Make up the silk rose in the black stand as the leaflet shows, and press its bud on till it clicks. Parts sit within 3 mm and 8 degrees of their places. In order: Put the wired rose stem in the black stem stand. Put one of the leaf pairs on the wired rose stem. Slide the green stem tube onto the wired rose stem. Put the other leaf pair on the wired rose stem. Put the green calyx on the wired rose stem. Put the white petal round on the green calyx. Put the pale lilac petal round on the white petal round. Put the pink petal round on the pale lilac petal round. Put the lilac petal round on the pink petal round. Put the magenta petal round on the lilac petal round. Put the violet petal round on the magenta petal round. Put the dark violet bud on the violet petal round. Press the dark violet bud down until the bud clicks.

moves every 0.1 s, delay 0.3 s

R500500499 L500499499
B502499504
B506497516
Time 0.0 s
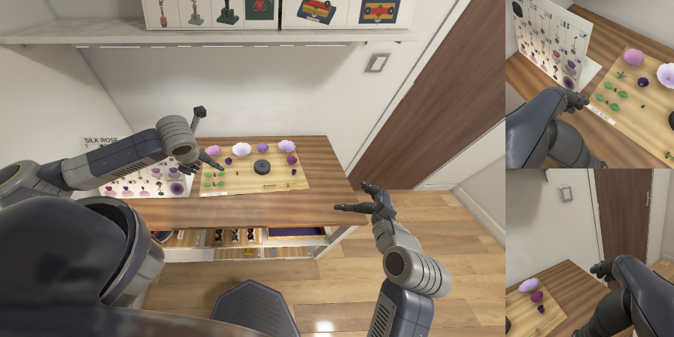C550 R576614319467564569580480556096t515488623i521606624m504606625r487607622l472604602e548635211 L462613347547586518582465456096t515512623i521394624m504394625r487393622l472396602e390573297

L501500499 B512494531
R502500500 B519490545
B524488557
B527487565
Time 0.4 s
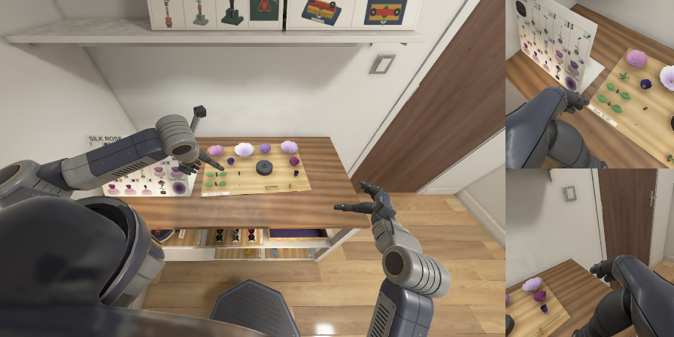C550 R574614322465564568579480559096t515488623i521606624m504606625r487607622l472604602e550635214 L460613347547586520584464458096t515512623i521394624m504394625r487393622l472396602e390573296

B528487569
B528487570
B527487567
B524488560
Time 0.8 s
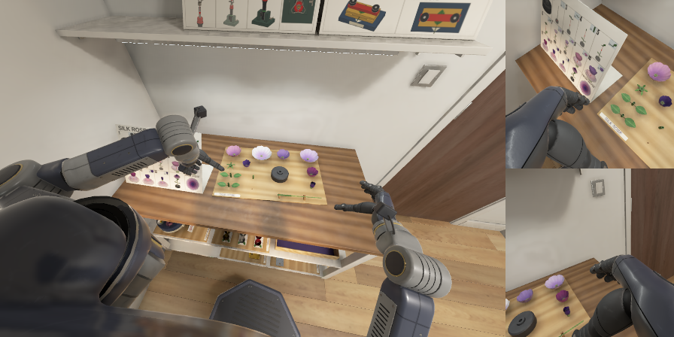C550 R571611324463564567577481561096t515488623i521606624m504606625r487607622l472604602e549632215 L456610346546586521585465461096t515512623i521394624m504394625r487393622l472396602e387570292

B520490550
B515493538
B509495523
hold
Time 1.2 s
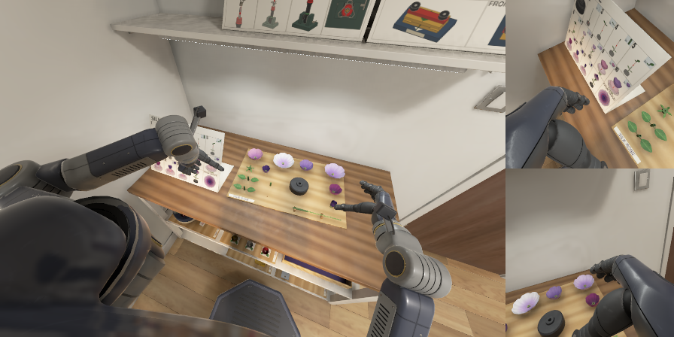C549 R574610320465564568578481559096t515488623i521606624m504606625r487607622l472604602e550632211 L459609344546586520584464459096t515512623i521394624m504394625r487393622l472396602e389569291

hold
hold
hold
hold
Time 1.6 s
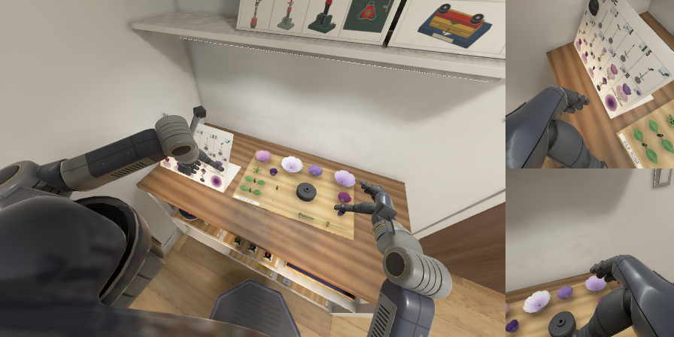C550 R573612316467564569580480557096t515488623i521606624m504606625r487607622l472604602e546634208 L459611344547586518582464456096t515512623i521394624m504394625r487393622l472396602e387571293

hold
hold
hold
hold
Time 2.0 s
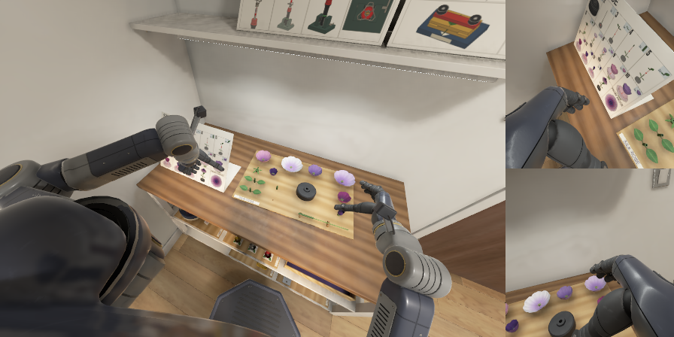C550 R575611319467564569580480557096t515488623i521606624m504606625r487607622l472604602e548632211 L462610348547586518583464456096t515512623i521394624m504394625r487393622l472396602e390570297

R500502499 L500502499
R501508499e500509501 L501508499e500508501
R501516499e501518502 L501515499e500516501
R500521499e500522500 L501521499e500522501
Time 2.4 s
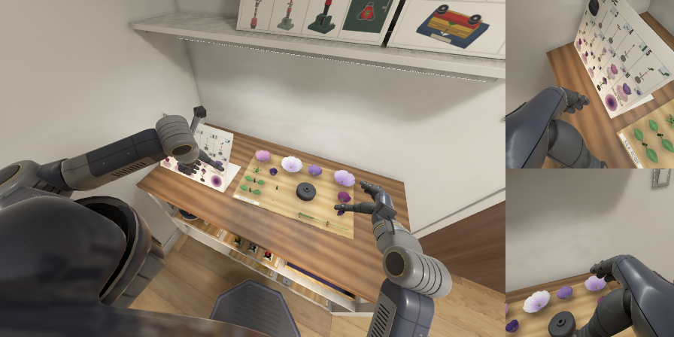C550 R575611319467564569580480557096t515488623i521606624m504606625r487607622l472604602e548632211 L461610347547586518583465456096t515512623i521394624m504394625r487393622l472396602e390570297

R500525499e499520496 L500525499e500524499
R501525499e499520496 L500524499e500524499
R500521498e500520499 L500520498e500522500
R500519498e500521501 L501519498e500520501
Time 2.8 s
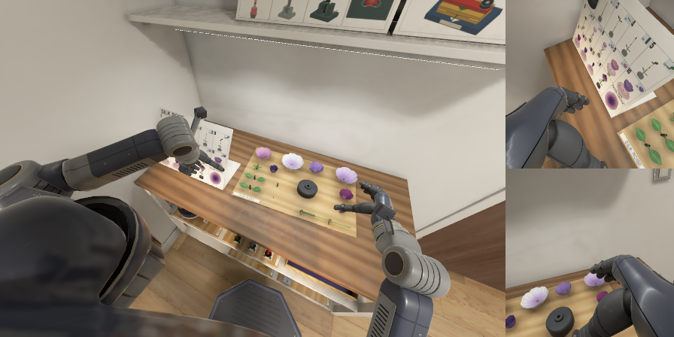C550 R579621319466564569579480558096t515488623i521606624m504606625r487607622l472604602e553641210 L465620346547586519583464457096t515512623i521394624m504394625r487393622l472396602e394579294

R501520499e500521501 L501520499e500520501
R501520499e500520501 L501520499e500520501
R500519499e500520501 L500519499e500520500
R500519499e500520501 L500519499e500520500
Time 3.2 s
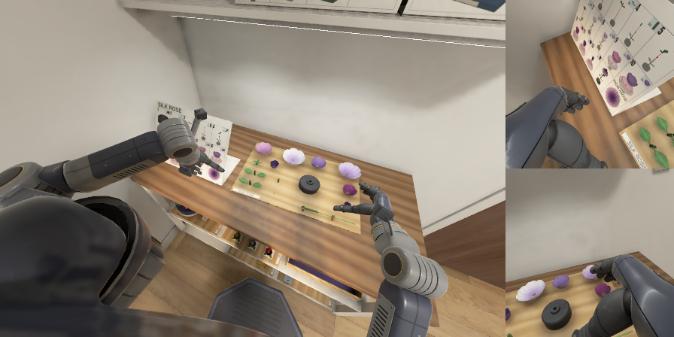C550 R577617317467564569580480557096t515488623i521606624m504606625r487607622l472604602e549636207 L463616345547586518583464456096t515512623i521394624m504394625r487393622l472396602e391575294

R501518499e501520502 L500517499e500519501
R501514499e502521505 L501513499e500516502
R500506499e502514505 L501506499e500509502
hold
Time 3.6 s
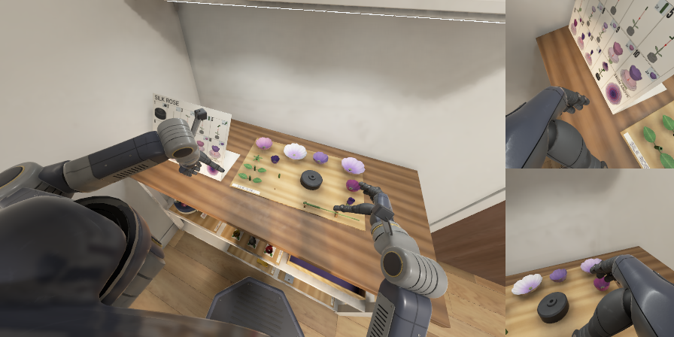C549 R575614318467564569580480556096t515488623i521606624m504606625r487607622l472604602e546634209 L461613346547586518582464456096t515512623i521394624m504394625r487393622l472396602e389573296

hold
R500501498
hold
hold
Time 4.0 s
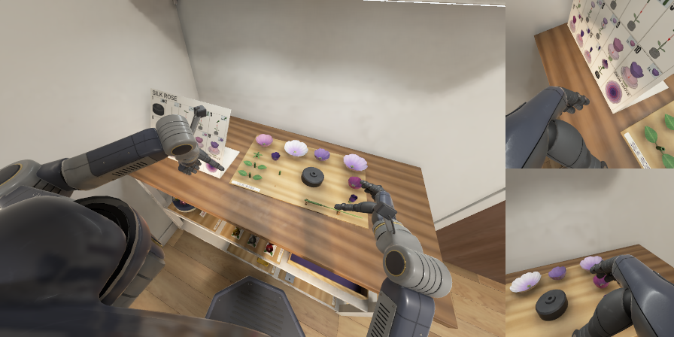C550 R574611319467564569580480557096t515488623i521606624m504606625r487607622l472604602e547633210 L460610346547586519583464456096t515512623i521394624m504394625r487393622l472396602e389570295

Li499500500m500504500
Li498500500m500524497r500516501l500505502
Li496500500m501551480r500544493l502529507
Li495500500m502555456r502563465l506558491
Lm502535456r503549448l507559464
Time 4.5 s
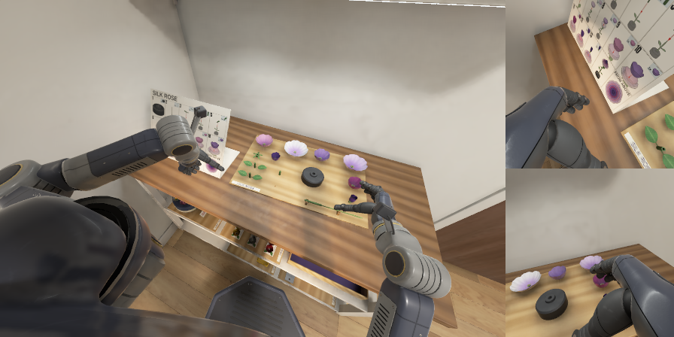C550 R574612319467564569580480557096t515488623i521606624m504606625r487607622l472604602e547633210 L460611346547586519583464456096t515512623i521394624m504396625r487393622l472396602e389571296

Lm501513473r502521456l505534455
Lr501504480l501508466
Lm500501495r500500496l500500488
Lr500500498l501500498
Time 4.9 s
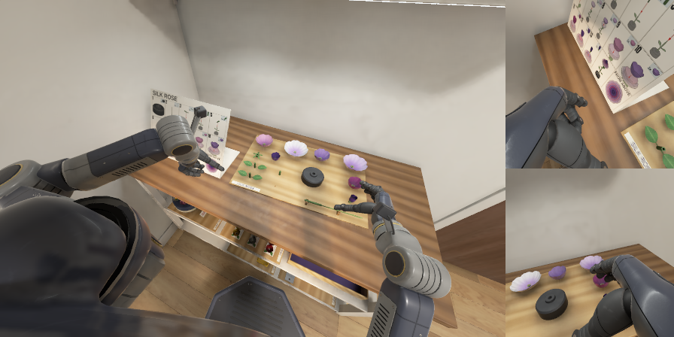C550 R574612318467564569580480557096t515488623i521606624m504606625r487607622l472604602e547633210 L460611346547586519583464456072t515512623i516396624m506455582r490460581l479460584e389571296

Lr500499496l501500497
Ri501500500m501500500r500484501l500495502 Ll500499497
Ri502500500r500456492l502471507 Lr500500498l500500498
Rm502500500r502438465l506442491 Lr500500499
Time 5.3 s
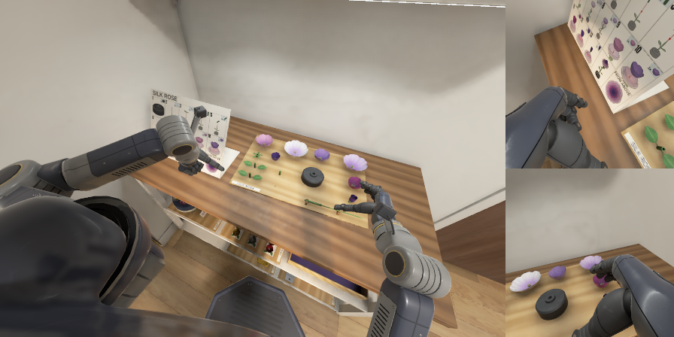C550 R574612319467564569580480557096t515488623i521606624m504606625r487607622l472604602e547633210 L460611346547586519583464456071t515512623i515396624m506456575r490460569l479462563e389571296

Ri502500500r503451448l507441464
Rr503477457l505466455
Rr501496479l501493468
Rl500501486
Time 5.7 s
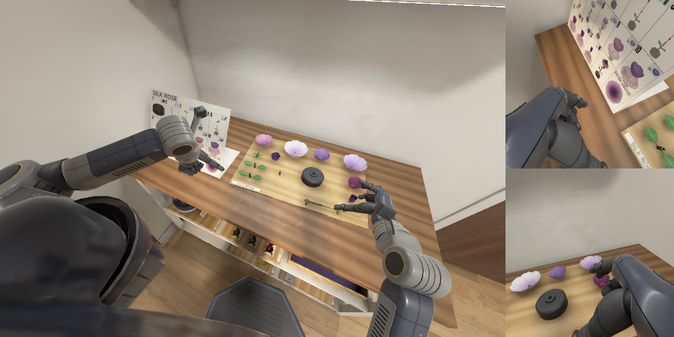C550 R574612318467564569580480557096t515488623i523605624m505606625r488550602l475559604e547633210 L460611346547586519583464456071t515512623i515396624m506456575r490460567l479461560e389571296

R501499499t500502501i500496501m500498500r500501496l500500494 Lt500498501i500502501
R508496503499499500500t500511501i500486501m500489500 L508501497501503501500t500489501i500511501
R517492509498499501500t500511501i500486501m500488500 L518503495501507503500t500488501i500512501
R527488515498498502500t500513501i500489500m500488500 L530505494501511504500t500487501i500512497
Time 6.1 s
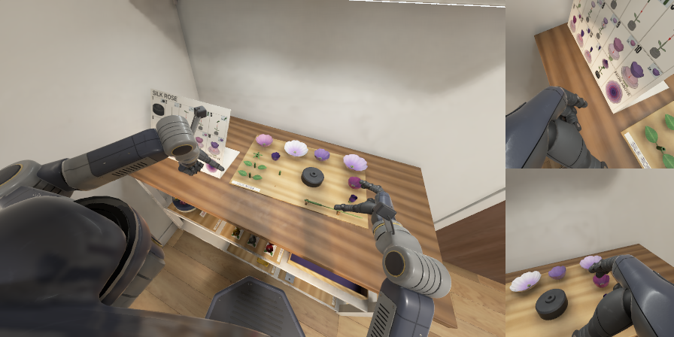C550 R574612318467564569580480557096t515488623i524605624m506606625r490539569l479539562e547633210 L460611346547586519583464456071t515512623i515396624m506456575r490460566l479461560e389571296

R536484520497497502500t500512500i500490500m500488500 L540506493502515505500i500510489e524495534
R540481522496496502500t500513500i500489500m500488500 L544508490503517506500t500496499i501512482e530495537
R541479522496496503500t500512500i500489500m500488500 L545508490503517506500t500499497i501510485e534495537
R541479522496496503500t500511500i500489500m500488500 L545508490503517506500t500495493i501510492e540495536
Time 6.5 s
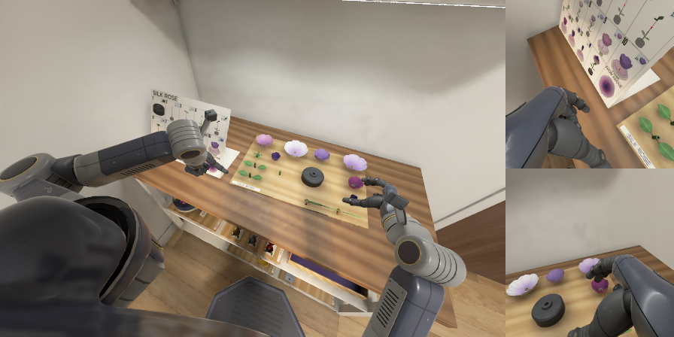C550 R583608324464566566579484559075t515501625i524590626m506593625r490540567l478539560e555634230 L470613345545588514578469446049t515498627i515411624m506456575r490460566l479461560e396570306

R541479522496497502500t500510500i500488500m500488500 L544507490503517506500t500490486i501511498
R541480523496497502500t500509500i500487500m500488500 L544507490503517506500t500489483i501512500
R540480523496497502500t500509500i500487500m500488500 L544508490503517506500t501490487i501510500e544497525
R539480522497497502500t500510500i500493500m500489500 L544508490502517506500t501491494i500505500e545496521
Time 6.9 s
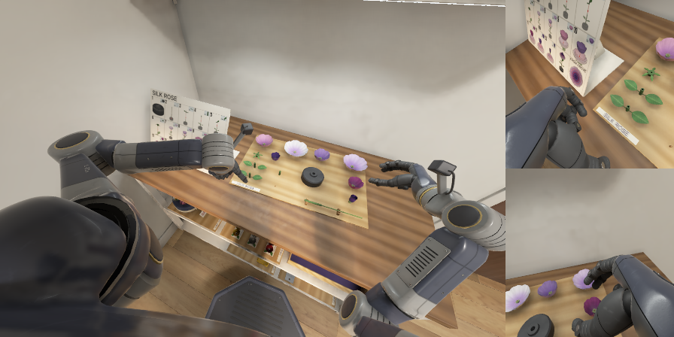C550 R600599334457568559575491565046t515516625i524576626m506577625r490540567l478539560e571627253 L489617340539592507563479426037t516493621i517426607m506456575r490460566l479461560e412568322

R537481521497497501500t500510500i500495500m500495500 L544508490502517506500t501489498i500503500e546497517
R529485516497498501500t500502499i500497499m500498499 L544508490503517506500t501489500e548498513
R520489511498499501500t501512496i499492497m500493497r500500498l501500499 L544508490503517506500t501492500e545498510
R510495505t500501500i500499500m500499500r500500499l501500500 L544508490502517505500t500500499i501504498m500500499r500500499l500500499e544497506
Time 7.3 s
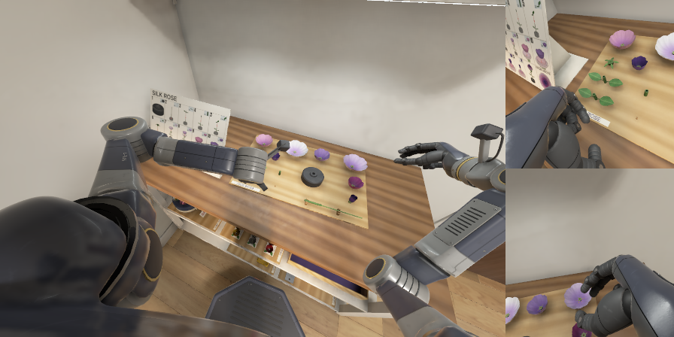C550 R618591344451570552572498570021t515527625i524562626m506563626r490540567l478539560e585612267 L508620336531595501544487411018t516480606i518436608m506456574r490460566l479461560e433566331

R502498501t501512497i499496498m500495498r500500498l500500499 L544508490502517505500t500503500i500501500m501500500r500500499
Rt502520493i498492497m500492497r500500497l500500498 L543508490503517506500t500498500m500500501r500501500
Rt499497501i500503501m500502501r500500501l500500501 L543508489503517506500t501497500i500498501m500500501r500500501e543500497
Rt499491503 L544508489503517505500t501496500i500499500l500500501e541497495
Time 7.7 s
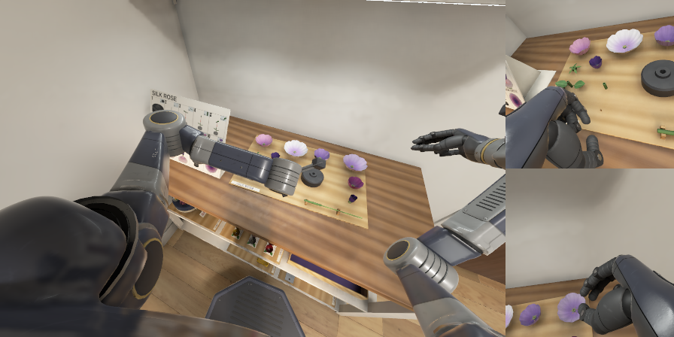C550 R630586349449571549570501571009t516534623i524558625m506559624r490540565l479539559e595605270 L533623332521598498520493402009t517472606i518439607m506456574r490460566l479461559e458564334

L544508490503517505500t500499500e538499493
Rm500502501 L544508491502517505500t500499500e538501490
L543508490502517506500e537501488
L539513491503515505500r500500499e533505487
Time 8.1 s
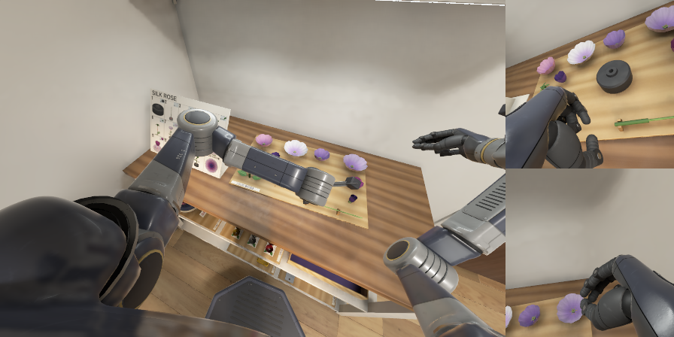C550 R631586349450571550570500571009t515535623i523560625m506560625r490540566l479539560e595605270 L553627328511599497494498400007t518469606i518437608m506456575r490460567l479461560e477564332

L534520494502513504500e530508486
L522523497501508502500
L508521500501504500500
L500513501
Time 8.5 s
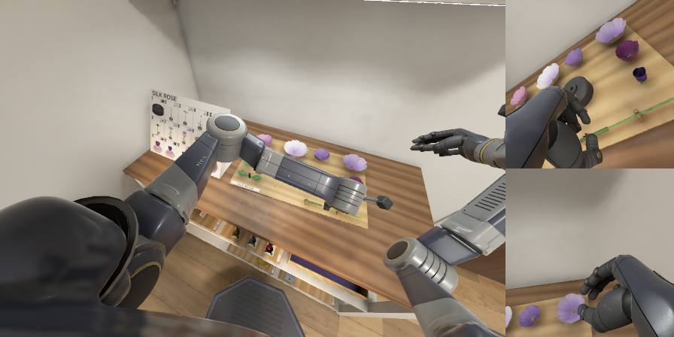C550 R630586349450571550570500571013t515533624i523560626m506561625r490540566l479539560e595605270 L571633324501600499471500404006t518469606i518437608m506456575r490460566l478461560e492565327

L499504501
hold
hold
hold
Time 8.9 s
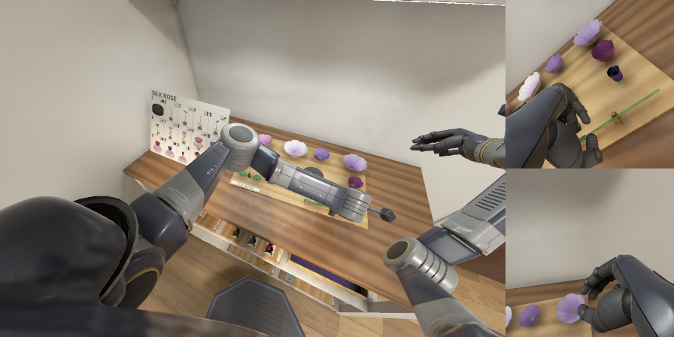C550 R630586349450571550570500571013t515533624i523560626m506561625r490540566l479539560e594605270 L575640325500600500465500406006t518469606i518437608m506456575r490460566l478461560e494569325

hold
L498499499
R497498499 L497498499
hold
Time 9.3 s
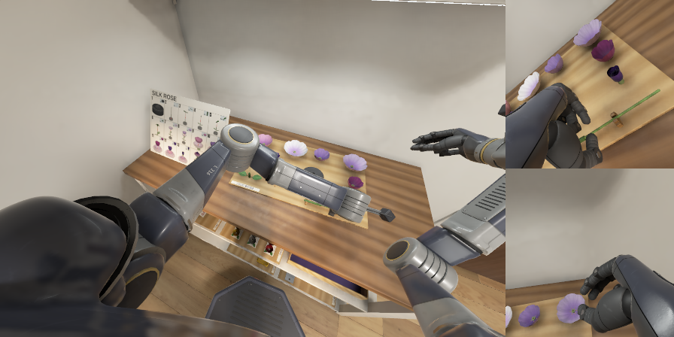C550 R630586349450571550570500571013t515533624i523560626m506561625r490540566l479539560e595605270 L575640325500600500465500406006t518469606i518437608m506456575r490460566l478461560e494569325

hold
hold
L500505502
L502511504
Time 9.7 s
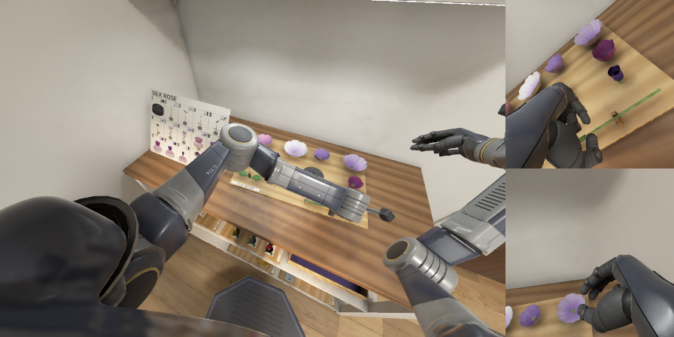C550 R630586349450571550570500571013t515533624i523560626m506561625r490540566l479539560e595605270 L575640324500600500465500406006t518469606i518437608m506456575r490460566l478461560e494569326

L502513504
L501512503
L500510501e502504498
L499508500e503502498
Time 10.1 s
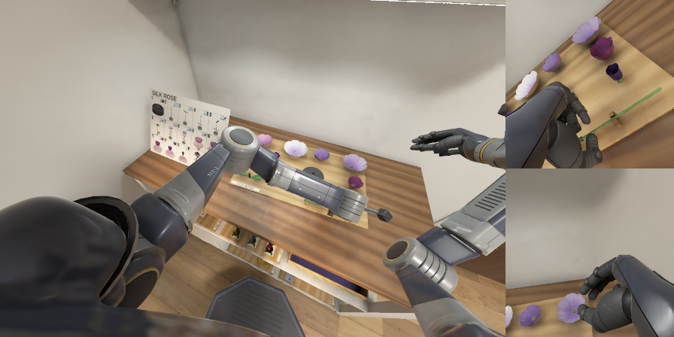C550 R630586349450571550570500571013t515533624i523560626m506561625r490540566l479539560e595605270 L576644326500600500465500406006t518469606i518437608m506456575r490460566l478461560e494571325

hold
hold
hold
L499500500t500495500i500505500
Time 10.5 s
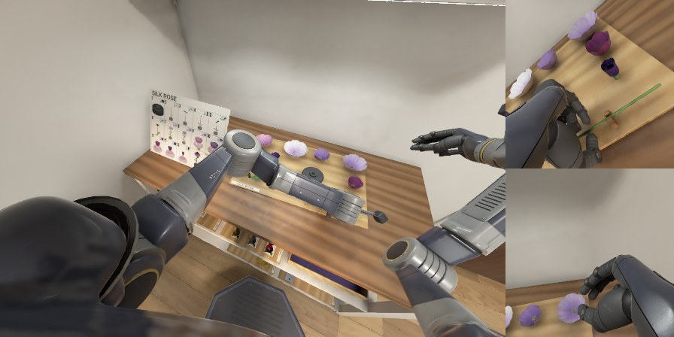C550 R630586349450571550570500571013t515533624i523560626m506561625r490540566l479539560e595605270 L576648326500600500465500406006t518469606i518437608m506456575r490460566l478461560e495572324

L499500501
hold
Li501505500
Li501505500
Lt500499500i501505500
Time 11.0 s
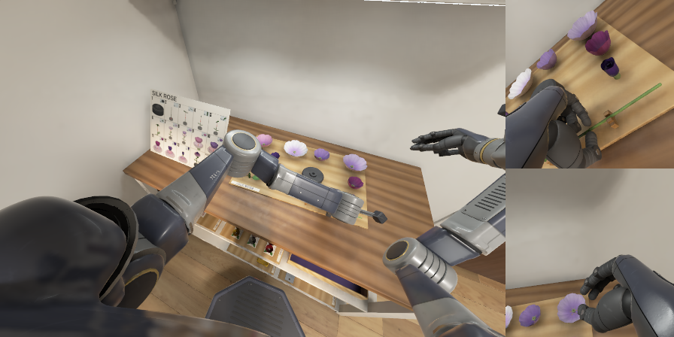C550 R630586349450571550570500571013t515533624i523560626m506561625r490540566l479539560e595605270 L576648327500600500465500406000t518464606i518442608m506456575r490460566l478461560e495572324

Lt500498500i500504500
Lt500497500i500503500
Lt500501499i500501499
Lt500499498i501503498m500500498r500500498l501499498
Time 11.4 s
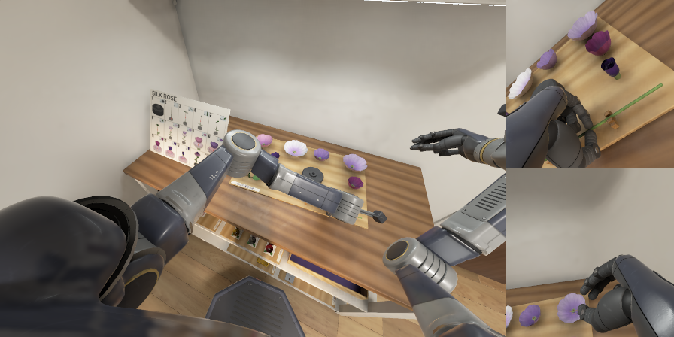C550 R630586349450571550570500571013t515533624i523560626m506561625r490540566l479539560e595605270 L576648327500600500465500406000t518463606i519447608m506456575r490460566l478461560e495572324

Lt500498498i501503497m500500497r500500497
Lt500496499i500504498m500500497l501500497
Lm500500497r500500497l500500497
Lm500500497r500500497
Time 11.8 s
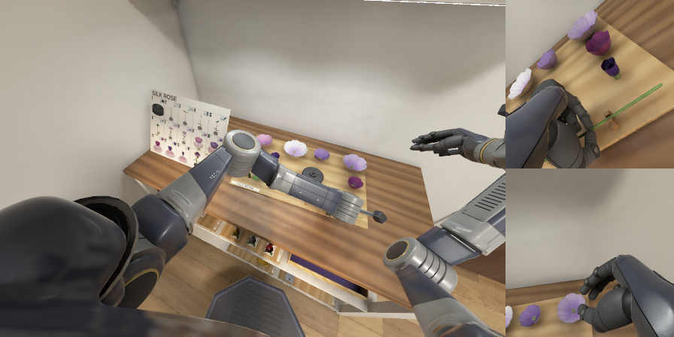C550 R630586349450571550570500571013t515533624i523560626m506561625r490540566l479539560e595605270 L576648327500600500465500406000t518463605i520448607m506456573r490460564l479461558e495572324

Li501503499m500500497r500500497l500500498
L499498499m500500497r500500497l501499498
L499491499m500500497l501499498
L499482501
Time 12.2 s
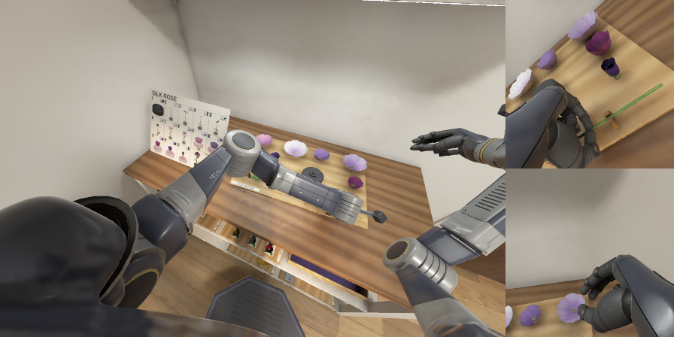C550 R630586349450571550570500571013t515533624i523560626m506561625r490540566l479539560e595605270 L576648327500600500465500406000t517462606i519448607m507456569r490460561l479461555e495572324

L498475507500499497500i500504498m500500497r500499499l500499498
L497473514499498494500e487488509
L497471524499498491500e479487512
L497471531499497489500t501496498m500499499r499499499e475490512
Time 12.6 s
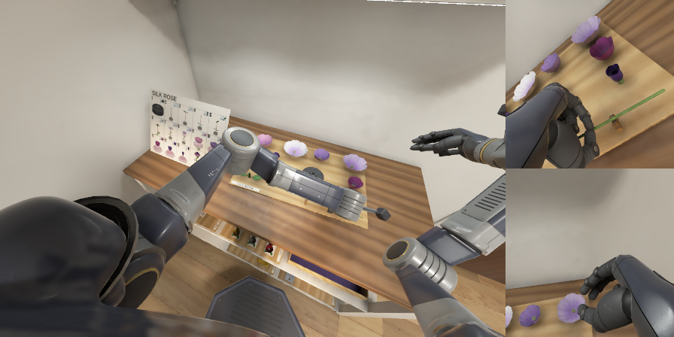C550 R630586348450571550570500571013t515533624i523560626m506561625r490540566l479539560e594605270 L576641328502600500466501406000t517462606i520448608m507456566r490460559l479459553e493570326

L496472533499497488500e473494511
R497499499 L496473531498496487500e471495510
R488499500 L496476527498496486500
R476498501 L496480522499496485500
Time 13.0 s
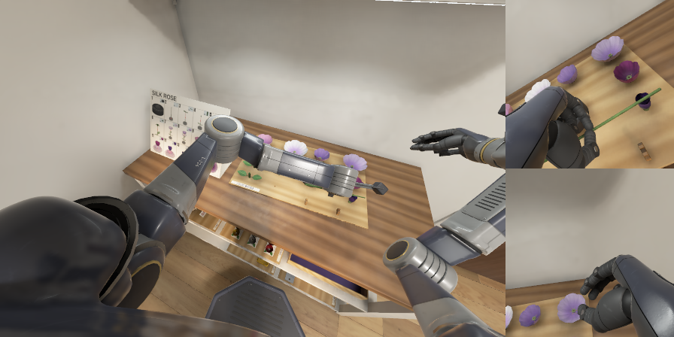C550 R630586349450571550570500571013t515533624i523560626m506561625r490540566l479539560e595605270 L576629341517599499470504405000t517462606i519449608m507456564r490459558l479459552e482565331

R463499502 L495485517499496485500
R454500502 L494489513499496485500
R451499502 L495492510499496485500
R454499502 L496494507498496485500e481512500
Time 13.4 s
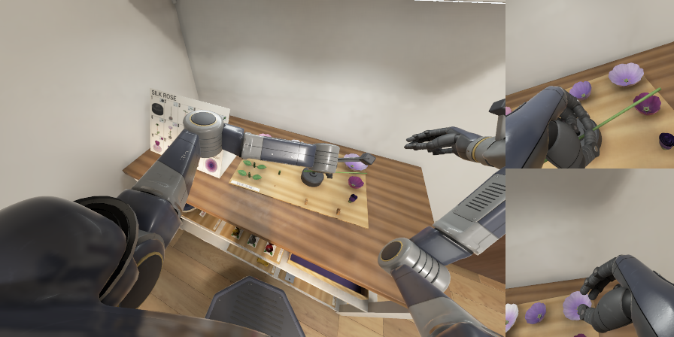C550 R621585349450571550570500571013t515533624i523560626m506561625r490540566l479539560e590608270 L575619351538592498477508403000t517462606i519449608m507455564r490459558l479459552e471565333

R464499501 L496495505498496485500e483516498
R476499500 L495497504499496486500e482520497
R488500500 L496498504499496486500e483524495
L496497504499496485500e485524494
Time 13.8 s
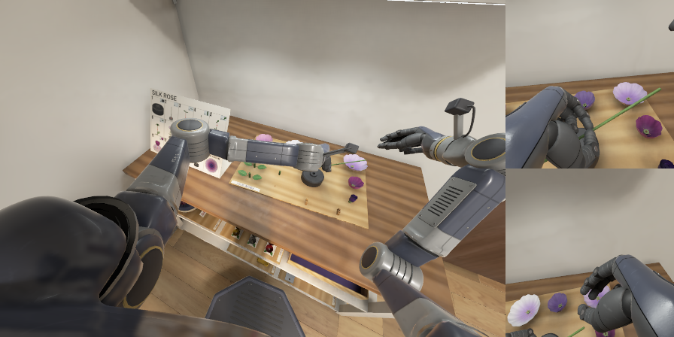C550 R596587350450571550571500571013t515533624i523560626m506561625r490540566l479539560e577614269 L569617355558581499485510402000t517462606i519449608m507455564r490459558l479459552e457573333

L496497504499496485500
L496498503499496485500
L496497503499496485500
L496497504498496486500
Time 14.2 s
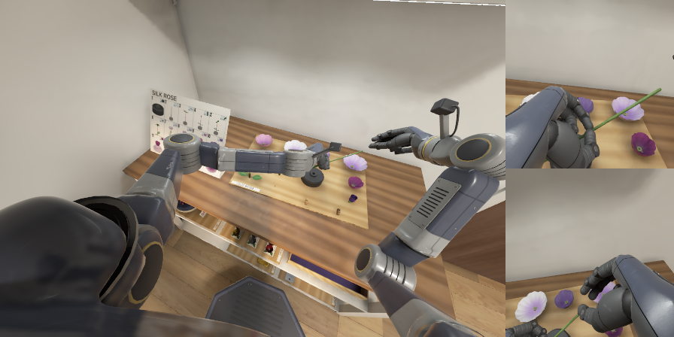C550 R599586350450571550570500571013t515533624i523560626m506561625r490540566l479539560e581614269 L573615357574567502494510401000t517462606i519449608m507455564r490459558l479459552e455582331

L497498504498496486500
L497498504499496485500e495529482
L497497503499496485500
L497497503499496485500
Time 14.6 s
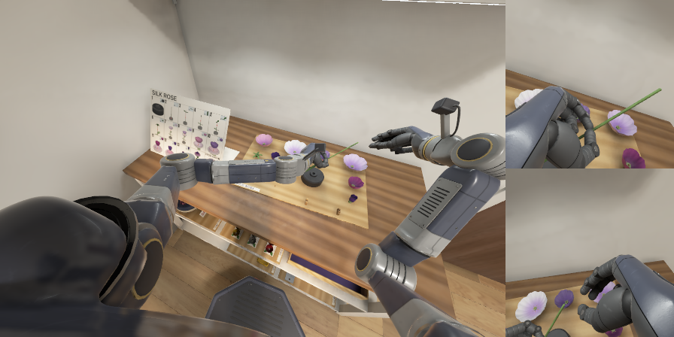C550 R599585350450571550570500571013t515533624i523560626m506561625r490540566l479539560e581614269 L573613359587549506502509400000t517462606i519449608m507455564r490459558l479459552e451595324

L497498503499496485500
L497498504499496485500
L498497504498496485500e511534464
L498497503498496485500e516534459
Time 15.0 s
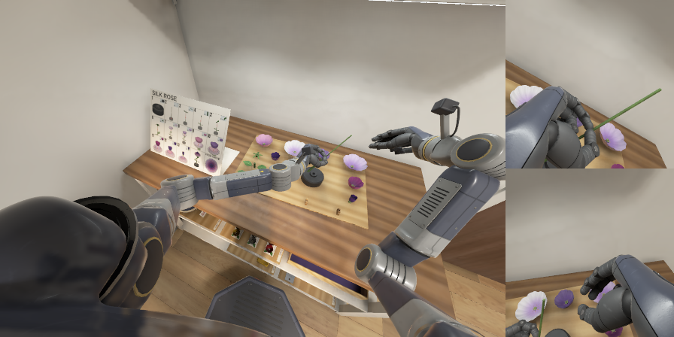C550 R599586350450571550570500571013t515533624i523560626m506561625r490540566l479539560e581614269 L572612361595529510509506401000t517462606i519449608m507455564r490459558l479459552e450609314

L497499503499496487500e518529460
L497502502499496488500
L498508501499497492500e516516469
L499511500500499496500e513511476
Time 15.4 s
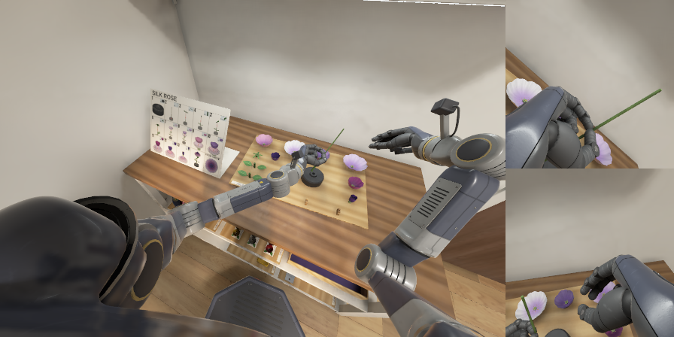C550 R599586350450571550570500571013t515533624i523560626m506561625r490540566l479539560e581614269 L571610363598508515515501401000t517462606i519449608m507455564r490459558l479459552e456623298

L499508500e507506487
Le503502496
hold
L499498499
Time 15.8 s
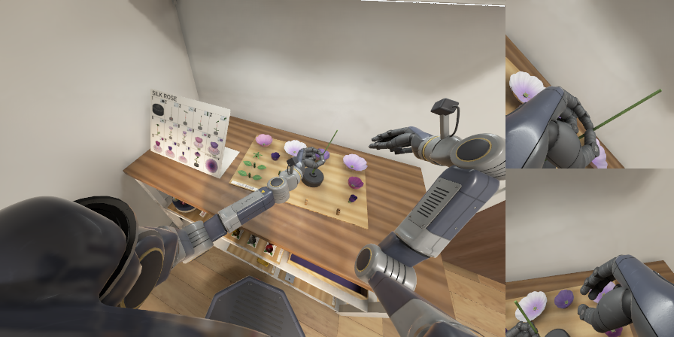C550 R599586350450571550570500571013t515533624i523560626m506561625r490540566l479539560e581614269 L571614364598501518518499402000t517462606i519449608m507455564r490459558l479459552e461628288

hold
Le504502495
Le508503490
Le509503488
Le509503489
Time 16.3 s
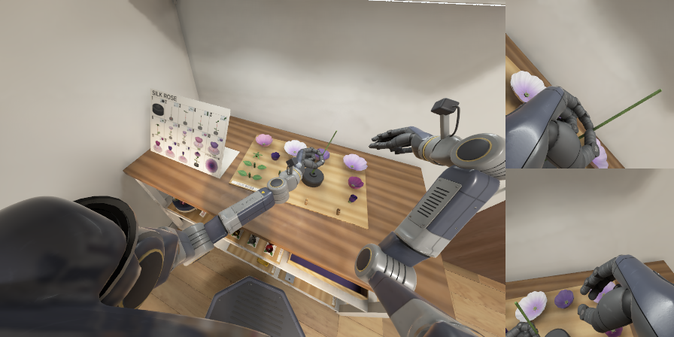C550 R599586350450571550570500571013t515533624i523560626m506561625r490540566l479539560e581614269 L571614364598501518518499402000t517462606i519449608m507455564r490459558l479459552e462628287

Lt501497499i501504497r500499500e509503490
Le509502491
L499499499e508502492
Le508501492
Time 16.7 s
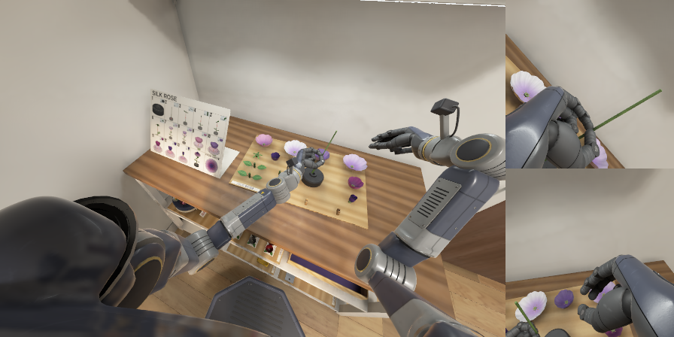C550 R599586350450571550570500571013t515533624i523560626m506561625r490540566l479539560e581614269 L571614364598501518518499402000t517462606i519449608m507455564r490458558l479459552e466630282

L499499499500500499500
L499499499501500497500
L498499500502500496500
L499499499502500495500
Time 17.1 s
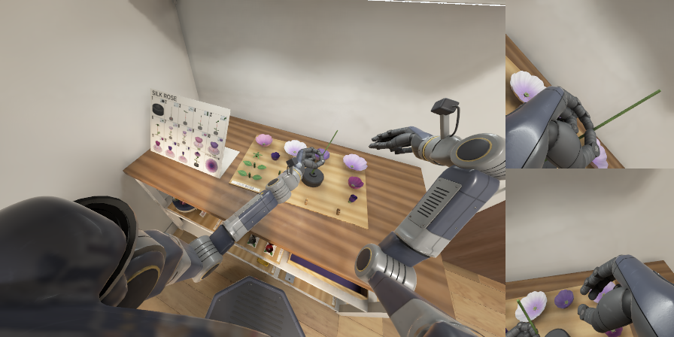C550 R599586350450571550570500571013t515533624i523560626m506561625r490540566l479539560e581614269 L571614364598500518518499402000t518462606i519449608m507455564r490458558l479459552e469630278

L499499499502500495500
L499500498502500495500
L498500500502499495500
L498500499502500496500
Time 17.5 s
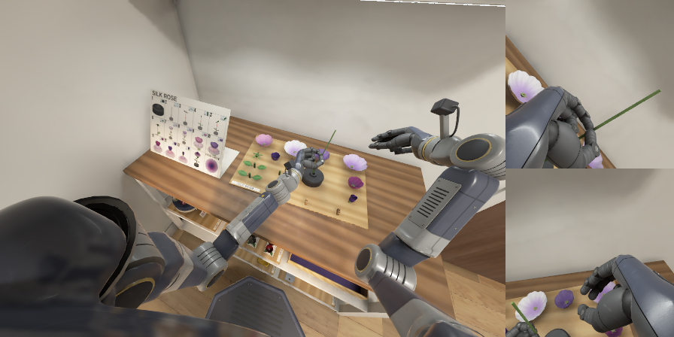C550 R599586350450571550570500571013t515533624i523560626m506561625r490540566l479539560e581614269 L571613364598493517517501402000t518462606i519449608m507455564r490458558l479459552e474631272

L498499500501500497500
hold
hold
hold
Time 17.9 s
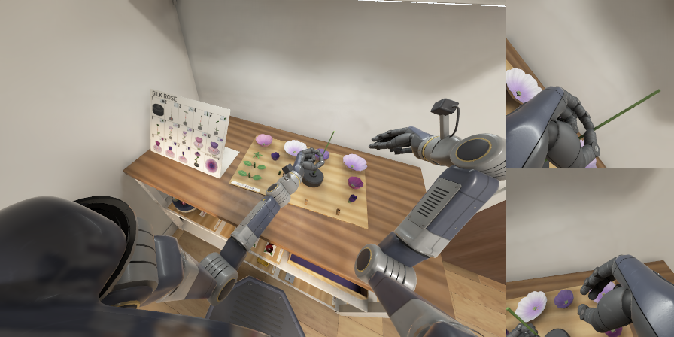C550 R599586350450571550570500571013t515533624i523560626m506561625r490540566l479539560e581614269 L570613364598487517518502402000t518462606i519449608m507455564r490458558l479459552e480630267

L499501499501500499500
L499502499502499498500
L499503499502499497500
L499503499
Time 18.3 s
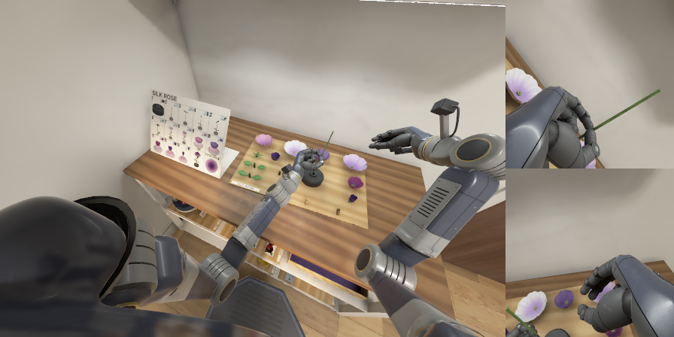C550 R599586350450571550570500571013t515533624i523560626m506561625r490540566l479539560e581614269 L570614364598486517518502402000t518462606i519449608m507455564r490458558l479459552e481630266

L499504500501500499500
L499504500
L499504499
L499504499
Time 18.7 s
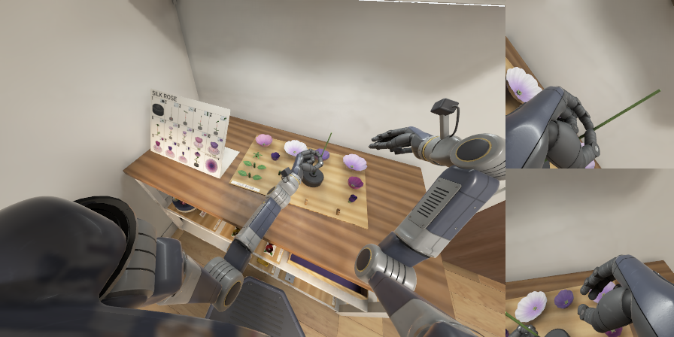C550 R599586350450571550570500571013t515533624i523560626m506561625r490540566l479539560e581614269 L570615364597483518519504402000t518462606i519449608m507455564r490458558l479459552e484629264

L499505499
L499505499
hold
hold
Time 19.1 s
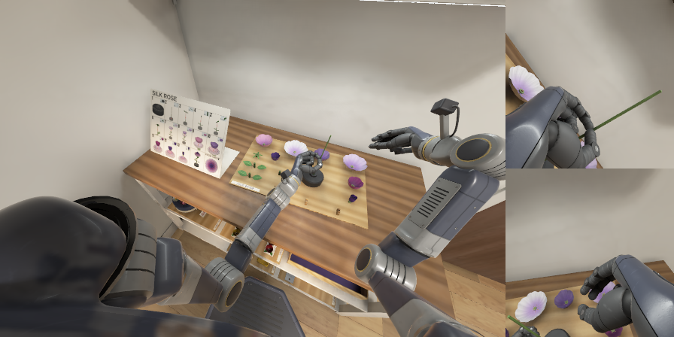C550 R599586350450571550570500571013t515533624i523560626m506561625r490540566l479539560e581614269 L570618364597483518519504402000t518462606i519449608m507455564r490458558l479459552e484629264

hold
L499504499
L499509499
L500510499
L500509499
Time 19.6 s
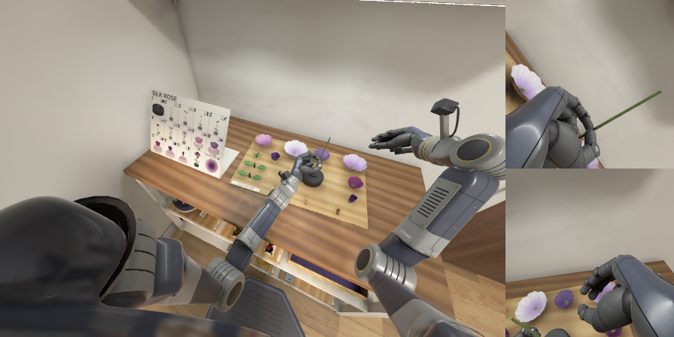C550 R599586350450571550570500571013t515533624i523560626m506561625r490540566l479539560e581614269 L570618364597483518519504402000t518462606i519449608m507455564r490458558l479459552e484629264

L499505499
L499501499
hold
hold
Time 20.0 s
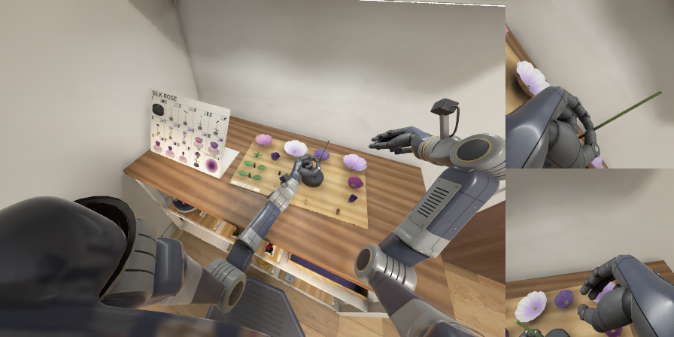C550 R599586350450571550570500571013t515533624i523560626m506561625r490540566l479539560e581614269 L570623364597483518519504402000t518462606i519449608m507455564r490458558l479459552e485629264

Lt501498499i501503498
Lt500499500i500501499
Lt500501500i500499500
Lt500502500i500498500
Lt500504500i500496500
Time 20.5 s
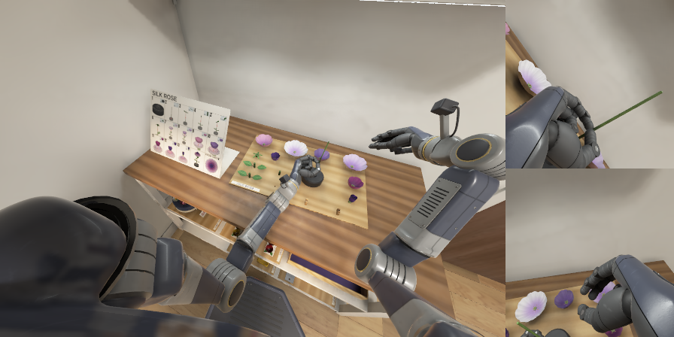C550 R599586350450571550570500571013t515533624i523560626m506561625r490540566l479539560e581614269 L570623364597483518519504402000t518462606i520449608m507455564r490458558l479459552e485629264

Lt500507500i499491500m500501502r500501502l500501501
Lt500507501i498490500m500501505r500502503l500501504
Lt500504500m500501507r500502504l500501503
Lm500500506r500502503
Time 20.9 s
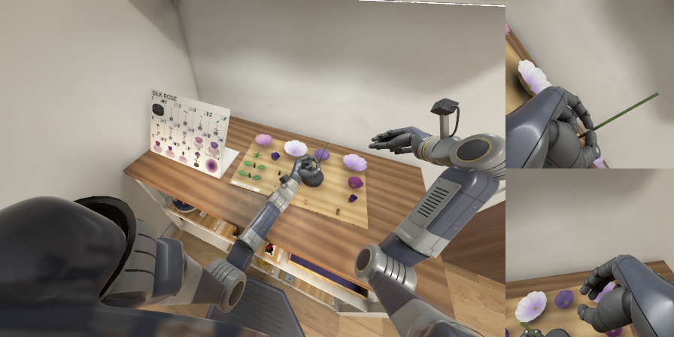C550 R599586350450571550570500571013t515533624i523560626m506561625r490540566l479539560e581614269 L570623364597483518519504402001t518466606i519444608m507456564r490458558l479459552e485629264

Lm500500505r500501503l500500502
hold
Lr500500502
Lm500500501r500500502l500500502
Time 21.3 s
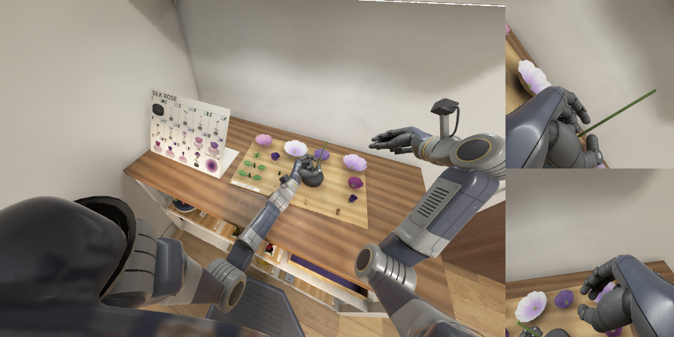C550 R599586350450571550570500571013t515533624i523560626m506561625r490540566l479539560e581614269 L570623364597483518519504402008t518470606i518436608m507457572r490461562l478460556e485629264

L498500499
L496500499r500499501
L489500498r500499501
L482500497
L476496495l501501501
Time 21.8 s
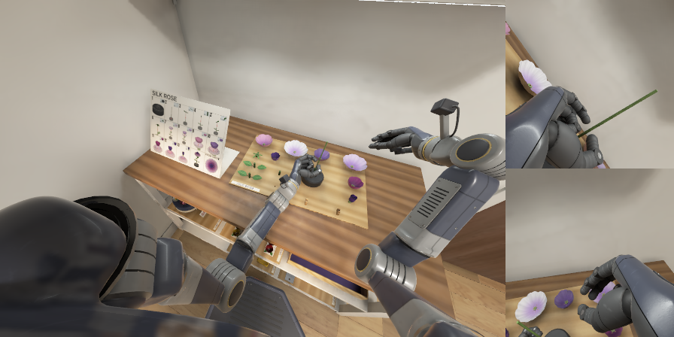C550 R599586350450571550570500571013t515533624i523560626m506561625r490540566l479539560e581614269 L570623364597483518519504402008t518470606i518436608m507457574r490461565l478460558e485629264

L474490495
L479486495
L485486497
L493491498
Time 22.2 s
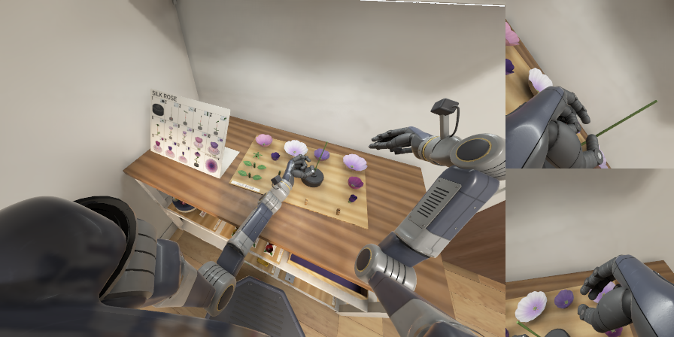C550 R599586350450571550570500571013t515533624i523560626m506561625r490540566l479539560e581614269 L561622362597483518519504402008t518470606i518436608m507457574r490460566l479461559e476631262

hold
hold
hold
hold
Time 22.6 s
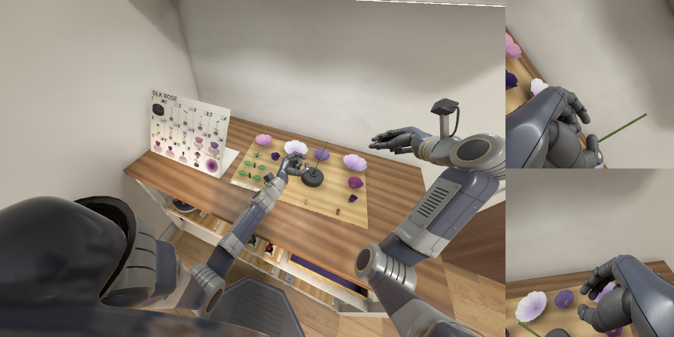C550 R599586350450571550570500571013t515533624i523560626m506561625r490540566l479539560e581614269 L557618361597483518519504402008t518470606i518436608m507457574r490460566l479461559e472632261

hold
Lt500503505i499496506
Lt500514514i497483515
Lt501526518i497468516
Lt499535512i499465508
Lt499529504
Lt497517499i501489499
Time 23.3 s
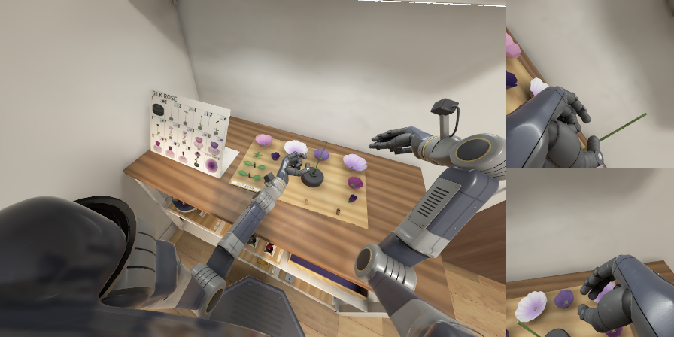C550 R599586350450571550570500571013t515533624i523560626m506561625r490540566l479539560e581614269 L557618361597483518519504402021t518478616i515425620m507457574r490460566l479461559e472632261

Lt498507498
hold
hold
L499499500
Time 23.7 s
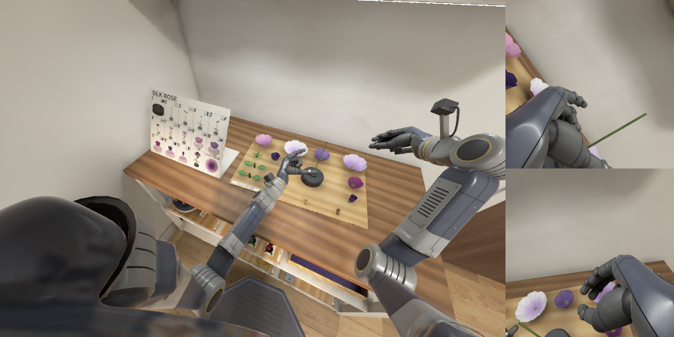C550 R599586350450571550570500571013t515533624i523560626m506561625r490540566l479539560e581614269 L557618361597483518519504402070t516511624i515395624m507457574r490460566l479461559e472632261

Le494501506
hold
Le492501507
hold
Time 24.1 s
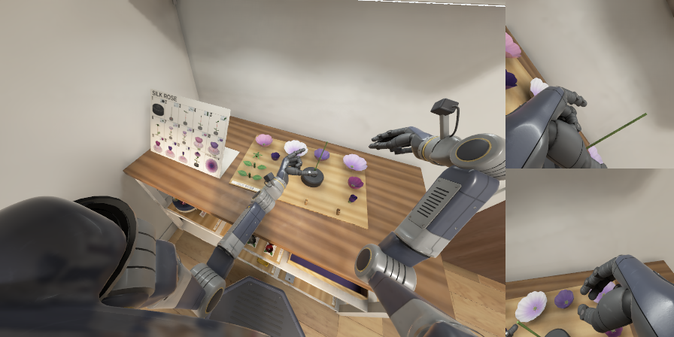C550 R599586350450571550570500571013t515533624i523560626m506561625r490540566l479539560e581614269 L557618361597483518519504402072t515512623i515394624m507457574r490460566l479461559e471632262

Le492501507
L500500498
Le493500506
hold
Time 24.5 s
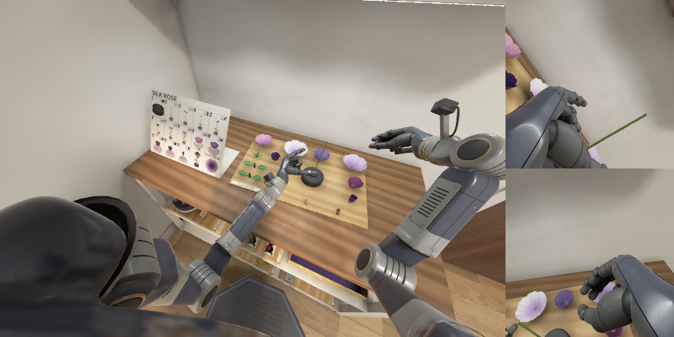C550 R599586350450571550570500571013t515533624i523560626m506561625r490540566l479539560e581614269 L557618362597483518519504402072t515512623i515394624m507457574r490460566l479461559e467633264

Le493500507
hold
Le494500507
hold
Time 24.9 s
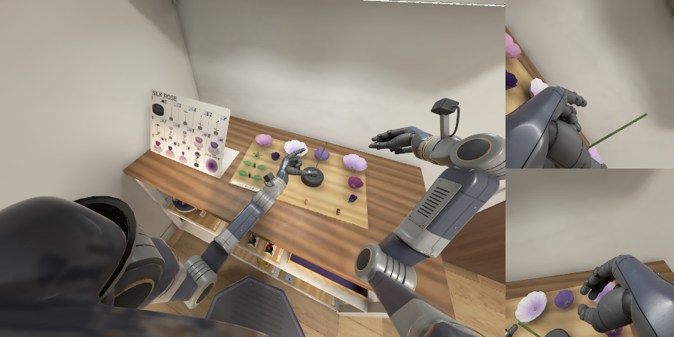C550 R599586350450571550570500571013t515533624i523560626m506561625r490540566l479539560e581614269 L557618361597483518519504402072t515512623i515394624m507457574r490460566l479461559e464633267

Le494499508
hold
Le493499508
hold
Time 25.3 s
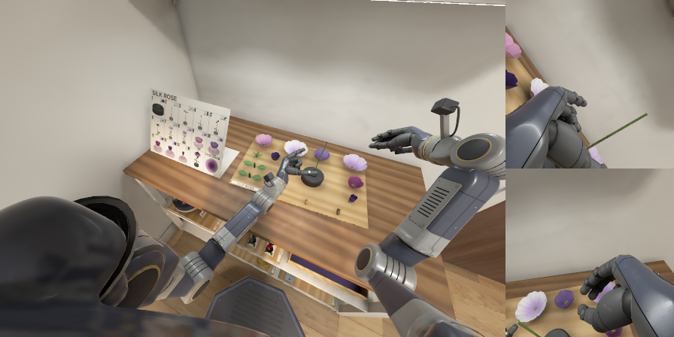C550 R599586350450571550570500571013t515533624i523560626m506561625r490540566l479539560e581614269 L557618361597483518519504402072t515512623i515394624m507457574r490460566l479461559e462633269

Le493499509
hold
Le492498510
Le491497512
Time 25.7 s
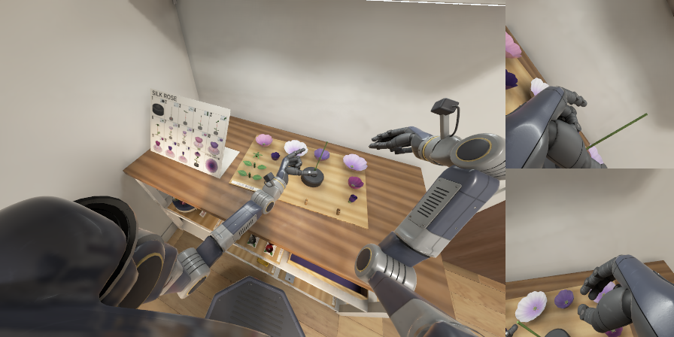C550 R599586350450571550570500571013t515533624i523560626m506561625r490540566l479539560e581614269 L557618361597483518519504402072t515512623i515394624m507457574r490460566l479461559e459632272

Le491497511
Lt500496501i500504501e492497511
L493500499499500502500t500484502i500516502
L484501499498499506500t500482502i500518502
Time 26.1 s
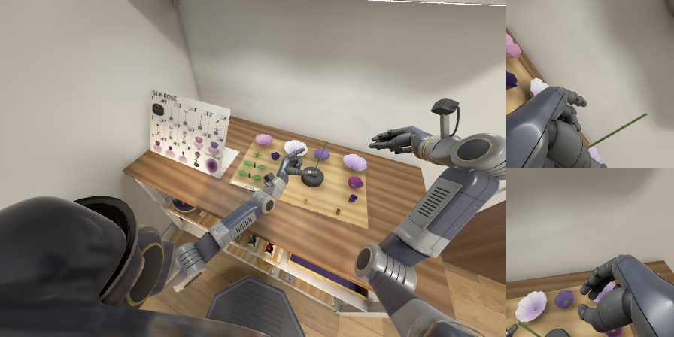C550 R599586350450571550570500571013t515533624i523560626m506561625r490540566l479539560e581614269 L557618361597483518519504402072t515512623i515394624m507457574r490460566l479461559e455632276

L474502498497497510500t500486501i500514501
L465503498496496513500t500489500i500511500
L461503499495496515500t500488500i500510500
L460504499494496516500t500488500i500510500
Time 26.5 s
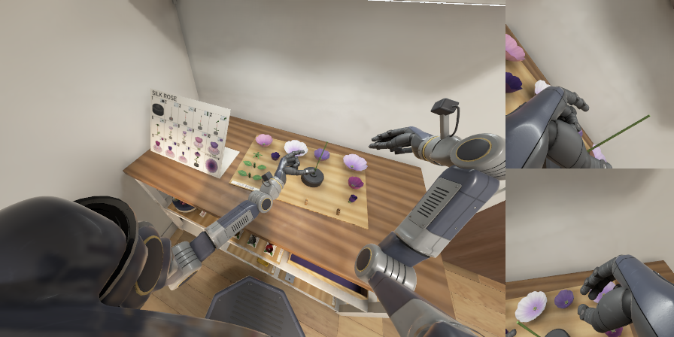C550 R599586350450571550570500571013t515533624i523560626m506561625r490540566l479539560e581614269 L552619361598489519520503402048t515497625i515411626m507457574r490460566l479461559e453633269

L460505499494496516500t500490500i500512500
L460505500495496516500t500491500i500513500
L459505499495496516500t500491500i500513500
L459505499494496516500t500490500i500507500
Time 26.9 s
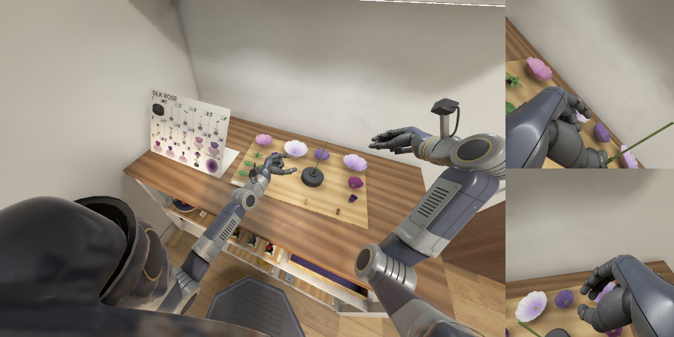C550 R599586350450571550570500571013t515533624i523560626m506561625r490540566l479539560e581614269 L536622361596514526526500403029t515484625i515423626m507457574r490460566l479461559e457633255

L461504499494496516500t500498499i500505499
L461504500494496516500t501486496i502515495m500500499r500500498l500500499
L461505500494496516500t500496500i500501500m500500501r500500501l500500501
L461505500495496516500t501488497i502510497m500500499r500500499l500500499
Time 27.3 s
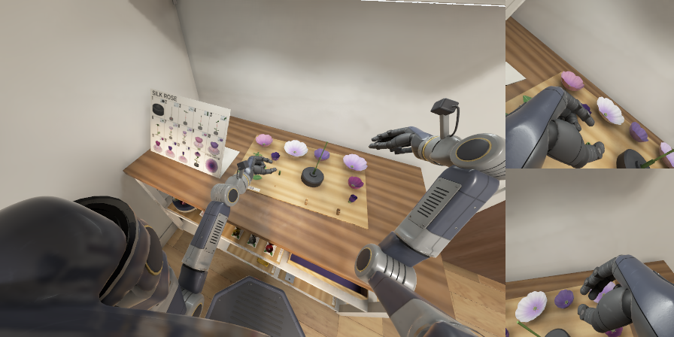C550 R599586350450571550570500571013t515533624i523560626m506561625r490540566l479539560e581614269 L517625361588539529532499405012t515473625i515436626m507457574r490460566l479461559e460633250

L465509500495496516500t501480493i503517492m500500497r500500497l500500498
L471515501495497514500t499503501i499495501m499500500r500500501l501500500
L483518502496498510500r500500501l500500501
L496519503m500500502
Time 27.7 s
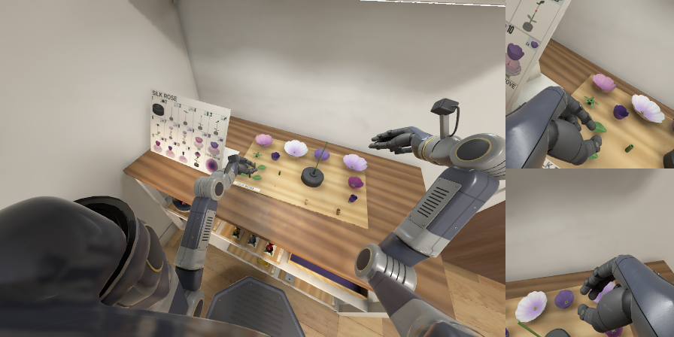C550 R599586351450571550570500571013t515533624i523560626m506561625r490540566l479539560e581614269 L500628361574561530538499408000t516464623i517445623m507457574r490460565l479461559e460633252

L502513502t500504501m500500501
hold
hold
hold
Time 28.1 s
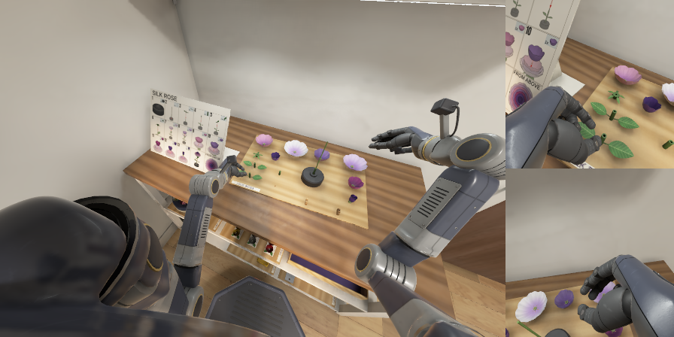C550 R594587350450571550570500571013t515533624i523560626m506561625r490540566l479539560e576615269 L489638362565570528540499409005t515468624i516439625m506456574r490460566l478461559e455634252

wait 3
L501499499
hold
hold
L504503502
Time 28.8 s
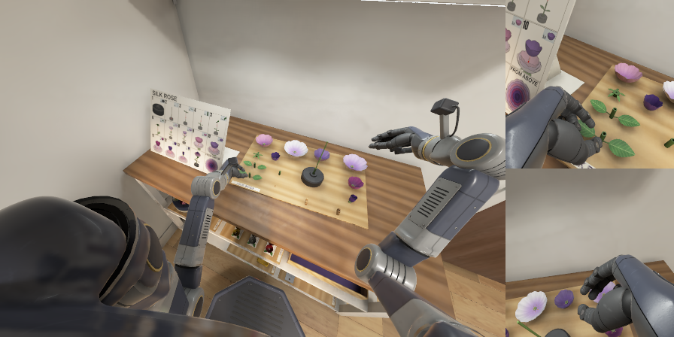C550 R599586350450571550570500571013t515533624i523560626m506561625r490540566l479539560e581614269 L494637362565570529541500409006t515469624i515438625m506456574r490460566l478461559e460633252

L508506504
L510508504500500501500
L510508504
L506508502
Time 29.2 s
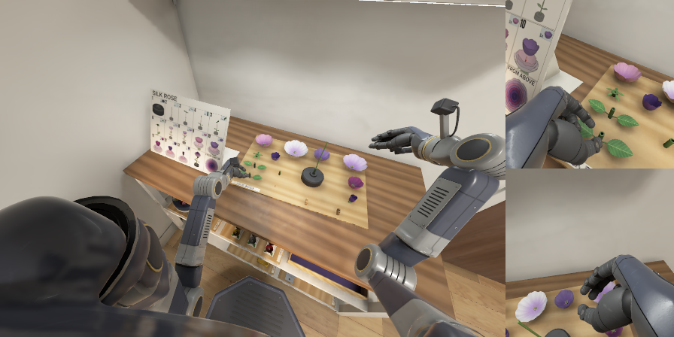C550 R599586351450571550570500571013t515533624i523560626m506561625r490540566l479539560e581614269 L496638364565570529541500409006t515469624i515438625m506456574r490460566l478461559e460633253

L502507501
hold
L500501499
hold
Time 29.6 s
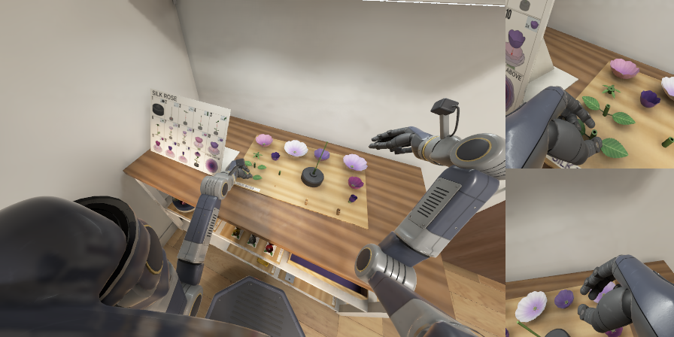C550 R599586350450571550570500571013t515533624i523560626m506561625r490540566l479539560e581614269 L499642365564571529541500409006t515469624i515438625m506456574r490460566l478461559e459633254

hold
Lt500496500i500503500
Lt500495500i500504500
Lt500495500
Lt500496500i501504500
Lt500496500i501504500
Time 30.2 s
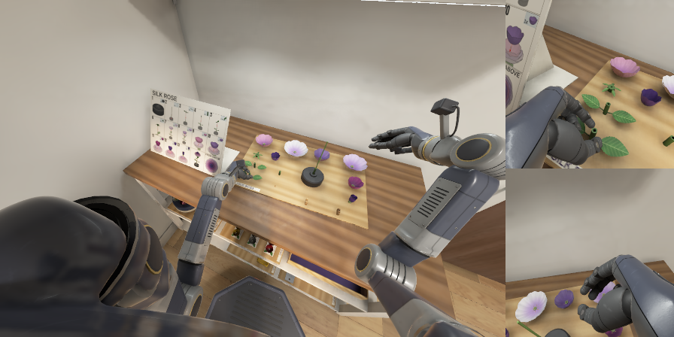C550 R599586350450571550570500571013t515533624i523560626m506561625r490540566l479539560e581614269 L499642365564571529541500409004t515467624i515439625m506457574r490460566l478461559e459633254

Lt500499500i500501500
Lt500495498i500505498m500500498r500500499l501500499
Lt501493497i501506497m500500497r500500497l501500497
Lt500491497i501508497m500500497
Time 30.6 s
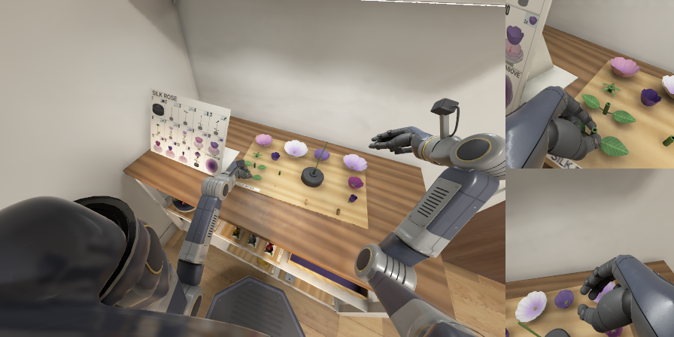C550 R599586350450571550570500571013t515533624i523560626m506561625r490540566l479539560e581614269 L499642365564571529541500409000t515464625i516442626m506457574r490460566l478461559e459633254

Li501507498m500500497r500500497
Lm500500497r500500497l500500498
Lt501493498m500500497l500500498
Lm500500497r500500497l501499498
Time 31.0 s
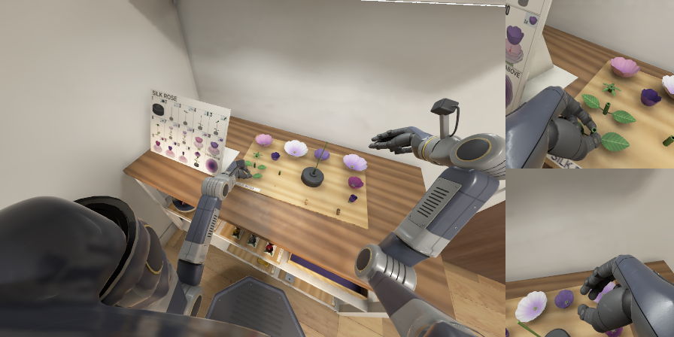C550 R599586350450571550570500571013t515533624i523560626m506561625r490540566l479539560e581614269 L499642365564571529541500409000t515463624i516443625m506456572r490460563l479461557e459633254

Lm500500497l501499498
hold
L500498499m500500497r500499498l500499498
L501489499
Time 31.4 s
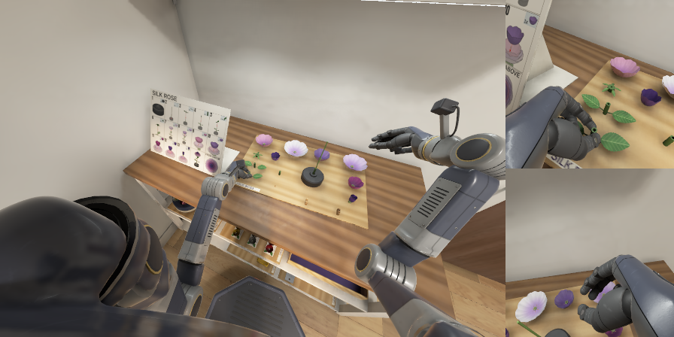C550 R599586350450571550570500571013t515533624i523560626m506561625r490540566l479539560e581614269 L499642365564571529541500409000t515463624i516444625m506456568r490460560l479460554e459633254

L504479499
L516472499501500500500r499498499
L527468498
L533465498
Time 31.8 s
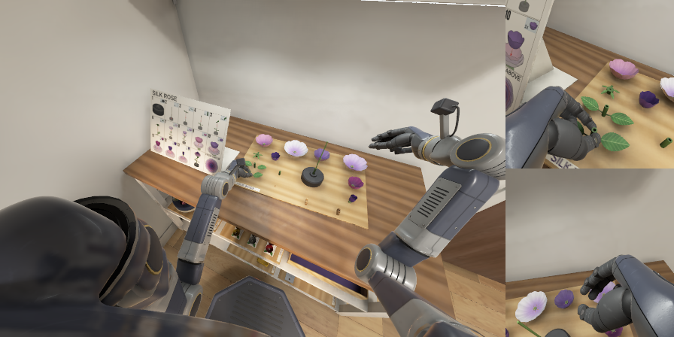C550 R599586350450571550570500571013t515533624i523560626m506561625r490540566l479539560e581614269 L500638365564571529541500409000t515463624i516444625m506456565r490459558l479459552e458633256

L535463498
L535463498e492489556
L535464498
L534464498
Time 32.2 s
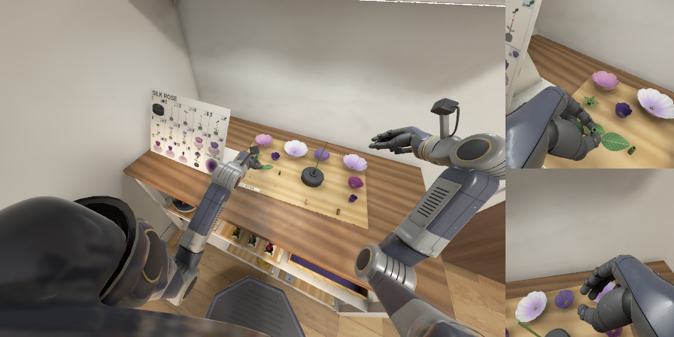C550 R599586351450571550570500571013t515533624i523560626m506561625r490540566l479539560e581614269 L514623365564571530541501409000t515463624i516444625m506456565r490458557l479459552e453632272

L535463498
L535464498
L535464498
L535464498e529470537
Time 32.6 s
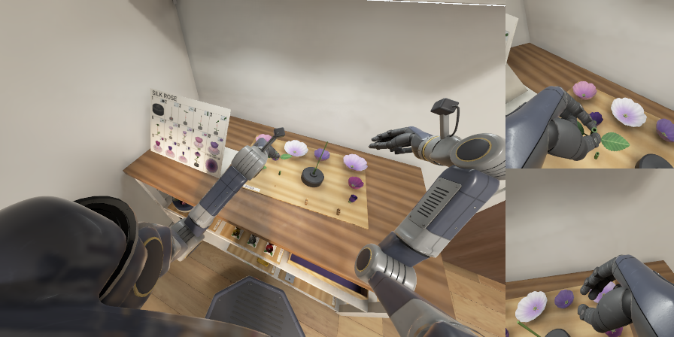C550 R594587350450571550570500571013t515533624i523560626m506561625r490540566l479539560e576615269 L524608364564571530541501409000t515463624i516444625m506456565r490458557l479459552e450625296

L537466497e531468532
L539469497501500500500
L540473497
L542480497
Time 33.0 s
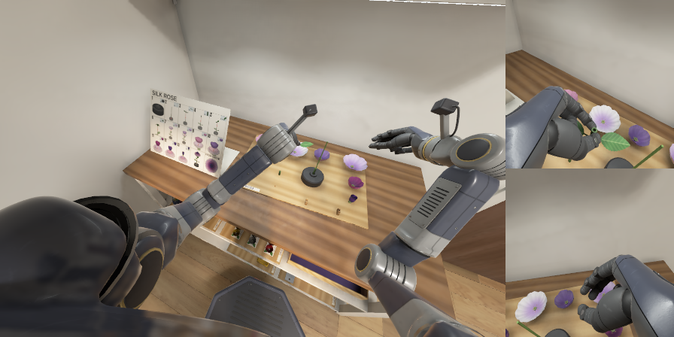C550 R599586350450571550570500571013t515533624i523560626m506561625r490540566l479539560e581614269 L546592363564571529541501409000t515463624i516444625m506456565r490458557l479459552e468611313

L541489497
L528501498501500500500
L512509499
L502508499
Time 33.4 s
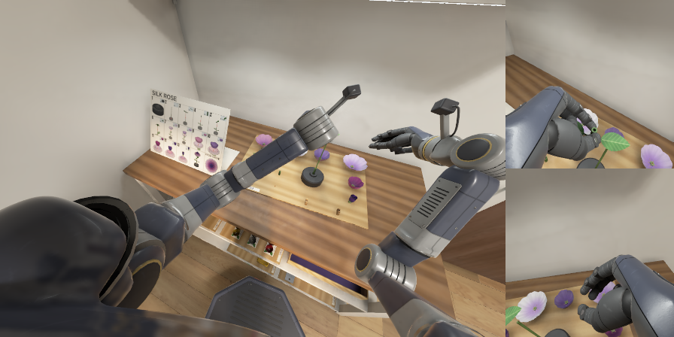C550 R599586350450571550570500571013t515533624i523560626m506561625r490540566l479539560e581614269 L564584363564571530541501409000t515463624i516444625m506456565r490458557l479459552e484600317

L499503499
hold
hold
L499501499e497499502
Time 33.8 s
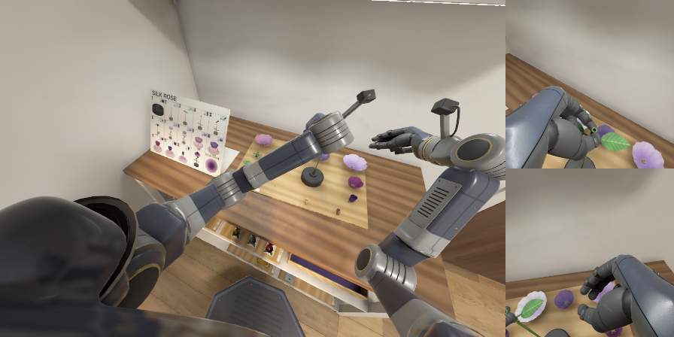C550 R599586350450571550570500571013t515533624i523560626m506561625r490540566l479539560e581614269 L567586363564571530541502409000t515463624i516444625m506456565r490458557l479459552e485600316

L499502499
L498503499
L499504499
L499504499
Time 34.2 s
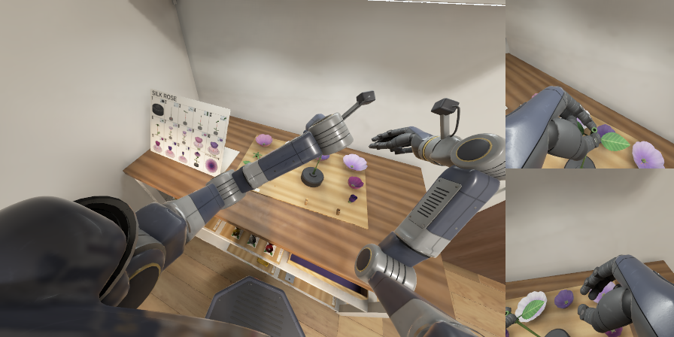C550 R599586350450571550570500571013t515533624i523560626m506561625r490540566l479539560e581614269 L568587363564571530541502409000t515463624i516444625m506456565r490458557l479459552e484600317

L499503499
hold
L499500500
hold
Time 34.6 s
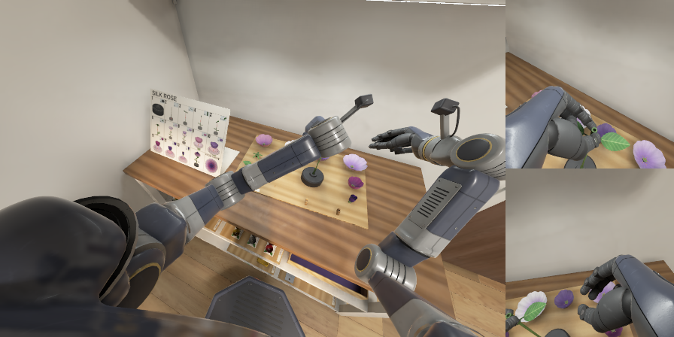C550 R599586350450571550570500571013t515533624i523560626m506561625r490540566l479539560e581614269 L568589362564571530541502409000t515463624i516444625m506456565r490458557l479459552e484601316

hold
L499509499500502500500
L499520499500505500500
L498526500499506500500
L498528500499506500500
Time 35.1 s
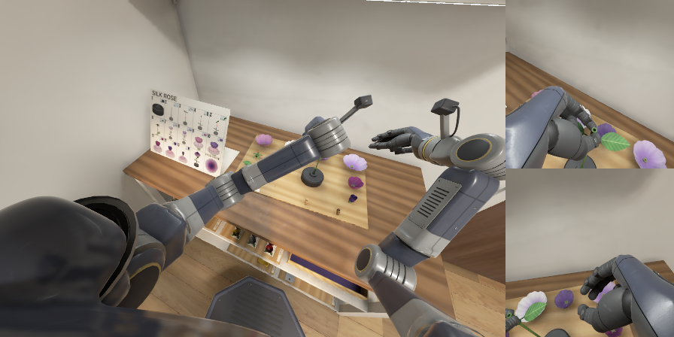C550 R599586350450571550570500571013t515533624i523560626m506561625r490540566l479539560e581614269 L568591363564571530540502408000t515463624i516444625m506456565r490458557l479459552e483602315

L499529500500506499500
L499529500500506499500e483514492
L499529500500506500500
L498529501500506500500
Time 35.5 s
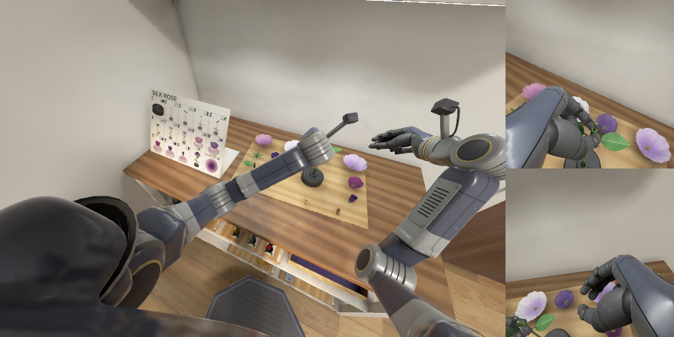C550 R599586350450571550570500571013t515533624i523560626m506561625r490540566l479539560e581614269 L568603363567571523531501405000t515463624i516444625m506456565r490458557l479459552e477610311

L498530500500506500500
L499528500499506500500
L499521500
L499514499500501499500
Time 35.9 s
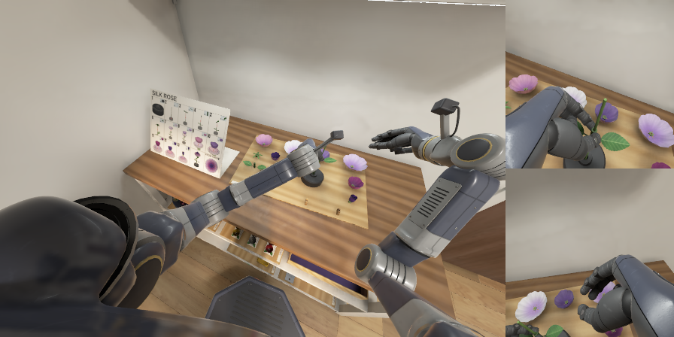C550 R599586350450571550570500571013t515533624i523560626m506561625r490540566l479539560e581614269 L567617363569571516523501403000t515463624i516444625m506456565r490458557l479459552e471616307

L499507499
hold
hold
Lt501495499i501505499
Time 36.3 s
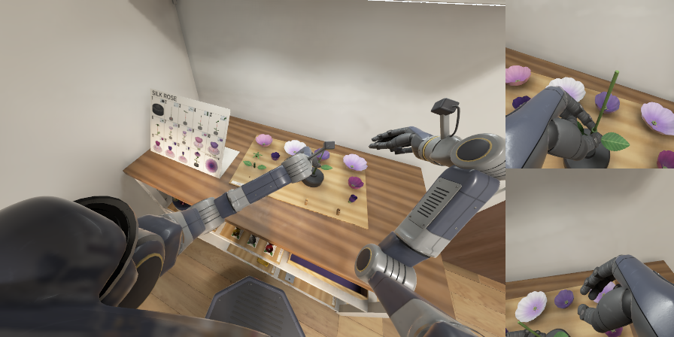C550 R599586350450571550570500571013t515533624i523560626m506561625r490540566l479539560e581614269 L568624363570570514519500402000t515463624i516444625m506456565r490458557l479459552e468618304

Lt500498500i500502500
Lt500501500i500499500
Lt500502500i500498500
Lt500503499i500497499
Lt500504500i499496500
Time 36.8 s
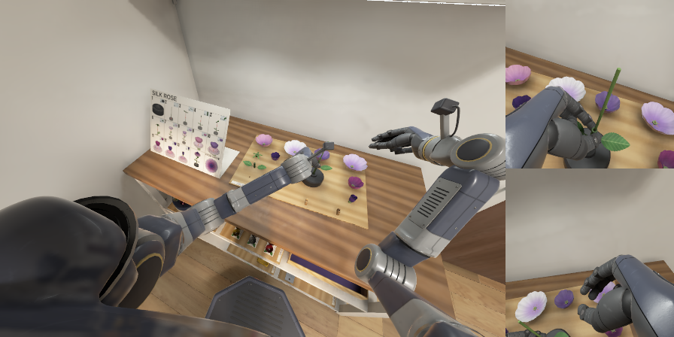C550 R599586350450571550570500571013t515533624i523560626m506561625r490540566l479539560e581614269 L567624363570570514519500402000t515463625i516443626m506456565r490458557l479459552e468618304

Lt500505500i499495500m500500504r500501504l500501503
Lm500500505l500501504
Lm500500503l500501503
Li500499500m500500502r500500502l500500502
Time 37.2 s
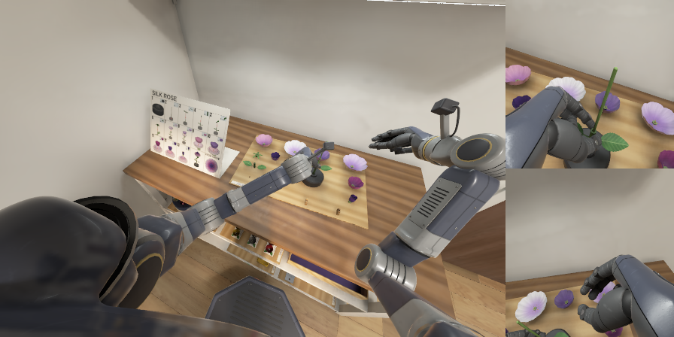C550 R599586350450571550570500571013t515533624i523560626m506561625r490540566l479539560e581614269 L567624363570570514519500402004t515467624i516440625m506456565r490458557l479459552e468618304

Lm500500502r500500502l500500502
hold
Lm500500502r500500502l500500502
L499499499m500500502r500500502
L497498499m500500502r500500502
L491492498m500500502l501500501
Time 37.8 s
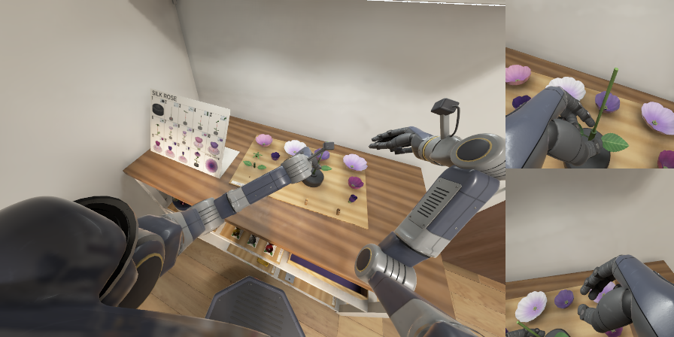C550 R599586350450571550570500571013t515533624i523560626m506561625r490540566l479539560e581614269 L567624363570570514519500402008t515470624i515436626m506456571r490459564l478460558e468618304

L484486497m500500502r500501501e492500502
L480487496500494500500r500501501e493501500
L479492497500488500500l500501501
L481498497500485500500
L481504498500482500500
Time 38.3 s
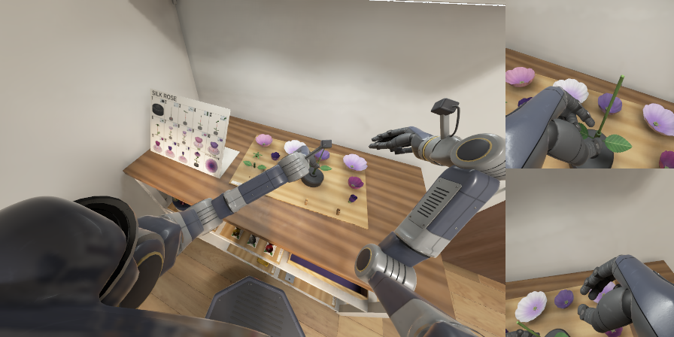C550 R599586350450571550570500571013t515533624i523560626m506561625r490540566l479539560e581614269 L563620362569570515521500402008t515470624i515436626m506457573r490459565l479460559e466619304

L476509499500481500500
L469512499500482500500
L459516500500485501500
L453520501500488501500
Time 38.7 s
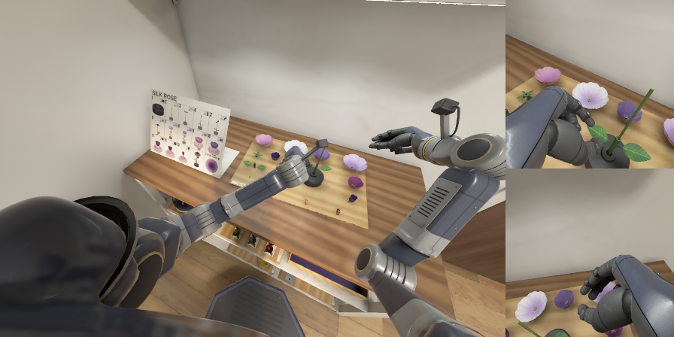C550 R599586350450571550570500571013t515533624i523560626m506561625r490540566l479539560e581614269 L554620362564570531544500410008t515470624i515436625m506457574r490460566l478461560e466622299

L456524502500492500500e478515468
L464527503500495500500e481512468
L480526504500497500500e490507478
L495522504
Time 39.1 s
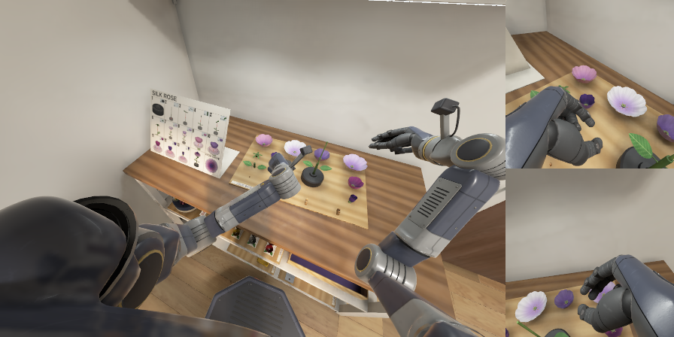C550 R599586350450571550570500571013t515533624i523560626m506561625r490540566l479539560e581614269 L535628363556571544562500421008t515470624i515436625m506457574r490460566l478461560e459628287

L501512503
hold
hold
hold
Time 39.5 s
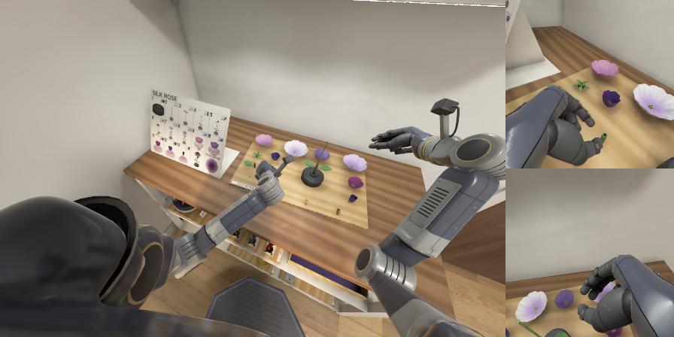C550 R594587350450571550570500571013t515533624i523560626m506561625r490540566l479539560e576615269 L523640365554571545564500423008t515470624i515436625m506457574r490460566l478461560e451632281

L503503502t500497499i500503499
L507507506t500492498i501509498m500500499r500500498l501499498
L509508508t500497499i500504499m499500500r501500500l501500499
L508507507501499500500t500492498i501508498m500500498r500500498l501500498
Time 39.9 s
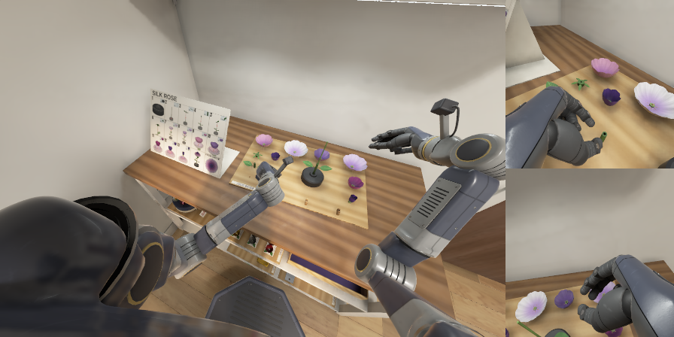C550 R599586350450571550570500571013t515533624i523560626m506561625r490540566l479539560e581614269 L529639365554571545564500423008t515470624i515437625m506457574r490460566l478461560e457630281

L505508503t499504501i499495501m500500501r500500501l500500501
L502507501500500500500l500500501
L500504499t500506502
L499501499
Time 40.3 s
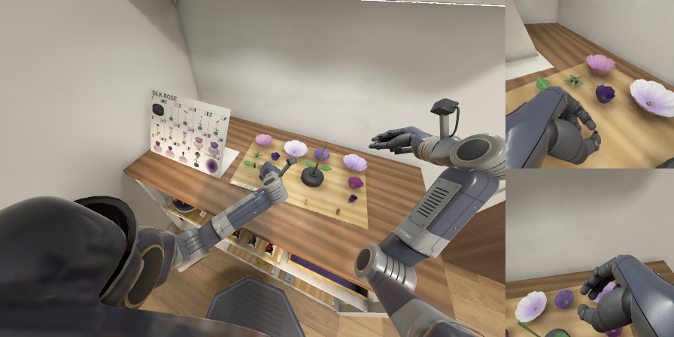C550 R599586350450571550570500571013t515533624i523560626m506561625r490540566l479539560e581614269 L533643369554570546565501424000t515463623i516444624m506457573r490460565l479461558e458629285

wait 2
Lt500494500i500503501
L500500500
Lt500494500i501505500
Lt500495500i501507500
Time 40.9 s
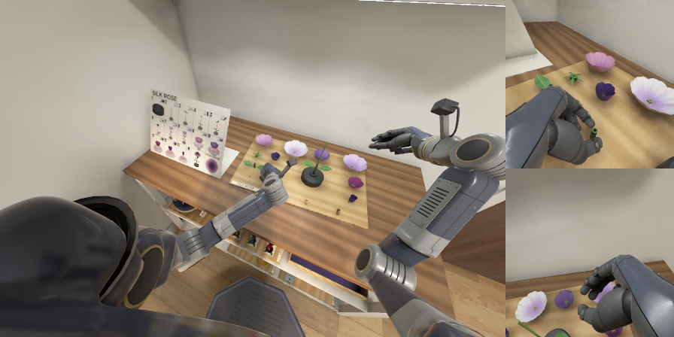C550 R599586350450571550570500571013t515533624i523560626m506561625r490540566l479539560e581614269 L533644369554571546565500424007t515469625i515438625m506456574r490460566l479461559e458629284

Lt500495500i501507500
Lt500497499i500503499
Lt501493497i501507496m500500498r500500498l500500498
Lt501492496i501507496m500500497r500500497
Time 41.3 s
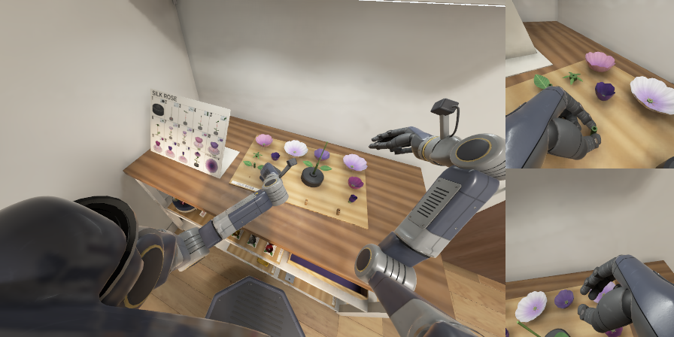C550 R599586350450571550570500571013t515533624i523560626m506561625r490540566l479539560e581614269 L533644369554571546565500424000t515463625i516442627m506456574r490460566l479461559e458629285

Lt501487497i502510497m500500497l501500497
Li502510497m500500497r500500497
Lt501489498i502511497m500500497r500500497l501499498
Lm500500497l500500498
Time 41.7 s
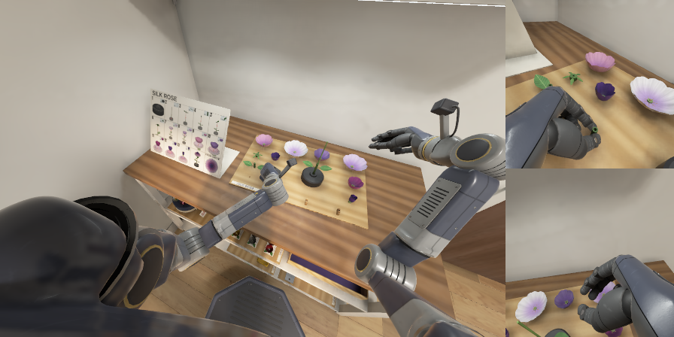C550 R599586350450571550570500571013t515533624i523560626m506561625r490540566l479539560e581614269 L533645369554571546565500424000t515462624i516444626m506456572r490460564l479461558e458629285

Lm500500497r500500497l500500498
Lm500500497l500500498
hold
L500494499m500499498r500499499l500499499
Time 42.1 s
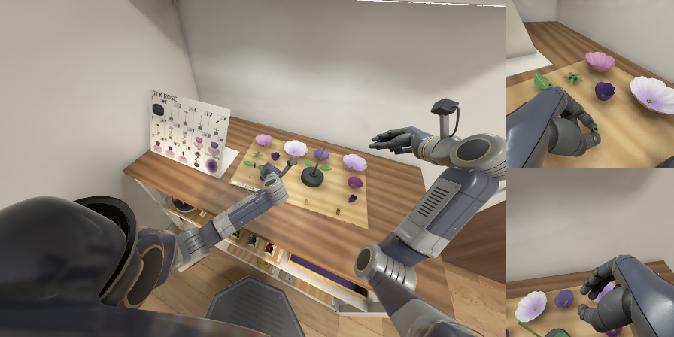C550 R599586350450571550570500571013t515533624i523560626m506561625r490540566l479539560e581614269 L533644369554571546565500424000t515462625i516444626m506456568r490460560l479461555e458629285

L501485499
L506474498
L514464496501500500500t502489497m500500499r499499499l500499499
L520459495e516486530
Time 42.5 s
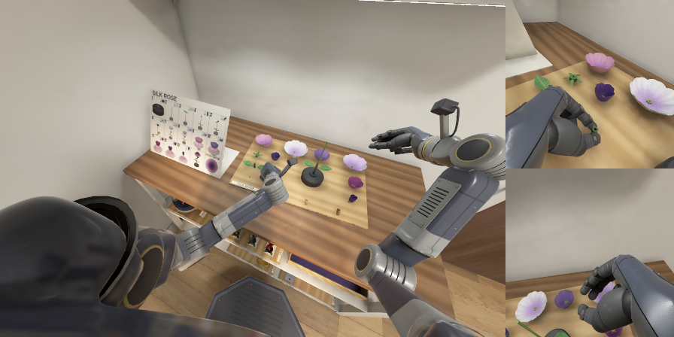C550 R599586350450571550570500571013t515533624i523560626m506561625r490540566l479539560e581614269 L533642369554571546565500424000t515462625i516444626m506455565r490459559l479460553e459629286

L522457495501500500500e519483532
L523456495
L523456495501500499500
L523457495
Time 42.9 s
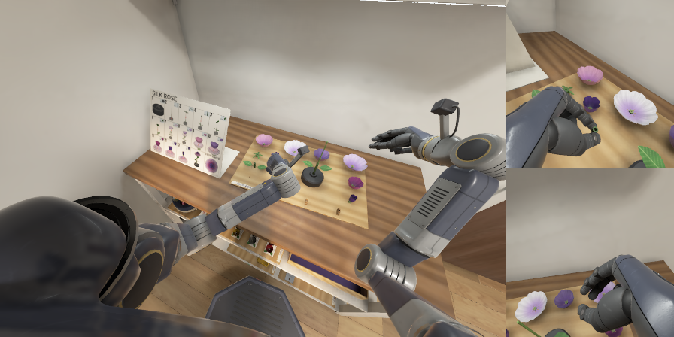C550 R599586350450571550570500571013t515533624i523560626m506561625r490540566l479539560e581614269 L541625367554570547565501424000t515462625i516444626m506455565r490459558l478459552e465623297

L522457495501500500500
L523456494e528472521
L524457494501500500500
L525460494502501499500
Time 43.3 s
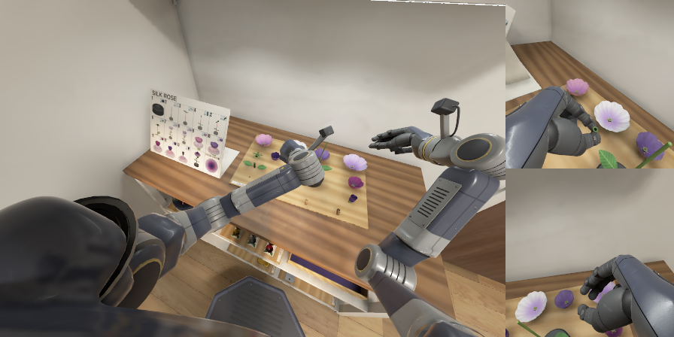C550 R599586350450571550570500571013t515533624i523560626m506561625r490540566l479539560e581614269 L551606365554569548565502424000t515462625i516444626m506455565r490459558l478459552e477614307

L527465494
L524478494501500499500t503489497r500499499
L515496496
L506506498501500500500
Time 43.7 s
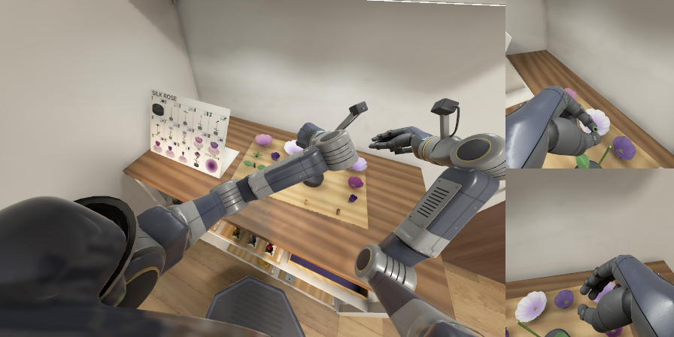C550 R599586350450571550570500571013t515533624i523560626m506561625r490540566l479539560e581614269 L563588363555568549564503423000t515462625i516444626m506455565r490459558l478459552e490601313

L501505499
hold
hold
hold
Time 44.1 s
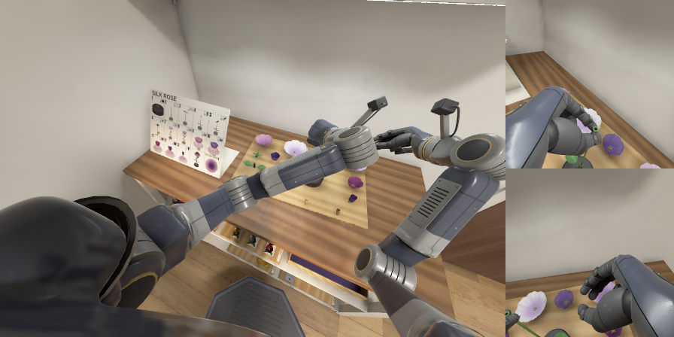C550 R599586350450571550570500571013t515533624i523560626m506561625r490540566l479539560e581614269 L567588362555568549565504424000t516462626i516444626m506455565r490458557l478459552e493600312

hold
hold
hold
L498499499
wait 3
L499501500
L499502500
L498503499500499499500
L498504499
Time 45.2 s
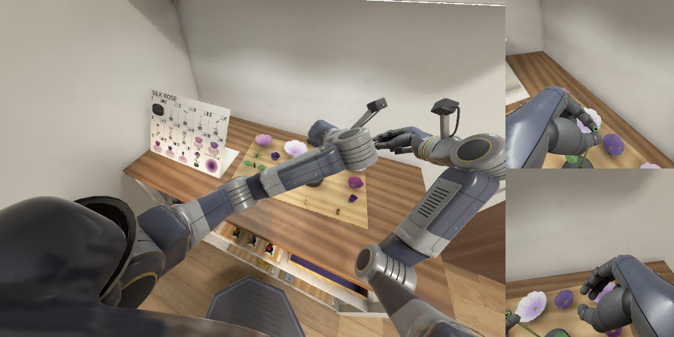C550 R599586350450571550570500571013t515533624i523560626m506561625r490540566l479539560e581614269 L567588362555567549564503424000t516462626i516444626m506455565r490458557l478459552e493600312

L499504499
L499503499
L499502499
hold
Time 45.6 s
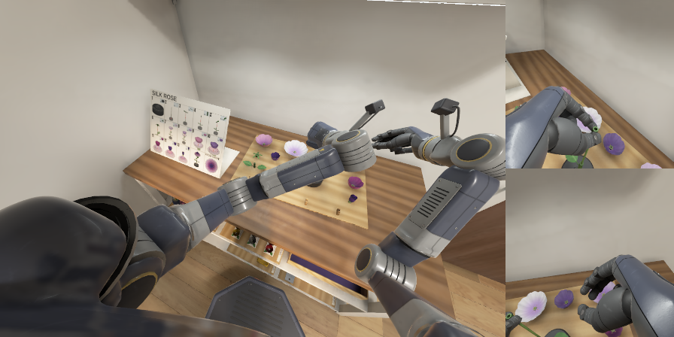C550 R599586350450571550570500571013t515533624i523560626m506561625r490540566l479539560e581614269 L567590362555567550565503424000t516462626i516444626m506455565r490458557l478459552e493601311

hold
hold
L499509500
L499519500
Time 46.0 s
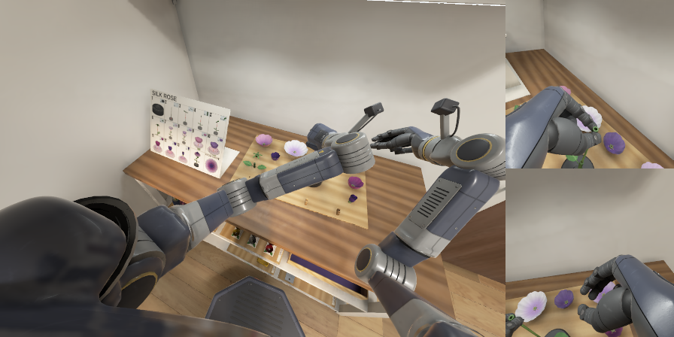C550 R599586350450571550570500571013t515533624i523560626m506561625r490540566l479539560e581614269 L567591362555567550565503424000t516462626i516444626m506455565r490458557l478459552e493602311

L498524499e490511497
L498527499
L499528499
L499529499
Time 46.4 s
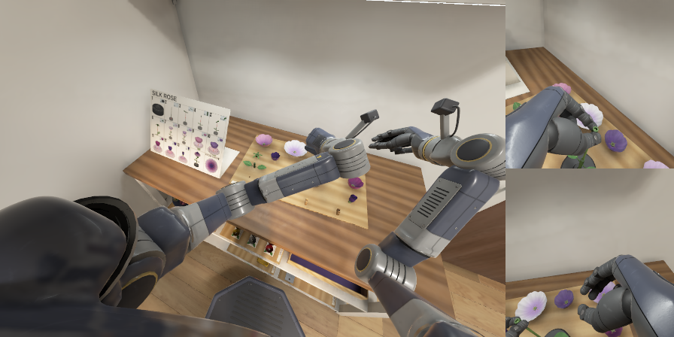C550 R599586350450571550570500571013t515533624i523560626m506561625r490540566l479539560e581614269 L567598362555567550565503424000t516462626i516444626m506455565r490458557l478459552e490605310

L499528499
L499527499
L499521500
L499513500
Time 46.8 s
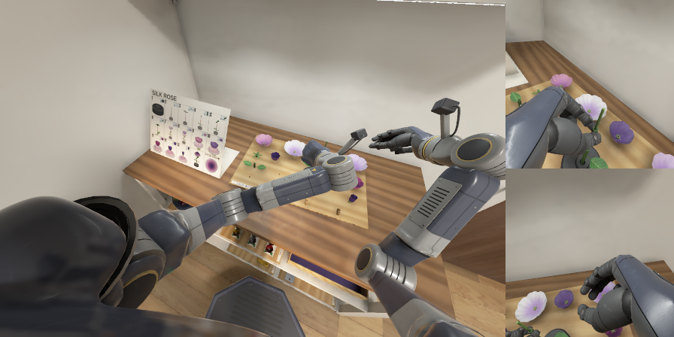C550 R599586350450571550570500571013t515533624i523560626m506561625r490540566l479539560e581614269 L567611362555567550565503424000t516462626i516444626m506455565r490458557l478459552e487610306

L499506499
hold
L499499499
hold
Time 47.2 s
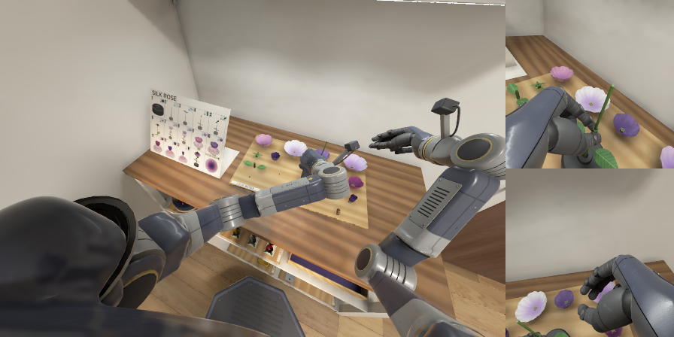C550 R599586350450571550570500571013t515533624i523560626m506561625r490540566l479539560e581614269 L567618362555567550565503424000t516462626i516444626m506455565r490458557l478459552e485613304

Lt502491497i501508498
Lt500497499i500503499
Lt500501500i500499500
Lt500503500i500499499
Lt500503500i500497500
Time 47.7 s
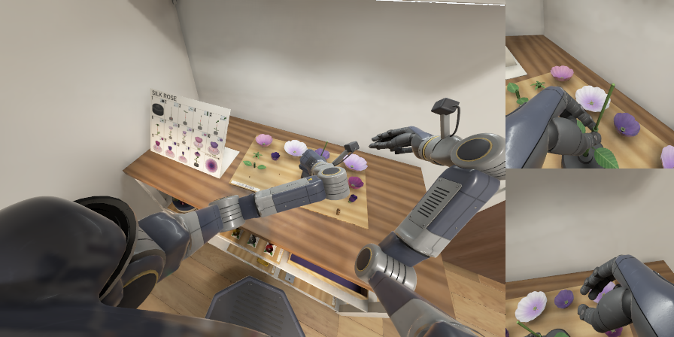C550 R599586350450571550570500571013t515533624i523560626m506561625r490540566l479539560e581614269 L567618362555567550565503424000t516462625i516443627m506455565r490458557l478459552e485613304

Lt500504500i500496500
Lt500508499i499492499m500502503r500501504l501502502
Lt500506499i499495499m500502504l501502503
Li499498499m500502505l500501503
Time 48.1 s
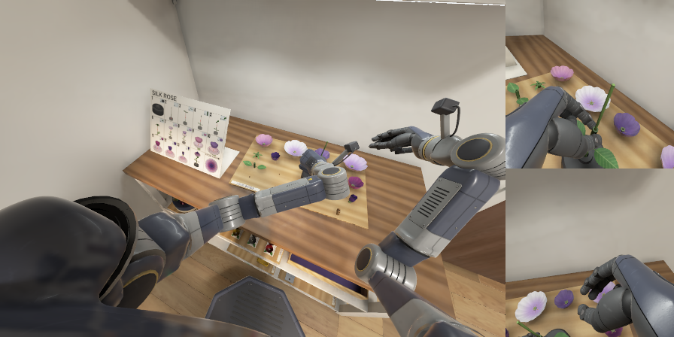C550 R599586350450571550570500571013t515533624i523560626m506561625r490540566l479539560e581614269 L567618362555567550565503424002t516465626i516440626m506455565r490458557l478459552e485613304

Lt499500500m500499506r500502504l500500502
Ll500500502
Lm500499504r500501503
Lr500500502l500500502
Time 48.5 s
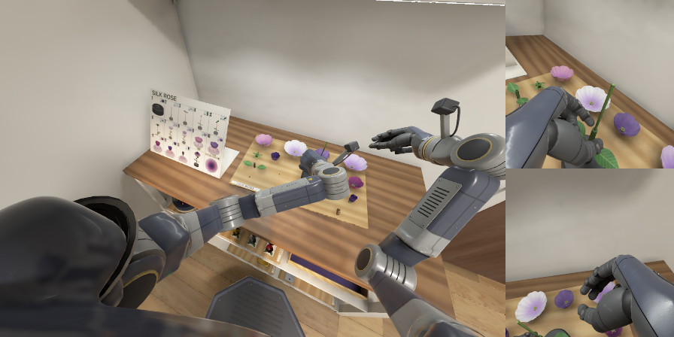C550 R599586350450571550570500571013t515533624i523560626m506561625r490540566l479539560e581614269 L567618362555567550565503424009t515471625i515435625m507458570r490459561l478460555e485613304

hold
L497498498r500499502l500500502
L492492494
L486488490l501500501e492502502
L475490492500497500500l501500501
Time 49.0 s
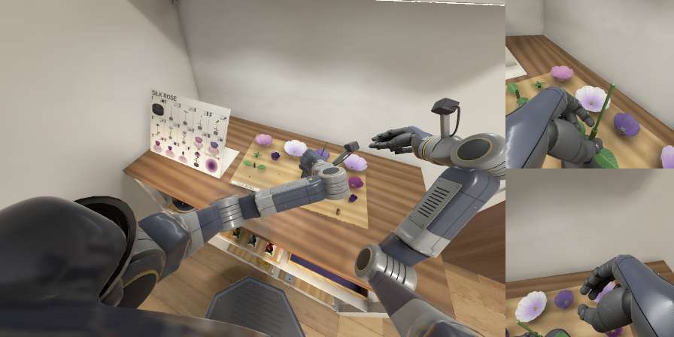C550 R599586350450571550570500571013t515533624i523560626m506561625r490540566l479539560e581614269 L567618362555567550565503424009t515470625i515436625m507457574r490461565l478461558e485613304

L464497498500493500500
L456505504499491500500
L451512508498489500500
L450514510498488500500e476513489
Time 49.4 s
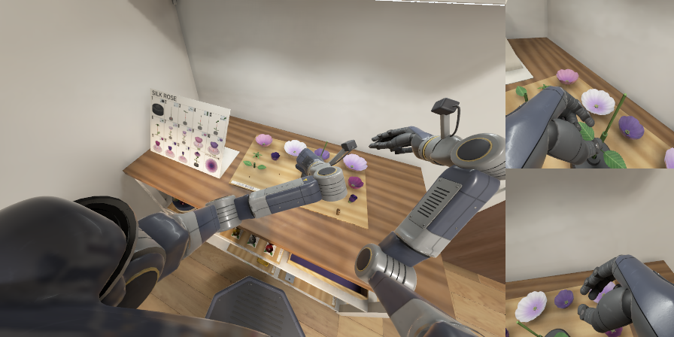C550 R599586350450571550570500571013t515533624i523560626m506561625r490540566l479539560e581614269 L559614359553567552568503426009t515470625i515436625m507457574r490460566l479461559e479616303

L450514510499488500500e477511489
L450514510499487501500
L450514510499487501500
L451513510499488500500
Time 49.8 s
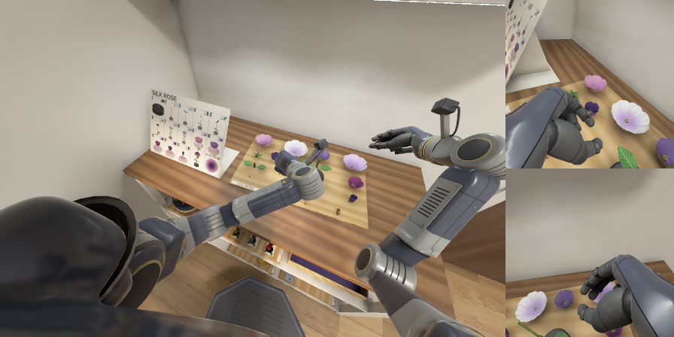C550 R599586350450571550570500571013t515533624i523560626m506561625r490540566l479539560e581614269 L538619363545568558579501438009t515470625i515436625m507457574r490460566l479461560e469622298

L452514510499488500500
L457519511499489500500
L465523512499491500500
L480522511499494500500e493502495
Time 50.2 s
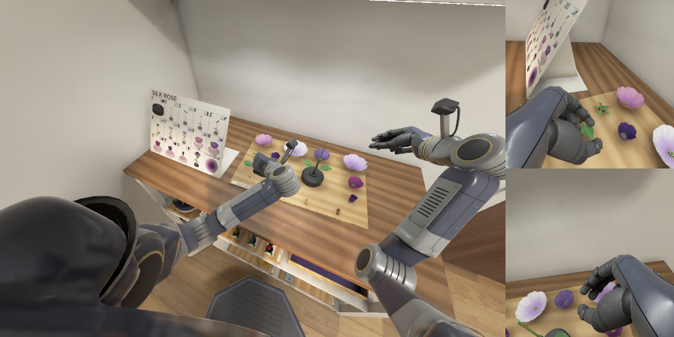C550 R599586350450571550570500571013t515533624i523560626m506561625r490540566l479539560e581614269 L516626368533570564589500454009t515470625i515436625m507457574r490460566l479461560e461627290

L493519508
L499510504
hold
hold
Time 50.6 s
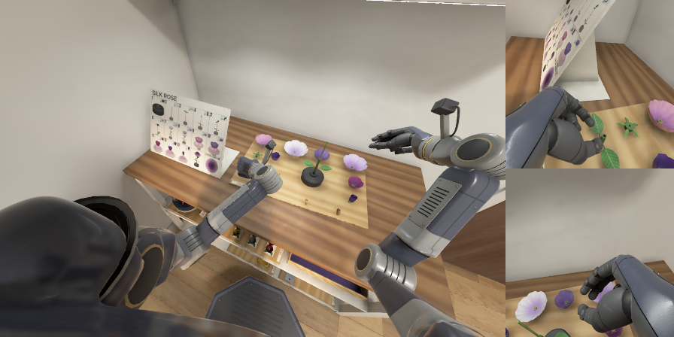C550 R594587350450571550570500571013t515533624i523560626m506561625r490540566l479539560e576615269 L498636373526571566593500464009t515470625i515436625m507457574r490460566l479461560e452630286

hold
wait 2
L500500499
hold
L500499499
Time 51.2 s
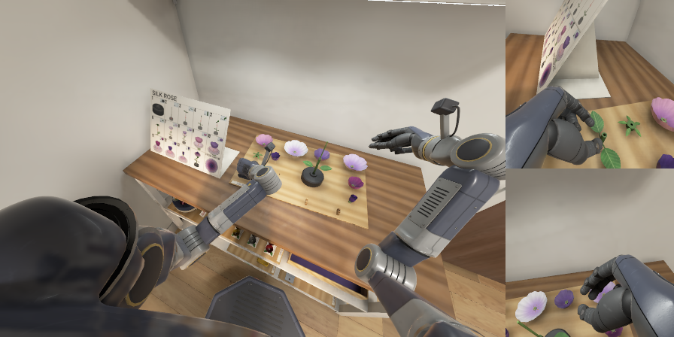C550 R599586350450571550570500571013t515533624i523560626m506561625r490540566l479539560e581614269 L503637374525571566593500464009t515470625i515436625m507457574r490460566l479461560e458629286

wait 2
L502503504t500498499
L503506509t501494498i501504499r500500499l500500499
L504507511t500499500i500502500r500501500l500501500
L503508510t500495499i500504499r500500499
L502508506t501490497i501509497m500500497r500500497l500500498
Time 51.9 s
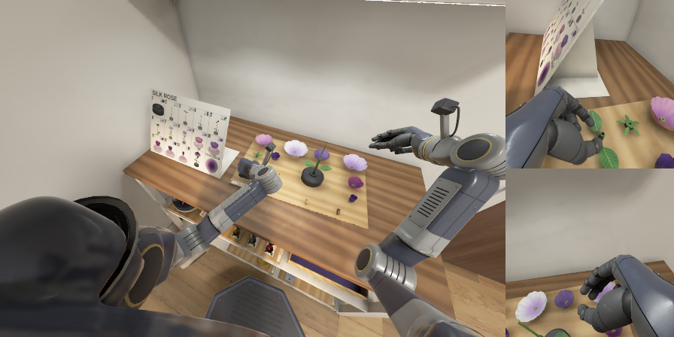C550 R599586350450571550570500571013t515533624i523560626m506561625r490540566l479539560e581614269 L504638376525571566593500464006t515468624i515437625m507457574r490460566l479461559e458628287

L501508501t500502500i500499500m500500501r500499500l500499500
L500504499r500500501l500500501
Lt499508502i499494502
Li499498501
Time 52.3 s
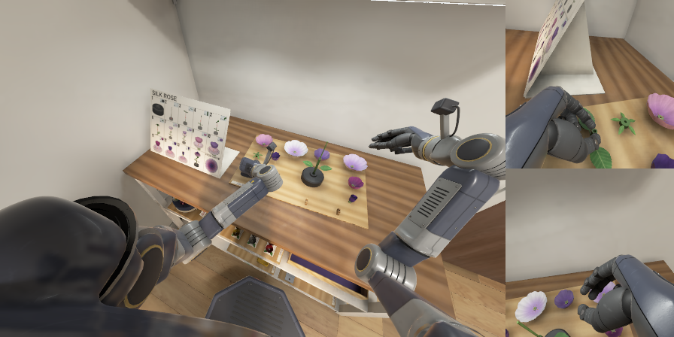C550 R599586350450571550570500571013t515533624i523560626m506561625r490540566l479539560e581614269 L505642379525571566593500464000t516462622i516443623m507457572r490460564l478461558e459627289

Lt500501500
Lt500495500i500503500
Li501505500
Li501505500
Lt500496500i501505500
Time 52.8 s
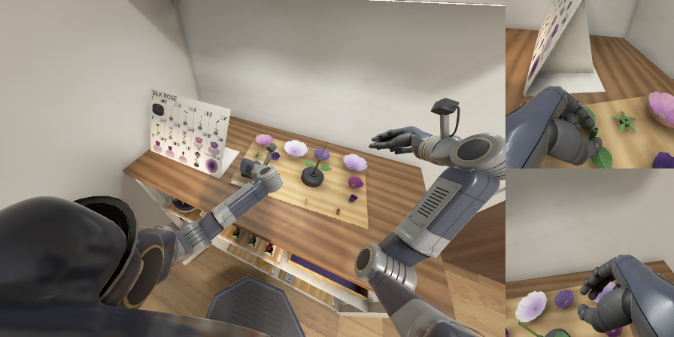C550 R599586350450571550570500571013t515533624i523560626m506561625r490540566l479539560e581614269 L505642379525571566593500464006t515468624i515438626m507457575r490460566l478461560e459628289

Lt500496500i500505500
Lt500496500
Lt500497499i500504499m500500499r500500499l501500499
Lt501497498i501505498m500500497r500500497l501499498
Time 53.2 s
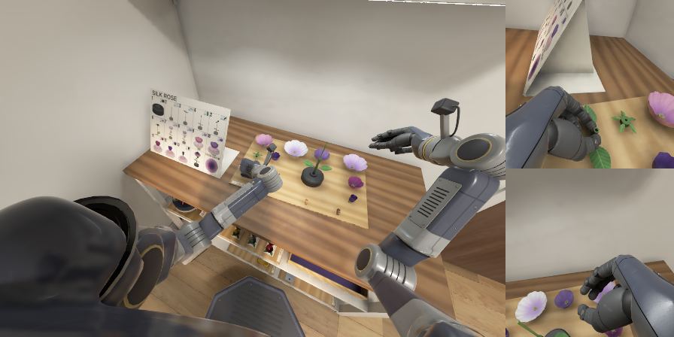C550 R599586350450571550570500571013t515533624i523560626m506561625r490540566l479539560e581614269 L505642379525571566593500464000t515463624i516443626m507457575r490460566l478461560e459628289

Lt500495498i501506498l501500497
Lm500500497r500500497
Lm500500497r500499498l500500498
Lt501495499m500500497r500499498
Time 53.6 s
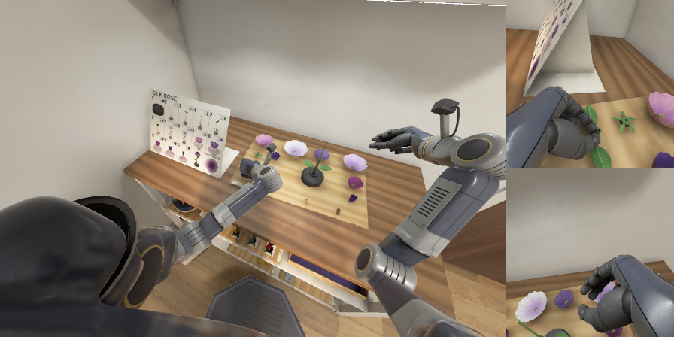C550 R599586350450571550570500571013t515533624i523560626m506561625r490540566l479539560e581614269 L505642379525571566593500464000t515462624i516445625m507457572r490460564l479461558e459628289

L500500500
Lm500500498r500499498l500499499
hold
Lt501497500r500500499
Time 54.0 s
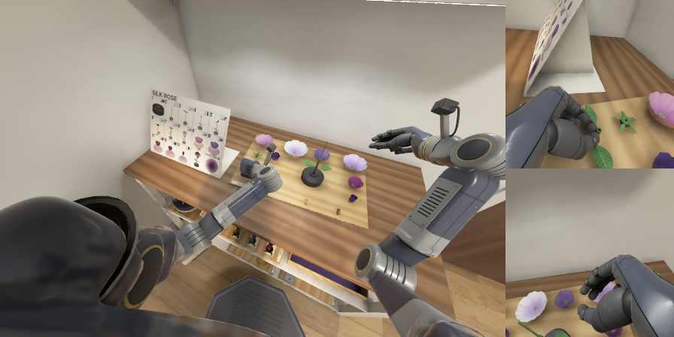C550 R599586350450571550570500571013t515533624i523560626m506561625r490540566l479539560e581614269 L505642379525571566593500464000t514461624i516445626m507457569r490459562l479461556e459628289

Lt500499500i500502500m500500501r500500501
Lt500501500i500499500r500501501l500501501
Lt500502500i500498500
Lt500504499i500497499
Lt500505500i499496500
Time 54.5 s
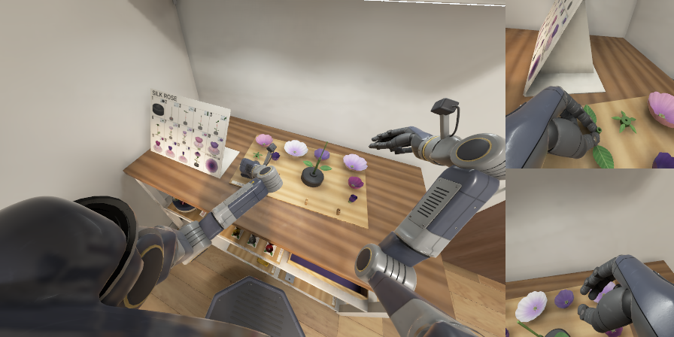C550 R599586350450571550570500571013t515533624i523560626m506561625r490540566l479539560e581614269 L505642379525571566593500464000t514461624i516445626m507457568r490459561l478460555e459628289

Lt501509500i499490499m500500502r500500502l501500502
Lt501506501i499493500
Lt501504500m500500502r500500502
Lm499500502r500500502l500500502
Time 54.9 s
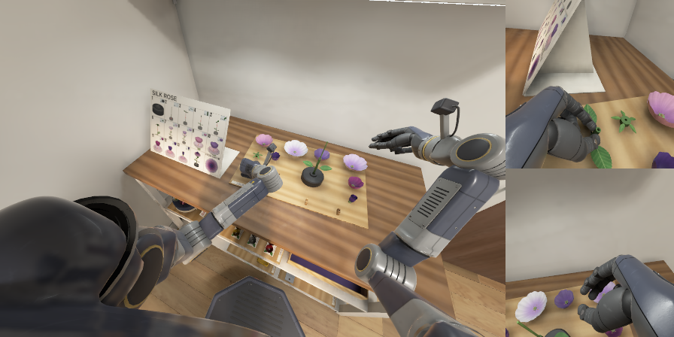C550 R599586350450571550570500571013t515533624i523560626m506561625r490540566l479539560e581614269 L506642379525571566593500464001t514466624i516441626m507456569r490459562l478461556e459628289

Lm499500502r500500502
Lm500500502
Lm500500502r500500501
hold
hold
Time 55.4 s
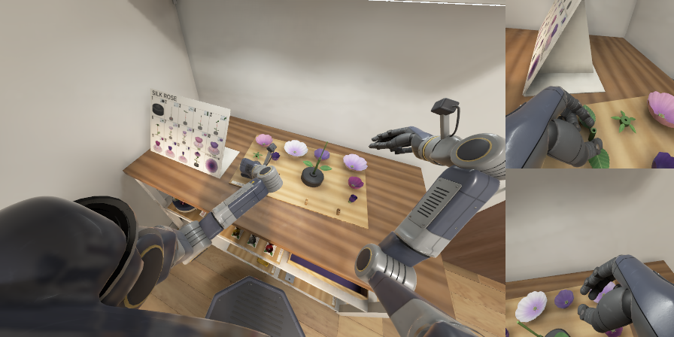C550 R599586350450571550570500571013t515533624i523560626m506561625r490540566l479539560e581614269 L505642379525571566593500464010t515471624i515435625m506457574r490459566l479461559e459628289

hold
L499499499t500496500i501505500
hold
Li500505500
Lt500497500i500505500
Lt500497500i500505500
Li501505500
Lt500497500i501506500
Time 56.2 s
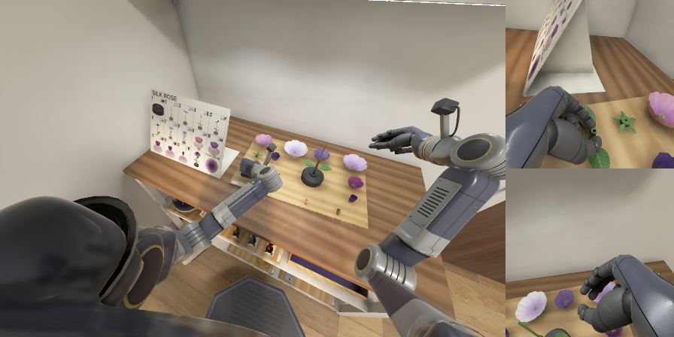C550 R599586350450571550570500571013t515533624i523560626m506561625r490540566l479539560e581614269 L505642379525571566593500464003t515467624i516440626m506457574r490459566l479461559e459628289

Lt500499500i501503499
Lt500494498i501507497m500500498r500500498l500500498
Lm500500497r500500497l501500497
Lt501491498i501507498m500500497
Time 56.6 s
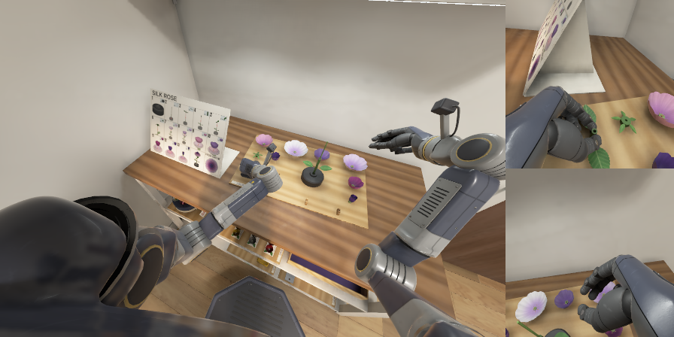C550 R599586350450571550570500571013t515533624i523560626m506561625r490540566l479539560e581614269 L505642379525571566593500464000t515465624i516444627m506457574r490459566l479461559e459628289

Lm500500497r500500497l501499497
Lm500500497r500500497
Lt501493498i501508497m500500497l500500498
Lm500500497r500500497l500500498
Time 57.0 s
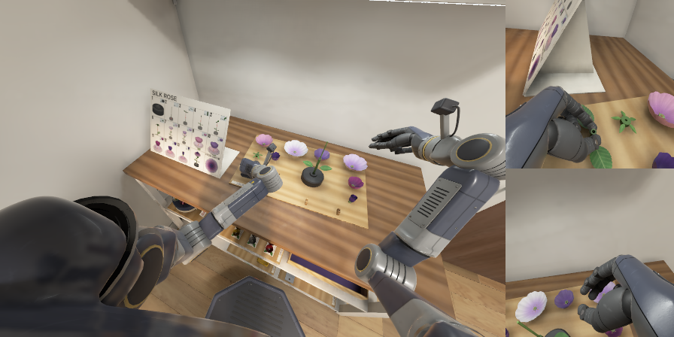C550 R599586350450571550570500571013t515533624i523560626m506561625r490540566l479539560e581614269 L505642379525571566593500464000t515464624i516445626m506456571r490459563l479461557e459628289

L499498498
L501489498m500500497r499499498l500499498
L505479497500501500500
L518471494500504500500
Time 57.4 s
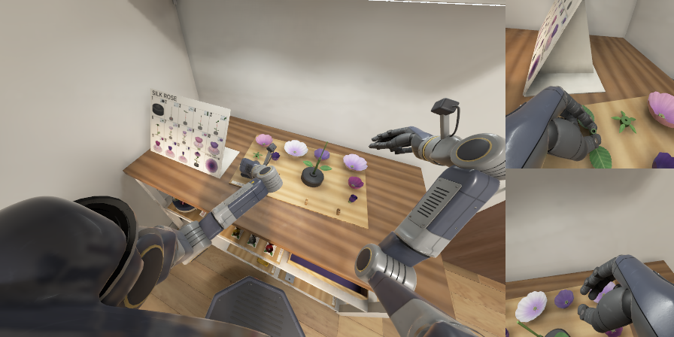C550 R599586350450571550570500571013t515533624i523560626m506561625r490540566l479539560e581614269 L505642379525571566593500464000t515464624i516445626m506456568r491460559l479460554e459628289

L529467490500507500500i501507498m500499499r500499499l500499499
L534465488500508501500e513488522
L536465487500509500500e515486523
L537465487500509500500
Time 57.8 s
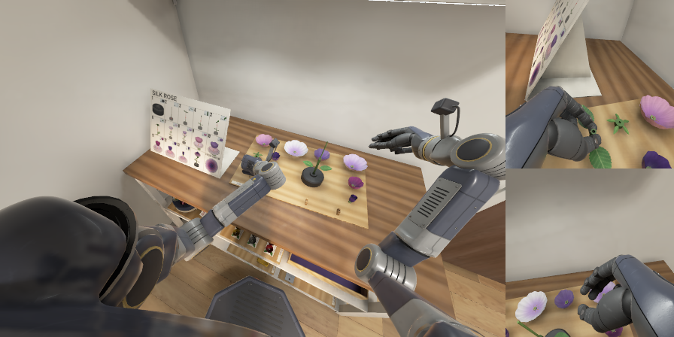C550 R594587350450571550570500571013t515533624i523560626m506561625r490540566l479539560e576615269 L506634377528571565592500460000t515464624i516445625m506456565r490459558l479459552e457626294

L536465487500509500500
L535464488500511500500
L535465489500513500500
L532468490500515500500
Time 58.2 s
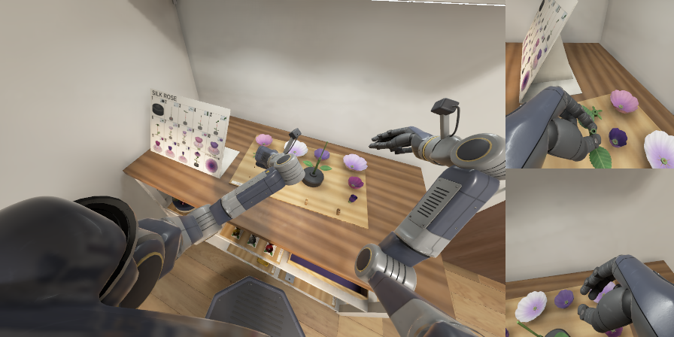C550 R599586350450571550570500571013t515533624i523560626m506561625r490540566l479539560e581614269 L527617371536571561586500449000t515464624i516445626m506455565r490458557l478459552e470619303

L528472492500517500500e508486513
L522478495500519500500
L515484497500519500500
L512487499500518500500
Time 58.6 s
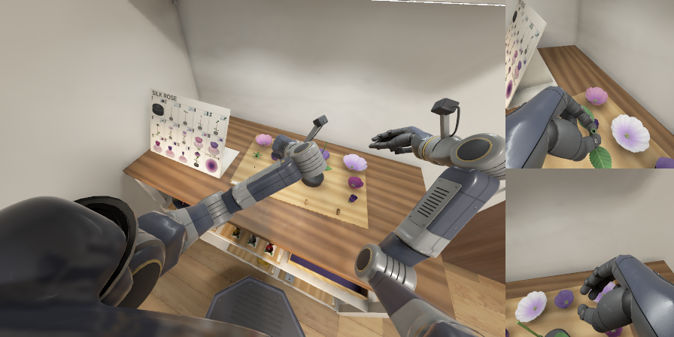C550 R599586350450571550570500571013t515533624i523560626m506561625r490540566l479539560e581614269 L543603367547571552573500432000t515464624i516445626m506455565r490458557l478459552e477612309

L510489499499518500500
L510490499499518500500
L510490499500518499500
L510489500500518499500
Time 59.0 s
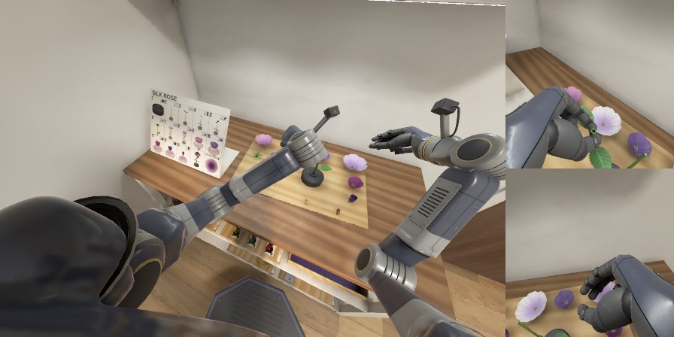C550 R599586350450571550570500571013t515533624i523560626m506561625r490540566l479539560e581614269 L551596365559572536552501414000t515464624i516445626m506455565r490458557l478459552e475610311

L510489500500518500500e492493509
L510490500500518500500
L510490499500518500500
L511489499500518500500
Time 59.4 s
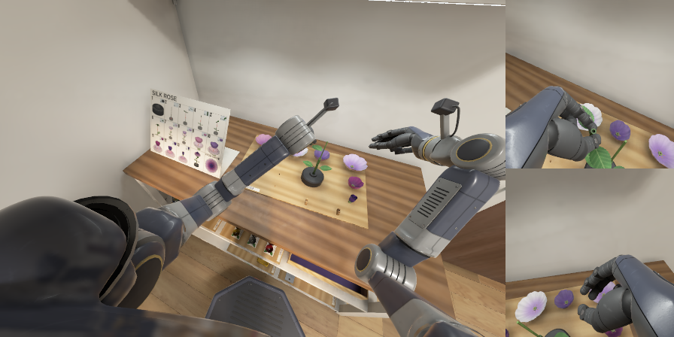C550 R599586350450571550570500571013t515533624i523560626m506561625r490540566l479539560e581614269 L556592365567572518526500404000t515464624i516445626m506455565r490458557l478459552e472608314

L511489499500518500500
L511490500500518500500
L511490500500518500500
L510490500499517500500
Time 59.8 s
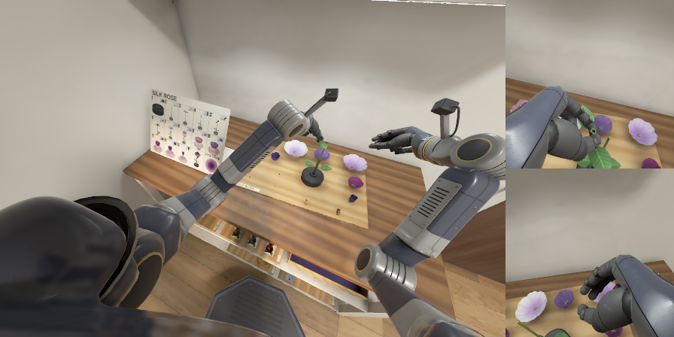C550 R599586350450571550570500571013t515533624i523560626m506561625r490540566l479539560e581614269 L561588364569572499499500400000t515464624i516445626m506455565r490458557l478459552e471604318

L510492499499516499500
L507500499500511499500
L503509499501506500500
L500508499e496502499
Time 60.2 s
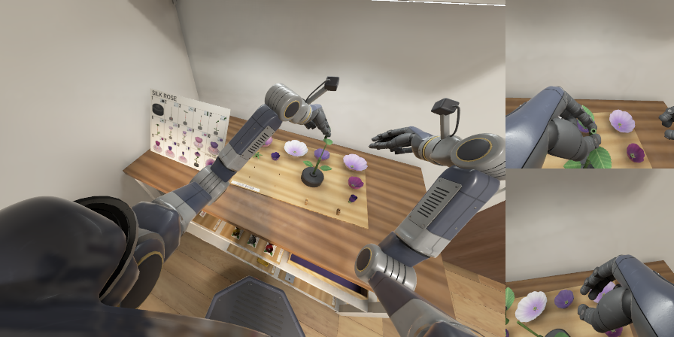C550 R599586350450571550570500571013t515533624i523560626m506561625r490540566l479539560e581614269 L566584364566572480472499404000t515464624i516445626m506455565r490458557l478459552e473599321

L499503499t502493498
L499500499
hold
hold
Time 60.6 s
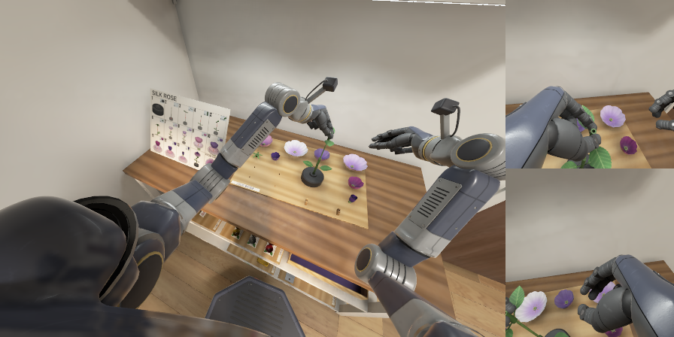C550 R599586350450571550570500571013t515533624i523560626m506561625r490540566l479539560e581614269 L568586363564572475464499407000t515464624i516445626m506455565r490458557l478459552e472599321

L500500499
L500502499499500499500
L500504499
L499504500
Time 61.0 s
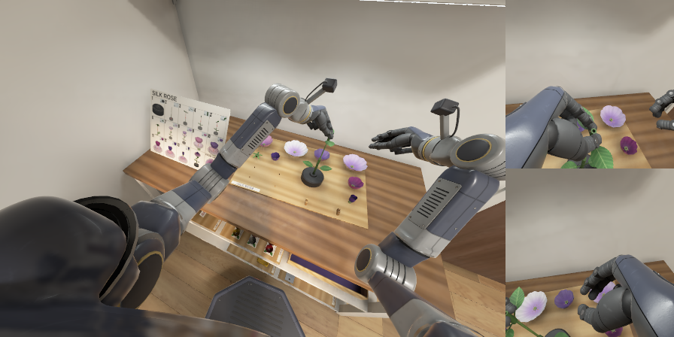C550 R599586350450571550570500571013t515533624i523560626m506561625r490540566l479539560e581614269 L568587363564572475464499407000t516464624i516445626m506455565r490458557l478459552e472599321

L499503500
L499503499
hold
Lt499496498i501505498
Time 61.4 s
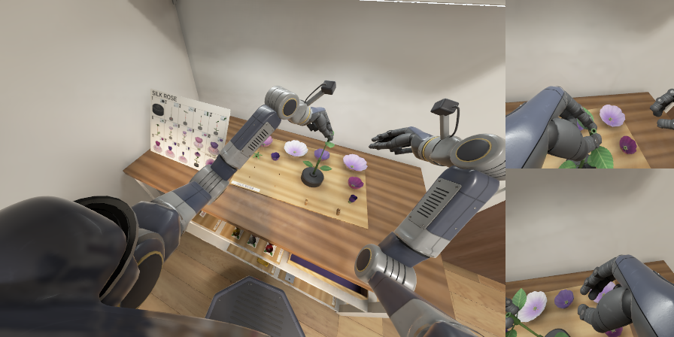C550 R599586350450571550570500571013t515533624i523560626m506561625r490540566l479539560e581614269 L568588363565572474464499407000t516464624i516445626m506455565r490458557l478459552e472601320

Lt499496499
Lt498499501i500500501m500501510r500502509l501502508
hold
Lt499497501
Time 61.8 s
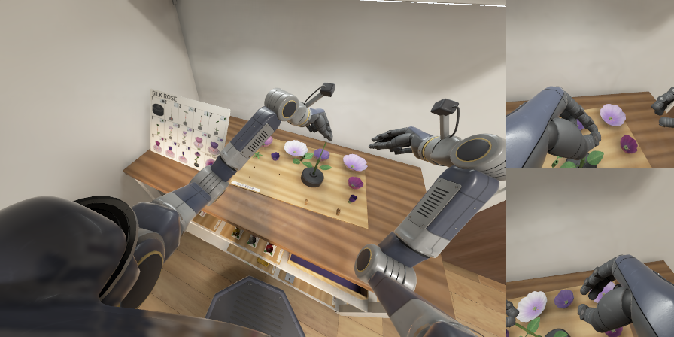C550 R599586350450571550570500571013t515533624i523560626m506561625r490540566l479539560e581614269 L568589363565572474464499407000t517461623i517449625m506455565r490458557l478459552e471601320

L499500499t499498499i500503499m500500502
L499508499t500493498i501508498m500500499r500499499l500500499
L499518499500501499500t500494498i501507498m500500497r500500497l500500497
L499525499500502499500i501506498m500500497
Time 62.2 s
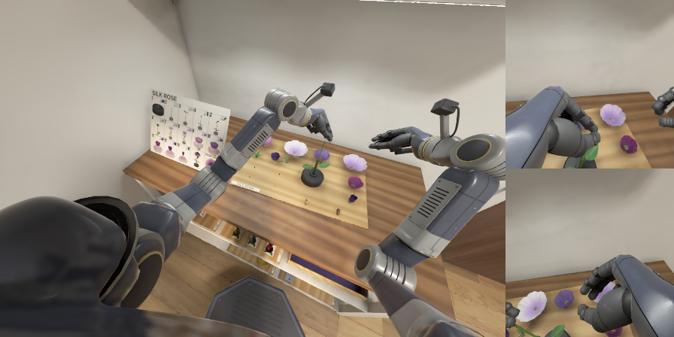C550 R599586350450571550570500571013t515533624i523560626m506561625r490540566l479539560e581614269 L568589363565572474464499407000t515460625i517448626m506456574r490460566l479461560e471601320

L499528500t500495499m500500497r500500497l500500497
L499529500501501499500m500500497l500499498
L499529499501502499500r500499498
L499523499t500495498i501504499m500500498
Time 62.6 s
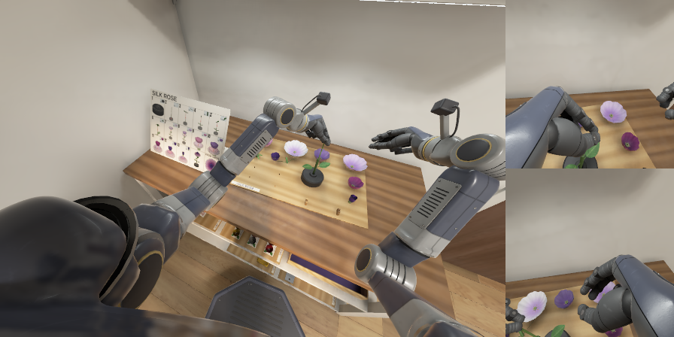C550 R599586350450571550570500571013t515533624i523560626m506561625r490540566l479539560e581614269 L568598363565571473463499407000t515460625i517449625m506456571r490460563l479461557e470607316

L499515499t501492497i502508497m500500498r500499498l500500499
L499507499m500500497r500499498l500500498
Lt500495499i500507498
Li500505498m500500499
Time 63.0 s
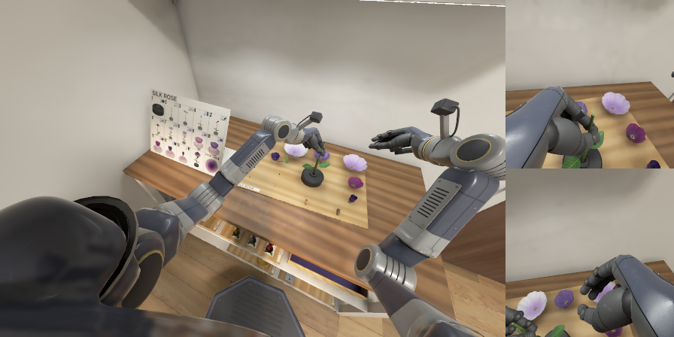C550 R599586350450571550570500571013t515533624i523560626m506561625r490540566l479539560e581614269 L568609363565571472461500408000t515460625i517449626m506456569r490459561l478460555e468611312

Lm500500501l501500501
Lt500496499i500503499m500500502r500500501
Lt500498499i500501500m500500504r500501503l500500502
Lt500503499i499496500m500500505r500501505l500500503
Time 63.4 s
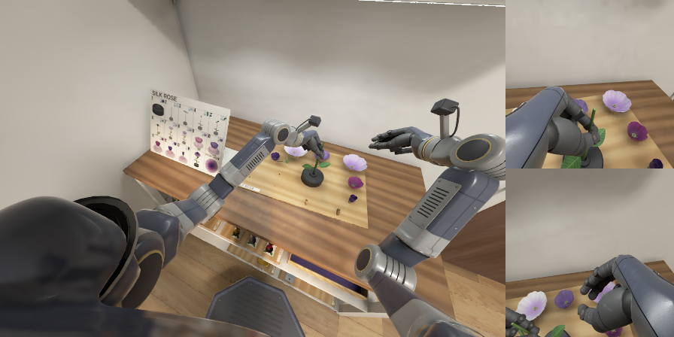C550 R599586350450571550570500571013t515533624i523560626m506561625r490540566l479539560e581614269 L568610363565571473461500408000t515460625i517450625m506456566r490458559l478460554e468612312

Lt500511500i498488500m500500505
Lt500510500i498488500r500501503
Li499490499m500500502r500500502l500500502
hold
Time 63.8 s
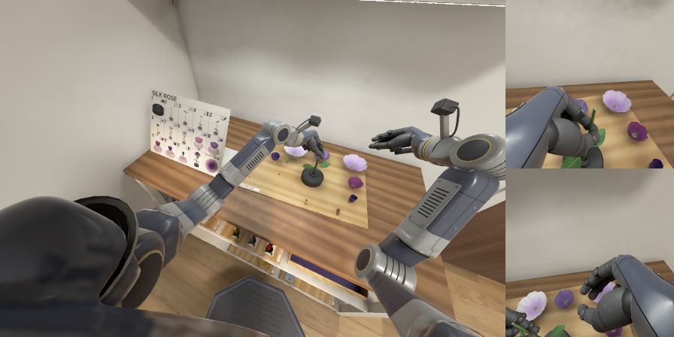C550 R599586350450571550570500571013t515533624i523560626m506561625r490540566l479539560e581614269 L568610363565571473461500408000t515463624i516446626m506457572r490459564l479460557e468612312

Lm500500501
Ll500501501
hold
hold
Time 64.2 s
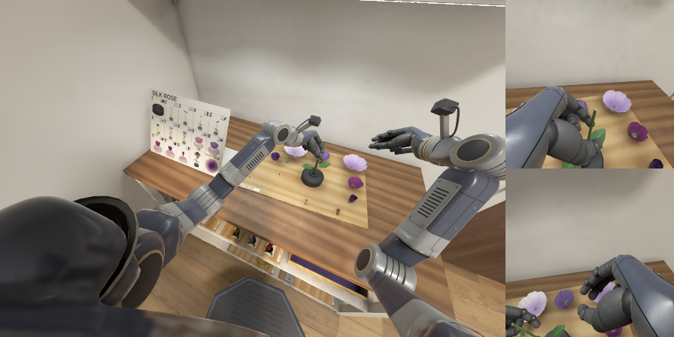C550 R599586350450571550570500571013t515533624i523560626m506561625r490540566l479539560e581614269 L568610363565571473461500408009t515470625i515437625m506456574r490459566l478461559e468612312

hold
L497499500
L492493502
L486486505
L480487507500495500500
L476494508500489500500e488505497
L475502508500485500500
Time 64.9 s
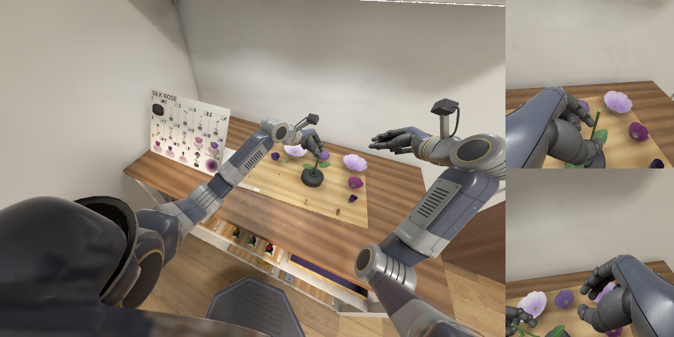C550 R599586350450571550570500571013t515533624i523560626m506561625r490540566l479539560e581614269 L565607365565571473461500408009t515470625i515436625m506456574r490459566l478461559e467611312

L477508508500483500500
L478510507500482500500
L478510507500481500500
L478510507500481500500
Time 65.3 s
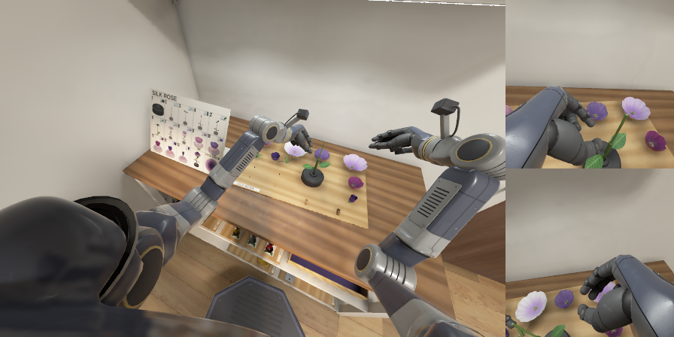C550 R594587350450571550570500571013t515533624i523560626m506561625r490540566l479539560e575615269 L549609369569571487481500402009t515470625i515436625m506456574r490459566l478461559e457616308

L478510507500482500500
L479510507500482500500
L479510507500481500500
L479510507500481500500
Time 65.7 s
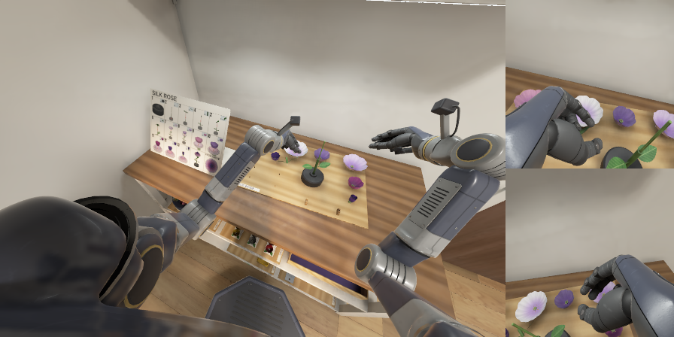C550 R599586350450571550570500571013t515533624i523560626m506561625r490540566l479539560e581614269 L545612373571570507510500400009t515470625i515436625m506456574r490459566l478461559e461621301

L479510507500481500500
L479510507500482500500
L479510507500482501500
L479511508500481501500
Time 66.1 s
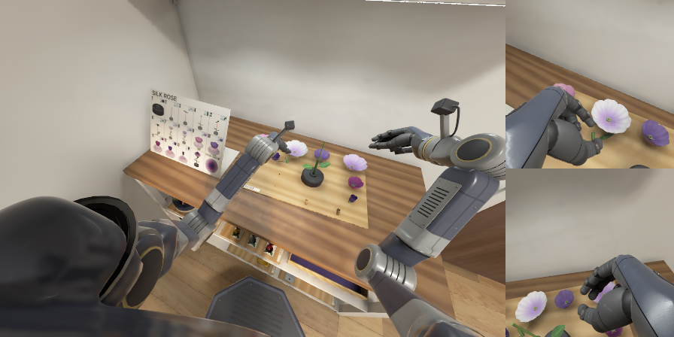C550 R599586350450571550570500571013t515533624i523560626m506561625r490540566l479539560e581614269 L535617378566570527538500407009t515470625i515436625m506456574r490459566l478461559e462624295

L480510508500481500500
L479510508500481500500e502499501
L479510508500481500500e502498503
L479510508500481500500
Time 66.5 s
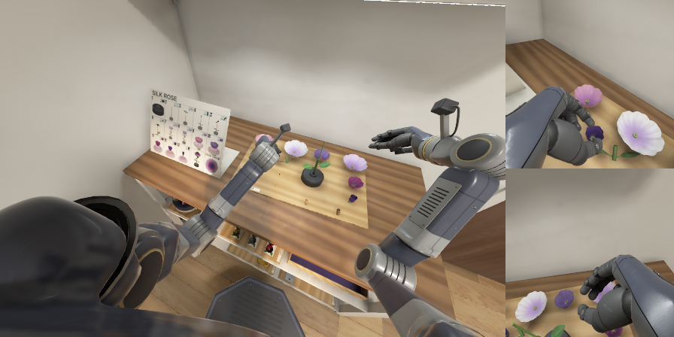C550 R599586350450571550570500571013t515533624i523560626m506561625r490540566l479539560e581614269 L526621382556571544562500422009t515470625i515436625m506456574r490459566l478461559e464626293

L480510508500482500500
L480510508500482501500
L480510508500481501500
L482515509500482500500
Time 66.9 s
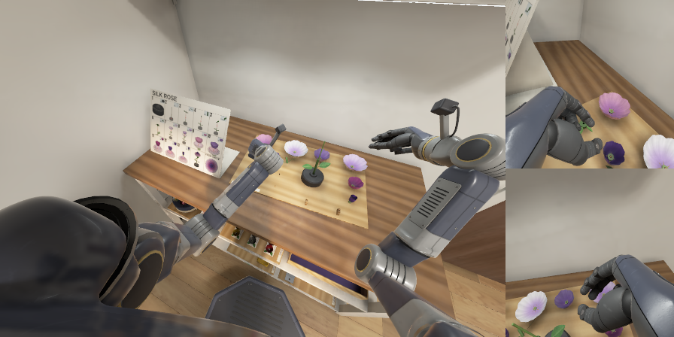C550 R599586350450571550570500571013t515533624i523560626m506561625r490540566l479539560e581614269 L516626386541570558582500442009t515470625i515436625m506456574r490459566l478461559e465625294

L485521510500485500500
L490523508500490500500
L496521505
L500512502
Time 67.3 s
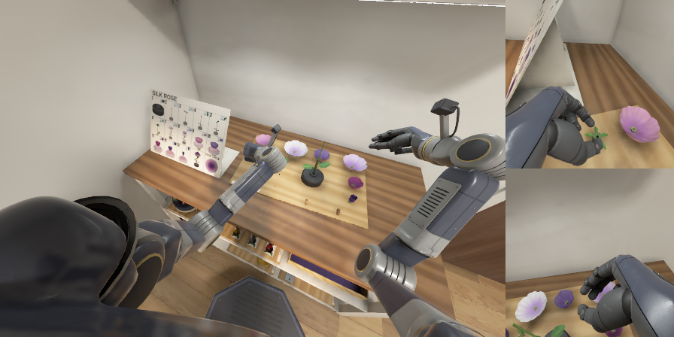C550 R599586350450571550570500571013t515533624i523560626m506561625r490540566l479539560e581614269 L508633391524571566594500466009t515470625i515436625m506456574r490459566l478461559e468623296

L500504500
hold
hold
Rt499499500i500502500
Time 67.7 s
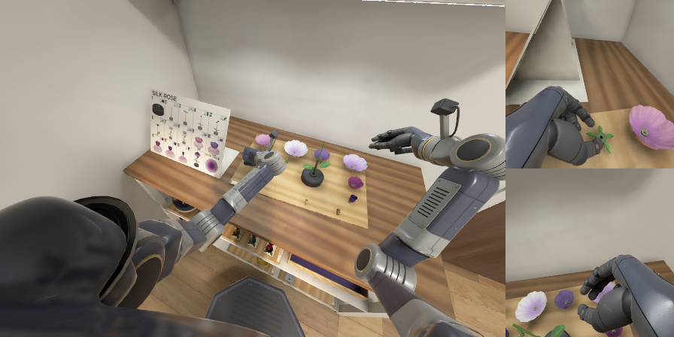C550 R599586350450571550570500571013t515533624i523560626m506561625r490540566l479539560e581614269 L507639393522571567595500469009t515470625i515436625m506456574r490459566l478461559e469623296

Rt499491502i500512502m500495496
Rt499475503i498528503m499483478
Rt500464501i495536500m500482461
Rt501464497i496532496m500489460
Ri494519495m501500472
Rm501501487
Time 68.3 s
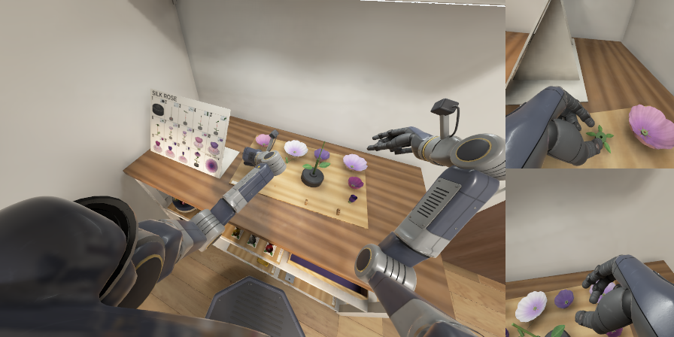C550 R599586350450571550570500571040t514511627i522587629m505544603r490540566l479539560e581614269 L507639393522571567595500469009t515470625i515436625m506456574r490459566l478461559e469623296

Rm500501494
Rm500500498
R494501499500501500500t500507501i499493501 L498495497t500502500i500498500
R483506499498504499500t500511501i499488501 L494485493500502500500
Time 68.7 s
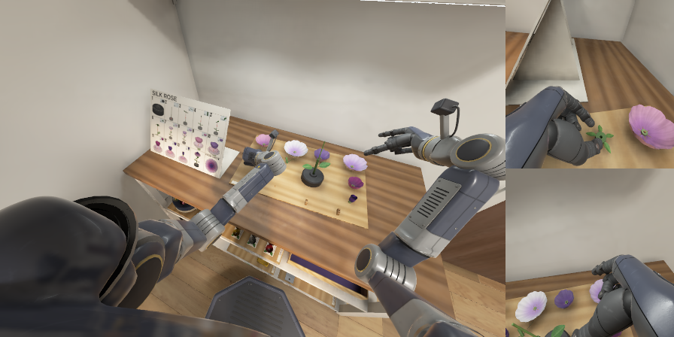C550 R599586350450571550570500571071t515488623i516606624m506543575r490540566l479539560e581614269 L507639393522571567595500469009t515470625i515436625m506456574r490459566l478461559e469623296

R470511499497508498500t500514501i500488501 L489475489500505500500
R458516499496511497500t500512500i500486500 L485465485500507500500
R451518499495512497500t500512500i500486500 L482457482500508500500e487504494
R449520499495513497500t500513500i500487500 L481455481500509500500e487503496
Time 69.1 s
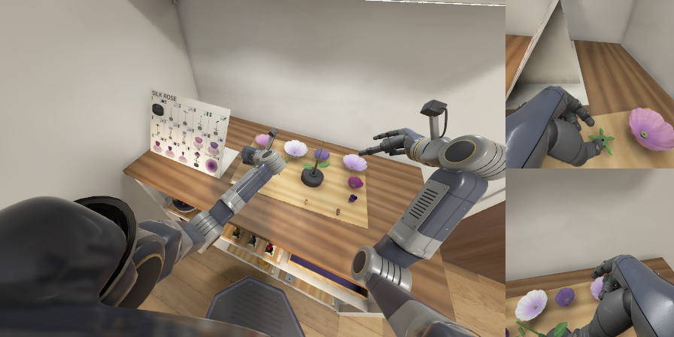C550 R592589350454573551575501566055t515499624i515594625m506544574r490540566l479539560e577617267 L505633390525571566594500465011t515472625i515435625m506456574r490459566l478461559e466625294

R449521500495513497500t500513500i500487500 L482456481500511500500
R449521500494513497500t500511500i500488500 L483457480500514500500
R449521501494513497500t500509500i500488500 L484461481500516500500
R450522505495513497500t500509500i500489500 L486469483501517500500
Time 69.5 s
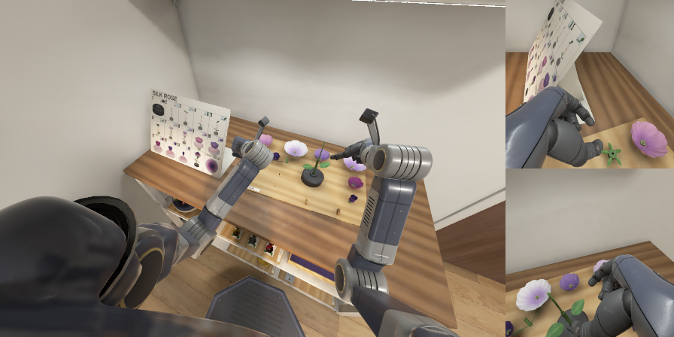C550 R566599350467578553586501551032t515514624i515578625m506544574r490540566l479539560e560623264 L492616382534571562588500452012t515472625i515435625m506456574r490459566l478461559e456627292

R454523512495513497500t500509500i500493500 L489476486500518500500
R460525521495513497500t500510500i500496500 L492483488500518500500
R469526530495511498500t500503499i500496499 L494486489500518500500
R480525538496509498500t501514496i502484495m500500498r500500498l500501498 L494488490500518500500
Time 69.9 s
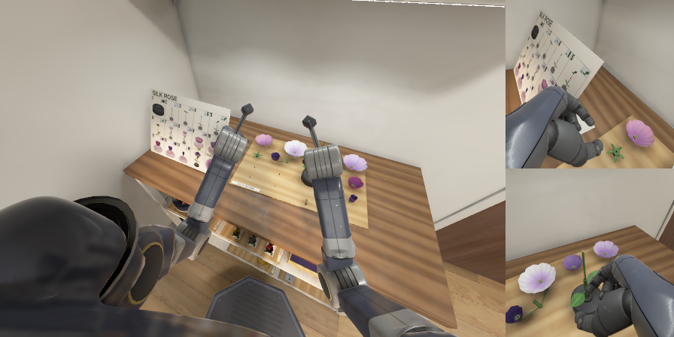C550 R545609353482584552595501532014t515525625i515565625m506544574r490540566l479539560e551622266 L487602374549571551573500431012t515472625i515435625m506456574r490459566l478461559e452628291

R489524544497507499500t500502499i500498499m500499500r499500500l500500499 L494488490500517500500
R494523547498506499500t501515496i502488496m500500498r500500498l500500498 L495488489500517500500
R499524542499505499500t499495502i498508503m500500501r500500501l500500501 L496488489500518500500e487495508
R503527530499503500500t500504499i500497499m500500499r500500499l501500500 L495487490500518500500
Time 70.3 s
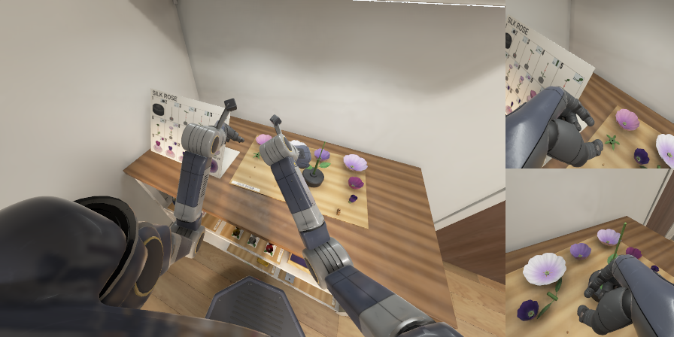C550 R535621369493587548598498518000t516536622i517554622m506544573r490540565l479539559e543612276 L485596370561571536552500414012t515472625i515435625m506456574r490459566l478461559e449627291

R505528519t499492503i498508503m500500501r500500501l500500501 L495487490500518500500
R506524510m500500501 L496488490500517500500
R506516504i499506502 L497490491500515500500
R503507500t500498500 L498492493500511500500
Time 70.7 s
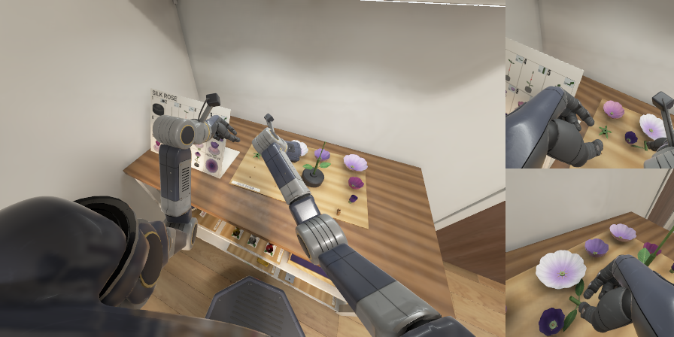C550 R535633383497589546599497513000t515537623i516556623m506543573r490540565l479539559e539602284 L483591365568571519527500404012t515472625i515435625m506456574r490459566l478461559e444625295

L498495495500507500500
hold
R501499499 L500498498
hold
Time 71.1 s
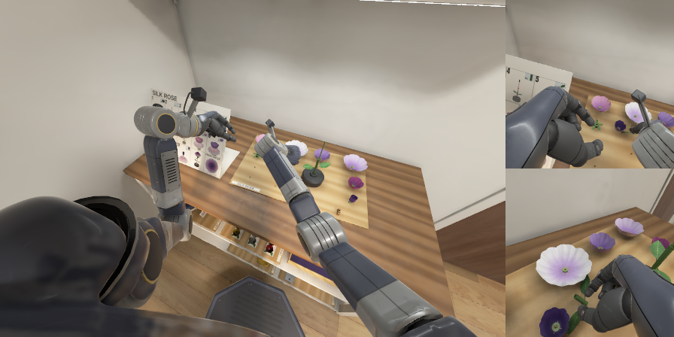C550 R536637385496588547599498513006t515532624i515561625m506544575r490540566l478539559e539603284 L481588362570571507510500400012t515472625i515435625m506456574r490459566l478461559e441622299

L501499499
hold
hold
R502498498 L502500499
hold
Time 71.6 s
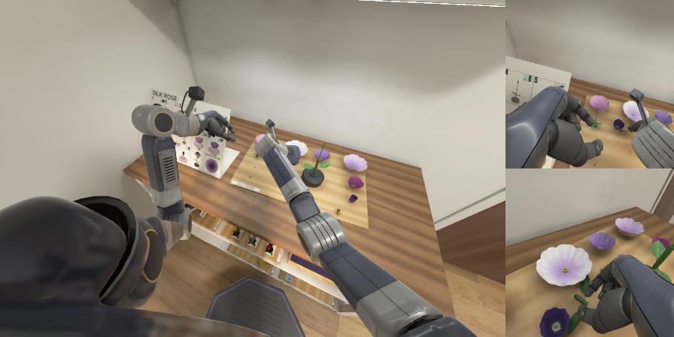C550 R536637385496588547599498513006t515532624i515561625m506544575r490540566l478539559e539603284 L481588361570571506509500400012t515472625i515435625m506456574r490459566l478461559e441622299

hold
hold
R503503502502500499500
R505507506503500498500
R506509508504500498500
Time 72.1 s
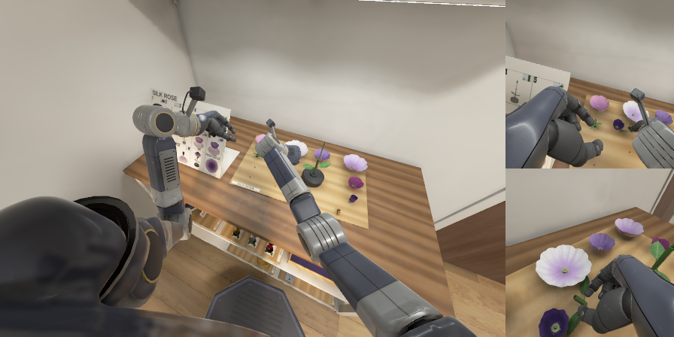C550 R537637385496588547599498513006t515532624i515561625m506544575r490540566l478539559e539603284 L482588362570571506509500400012t515472625i515435625m506456574r490459566l478461559e441622299

R505509507504499498500
R504509504503499499500
R503508501502500499500
R502507499
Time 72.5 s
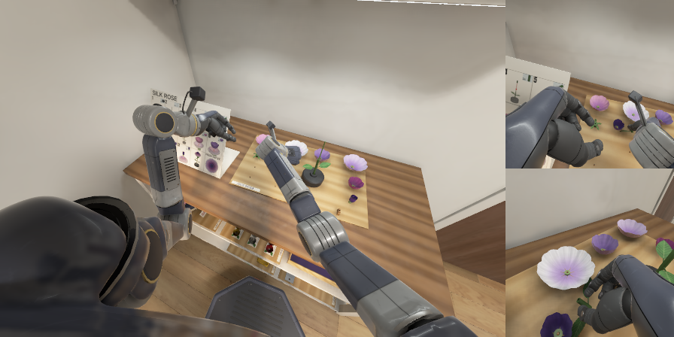C550 R538641388498586551599495513006t515532624i515561625m506544575r490540566l478539559e540602285 L482588362570571506509500400012t515472625i515435625m506456574r490459566l478461559e441622299

R500506499
hold
hold
hold
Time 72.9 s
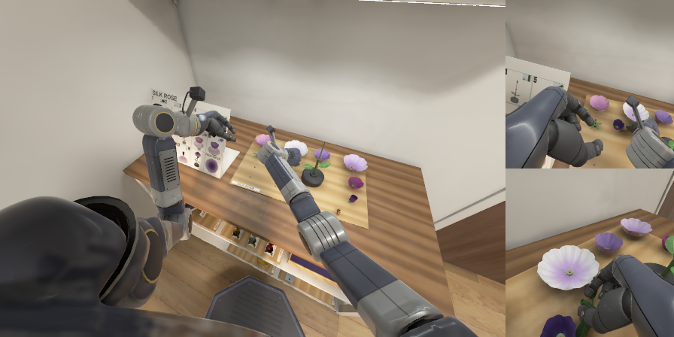C550 R539644389499585553599493513006t515532624i515561625m506544575r490540566l478539559e540602285 L482588362570571506509500400012t515472625i515435625m506456574r490459566l478461559e441622299

Rt500505500i500495500
hold
Ri501495500
Rt500504500i501495500
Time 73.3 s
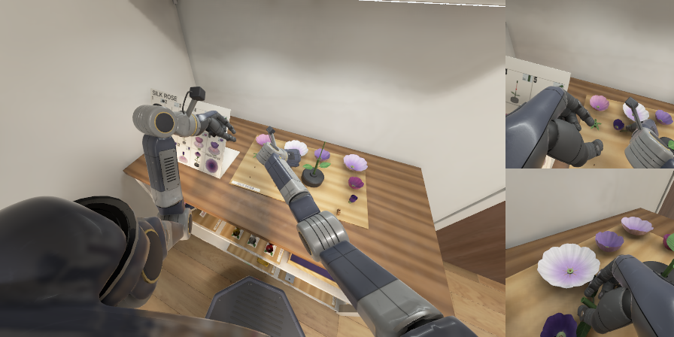C550 R539645389499585553599493513005t515532624i515561625m506544575r490540566l478539559e540602285 L482588362570571506509500400012t515472625i515435625m506456574r490459566l478461559e441622299

Rt500502499i500497499
Rt501506498i501493497m500500497r500501498l501500498
Rr500500497
Rt501508498i501493498m500500497l501500497
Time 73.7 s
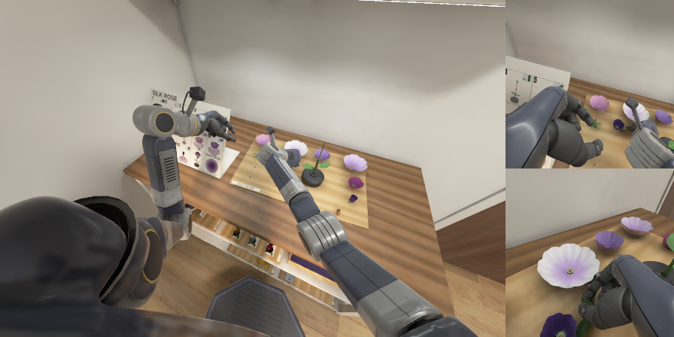C550 R539645389499585553599493513000t515536625i516557626m506544574r490540566l478539559e540602285 L482588362570571506509500400012t515472625i515435625m506456574r490459566l478461559e441622299

Rm500500497r500500497
Rm500500497r500500497l500500498
Rm500500497r500500497l500500498
hold
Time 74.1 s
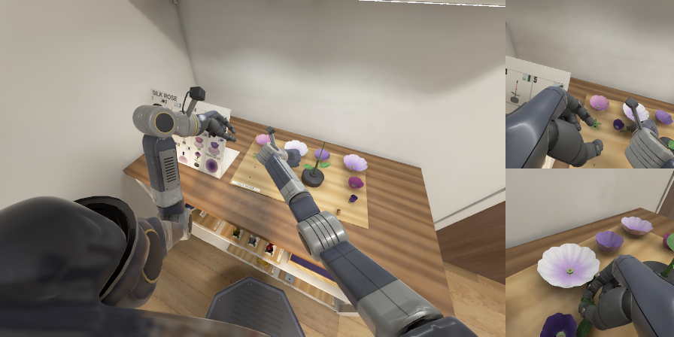C550 R539645389499585553599493513000t515536624i516556625m506544571r490540563l479539556e540602285 L482588362570571506509500400012t515472625i515435625m506456574r490459566l478461559e441622299

Rm500500497r500501497l500501498
R500498496
R497496491
R495489489m500501498r499501499l500501499
R494479491
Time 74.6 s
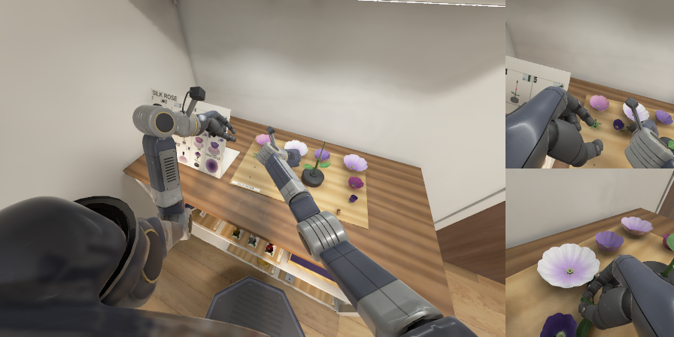C550 R539645389499585553599493513000t515536624i516556626m506544567r490541559l479540554e540603284 L482588362570571506509500400012t515472625i515435625m506456574r490459566l478461559e441622299

R495471493
R497466492501499501500
R502461490502497502500
R510456487503496503500
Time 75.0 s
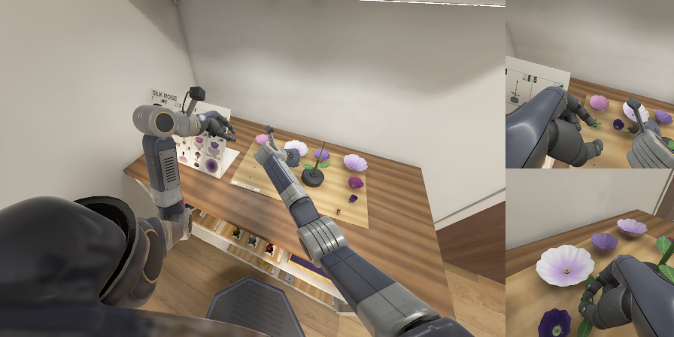C550 R537638386499585553599493513000t515537624i516556626m506545565r490542558l478541553e540605282 L482588361570571506509500400012t515472625i515435625m506456574r490459566l478461559e441622299

R515453486504495503500e516507496
R516452485504495503500
R516452485504494503500
R516453484504493504500
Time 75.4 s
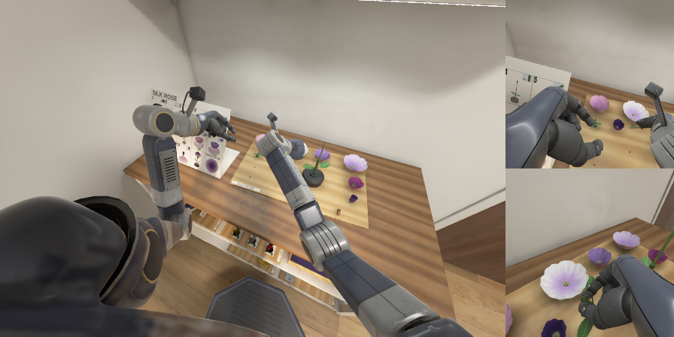C550 R539620381493583556598496518000t515537624i516556626m506545565r490542558l478541553e545609280 L482588362570571506509500400012t515472625i515435625m506456574r490459566l478461559e441622299

R517454484506492505500
R519457484508490507500
R518466485509489508500 L506499499
R516477488509488508500 L516499501
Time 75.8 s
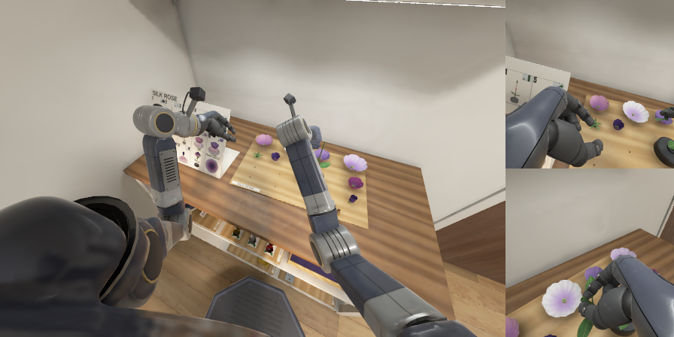C550 R545600375483578560596500527000t515537624i516556626m506545565r490542558l478541553e550610280 L482588362570571506509500400012t515472625i515435625m506456574r490459566l478461559e441622299

R514488491509487508500 L529499505
R512495493510487508500 L539499508
R511499493510487508500 L546499508
R511500493510487508500 L548498508
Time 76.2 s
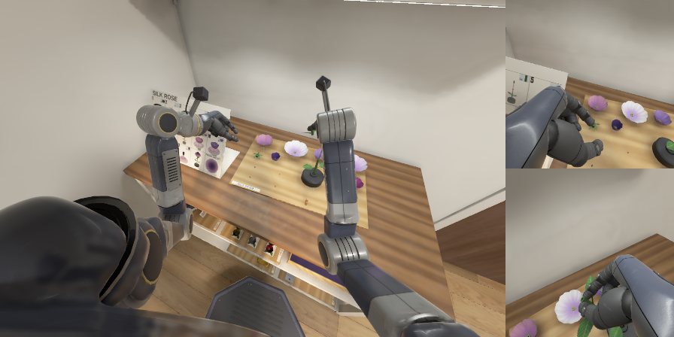C550 R552586370464567564590506544000t515537624i516556626m506545565r490542558l478541553e555613276 L486588363570571506509500400012t515472625i515435625m506456574r490459566l478461559e443622300

R510500494510488508500 L548498509
R510500494510488508500 L548498509e516491514
R510501494510487509500 L547498509e516490514
R510501495510487509500 L545498509
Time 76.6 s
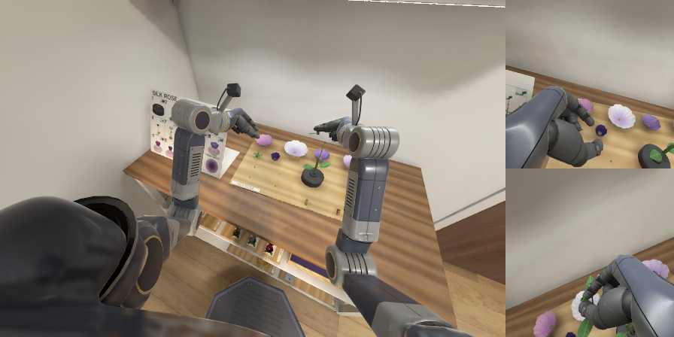C550 R555585367444552564578509562000t515537624i516556626m506545565r490542558l478541553e559620269 L506588367570571506509500400012t515472625i515435625m506456574r490459566l478461559e450619305

R509501495510487508500 L538499507
R509501494510487508500 L527499504
R509501494509487508500 L515499502
R508500495509488508500 L505499500
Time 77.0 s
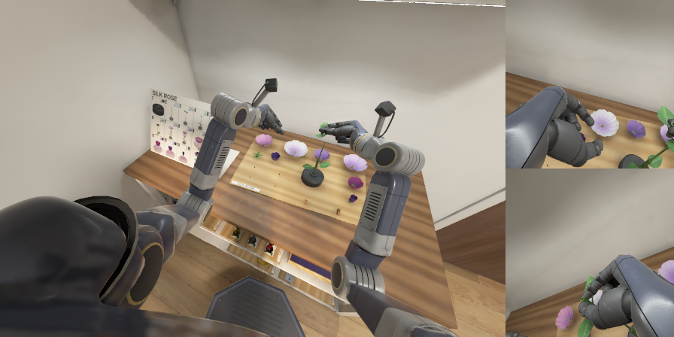C550 R559585366426535558564507577000t515537624i516556626m506545565r490542558l478541553e562623263 L526587372570571506509500400012t515472625i515435625m506456574r490459566l478461559e458614311

R505504496508490507500
R503511498505494504500
R502512498
R501506498501499501500
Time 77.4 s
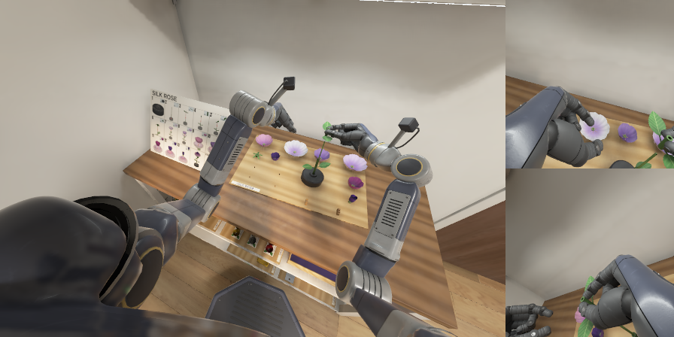C550 R568584363413518547548502588000t515537624i516556626m506545565r490542558l478541553e570623261 L537586373570571506509500400012t515472625i515435625m506456574r490459566l478461559e465612312

hold
hold
hold
hold
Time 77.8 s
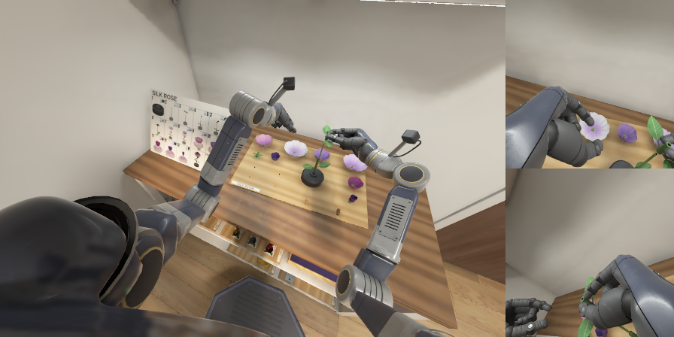C550 R563589363411514543544501590000t515537624i516556626m506545565r490542558l478541553e564625259 L532587373570571506509500400012t515472625i515435625m506456574r490459566l478461559e460613312

R498499500 L499499499
hold
hold
L499499499
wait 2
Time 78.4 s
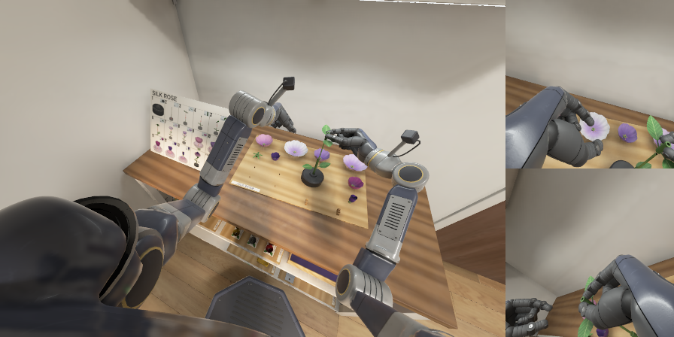C550 R562589363411514543544501590000t515537624i516556626m506545565r490542558l478541553e564625259 L532587373570571506509500400012t515472625i515435625m506456574r490459566l478461559e460613312

R499501498498501500500
R499502498497501501500
R499503498498500501500
R500504498
R501504499
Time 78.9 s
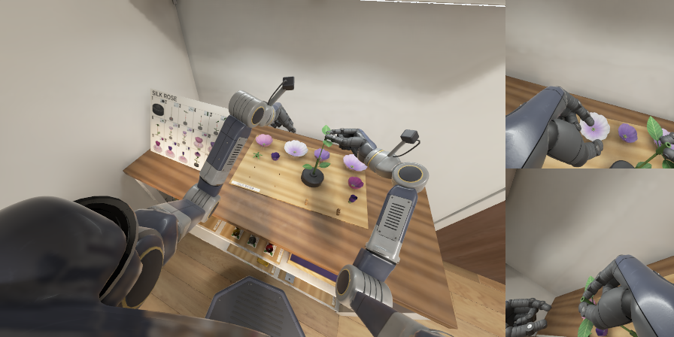C550 R562589363411514544545503589000t515537624i516556626m506545565r490542558l478541553e564625259 L532587373570571506509500400012t515472625i515435625m506456574r490459566l478461559e460613312

R501503499
R501502498
hold
hold
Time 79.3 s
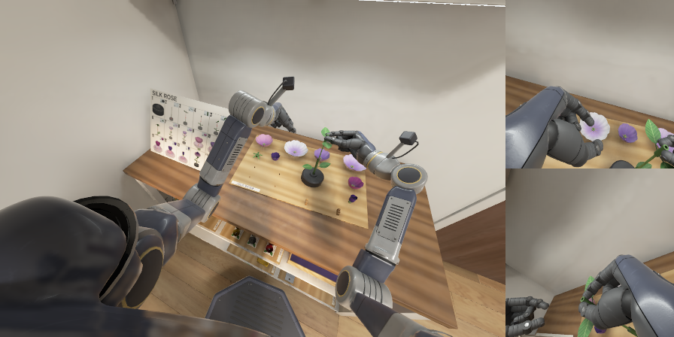C550 R563591363411514543544504590000t515537624i516556626m506545565r490542558l478541553e564625258 L532587373570571506509500400012t515472625i515435625m506456574r490459566l478461559e460613312

hold
R500509499500503499500
R501519498500505499500
R501525497501506499500
R501527497502507498500
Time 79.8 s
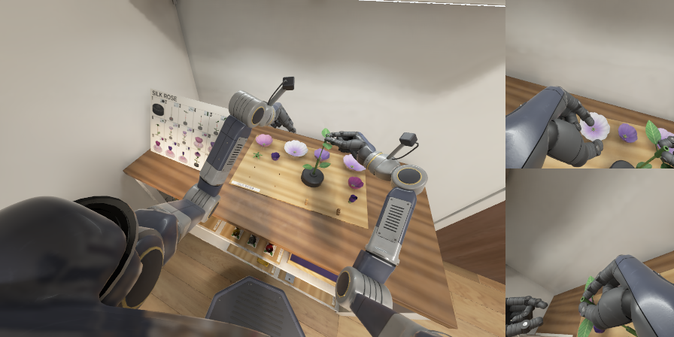C550 R563592362411514544545504589000t515537624i516556626m506545565r490542558l478541553e563626257 L532587373570571506509500400012t515472625i515435625m506456574r490459566l478461559e460613312

R501529497501508498500
R501527497501507499500
R500521498501505499500
R500515498
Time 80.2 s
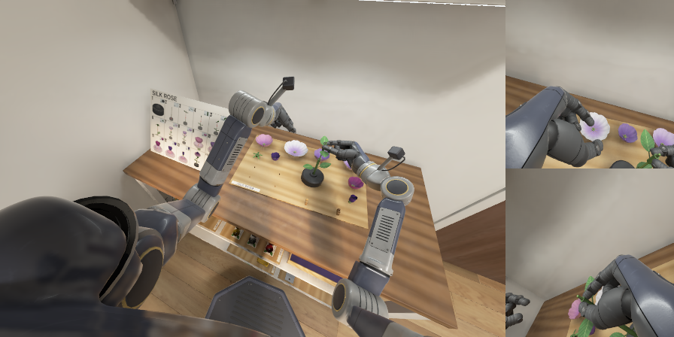C550 R564604362417516553554501584000t515537624i516556626m506545565r490542558l478541553e559630249 L532587373570571506509500400012t515472625i515435625m506456574r490459566l478461559e460613312

R500507499
hold
hold
hold
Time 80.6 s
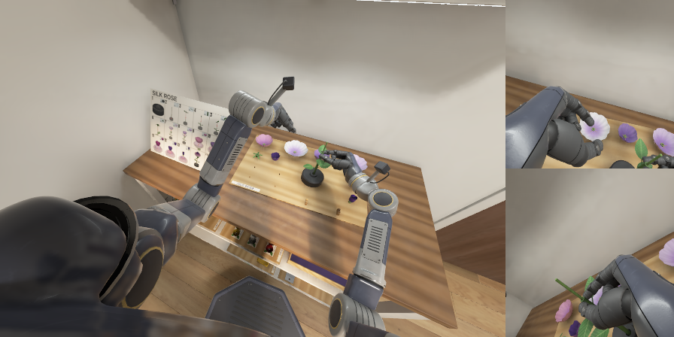C550 R564612362420516558559500581000t515537624i516556626m506545565r490542558l478541553e557632245 L532587373570571506509500400012t515472625i515435625m506456574r490459566l478461559e460613312

Rt501503499i501496499 L496504500500496500500
Rt501500500i500499500 L492511503500491500500
Rt500498500i500501500 L488518505501487500500
Rt500497500i500503500 L485522506501484500500
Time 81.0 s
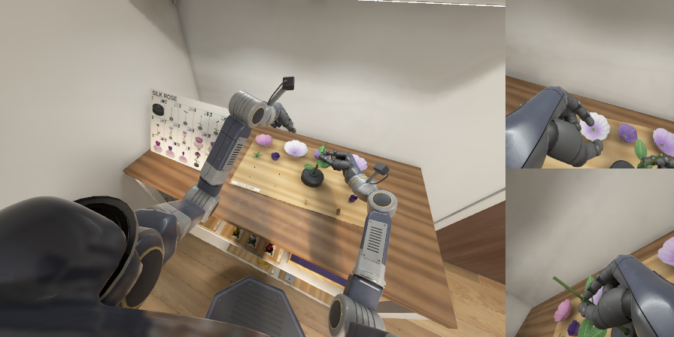C550 R564612362420516558559500581000t515537624i516556626m506545565r490542558l478541553e557632245 L531588373570571508512500401012t515472625i515435625m506456574r490459566l478461559e460613312

Rt500496500i500504500 L484523507500482500500
R502499497t500495500i499507500m500500502r500500502l500500502 L484524507500481500500
R508498493t500497500m500499505r500499504 L484525507500481500500
R515496488m500500504l501498503 L484524507500482500500
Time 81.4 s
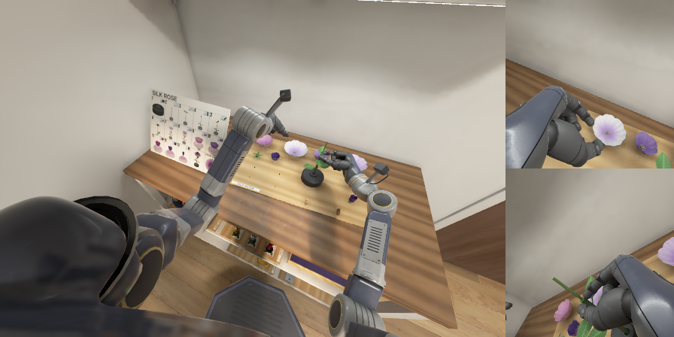C550 R564612362420516558559500581003t515533624i516559626m506545565r490542558l478541553e557632245 L525597377567571524534500406012t515472625i515435625m506456574r490459566l478461559e459619305

R520491486498501497500m500498505r500500504l501498503 L484524508500482500500
R523485486495502493500m500499504r500501503l500500503 L484524508500482500500
R521479490492503490500m500499504r500500502l500500503 L485524508500481500500e500504494
R520476493490503488500r500500502 L485524508500481500500
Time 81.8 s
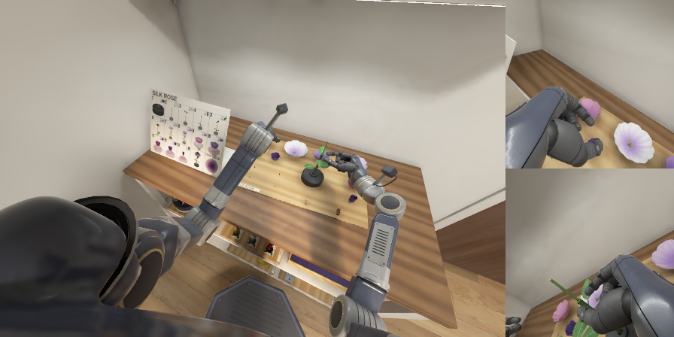C550 R571610358421518558559500580009t515530624i515564626m506544570r490541562l479539556e558632244 L517608381557571542559500419012t515472625i515435625m506456574r490459566l478461559e459624298

R519475494489504487500 L484525508500482500500
R519475493488504487500m500500501r500500502l501500501 L484524508500482500500
R519475493489504487500r500499501 L485524508500481500500
R519475494489504488500 L485524509500482500500
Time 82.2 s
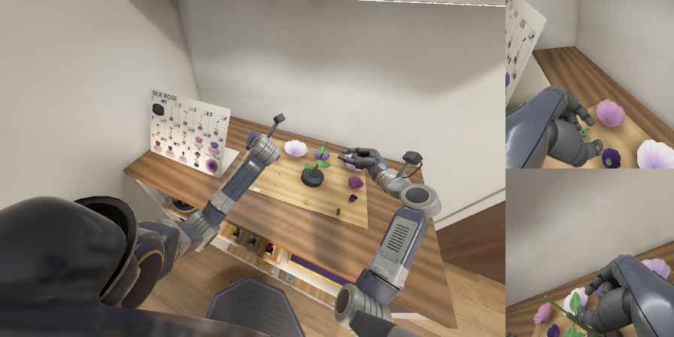C550 R586600355429540558563501577008t515530624i515564626m507543573r490541565l478539559e569627252 L515618386544570556579500439012t515472625i515435625m506456574r490459566l478461559e466624295

R518476494489504488500 L487528509500484500500
R517477494490503488500 L489532509500487500500
R512482496493502491500 L494529507500492500500
R508489497495502494500 L499521504
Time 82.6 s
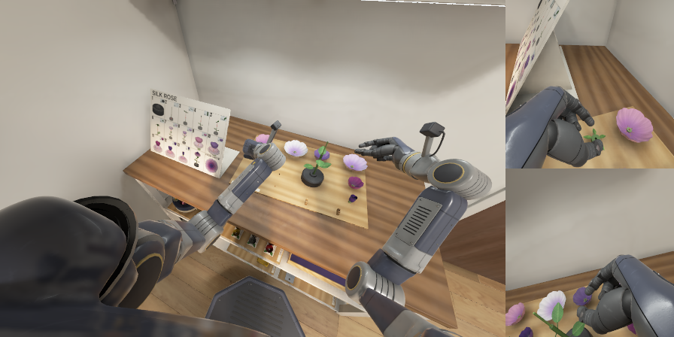C550 R595591352442561554569501573008t515530624i515564626m507543574r490540566l479539559e578619263 L509629390527570566592500462012t515472625i515435625m506456574r490459566l478461559e468624296

R503494498 L500511501500499500500
R500497499499500499500
R499499499
hold
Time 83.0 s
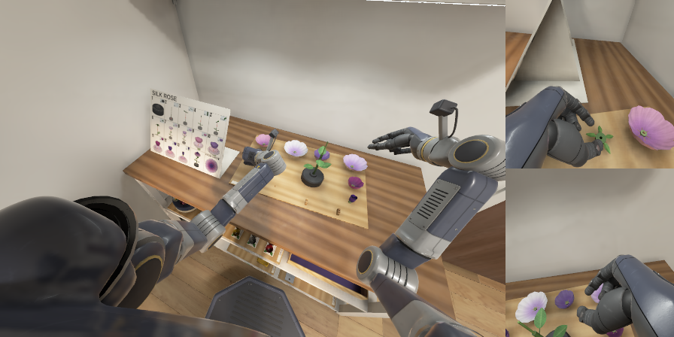C550 R599586350450571550571500571008t515530624i515564626m507543574r490540566l479539559e582614268 L507639393522570567595500469012t515472625i515435625m506456574r490459566l478461559e469624295

L500497499t500504500i499496500
L502488498500501500500t500509500i499490500
L505479496500503500500
L515477487500509500500i500494500
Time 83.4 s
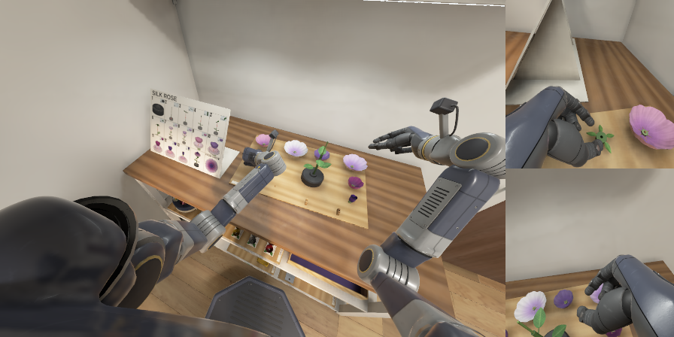C550 R599586350450571549571500571008t515530624i515564626m507543574r490540566l479539559e582614268 L507639393522570567595500469013t515473625i515434625m506456574r490459566l478461559e469624295

L526480479500514500500e497502497
L532483475500517500500
L532484475500517500500
L532485475500518500500
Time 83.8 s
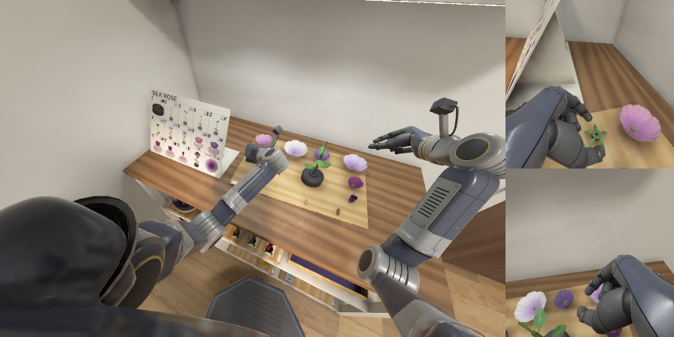C550 R599586350450571549570500571008t515530624i515564626m507543574r490540566l479539559e582614268 L514630387530570564590500457025t515481625i515425625m506456574r490459566l478461559e469624295

L532486476500518500500
L530488478500518500500
L528490480500518500500
L525492483500518500500
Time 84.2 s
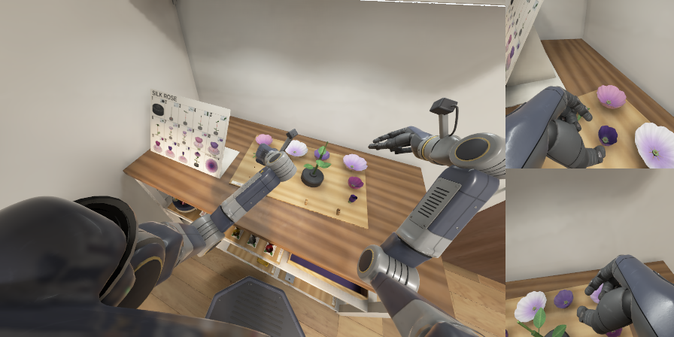C550 R599586351450571549570500571008t515530624i515564626m507543574r490540566l479539559e582614268 L529624377546571554576500435025t515481625i515425625m506456574r490459566l478461559e469625293

L523493486500518500500
L520495489500518499500
L518497491500518499500
L517500492500517500500e493499504
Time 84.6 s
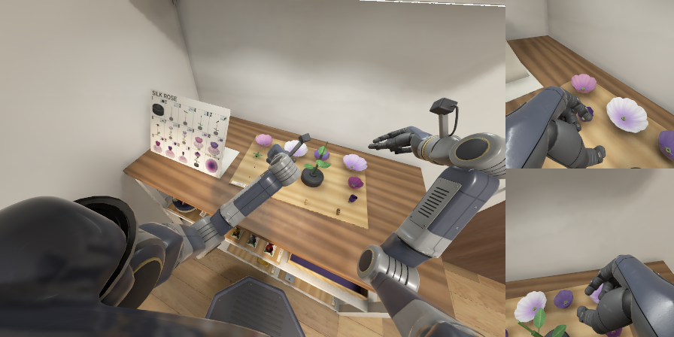C550 R599586351450571549570500571008t515530624i515564626m507543574r490540566l479539559e582614269 L542620369558571539555500417025t515481625i515425625m506456574r490459566l478461559e469625292

L516501494500517500500
L515501495500518500500
L515501495500517499500
L514505496500513499500
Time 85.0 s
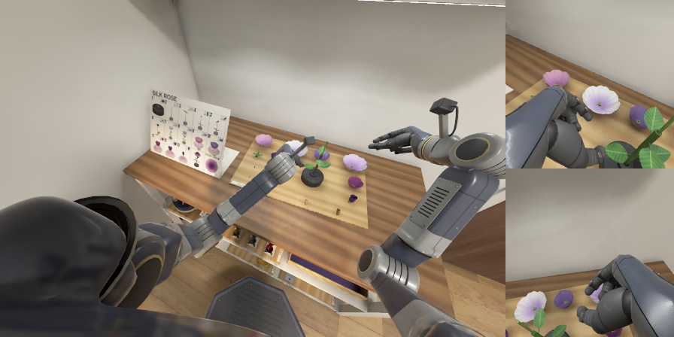C550 R599586351450571549570500571008t515530624i515564626m507543574r490540566l479539559e582614269 L550620365567571522531500405025t515481625i515425625m506456574r490459566l478461559e466625293

L513510497500509500500
L510512498500505500500
L507511499
L503506502500501500500
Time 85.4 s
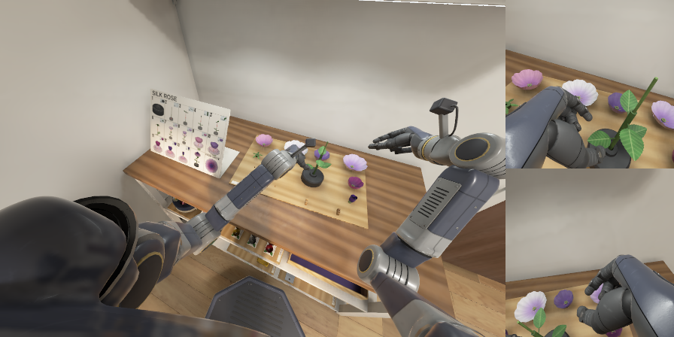C550 R599586351450571549570500571008t515530624i515564626m507543574r490540566l479539559e582614268 L557623363570571508511500401025t515481625i515425625m506456574r490459566l478461559e465625294

L500502504500501500500
L498499504500503500500
L498499503500505500500
L498499504501506500500
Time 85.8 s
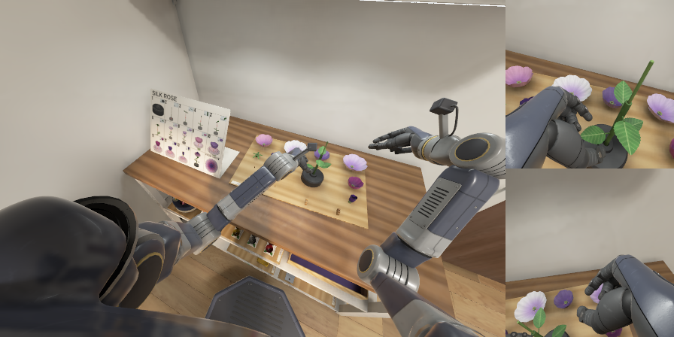C550 R599586351450571549570500571008t515530624i515564626m507543574r490540566l479539559e582614268 L559626364570571506509500400025t515481625i515425625m506456574r490459566l478461559e466624295

L499499504501506499500
L499499504500506499500
L499499504500506500500
L499499503500506500500
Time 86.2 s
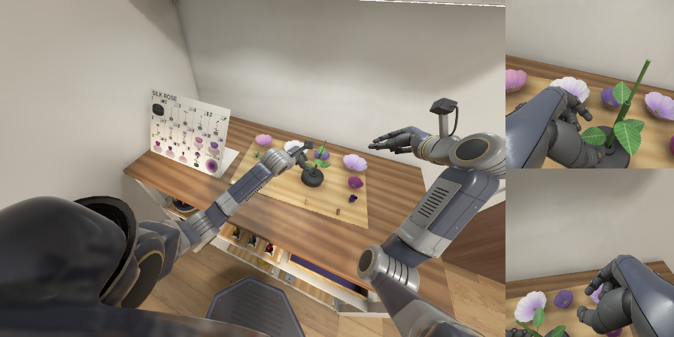C550 R599586351450571549570500571008t515530624i515564626m507543574r490540566l479539559e582614268 L559626365571571500500500400025t515481625i515425625m506456574r490459566l478461559e464624296

L499499503500506500500
L499499503500505500500
L500499503500504500500
L500500502500503500500
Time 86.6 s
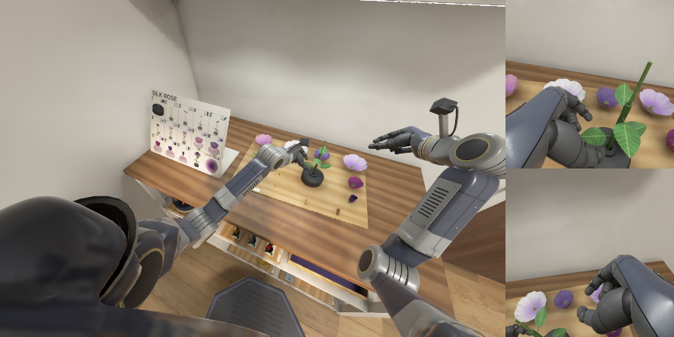C550 R599586351450571549570500571008t515530624i515564626m507543574r490540566l479539559e582614268 L559626367571571494491500400025t515481625i515425625m506456574r490459566l478461559e463622299

L499499501500503500500
L499499500
hold
hold
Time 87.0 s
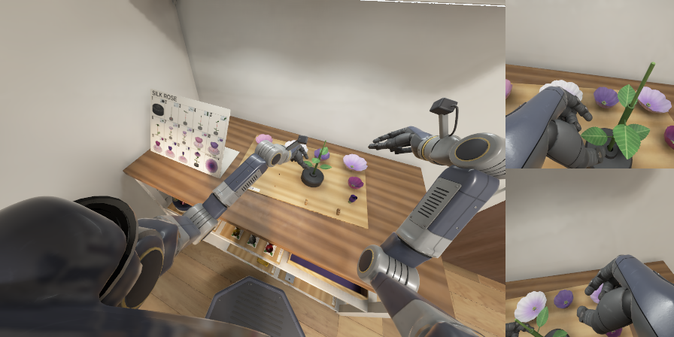C550 R599586351450571549570500571008t515530624i515564626m507543574r490540566l479539559e582614268 L559626368570571490485500401025t515481625i515425625m506456574r490459566l478461559e463621300

L500499500500502500500
L501500501500505500500
L501500502500506500500
L500499502500505500500
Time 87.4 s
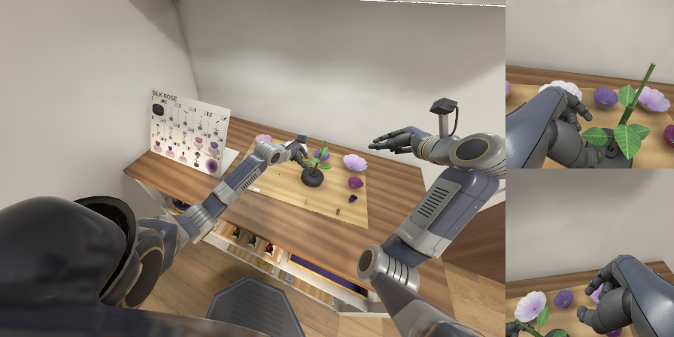C550 R599586350450571549570500571008t515530624i515564626m507543574r490540566l479539559e582614268 L559626368570571488484500401025t515481625i515425625m506456574r490459566l478461559e463621301

L500499501500503500500
L500499499
L499499498500499499500
L498499497500497499500
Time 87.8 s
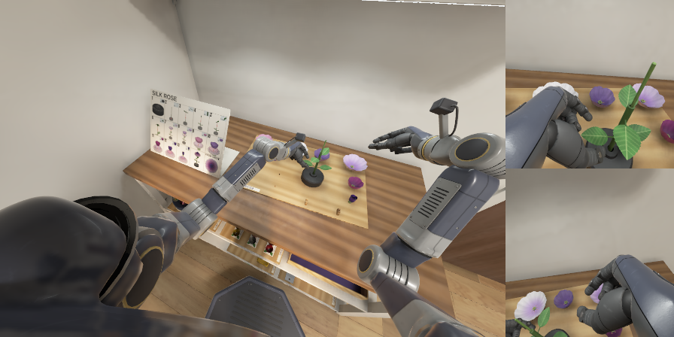C550 R599586351450571549570500571008t515530624i515564626m507543574r490540566l479539559e582614268 L559626369569571483477500403025t515481625i515425625m506456574r490459566l478461559e462619303

L498499497501496500500
L499499497500495500500e499501499
L499499497500495500500
L498499498500495500500
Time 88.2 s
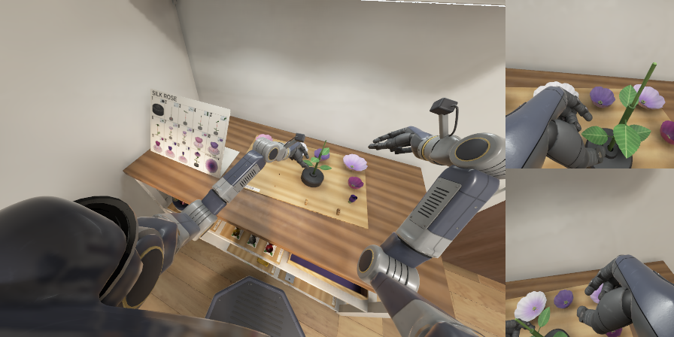C550 R599586350450571549570500571008t515530624i515564626m507543574r490540566l479539559e582614268 L559626369570570486480500402025t515481625i515425625m506456574r490459566l478461559e462620302

L494498498500496500500
L488496499500497500500
L481490501500499500500
L478484503500503500500
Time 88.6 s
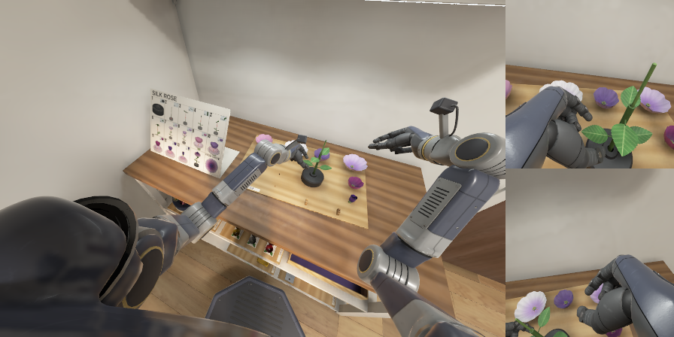C550 R599586351450571549570500571008t515530624i515564626m507543574r490540566l479539559e582614268 L558626368570570491487500401025t515481625i515425625m506456574r490459566l478461559e462621300

L489475502500508500500
L504466501500511500500
L514465500500512500500
L518469497500512500500
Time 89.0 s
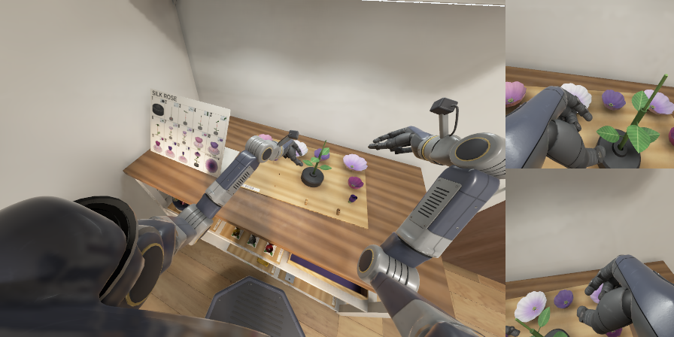C550 R599586351450571549570500571008t515530624i515564626m507543574r490540566l479539559e582614269 L551619369570570488483500401025t515481625i515425625m506456574r490459566l478461559e459620302

L519480495500508500500
L517491494
L510498495500501500500
hold
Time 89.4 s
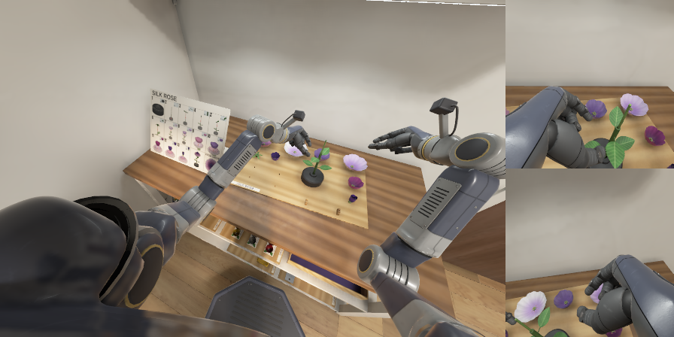C550 R599586351450571549571500571008t515530624i515564626m507543574r490540566l479539559e582614268 L558606368567571477468500405025t515481625i515425625m506456574r490459566l478461559e463612312

hold
L499499499
L500500499t500495500i500504500
L504503497t500488500i500512500
L509506496t501489498i501509498m500500499r500500499
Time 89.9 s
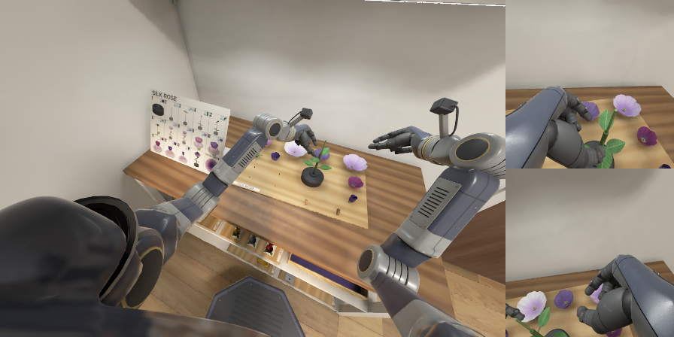C550 R599586351450571549570500571008t515530624i515564626m507543574r490540566l479539559e582614268 L561606367567571476467500406025t515481625i515425625m506456574r490459566l478461559e464611313

L510507496t500498500i500502500m499500500r500501500
L509507496t500499500i500502500m499500500
L508506496t501485496i502516496m500500498r500500499l501500499
L507504496t500498500i499501500m501500500r500500501l501500500e501499501
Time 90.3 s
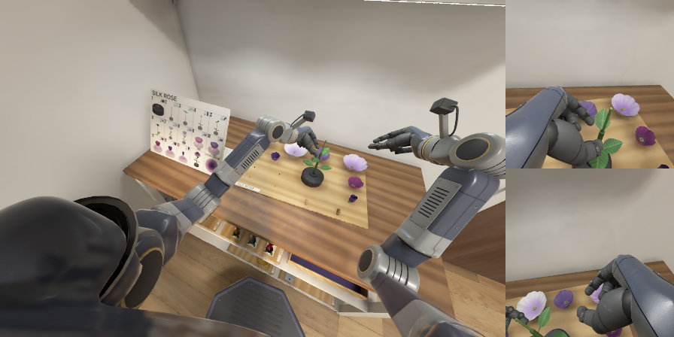C550 R599586350450571549570500571008t515530624i515564626m507543574r490540566l479539559e582614268 L564608366567571476467500406010t515471624i516434624m506456574r490460565l478461559e466612312

Lt501493498i501506498r500499500
Lt501490497i501509497m500500497r500500497l500500498
Lt502484494i503516494m500500497r500500497l500500497
Lt499507503i498493503m499500501r500500501l500500501
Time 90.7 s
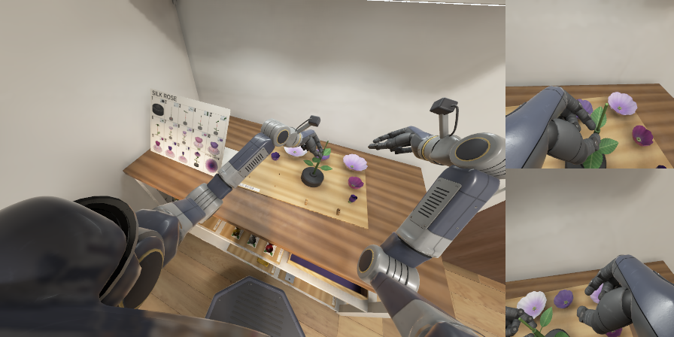C550 R599586350450571549570500571008t515530624i515564626m507543574r490540566l479539559e582614268 L567610365567571476467500406003t515466623i516439624m507456574r490460566l479461559e467612312

Lt499512504i498489504m500500502r500500502l500500502
Lt499513503i498488503m500500502
Lm500500501r500500501
L500498499
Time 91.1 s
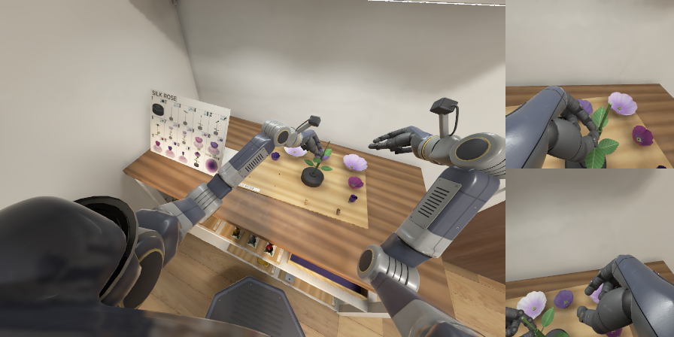C550 R599586350450571549570500571008t515530624i515564626m507543574r490540566l479539559e582614268 L567610365567571477467500406001t515465624i516440625m506456573r490460565l479461559e466612312

hold
hold
L499499499
Li500499500
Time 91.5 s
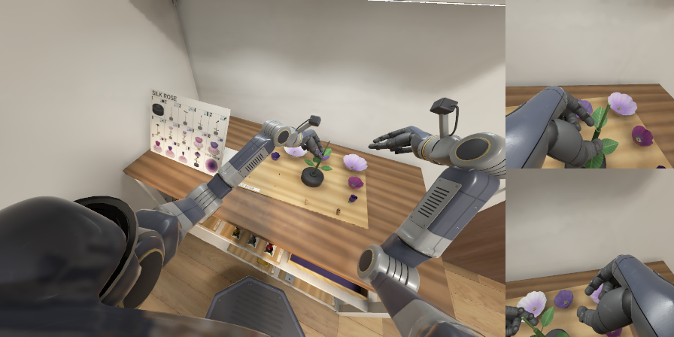C550 R599586350450571549570500571008t515530624i515564626m507543574r490540566l479539559e582614268 L567610365567571477467500406011t515472624i515435625m506456574r490460566l479461559e467612312

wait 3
L501499499
L503499499
L503500498
L503500498
hold
hold
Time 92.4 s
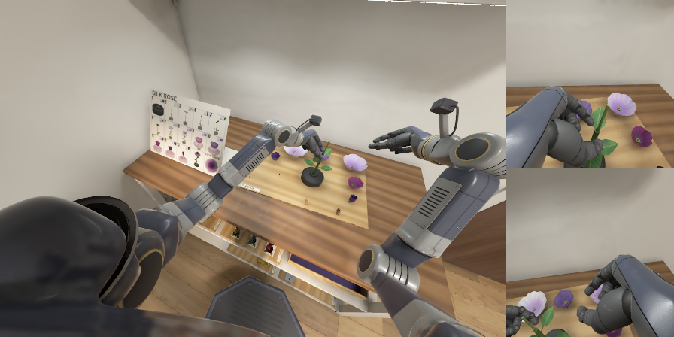C550 R599586350450571549570500571008t515530624i515564626m507543574r490540566l479539559e582614268 L568610365567571477467500406011t515472624i515434625m506456574r490460566l479461559e467611312

hold
Lt500495500i500504500
hold
hold
Lt500496500i500504500
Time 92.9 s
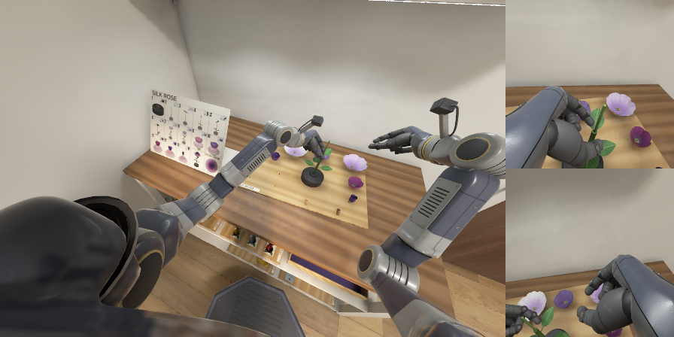C550 R599586350450571549570500571008t515530624i515564626m507543574r490540566l479539559e582614268 L569610365567571477467500406011t515472624i515434625m506456574r490460566l479461559e468611312

Lt500496500i500504500
Li500504500
Lt500496500i501504500
Lt500496500i501504500
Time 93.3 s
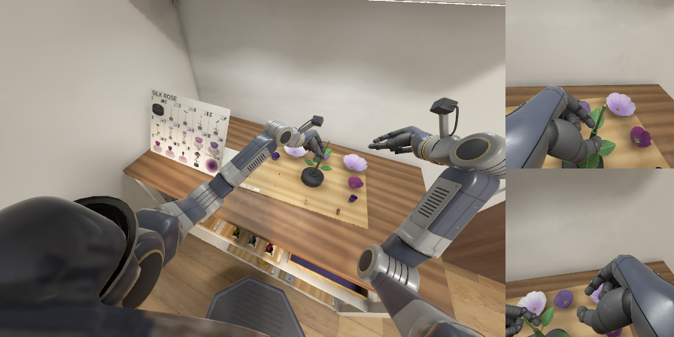C550 R599586350450571549570500571008t515530624i515564626m507543574r490540566l479539559e582614268 L569610365567571477467500406003t515466624i516439625m506456574r490460566l479461559e468611312

Lt500501500i501505500
Lt500497499i500503499
Lt500494498i500505498m500500497r500500497l500500498
Li500503498
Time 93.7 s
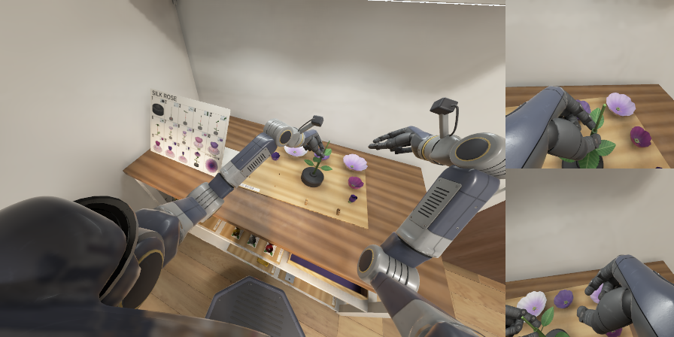C550 R599586350450571549570500571008t515530624i515564626m507543574r490540566l479539559e582614268 L569610365567571477467500406000t515463625i516443626m506456574r490460566l479461559e468611312

Lt501492498i501505498m500500497l501500497
Lm500500497r500500497
Lm500500497l501499498
Li501506498m500500497r499500497l500499498
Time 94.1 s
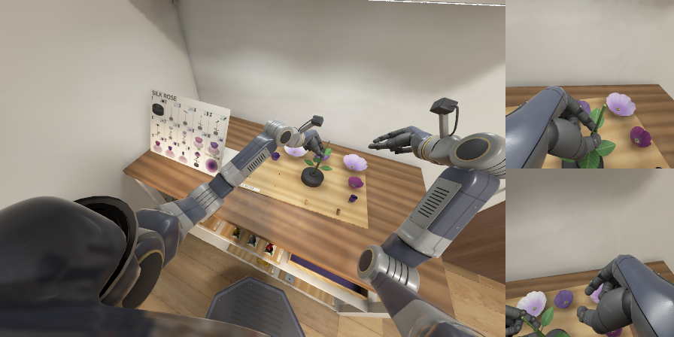C550 R599586350450571549570500571008t515530624i515564626m507543574r490540566l479539559e582614268 L569610365567571477467500406000t515463624i516444625m506456571r491460563l479461558e468611312

hold
hold
L498499498501500499500m500500498r500499499l500500499
L497499498502500498500
L497499497502498498500
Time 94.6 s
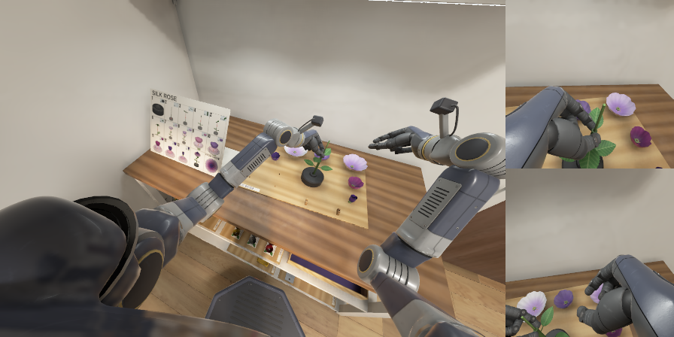C550 R599586350450571549570500571008t515530624i515564626m507543574r490540566l479539559e582614268 L569610365567571477467500406000t515463624i516443625m506456568r490460560l479460555e468611312

L497499496501497498500
L497499496501494498500
L497499497501491499500
L499500496500488500500
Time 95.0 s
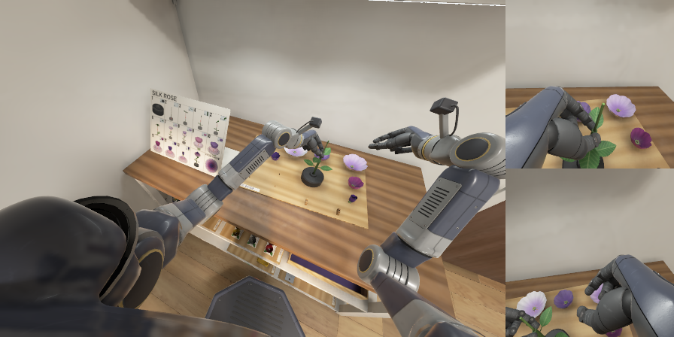C550 R599586350450571549570500571008t515530624i515564626m507543574r490540566l479539559e582614268 L568610364569569479469503405000t515463624i516443625m506456566r490459559l478460554e466613310

L500500496500486500500
L499500497500485500500
L499499497500485500500
L499499498500487500500
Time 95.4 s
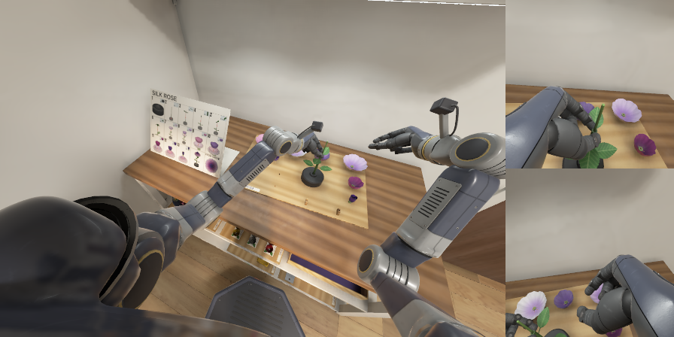C550 R599586350450571549570500571008t515530624i515564626m507543574r490540566l479539559e582614268 L567610363572569490483504401000t515463624i516443625m506456566r490459559l478460554e468617306

L500499498500488500500
L500499498500491500500
L500499498500495500500
L499500499500498500500
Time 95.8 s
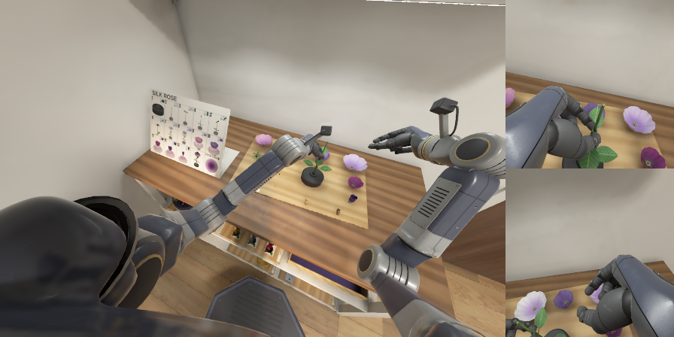C550 R599586351450571549570500571008t515530624i515564626m507543574r490540566l479539559e582614269 L567610363572569506504504400000t515463624i516443625m506456566r490459559l478460554e472618303

hold
hold
hold
Lt500497499i500503499
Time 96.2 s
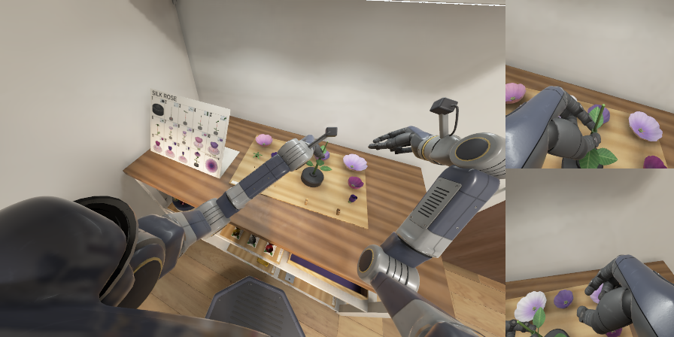C550 R599586351450571549570500571008t515530624i515564626m507543574r490540566l479539559e582614269 L567610363572569511512503401000t515463624i516443625m506456566r490459559l478460554e473618303

Lt501500500i500501500
Lt500502500i500498500
Lt500503500i500497500
Lt500504500i500496500
Lt500505500i499495500m500500502r500500502l500500501
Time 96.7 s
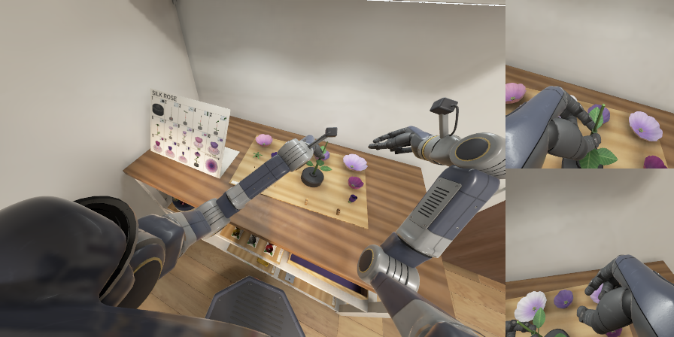C550 R599586351450571549570500571008t515530624i515564626m507543574r490540566l479539559e582614269 L567610363572569511511503401000t516464625i516443626m506456566r490459559l478460554e473618303

Ll500501503
Li499497500m500500502l500501504
Lm500500502r500500502l501501504
Lt500501500m500500502r500500502
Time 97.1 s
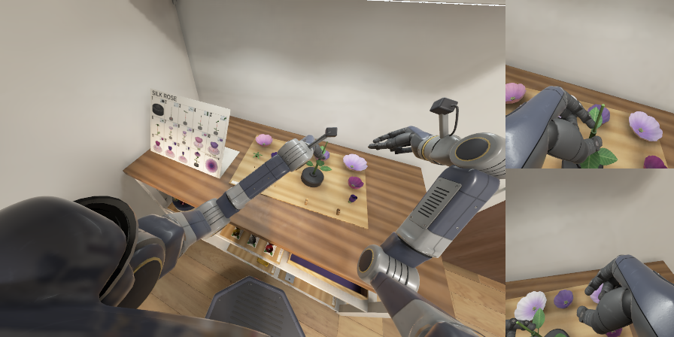C550 R599586351450571549570500571008t515530624i515564626m507543574r490540566l479539559e582614269 L567610363572569511511503401007t515469625i516438625m506456568r490459561l478460555e473618303

Lm500500502r500500502
Lm500500502r500500502l500500501
Lm500500502r500500502
L498500499m500500502r500500502
L494496498m500500502
L488489497m500500502
L481488499500497500500
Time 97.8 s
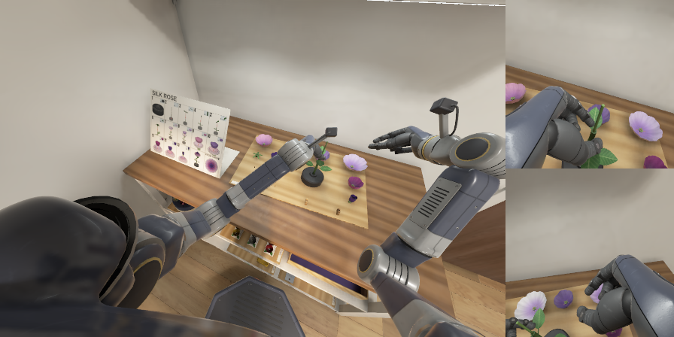C550 R599586351450571549570500571008t515530624i515564626m507543574r490540566l479539559e582614269 L567610363572569511511503401009t515470624i515436625m507456571r490459565l478461559e473618303

L474493504500492500500m500500502e491502498
L471500508500488500500
L470508511500485500500
L471513513499483500500
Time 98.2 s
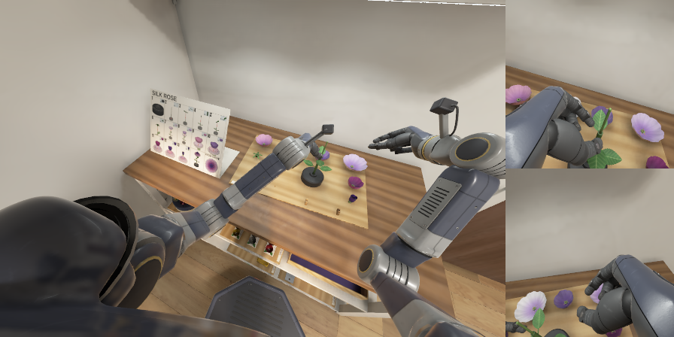C550 R599586350450571549570500571008t515530624i515564626m507543574r490540566l479539559e582614268 L561606363571569513515503401009t515470625i515436625m507456573r490459565l478461559e470619302

L471514514499482500500
L471514513499482500500
L471514513499482500500
L472513514500483500500
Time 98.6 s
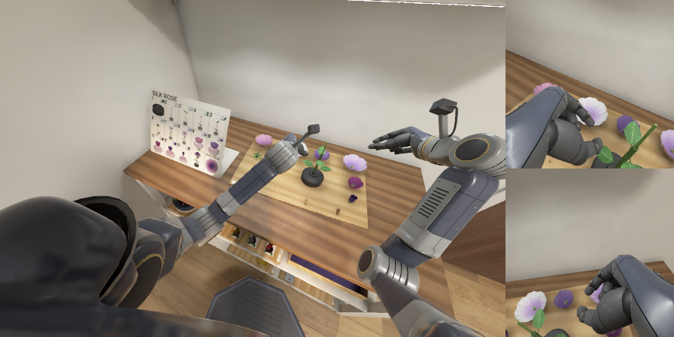C550 R599586351450571549570500571008t515530624i515564626m507543574r490540566l479539559e582614268 L548611369567569529537503407009t515470625i515436625m507456575r490459565l478461559e468623297

L472514514500483501500
L471514514499482501500e498500501
L471514514499482500500
L472513514500482500500
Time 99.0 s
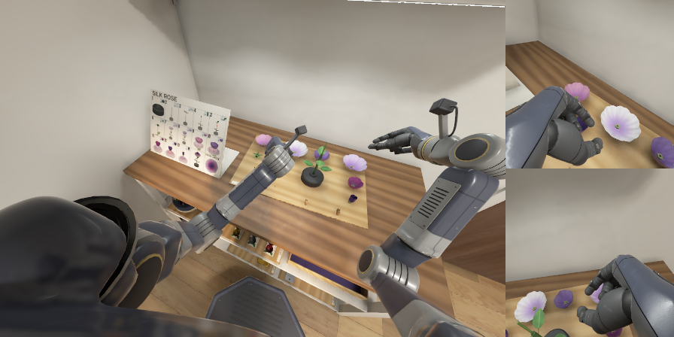C550 R599586351450571549570500571008t515530624i515564626m507543574r490540566l479539559e582614268 L535617376557569545560502420009t515470625i515436625m507456575r490459565l478461559e467625294

L472514514500482500500
L472514514499482500500
L472514514499482500500
L474517514499483500500
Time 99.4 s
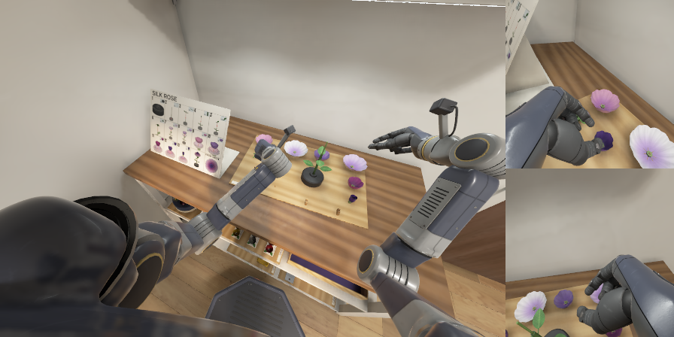C550 R599586351450571549570500571008t515530624i515564626m507543574r490540566l479539559e582614268 L522623383543570558580501440009t515470625i515436625m507456575r490459565l478461559e467624294

L478523514500486500500
L485525512500490501500
L493522508
L499514503500499500500
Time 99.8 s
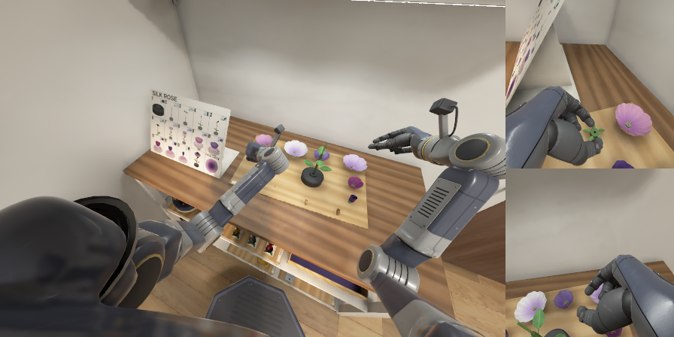C550 R599586351450571549570500571008t515530624i515564626m507543574r490540566l479539559e582614268 L510631390526570566593500462009t515470625i515436625m507456575r490459565l478461559e468623296

L500506500
hold
hold
L501503504t500502500i500498500
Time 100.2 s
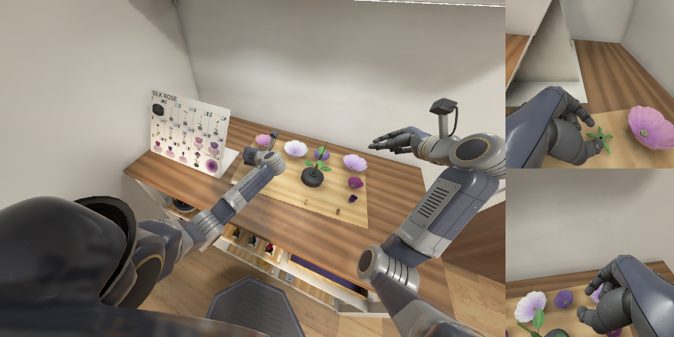C550 R599586350450571549570500571008t515530624i515564626m507543574r490540566l479539559e582614268 L507639393522571567595501469009t515470625i515436625m507456575r490459565l478461559e469623296

L502507508
L501510506
L500510503
L500509500
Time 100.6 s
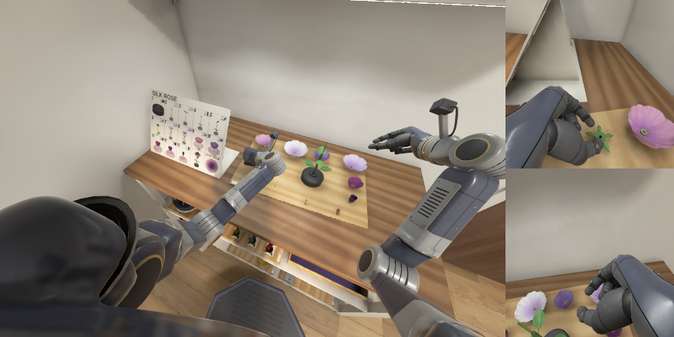C550 R599586350450571549570500571008t515530624i515564626m507543574r490540566l479539559e582614268 L508641394522571567595501468010t515471625i515435625m507456575r490459566l478461559e469623297

L500507499
hold
hold
hold
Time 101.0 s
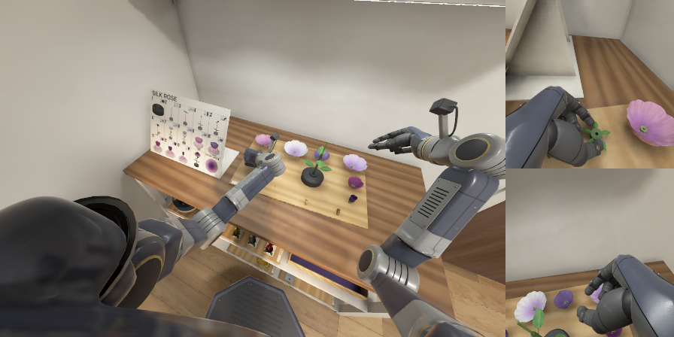C550 R599586350450571549570500571008t515530624i515564626m507543574r490540566l479539559e582614268 L508645396522571567595501468012t515472625i515434625m507456575r490459565l478461559e469623297

Lt500497500i500502500
Lt500494500i500505500
hold
Lt500499500i500502500
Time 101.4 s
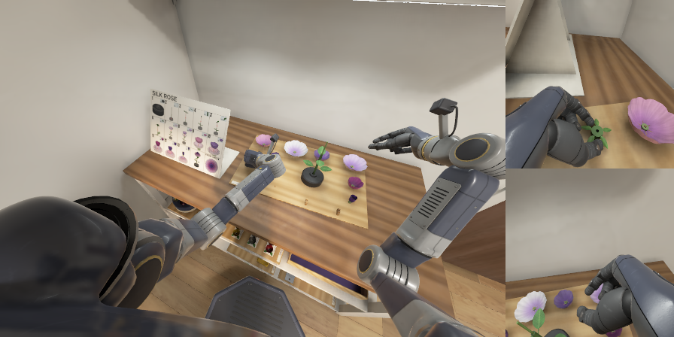C550 R599586351450571549570500571008t515530624i515564626m507543574r490540566l479539559e582614268 L508646396522571567595501468012t515472625i515434625m507456575r490459565l478461559e469623297

Lt500495498i501505498m500500498r500500499l501500499
Lt500494498i501506498m500500497r500500497l501500497
Lt500492498i501507498
Lm500500497r500500497
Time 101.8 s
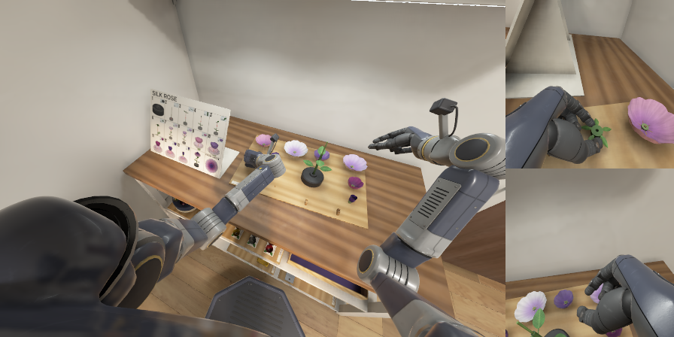C550 R599586351450571549570500571008t515530624i515564626m507543574r490540566l479539559e582614268 L508646396522571567595501468008t515470625i515436626m507456575r490459565l478461559e469623297

Lm500500497r500500497l500500498
Lm500500497
hold
Lm500500497r500499498l500499499
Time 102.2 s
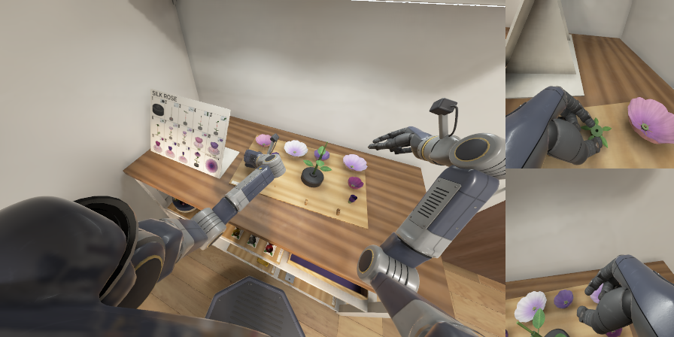C550 R599586350450571549570500571008t515530624i515564626m507543574r490540566l479539559e582614268 L508646396522571567595501468006t515469624i515438625m507456571r490459562l479461556e469623297

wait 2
L501492499
L504481497
L513471491500502499500l500499499e504495507
L525464484500505499500e507494508
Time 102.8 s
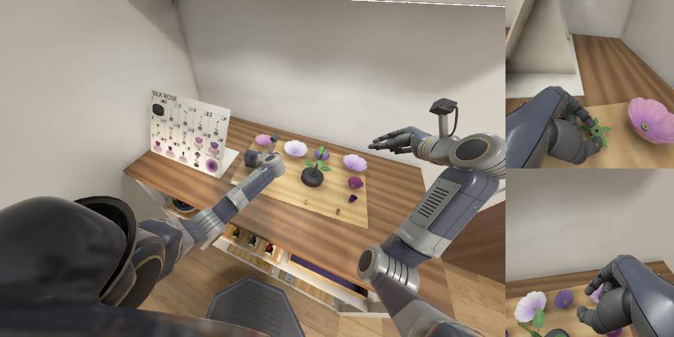C550 R599586351450571549570500571008t515530624i515564626m507543574r490540566l479539559e582614268 L508645396522571567595501468006t515468624i516439625m507456567r490459559l479460554e470623297

L532461480500506500500t500504501i499495501m499500502r500500502l500500501
L524472484500504500500t500500502i500499502m499500508r500501507l501502506
L510488493t500499501
Lt500496501i500503501m500500505
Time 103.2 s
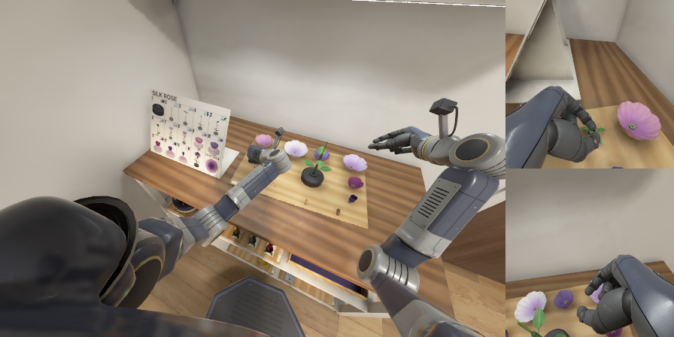C550 R594587350450571549571500571008t515530624i515564626m507543574r490540566l479539559e577615268 L511633391526570566593500464000t515462623i516443624m507456567r490459559l478459554e467622300

Lt500495500i500506500l500500501
L496500500499500500500t500509500i499494500
L490501501496499501500t500511499i499491499
L483504504493497503500
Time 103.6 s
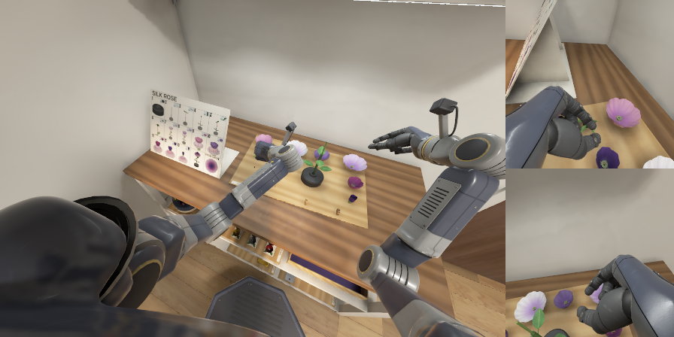C550 R599586351450571549570500571008t515530624i515564626m507543574r490540566l479539559e582614268 L521627388527571566592500462000t515462625i516442626m506456574r490460566l479461559e474620300

L475507507490496504500t500505500
L473512508490496504500
L477519508491496503500
L485522508494498502500
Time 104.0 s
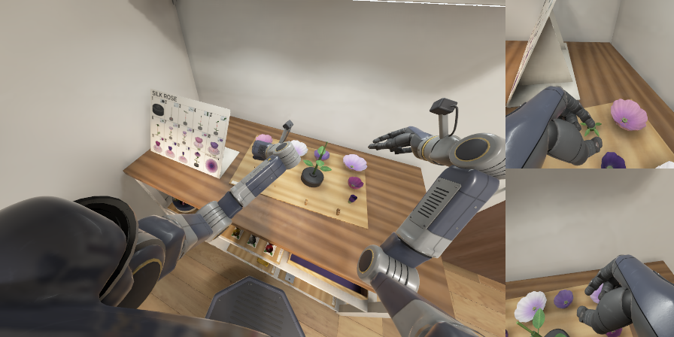C550 R599586351450571549570500571008t515530624i515564626m507543574r490540566l479539559e582614268 L516629389523576561593500464010t515471624i515436625m506456574r490460566l479461559e473619302

L493519505497499501500
L498513502
hold
hold
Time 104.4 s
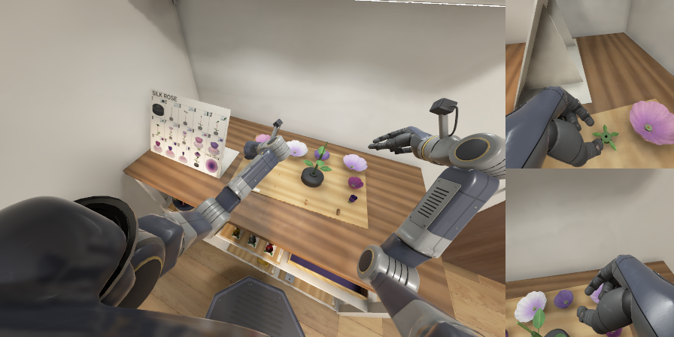C550 R594587350450571550571500571008t515530624i515564626m507543574r490540566l479539559e577615268 L502639393517584552595500468011t515472624i515435625m506456574r490460566l479461559e467619303

L500499499
hold
L501501502
L502504506
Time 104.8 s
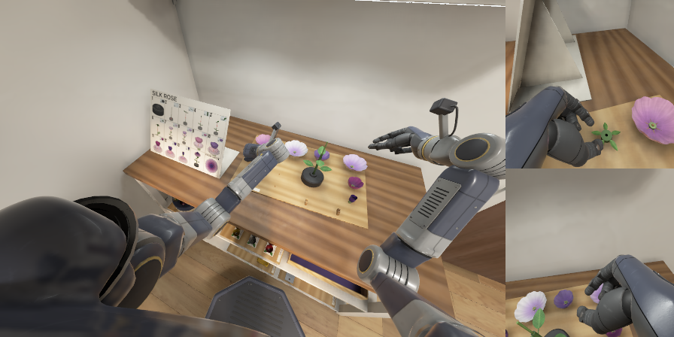C550 R599586350450571549570500571008t515530624i515564626m507543574r490540566l479539559e582614268 L507640393517584552595500469011t515472625i515435625m506456574r490460566l479461559e473618303

L503508508500501500500
L503509507
L502509504
L500508501
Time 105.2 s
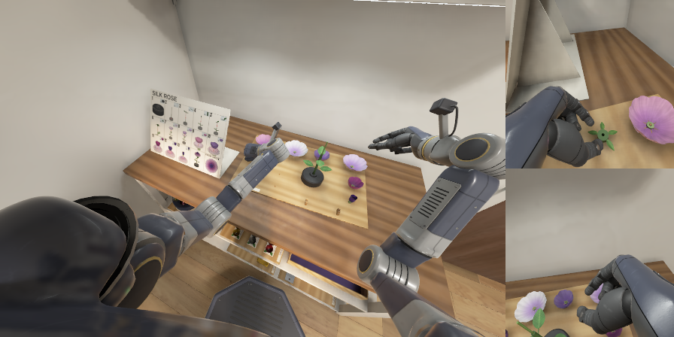C550 R599586351450571549570500571008t515530624i515564626m507543574r490540566l479539559e582614268 L508642396517584552595500468011t515472625i515435625m506456574r490460566l479461559e474617304

L499506499
L499503499
hold
hold
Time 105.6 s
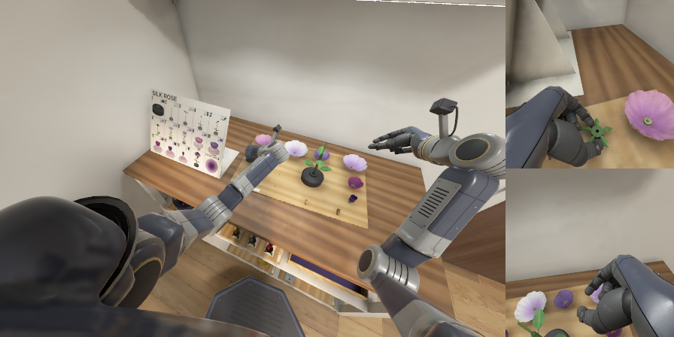C550 R599586350450571549570500571008t515530624i515564626m507543574r490540566l479539559e582614268 L509646397517584552595500468011t515472625i515435625m506456574r490460566l479461559e474617304

Lt500496500i500502500
Lt500494500i500504500
hold
Lt500498499i500501499
Lt500494498i501505498m500500498r500500498l500500499
Lm500500497r500500497l500500497
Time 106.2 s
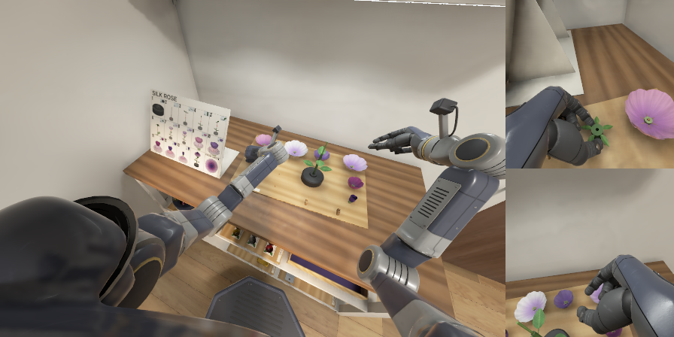C550 R599586350450571549570500571008t515530624i515564626m507543574r490540566l479539559e582614268 L509646397518584552595500468009t515470625i515436626m506456574r490460566l479461559e474617304

Lt500496499i501503500
Li500503500m500500497r500500497
Lm500500497l500499498
Lm500500497r499499498
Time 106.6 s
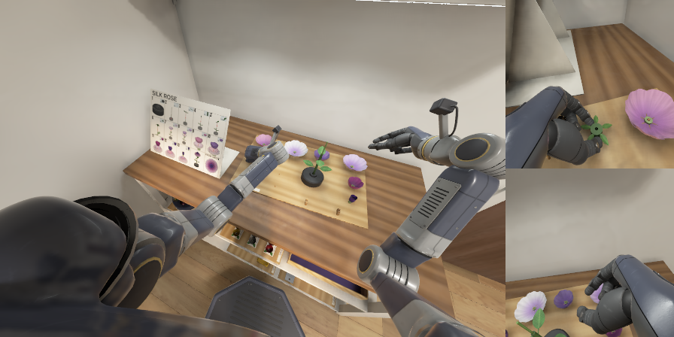C550 R599586351450571549570500571008t515530624i515564626m507543574r490540566l479539559e582614268 L508646397517584552595500468007t515469624i516437625m506456572r490459564l479461558e474617304

hold
hold
L502488497
L506476495500501500500
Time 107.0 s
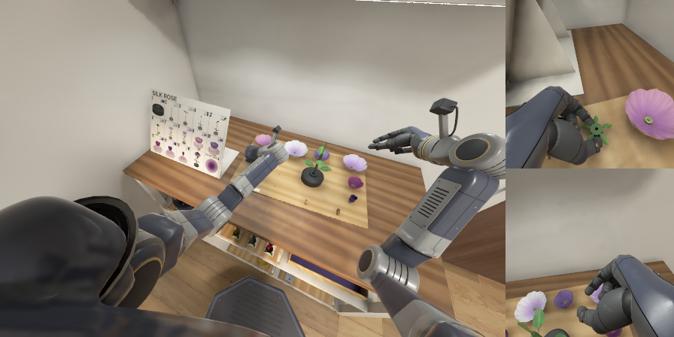C550 R599586350450571549570500571008t515530624i515564626m507543574r490540566l479539559e582614268 L508646397517584552595500468007t515469624i515437625m506456568r490459561l478460555e474617304

L517467489500503500500
L528464482500505500500
L533462479500506500500e513490507
L533462478500506500500
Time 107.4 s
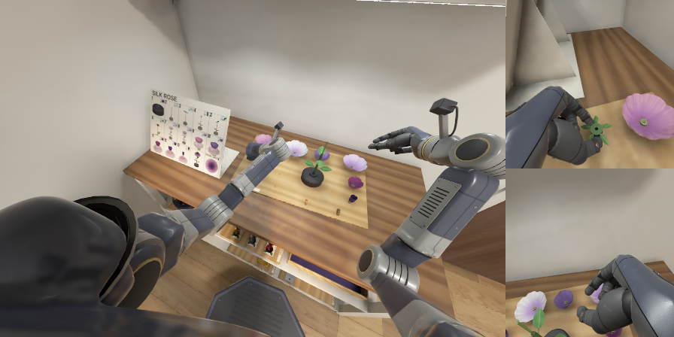C550 R594587350450571549571500571008t515530624i515564626m507543574r490540566l479539559e577615268 L507639394519584551594500466007t515469624i515437625m506456568r490459561l478460555e470617305

L533462478500506500500
L534462479500506500500
L533461479500506500500
L533461479500506499500
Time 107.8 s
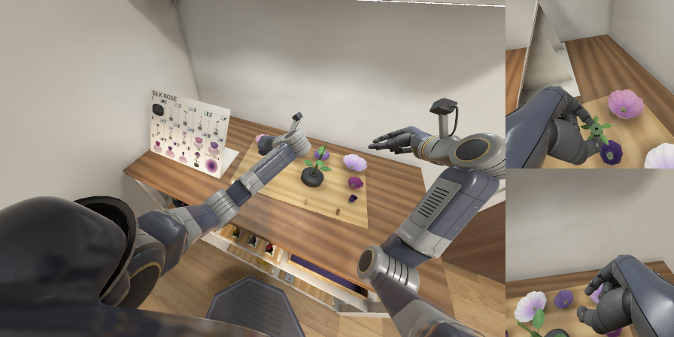C550 R599586351450571549570500571008t515530624i515564626m507543574r490540566l479539559e582614268 L527621385523584549591500458007t515469624i515437625m506456568r490459561l478460555e482611307

L533462478500506499500
L534463478500506500500
L535464478500506500500
L535466477500506500500e525473501
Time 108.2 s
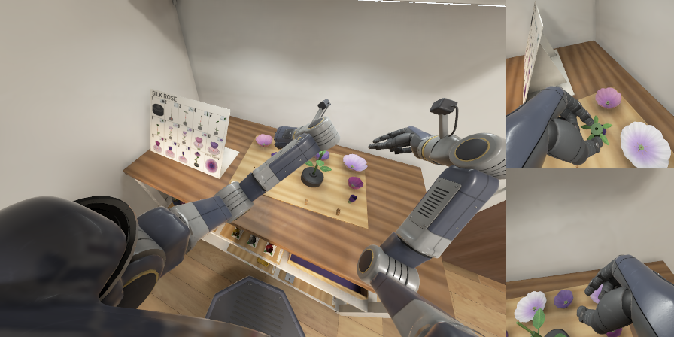C550 R599586350450571549570500571008t515530624i515564626m507543574r490540566l479539559e582614268 L543604376528584547586500450007t515469624i515437625m506456568r490459561l478460555e493603309

L537472476500507500500
L536480477500507500500
L526495482500505499500
L514507490500503499500
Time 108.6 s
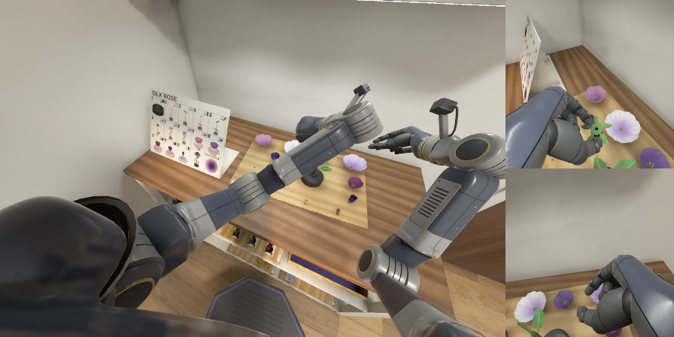C550 R599586350450571549571500571008t515530624i515564626m507543574r490540566l479539559e582614268 L559590366532584544581500441007t515469624i515437625m506456568r490459561l478460555e504592309

L504508496
hold
hold
hold
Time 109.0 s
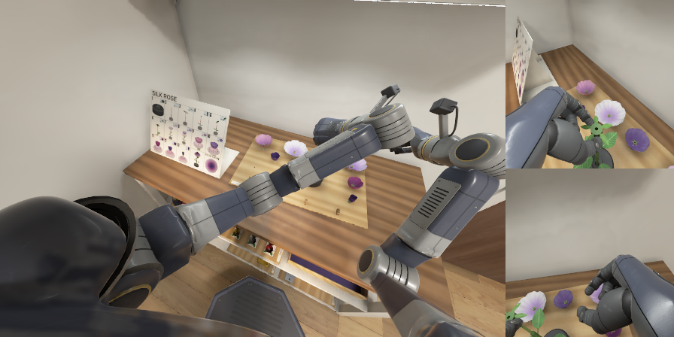C550 R599586351450571549570500571008t515530624i515564626m507543574r490540566l479539559e582614269 L567590361534584542578500437007t515469624i515437625m506456568r490459561l478460555e508591306

hold
hold
hold
L498499500
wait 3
L499500499
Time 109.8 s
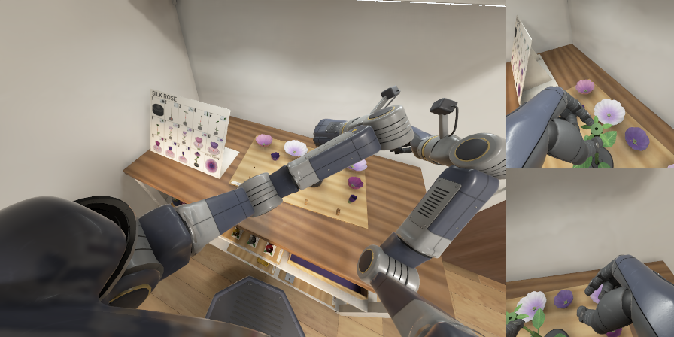C550 R599586350450571549570500571008t515530624i515564626m507543574r490540566l479539559e582614268 L567590361534584542578500437007t515469624i515437625m506456568r490459561l478460555e508591306

L499501498
L499503498
L498504499
L498504499
L499503499
L499502499
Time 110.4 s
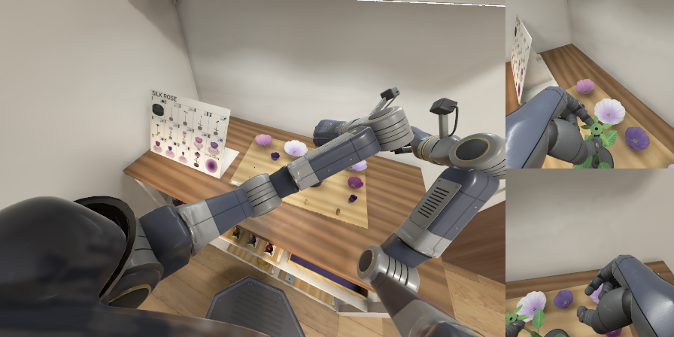C550 R599586350450571549570500571008t515530624i515564626m507543574r490540566l479539559e582614268 L567591361534584542578500437007t515469624i515437625m506456568r490459561l478460555e508592306

L499500499500500501500
L498499500
hold
L498501499
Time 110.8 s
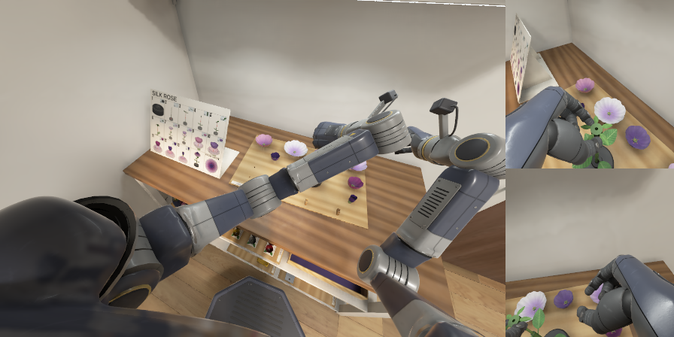C550 R599586350450571549570500571008t515530624i515564626m507543574r490540566l479539559e582614268 L567593361534584542578500437007t515469624i515437625m506456568r490459561l478460555e508592306

L499509499
L499517499
L499523500
L499524500
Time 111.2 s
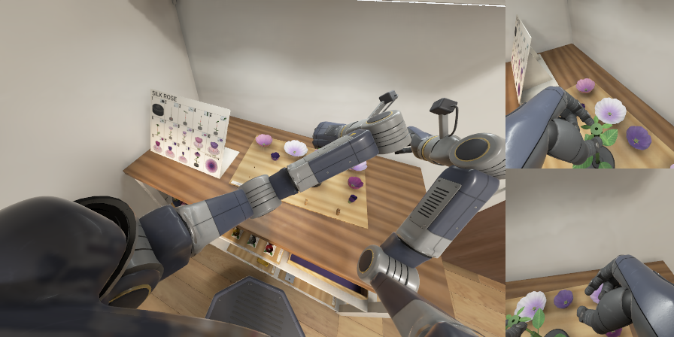C550 R599586351450571549570500571008t515530624i515564626m507543574r490540566l479539559e582614268 L567593361534584542578500437007t515469624i515437625m506456568r490459561l478460555e507593306

L498520500
L498513499
L499506499
hold
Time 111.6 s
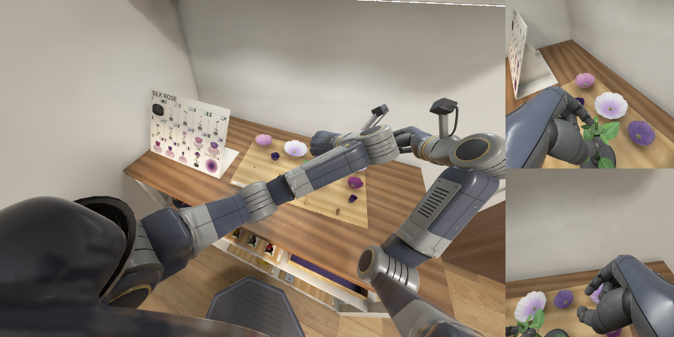C550 R599586351450571549570500571008t515530624i515564626m507543574r490540566l479539559e582614268 L567604361534584542578500437007t515469624i515437625m506456568r490459561l478460555e505598304

hold
hold
Lt500498499
Lt500499500i500501500
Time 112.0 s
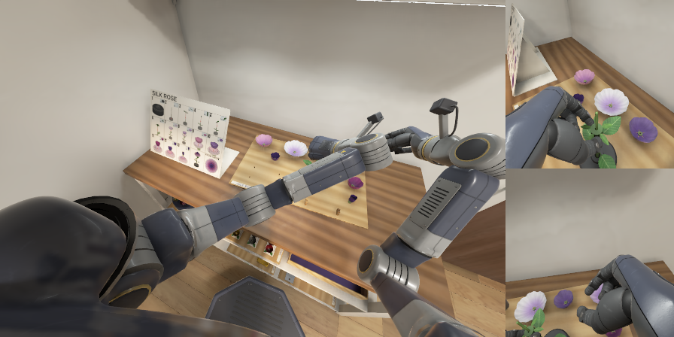C550 R599586350450571549570500571008t515530624i515564626m507543574r490540566l479539559e582614268 L567606361534584542578500437007t515469624i515437625m506456568r490459561l478460555e505599303

Lt500501500i500499500
Lt500502500i500497500
Lt500503500i500496500
Lt500504500i500495500
Lt500505500m500500502r500500502l500500502
Ll501501502
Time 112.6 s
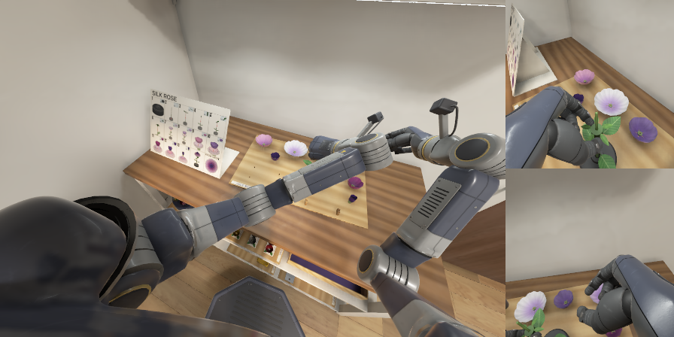C550 R599586351450571549570500571008t515530624i515564626m507543574r490540566l479539559e582614268 L567606361534584542578500437010t515471624i515435625m506456568r490459561l478460555e505599303

Lt500502500m500500502l501501503
Lm500500502r500500502
Lm500500502r500500502l500500502
Lm500500502r500500502
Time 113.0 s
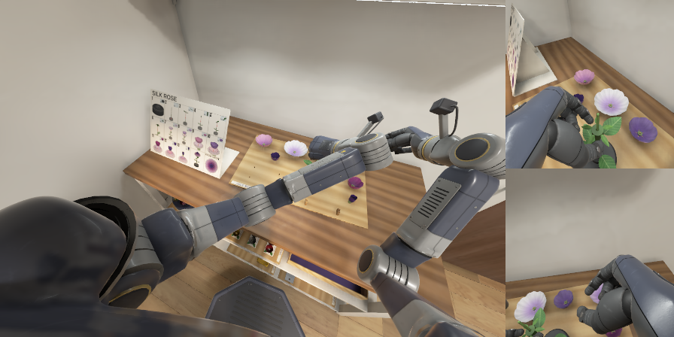C550 R599586351450571549570500571008t515530624i515564626m507543574r490540566l479539559e582614268 L567606361534584542578500437017t515475624i515430625m506456570r490459563l478461557e505599303

L498499499m500500502
Lm500500502r500501501
L497498498m500500502
L495493495r500501501
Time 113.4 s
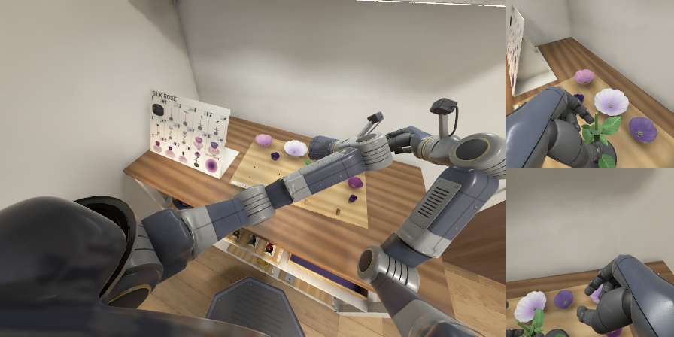C550 R599586351450571549570500571008t515530624i515564626m507543574r490540566l479539559e582614268 L567606361534584542578500437017t515476624i515430625m506456572r490459565l478461559e505599303

L493486493
L492481491
L492477491
L493472492
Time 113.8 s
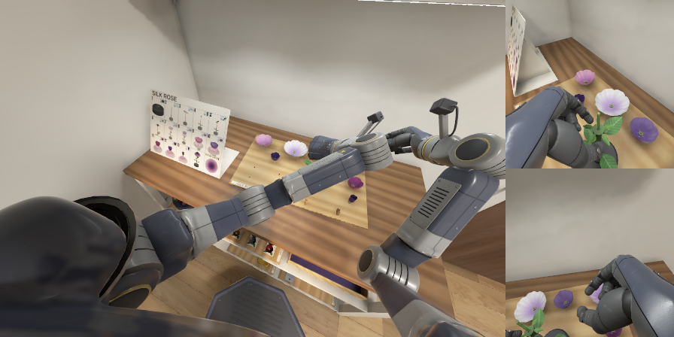C550 R599586351450571549570500571008t515530624i515564626m507543574r490540566l479539559e582614268 L566604360534584542578500437017t515476624i515430625m507457574r490460566l478461559e504599303

L494470493e508489501
L495475494e511494493
L496483496e511499488
L497492498e507500492
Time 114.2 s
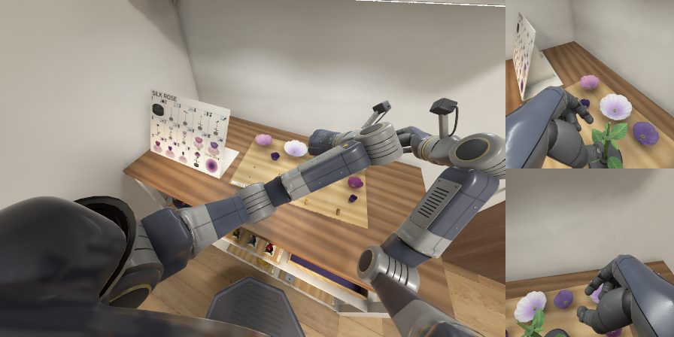C550 R599586351450571549570500571008t515530624i515564626m507543574r490540566l479539559e582614268 L563593356534584543578500437017t515476624i515430625m507457574r490460566l478461559e506596304

hold
L499499500
hold
hold
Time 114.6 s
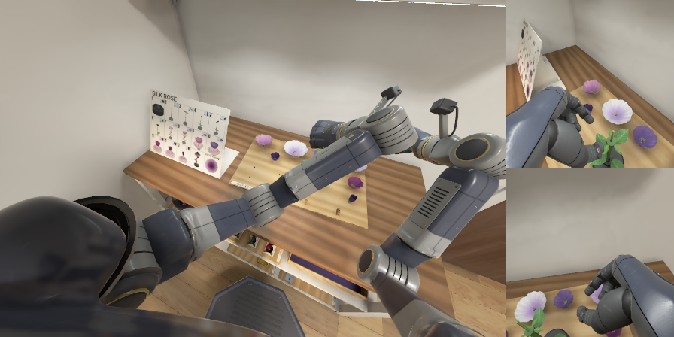C550 R599586350450571549570500571008t515530624i515564626m507543574r490540566l479539559e582614269 L562587355534584542578500437017t515476624i515430625m507457574r490460566l478461559e509595301

Lt500504501i500495501m499500504
Lt500515502i500486502m499496521
Lt500527501i503476501m498475543
Lt500531498i507472498m499451546
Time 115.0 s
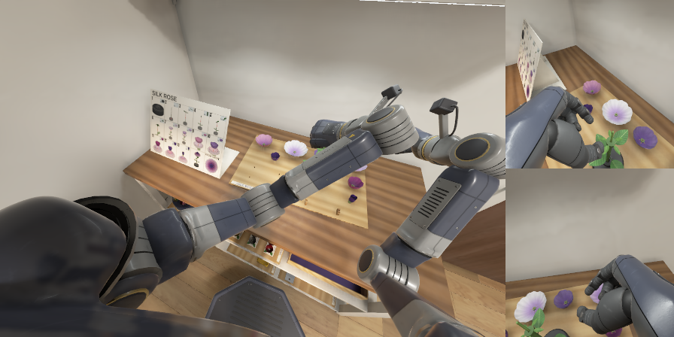C550 R599586350450571549570500571008t515530624i515564626m507543574r490540566l479539559e582614268 L563587355534584542578500437018t515476625i515429626m506457575r490460566l478461559e510595301

Lt500523497i506478497m500441529
Li506488497m502461509
Lm502481500
Lt500501500m501494499
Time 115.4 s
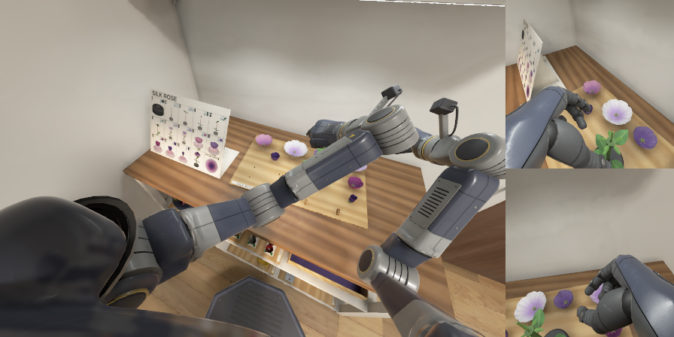C550 R599586351450571549570500571008t515530624i515564626m507543574r490540566l479539559e582614268 L563587355534584542578500437087t515508624i521399625m505413626r490460566l478461559e510595301

L498500499t500493501i500507501m500503499
L497502502502503502500t500484501i500516501m500511499
L496505506504506505500t500485501i500516501m500512500
L494509510506510507500t500488500i500513500m500513500
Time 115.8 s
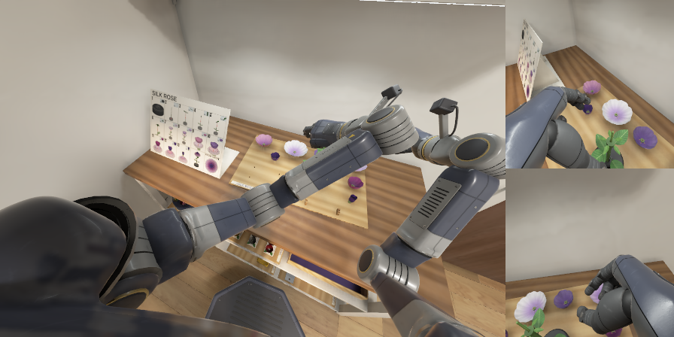C550 R599586351450571549570500571008t515530624i515564626m507543574r490540566l479539559e582614268 L562587355534584542578500437096t515511623i524396624m506395625r490460566l478461559e509595301

L493511512508512509500t500487500i500513500m500512500
L492512513508513510500t500486500i500513500m500512500
L492512513508513510500t500487500i500512500m500512500
L492513513509513510500t500489500i500512500m500512500
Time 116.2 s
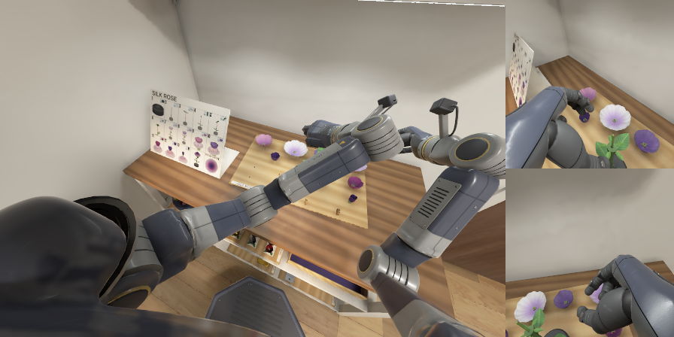C550 R599586351450571549570500571008t515530624i515564626m507543574r490540566l479539559e582614269 L560591360531584545568514428064t515493624i524416625m506412625r490460566l478461559e503601303

L493514512509513510500t500491500i500512500m500512500
L493515512508513510500t500491500i500512500m500512500
L492517513509513510500t500490500i500505500m500512500
L492519513509513510500t500497500i500501500m500501500
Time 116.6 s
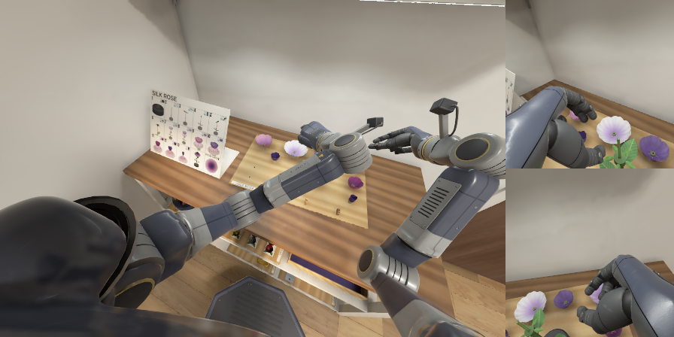C550 R599586351450571549570500571008t515530624i515564626m507543574r490540566l479539559e582614268 L558597366527582550549533419034t515478624i524431625m506427625r490460566l478461559e493608304

L492521513508513510500t501491497i499506498m500504498r500500499l501500499
L492523513508513510500t500498500i500502500m500503500r500499500l501500500
L493524513509514510500t501491498i499504499m500506499r500500499
L493525513509514510500t502480493i499508497m500510496r500499498l500500498
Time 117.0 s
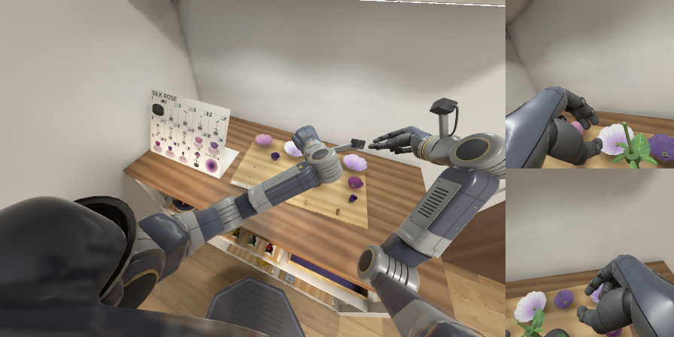C550 R599586351450571549570500571008t515530624i515564626m507543574r490540566l479539559e582614268 L555605372524580555525549417019t515470624i524438625m506434625r490460566l479461559e482616302

L492527513509513510500t500501501i500499501m500501501r500500501l500500501
L492528513509513510500t500497499i500502500m500502500r500500499l500500499e475509493
L493528513508513509500t499512504i501495502m500495503r500500502l500500502
L494530515507512508500m500498501l500500501
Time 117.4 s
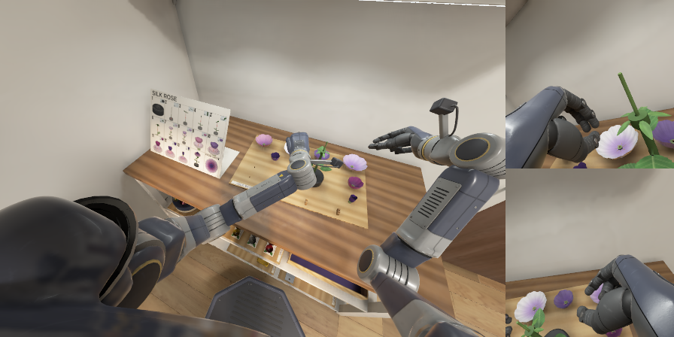C550 R599586351450571549570500571008t515530624i515564626m507543574r490540566l479539559e582614268 L552617378523576560499562422000t516456620i523444623m506443622r490459565l479461558e470622298

L496533514506510507500r500500501
L498529511504506505500
L500522507502503502500
L501511504
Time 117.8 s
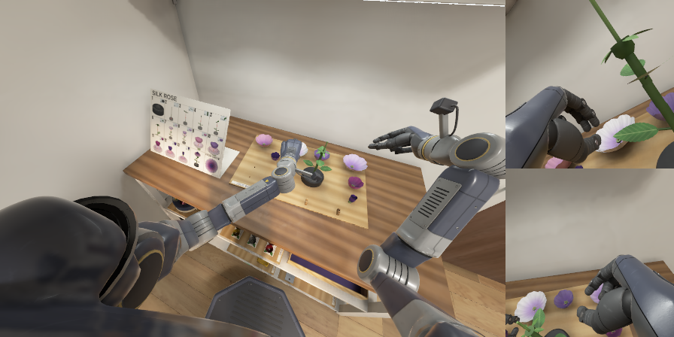C550 R599586351450571549570500571008t515530624i515564626m507543574r490540566l479539559e582614268 L549630385524573564477569431012t515467624i524440625m506439625r490460566l479461560e463624296

hold
hold
hold
hold
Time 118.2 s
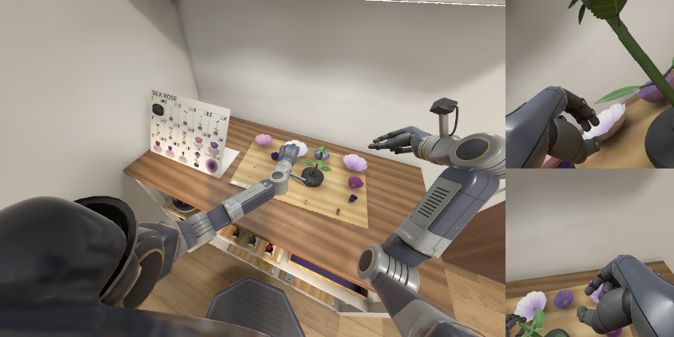C550 R599586350450571549570500571008t515530624i515564626m507543574r490540566l479539559e582614268 L550636387525572565474569433013t515468624i524439625m506439625r490460566l479461560e463624295

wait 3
L501503503
L503508508
L503509509
L503508507
L502507506
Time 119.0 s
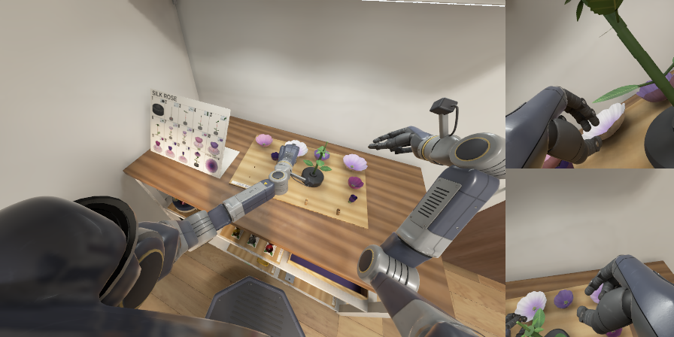C550 R599586351450571549570500571008t515530624i515564626m507543574r490540566l479539559e582614269 L551638389525572565474569433013t515468624i524439625m506439625r490460566l479461560e464623297

L501505505
L500502502
hold
hold
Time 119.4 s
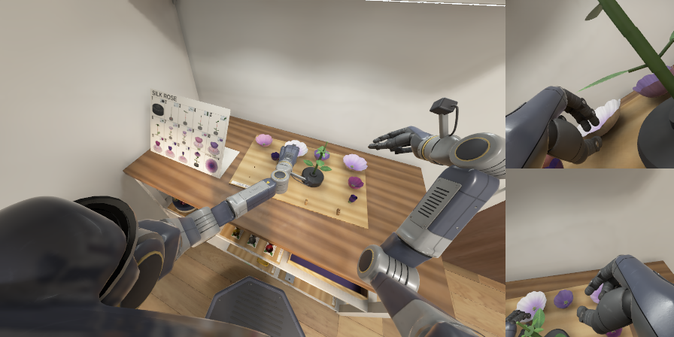C550 R599586350450571549570500571008t515530624i515564626m507543574r490540566l479539559e582614268 L552642392525572565474569433013t515468624i524439625m506439625r490460566l479461560e465622299

Lt500496500i500504500m500504500
L499500500t500495500i500505500m500505500
Lt500495500i500505500m500505500
Lt500495500i500506500m500505500
Lt500496500i500506500m500505500
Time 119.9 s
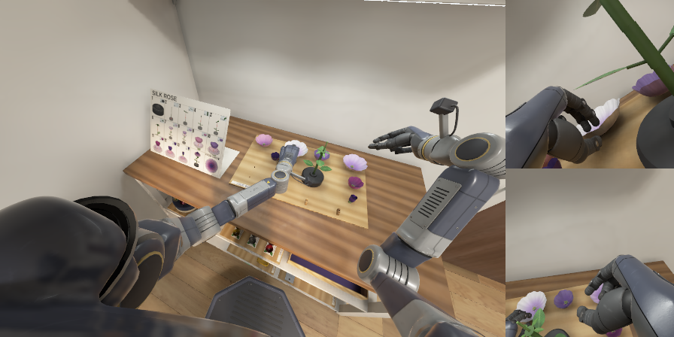C550 R599586350450571549570500571008t515530624i515564626m507543574r490540566l479539559e582614268 L552642392525572565474569433008t515465624i524442626m506442625r490460566l479461560e466622299

Lm500505500
Lt500495498i499502498m500501498r500500499l500500499
Lt500493497m500501498r500500497l501500497
hold
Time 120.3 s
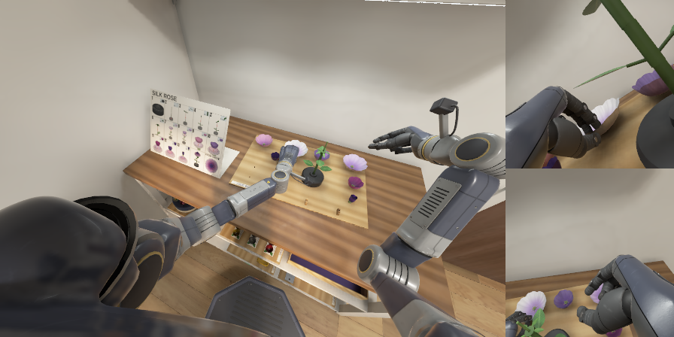C550 R599586350450571549570500571008t515530624i515564626m507543574r490540566l479539559e582614268 L552642392525572565474569433001t515463625i524447626m506447626r490460566l479461560e466622299

Lr500500497
Lt501496499r500500497l500500498
hold
hold
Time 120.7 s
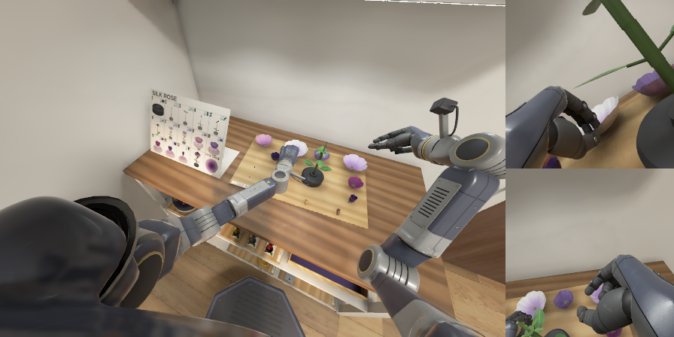C550 R599586351450571549570500571008t515530624i515564626m507543574r490540566l479539559e582614268 L552642392525572565474569433000t515461624i524446625m506446625r490460563l479461557e466622299

L499495499r500499498l500499498
L499491499
L499490499
L499491499
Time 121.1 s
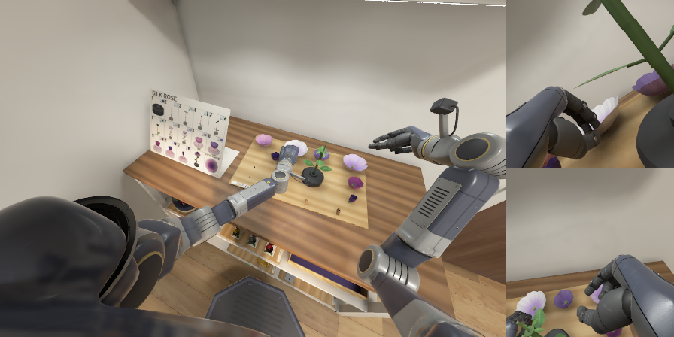C550 R599586351450571549570500571008t515530624i515564626m507543574r490540566l479539559e582614268 L552641392525572565474569433000t516461624i524446625m506446625r490460561l479461555e465622299

hold
L500498500
hold
hold
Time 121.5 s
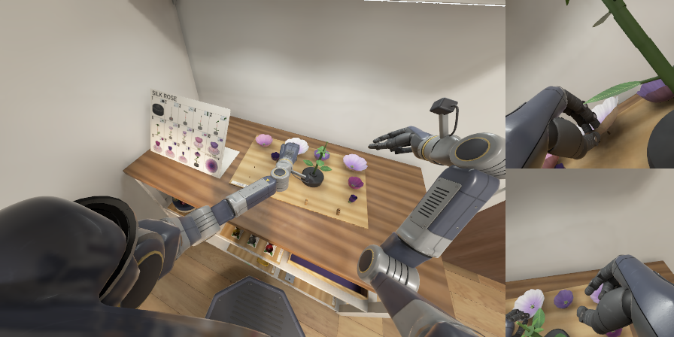C550 R599586350450571549570500571008t515530624i515564626m507543574r490540566l479539559e582614268 L552638392525572565474569433000t516461624i524446625m506446625r490459560l478460554e465622299

L499491495
L499482491
L500474487e496499501
L500468484e496498502
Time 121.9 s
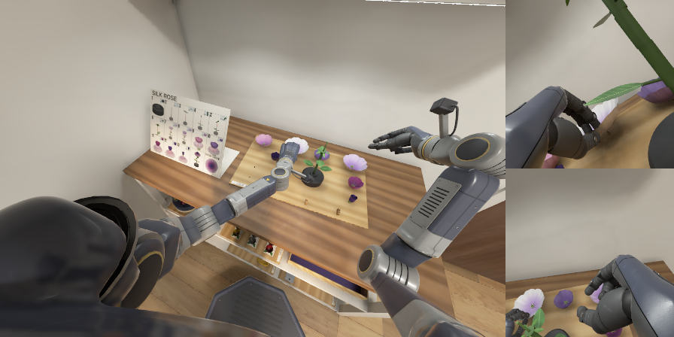C550 R599586351450571549570500571008t515530624i515564626m507543574r490540566l479539559e582614268 L552637392525572565474569433000t516461624i524446625m506446625r490459560l478460554e465622299

L499463483e498499502
L500462481e500498503
L500461482e502497505
L500461482e503495507
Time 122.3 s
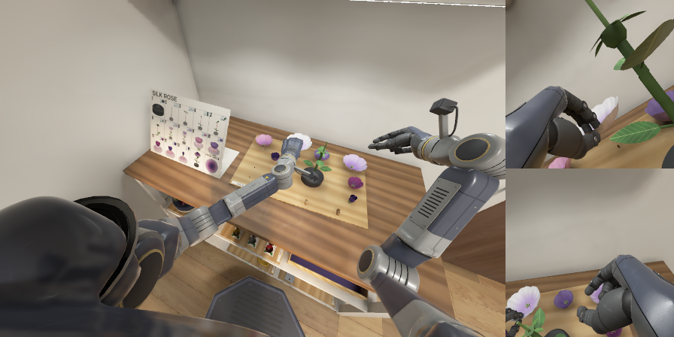C550 R599586350450571549570500571008t515530624i515564626m507543574r490540566l479539559e582614268 L552624386525572565474569433000t516461624i524446625m506446625r490459560l478460554e463622299

L500462481e505494509
L501462481
L502463480
L503463478
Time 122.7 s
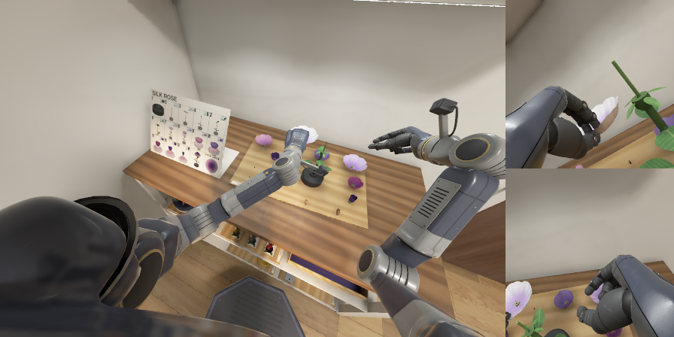C550 R599586351450571549570500571008t515530624i515564626m507543574r490540566l479539559e582614268 L552607378525572565474569433000t516461624i524446625m506446625r490459560l478460554e464621301

L505465475
L507468474
L512475470
L516483467e521489506
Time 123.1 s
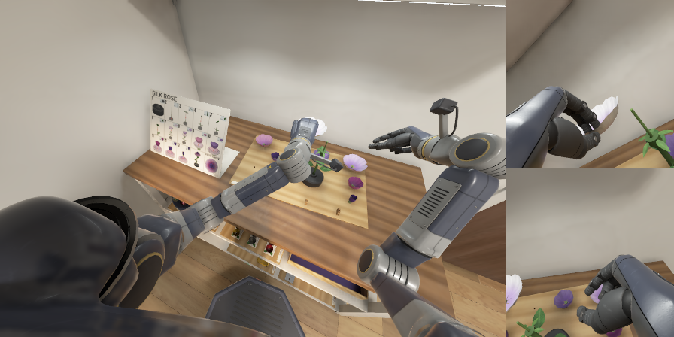C550 R599586351450571549570500571008t515530624i515564626m507543574r490540566l479539559e582614268 L554591368525572565474569433000t516461624i524446625m506446625r490459560l478460554e470617305

L517490468
L516496473
L510504482
L504509492
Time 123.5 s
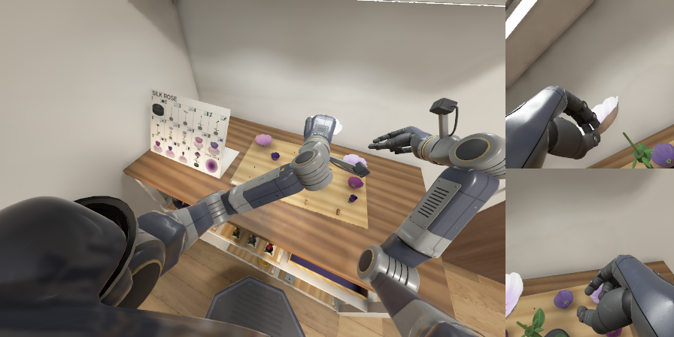C550 R599586351450571549570500571008t515530624i515564626m507543574r490540566l479539559e582614268 L560583355525572565474569433000t516461624i524446625m506446625r490459560l478460554e478613308

L500507498
hold
hold
Lt500495498i500502500m499503498r500499499
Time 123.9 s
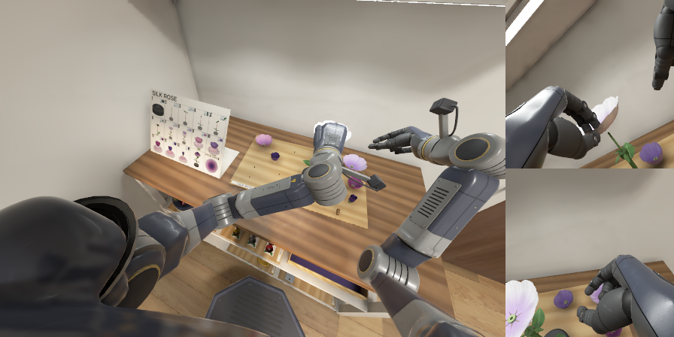C550 R599586351450571549570500571008t515530624i515564626m507543574r490540566l479539559e582614269 L563586350525572565474569433000t516461624i524446625m506446625r490459560l478460554e480613306

L499500499
L498502499
L498505499501500499500
L499505500
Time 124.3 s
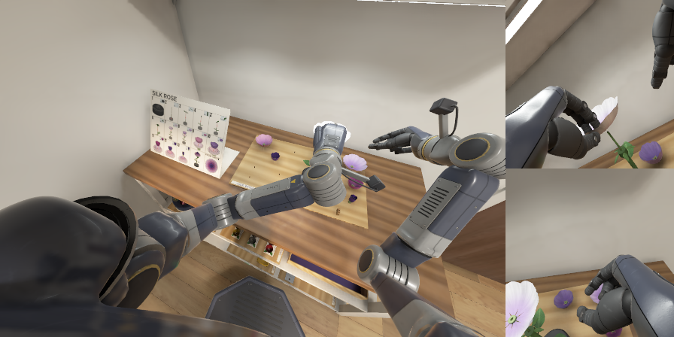C550 R599586351450571549570500571008t515530624i515564626m507543574r490540566l479539559e582614268 L563586350525572565474569433000t515461624i524445626m506446624r490458559l478460554e480614306

L499504500
L499504499m500502500
L499504499
L499502499
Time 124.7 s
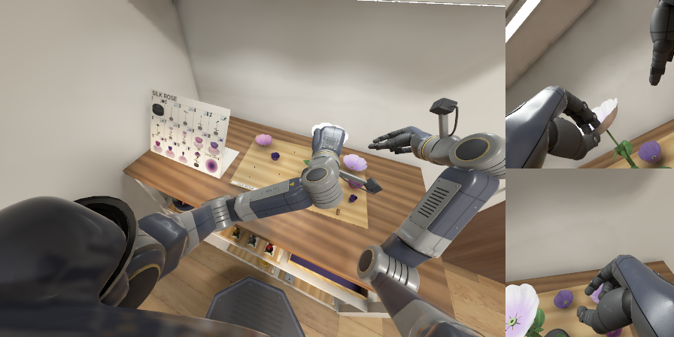C550 R599586351450571549570500571008t515530624i515564626m507543574r490540566l479539559e582614268 L563588351525571565475570433000t515461624i524446626m506447624r490458559l478460554e479615305

hold
hold
L499494499
L499489498
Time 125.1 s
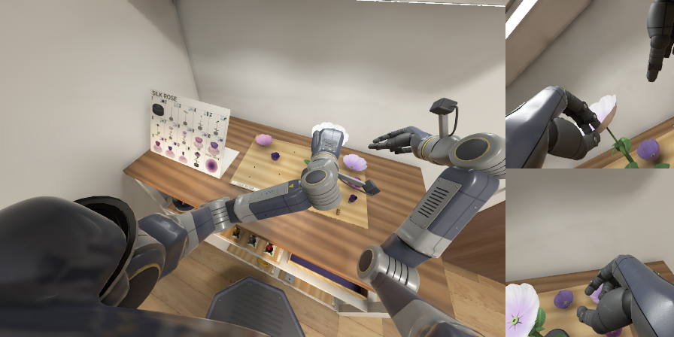C550 R599586351450571549570500571008t515530624i515564626m507543574r490540566l479539559e582614268 L563589350525571565475570433000t515461624i524446626m506446625r490458559l478460554e478616304

L497489494
L495492489
L493495484
L492498482
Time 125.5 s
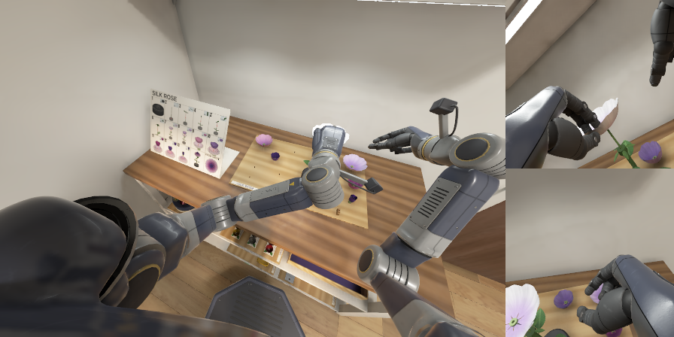C550 R599586351450571549570500571008t515530624i515564626m507543574r490540566l479539559e582614268 L563586349525571565475570433000t515461624i524446626m506446625r490458559l478460554e480614305

L492499481e500501498
L492498481
L492498482
L492499481
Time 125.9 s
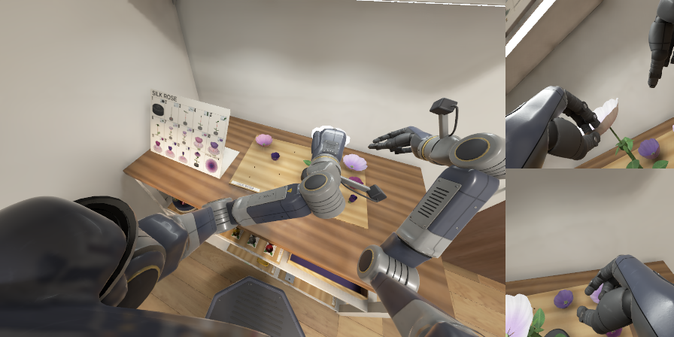C550 R599586351450571549570500571008t515530624i515564626m507543574r490540566l479539559e582614268 L560585342525571565475570433000t515461624i524446626m506446625r490458559l478460554e480616304

L493499482
L494498485
L496499492i499503499
L498500497
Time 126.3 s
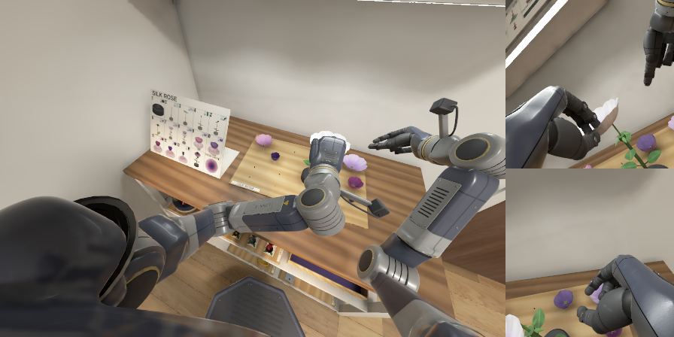C550 R599586351450571549570500571008t515530624i515564626m507543574r490540566l479539559e582614269 L557585334525571565475570433000t515461624i524446626m506446625r490458559l478460554e480617302

hold
hold
L503498508
L506497517
L508497523
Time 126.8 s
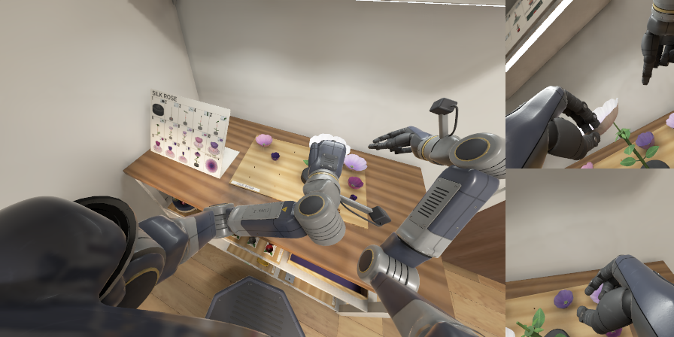C550 R599586351450571549570500571008t515530624i515564626m507543574r490540566l479539559e582614269 L556584332525571565475570433000t515461624i524446626m506446625r490458559l478460554e480617301

L509497525
L510497526500500500500
L509498524
L506502517500500500500e499494507
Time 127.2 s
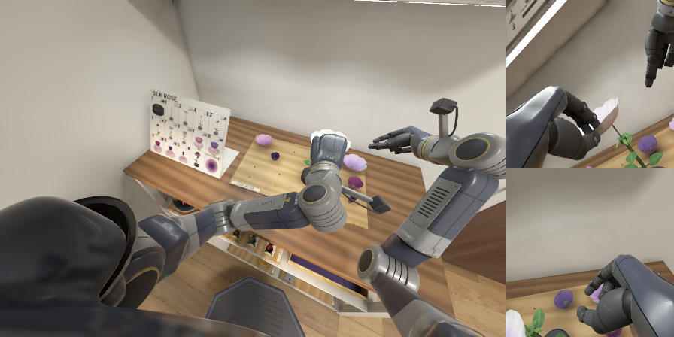C550 R599586351450571549570500571008t515530624i515564626m507543574r490540566l479539559e582614269 L560584340525572565475570433000t515461624i524446626m506446625r490458559l478460554e481615304

L503506510
L501505504
hold
L499500499
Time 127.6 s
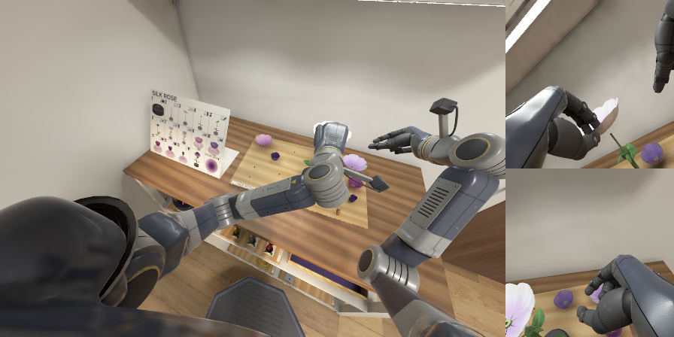C550 R599586351450571549570500571008t515530624i515564626m507543574r490540566l479539559e582614268 L563584350524572565474569433000t515461624i524446626m506446625r490458559l478460554e481613307

hold
hold
L499502500
L499505500
L499505499
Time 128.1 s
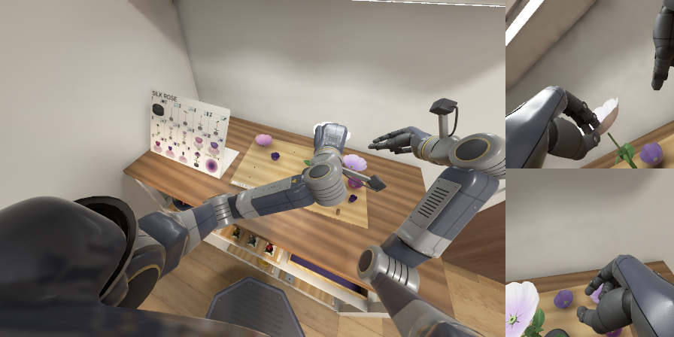C550 R599586351450571549570500571008t515530624i515564626m507543574r490540566l479539559e582614268 L564585350525572565474570433000t515461624i524446626m506446625r490458559l478460554e480613306

L499504499
L499504499
L499503500
hold
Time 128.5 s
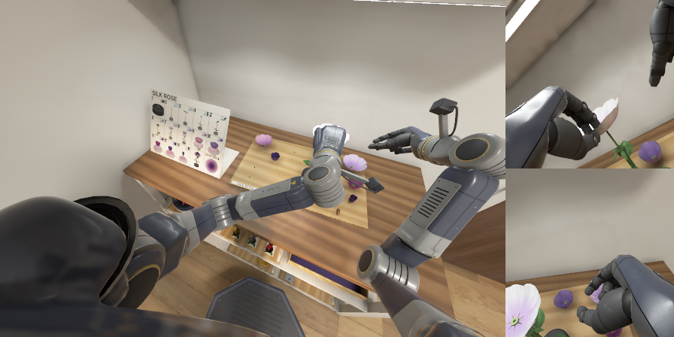C550 R599586351450571549570500571008t515530624i515564626m507543574r490540566l479539559e582614268 L564588350525572565474569433000t515461624i524446626m506446625r490458559l478460554e480614305

L499500499t501496499
hold
hold
L499507499
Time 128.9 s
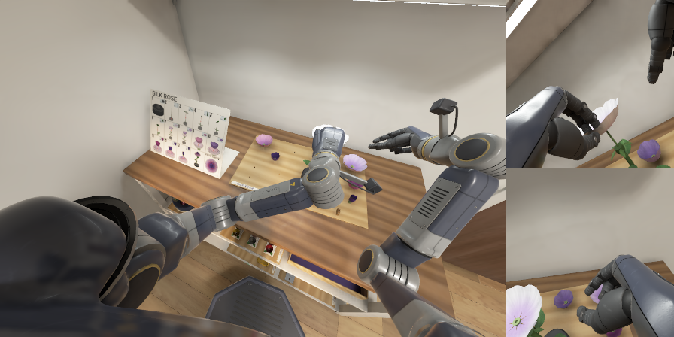C550 R599586351450571549570500571008t515530624i515564626m507543574r490540566l479539559e582614268 L564589351525572565474570433000t515461624i524446626m506446625r490458559l478460554e479615305

L499514499
L499517500
L499516500
L499514499
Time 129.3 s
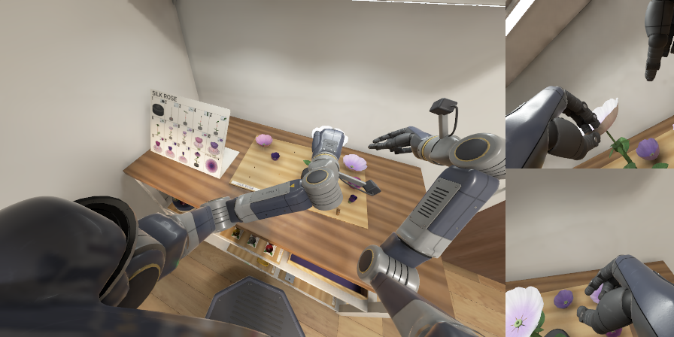C550 R599586351450571549570500571008t515530624i515564626m507543574r490540566l479539559e582614268 L564592351525572565474569433000t515462624i524446626m506447625r490458559l478460554e478616304

L499510499
L499505499
hold
hold
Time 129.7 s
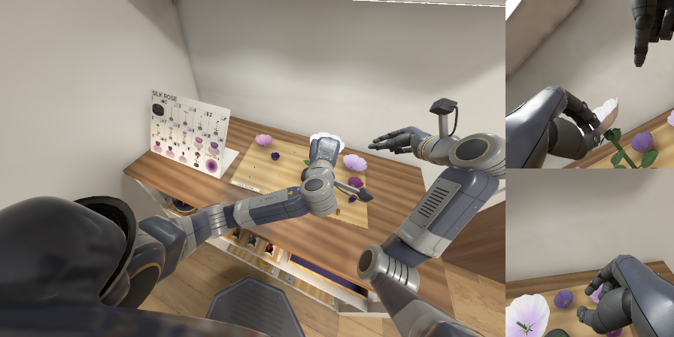C550 R599586351450571549570500571008t515530624i515564626m507543574r490540566l479539559e582614268 L564598351525572565475570433000t515462624i524446626m506447625r490458559l478460554e475619301

hold
Rt500495501i500506501m499500504
Rt499483503i501519502m499505523
Rt499468501i504531501m497529544
Rt500464498i506533498m497552545
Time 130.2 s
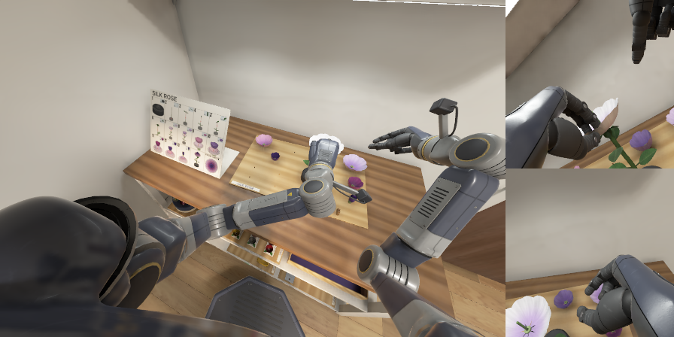C550 R599586351450571549570500571009t515530624i515565626m506543575r490540566l479539559e582614268 L564599351525572565474570433000t515462624i524446626m506447625r490458559l478460554e475619301

Rt501473496i506523496m499550527
Ri505511497m503537508
Rm503519500
hold
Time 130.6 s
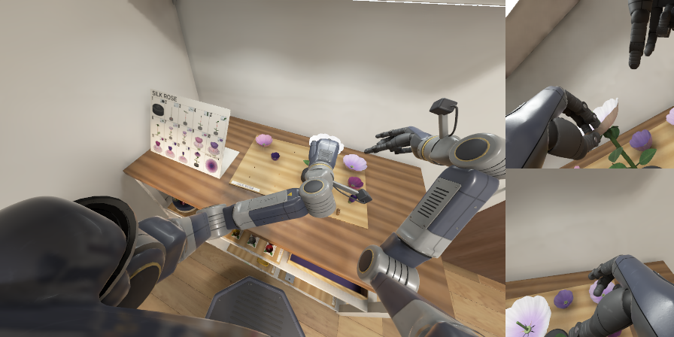C550 R599586351450571549570500571086t515493624i521601626m503588625r490540566l479539559e582614268 L564599351525572565474570433000t515462624i524446626m506447625r490458559l478460554e475619301

R499500499t500503501i501497500m501495499 Lt500497499
R502504500501498497500t500511501i500489500m500488500 Lt500499500i500501500m500501500
R505509502503495493500m500488500 Lt500501500i500499500m500499500
R508515504504493489500t500513500m500488500 L500499500t500502500i500497500m500498500
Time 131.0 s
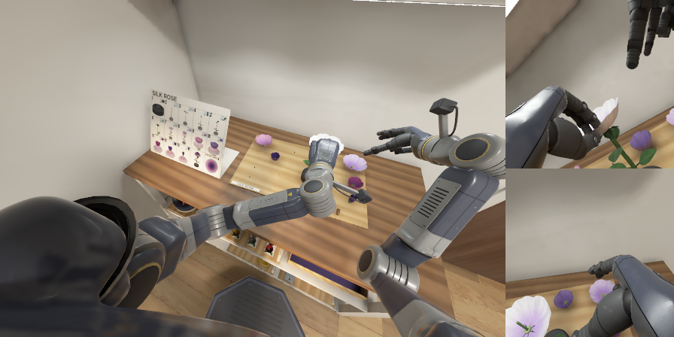C550 R599586351450571549570500571096t515488623i523602626m506605625r490540566l479539559e582614268 L564599351525572565474570433000t515462624i524446626m506447625r490458559l478460554e475619301

R510519505505492487500t500511500i501492499m500488500 L500498501t500503500i500496500m500496500
R511521505505491486500t500513500i501488500m500488500 L500498501t500504500i500495500m500495500
R511522505505490486500t500513500i500488500m500488500 L499497500t500503500i500495500m500495500r500500502l500500502
R512521505506490486500t500511500i500488500m500488500 L497491494i500497500r500500503
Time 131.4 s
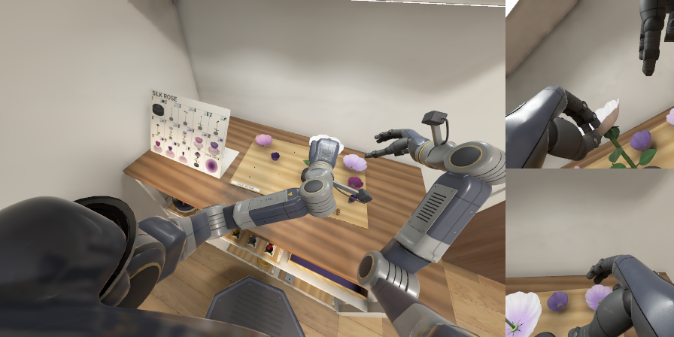C550 R603593353456575549562486577071t515503624i523590625m506588625r490540566l479539559e582617264 L564598351525572565474570433005t515464624i524444626m506444625r490458559l478460554e476619301

R512521505506491485500t500510500i500488500m500488500 L494486489500500499500r500499503
R511521505506491485500t500509500i500488500m500488500 L490484491496500497500r500500502l500500502
R511521505505490486500t500509500i500488500m500488500 L487485497493499495500r500500502
R511522505505490486500t500510500i500495500m500495500 L484489507490498492500l500500502
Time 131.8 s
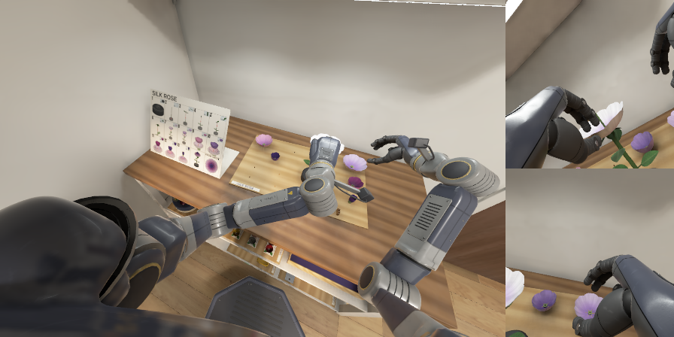C550 R609603355466580549545468583041t515517624i524574625m506573625r490540566l479539559e582621259 L563595349525572565475570433012t515467624i524439626m506440625r490458561l478460556e476618301

R511522505506491485500t500510500i500494500m500495500 L484494514487498490500r500500502e495498505
R511521505506491485500t500504499i499496499m500497499 L484495516486498489500l500500501
R511521505505490485500t501515495i498489497m500490496r500500498l500500498 L483495517487498490500r500501501l501500501
R512521505505490485500t500502499i500499499m500499499r500500501l500499500 L483496516487498490500r500501501
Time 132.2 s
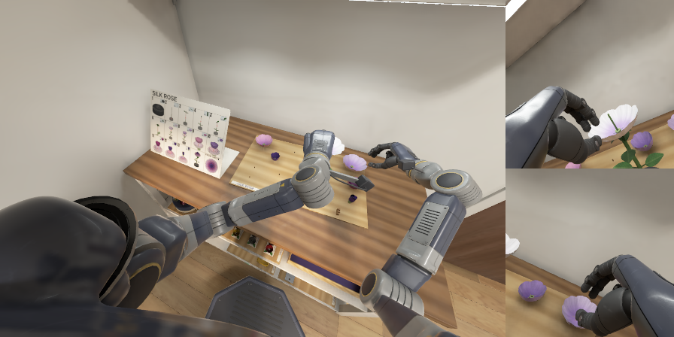C550 R615613358476582552523453585020t515529625i524564626m506563625r490540566l479539559e583622256 L557591351532577554484561423012t515467624i524439626m506440625r490458564l478460558e476618303

R511523505506491486500t501513496i500495498m500495498r500500499l500500499 L484496516486498489500
R510527507505492487500t499494503i501504502m500505503r500500501l500500501 L484496516486498489500r500501501l500501501
R508530508504493489500t500502500i500499500m500499500 L483496517487498490500
R503526507503495493500t501511496i499494499m500494498r500501498l500500498 L483496517487498490500
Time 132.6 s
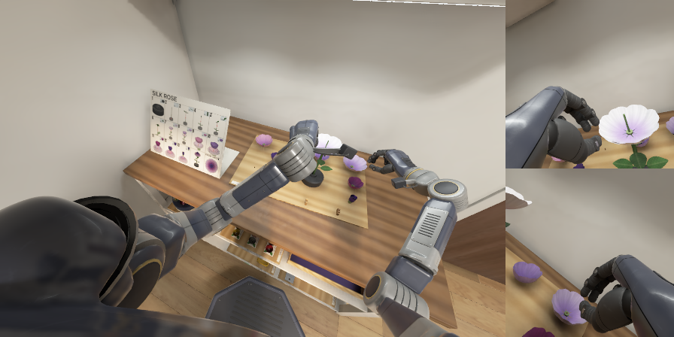C550 R620623361486582556500444583005t516537622i523558624m506558623r490540566l479539559e585622255 L551589358544581539495545411012t515467624i524439626m506440625r490459565l479460559e474617304

R500520505t500496501i500502501m500502501r500500501l500500501 L484496516487498490500
R499510503r500500501 L484496516487498490500
R499502501500500499500 L484497516486498490500
L484497515487498490500
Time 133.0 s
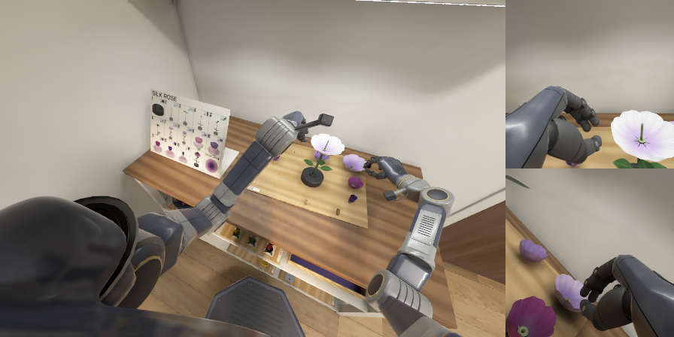C550 R623634364490581558488441580000t516543621i523555624m506554623r490540564l478539558e585621256 L545588365556579524503527404012t515467624i524439626m506440625r490460566l478461559e472616306

Rm500501500 L485496514488498490500
L488497510491499492500
L492498507494499495500
hold
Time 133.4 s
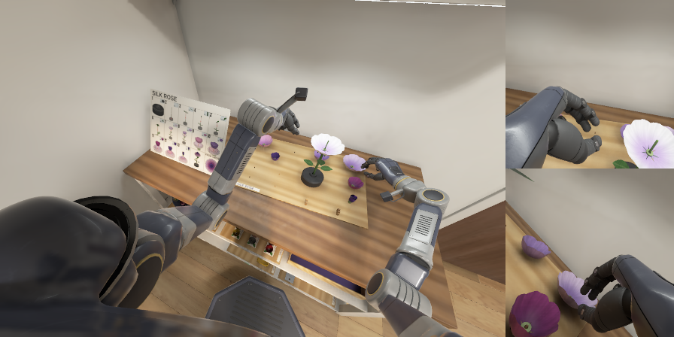C550 R623635365491581558487441580013t515533624i523561626m506561626r490540566l478539560e586621256 L539586371567573510509506401012t515467624i524439626m506440625r490460566l478461559e472614308

hold
hold
hold
R499504503
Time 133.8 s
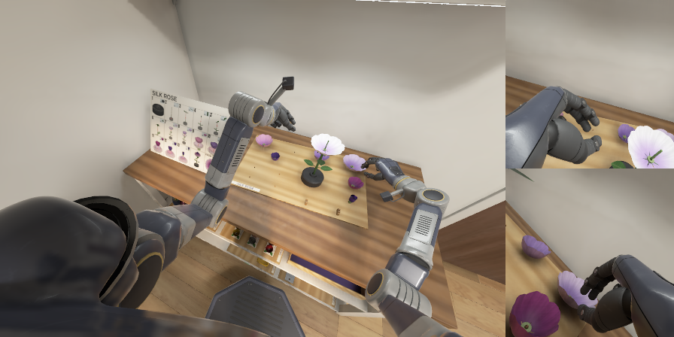C550 R623635365491581558487441580013t515533624i523561626m506561625r490540566l478539560e586621256 L537586373570571507510500400012t515467624i524439626m506440625r490460566l478461559e471614309

R498510506
R497511507
R498509507
R498507506
R498506504
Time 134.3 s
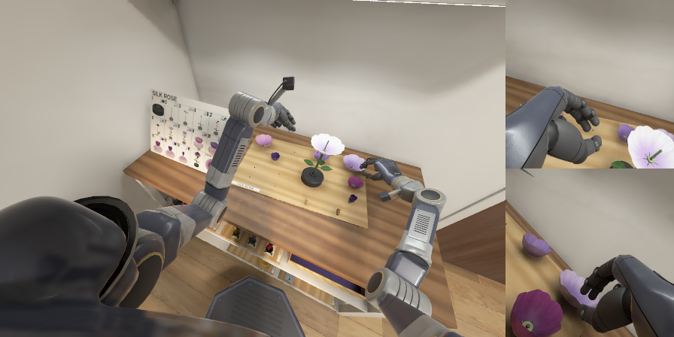C550 R622638367491581558487441580013t515533624i523561626m506561625r490540566l478539560e586620257 L537586373570571507510500400012t515467624i524439626m506440625r490460566l478461559e471614309

R499503502
hold
hold
hold
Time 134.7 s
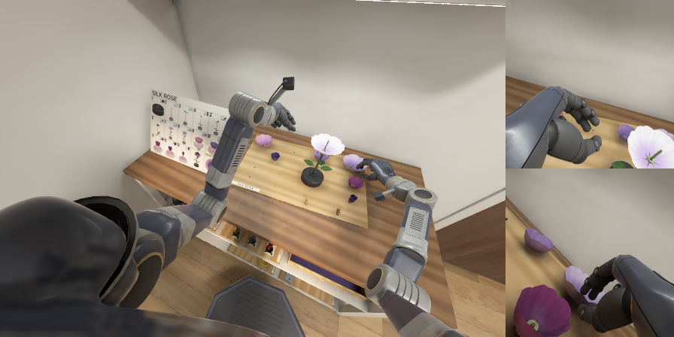C550 R622642369491581558487441580013t515533624i523561626m506561625r490540566l478539560e586619259 L537586373570571507510500400012t515467624i524439626m506440625r490460566l478461559e471614309

Rt500505500i500494500m500495500
hold
Ri500494500m500495500
Rt499504500i500494499m500494499
Rt499504500m500495500
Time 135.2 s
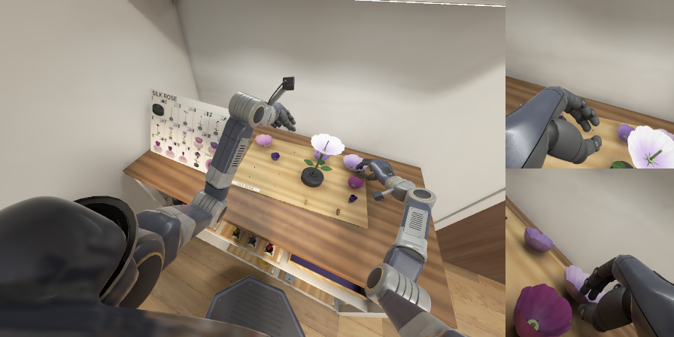C550 R622642369491581558487441580006t516536624i524557626m506558626r490540566l478539560e586619259 L537586373570571507510500400012t515467624i524439626m506440625r490460566l478461559e471614309

Rt499500500i500498500m500499500
Rt501505498i499498499m500499499r500500499l501500499
Rt501506497m500499498r500500497l501500497
Rt501508498i499496499m500496499
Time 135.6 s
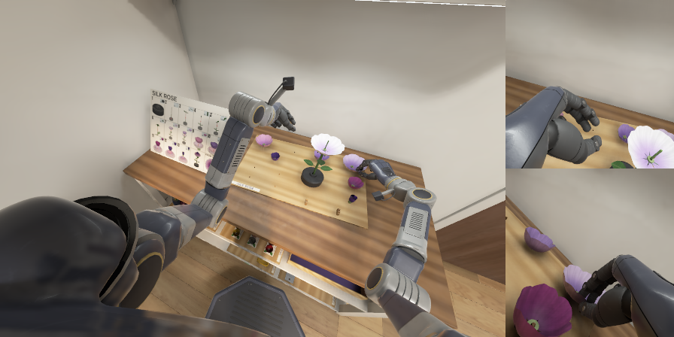C550 R622642369491581558487441580001t515537625i524553626m506554626r490540566l478539560e586619259 L537586373570571507510500400012t515467624i524439626m506440625r490460566l478461559e471614309

Rr500500497
Rt501506499m500496499r500500497l500500498
Rl500500498
Rr500501497l500500498
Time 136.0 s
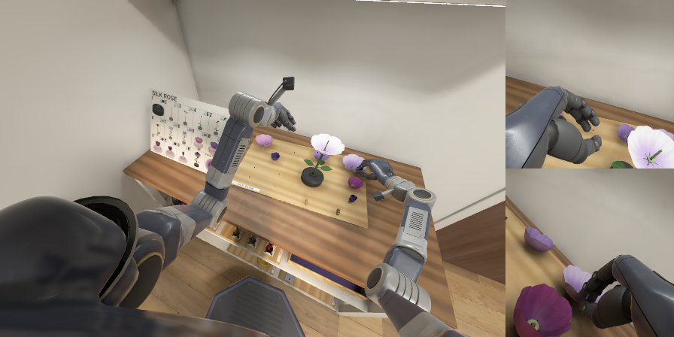C550 R622642369491581558487441580000t515538624i523552626m507554626r490540563l479539557e586619259 L537586373570571507510500400012t515467624i524439626m506440625r490460566l478461559e471614309

hold
Rl500501498
R499497499
R499493499
R499490499
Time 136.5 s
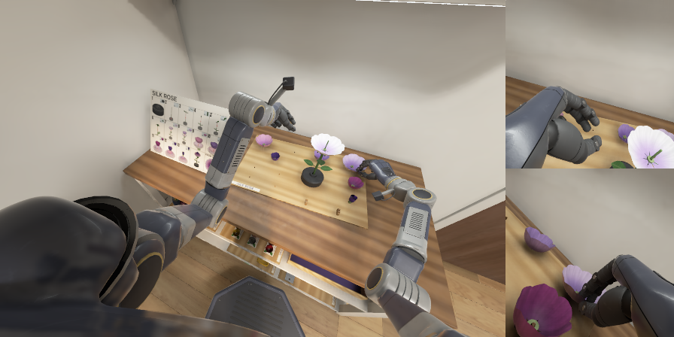C550 R622642369491581558487441580000t515538625i523552626m507553626r490541560l478540554e586619259 L537586373570571507510500400012t515467624i524439626m506440625r490460566l478461559e471614309

R500489499
R500492499
hold
hold
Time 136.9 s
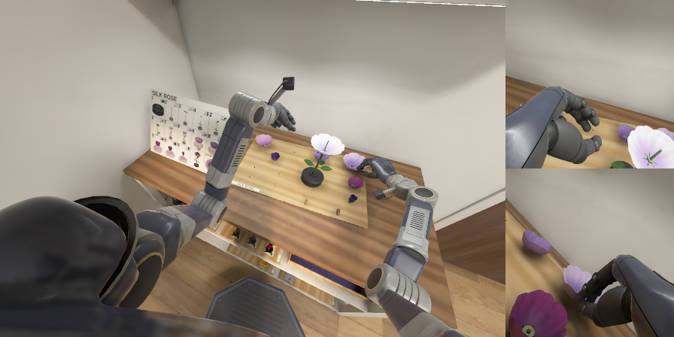C550 R622638369491581558487441580000t515538625i523552626m507553626r490541559l478540553e586619259 L537586373570571507510500400012t515467624i524439626m506440625r490460566l478461559e471614309

hold
R495490498
R490480497
R485471495
R482465493
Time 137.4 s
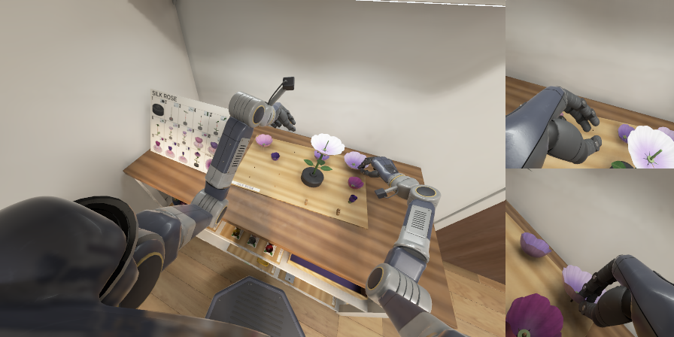C550 R622637369491581558487441580000t515538625i523552626m507553626r490541559l478540553e586619258 L537586373570571507510500400012t515467624i524439626m506440625r490460566l478461559e471614309

R481460493
R480459493
R480459494
R480459494
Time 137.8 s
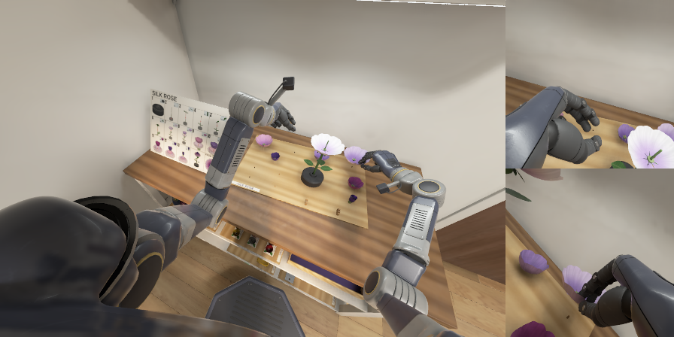C550 R616624367491581558487441580000t515538625i523552626m507553626r490541559l478540553e584621257 L537586373570571507510500400012t515467624i524439626m506440625r490460566l478461559e471614309

R479459493
R478460492
R476461492
R474463492
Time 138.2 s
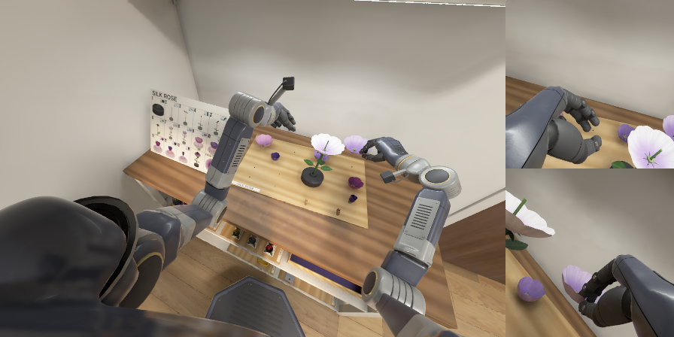C550 R607606364491581558487441580000t515538625i523552626m507553626r490541559l478540553e584620258 L537586373570571507510500400012t515467624i524439626m506440625r490460566l478461559e471614309

R470468490
R466472488
R461480487t502507498i500498499m499497498r500501499
R459487486
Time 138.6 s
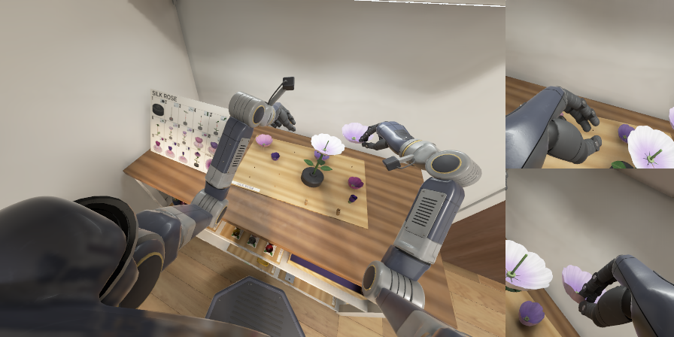C550 R596590361491581558487441580000t515538625i523552626m507553626r490541559l478540553e584618262 L537586373570571507510500400012t515467624i524439626m506440625r490460566l478461559e471614309

R460494487
R465498488
R477505492
R489510496
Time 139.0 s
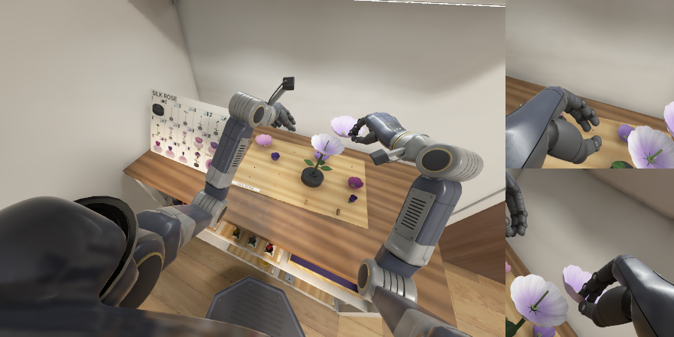C550 R580582355491581558487441580000t516538625i524552626m506553625r490542559l478540553e579620262 L537586373570571507510500400012t515467624i524439626m506440625r490460566l478461559e471614309

R497507498
R500502499500499501500
hold
R500499499500500500500
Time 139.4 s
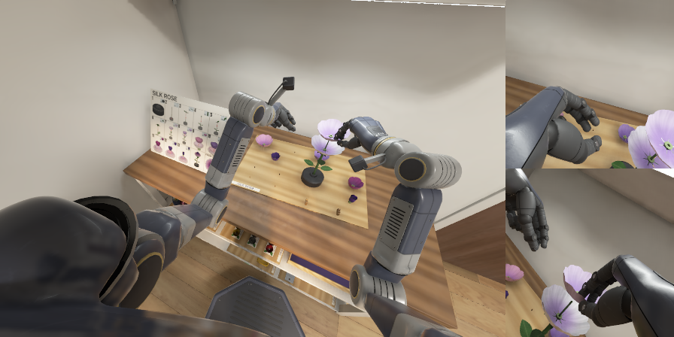C550 R566586352491581558487441580000t516538625i524553626m506553625r490542559l478540553e571624259 L532587373570571507509500400012t515467624i524439626m506440625r490460566l478461559e466615309

hold
R499500499
R500503499
R501506499500500499500
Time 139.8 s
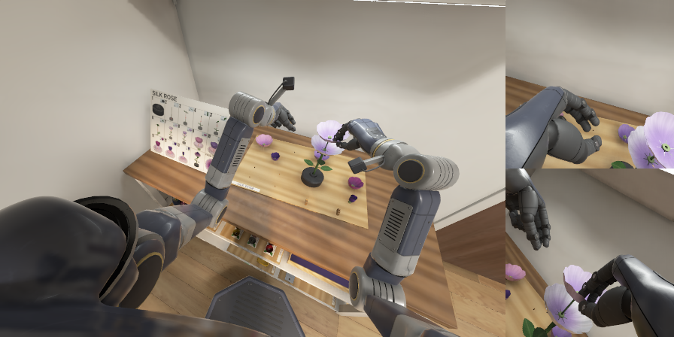C550 R566586352490581558487441580000t516538625i524553626m506553625r490542559l478540553e571624259 L532587373570571507510500400012t515467624i524439626m506440625r490460566l478461559e466615309

R501506499
R500505499
R499504498
R498503498
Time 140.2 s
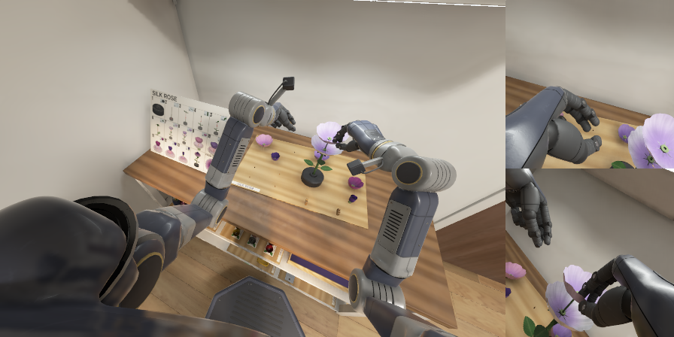C550 R566588352491581558487441580000t516538625i524553626m506553625r490542559l478540553e570625257 L532587373570571507510500400012t515467624i524439626m506440625r490460566l478461559e466615309

hold
hold
R500500499
hold
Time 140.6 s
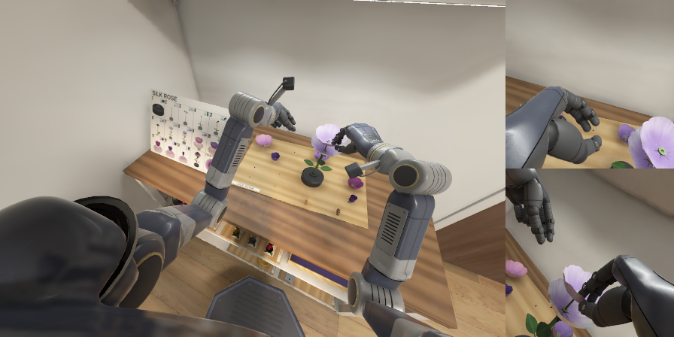C550 R566590352491581558487441580000t516538625i524553626m506553625r490542559l478540553e569625256 L532587373570571507510500400012t515467624i524439626m506440625r490460566l478461559e466615309

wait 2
R498505497
R497510496
R497512496
R497511497
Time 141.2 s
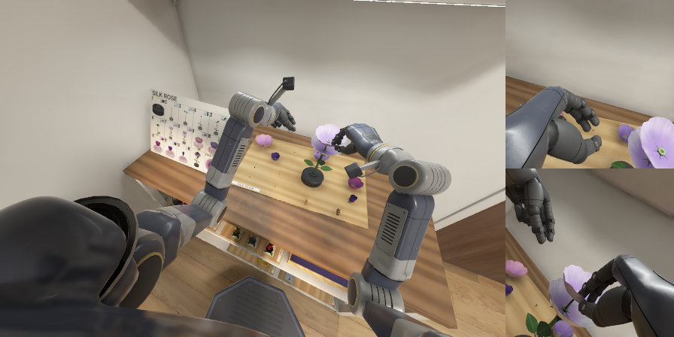C550 R566590352491581558487441580000t516538625i524553626m506553625r490542559l478540553e569626255 L532587373570571507510500400012t515467624i524439626m506440625r490460566l478461559e466615309

R498506498
Rt500507498i499497499m500498499
R500499499
hold
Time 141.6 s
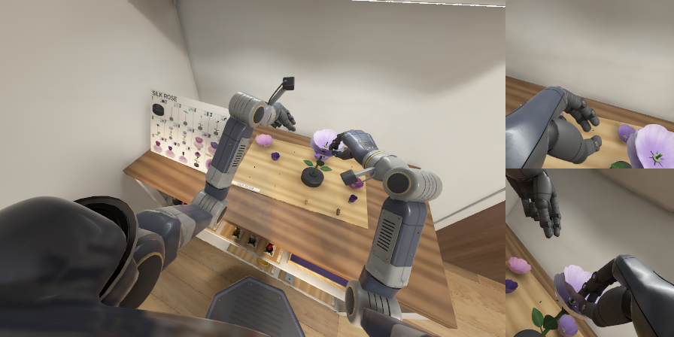C550 R565595351491581558487441580000t516538625i524553626m506553625r490542559l478540553e567628251 L532587373570571507509500400012t515467624i524439626m506440625r490460566l478461559e466615309

hold
hold
Lt500502501i500498501
Lt499511502i499487502m500507494
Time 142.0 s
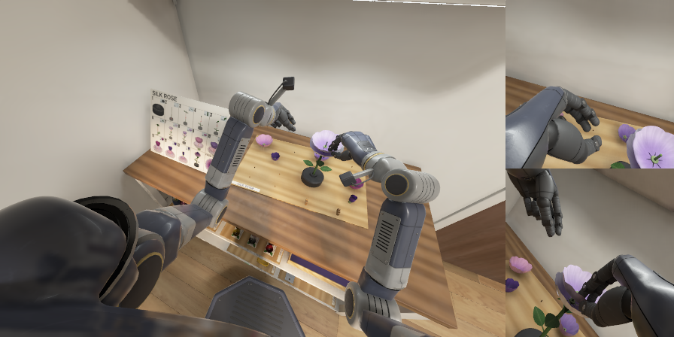C550 R565595351491581558487441580000t515538625i524553626m506554626r490542559l478540553e567628251 L532587373570571507510500400012t515467624i524439626m506440625r490460566l478461559e466615309

Lt499527502i497472502m499518476
Lt500538500i494463499m500517460
Lt501535497i495468496m500508460
Li494482495m501501476
Lm501500491
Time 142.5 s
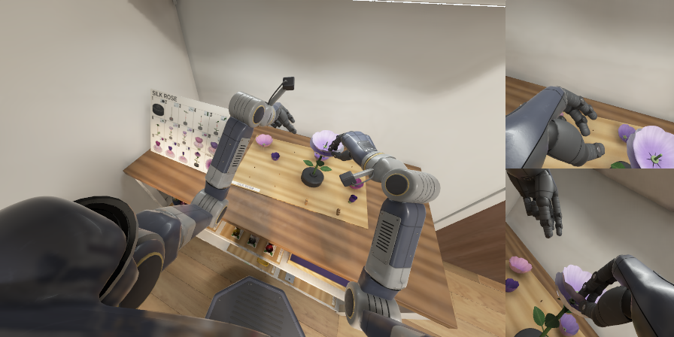C550 R565595351491581558487441580000t515538625i524553626m506554626r490542559l478540553e567628251 L532587373570571507510500400041t514491627i521412628m505457601r490460566l478461559e466615309

Lm501500495
hold
Rt501503499i500498499m500498499 L497503503500499500500t500496501i500501500
Rt500499500i500499500m500499500 L494509510499496501500m500499499
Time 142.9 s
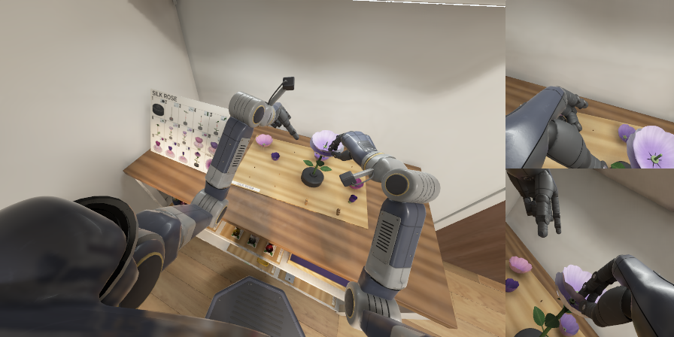C550 R565595351491581558487441580000t515538625i524553626m506554626r490542559l478540553e567628251 L532587373570571507510500400069t515512623i516398625m506458577r490460566l478461559e466615309

Rt500498500i500502500m500502500 L490517518499492502500t500496501i500499500
R499499500t500498500i500503500m500503500 L487524525499490503500t500493502i500502501e493503498
R499498501t500497500i500505500m500505500 L484528529499488504500t500499500i500497499
R499498502t500495500i500508500m500506500r500500502l500500502 L483529531499487504500t500494501i500502500
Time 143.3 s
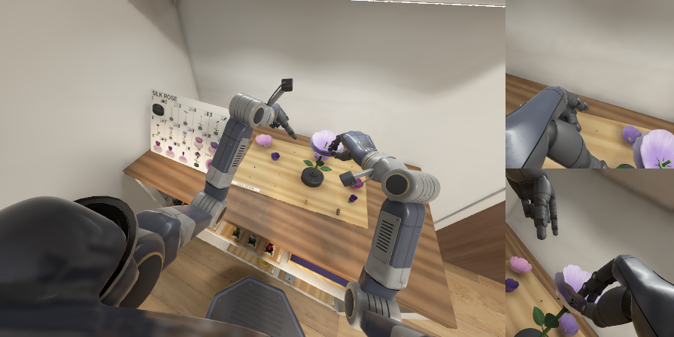C550 R570594351491581558487441580002t515537625i524553626m506554626r490542559l478540553e573627252 L535590378569572511516499401063t515508624i515403626m507456574r490460566l478461559e471614308

R500494497t500497500i500506500m500504500l500500503 L484529531499487503500t500489501i500508501m500500497r500500497l501500498
R501487490l500500503 L484529532499487503500t500502499i500498499m500500501r500500501l501500500
R505483488500502503500r500500502l500500503 L483529532499487504500m500500501r500500501
R509484490498505507500 L483529532499486504500l500500501
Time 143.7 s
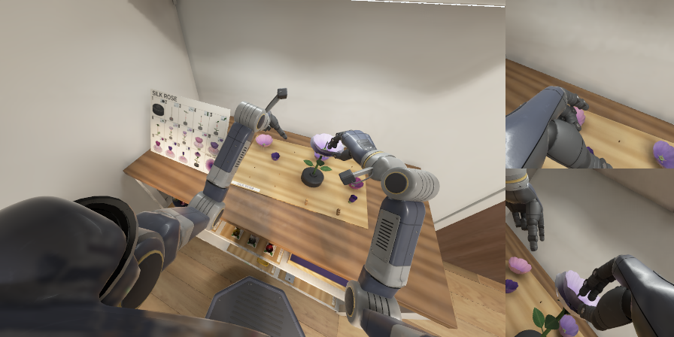C550 R565594351491581558487441580013t515533625i524560626m506561626r490542560l478540555e568627252 L522604392562576521534498406056t515501625i516404626m506456573r490460565l479461559e463617307

R513489494496507510500r500500502 L484529532499486504500
R515495498495509513500r500500502l501500501 L485529531499487503500
R516498501494510515500 L487530528499489503500
R516499502494510515500r500500502 L492532522500491503500
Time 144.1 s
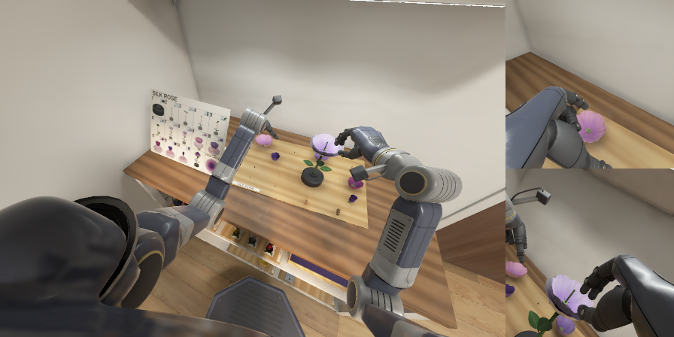C550 R568588347487582556497443582014t515532625i524561626m506561626r490542562l478540558e569626256 L514618407552580530552499414063t515506624i515400625m506456574r490460566l479461559e464615309

R517498502495510515500l500499501 L496529514501494502500
R517498501495510515500r500499501 L500522506
R516499501495510514500r500499501 L501513502500499500500
R516499501495510514500 L501505500
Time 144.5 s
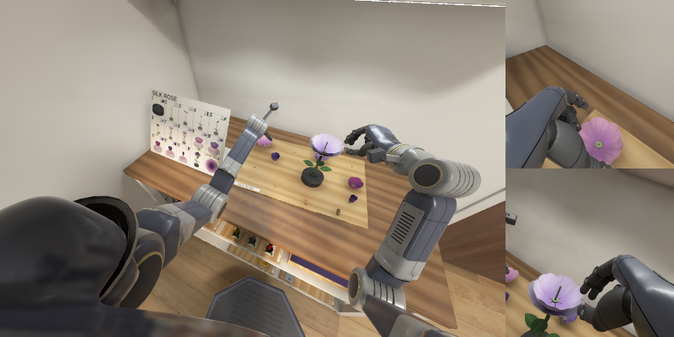C550 R575588348476582552522453585014t515532625i524561626m506561626r490542564l479540559e571624259 L510632417545582536563500422063t515506624i515400625m506456574r490460566l479461559e466613311

R516499501494510514500r500499501
R516499501494510515500
R517499501495510515500
R517499501495510514500
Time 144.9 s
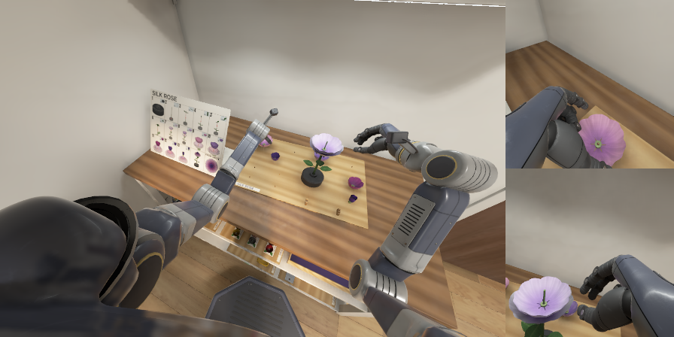C550 R582587349466580549544468584014t515532625i524561626m506561626r490541565l478539559e572621263 L510636418544582536563500423063t515506624i515400625m506456574r490460566l479461559e467613311

R516499501495510514500
R515500501495510514500
R513500500495509512500
R509499500496506508500
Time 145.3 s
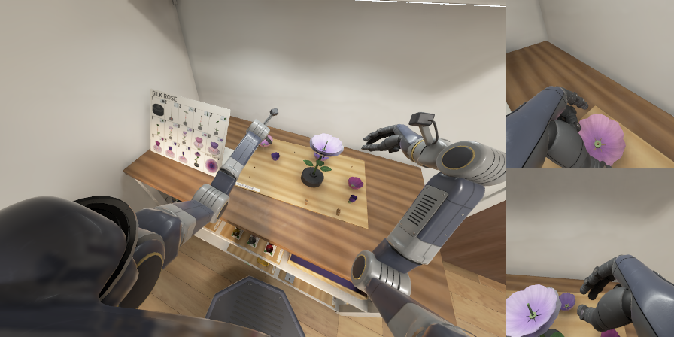C550 R589587350456575549562486577014t515532625i524561626m506561626r490540566l478539559e574618267 L510636418544582536563500423063t515506624i515400625m506456574r490460566l479461559e467612311

R505499500498503505500
hold
R500499499
hold
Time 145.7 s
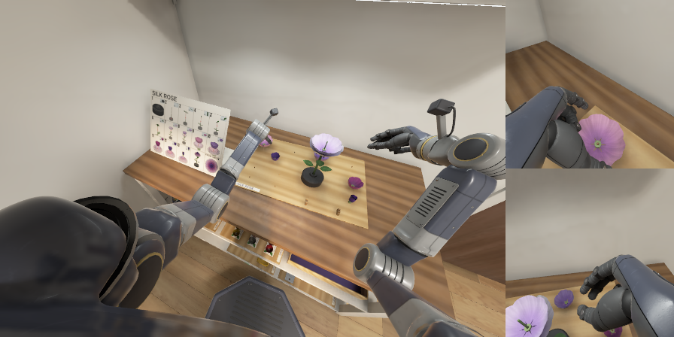C550 R599586351450571549570500571014t515532625i524561626m506561626r490540566l478539559e580614269 L516634418544582536563500423063t515506624i515400625m506456574r490460566l479461559e472611311

hold
L502503501
L504507503
L504508502
L502508501
L500507500
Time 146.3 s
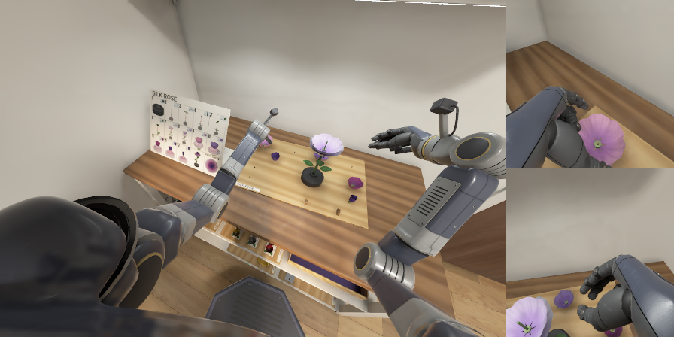C550 R594587350450571549570500571014t515532625i524561626m506561626r490540566l478539559e575615269 L511637419544582536563500422063t515506624i515400625m506456574r490460566l479461559e467612312

L499506499
hold
hold
hold
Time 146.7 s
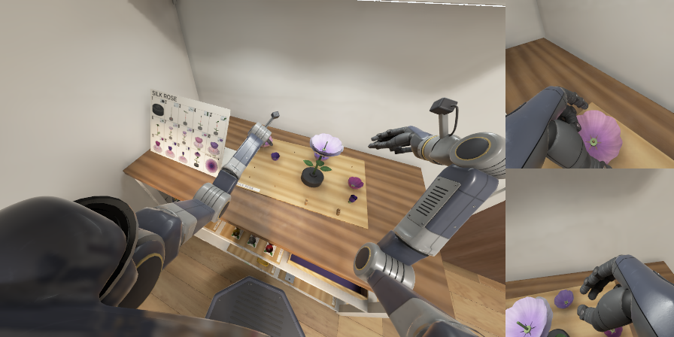C550 R599586351450571549570500571014t515532625i524561626m506561626r490540566l478539559e580614270 L517639419544582536563500423063t515506624i515400625m506456574r490460566l479461559e473611311

Lt500493500i500507500
hold
Li500506500
Lt500497501i500504501
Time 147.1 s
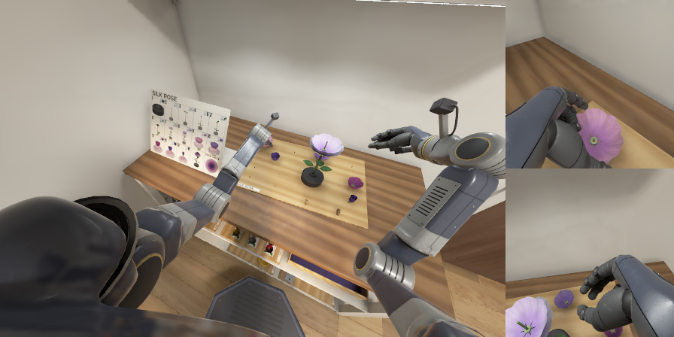C550 R594587351450571549570500571014t515532625i524561626m506561626r490540566l478539559e575615269 L512641419544582536563500423061t516505624i515402625m506456574r490460566l479461559e468612311

Lt500496501i500506502m500500497r500500498l500500498
Lt500493501i500509501r500500497
Lm500500497l500500497
Lm500500497r500500497
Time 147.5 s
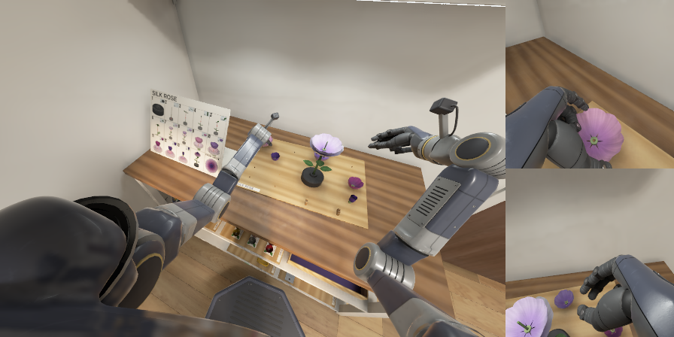C550 R594587351450571549570500571014t515532625i524561626m506561626r490540566l478539559e575615269 L512641419544582536563500423057t515502624i515404625m506456574r490460566l479461559e468612311

hold
Lm500500498r499499498l500499499
hold
hold
hold
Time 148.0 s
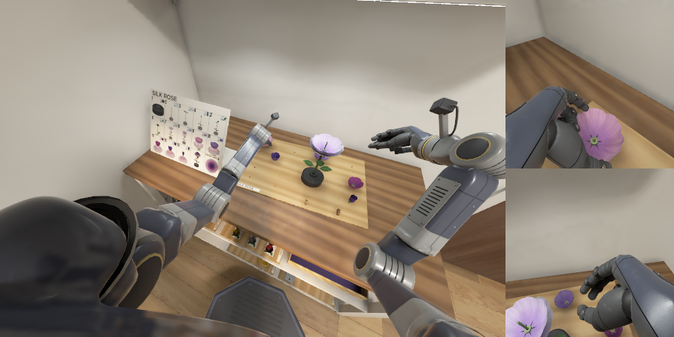C550 R594587350450571549570500571014t515532625i524561626m506561626r490540566l478539559e575615269 L512641419544582536563500423056t515502624i515405625m507456569r490459561l478460556e468612311

L501488497
L504477494
L512468485e502498502
L519464476
L524461473
L525460472
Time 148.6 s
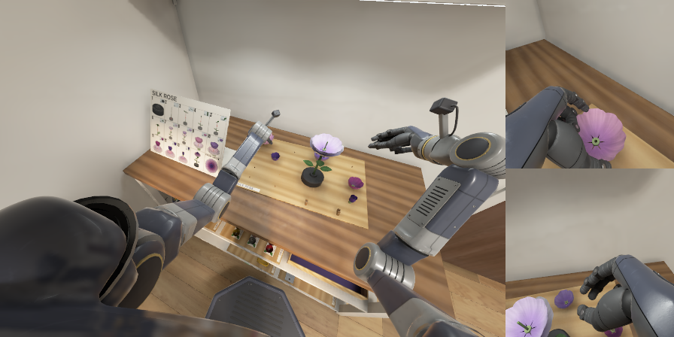C550 R594587350450571549570500571014t515532625i524561626m506561626r490540566l478539559e575615269 L513635417544582536563500423055t515501624i515406625m507456569r490459561l478460555e468612311

L525460471
L524461471
L524461472
L524460472
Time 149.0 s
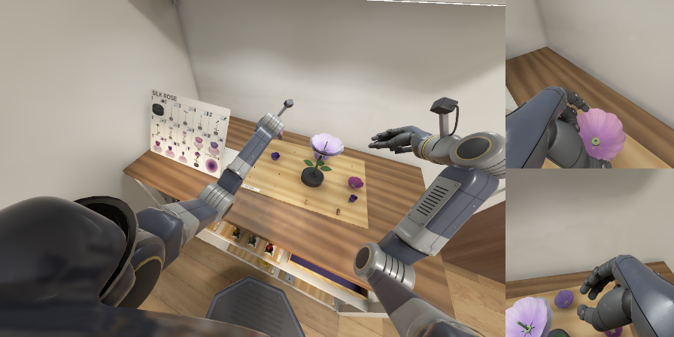C550 R599586351450571549570500571014t515532625i524561626m506561626r490540566l478539559e580614270 L529616406544582537563500423055t515501624i515406625m507456569r490459561l478460555e479609311

L525461471
L526463470
L527465469e521480503
L527468467e521480501
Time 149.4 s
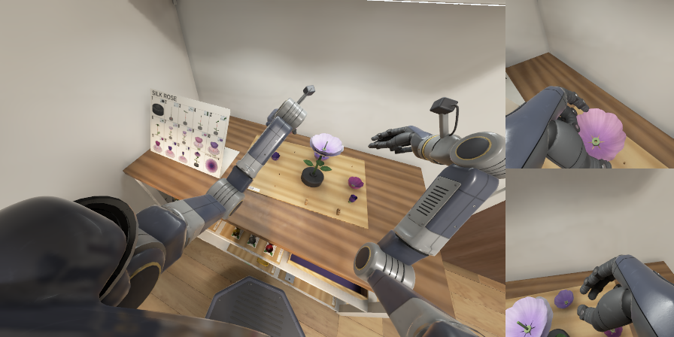C550 R599586351450571549570500571014t515532625i524561626m506561626r490540566l478539559e580614270 L540599394544582537563500423055t515501624i515406625m507456569r490459561l478460555e487603313

L529474464
L531480462
L531487462
L529493464
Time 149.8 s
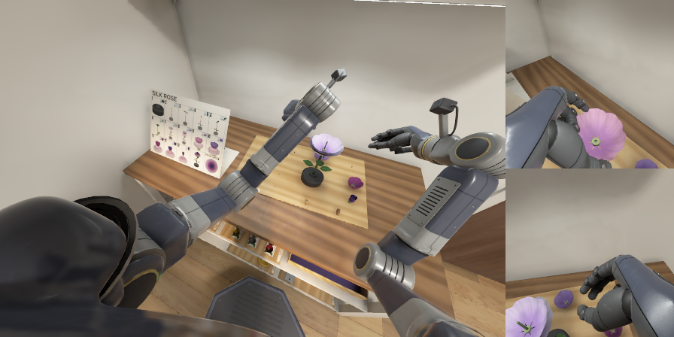C550 R599586351450571549570500571014t515532625i524561626m506561626r490540566l478539559e580614270 L552585380544582537563500423055t515501624i515406625m507456569r490459561l478460555e497596313

L520504474
L510511487
L502509496
hold
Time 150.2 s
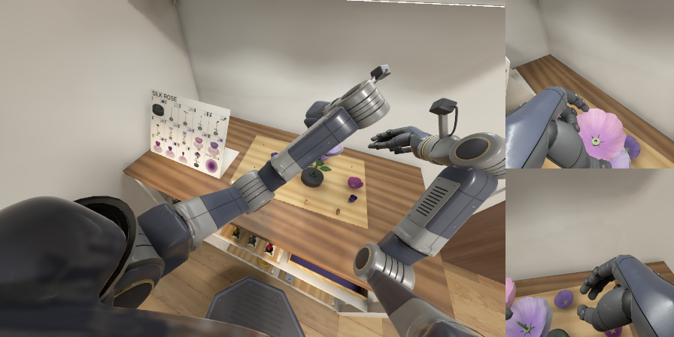C550 R599586351450571549570500571014t515532625i524561626m506561626r490540566l478539559e580614270 L566581365544582536563500423055t515501624i515406625m507456569r490459561l478460555e506593308

L499500499
hold
hold
hold
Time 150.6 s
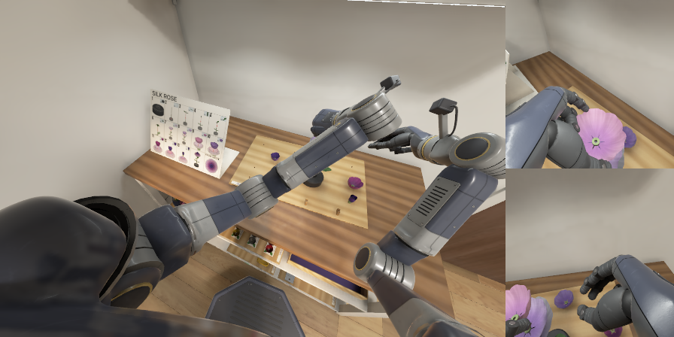C550 R599586351450571549570500571014t515532625i524561626m506561626r490540566l478539559e580614270 L567584363544582536563500423055t515501624i515406625m507456569r490459561l478460555e506594307

L497500499500501499500
L496502499
L497504499
L498504499
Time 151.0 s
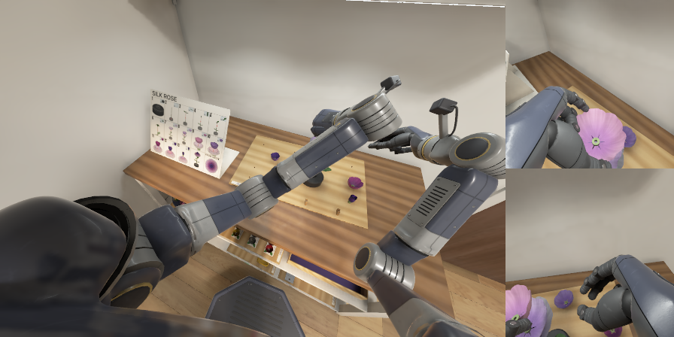C550 R599586351450571549570500571014t515532625i524561626m506561626r490540566l478539559e580614270 L568584363544582536563500422055t515501624i515406625m507456569r490459561l478460555e505594307

L499503499
L499503500
hold
hold
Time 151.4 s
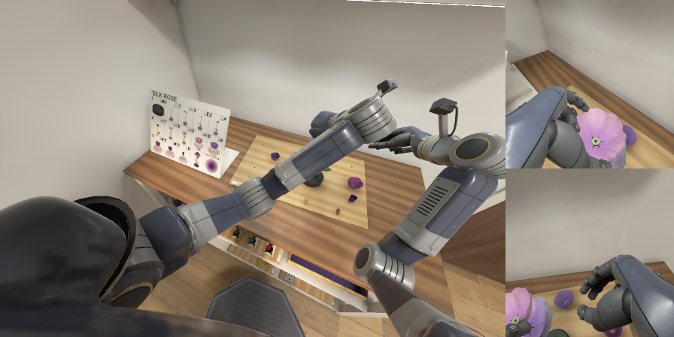C550 R599586351450571549570500571014t515532625i524561626m506561626r490540566l478539559e580614270 L567586362545582536563500422055t515501624i515406625m507456569r490459561l478460555e504596306

hold
L499494499
L498489498
L494489495
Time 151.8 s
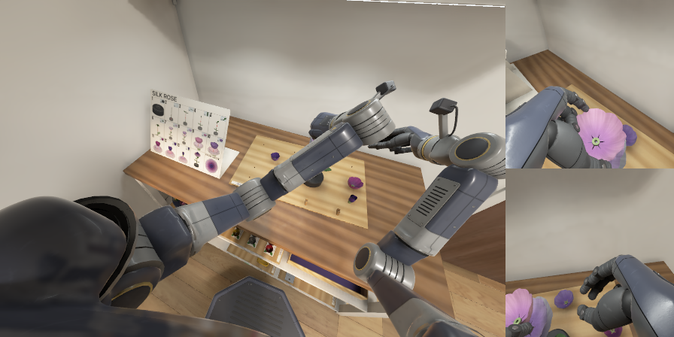C550 R599586351450571549570500571014t515532625i524561626m506561626r490540566l478539559e580614270 L567587363545582536563500422055t515501624i515406625m507456569r490459561l478460555e504596306

L489492491
L485495489
L483497487
L482498487
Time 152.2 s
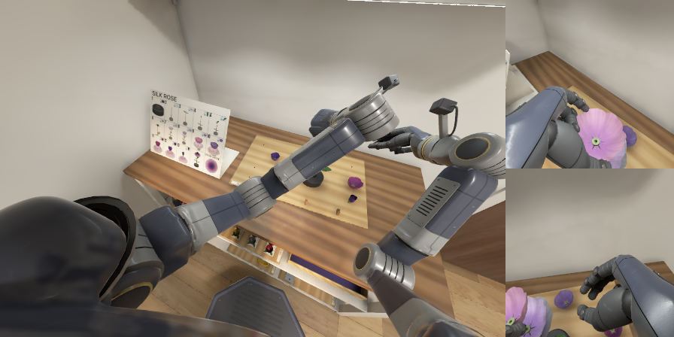C550 R599586351450571549570500571014t515532625i524561626m506561626r490540566l478539559e580614270 L565583361545582536563500422055t515501624i515406625m507456569r490459561l478460555e504595306

L483498487e492507502
L485499488e494506501
L487499489e500508493
L491499493e503506491
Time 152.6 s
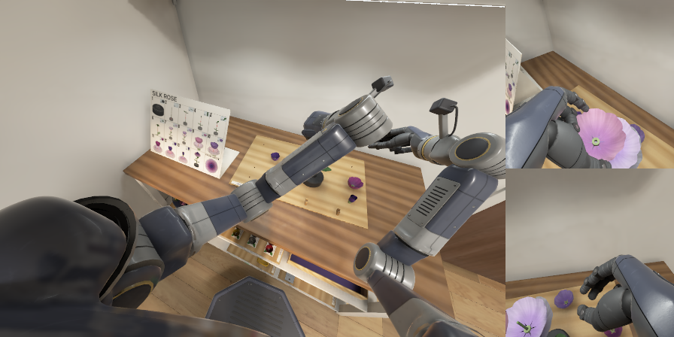C550 R599586351450571549570500571014t515532625i524561626m506561626r490540566l478539559e580614270 L558582355545582536563500422055t515501624i515406625m507456569r490459561l478460555e501599306

hold
L499499500
hold
hold
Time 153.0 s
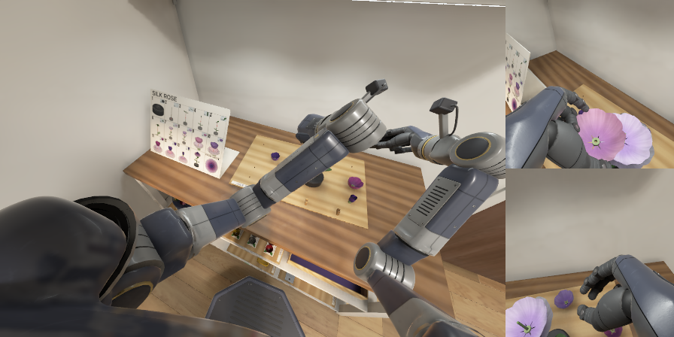C550 R599586351450571549570500571014t515532625i524561626m506561626r490540566l478539559e580614270 L555582352545582536563500422055t515501624i515406625m507456569r490459561l478460555e502601304

hold
L507499506
L516500514
L521500519
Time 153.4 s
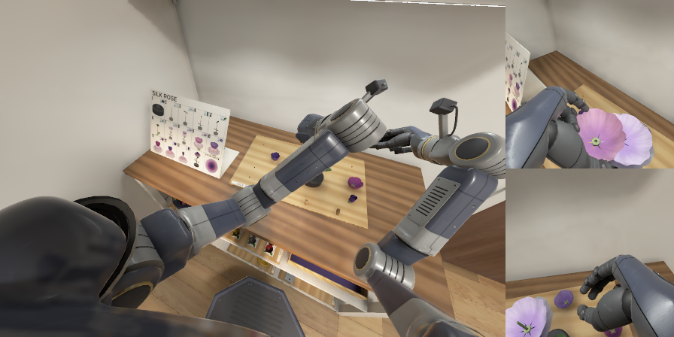C550 R599586351450571549570500571014t515532625i524561626m506561626r490540566l478539559e580614270 L555582353545582536563500422055t515501624i515406625m507456569r490459561l478460555e502601304

L521501519
L516504514
L510508509
L504506504
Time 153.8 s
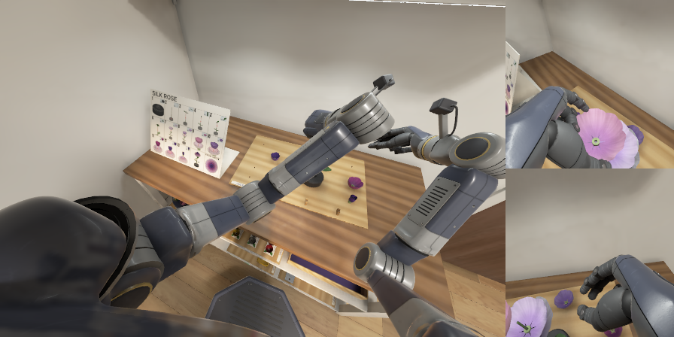C550 R599586351450571549570500571014t515532625i524561626m506561626r490540566l478539559e580614270 L563582360545582536563500422055t515501624i515406625m507456569r490459561l478460555e505596305

hold
hold
hold
hold
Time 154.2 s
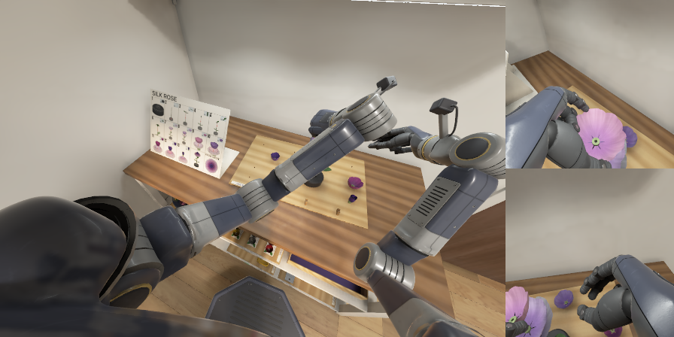C550 R599586351450571549570500571014t515532625i524561626m506561626r490540566l478539559e580614270 L566585363545582536563500422055t515501624i515406625m507456569r490459561l478460555e506596305

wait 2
L498499499
hold
L498500500
hold
L499501500500499500500
L499503500
L499504500
L499504500
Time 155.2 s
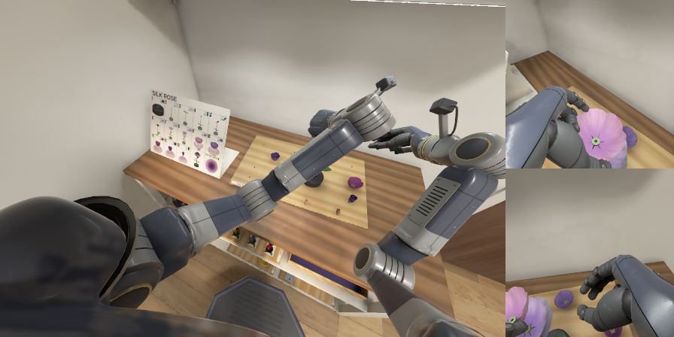C550 R599586351450571549570500571014t515532625i524561626m506561626r490540566l478539559e580614270 L566585363545582536563500422055t515501624i515406625m507456569r490459561l478460555e506596305

L499504500
L498504499
L498502499
hold
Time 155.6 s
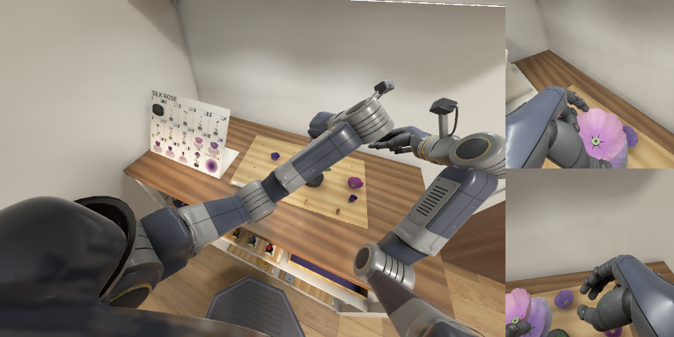C550 R599586351450571549570500571014t515532625i524561626m506561626r490540566l478539559e580614270 L566587363545582536563500423055t515501624i515406625m507456569r490459561l478460555e505597304

hold
L499508499
L499515499
L499515500
L499510500
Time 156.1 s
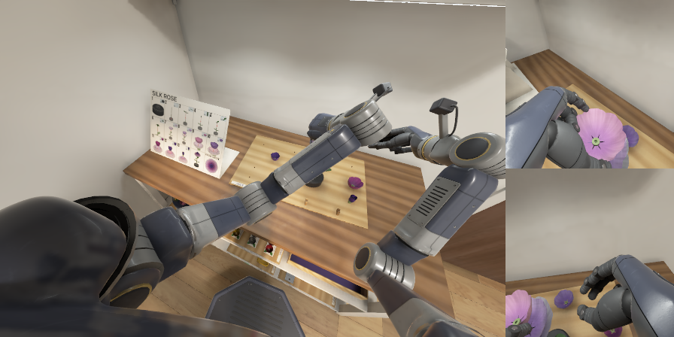C550 R599586351450571549570500571014t515532625i524561626m506561626r490540566l478539559e580614270 L566588363545582536563500423055t515501624i515406625m507456569r490459561l478460555e504599304

L498506499
hold
hold
L499499499500500501500
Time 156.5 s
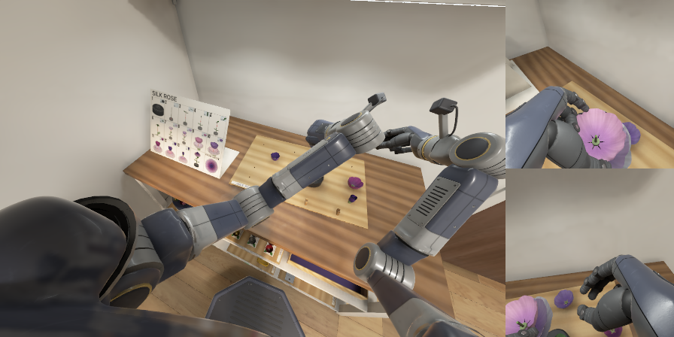C550 R599586351450571549570500571014t515532625i524561626m506561626r490540566l478539559e580614270 L566594363545582536563500423055t515501624i515406625m507456569r490459561l478460555e503602303

hold
hold
hold
Rt499496501i499506502m500497497
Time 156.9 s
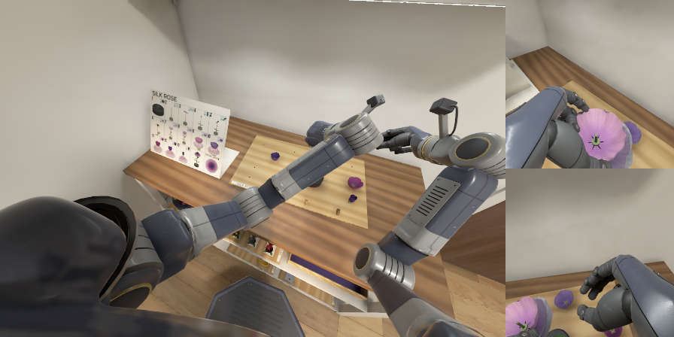C550 R599586351450571549570500571014t515532625i524561626m506561626r490540566l478539559e580614270 L566594363544582536563500423054t515501624i515406625m507456569r490459561l478460555e503601303

Rt499482502i498521503m499486485
Rt499467501i496534501m499481466
Rt500462498i493536497m499487457
Rt501471496i493524495m500497466
Rm501501483
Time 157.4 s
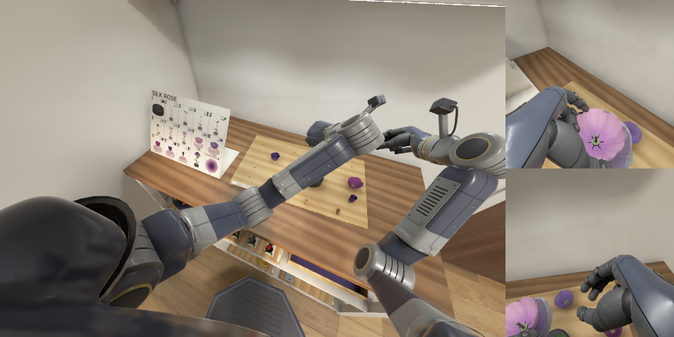C550 R599586351450571549570500571025t514523626i523575629m506551616r490540566l478539559e580614270 L566594363544582536563500423054t515501624i515406625m507456569r490459561l478460555e503601303

Rm501501494
Ri499502499
Rt500507501i500497501 Lt499495501i500505501
R499502502500497499500t500509501i500488501 Lt500498500i500502500
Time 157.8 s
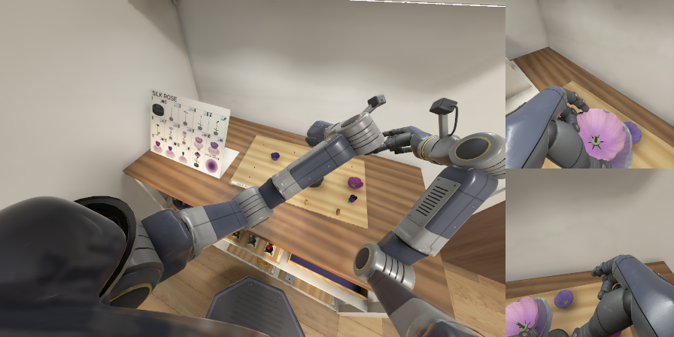C550 R599586351450571549570500571070t515489623i516604624m506543576r490540566l478539559e580614270 L566594363544582536563500423054t515501624i515406625m507456569r490459561l478460555e503601303

R500505506499493499500t500509501 Lt500501500i500499500
R501510511499488498500t500506500i500496500 L499499500t500502500i500498500
R500516516499485497500t500504501i500499500 Lt500503500i500497500
R498523524498484497500t500515501i500488501m500500498r500500498l501500499 L499498500t500504500i500496500
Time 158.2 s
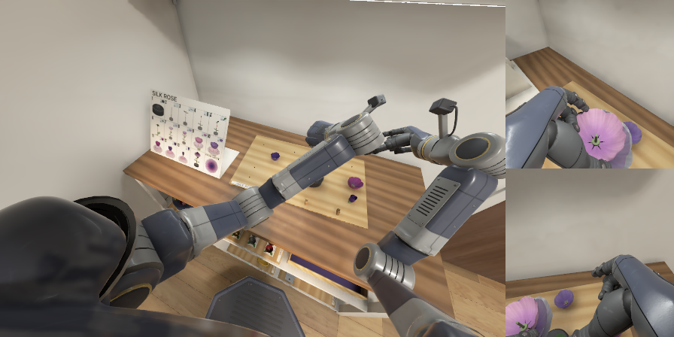C550 R599587352449572547568500574059t515495624i515596626m506543575r490540566l478539559e581613270 L566594363544582536563500423055t515501624i515406625m507456569r490459561l478460555e503601303

R495529532498485497500t500505500i500496500m500500499r499500500l501500500 L498496499t500508499i500493499m500500502r500500502l500500502
R492533536499488498500t500514500i500488501m500500498r500500498l500500499 L497489498i500494500m500500504l501501502
R490534537500492498500t500494499i500506499m500500501r500500501l500500501 L495481498500501499500t500503500i500497500m500500504l501501503
R489534536500496498500 L486482502501506498500m500500503r500500502
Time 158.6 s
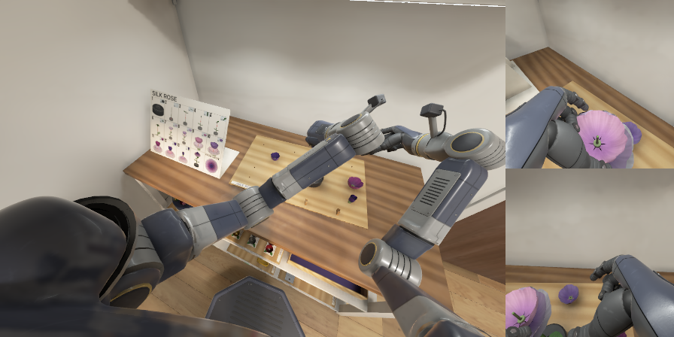C550 R599596360442575533549500587045t515505625i515587626m506544574r490540565l479539559e584609273 L566594363544582536563500423061t515505624i515401625m507456569r490459561l478460556e503601303

R488534536500498499500 L475488507501512496500r500500502l500500502
R487534537500498499500 L468495510502516495500t500499500m500500501r500500502e469520508
R487534537501498499500 L467498512502518495500e465521506
R489535531501499499500 L467499512502518495500r500501501e467520503
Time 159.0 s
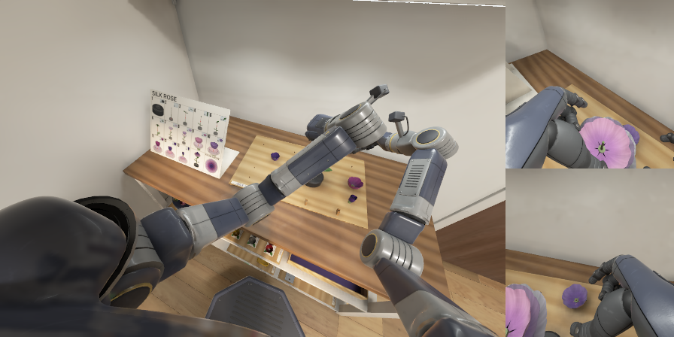C550 R595611376440576525539500592048t515504624i515591626m506543574r490540566l479539559e582605277 L562587364548581534558500419068t515510624i515397625m507456573r490459564l479461558e499602305

R491536522 L468499511502518495500
R493530512500500499500 L469499511502518495500
R495521505 L470499511502517495500
R496511501 L476500508502513496500
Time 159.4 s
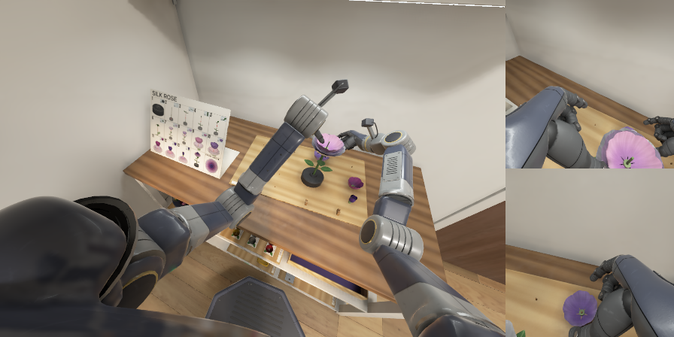C550 R585628390440577523535500594051t515502624i515592625m506544574r490540566l479539560e576599283 L544588368561576521534499406067t515509624i515397625m506456574r490460566l478461560e480612306

L483499505501509497500
L491499502
L497500500500501500500
R500500499
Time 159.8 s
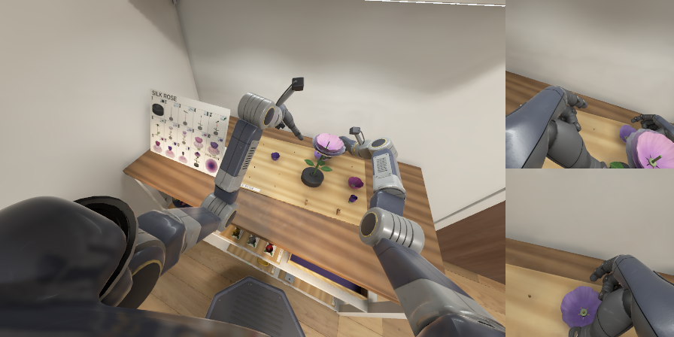C550 R583636393440577522535500594051t515502624i515592625m506544574r490540566l479539560e576598284 L533587372569571509512500401068t515509624i515397625m506456574r490460566l478461560e472616306

hold
hold
hold
hold
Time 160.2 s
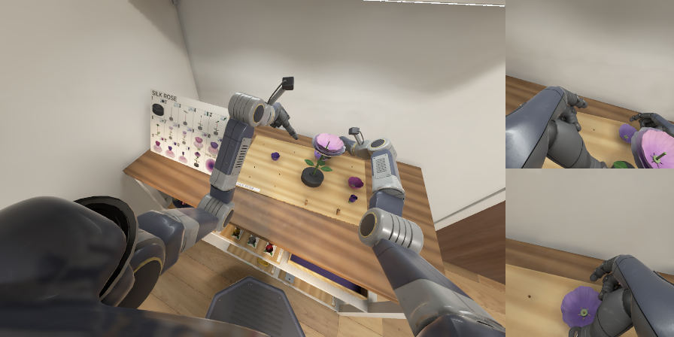C550 R583636393441577522535500593051t515502624i515592625m506544574r490540566l479539560e576597285 L531587373570571507510500400068t515509624i515397625m506456574r490460566l478461560e471616306

R499498498 L500499499
L501499499
hold
R500499498
hold
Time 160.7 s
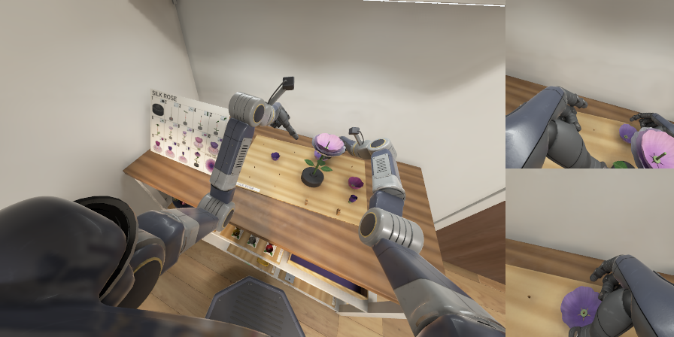C550 R583636393441577523536500593051t515502624i515592625m506544574r490540566l479539560e576598284 L531587373570571507510500401068t515509624i515397625m506456574r490460566l478461560e471616306

hold
R496505499
R493511500
R494513500500500501500
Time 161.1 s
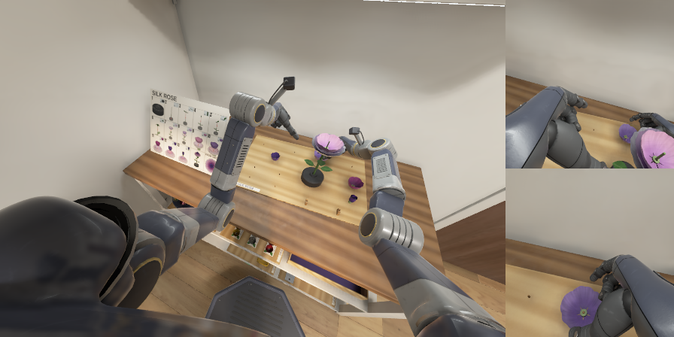C550 R583636393441577523536500593051t515502624i515592625m506544574r490540566l479539560e576597284 L532587373570571507510500401068t515509624i515397625m506456574r490460566l478461560e471615306

R498510499
R500505499
hold
R499498498
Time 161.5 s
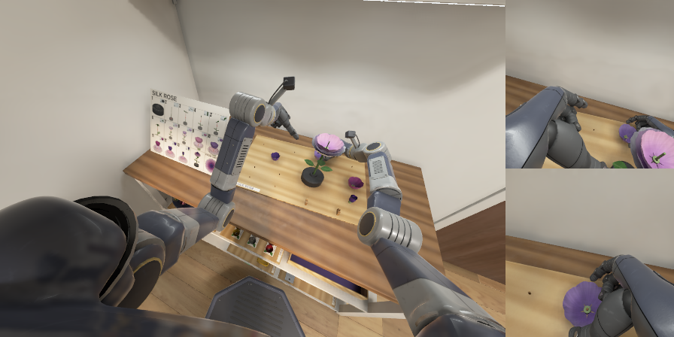C550 R582641393440577522535501594051t515502624i515592625m506544574r490540566l479539560e575597285 L532587373570571507510500401068t515509624i515397625m506456574r490460566l478461560e471615306

hold
hold
Rt500505500i500495500
Rt500506500i500494500
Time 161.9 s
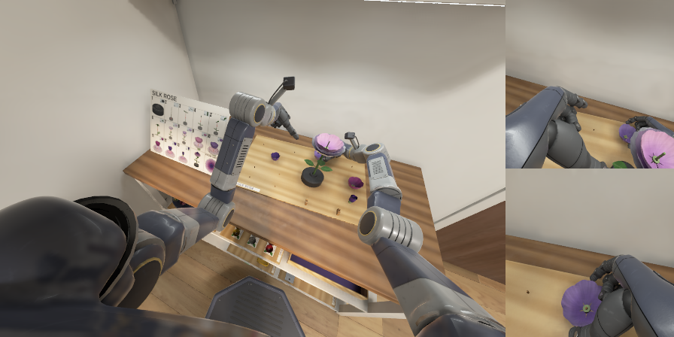C550 R582642394440577523536500593051t515502624i515592625m506544574r490540566l479539560e575597285 L532587373570571507510500401068t515509624i515397625m506456574r490460566l478461560e471615306

Rt500506500i500494500
Rt500505500i500494500
R499499499i500496500
Ri500495500m500500497r500500498l500500498
R499499498t500506500i500495500r500500497
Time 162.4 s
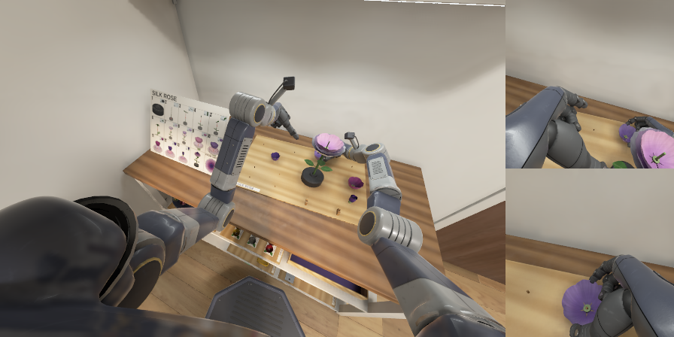C550 R582642394440577523536500593044t515506624i515587625m506544574r490540566l479539560e575597285 L532587373570571507510500401068t515509624i515397625m506456574r490460566l478461560e471615306

Rm500500497l501500497
Rm500500497r500500497
hold
Rm500500498r500501498l500501498
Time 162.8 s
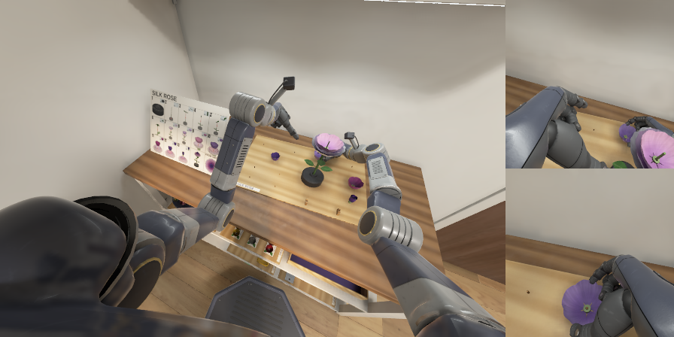C550 R582642394440577523536500593043t515506624i515586625m506544572r490540564l479539558e575597285 L532587373570571507510500401068t515509624i515397625m506456574r490460566l478461560e471615306

hold
hold
R499489498
R499477497
R500465496
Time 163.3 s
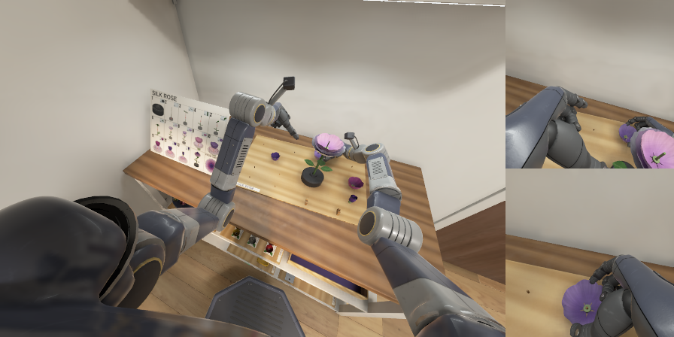C550 R581642394440577523536500593043t515507624i515586625m506544569r490541561l479540555e575597285 L532587373570571507510500401068t515509624i515397625m506456574r490460566l478461560e471615306

R500457494
R501451493
R501450492501500500500
R501450492
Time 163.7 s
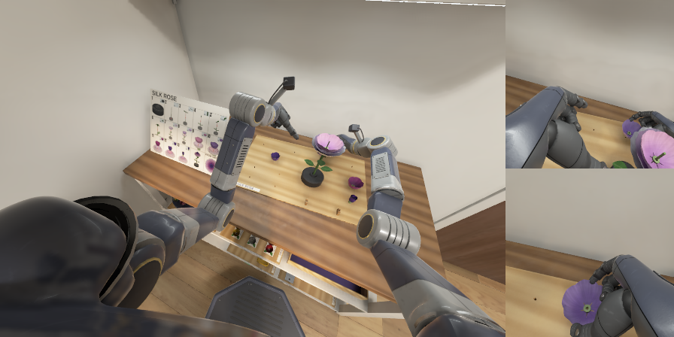C550 R582628392440577523536500593043t515507624i515586625m506544569r490541561l479540555e575599284 L532587373570571507510500401068t515509624i515397625m506456574r490460566l478461560e471615306

R500451492
R498450490
R495451487
R491456481e505493502
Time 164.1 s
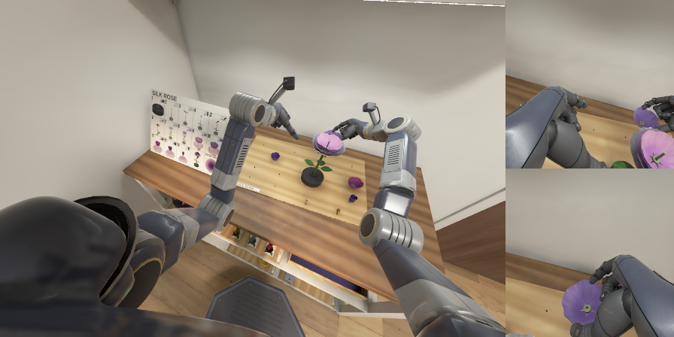C550 R582606389440577524536499593043t515507624i515586625m506544569r490541561l479540555e576596285 L532587373570571507510500401068t515509624i515397625m506456574r490460566l478461560e471615306

R486461475
R480473468
R474484463
R472492461
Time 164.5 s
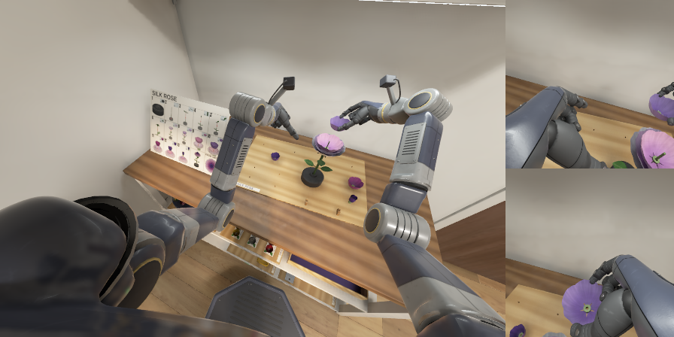C550 R579587382440577524536499593043t515507624i515586625m506544569r490541561l479540555e577594286 L532587373570571507510500401068t515509624i515397625m506456574r490460566l478461560e471615306

R474497464
R482505476
R491512488
R497509496
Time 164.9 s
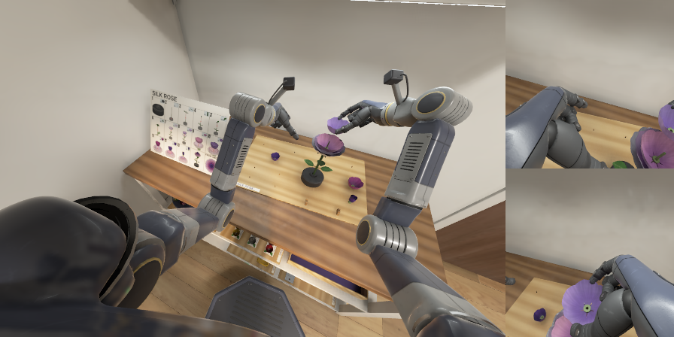C550 R568582366441577524537499593043t515507624i515586625m506544569r490541561l479540555e574604281 L532587373570571507510500401068t515509624i515397625m506456574r490460566l478461560e471616306

R499503499
hold
L499499498
hold
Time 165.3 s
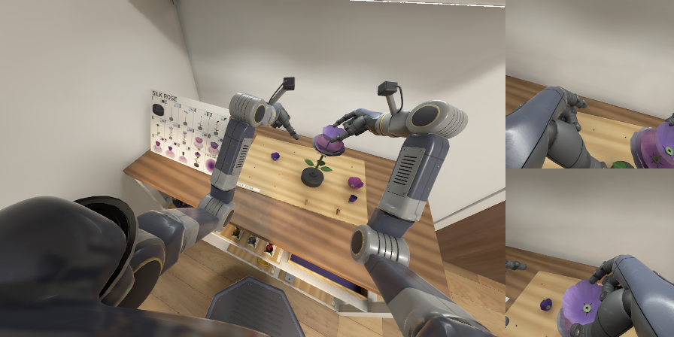C550 R566586363440577524536499593043t515507624i515586625m506544569r490541561l479540555e572607279 L532587373570571507510500401068t515509624i515397625m506456574r490460566l478461560e471616306

hold
hold
R500500499
hold
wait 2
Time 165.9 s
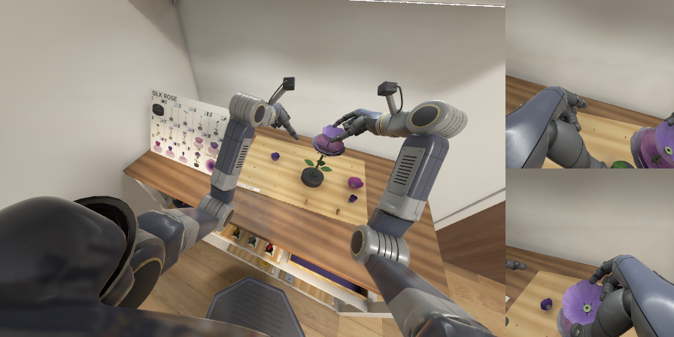C550 R566586363440577523536500593043t515507624i515586625m506544569r490541561l479540555e572607279 L532587373570571507510500401068t515509624i515397625m506456574r490460566l478461560e471616306

R499501500
R499502500
R499503499
R499504499
R499504499
R498503498
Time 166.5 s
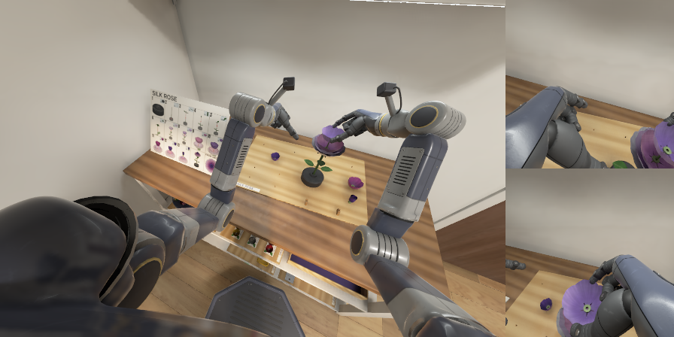C550 R566587363440577523536499593043t515507624i515586625m506544569r490541561l479540555e572608278 L532587373570571507510500401068t515509624i515397625m506456574r490460566l478461560e471616306

hold
R499500499
hold
R500500499499500500500
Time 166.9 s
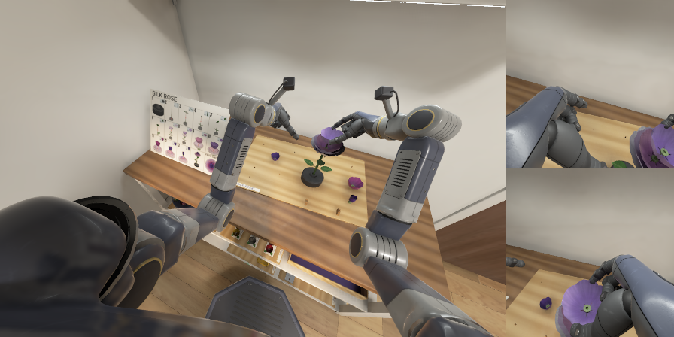C550 R565589363440577523536499593043t515507624i515586625m506544569r490541561l479540555e572609277 L532587373570571507510500401068t515509624i515397625m506456574r490460566l478461560e471616306

hold
hold
R498503499
R497507498
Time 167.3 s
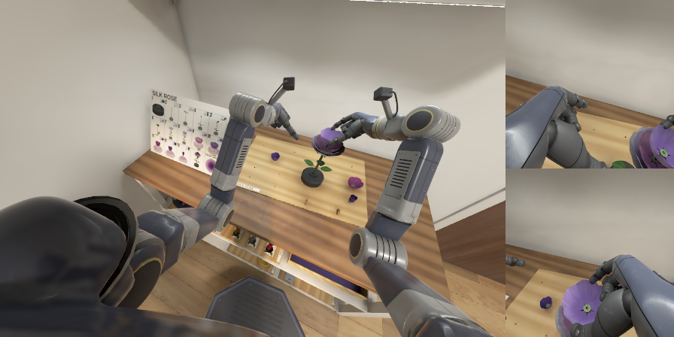C550 R565589363440577523536500593043t515507624i515586625m506544569r490541561l479540555e572609278 L532587373570571507510500401068t515509624i515397625m506456574r490460566l478461560e471616306

R497509498
R497508498
R498505499
hold
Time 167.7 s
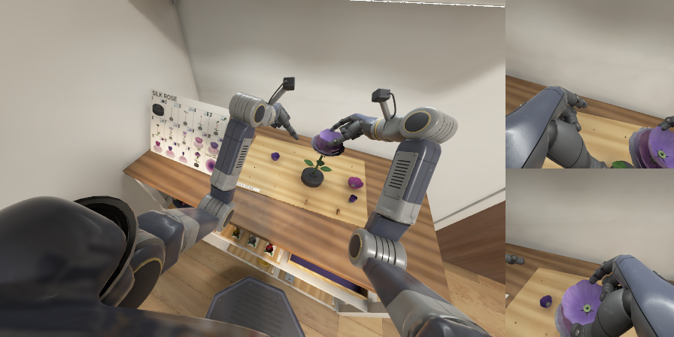C550 R565591363440577523536500593043t515507624i515586625m506544569r490541561l479540555e571610276 L532587373570571507510500401068t515509624i515397625m506456574r490460566l478461560e471616306

hold
hold
Rt500503500i500497500
Rt500501500i500499500
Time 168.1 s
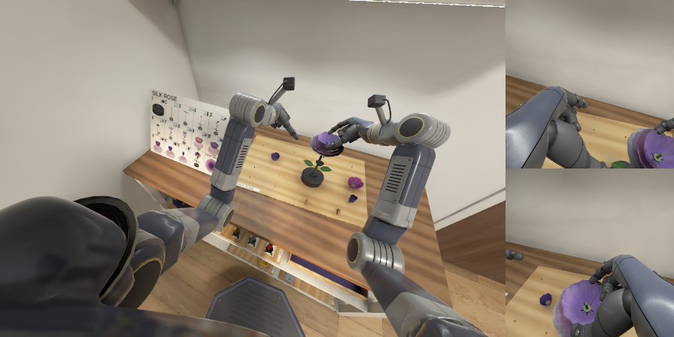C550 R564593363440577523536500593043t515507624i515586625m506544569r490541561l479540555e570611276 L532587373570571507510500401068t515509624i515397625m506456574r490460566l478461560e471616306

Rt500499500i500501500
Rt500497500i500503500
Rt500496500i500504500
Rt500493500i500507500m500500501r500500501l500500501
Rm500500503r500500502l500500502
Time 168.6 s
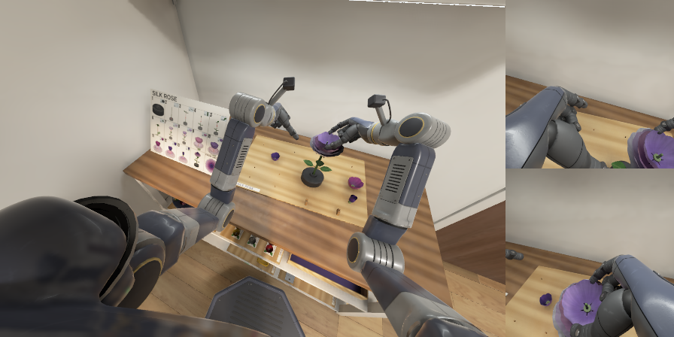C550 R564593363440577523536500593045t515506624i515588625m506544569r490541561l479540555e570611276 L532587373570571507510500401068t515509624i515397625m506456574r490460566l478461560e471616306

Rm500500504
Rt500499500m500500504r500500502l500500502
Rr500500502l500500502
hold
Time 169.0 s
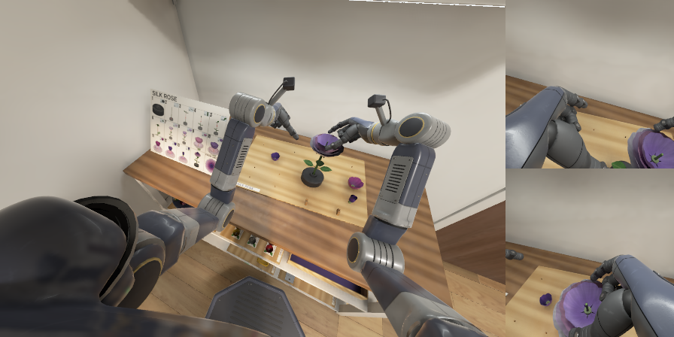C550 R564593363440577523536500593055t515499624i515594625m506543570r490541562l479540556e570611276 L532587373570571507510500401068t515509624i515397625m506456574r490460566l478461560e471616306

R500498499m500500501r500500502
Rl500499501
R499498499
R500494498
R502485498
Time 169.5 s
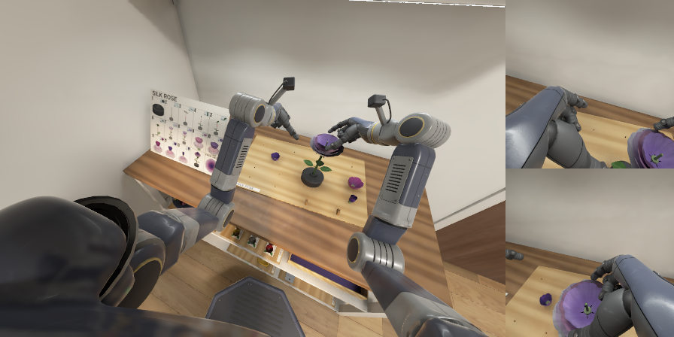C550 R564593363440577523536500593055t515499624i515595625m506543574r490541565l478540558e571611276 L532587373570571507510500401068t515509624i515397625m506456574r490460566l478461560e471616306

R507483495501503500500
R514491490501509501500
R520502486501514502500
R522510484502516502500
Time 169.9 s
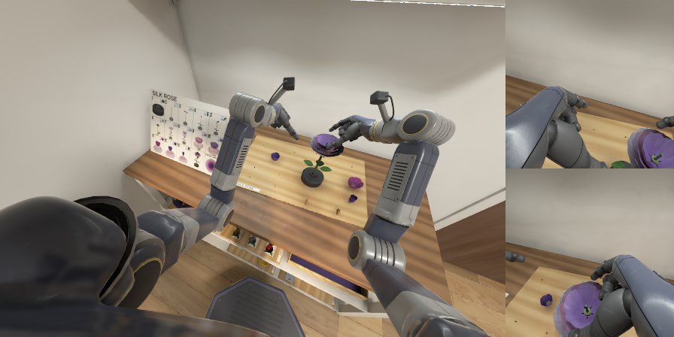C550 R565589362440577523536500593055t515499624i515595625m506543574r490541566l478539559e572609277 L532587373570571507510500401068t515509624i515397625m506456574r490460566l478461560e471616306

R525516484502517502500
R529523484502517502500
R532529486502515502500
R532534488501512502500
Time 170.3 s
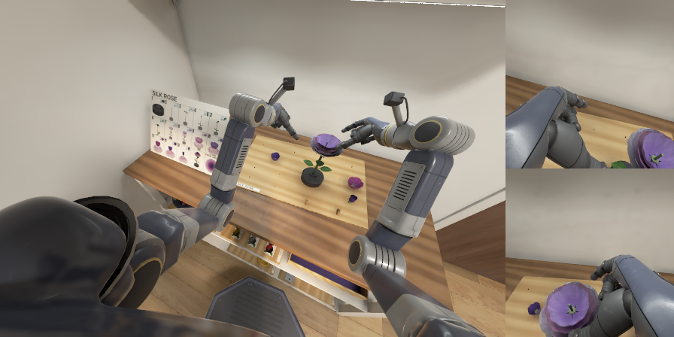C550 R574591357445574537555499583055t515499624i515595625m506543574r490541566l478539559e570616270 L532587373570571507510500401068t515509624i515397625m506456574r490460566l478461560e471616306

R532537491500509501500
R532540493500506500500
R532540494501505500500
R531540495501504501500
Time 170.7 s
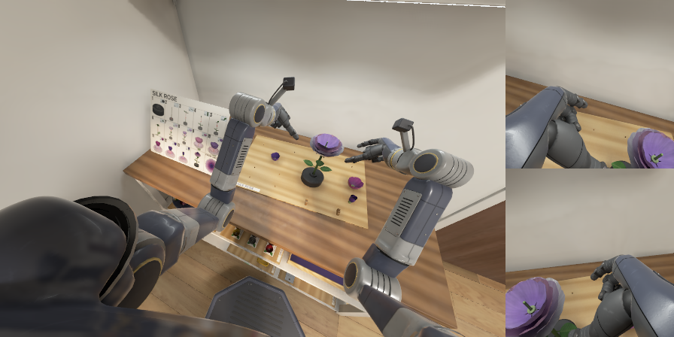C550 R589604353451572550572500570055t515499624i515595625m506543574r490541566l478539559e568624259 L532587373570571507510500401068t515509624i515397625m506456574r490460566l478461560e471616306

R527540496500503500500
R520540498500503500500
R512536500
R504527501
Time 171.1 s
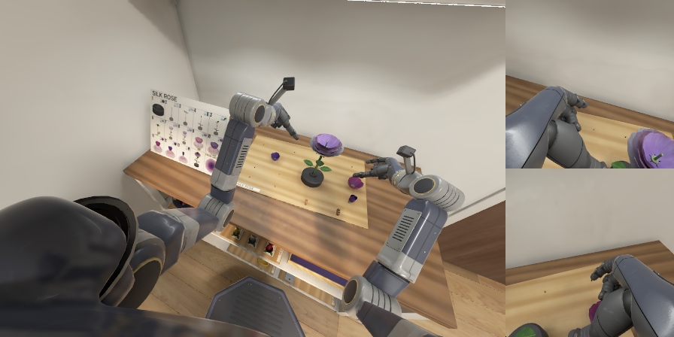C550 R608621351454571553576500565055t515499624i515595625m506543574r490541566l478539559e572627252 L537586373570571507510500401068t515509624i515397625m506456574r490460566l478461560e477614306

R500516500
R498507500
R499501499500501500500
R499499499
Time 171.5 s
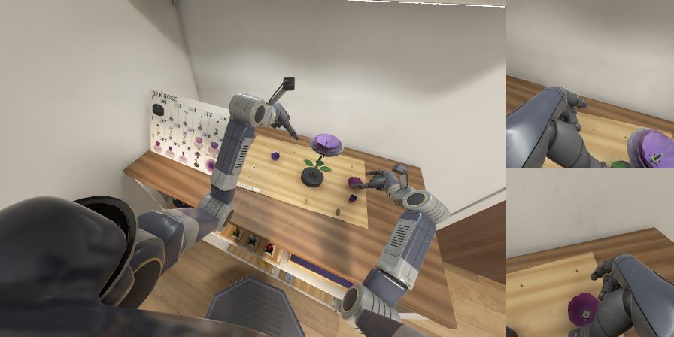C550 R613635351455571554577500564055t515499624i515595625m506543574r490541566l478539559e571628248 L537586373570571507510500401068t515509624i515397625m506456574r490460566l478461560e477614306

hold
R498502501t500506500i500494500
R496507504
R495511505t500506500i500494500
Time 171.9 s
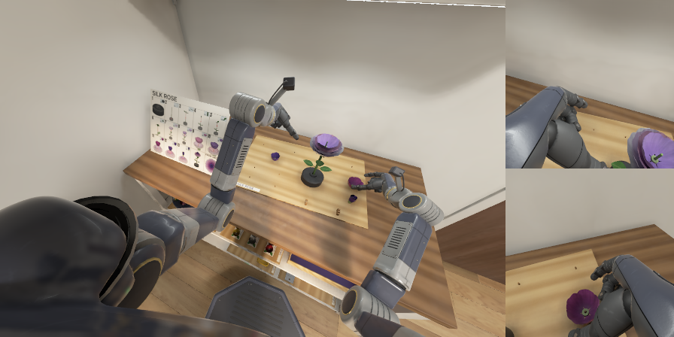C550 R613636351456571554578500563055t515499624i515595625m506543574r490541566l478539559e571628248 L537586373570571507510500401068t515509624i515397625m506456574r490460566l478461560e477614306

R497511502t500506500i500494500
R499508500t500509500i500490500m500500499l501500500
R500504499501500500500t500503500i500497500m500500501
Rm500500501
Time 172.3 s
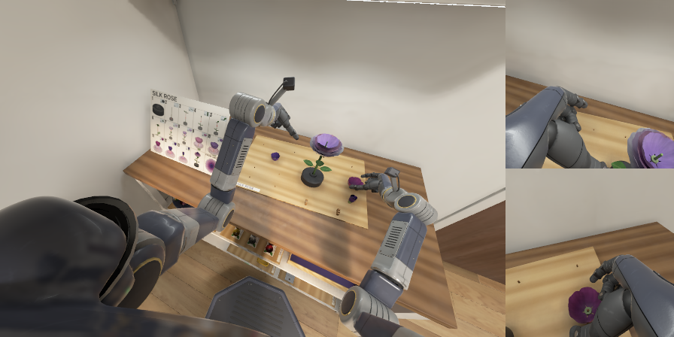C550 R611640353455571554578500563046t515505624i515588625m506543574r490541566l478539559e570629248 L537586373570571507510500401068t515509624i515397625m506456574r490460566l478461560e477614306

Rm500500501
hold
Rt500505500i500494500
R499498499i500494500
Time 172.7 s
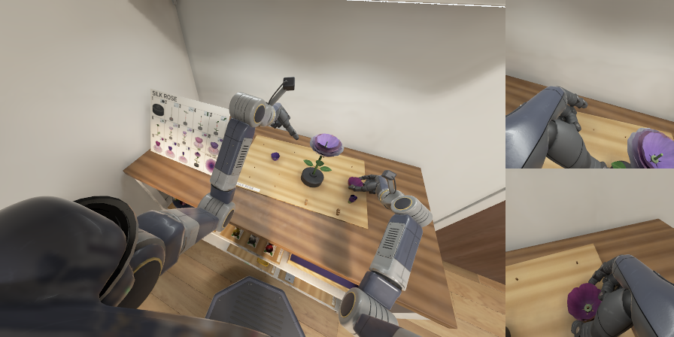C550 R612642353455571555578500563040t515509624i515584625m506543575r490541566l479539559e570629247 L537586373570571507510500401068t515509624i515397625m506456574r490460566l478461560e477614306

Rt500505500
Rt500499500i500499500
Rt500503500i500496500m500500498
Rm500500497r500500498l500500498
Rt501505500i501496500m500500497r500500497
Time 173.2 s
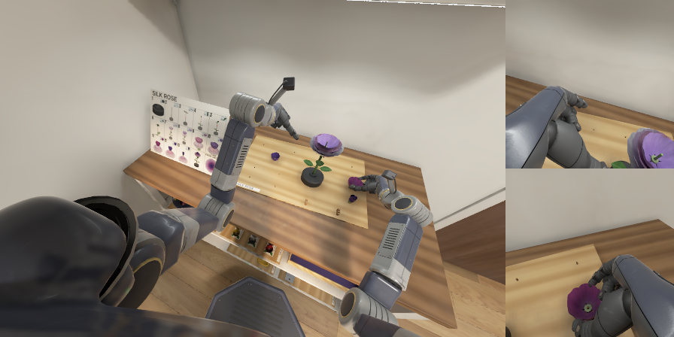C550 R611641353455571555578500563034t515512624i515580625m506543575r490541566l479539559e570629247 L537586373570571507510500401068t515509624i515397625m506456574r490460566l478461560e477614306

Ri501495500m500500497l500500497
Rm500500497r499500497
Rt500505500m500500497l500501498
Rr500501498
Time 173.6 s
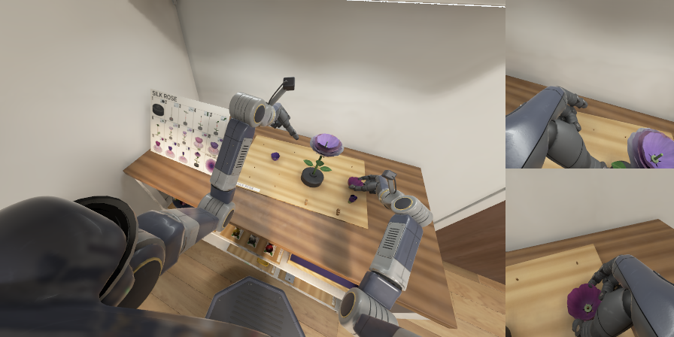C550 R611641353455571555578500563034t515513624i515579625m506544572r491541563l479539557e570629247 L537586373570571507510500401068t515509624i515397625m506456574r490460566l478461560e477614306

hold
hold
R499488500 L497510504t500490501i500507501
R497476500 L494522509t500485501i500512501
R490465499 L490533515500499499500i500512500
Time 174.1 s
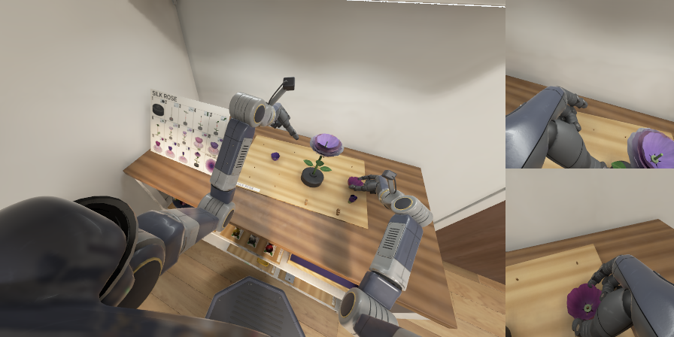C550 R611641353455571555578500563033t515513625i515579625m506544569r490541561l479540555e570629247 L537586373570571507510500401068t515509624i515397625m506456574r490460566l478461560e477614306

R483458498 L488541519501498499500t500489500i500510500
R480454498 L487546520501497500500t500489500i500510500
R479452499 L487547520500497500500t500494500i500511500
R480452499 L487546520t500496500i500504500
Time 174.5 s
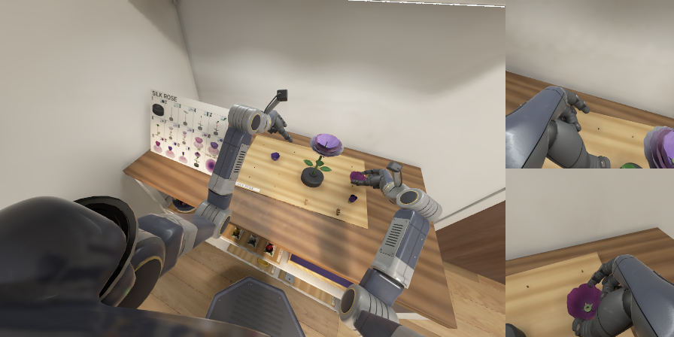C550 R608628353456571555578500563033t515513625i515579626m506544569r490541561l479540555e570628250 L533600379570571508511500401045t515494625i515411625m506456574r490460566l478461560e472620300

R480452499 L488546520500498500500t500498500i500504500
R479452498 L491545516501498500500t500498500
R478452499 L495542511501498500500t500497500
R477453500 L499532506t500497499i500505499
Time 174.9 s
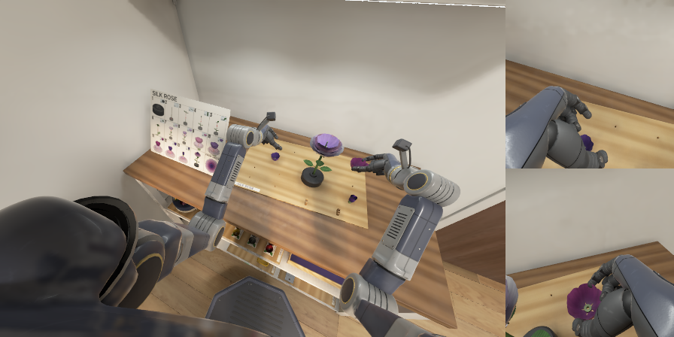C550 R599607352456571555578500563033t515513625i515579626m506544569r490541561l479540555e572624257 L528621389570571510514500401034t515487625i515420626m506456574r490460566l478461560e469624294

R475456502 L501522502t501487498i501514498m500500498r500499498l501500498
R469463508 L501511500t500499500i500499500m500500501r500500501l501500500
R463473514 Li500496500r500500501
R460489519 Lt499506501i499492501r500500501l500500501
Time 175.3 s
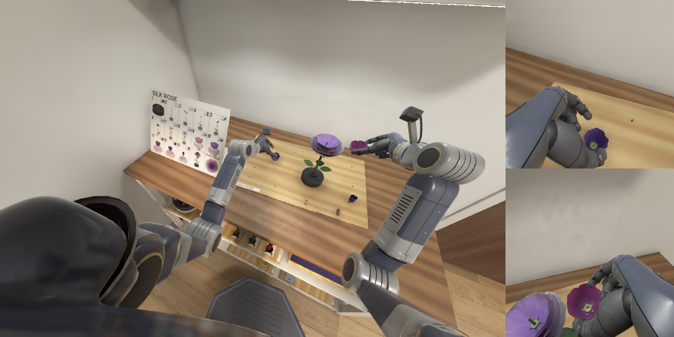C550 R583588352456571555578500563033t515513625i515579626m506544569r490541561l479540555e568618269 L522637392570571511516500401025t515482624i515427625m507456573r490460565l479461559e462627291

R463504521e489498505
R475512515
R489515507
R497509501
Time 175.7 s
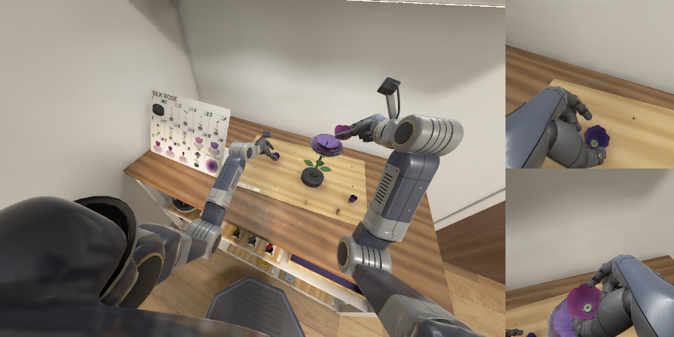C550 R567582360456571555578500563033t515513625i515579626m506544569r490541561l479540555e564614275 L522638392570571512516500401029t515484625i515422625m506456575r490460566l479461560e462627291

R499503499
hold
hold
R500501498 L500500499
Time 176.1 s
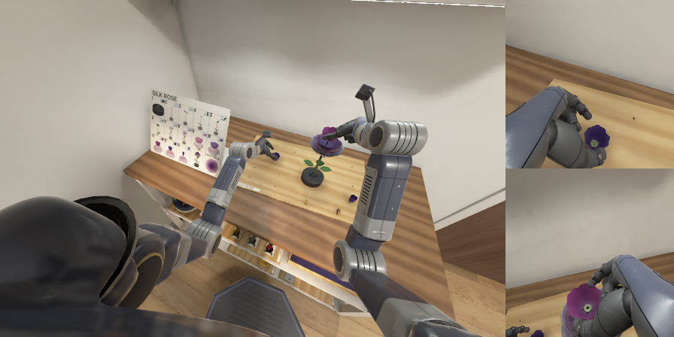C550 R564586362456571555578500563033t515513625i515579626m506544569r490541561l479540555e562616273 L522638392570571512516500401030t515484625i515422626m506456575r490460566l479461560e462627291

R501503498
R501504498
R500504499
R500504499
R500503499
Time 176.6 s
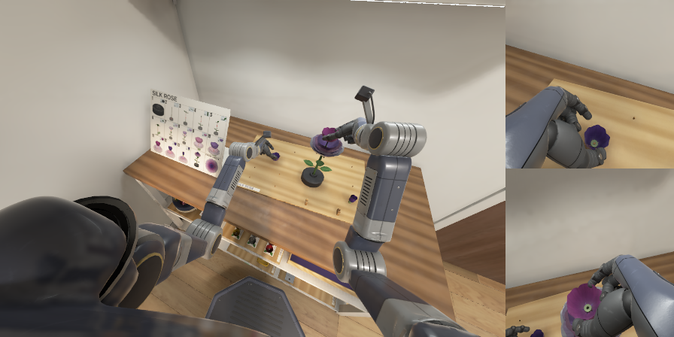C550 R564587362456571555578500563033t515513625i515579626m506544569r490541561l479540555e562616272 L522638392570571512516500401030t515484625i515422626m506456575r490460566l479461560e462627291

R500501499
Rt502504500
hold
hold
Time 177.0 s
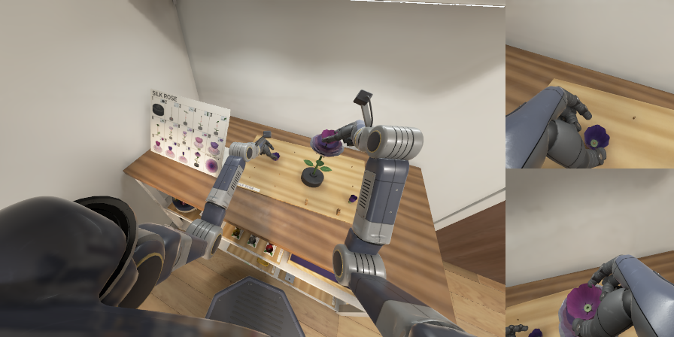C550 R564589362455571555578500563033t515513625i515579626m506544569r490541561l479540555e562617271 L522638392570571512516500401030t515484625i515422626m506456575r490460566l479461560e462627291

R500504499
R500508499t499505500
R500506498
hold
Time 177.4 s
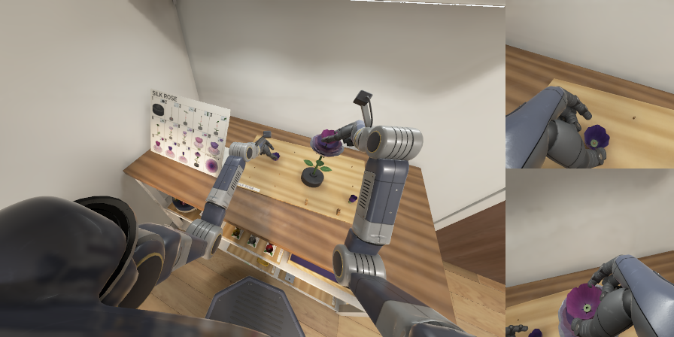C550 R564589362456571555578500563033t516513625i515578626m506544569r490541561l479540555e562618271 L522638392570571512516500401030t515484625i515422626m506456575r490460566l479461560e462627291

hold
hold
Rt500502500i500498500 L503503499
Rt501500500i500499500 L506507500
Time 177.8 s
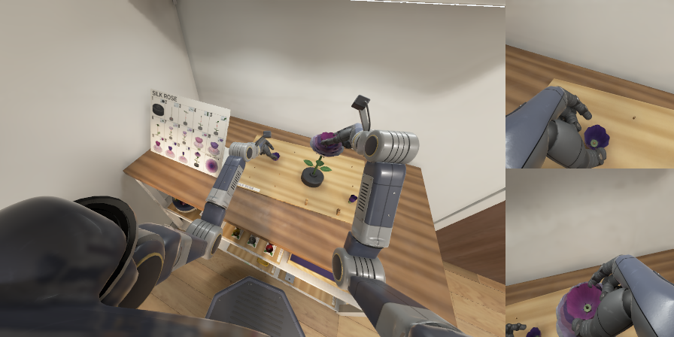C550 R564592362456571555578500563033t515513625i515579626m506544569r490541561l479540555e562619270 L522638392570571512516500401030t515484625i515422626m506456575r490460566l479461560e462627291

Rt500498500i500502500 L505508500
R500498499t500497500i500503500 L502507500
Rt500496500i500504500 L500508499
R499497499t500495500i500507500m500500501r500500501l500500501 L500506499
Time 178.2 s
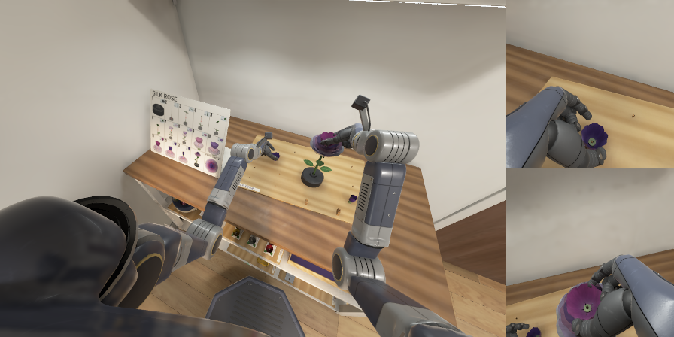C550 R564592362456571555578500563035t516512625i515579626m506544569r490541561l479540555e562619270 L524641393570571512516500401030t515484625i515422626m506456575r490460566l479461560e463627291

R500490498m500500503r500499503l500499502 L500503499
R504483496500499500500m500500504r500498503l500499503
R516485491500498500500m500500504r500499503
R528490487500497500500l500500502
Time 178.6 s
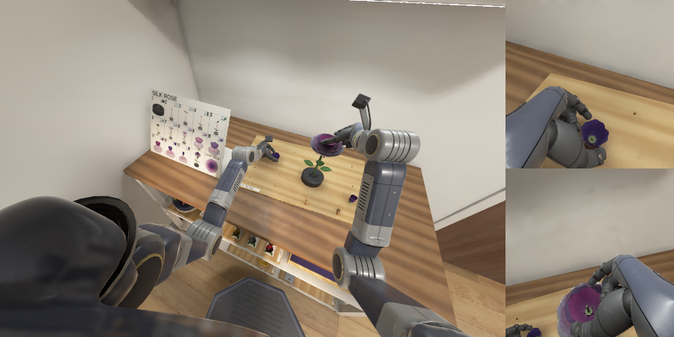C550 R564590362456571555578500563043t515507625i515586626m506543570r491541562l478540556e562618271 L524643393570571512516500401030t515484625i515422626m506456575r490460566l479461560e463628290

R537497485500496500500m500500502r500500502
R542502483500496500500
R543504483500496500500l501500501
R539503485500496500500
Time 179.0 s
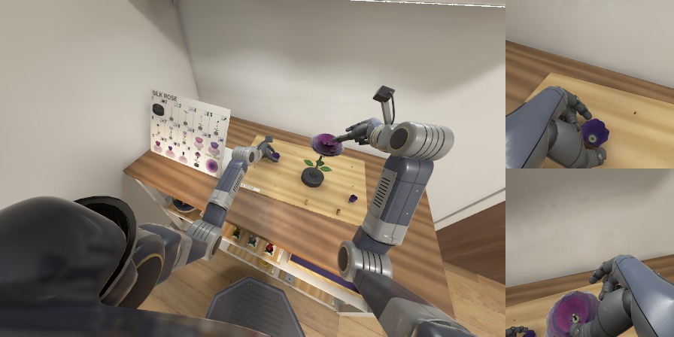C550 R575585357453571553575500566044t516506625i515587626m506543574r491540565l478539559e567616272 L524644393570571512516500401030t515484625i515422626m506456575r490460566l479461560e463628290

R529502488500497500500
R518502492500498500500
R508500496
hold
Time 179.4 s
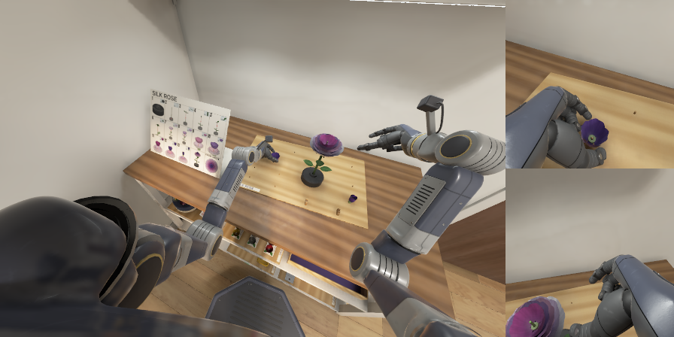C550 R597586351450571550571500571044t516506625i515587626m506543574r491540566l479539560e579614270 L529642393570571512516500401030t515484625i515422626m506456575r490460566l479461560e468626290

R500499499
hold
Lt500494500i500505500
Li500506500
Lt500494500i500506500
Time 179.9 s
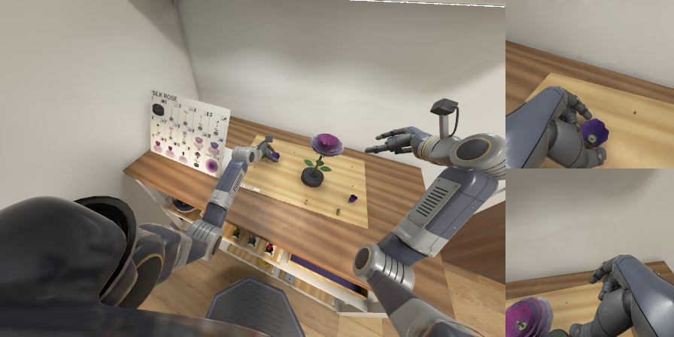C550 R594587350450571550570500571044t516506625i515587626m506543574r491540566l479539560e575615269 L524644393570571512516500401030t515484625i515422626m506456575r490460566l479461560e463628290

Lt500495500i500506500
Lt500498499i500503499
Lt500496499i501505499m500500498r500500498l500500498
Lm500500497r500500497
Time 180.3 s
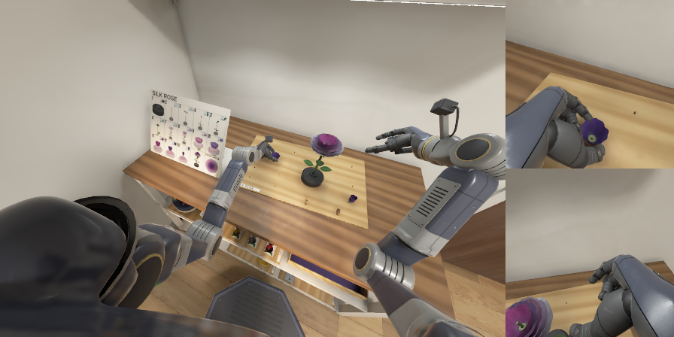C550 R599586351450571550570500571044t516506625i515587626m506543574r491540566l479539560e580614269 L529642393570571512516500401022t515479625i515427626m507456575r490460566l479461560e468626290

Lt501494499i501505499l501500497
Lm500500497r500500497
hold
Lm500500497r500499498l500499498
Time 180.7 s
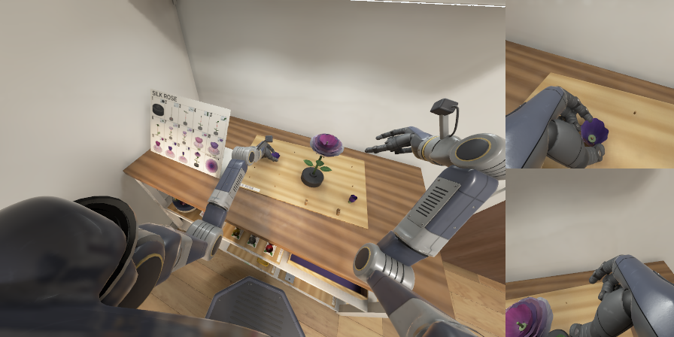C550 R599586351450571550570500571044t516506625i515587626m506543574r491540566l479539560e580614269 L529642393570571512516500401021t515479624i515428625m507456572r490460563l478461557e468626290

hold
hold
R501509494t500506500i500492500 L500488498
R502521488500501500500t500510500i500489500 L502476497
R504532481500503500500i500489500 L509464494
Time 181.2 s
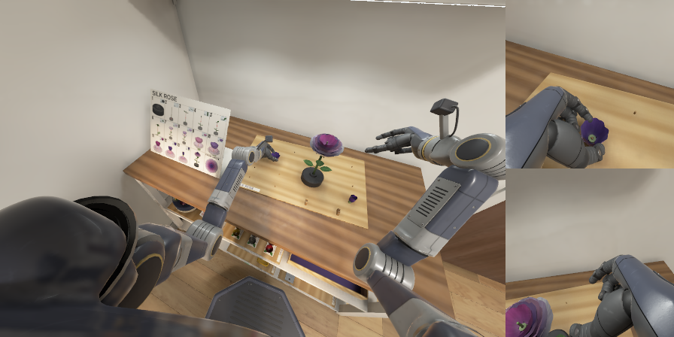C550 R599586351450571550570500571044t516506625i515587626m506543574r491540566l479539560e580614269 L529642393570571512516500401021t515478624i515428625m507456569r490459561l479460555e468626290

R506540477500503500500t500509500i500488500 L514456490e505494512
R507545475500503500500t499509500i500495500 L517451487
R507546475500503500500t500509500i500494500 L517451487
R506545475500504500500t500502499i500494499 L518452487
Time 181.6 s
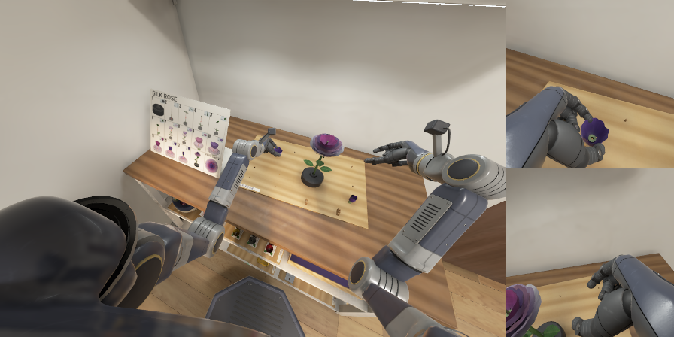C550 R596601343451571551573500569028t516516625i515575626m506543574r491540566l479539560e570624259 L528629390570571512516501401021t515478624i515428625m507456569r490459561l479460555e464626293

R505545476500504500500t501514496i502480495m500500498r499501498l500500498 L517452488
R503544481t500505499i500495499m500500499r499500500l500499500 L517451487
R501542488500502500500t501516496i502488496m500500498r500501498l500500498 L518452486
R499533495t499497501i499507502m500500501r500500501l500500501 L520454485
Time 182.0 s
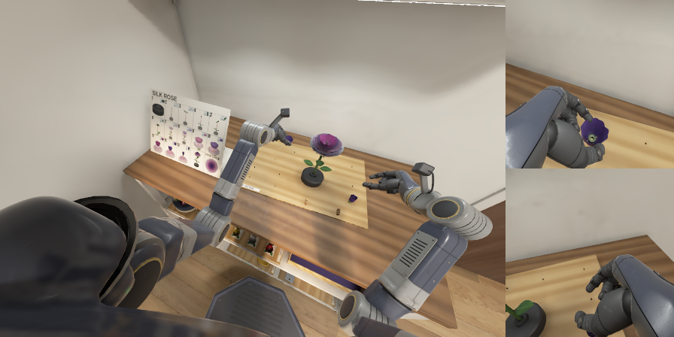C550 R604620333454571554576500565014t515524624i516564624m506543574r490540565l479539559e567631241 L541607385570571512516500401021t515478624i515428625m507456569r490459561l479460555e475619300

R497522500t499494502i498509502 L523457482
R497511501i498511503 L528465476
Rr500500501 L532476471499500499500
L534491468
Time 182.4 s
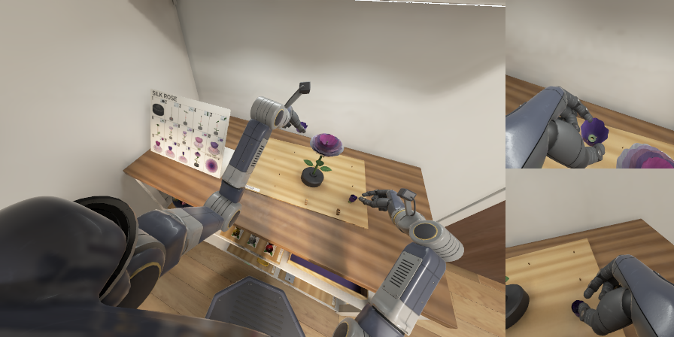C550 R604634331455571555577500563008t515530623i516563624m506543574r490540565l479539559e561633232 L550587379570571512516500401021t515478624i515428625m507456569r490459561l479460555e484610308

L532504469e511501491
L521512479
L509515490
L502511496
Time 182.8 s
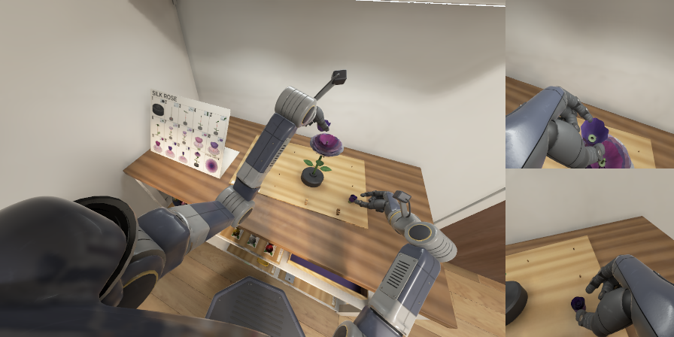C550 R604635331455571555577500563015t515525625i515568625m506543574r490540566l479539560e561633232 L565582366570570511516499401021t515478624i515428625m507456569r490459561l479460555e492607306

hold
hold
hold
hold
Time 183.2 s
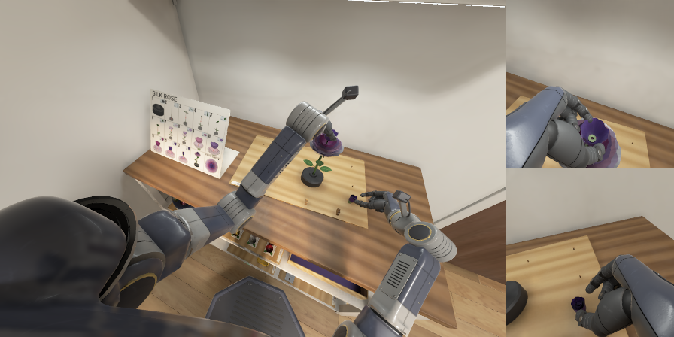C550 R604635331455571555577500563016t515525625i515568625m506543574r490540566l479539560e561633232 L567586363570570511516499401021t515478624i515428625m507456569r490459561l479460555e491610304

hold
L498499500
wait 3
L500501499501500500500
L500502499501500501500
L499503499
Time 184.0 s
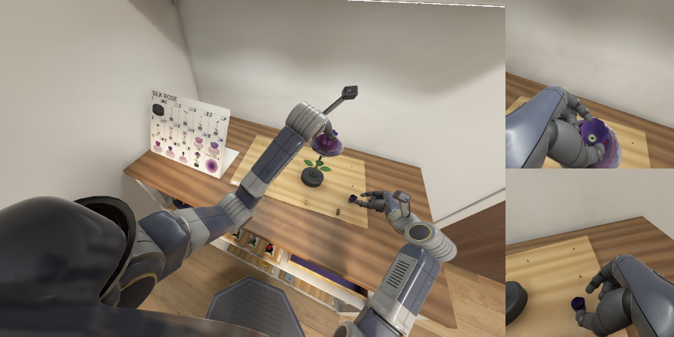C550 R604635331455571555577500563016t515525625i515568625m506543574r490540566l479539560e561633232 L567586363570570511516499401021t515478624i515428625m507456569r490459561l479460555e491610304

L499504499
L499506499
L499505499
L499503499
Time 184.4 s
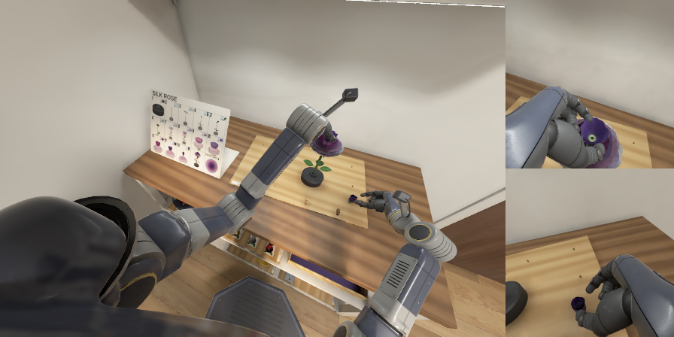C550 R604635331455571555577500563016t515525625i515568625m506543574r490540566l479539560e561633232 L567588363569571512516500401021t515478624i515428625m507456569r490459561l479460555e491611303

hold
hold
hold
R497504502 Lt500497500i500503500
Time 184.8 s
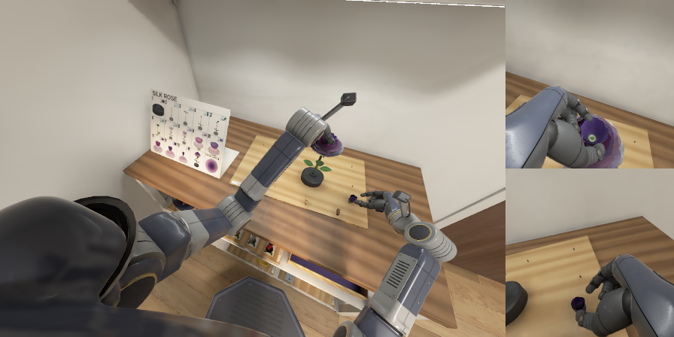C550 R604635331455571555577500563016t515525625i515568625m506543574r490540566l479539560e561633232 L567590363570571512516500401021t515478624i515428625m507456569r490459561l479460555e490612303

R494508505 Lt500501500i500501500
R493510507 Lt500502500i500498500
R494510506 L499498500t500503500i500497500
R496509503 Lt500503500i500496500
R498507501 L499497499t500506500i500494500m500500501r500500501l500500501
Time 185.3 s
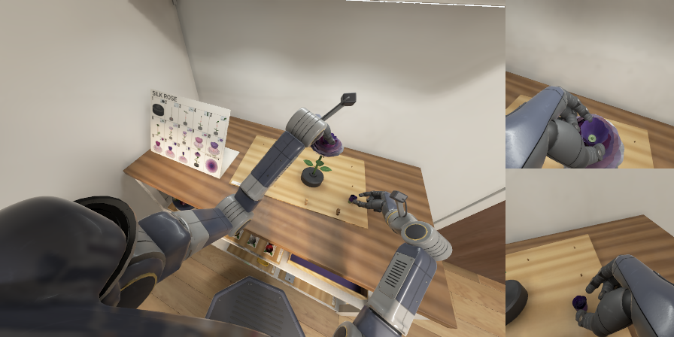C550 R603638333455571555577500563016t515525625i515568625m506543574r490540566l479539560e560633231 L567590363569571512516500401022t515479624i515428625m507456569r490459561l479460555e490612303

R499504500 L497490498m500500503r500500502l500500502
L493483499m500500504
L482484504500501500500m500500504r500500502l500500502
L471490509500502500500i500499500r500500502l500500502
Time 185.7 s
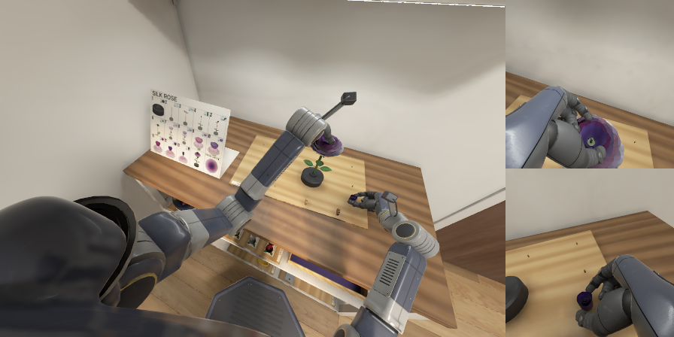C550 R602642334455571555577500563016t515525625i515568625m506543574r490540566l479539560e560633230 L567589363569571512516500401030t515484624i515422625m507456569r490459561l478460555e491611303

L461498513500503500500r500500502
L457503514500503500500m500500501r500500502
L457505514500503499500
L460505513500503500500r500501501l501501501
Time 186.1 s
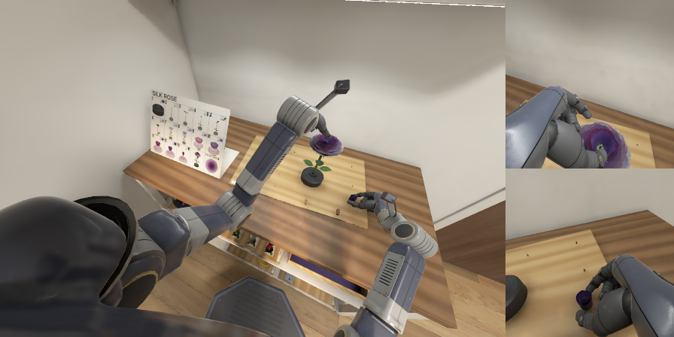C550 R601642334455571555577500563016t515525625i515568625m506543574r490540566l479539560e560633230 L558583366570571510514500401033t515486624i515420625m507456573r490459564l478460558e487611306

L470503510
L481501507500501500500
L490501503
L496500500
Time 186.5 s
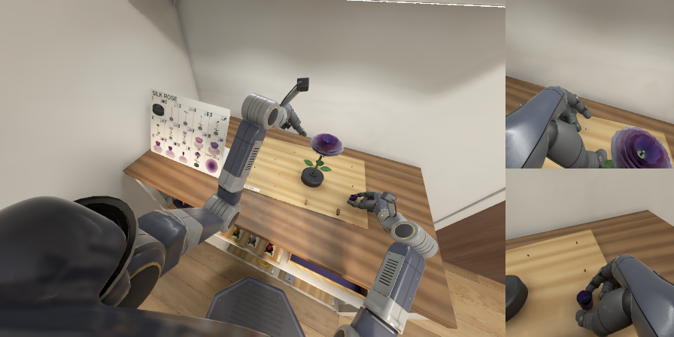C550 R602642334455571555577500563016t515525625i515568625m506543574r490540566l479539560e560633230 L540586372570571507510500401033t515486624i515420625m507456574r490460566l479460559e479614306

hold
hold
hold
hold
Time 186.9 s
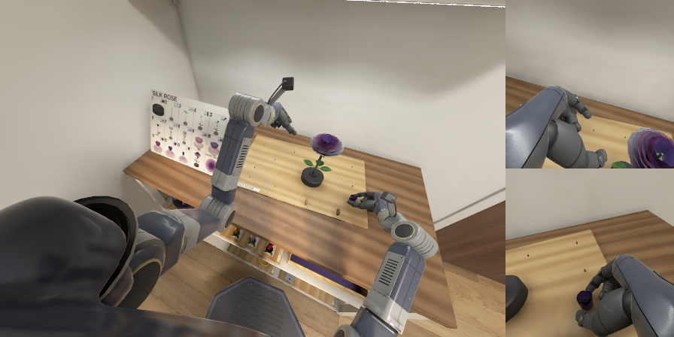C550 R602642334455571555577500563016t515525625i515568625m506543574r490540566l479539560e560633230 L537586373570571507509500400033t515486624i515420625m507456574r490460566l479461559e478615306

L500500499
L501500498
hold
L500499499
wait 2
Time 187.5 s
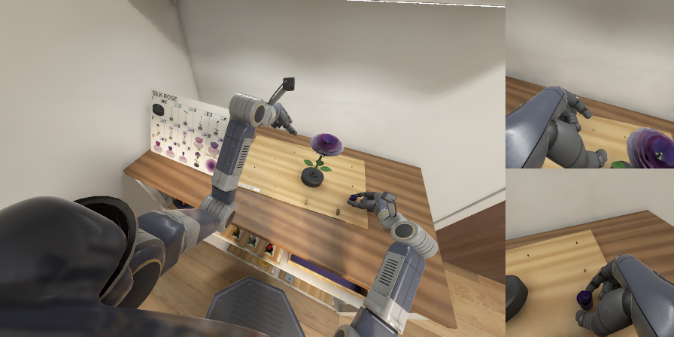C550 R602642334455571555577500563016t515525625i515568625m506543574r490540566l479539560e560633230 L537586373570571507510500400033t515486624i515420625m507456574r490460566l479461559e478615306

Rt500507500i500495500
hold
Ri500495500
Rt500502499i500498499
Rt501506498i501494498m500500499r500500499l500500499
Rt501508498i501492498m500500497r500500497l501500497
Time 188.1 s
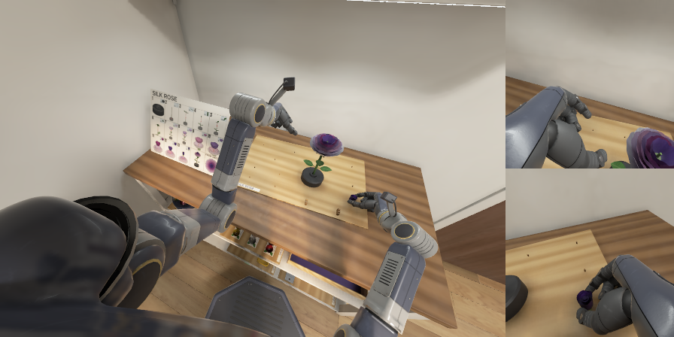C550 R602642334455571555577500563010t515529625i515565626m506543574r490540566l479539560e560633230 L537586373570571507510500400033t515486624i515420625m507456574r490460566l479461559e478615306

hold
Rm500500497r500500497
Rm500500497r500500497l500500498
Rm500500497l500500498
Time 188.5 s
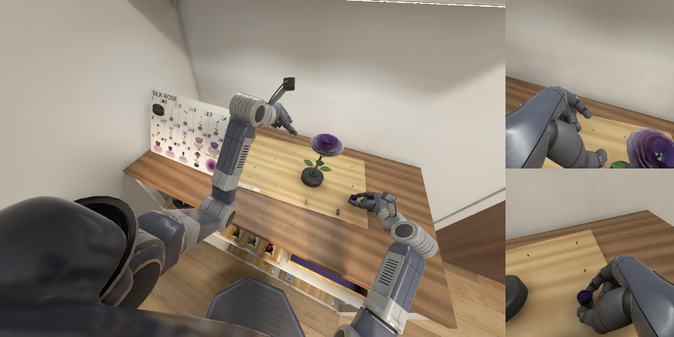C550 R602642334455571555577500563008t515530624i515563625m506544572r490540564l479539558e560633230 L537586373570571507510500400033t515486624i515420625m507456574r490460566l479461559e478615306

Rm500500497r500500497l500500498
Rm500500497r500500497l500501498
hold
R499494499m500500497r500501498l500501498
R499484500
R496471503
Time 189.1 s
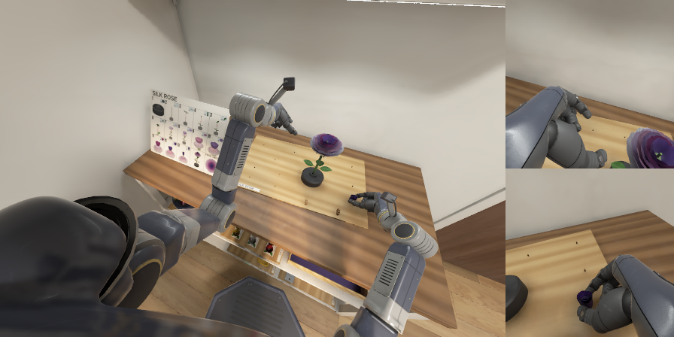C550 R602642334455571555577500563007t515531624i515562625m507544567r490540559l479540554e560633230 L537586373570571507510500400033t515486624i515420625m507456574r490460566l479461559e478615306

R490460507t500506498m500501499r500502499l500501499
R486454509
R486452510
R486452511
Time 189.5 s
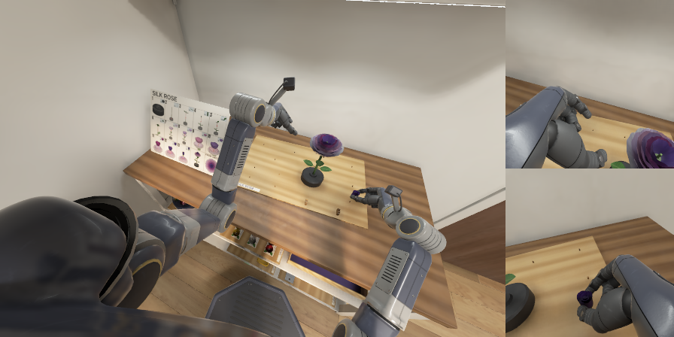C550 R600630336455571555577500563007t515531624i515562625m507544564r490541558l478541552e562633235 L537586373570571507510500400033t515486624i515420625m507456574r490460566l479461559e478615306

R486452511
R486451511
R485451511
R484452512
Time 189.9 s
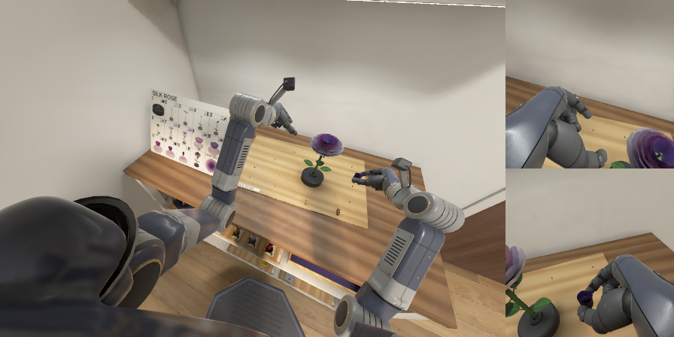C550 R594610341455571555578500563007t515531624i515562625m507545564r490542557l478541552e567629248 L537586373570571507510500400033t515486624i515420625m507456574r490460566l479461559e478615306

R481454514
R477460519
R472469525
R469483529
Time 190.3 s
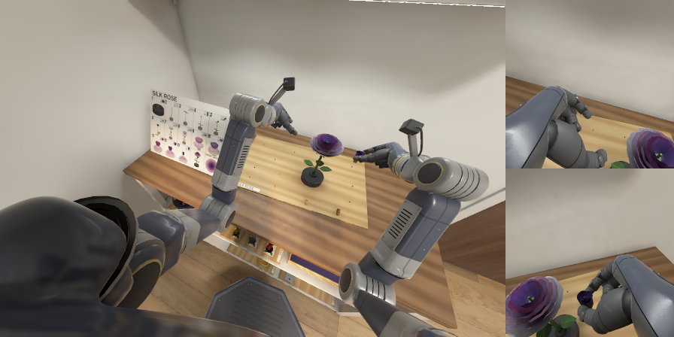C550 R587589346455571555577500563007t515531624i515562625m507545564r490542557l478541552e572620265 L537586373570571507510500400033t515486624i515420625m507456574r490460566l479461559e478615306

R467498530
R473509525
R485514514
R494513504
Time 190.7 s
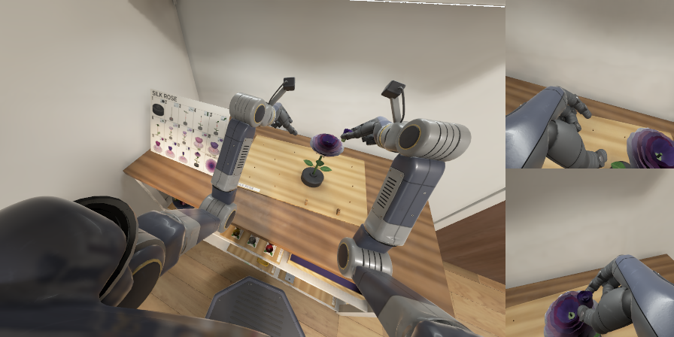C550 R568582359455571554577500563007t515531624i515562625m507545564r490542557l478541552e563614275 L532587373570571507509500400033t515486624i515420625m507456574r490460566l479461559e473616306

hold
hold
hold
hold
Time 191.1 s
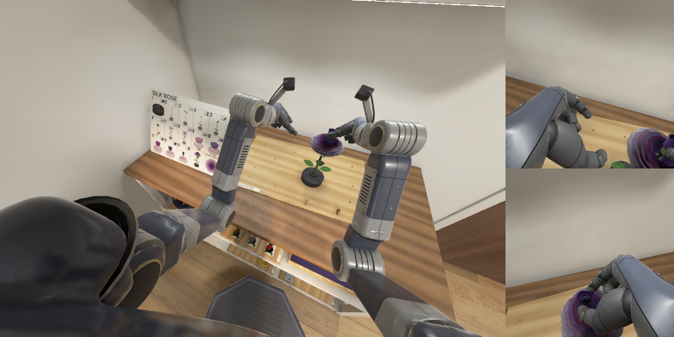C550 R564587362455571555577500563007t515531624i515562625m507545564r490542557l478541552e561616273 L532587373570571507509500400033t515486624i515420625m507456574r490460566l479461559e473616305

R500501499
R500503499501501499500
R500504499
R500504499500500500500
R500504499
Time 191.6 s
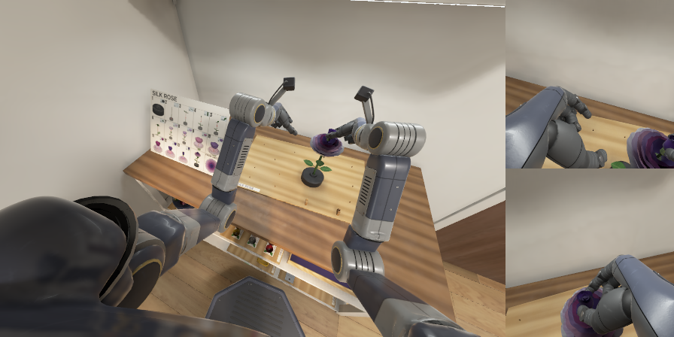C550 R564588363456571555578499563007t515531624i515562625m507545564r490542557l478541552e561616272 L532587373570571507509500400033t515486624i515420625m507456574r490460566l479461559e473616306

R500505498
R500503498
hold
hold
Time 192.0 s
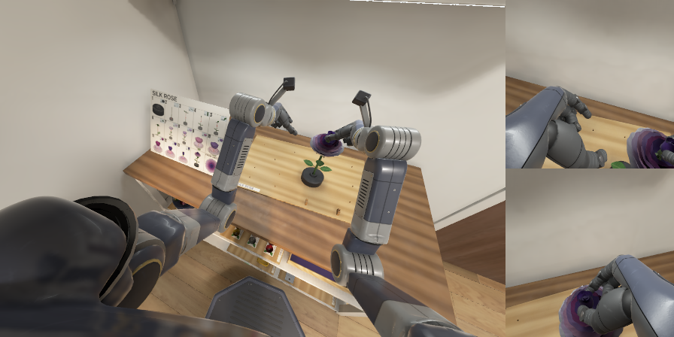C550 R564590362456571555578500563007t515531624i515562625m507545564r490542557l478541552e561618271 L532587373570571507509500400033t515486624i515420625m507456574r490460566l479461559e473616306

Rt500503499i501497499
Rt500501500i500499500
Rt500499500i500501500
Rt500497500i499503500
Rt500496500i500504500
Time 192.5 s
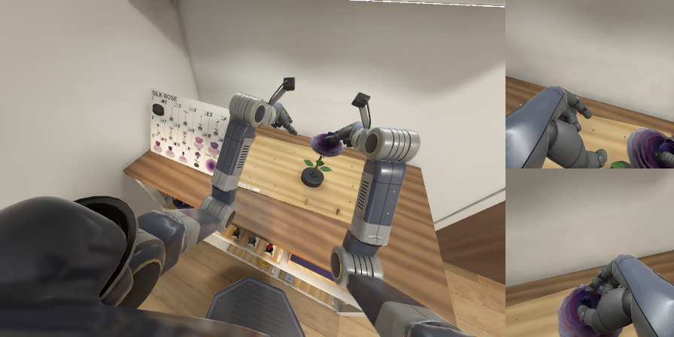C550 R564590362456571555578500563007t515531624i516562625m507545564r490542557l478541552e561618271 L532587373570571507509500400033t515486624i515420625m507456574r490460566l479461559e473616306

Rt500494500i500506500m500500502r500499502l500499501
Rm500501504r500499504l500500503
Rm500499507l501498505
Rm500499507l500499503
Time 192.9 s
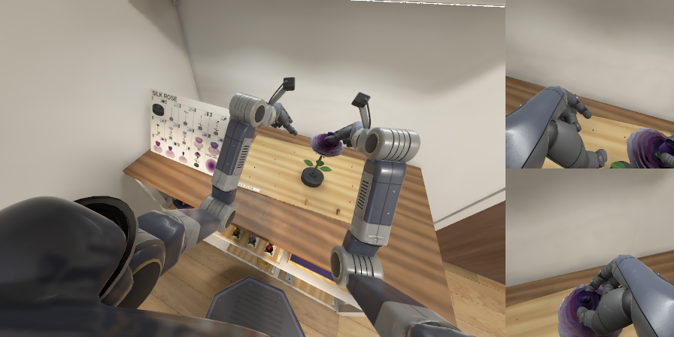C550 R564590362456571555578500563013t515528624i515566625m507545564r490542557l478541552e561618271 L532587373570571507509500400033t515486624i515420625m507456574r490460566l479461559e473616306

Rm500498505r500500502l500500503
Rm499499503l500500502
R500499499m499500502r499500502
R500498499r499500502l500500501
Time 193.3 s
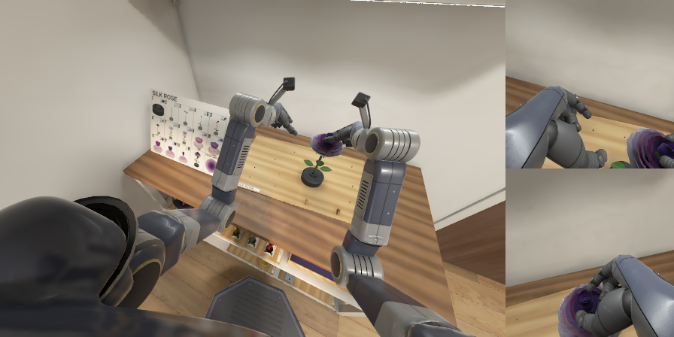C550 R564590362456571555578500563018t515524624i515570625m507544571r490541561l478540556e561618271 L532587373570571507509500400033t515486624i515420625m507456574r490460566l479461559e473616306

Rl500500501
R500495499r500500502
R499487499
R498483498501501499500l501499501
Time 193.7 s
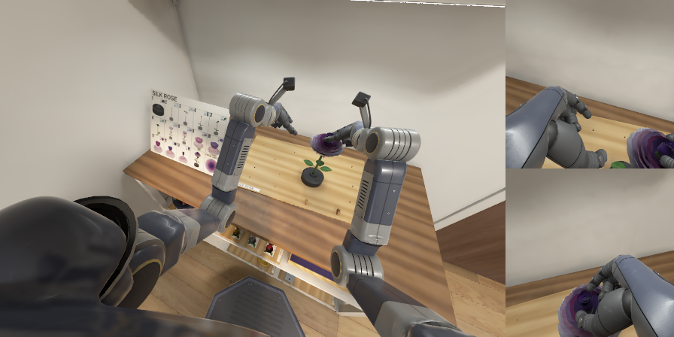C550 R564590362456571555578499563018t515524624i515570626m506543574r490541564l478540558e561618271 L532587373570571507509500400033t515486624i515420625m507456574r490460566l479461559e473616306

R495486495502503498500r500499501
R491493492503504496500
R489498491503505495500r500499501
R490501492503505496500
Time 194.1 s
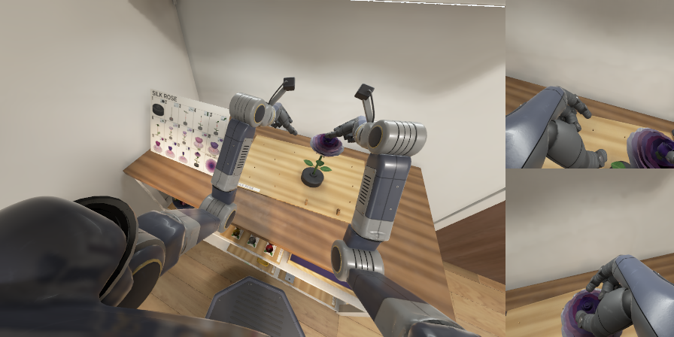C550 R563584362458571557579498561018t515524624i515570626m506543574r490541565l479539559e561615274 L532587373570571507509500400033t515486624i515420625m507456574r490460566l479461559e473616306

R491501493503505497500e498507492
R494501494502504497500
hold
hold
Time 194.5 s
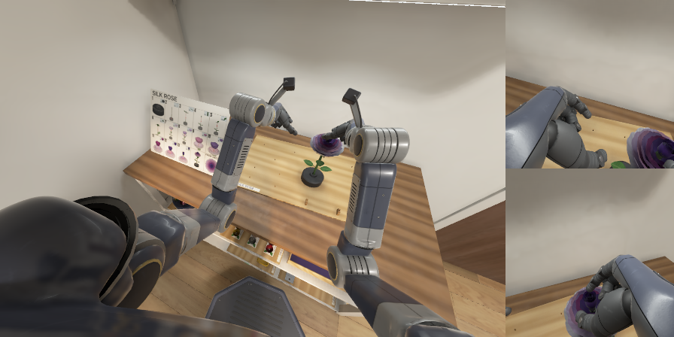C550 R559584359467570563583490555018t515524624i515570626m506543574r490540566l479539560e559618270 L532587373570571507509500400033t515486624i515420625m507456574r490460566l479461559e473616306

hold
R499502499501499501500
R499505499
R500506499
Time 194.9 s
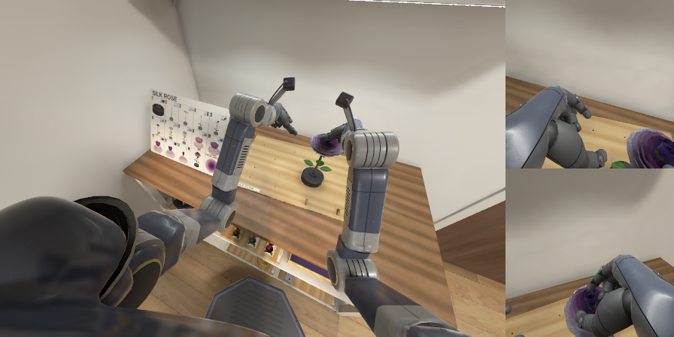C550 R559585358469570564584488553018t515524624i515570626m506543574r490540566l479539560e558619270 L532587373570571507509500400033t515486624i515420625m507456574r490460566l479461559e473616306

R500506499
R500506499
R500507499
R500509500
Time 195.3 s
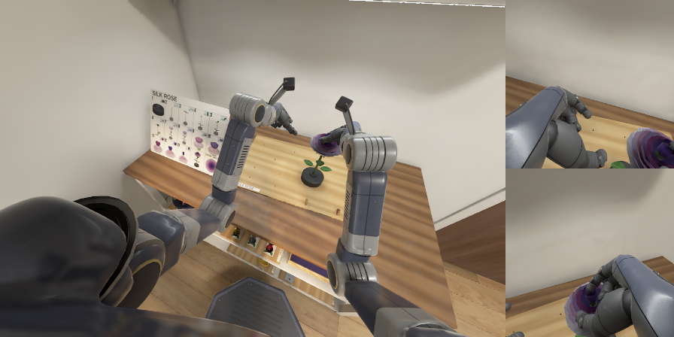C550 R559587358468569565583488554018t515524624i516570625m506543574r490540566l479539560e558621267 L532587373570571507509500400033t515486624i515420625m507456574r490460566l479461559e473616306

R500510500498500501500i498500500
R500510500
hold
Ri497500500
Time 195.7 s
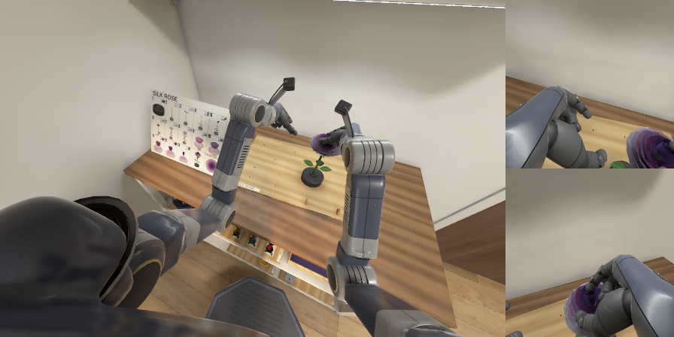C550 R559587359468568566583487554018t515524624i517571625m506543574r490540566l479539560e558622267 L532587373570571507509500400033t515486624i515420625m507456574r490460566l479461559e473616306

hold
R499509500
Ri497500500
hold
hold
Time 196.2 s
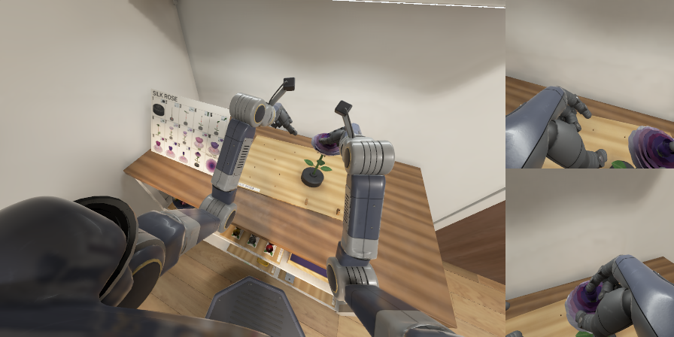C550 R559587359468568566583487554018t515524624i516570625m506543574r490540566l479539560e558622267 L532587373570571507509500400033t515486624i515420625m507456574r490460566l479461559e473616306

R499506500i496500500
R499504499
R498504499
R497505499
R497505499
R498505498i498501500
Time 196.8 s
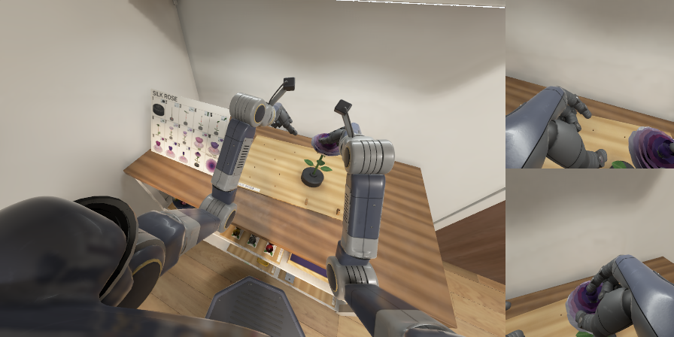C550 R559587358468569565583487554018t515524624i514570625m506543574r490540566l479539560e558621267 L532587373570571507509500400033t515486624i515420625m507456574r490460566l479461559e473616306

R499504499
R499503500
R499502500
R499501499i499500500
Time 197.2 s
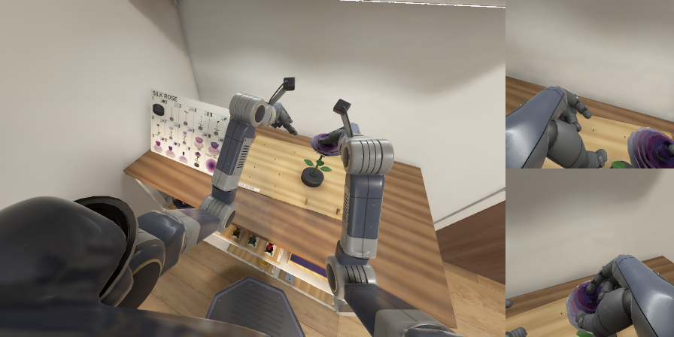C550 R558587358468569565583488554018t515524624i514570625m506543574r490540566l479539560e558621267 L532587373570571507509500400033t515486624i515420625m507456574r490460566l479461559e473616306

R500500499
R500499499
R500498499
R499497499
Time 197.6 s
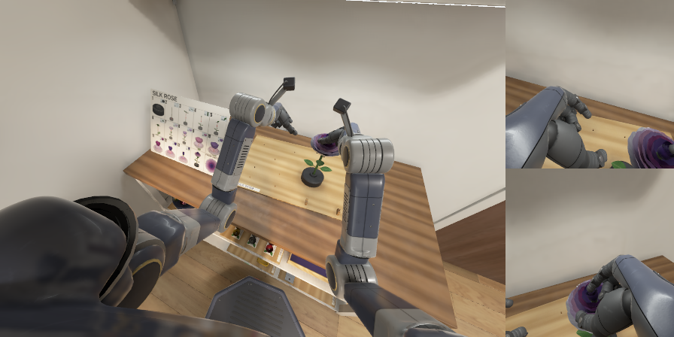C550 R558587358468569565583488554018t515524624i514571625m506543574r490540566l479539560e558621267 L532587373570571507509500400033t515486624i515420625m507456574r490460566l479461559e473616306

R499496499i500499500
R499496499i501499500
R500496499
R500496499
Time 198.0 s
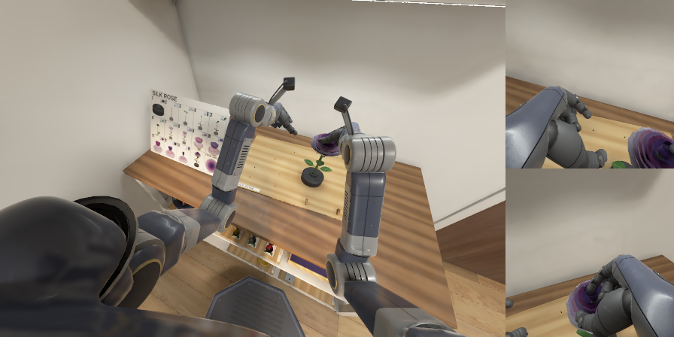C550 R558586358468570564583489554018t515524624i514571625m506543574r490540566l479539560e558620268 L532587373570571507509500400033t515486624i515420625m507456574r490460566l479461559e473616306

hold
hold
hold
hold
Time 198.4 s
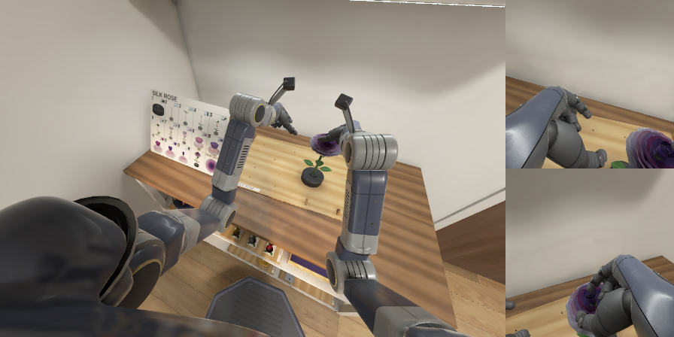C550 R558585358468569564584489554018t515524624i515571626m506543574r490540566l479539560e558619269 L532587373570571507509500400033t515486624i515420625m507456574r490460566l479461559e473616306

hold
R502502500
R503504501500500499500
R503505501
R501506500
R500506499
R500506499
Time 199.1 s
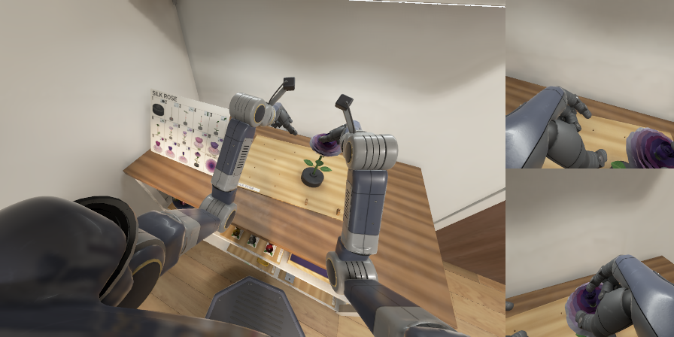C550 R558586358468570564583489554018t515524624i515570626m506543574r490540566l479539560e558620268 L532587373570571507509500400033t515486624i515420625m507456574r490460566l479461559e473616306

R500508499i499500500
R500510500
hold
hold
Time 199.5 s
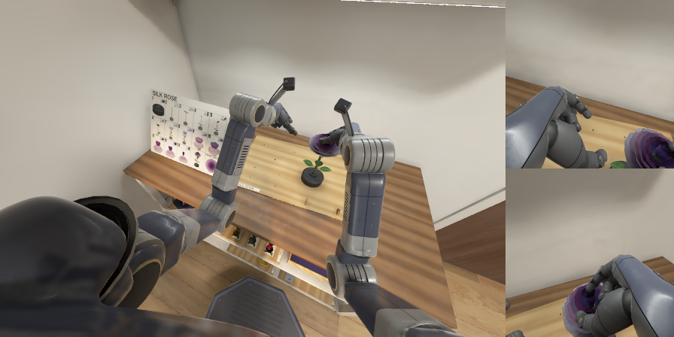C550 R559587358468569565583487554018t515524624i516571626m506543574r490540566l479539560e558621267 L532587373570571507509500400033t515486624i515420625m507456574r490460566l479461559e473616306

Ri497499499
hold
Ri497498500
hold
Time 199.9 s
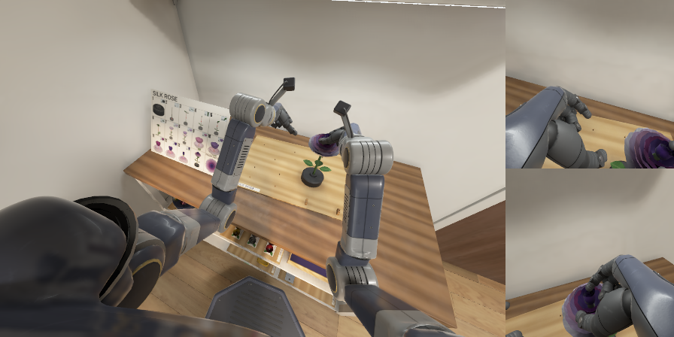C550 R559588359469568566583486554019t515524624i517571625m506543574r490540566l479539560e558622267 L532587373570571507509500400033t515486624i515420625m507456574r490460566l479461559e473616306

Ri497497500
R499508500
R499505500
R499504501
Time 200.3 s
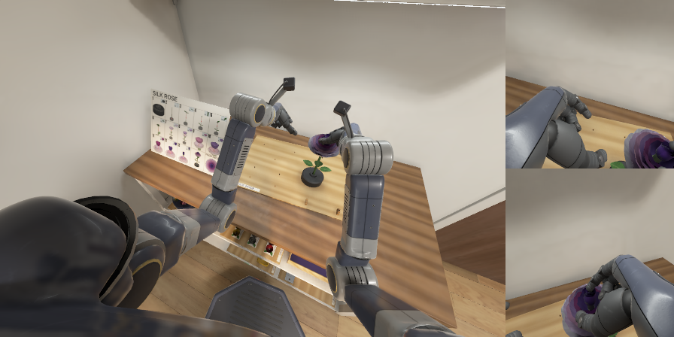C550 R559587359469568566583486554019t515524624i516572626m506543574r490540566l479539560e558622267 L532587373570571507509500400033t515486624i515420625m507456574r490460566l479461559e473616306

R499504501i498497500
R499504501
hold
hold
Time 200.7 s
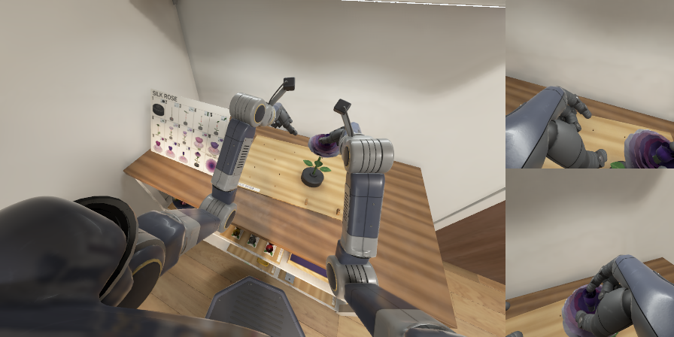C550 R559587359469569565583487554018t515524624i514570625m506543574r490540566l479539560e558621267 L532587373570571507509500400033t515486624i515420625m507456574r490460566l479461559e473616306

R499504500i499499500
R499503500
R499502500
R499501500
R499500499
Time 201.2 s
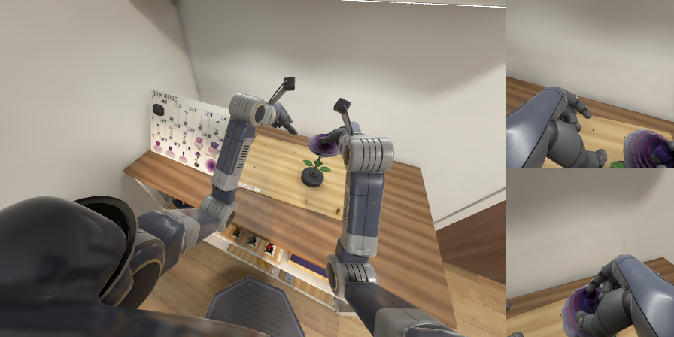C550 R559587359469569565583487554018t515524624i514569625m506543574r490540566l479539560e558621268 L532587373570571507509500400033t515486624i515420625m507456574r490460566l479461559e473616306

R499499499
R499498499i499499499
R499497499i500500499
R500496499
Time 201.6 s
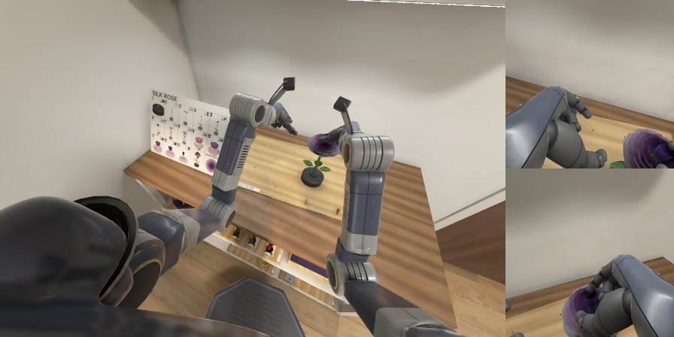C550 R559587359468570564583488554018t515524624i514570626m506543574r490540566l479539560e558620268 L532587373570571507509500400033t515486624i515420625m507456574r490460566l479461559e473616306

R500495499i500501500
R500495499
hold
R499498498
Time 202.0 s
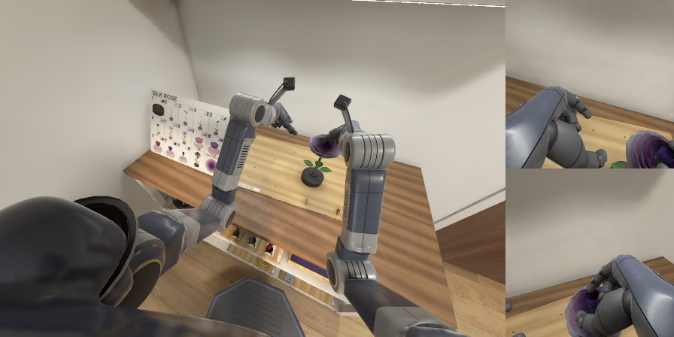C550 R558586359468570564583489554018t515524624i515569625m506543574r490540566l479539560e558619269 L532587373570571507509500400033t515486624i515420625m507456574r490460566l479461559e473616306

hold
R500499499
hold
hold
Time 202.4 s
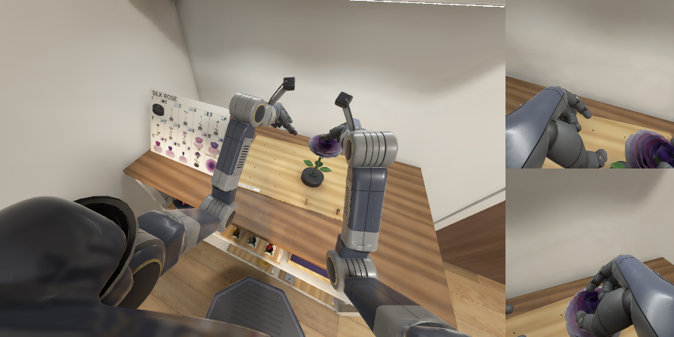C550 R558585359468570564583489554018t515524624i515570625m506543574r490540566l479539560e558619270 L532587373570571507509500400033t515486624i515420625m507456574r490460566l479461559e473616306

R498502494
R497504490
R497506492
R499506497
R499506499
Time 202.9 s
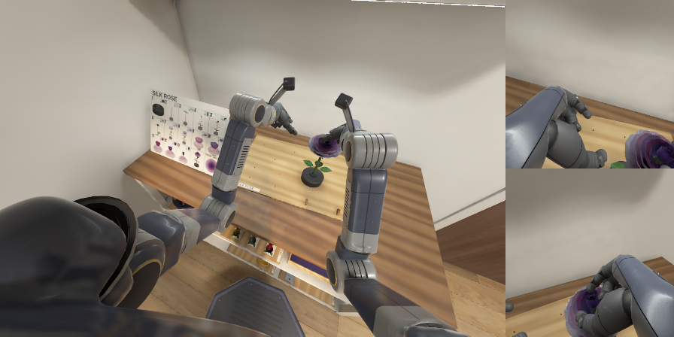C550 R558586357468570564583488554018t515524624i515570625m506543574r490540566l479539560e558620268 L532587373570571507509500400033t515486624i515420625m507456574r490460566l479461559e473616306

R500506499
R500508499499500501500
R500509500i499501501
R500509500
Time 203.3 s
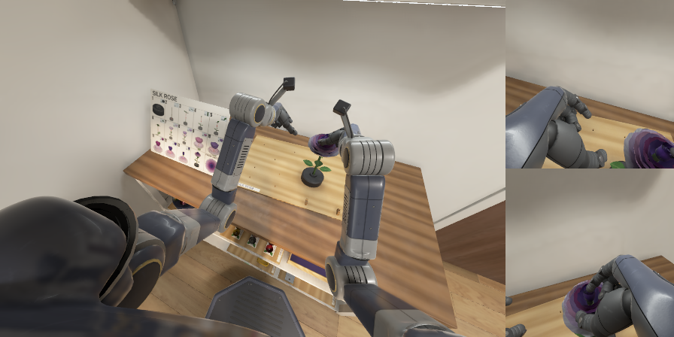C550 R558587357468569565583488554018t515524624i515570625m506543574r490540566l479539560e558622266 L532587373570571507509500400033t515486624i515420625m507456574r490460566l479461559e473616306

R500509501 L500500500
R500509501
Ri498501500
hold
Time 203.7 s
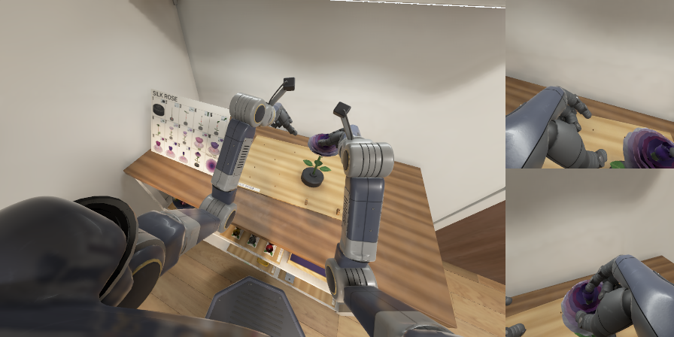C550 R558587357468568566583487554018t515524624i516570626m506543574r490540566l479539560e558622266 L532587373570571507509500400033t515486624i515420625m507456574r490460566l479461559e473616306

Ri497501500
hold
R500508500
R501506500i497500500
R502504500i497500500
R503504500
R503504500
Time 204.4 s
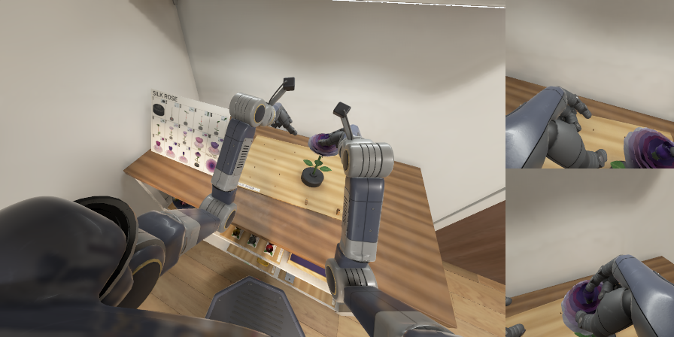C550 R558587357468569566583487554019t515524624i515571626m506543574r490540566l479539560e558622266 L532587373570571507509500400033t515486624i515420625m507456574r490460566l479461559e473616306

R503505499
R502504499i498499500
hold
R501503500
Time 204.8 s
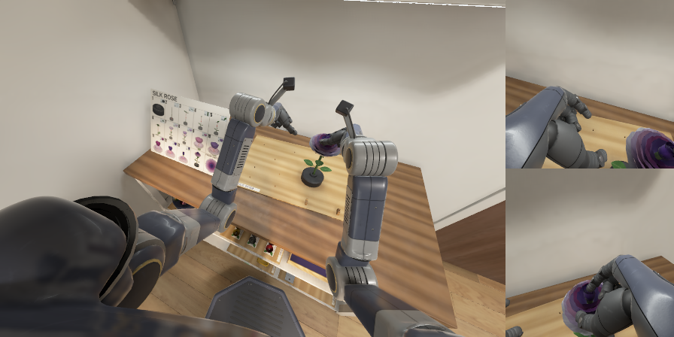C550 R559587357468569565583488554018t515524624i514571626m506543574r490540566l479539560e558622266 L532587373570571507509500400033t515486624i515420625m507456574r490460566l479461559e473616306

R501502500
R501501500
R500500499
R500499499i499499499
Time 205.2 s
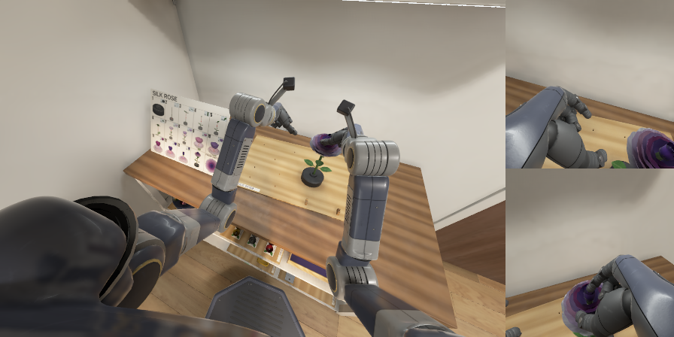C550 R559587357468569565583488554018t515524624i514570626m506543574r490540566l479539560e558621267 L532587373570571507509500400033t515486624i515420625m507456574r490460566l479461559e473616306

R500498499
R500497499
R500496499i501500500
R500496499
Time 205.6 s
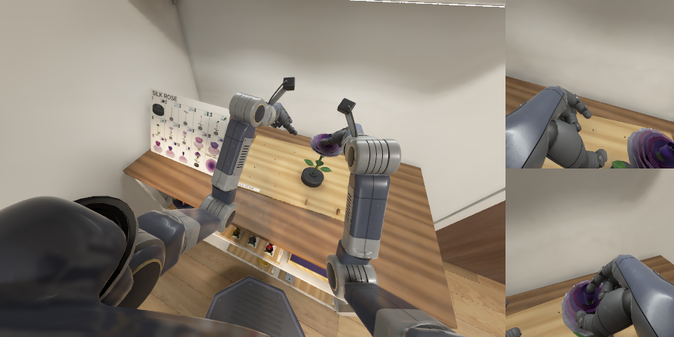C550 R559587356468570564583489554018t515524624i514570625m506543574r490540566l479539560e558621267 L532587373570571507509500400033t515486624i515420625m507456574r490460566l479461559e473616306

R500496499
R500497499
R500498499
hold
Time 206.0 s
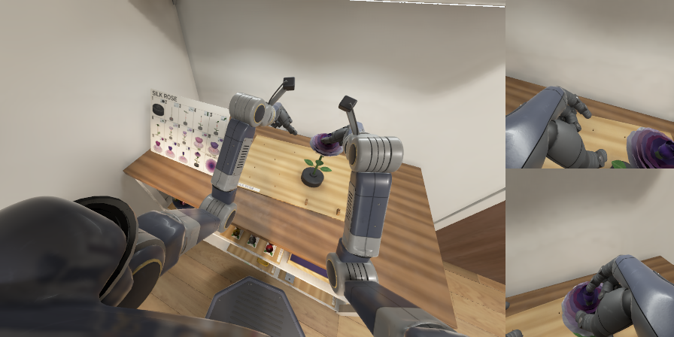C550 R559585356468570564583489554018t515524624i515570625m506543574r490540566l479539560e558620268 L532587373570571507509500400033t515486624i515420625m507456574r490460566l479461559e473616306

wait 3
L503507499500504498500t500494500i500506500
L506515499499508495500t500488500i500512500
L508523499498511493500t500488500i500512500
L511529499498514492500t500489500i500512500
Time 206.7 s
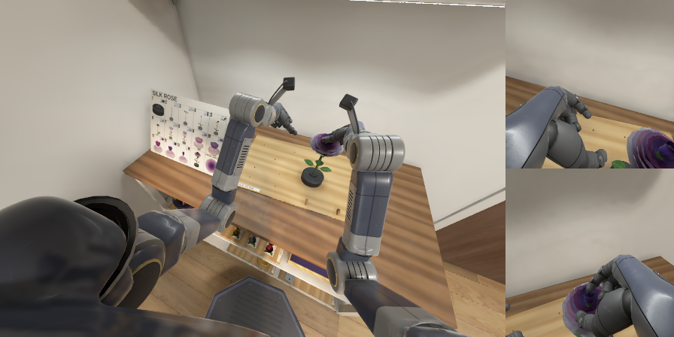C550 R559585356468570564583489554018t515524624i515570625m506543574r490540566l479539560e558620269 L532587373571571506509500400033t515486624i515420625m507456574r490460566l479461559e472617305

L512532498498515491500t500492500i500505500
L513531498497515490500t500497500i500505500
L513528499497515490500i500501500
L513525500498514491500t500492497i501510497m500500499r500500499l500500499
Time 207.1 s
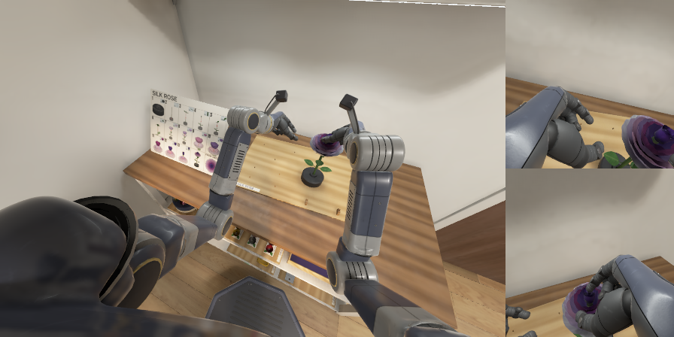C550 R559585356468570564583489554018t515524624i515570625m506543574r490540566l479539560e558620269 L537599372577563490490497401013t515473625i515434626m507456574r490460566l479461559e469622299

L514522500498513492500t500498500i500501500m499500500r500499500l500500501
L514519500498513492500t500492498i501508498m500500499r500500499l500500499
L514516500498512492500t501486495i502514495m500500497r500500497l500500498
L514515500498511493500t500502501i500498501m500500501r500500501l500500501
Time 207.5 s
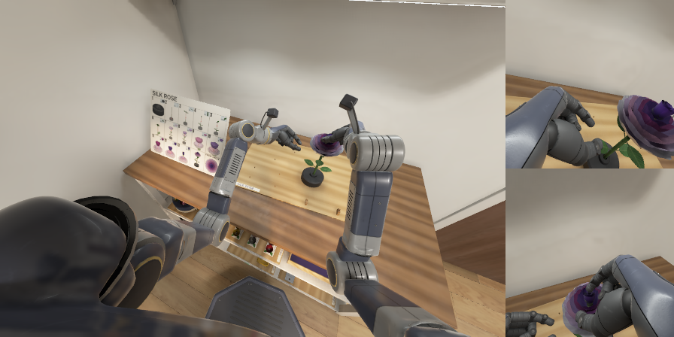C550 R559585356468570564583489554018t515524624i515570625m506543574r490540566l479539560e558620269 L543610371581551470467496406004t515467623i516440624m507456574r490460566l479461559e468622298

L516513497499511494500i499492502r500500501l500500501
L517511495499510494500m500500502
L517509494499507495500i499496501
L515507493499505497500
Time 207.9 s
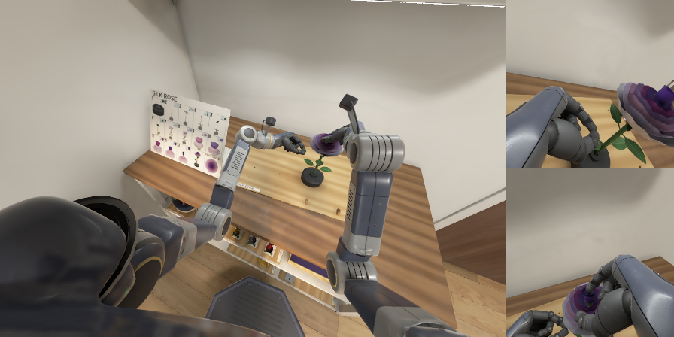C550 R559585356468570564584489554018t515524624i515570625m506543574r490540566l479539560e558620269 L549618371579540454450498413000t515462622i516445624m506456573r490460565l479461559e470619302

L509504495499503498500
hold
R499499499
hold
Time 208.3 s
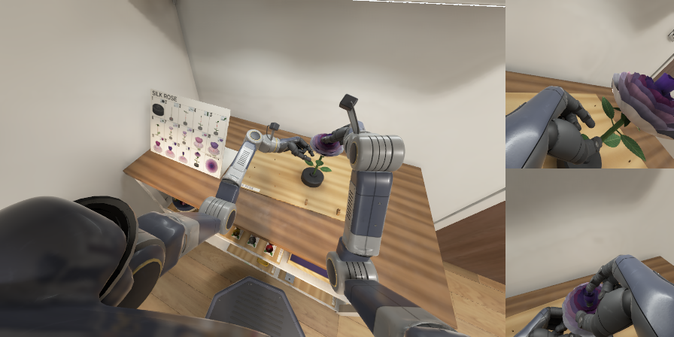C550 R559585356468570564584489554018t515524624i515570625m506543574r490540566l479539560e558620269 L556621368576534445441500419006t515468625i515438625m506456574r490460566l478461559e473616304

L500499498
L504500495
L508501492
L510500492
L509500492
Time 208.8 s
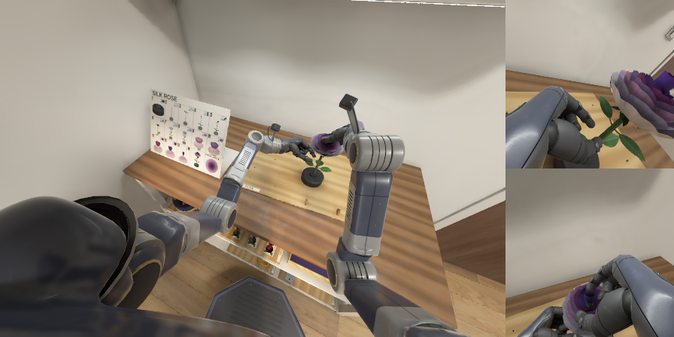C550 R559585356468570564583489554018t515524624i515570625m506543574r490540566l479539560e558620269 L557621368576534444441500419006t515469625i515438625m506456574r490460566l478461559e474617304

L508500493
L506500494
hold
hold
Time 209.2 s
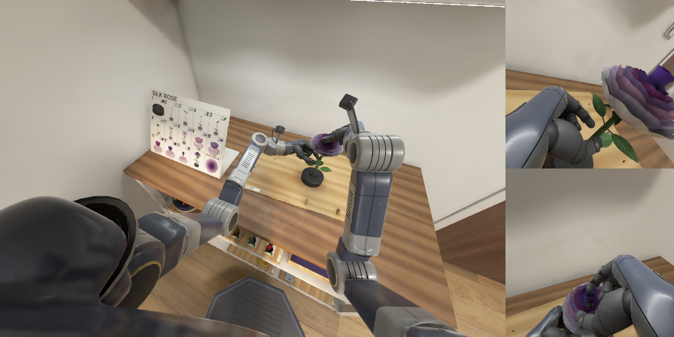C550 R559585356468570564583489554018t515524624i515570625m506543574r490540566l479539560e558620269 L561622365576534444441500419006t515469625i515438625m506456574r490460566l478461559e475618302

L500499499
hold
hold
hold
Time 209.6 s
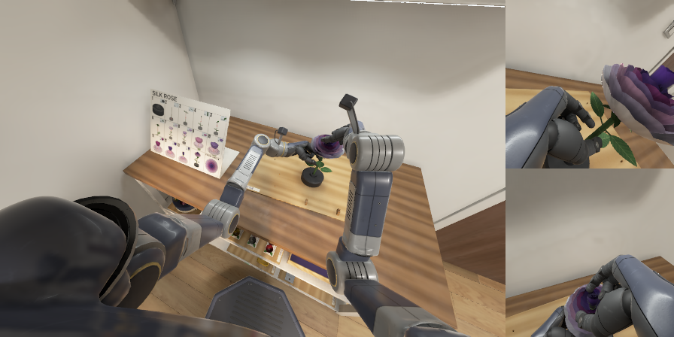C550 R559585356468570564583489554018t515524624i515570625m506543574r490540566l479539560e558620269 L562622364576534444441500419006t515469625i515438625m506456574r490460566l478461559e475618302

hold
hold
L500498498
L500497498500500501500
L500498497
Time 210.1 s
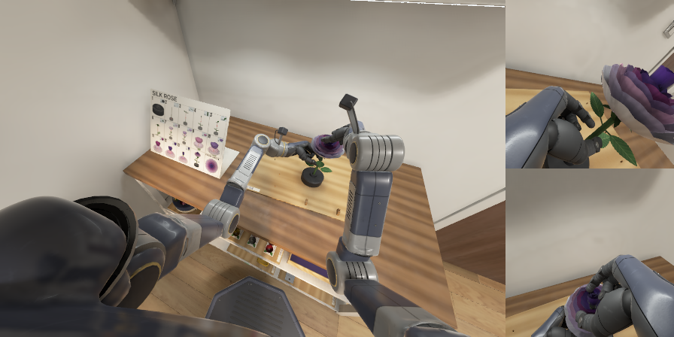C550 R559585356468570564583489554018t515524624i515570625m506543574r490540566l479539560e558620269 L562622364576534444441500419006t515469625i515438625m506456574r490460566l478461559e475618302

L500499496
hold
hold
L499499499
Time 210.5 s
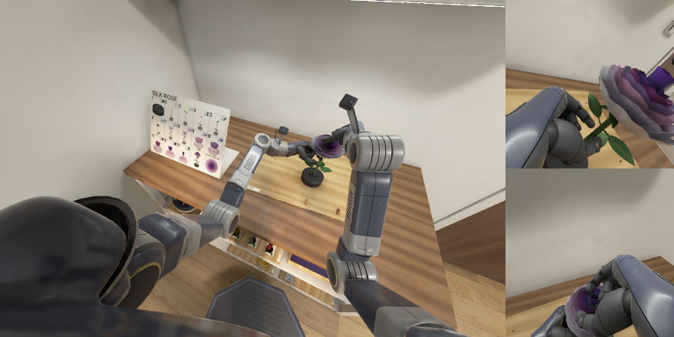C550 R559585356468570564583489554018t515524624i515570625m506543574r490540566l479539560e558620269 L562621363576534444441500419006t515469625i515438625m506456574r490460566l478461559e475618301

hold
hold
hold
Lt500494500i501505500
L500499499
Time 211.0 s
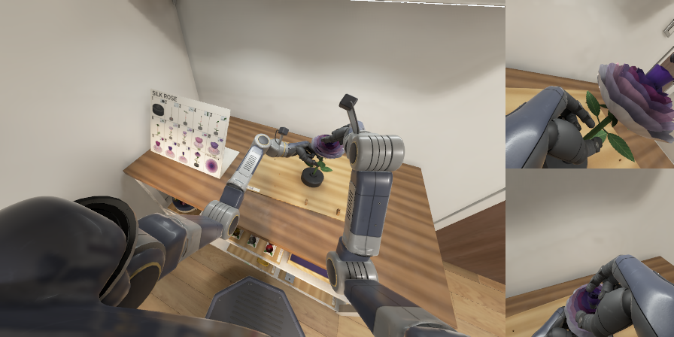C550 R559585356468570564583489554018t515524624i515570625m506543574r490540566l479539560e558620269 L562621363576534444441500419006t515469625i515438625m506456574r490460566l478461559e475618301

Lt500494500i501505500
Lt500495500i501505500
Lt500498499i500503499
Lt501494497i501507497m500500498r500500498l501500499
Lt501493497i501507497m500500497r500500497l501500497
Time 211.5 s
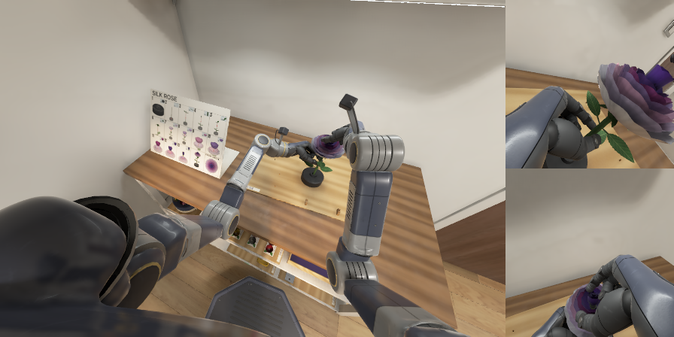C550 R559585356468570564583489554018t515524624i515570625m506543574r490540566l479539560e558620269 L562621363576534444441500419000t515464625i516442626m506456574r490460566l478461559e475618301

Lt501492498i501507498m500500497
Lm500500497r500500497
Lm500500497r500500497l500500498
Li501508498m500500497l500500498
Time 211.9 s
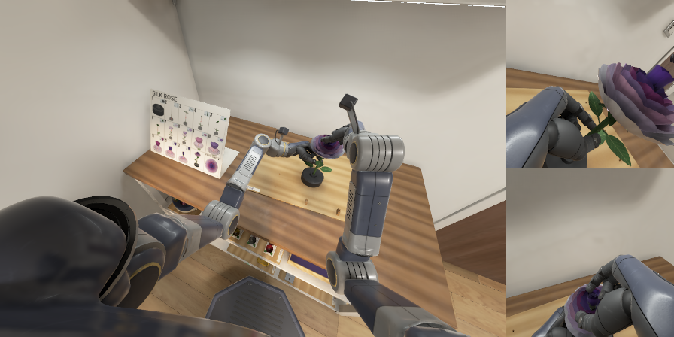C550 R559585356468570564583489554018t515524624i515570625m506543574r490540566l479539560e558620269 L562621363576534444441500419000t515463624i516444625m506456572r490460564l479461557e475618301

Lm500500497r500500497l500499498
hold
Lm500500497r500499498l500499498
hold
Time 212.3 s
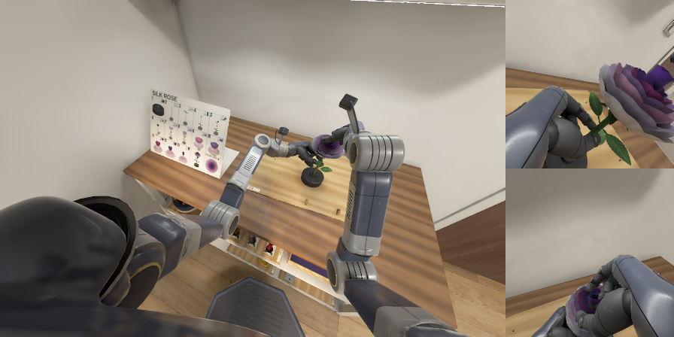C550 R559585356468570564583489554018t515524624i515570625m506543574r490540566l479539560e558620269 L562621363576534444441500419000t515462624i516443626m507456568r490460561l479461555e475618301

L499499500499500500500
L499499501499498499500r499499499l500499499
L499499501499496499500
L499499499498495500500
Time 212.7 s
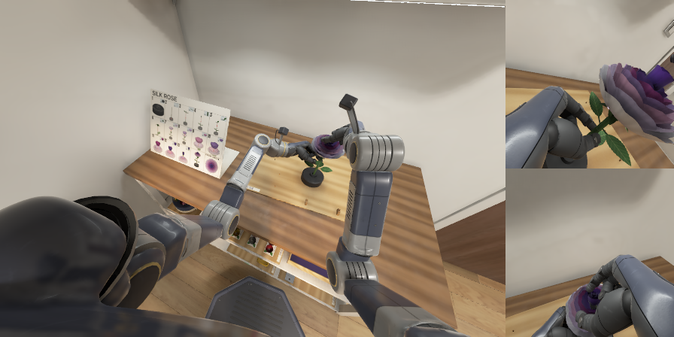C550 R559585356468570564583489554018t515524624i515570625m506543574r490540566l479539560e558620269 L562621363576534444441499419000t515463625i516444626m507456565r491459558l479460553e475618301

L499500499498494500500
L499499499499495500500
L499499499500497500500
hold
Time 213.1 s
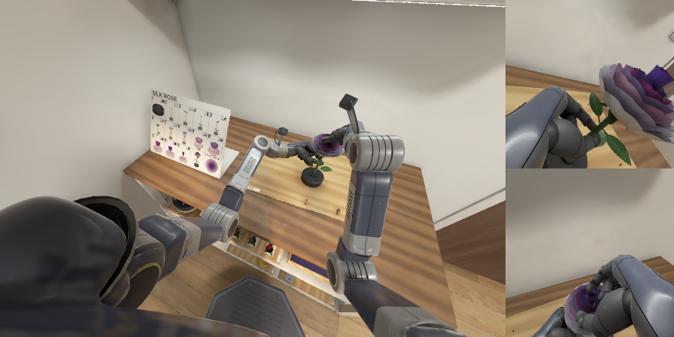C550 R559585356468570564583489554018t515524624i515570625m506543574r490540566l479539560e558620269 L562621364580532449447498415000t515463625i516444626m507456565r490459558l478459552e474620299

L500499499500499500500
hold
hold
L499500499
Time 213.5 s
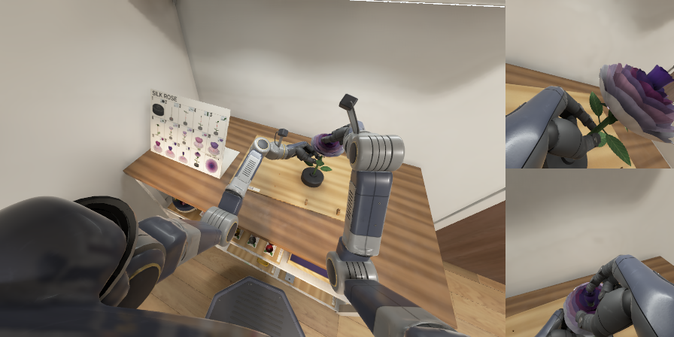C550 R559585356468570564583489554018t515524624i515570625m506543574r490540566l479539560e558620269 L562621364581532452450497414000t515463625i516444626m507456565r490458558l478459552e474621297

hold
hold
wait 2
Lt500496499i500504499
Lt499500500i500501500
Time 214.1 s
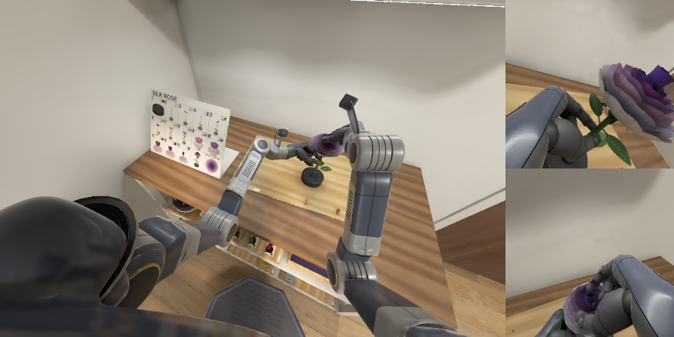C550 R559585356468570564583489554018t515524624i515570625m506543574r490540566l479539560e558620269 L562621364581532452450497414000t515463625i516444626m507456565r490458558l478459552e474621297

Lt500502500i500499500
Lt500503500i500497500
Lt501504500i500496500
Lt500505500i499494500m500500502r500500502l500500502
Lt500503500i499496500m500501505r500502503l500501504
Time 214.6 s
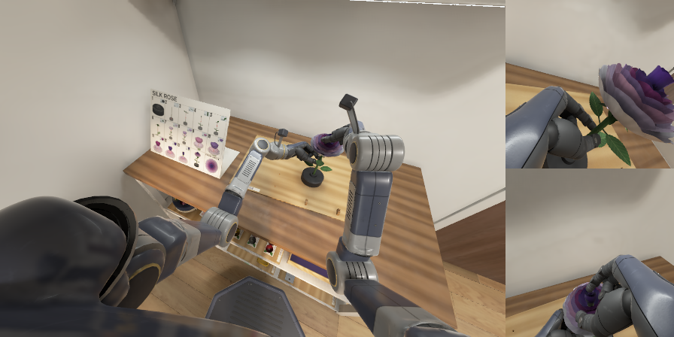C550 R559585356468570564583489554018t515524624i515570625m506543574r490540566l479539560e558620269 L562621364581532452450497414000t515464625i516443626m507456565r490458558l478459552e474621297

Li500498499m500500504r500501506
Li500500499m500499504l501502504
Lm500499503r500500504
Ll501501503
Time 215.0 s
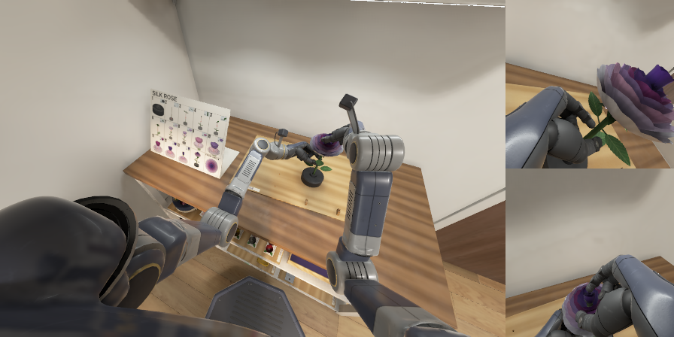C550 R559585356468570564583489554018t515524624i515570625m506543574r490540566l479539560e558620269 L562621364581532452450497414007t515469625i515437626m507457568r490460560l478459555e474621297

Lm499500502r500500502
Lm499500502
hold
hold
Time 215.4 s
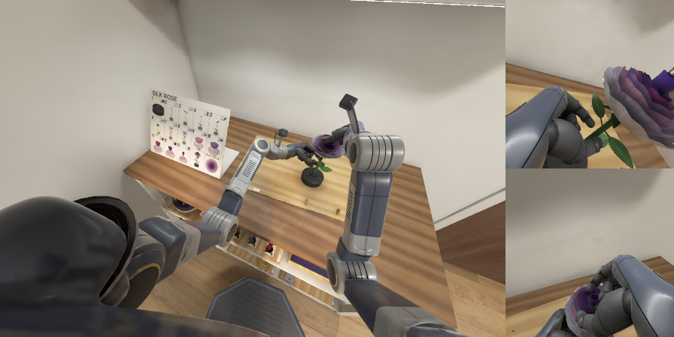C550 R559585356468570564583489554018t515524624i515570625m506543574r490540566l479539560e558620269 L562621364581532452450497414007t515469625i515438625m507456572r490460565l479461559e474621297

L500499499501503500500m500501501
L500499500501505499500
L500499500501506499500
L500500500501507500500
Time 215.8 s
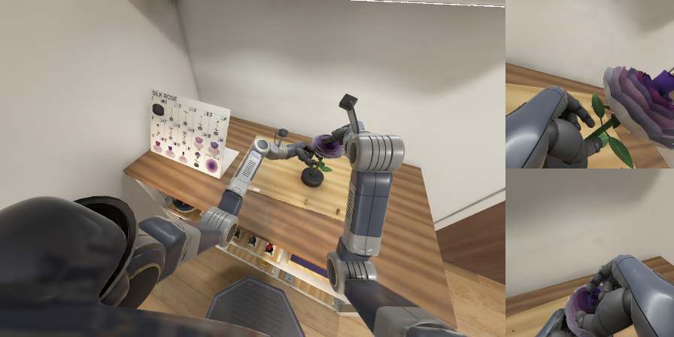C550 R559585356468570564583489554018t515524624i515570625m506543574r490540566l479539560e558620269 L562621364581532450448498414007t515469625i515437625m506456574r490460566l479461559e474621298

L500499499502507500500
L501499499502506499500
L501499499501506499500
L500499499501506500500
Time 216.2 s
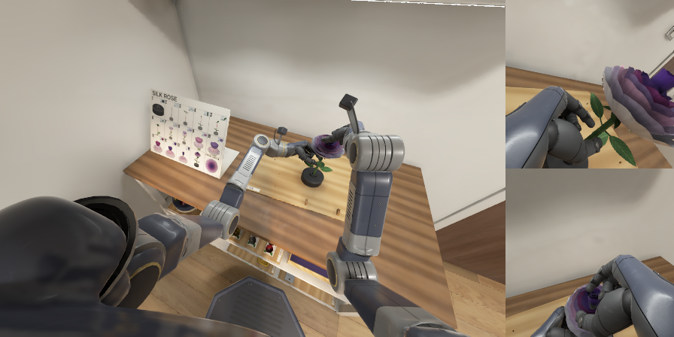C550 R559585356468570564583489554018t515524624i515570625m506543574r490540566l479539560e558620269 L562621364575533443440500420006t515469625i515438625m506457574r490460566l479461559e475617302

L500499498501505500500
L501499498501505500500
L501500498501505499500
L501499498501504499500
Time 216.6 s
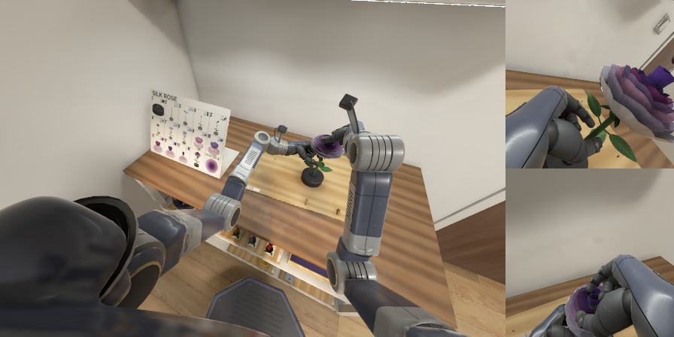C550 R559585356468570564583489554018t515524624i515570625m506543574r490540566l479539560e558620269 L562621364571533437433501426006t515469625i515438625m506457574r490460566l479461559e476614306

hold
hold
hold
Lt500494499i500504500
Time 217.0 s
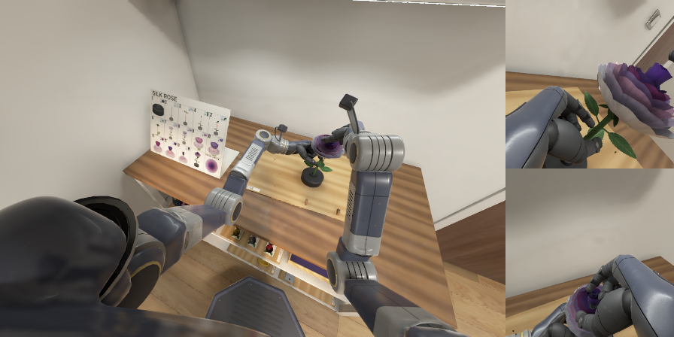C550 R559585356468570564583489554018t515524624i515570625m506543574r490540566l479539560e558620269 L563621363567533434429503429006t515469625i515438625m506457574r490460566l479461559e477611308

hold
Lt500494500i500504500
Lt500496500i500504500
Lt500497500i501505500
Lt500498499i500503499
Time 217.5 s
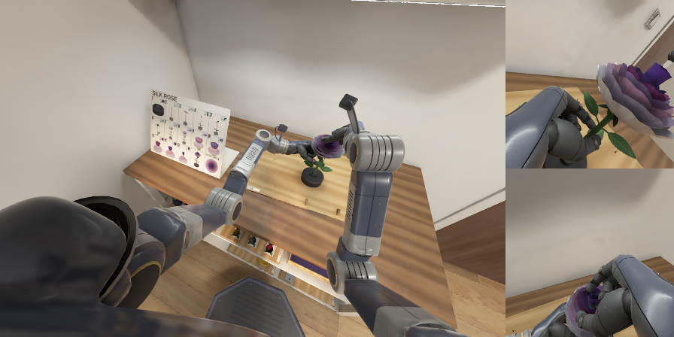C550 R559585356468570564583489554018t515524624i515570625m506543574r490540566l479539560e558620269 L563622363567533434429503429000t515464624i516441625m506457574r490460566l479461559e477611308

Lt501494497i501506497m500500498r500500498l500500499
L499500499500501500500t501489496i501509496m500500497r500500497l501500497
hold
Lt501491497m500500497r500500497
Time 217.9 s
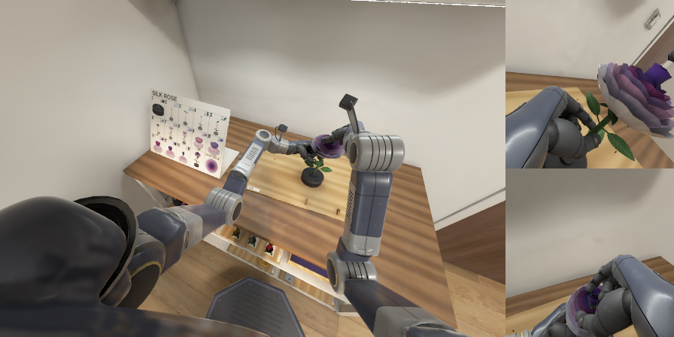C550 R559585356468570564583489554018t515524624i515570625m506543574r490540566l479539560e558620269 L563622363567533434429503429000t515463624i516443625m506457574r490460566l479461559e477611308

L500499499m500500497r500500497l501500497
Lm500500497
Lm500500497r500500497
Lm500500497r500499497l500500498
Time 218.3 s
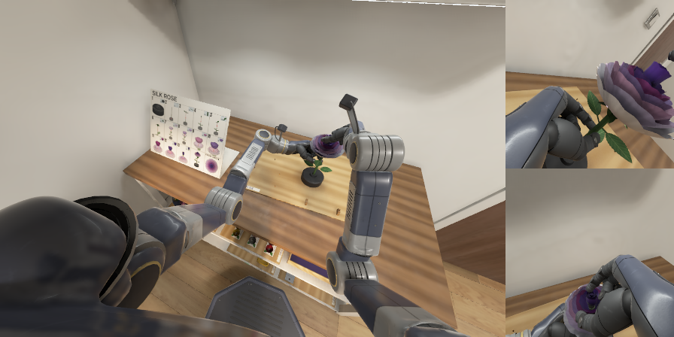C550 R559585356468570564583489554018t515524624i515570625m506543574r490540566l479539560e558620269 L562622363567533433429503430000t515462624i516443625m506456570r490460562l479461556e477611309

hold
L499499499500499500500m500500497r500499498l500499498
L499499499501498501500
L499499500501497502500m500500497r500499498l500499499
L500499500501496502500
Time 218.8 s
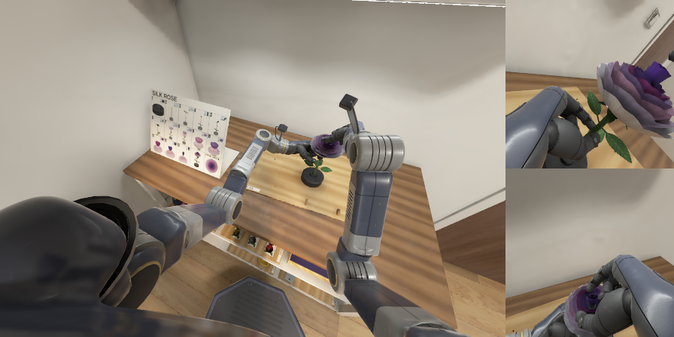C550 R559585356468570564583489554018t515524624i515570625m506543574r490540566l479539560e558620269 L563622363567533433429503430000t515462624i516443625m506456567r490460558l479461553e477611309

L500499500501495503500
L499499499501495503500m500499499r499498499l500499499e494506496
L499499499500496502500
L499499499500497501500
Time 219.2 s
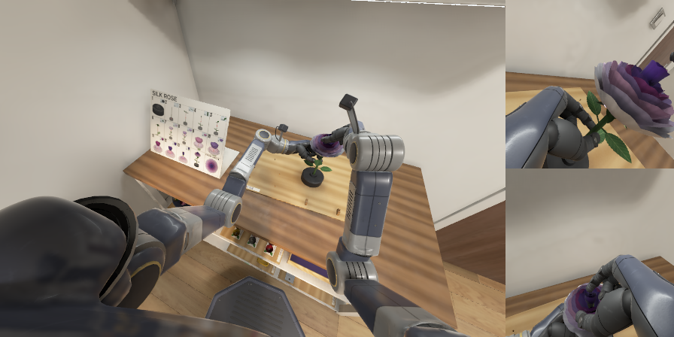C550 R559585356468570564583489554018t515524624i515570625m506543574r490540566l479539560e558620269 L563622364569536438433502426000t515462624i516443625m506456564r490459557l479460552e476614306

hold
hold
L500499498501498501500
L499499498501496501500
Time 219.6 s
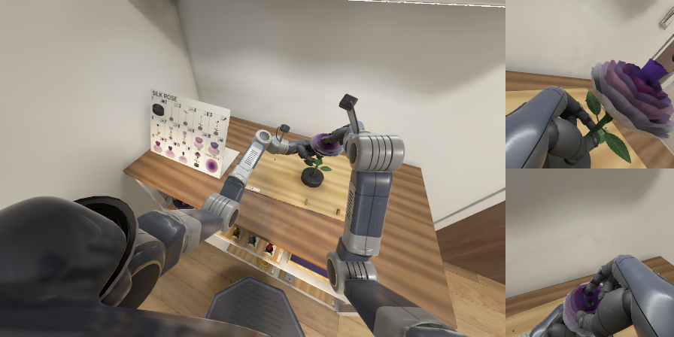C550 R559585356468570564583489554018t515524624i515570625m506543574r490540566l479539560e558620269 L562622364572538442437500422000t515462624i516443625m506455563r490457556l478459551e475615305

L499499497501495502500
L499499498502493503500
L499499498502492503500
L499499498502493502500
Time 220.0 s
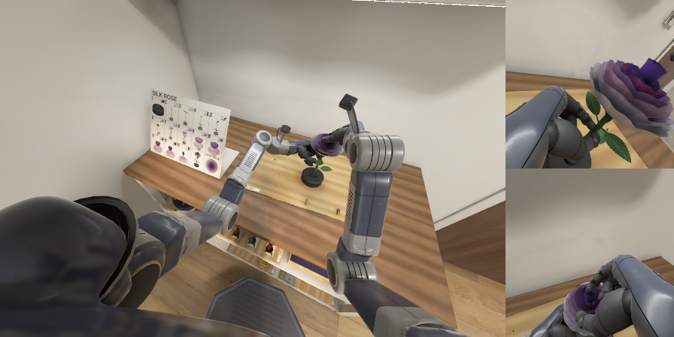C550 R559585356468570564583489554018t515524624i515570625m506543574r490540566l479539560e558620269 L562622364573540445440500420000t515462624i516443625m506455563r490457556l478459551e474618303

hold
L500500499501499501500
hold
L500499499500500500500
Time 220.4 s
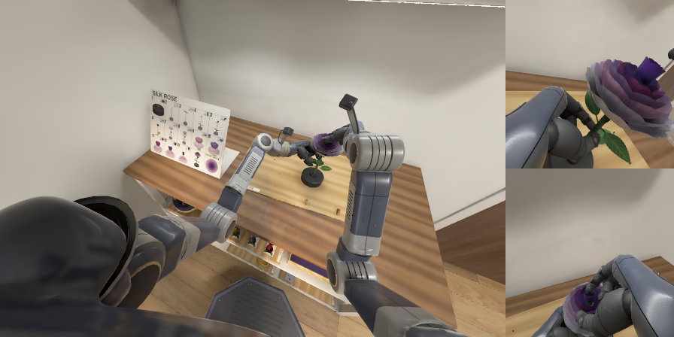C550 R559585356468570564583489554018t515524624i515570625m506543574r490540566l479539560e558620269 L562622364577544454448500414000t515462624i516443625m506455563r490457556l478459551e473621299

R500500499
R501501501
R501503504
R501504503
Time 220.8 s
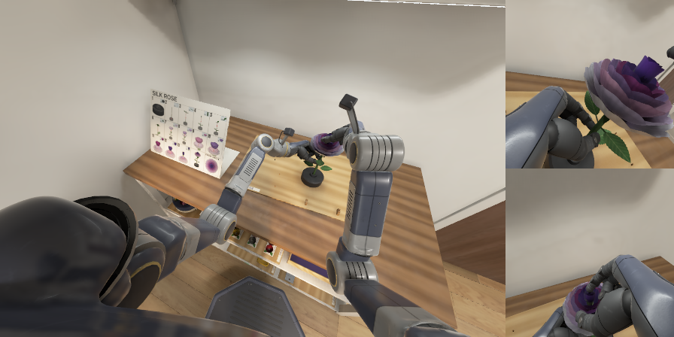C550 R559585356468570564583489554018t515524624i515570625m506543574r490540566l479539560e558620269 L562622364577545454449500414000t515462624i516443625m506455563r490457556l478459551e473621299

R500504500
R500503499
hold
R498501499
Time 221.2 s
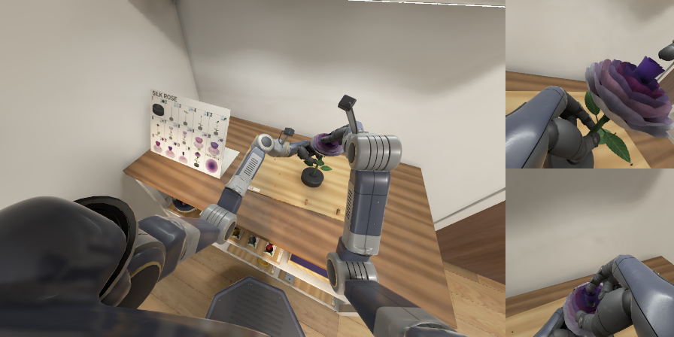C550 R560586358468570564583489554018t515524624i515570625m506543574r490540566l479539560e558620268 L562622364577545454449500414000t515462624i516443625m506455563r490457556l478459551e473621299

R497501500
R496501500
R497501500i499501500
hold
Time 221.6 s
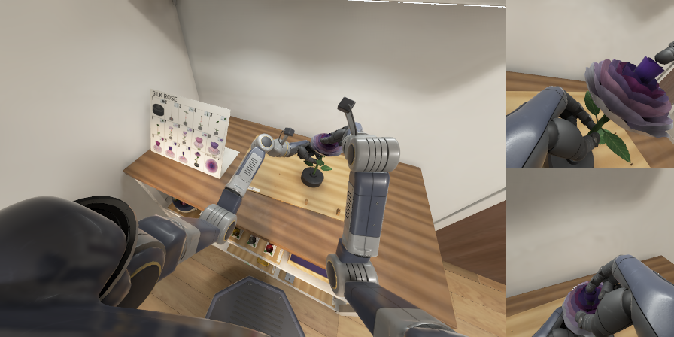C550 R559587358468570564583489554018t515524624i516570625m506543574r490540566l479539560e558621268 L562622364577545454449500414000t515462624i516443625m506455563r490457556l478459551e473621299

hold
R499501500
Ri499500501
R499501501
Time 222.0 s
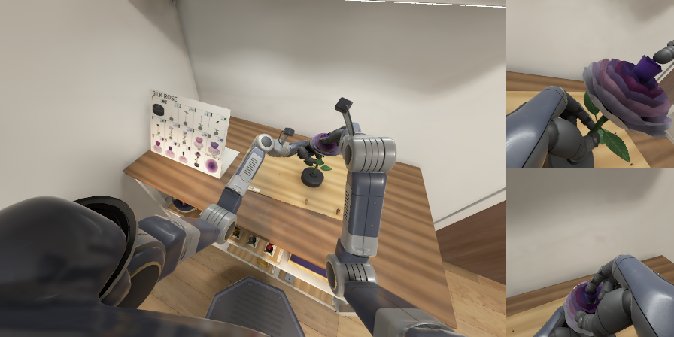C550 R559587358468570564583489554018t515524624i515570625m506543574r490540566l479539560e558621268 L562622364577545454449500414000t515462624i516443625m506455563r490457556l478459551e473621299

R499502501
R499504500
R499506500
R500506500499500500500i498500500
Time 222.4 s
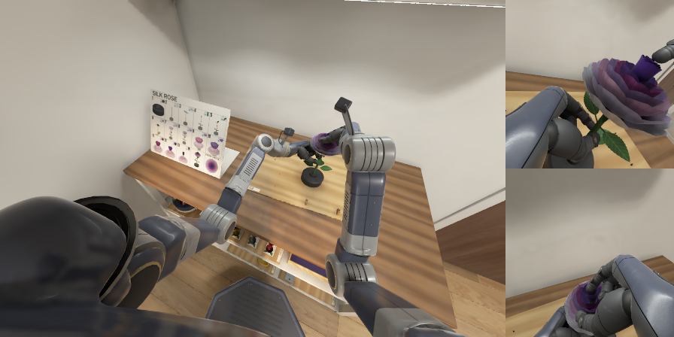C550 R558587359468569564583489554018t515524624i515571626m506543574r490540566l479539560e558620268 L562622364577545454449500414000t515461623i516443625m506455563r490457556l478459551e473621299

hold
hold
Ri498501499
hold
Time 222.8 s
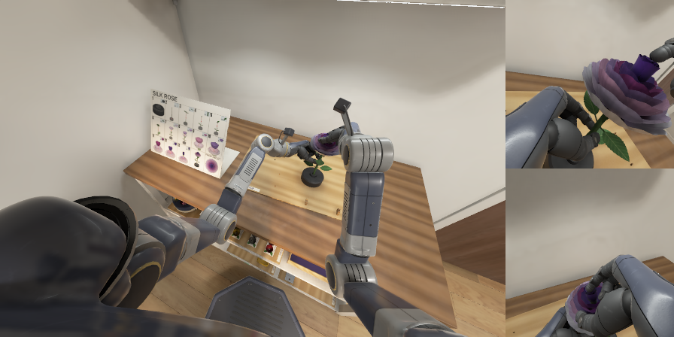C550 R558587359468569565583488554018t515524624i516570626m506543574r490540566l479539560e558621268 L562622364577545454449500414000t515461623i516443625m506455563r490457556l478459551e473621299

R499506499
R499507499
R499508500
R500509500
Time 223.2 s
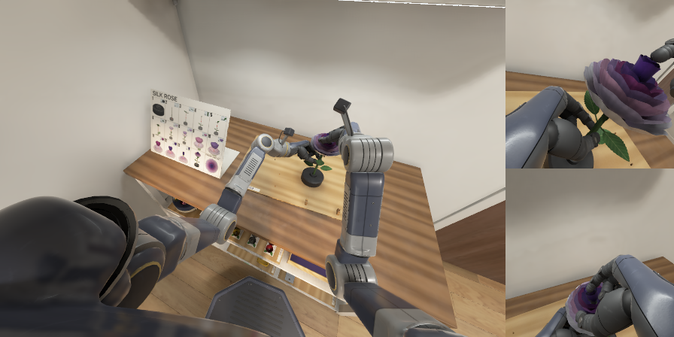C550 R559587359468569565583488554018t515524624i515570625m506543574r490540566l479539560e558621267 L563622364577545454449500414000t515461623i516443625m506455563r490457556l478459551e473621299

R500511500
R500512500i497502501
hold
R500512501i497503501 L500500500
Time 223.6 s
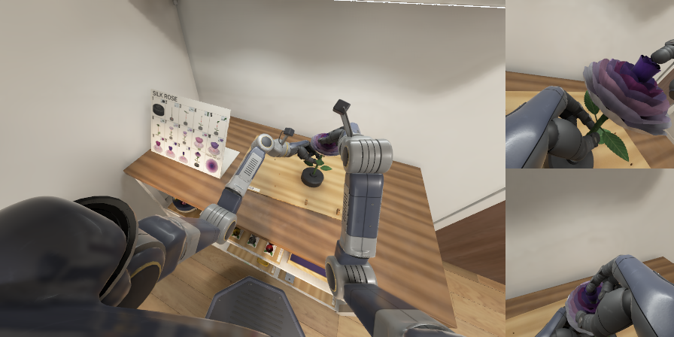C550 R558587359468569566583487554018t515524624i516569625m506543574r490540566l479539560e558622267 L563622364577545454449500414000t515461623i516443625m506455563r490457556l478459551e473621300

hold
Ri496503501
hold
hold
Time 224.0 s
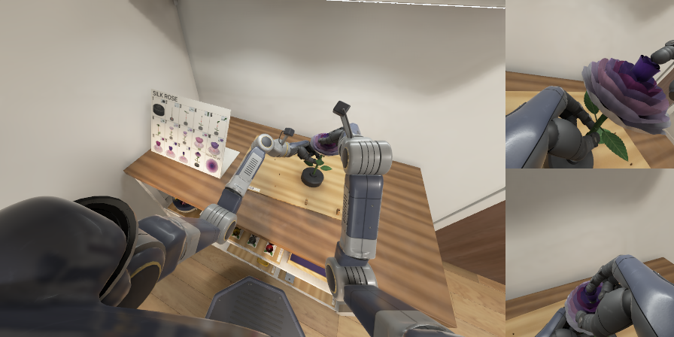C550 R559587359469568566583486554018t515524624i516569625m506543574r490540566l479539560e558622267 L563622364577545454449500414000t515461623i516443625m506455563r490457556l478459551e473621300

Lt502493498i502510497
R501512502
hold
R501513502
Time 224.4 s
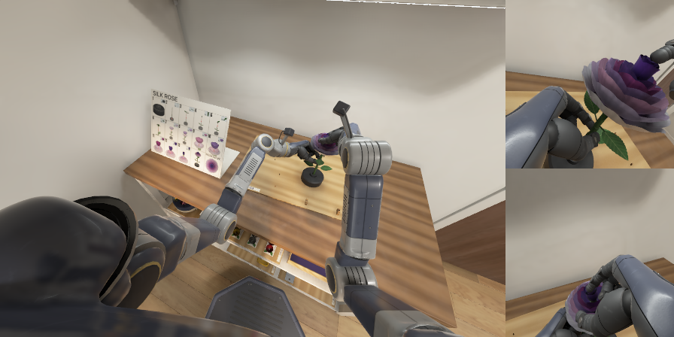C550 R559587359469568566583486554018t515524624i515570626m506543574r490540566l479539560e558622267 L563622364577545454449500414000t515461623i516442625m506455563r490457556l478459551e473621300

R501514501
R501516501i496503500
R500517501
hold
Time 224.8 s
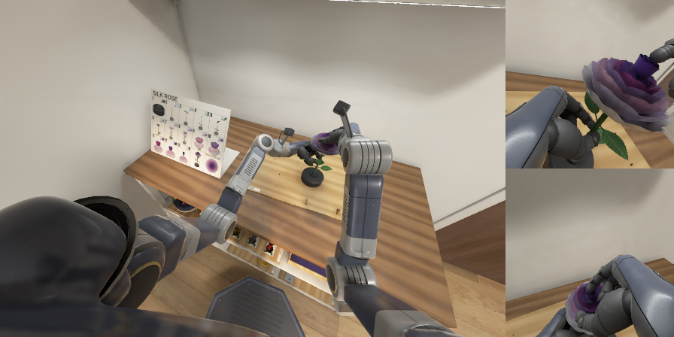C550 R559587359469568567583486554018t515524624i515570626m506543574r490540566l479539560e558622267 L563622364577545454449500414000t516460623i516442626m506455563r490457556l478459551e473620300

R500517502
hold
Ri495504500
hold
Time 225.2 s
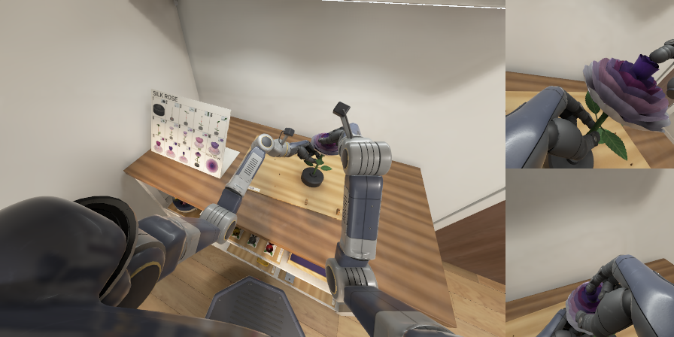C550 R559587360469567567583485553018t515524624i515570625m506543574r490540566l479539560e558622266 L563622365577545454449500414000t516460623i516442626m506455563r490457556l478459551e473620300

Lt501495499i501511496
hold
R501516501 L499500499
hold
hold
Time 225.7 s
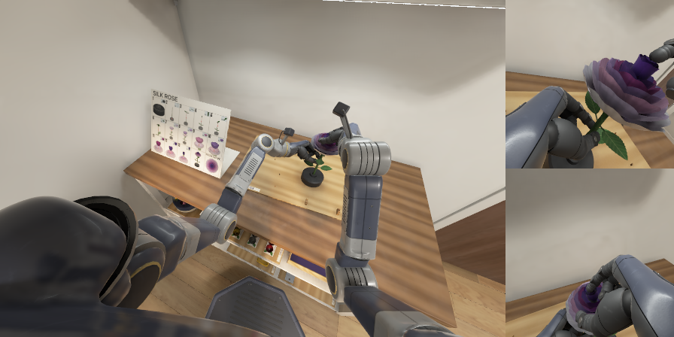C550 R559587360469567567583485553018t515524624i515570625m506543574r490540566l479539560e558622266 L563622365577545454449500414000t516461624i516442625m506455563r490457556l478459551e473620300

L499500499t501495498
L499500498
Ri494505501
R501516502
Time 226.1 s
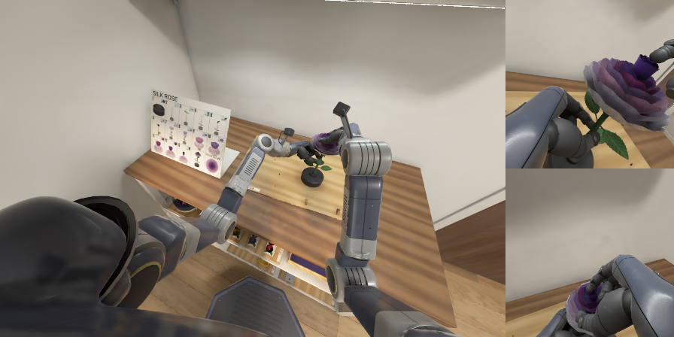C550 R559587360469567567583485553018t515524624i515570625m506543574r490540566l479539560e558622266 L563621364577545454449500414000t516460624i516441626m506455563r490457556l478459551e473621300

L499501499t501496499
hold
Ri495506500 Lt500497499
hold
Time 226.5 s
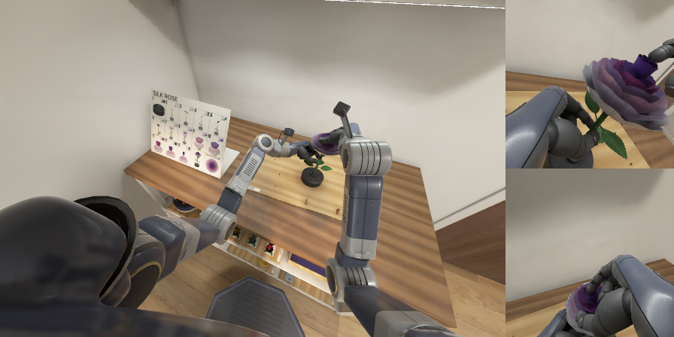C550 R559587360469567567583485554018t515524624i515569625m506543574r490540566l479539560e558622266 L562621364577545454449500414000t516459623i516440626m506455563r490457556l478459551e473621300

L499500499
hold
R501516502i495506501 Li502513495
hold
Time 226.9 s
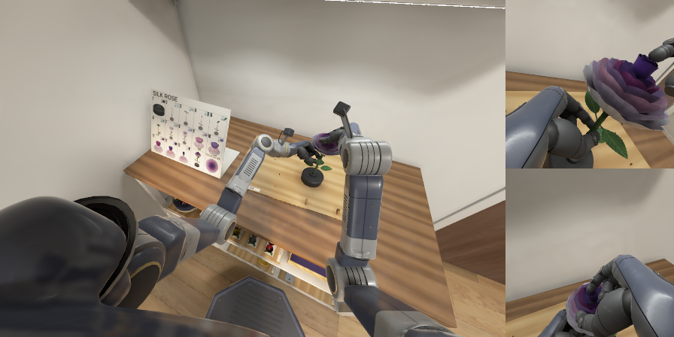C550 R559587360469567567583485554018t515524624i515570625m506543574r490540566l479539560e558622266 L562621364577545454449500414000t515460623i516441626m506455563r490457556l478459551e473621300

R502516502
R502516502
R502516502
R502516502
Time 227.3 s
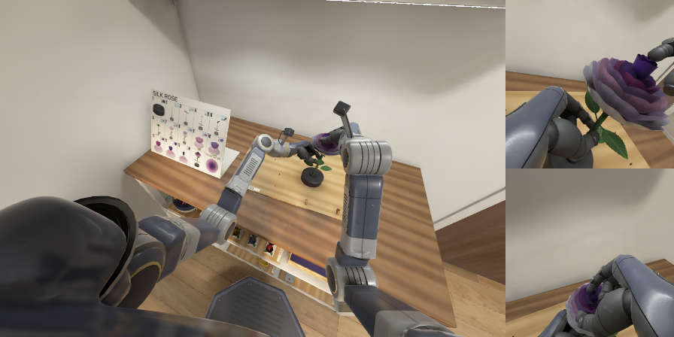C550 R565586360469567567583485554018t515524624i515570625m506543574r490540566l479539560e564621267 L568620364577545454449500414000t515460623i516440625m506455563r490457556l478459551e478620300

R502516502i495506500
hold
hold
hold
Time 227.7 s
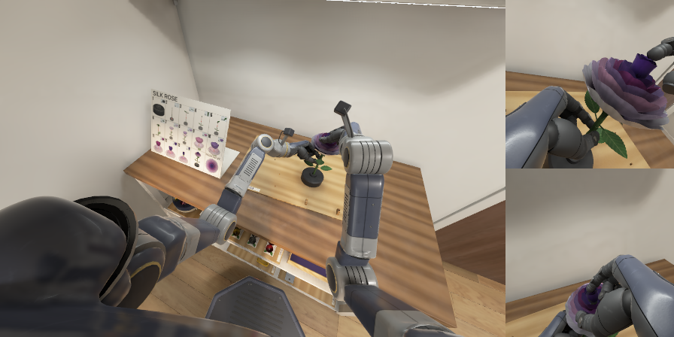C550 R565586360469567567583485554018t515524624i515570625m506543574r490540566l479539560e564621267 L568620364577545455449500414000t515459623i516440625m506455563r490457556l478459551e478620300

R500514501i496506501
R499512500i496505501
R498510499
R497507498
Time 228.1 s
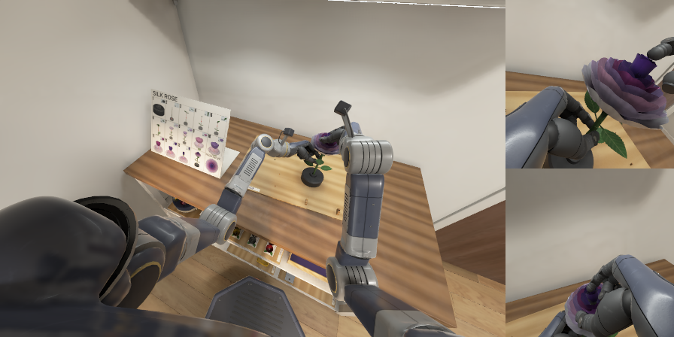C550 R565586360469568567583485554019t515524624i515571625m506543574r490540566l479539560e564620267 L568620364577545455449500414000t515459623i516440625m506455563r490457556l478459551e478619300

R497505498
R498503499i496502500
R498501499i497502500
R498499499i497501500 Li502513496
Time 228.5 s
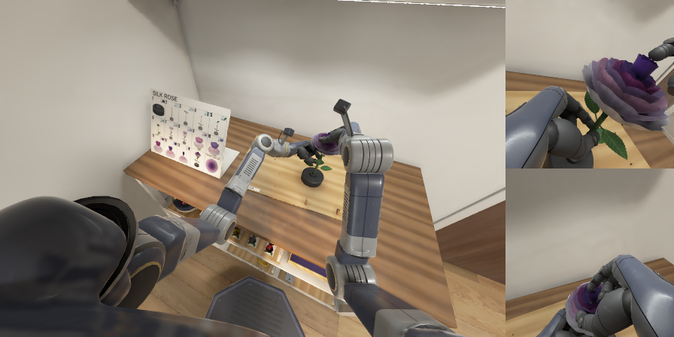C550 R559587359469569566583487554020t515524624i514573626m506543574r490540566l479539560e558621268 L562621364577545454449500414000t515460623i516441625m506455563r490457556l478459551e473621299

R499497499i498500500
R500493498 Lt501494498i502511496
R502485495i500497499 Lt501491498i502509497
R506481490i501497499
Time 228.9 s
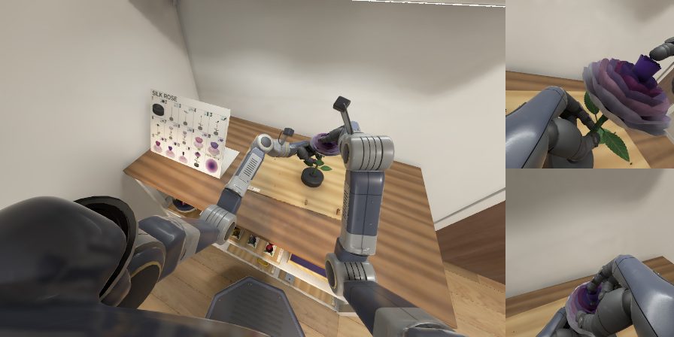C550 R558586359468570564583489554020t515524624i514574626m506543574r490540566l479539560e557620269 L562621363577545454449500414000t515463624i516444625m506455563r490457556l478459551e472621299

R517489482500501501500i501497499
R529501476500501503500
R536512472500501503500
R538518471501501503500
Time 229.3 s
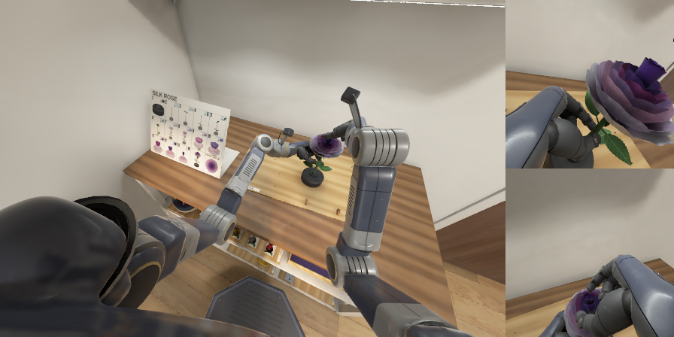C550 R562581354468570564584489553019t515524624i515571625m506543574r490540566l479539560e559618271 L562621363577545454449500414000t515463625i517444625m506455563r490457556l478459551e472621299

R538520471501501503500
R538520471500501504500
R538519472500501504500
R537520472500501503500
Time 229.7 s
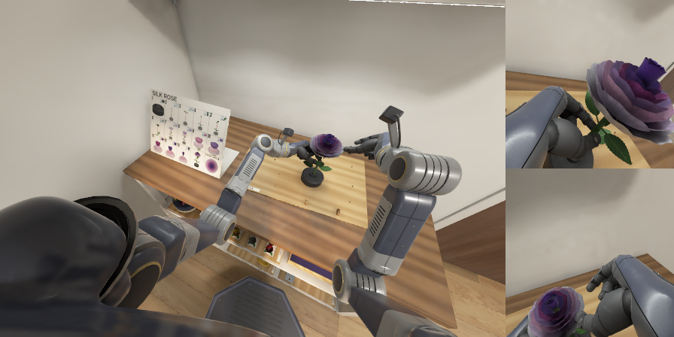C550 R583586343465567565585493552018t515524624i515571625m506543574r490540566l479539560e568623260 L567620363577545454449500414000t515463625i517444625m506455563r490457556l478459551e478620299

R536520472500501503500
R534517474500501503500
R526513480 L499500499
R517509487500500501500
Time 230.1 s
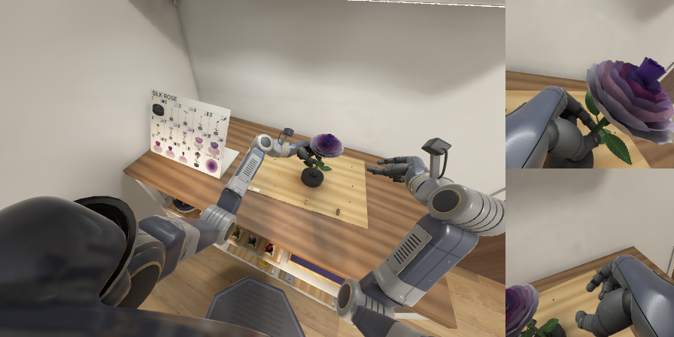C550 R600595331463565566586498551018t515524624i515571625m506543574r490540566l479539560e569628250 L567620363577545454449500414000t515463625i517444625m506455563r490457556l478459551e478620299

R507505494
R501501498
hold
hold
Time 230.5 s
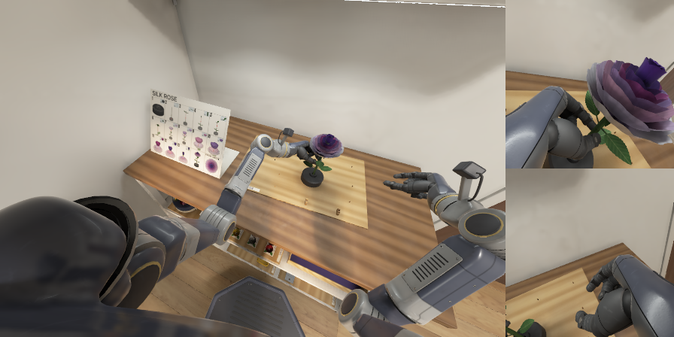C550 R608599325461564566586500551018t515524624i515571625m506543574r490540566l479539560e570629246 L567620364577545454449500414000t515463625i517444625m506455563r490457556l478459551e478620299

hold
L500499500
L501499500
L501499500t502491497i501508497
hold
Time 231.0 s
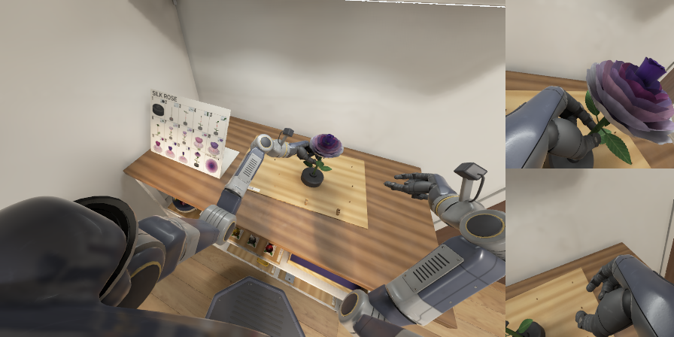C550 R608599325461565566586500551018t515524624i515571625m506543574r490540566l479539560e570629246 L567620364577545454449500414000t515463625i517444625m506455563r490457556l478459551e478620299

L500499500
hold
hold
hold
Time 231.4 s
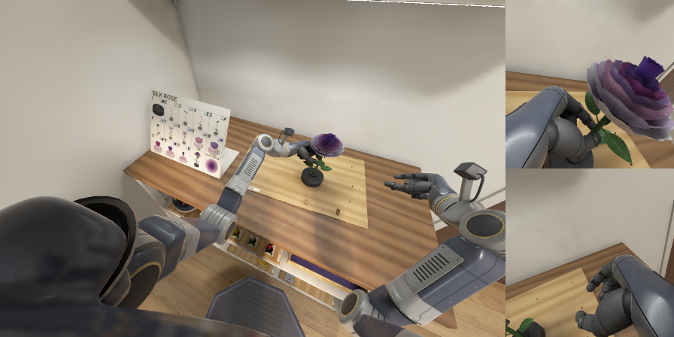C550 R608599325462565566586500551018t515524624i515571625m506543574r490540566l479539560e570629246 L568620364577545454449500414000t516462624i517443625m506455563r490457556l478459551e478619299

L498500499
L497500499
hold
L498499499
hold
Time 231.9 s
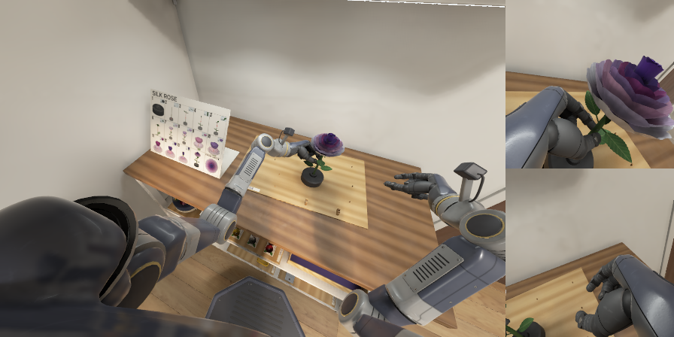C550 R608599325462565566586500551018t515524624i515571625m506543574r490540566l479539560e570629246 L568620364577545454449500414000t516462624i517443625m506455563r490457556l478459551e478619299

hold
hold
Lt500496498i500505498
Lt501500500i500501500
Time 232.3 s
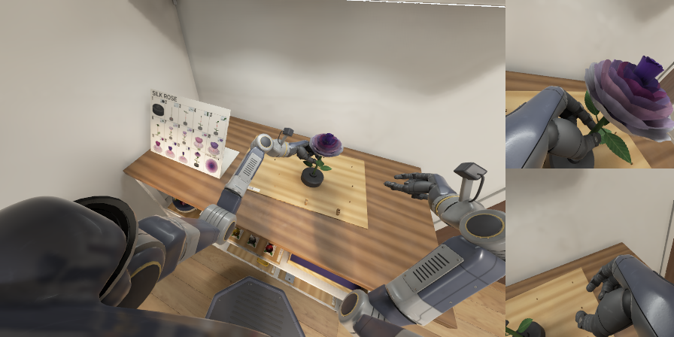C550 R608599325461565566586500551018t515524624i515571625m506543574r490540566l479539560e570629246 L567620364577545454449500414000t516462624i517443625m506455563r490457556l478459551e478620299

Lt500501500i500498500
Lt500502500i500497500
Lt500503500i500496500
Lt500504500
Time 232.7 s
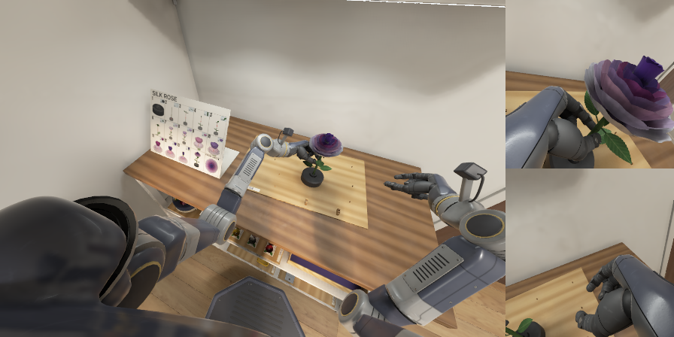C550 R608599325461565566586500551018t515524624i515571625m506543574r490540566l479539560e570629246 L567620364577545454449500414000t516464624i517442625m506455563r490457556l478459551e478620299

Lt500504500m500500502r500501502l500501502
Lt499503500i499499500m500500504r500502506l501502505
Li499499500m500503506r500501504l500501504
Li499499500m500501507r501503504
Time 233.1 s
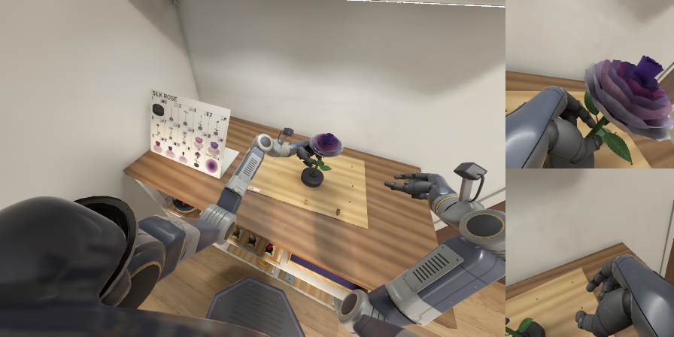C550 R608599325461565566586500551018t515524624i515571625m506543574r490540566l479539560e570629246 L567620364577545454449500414005t516467624i517439625m506455563r490457556l478459551e478620299

Lm500499504r501502504l500500502
Lm500499504
L496499501r500500502
L492499504m500501503r499499502l501501503
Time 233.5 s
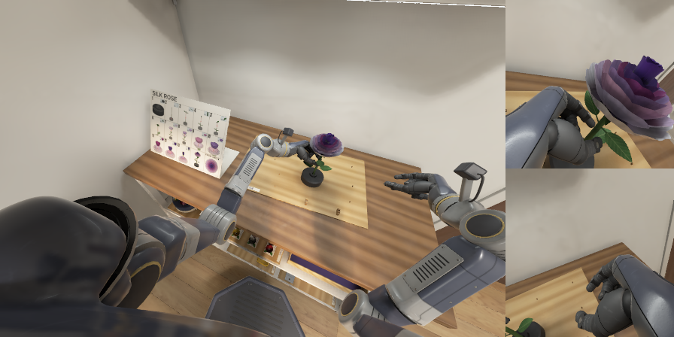C550 R608599325461565566586500551018t515524624i515571625m506543574r490540566l479539560e570629246 L567620364577545454449500414007t515469624i516437625m506457571r490461562l478460555e478620299

L488497507m500500502
L484495508l500500502
L478491509500499500500l500500501
L471486510500496501500
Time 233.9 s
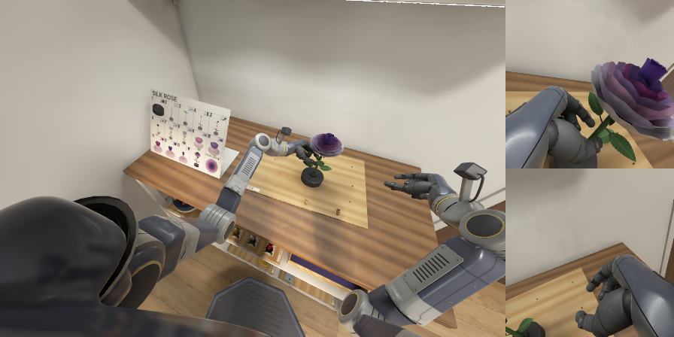C550 R608599325461565566586500551018t515524624i515571625m506543574r490540566l479539560e570629246 L564620366577545454449500414007t515469624i516437625m506457574r490460565l479461559e477619300

L468485505500492503500
L469486497500488504500
L470487491501484504500
L471487488501483504500
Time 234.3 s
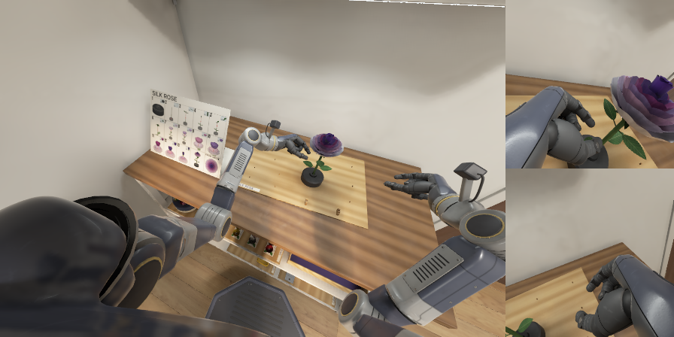C550 R608599325461565566586500551018t515524624i515571625m506543574r490540566l479539560e570629246 L553615370579546460455499411007t515469624i516437625m506456574r490460566l479461559e473620299

L471487488500483505500
L471488489500483505500
L472488489501483505500
L472488489500483505500
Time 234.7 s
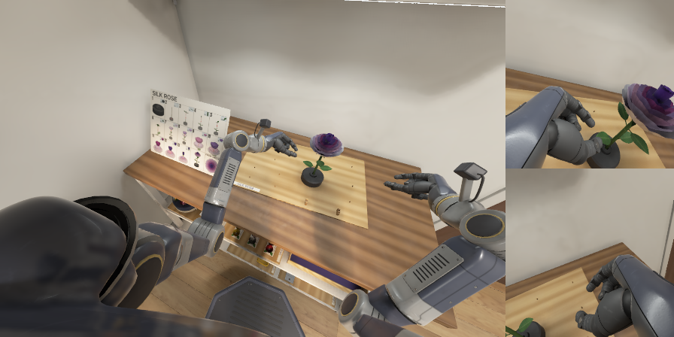C550 R608599325461565566586500551018t515524624i515571625m506543574r490540566l479539560e570629246 L540610366583552481479498402007t515469624i516437625m506456574r490460566l479461559e469627289

L472488489500483504500
L472488489500483505500
L473488489501483505500
L474489489501483505500
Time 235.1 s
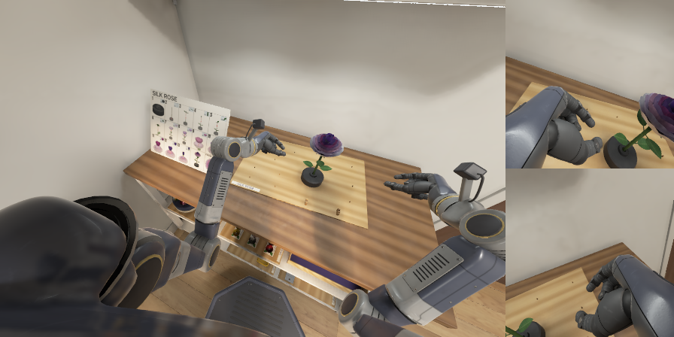C550 R608599325461565566586500551018t515524624i515571625m506543574r490540566l479539560e570629246 L527605363582558503505498400007t515469624i516437625m506456574r490460566l479461559e466630282

L478491491500486504500
L484493493500490503500
L491496496500494502500
L497498498
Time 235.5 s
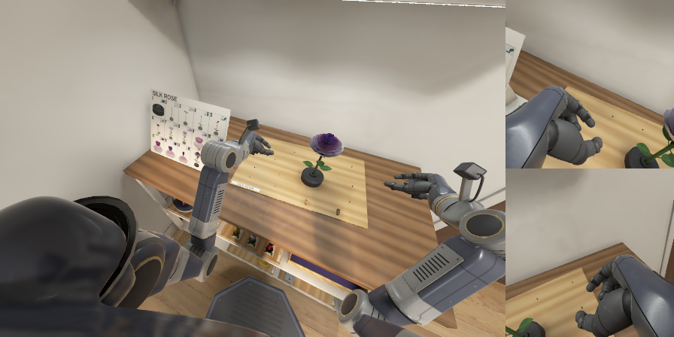C550 R608599325461565566586500551018t515524624i515571625m506543574r490540566l479539560e570629246 L516600359574563523530500405007t515469624i516437625m506456574r490460566l479461559e466631278

hold
L500499499
hold
hold
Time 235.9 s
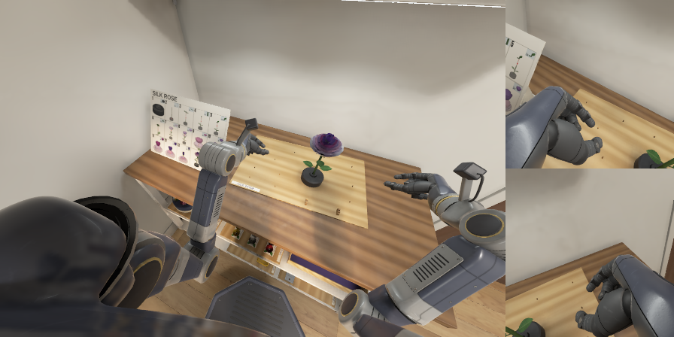C550 R609599325462565566586500551018t515524624i515571625m506543574r490540566l479539560e570629247 L513599359572564527535500406007t515469624i516437625m506456574r490460566l479461559e466631278

hold
hold
hold
hold
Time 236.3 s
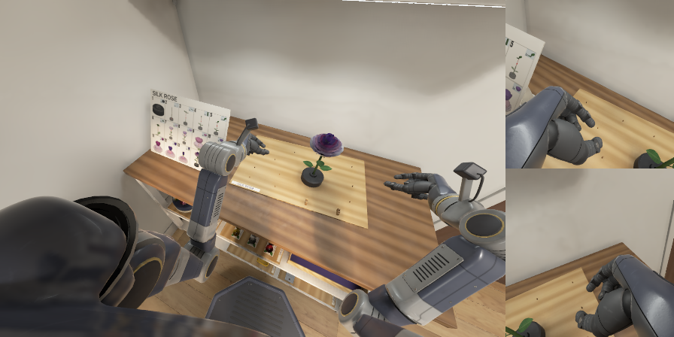C550 R609599325462565566586500551018t515524624i515571625m506543574r490540566l479539560e570629246 L514599359572564527535500406007t515469624i516437625m506456574r490460566l479461559e466631278

hold
hold
hold
hold
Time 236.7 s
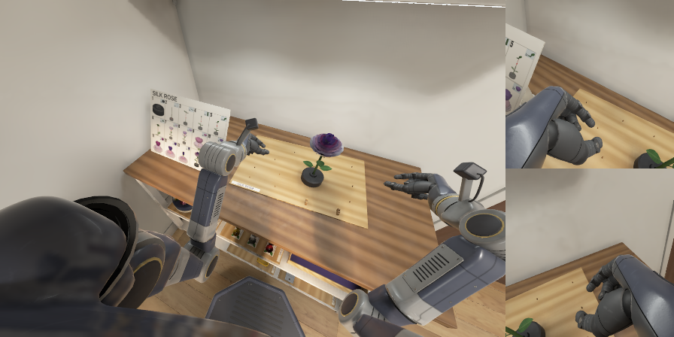C550 R609599325462565566586500551018t515524624i515571625m506543574r490540566l479539560e570629246 L514599359572564527535500406007t515469624i516437625m506456574r490460566l479461559e466631278

done
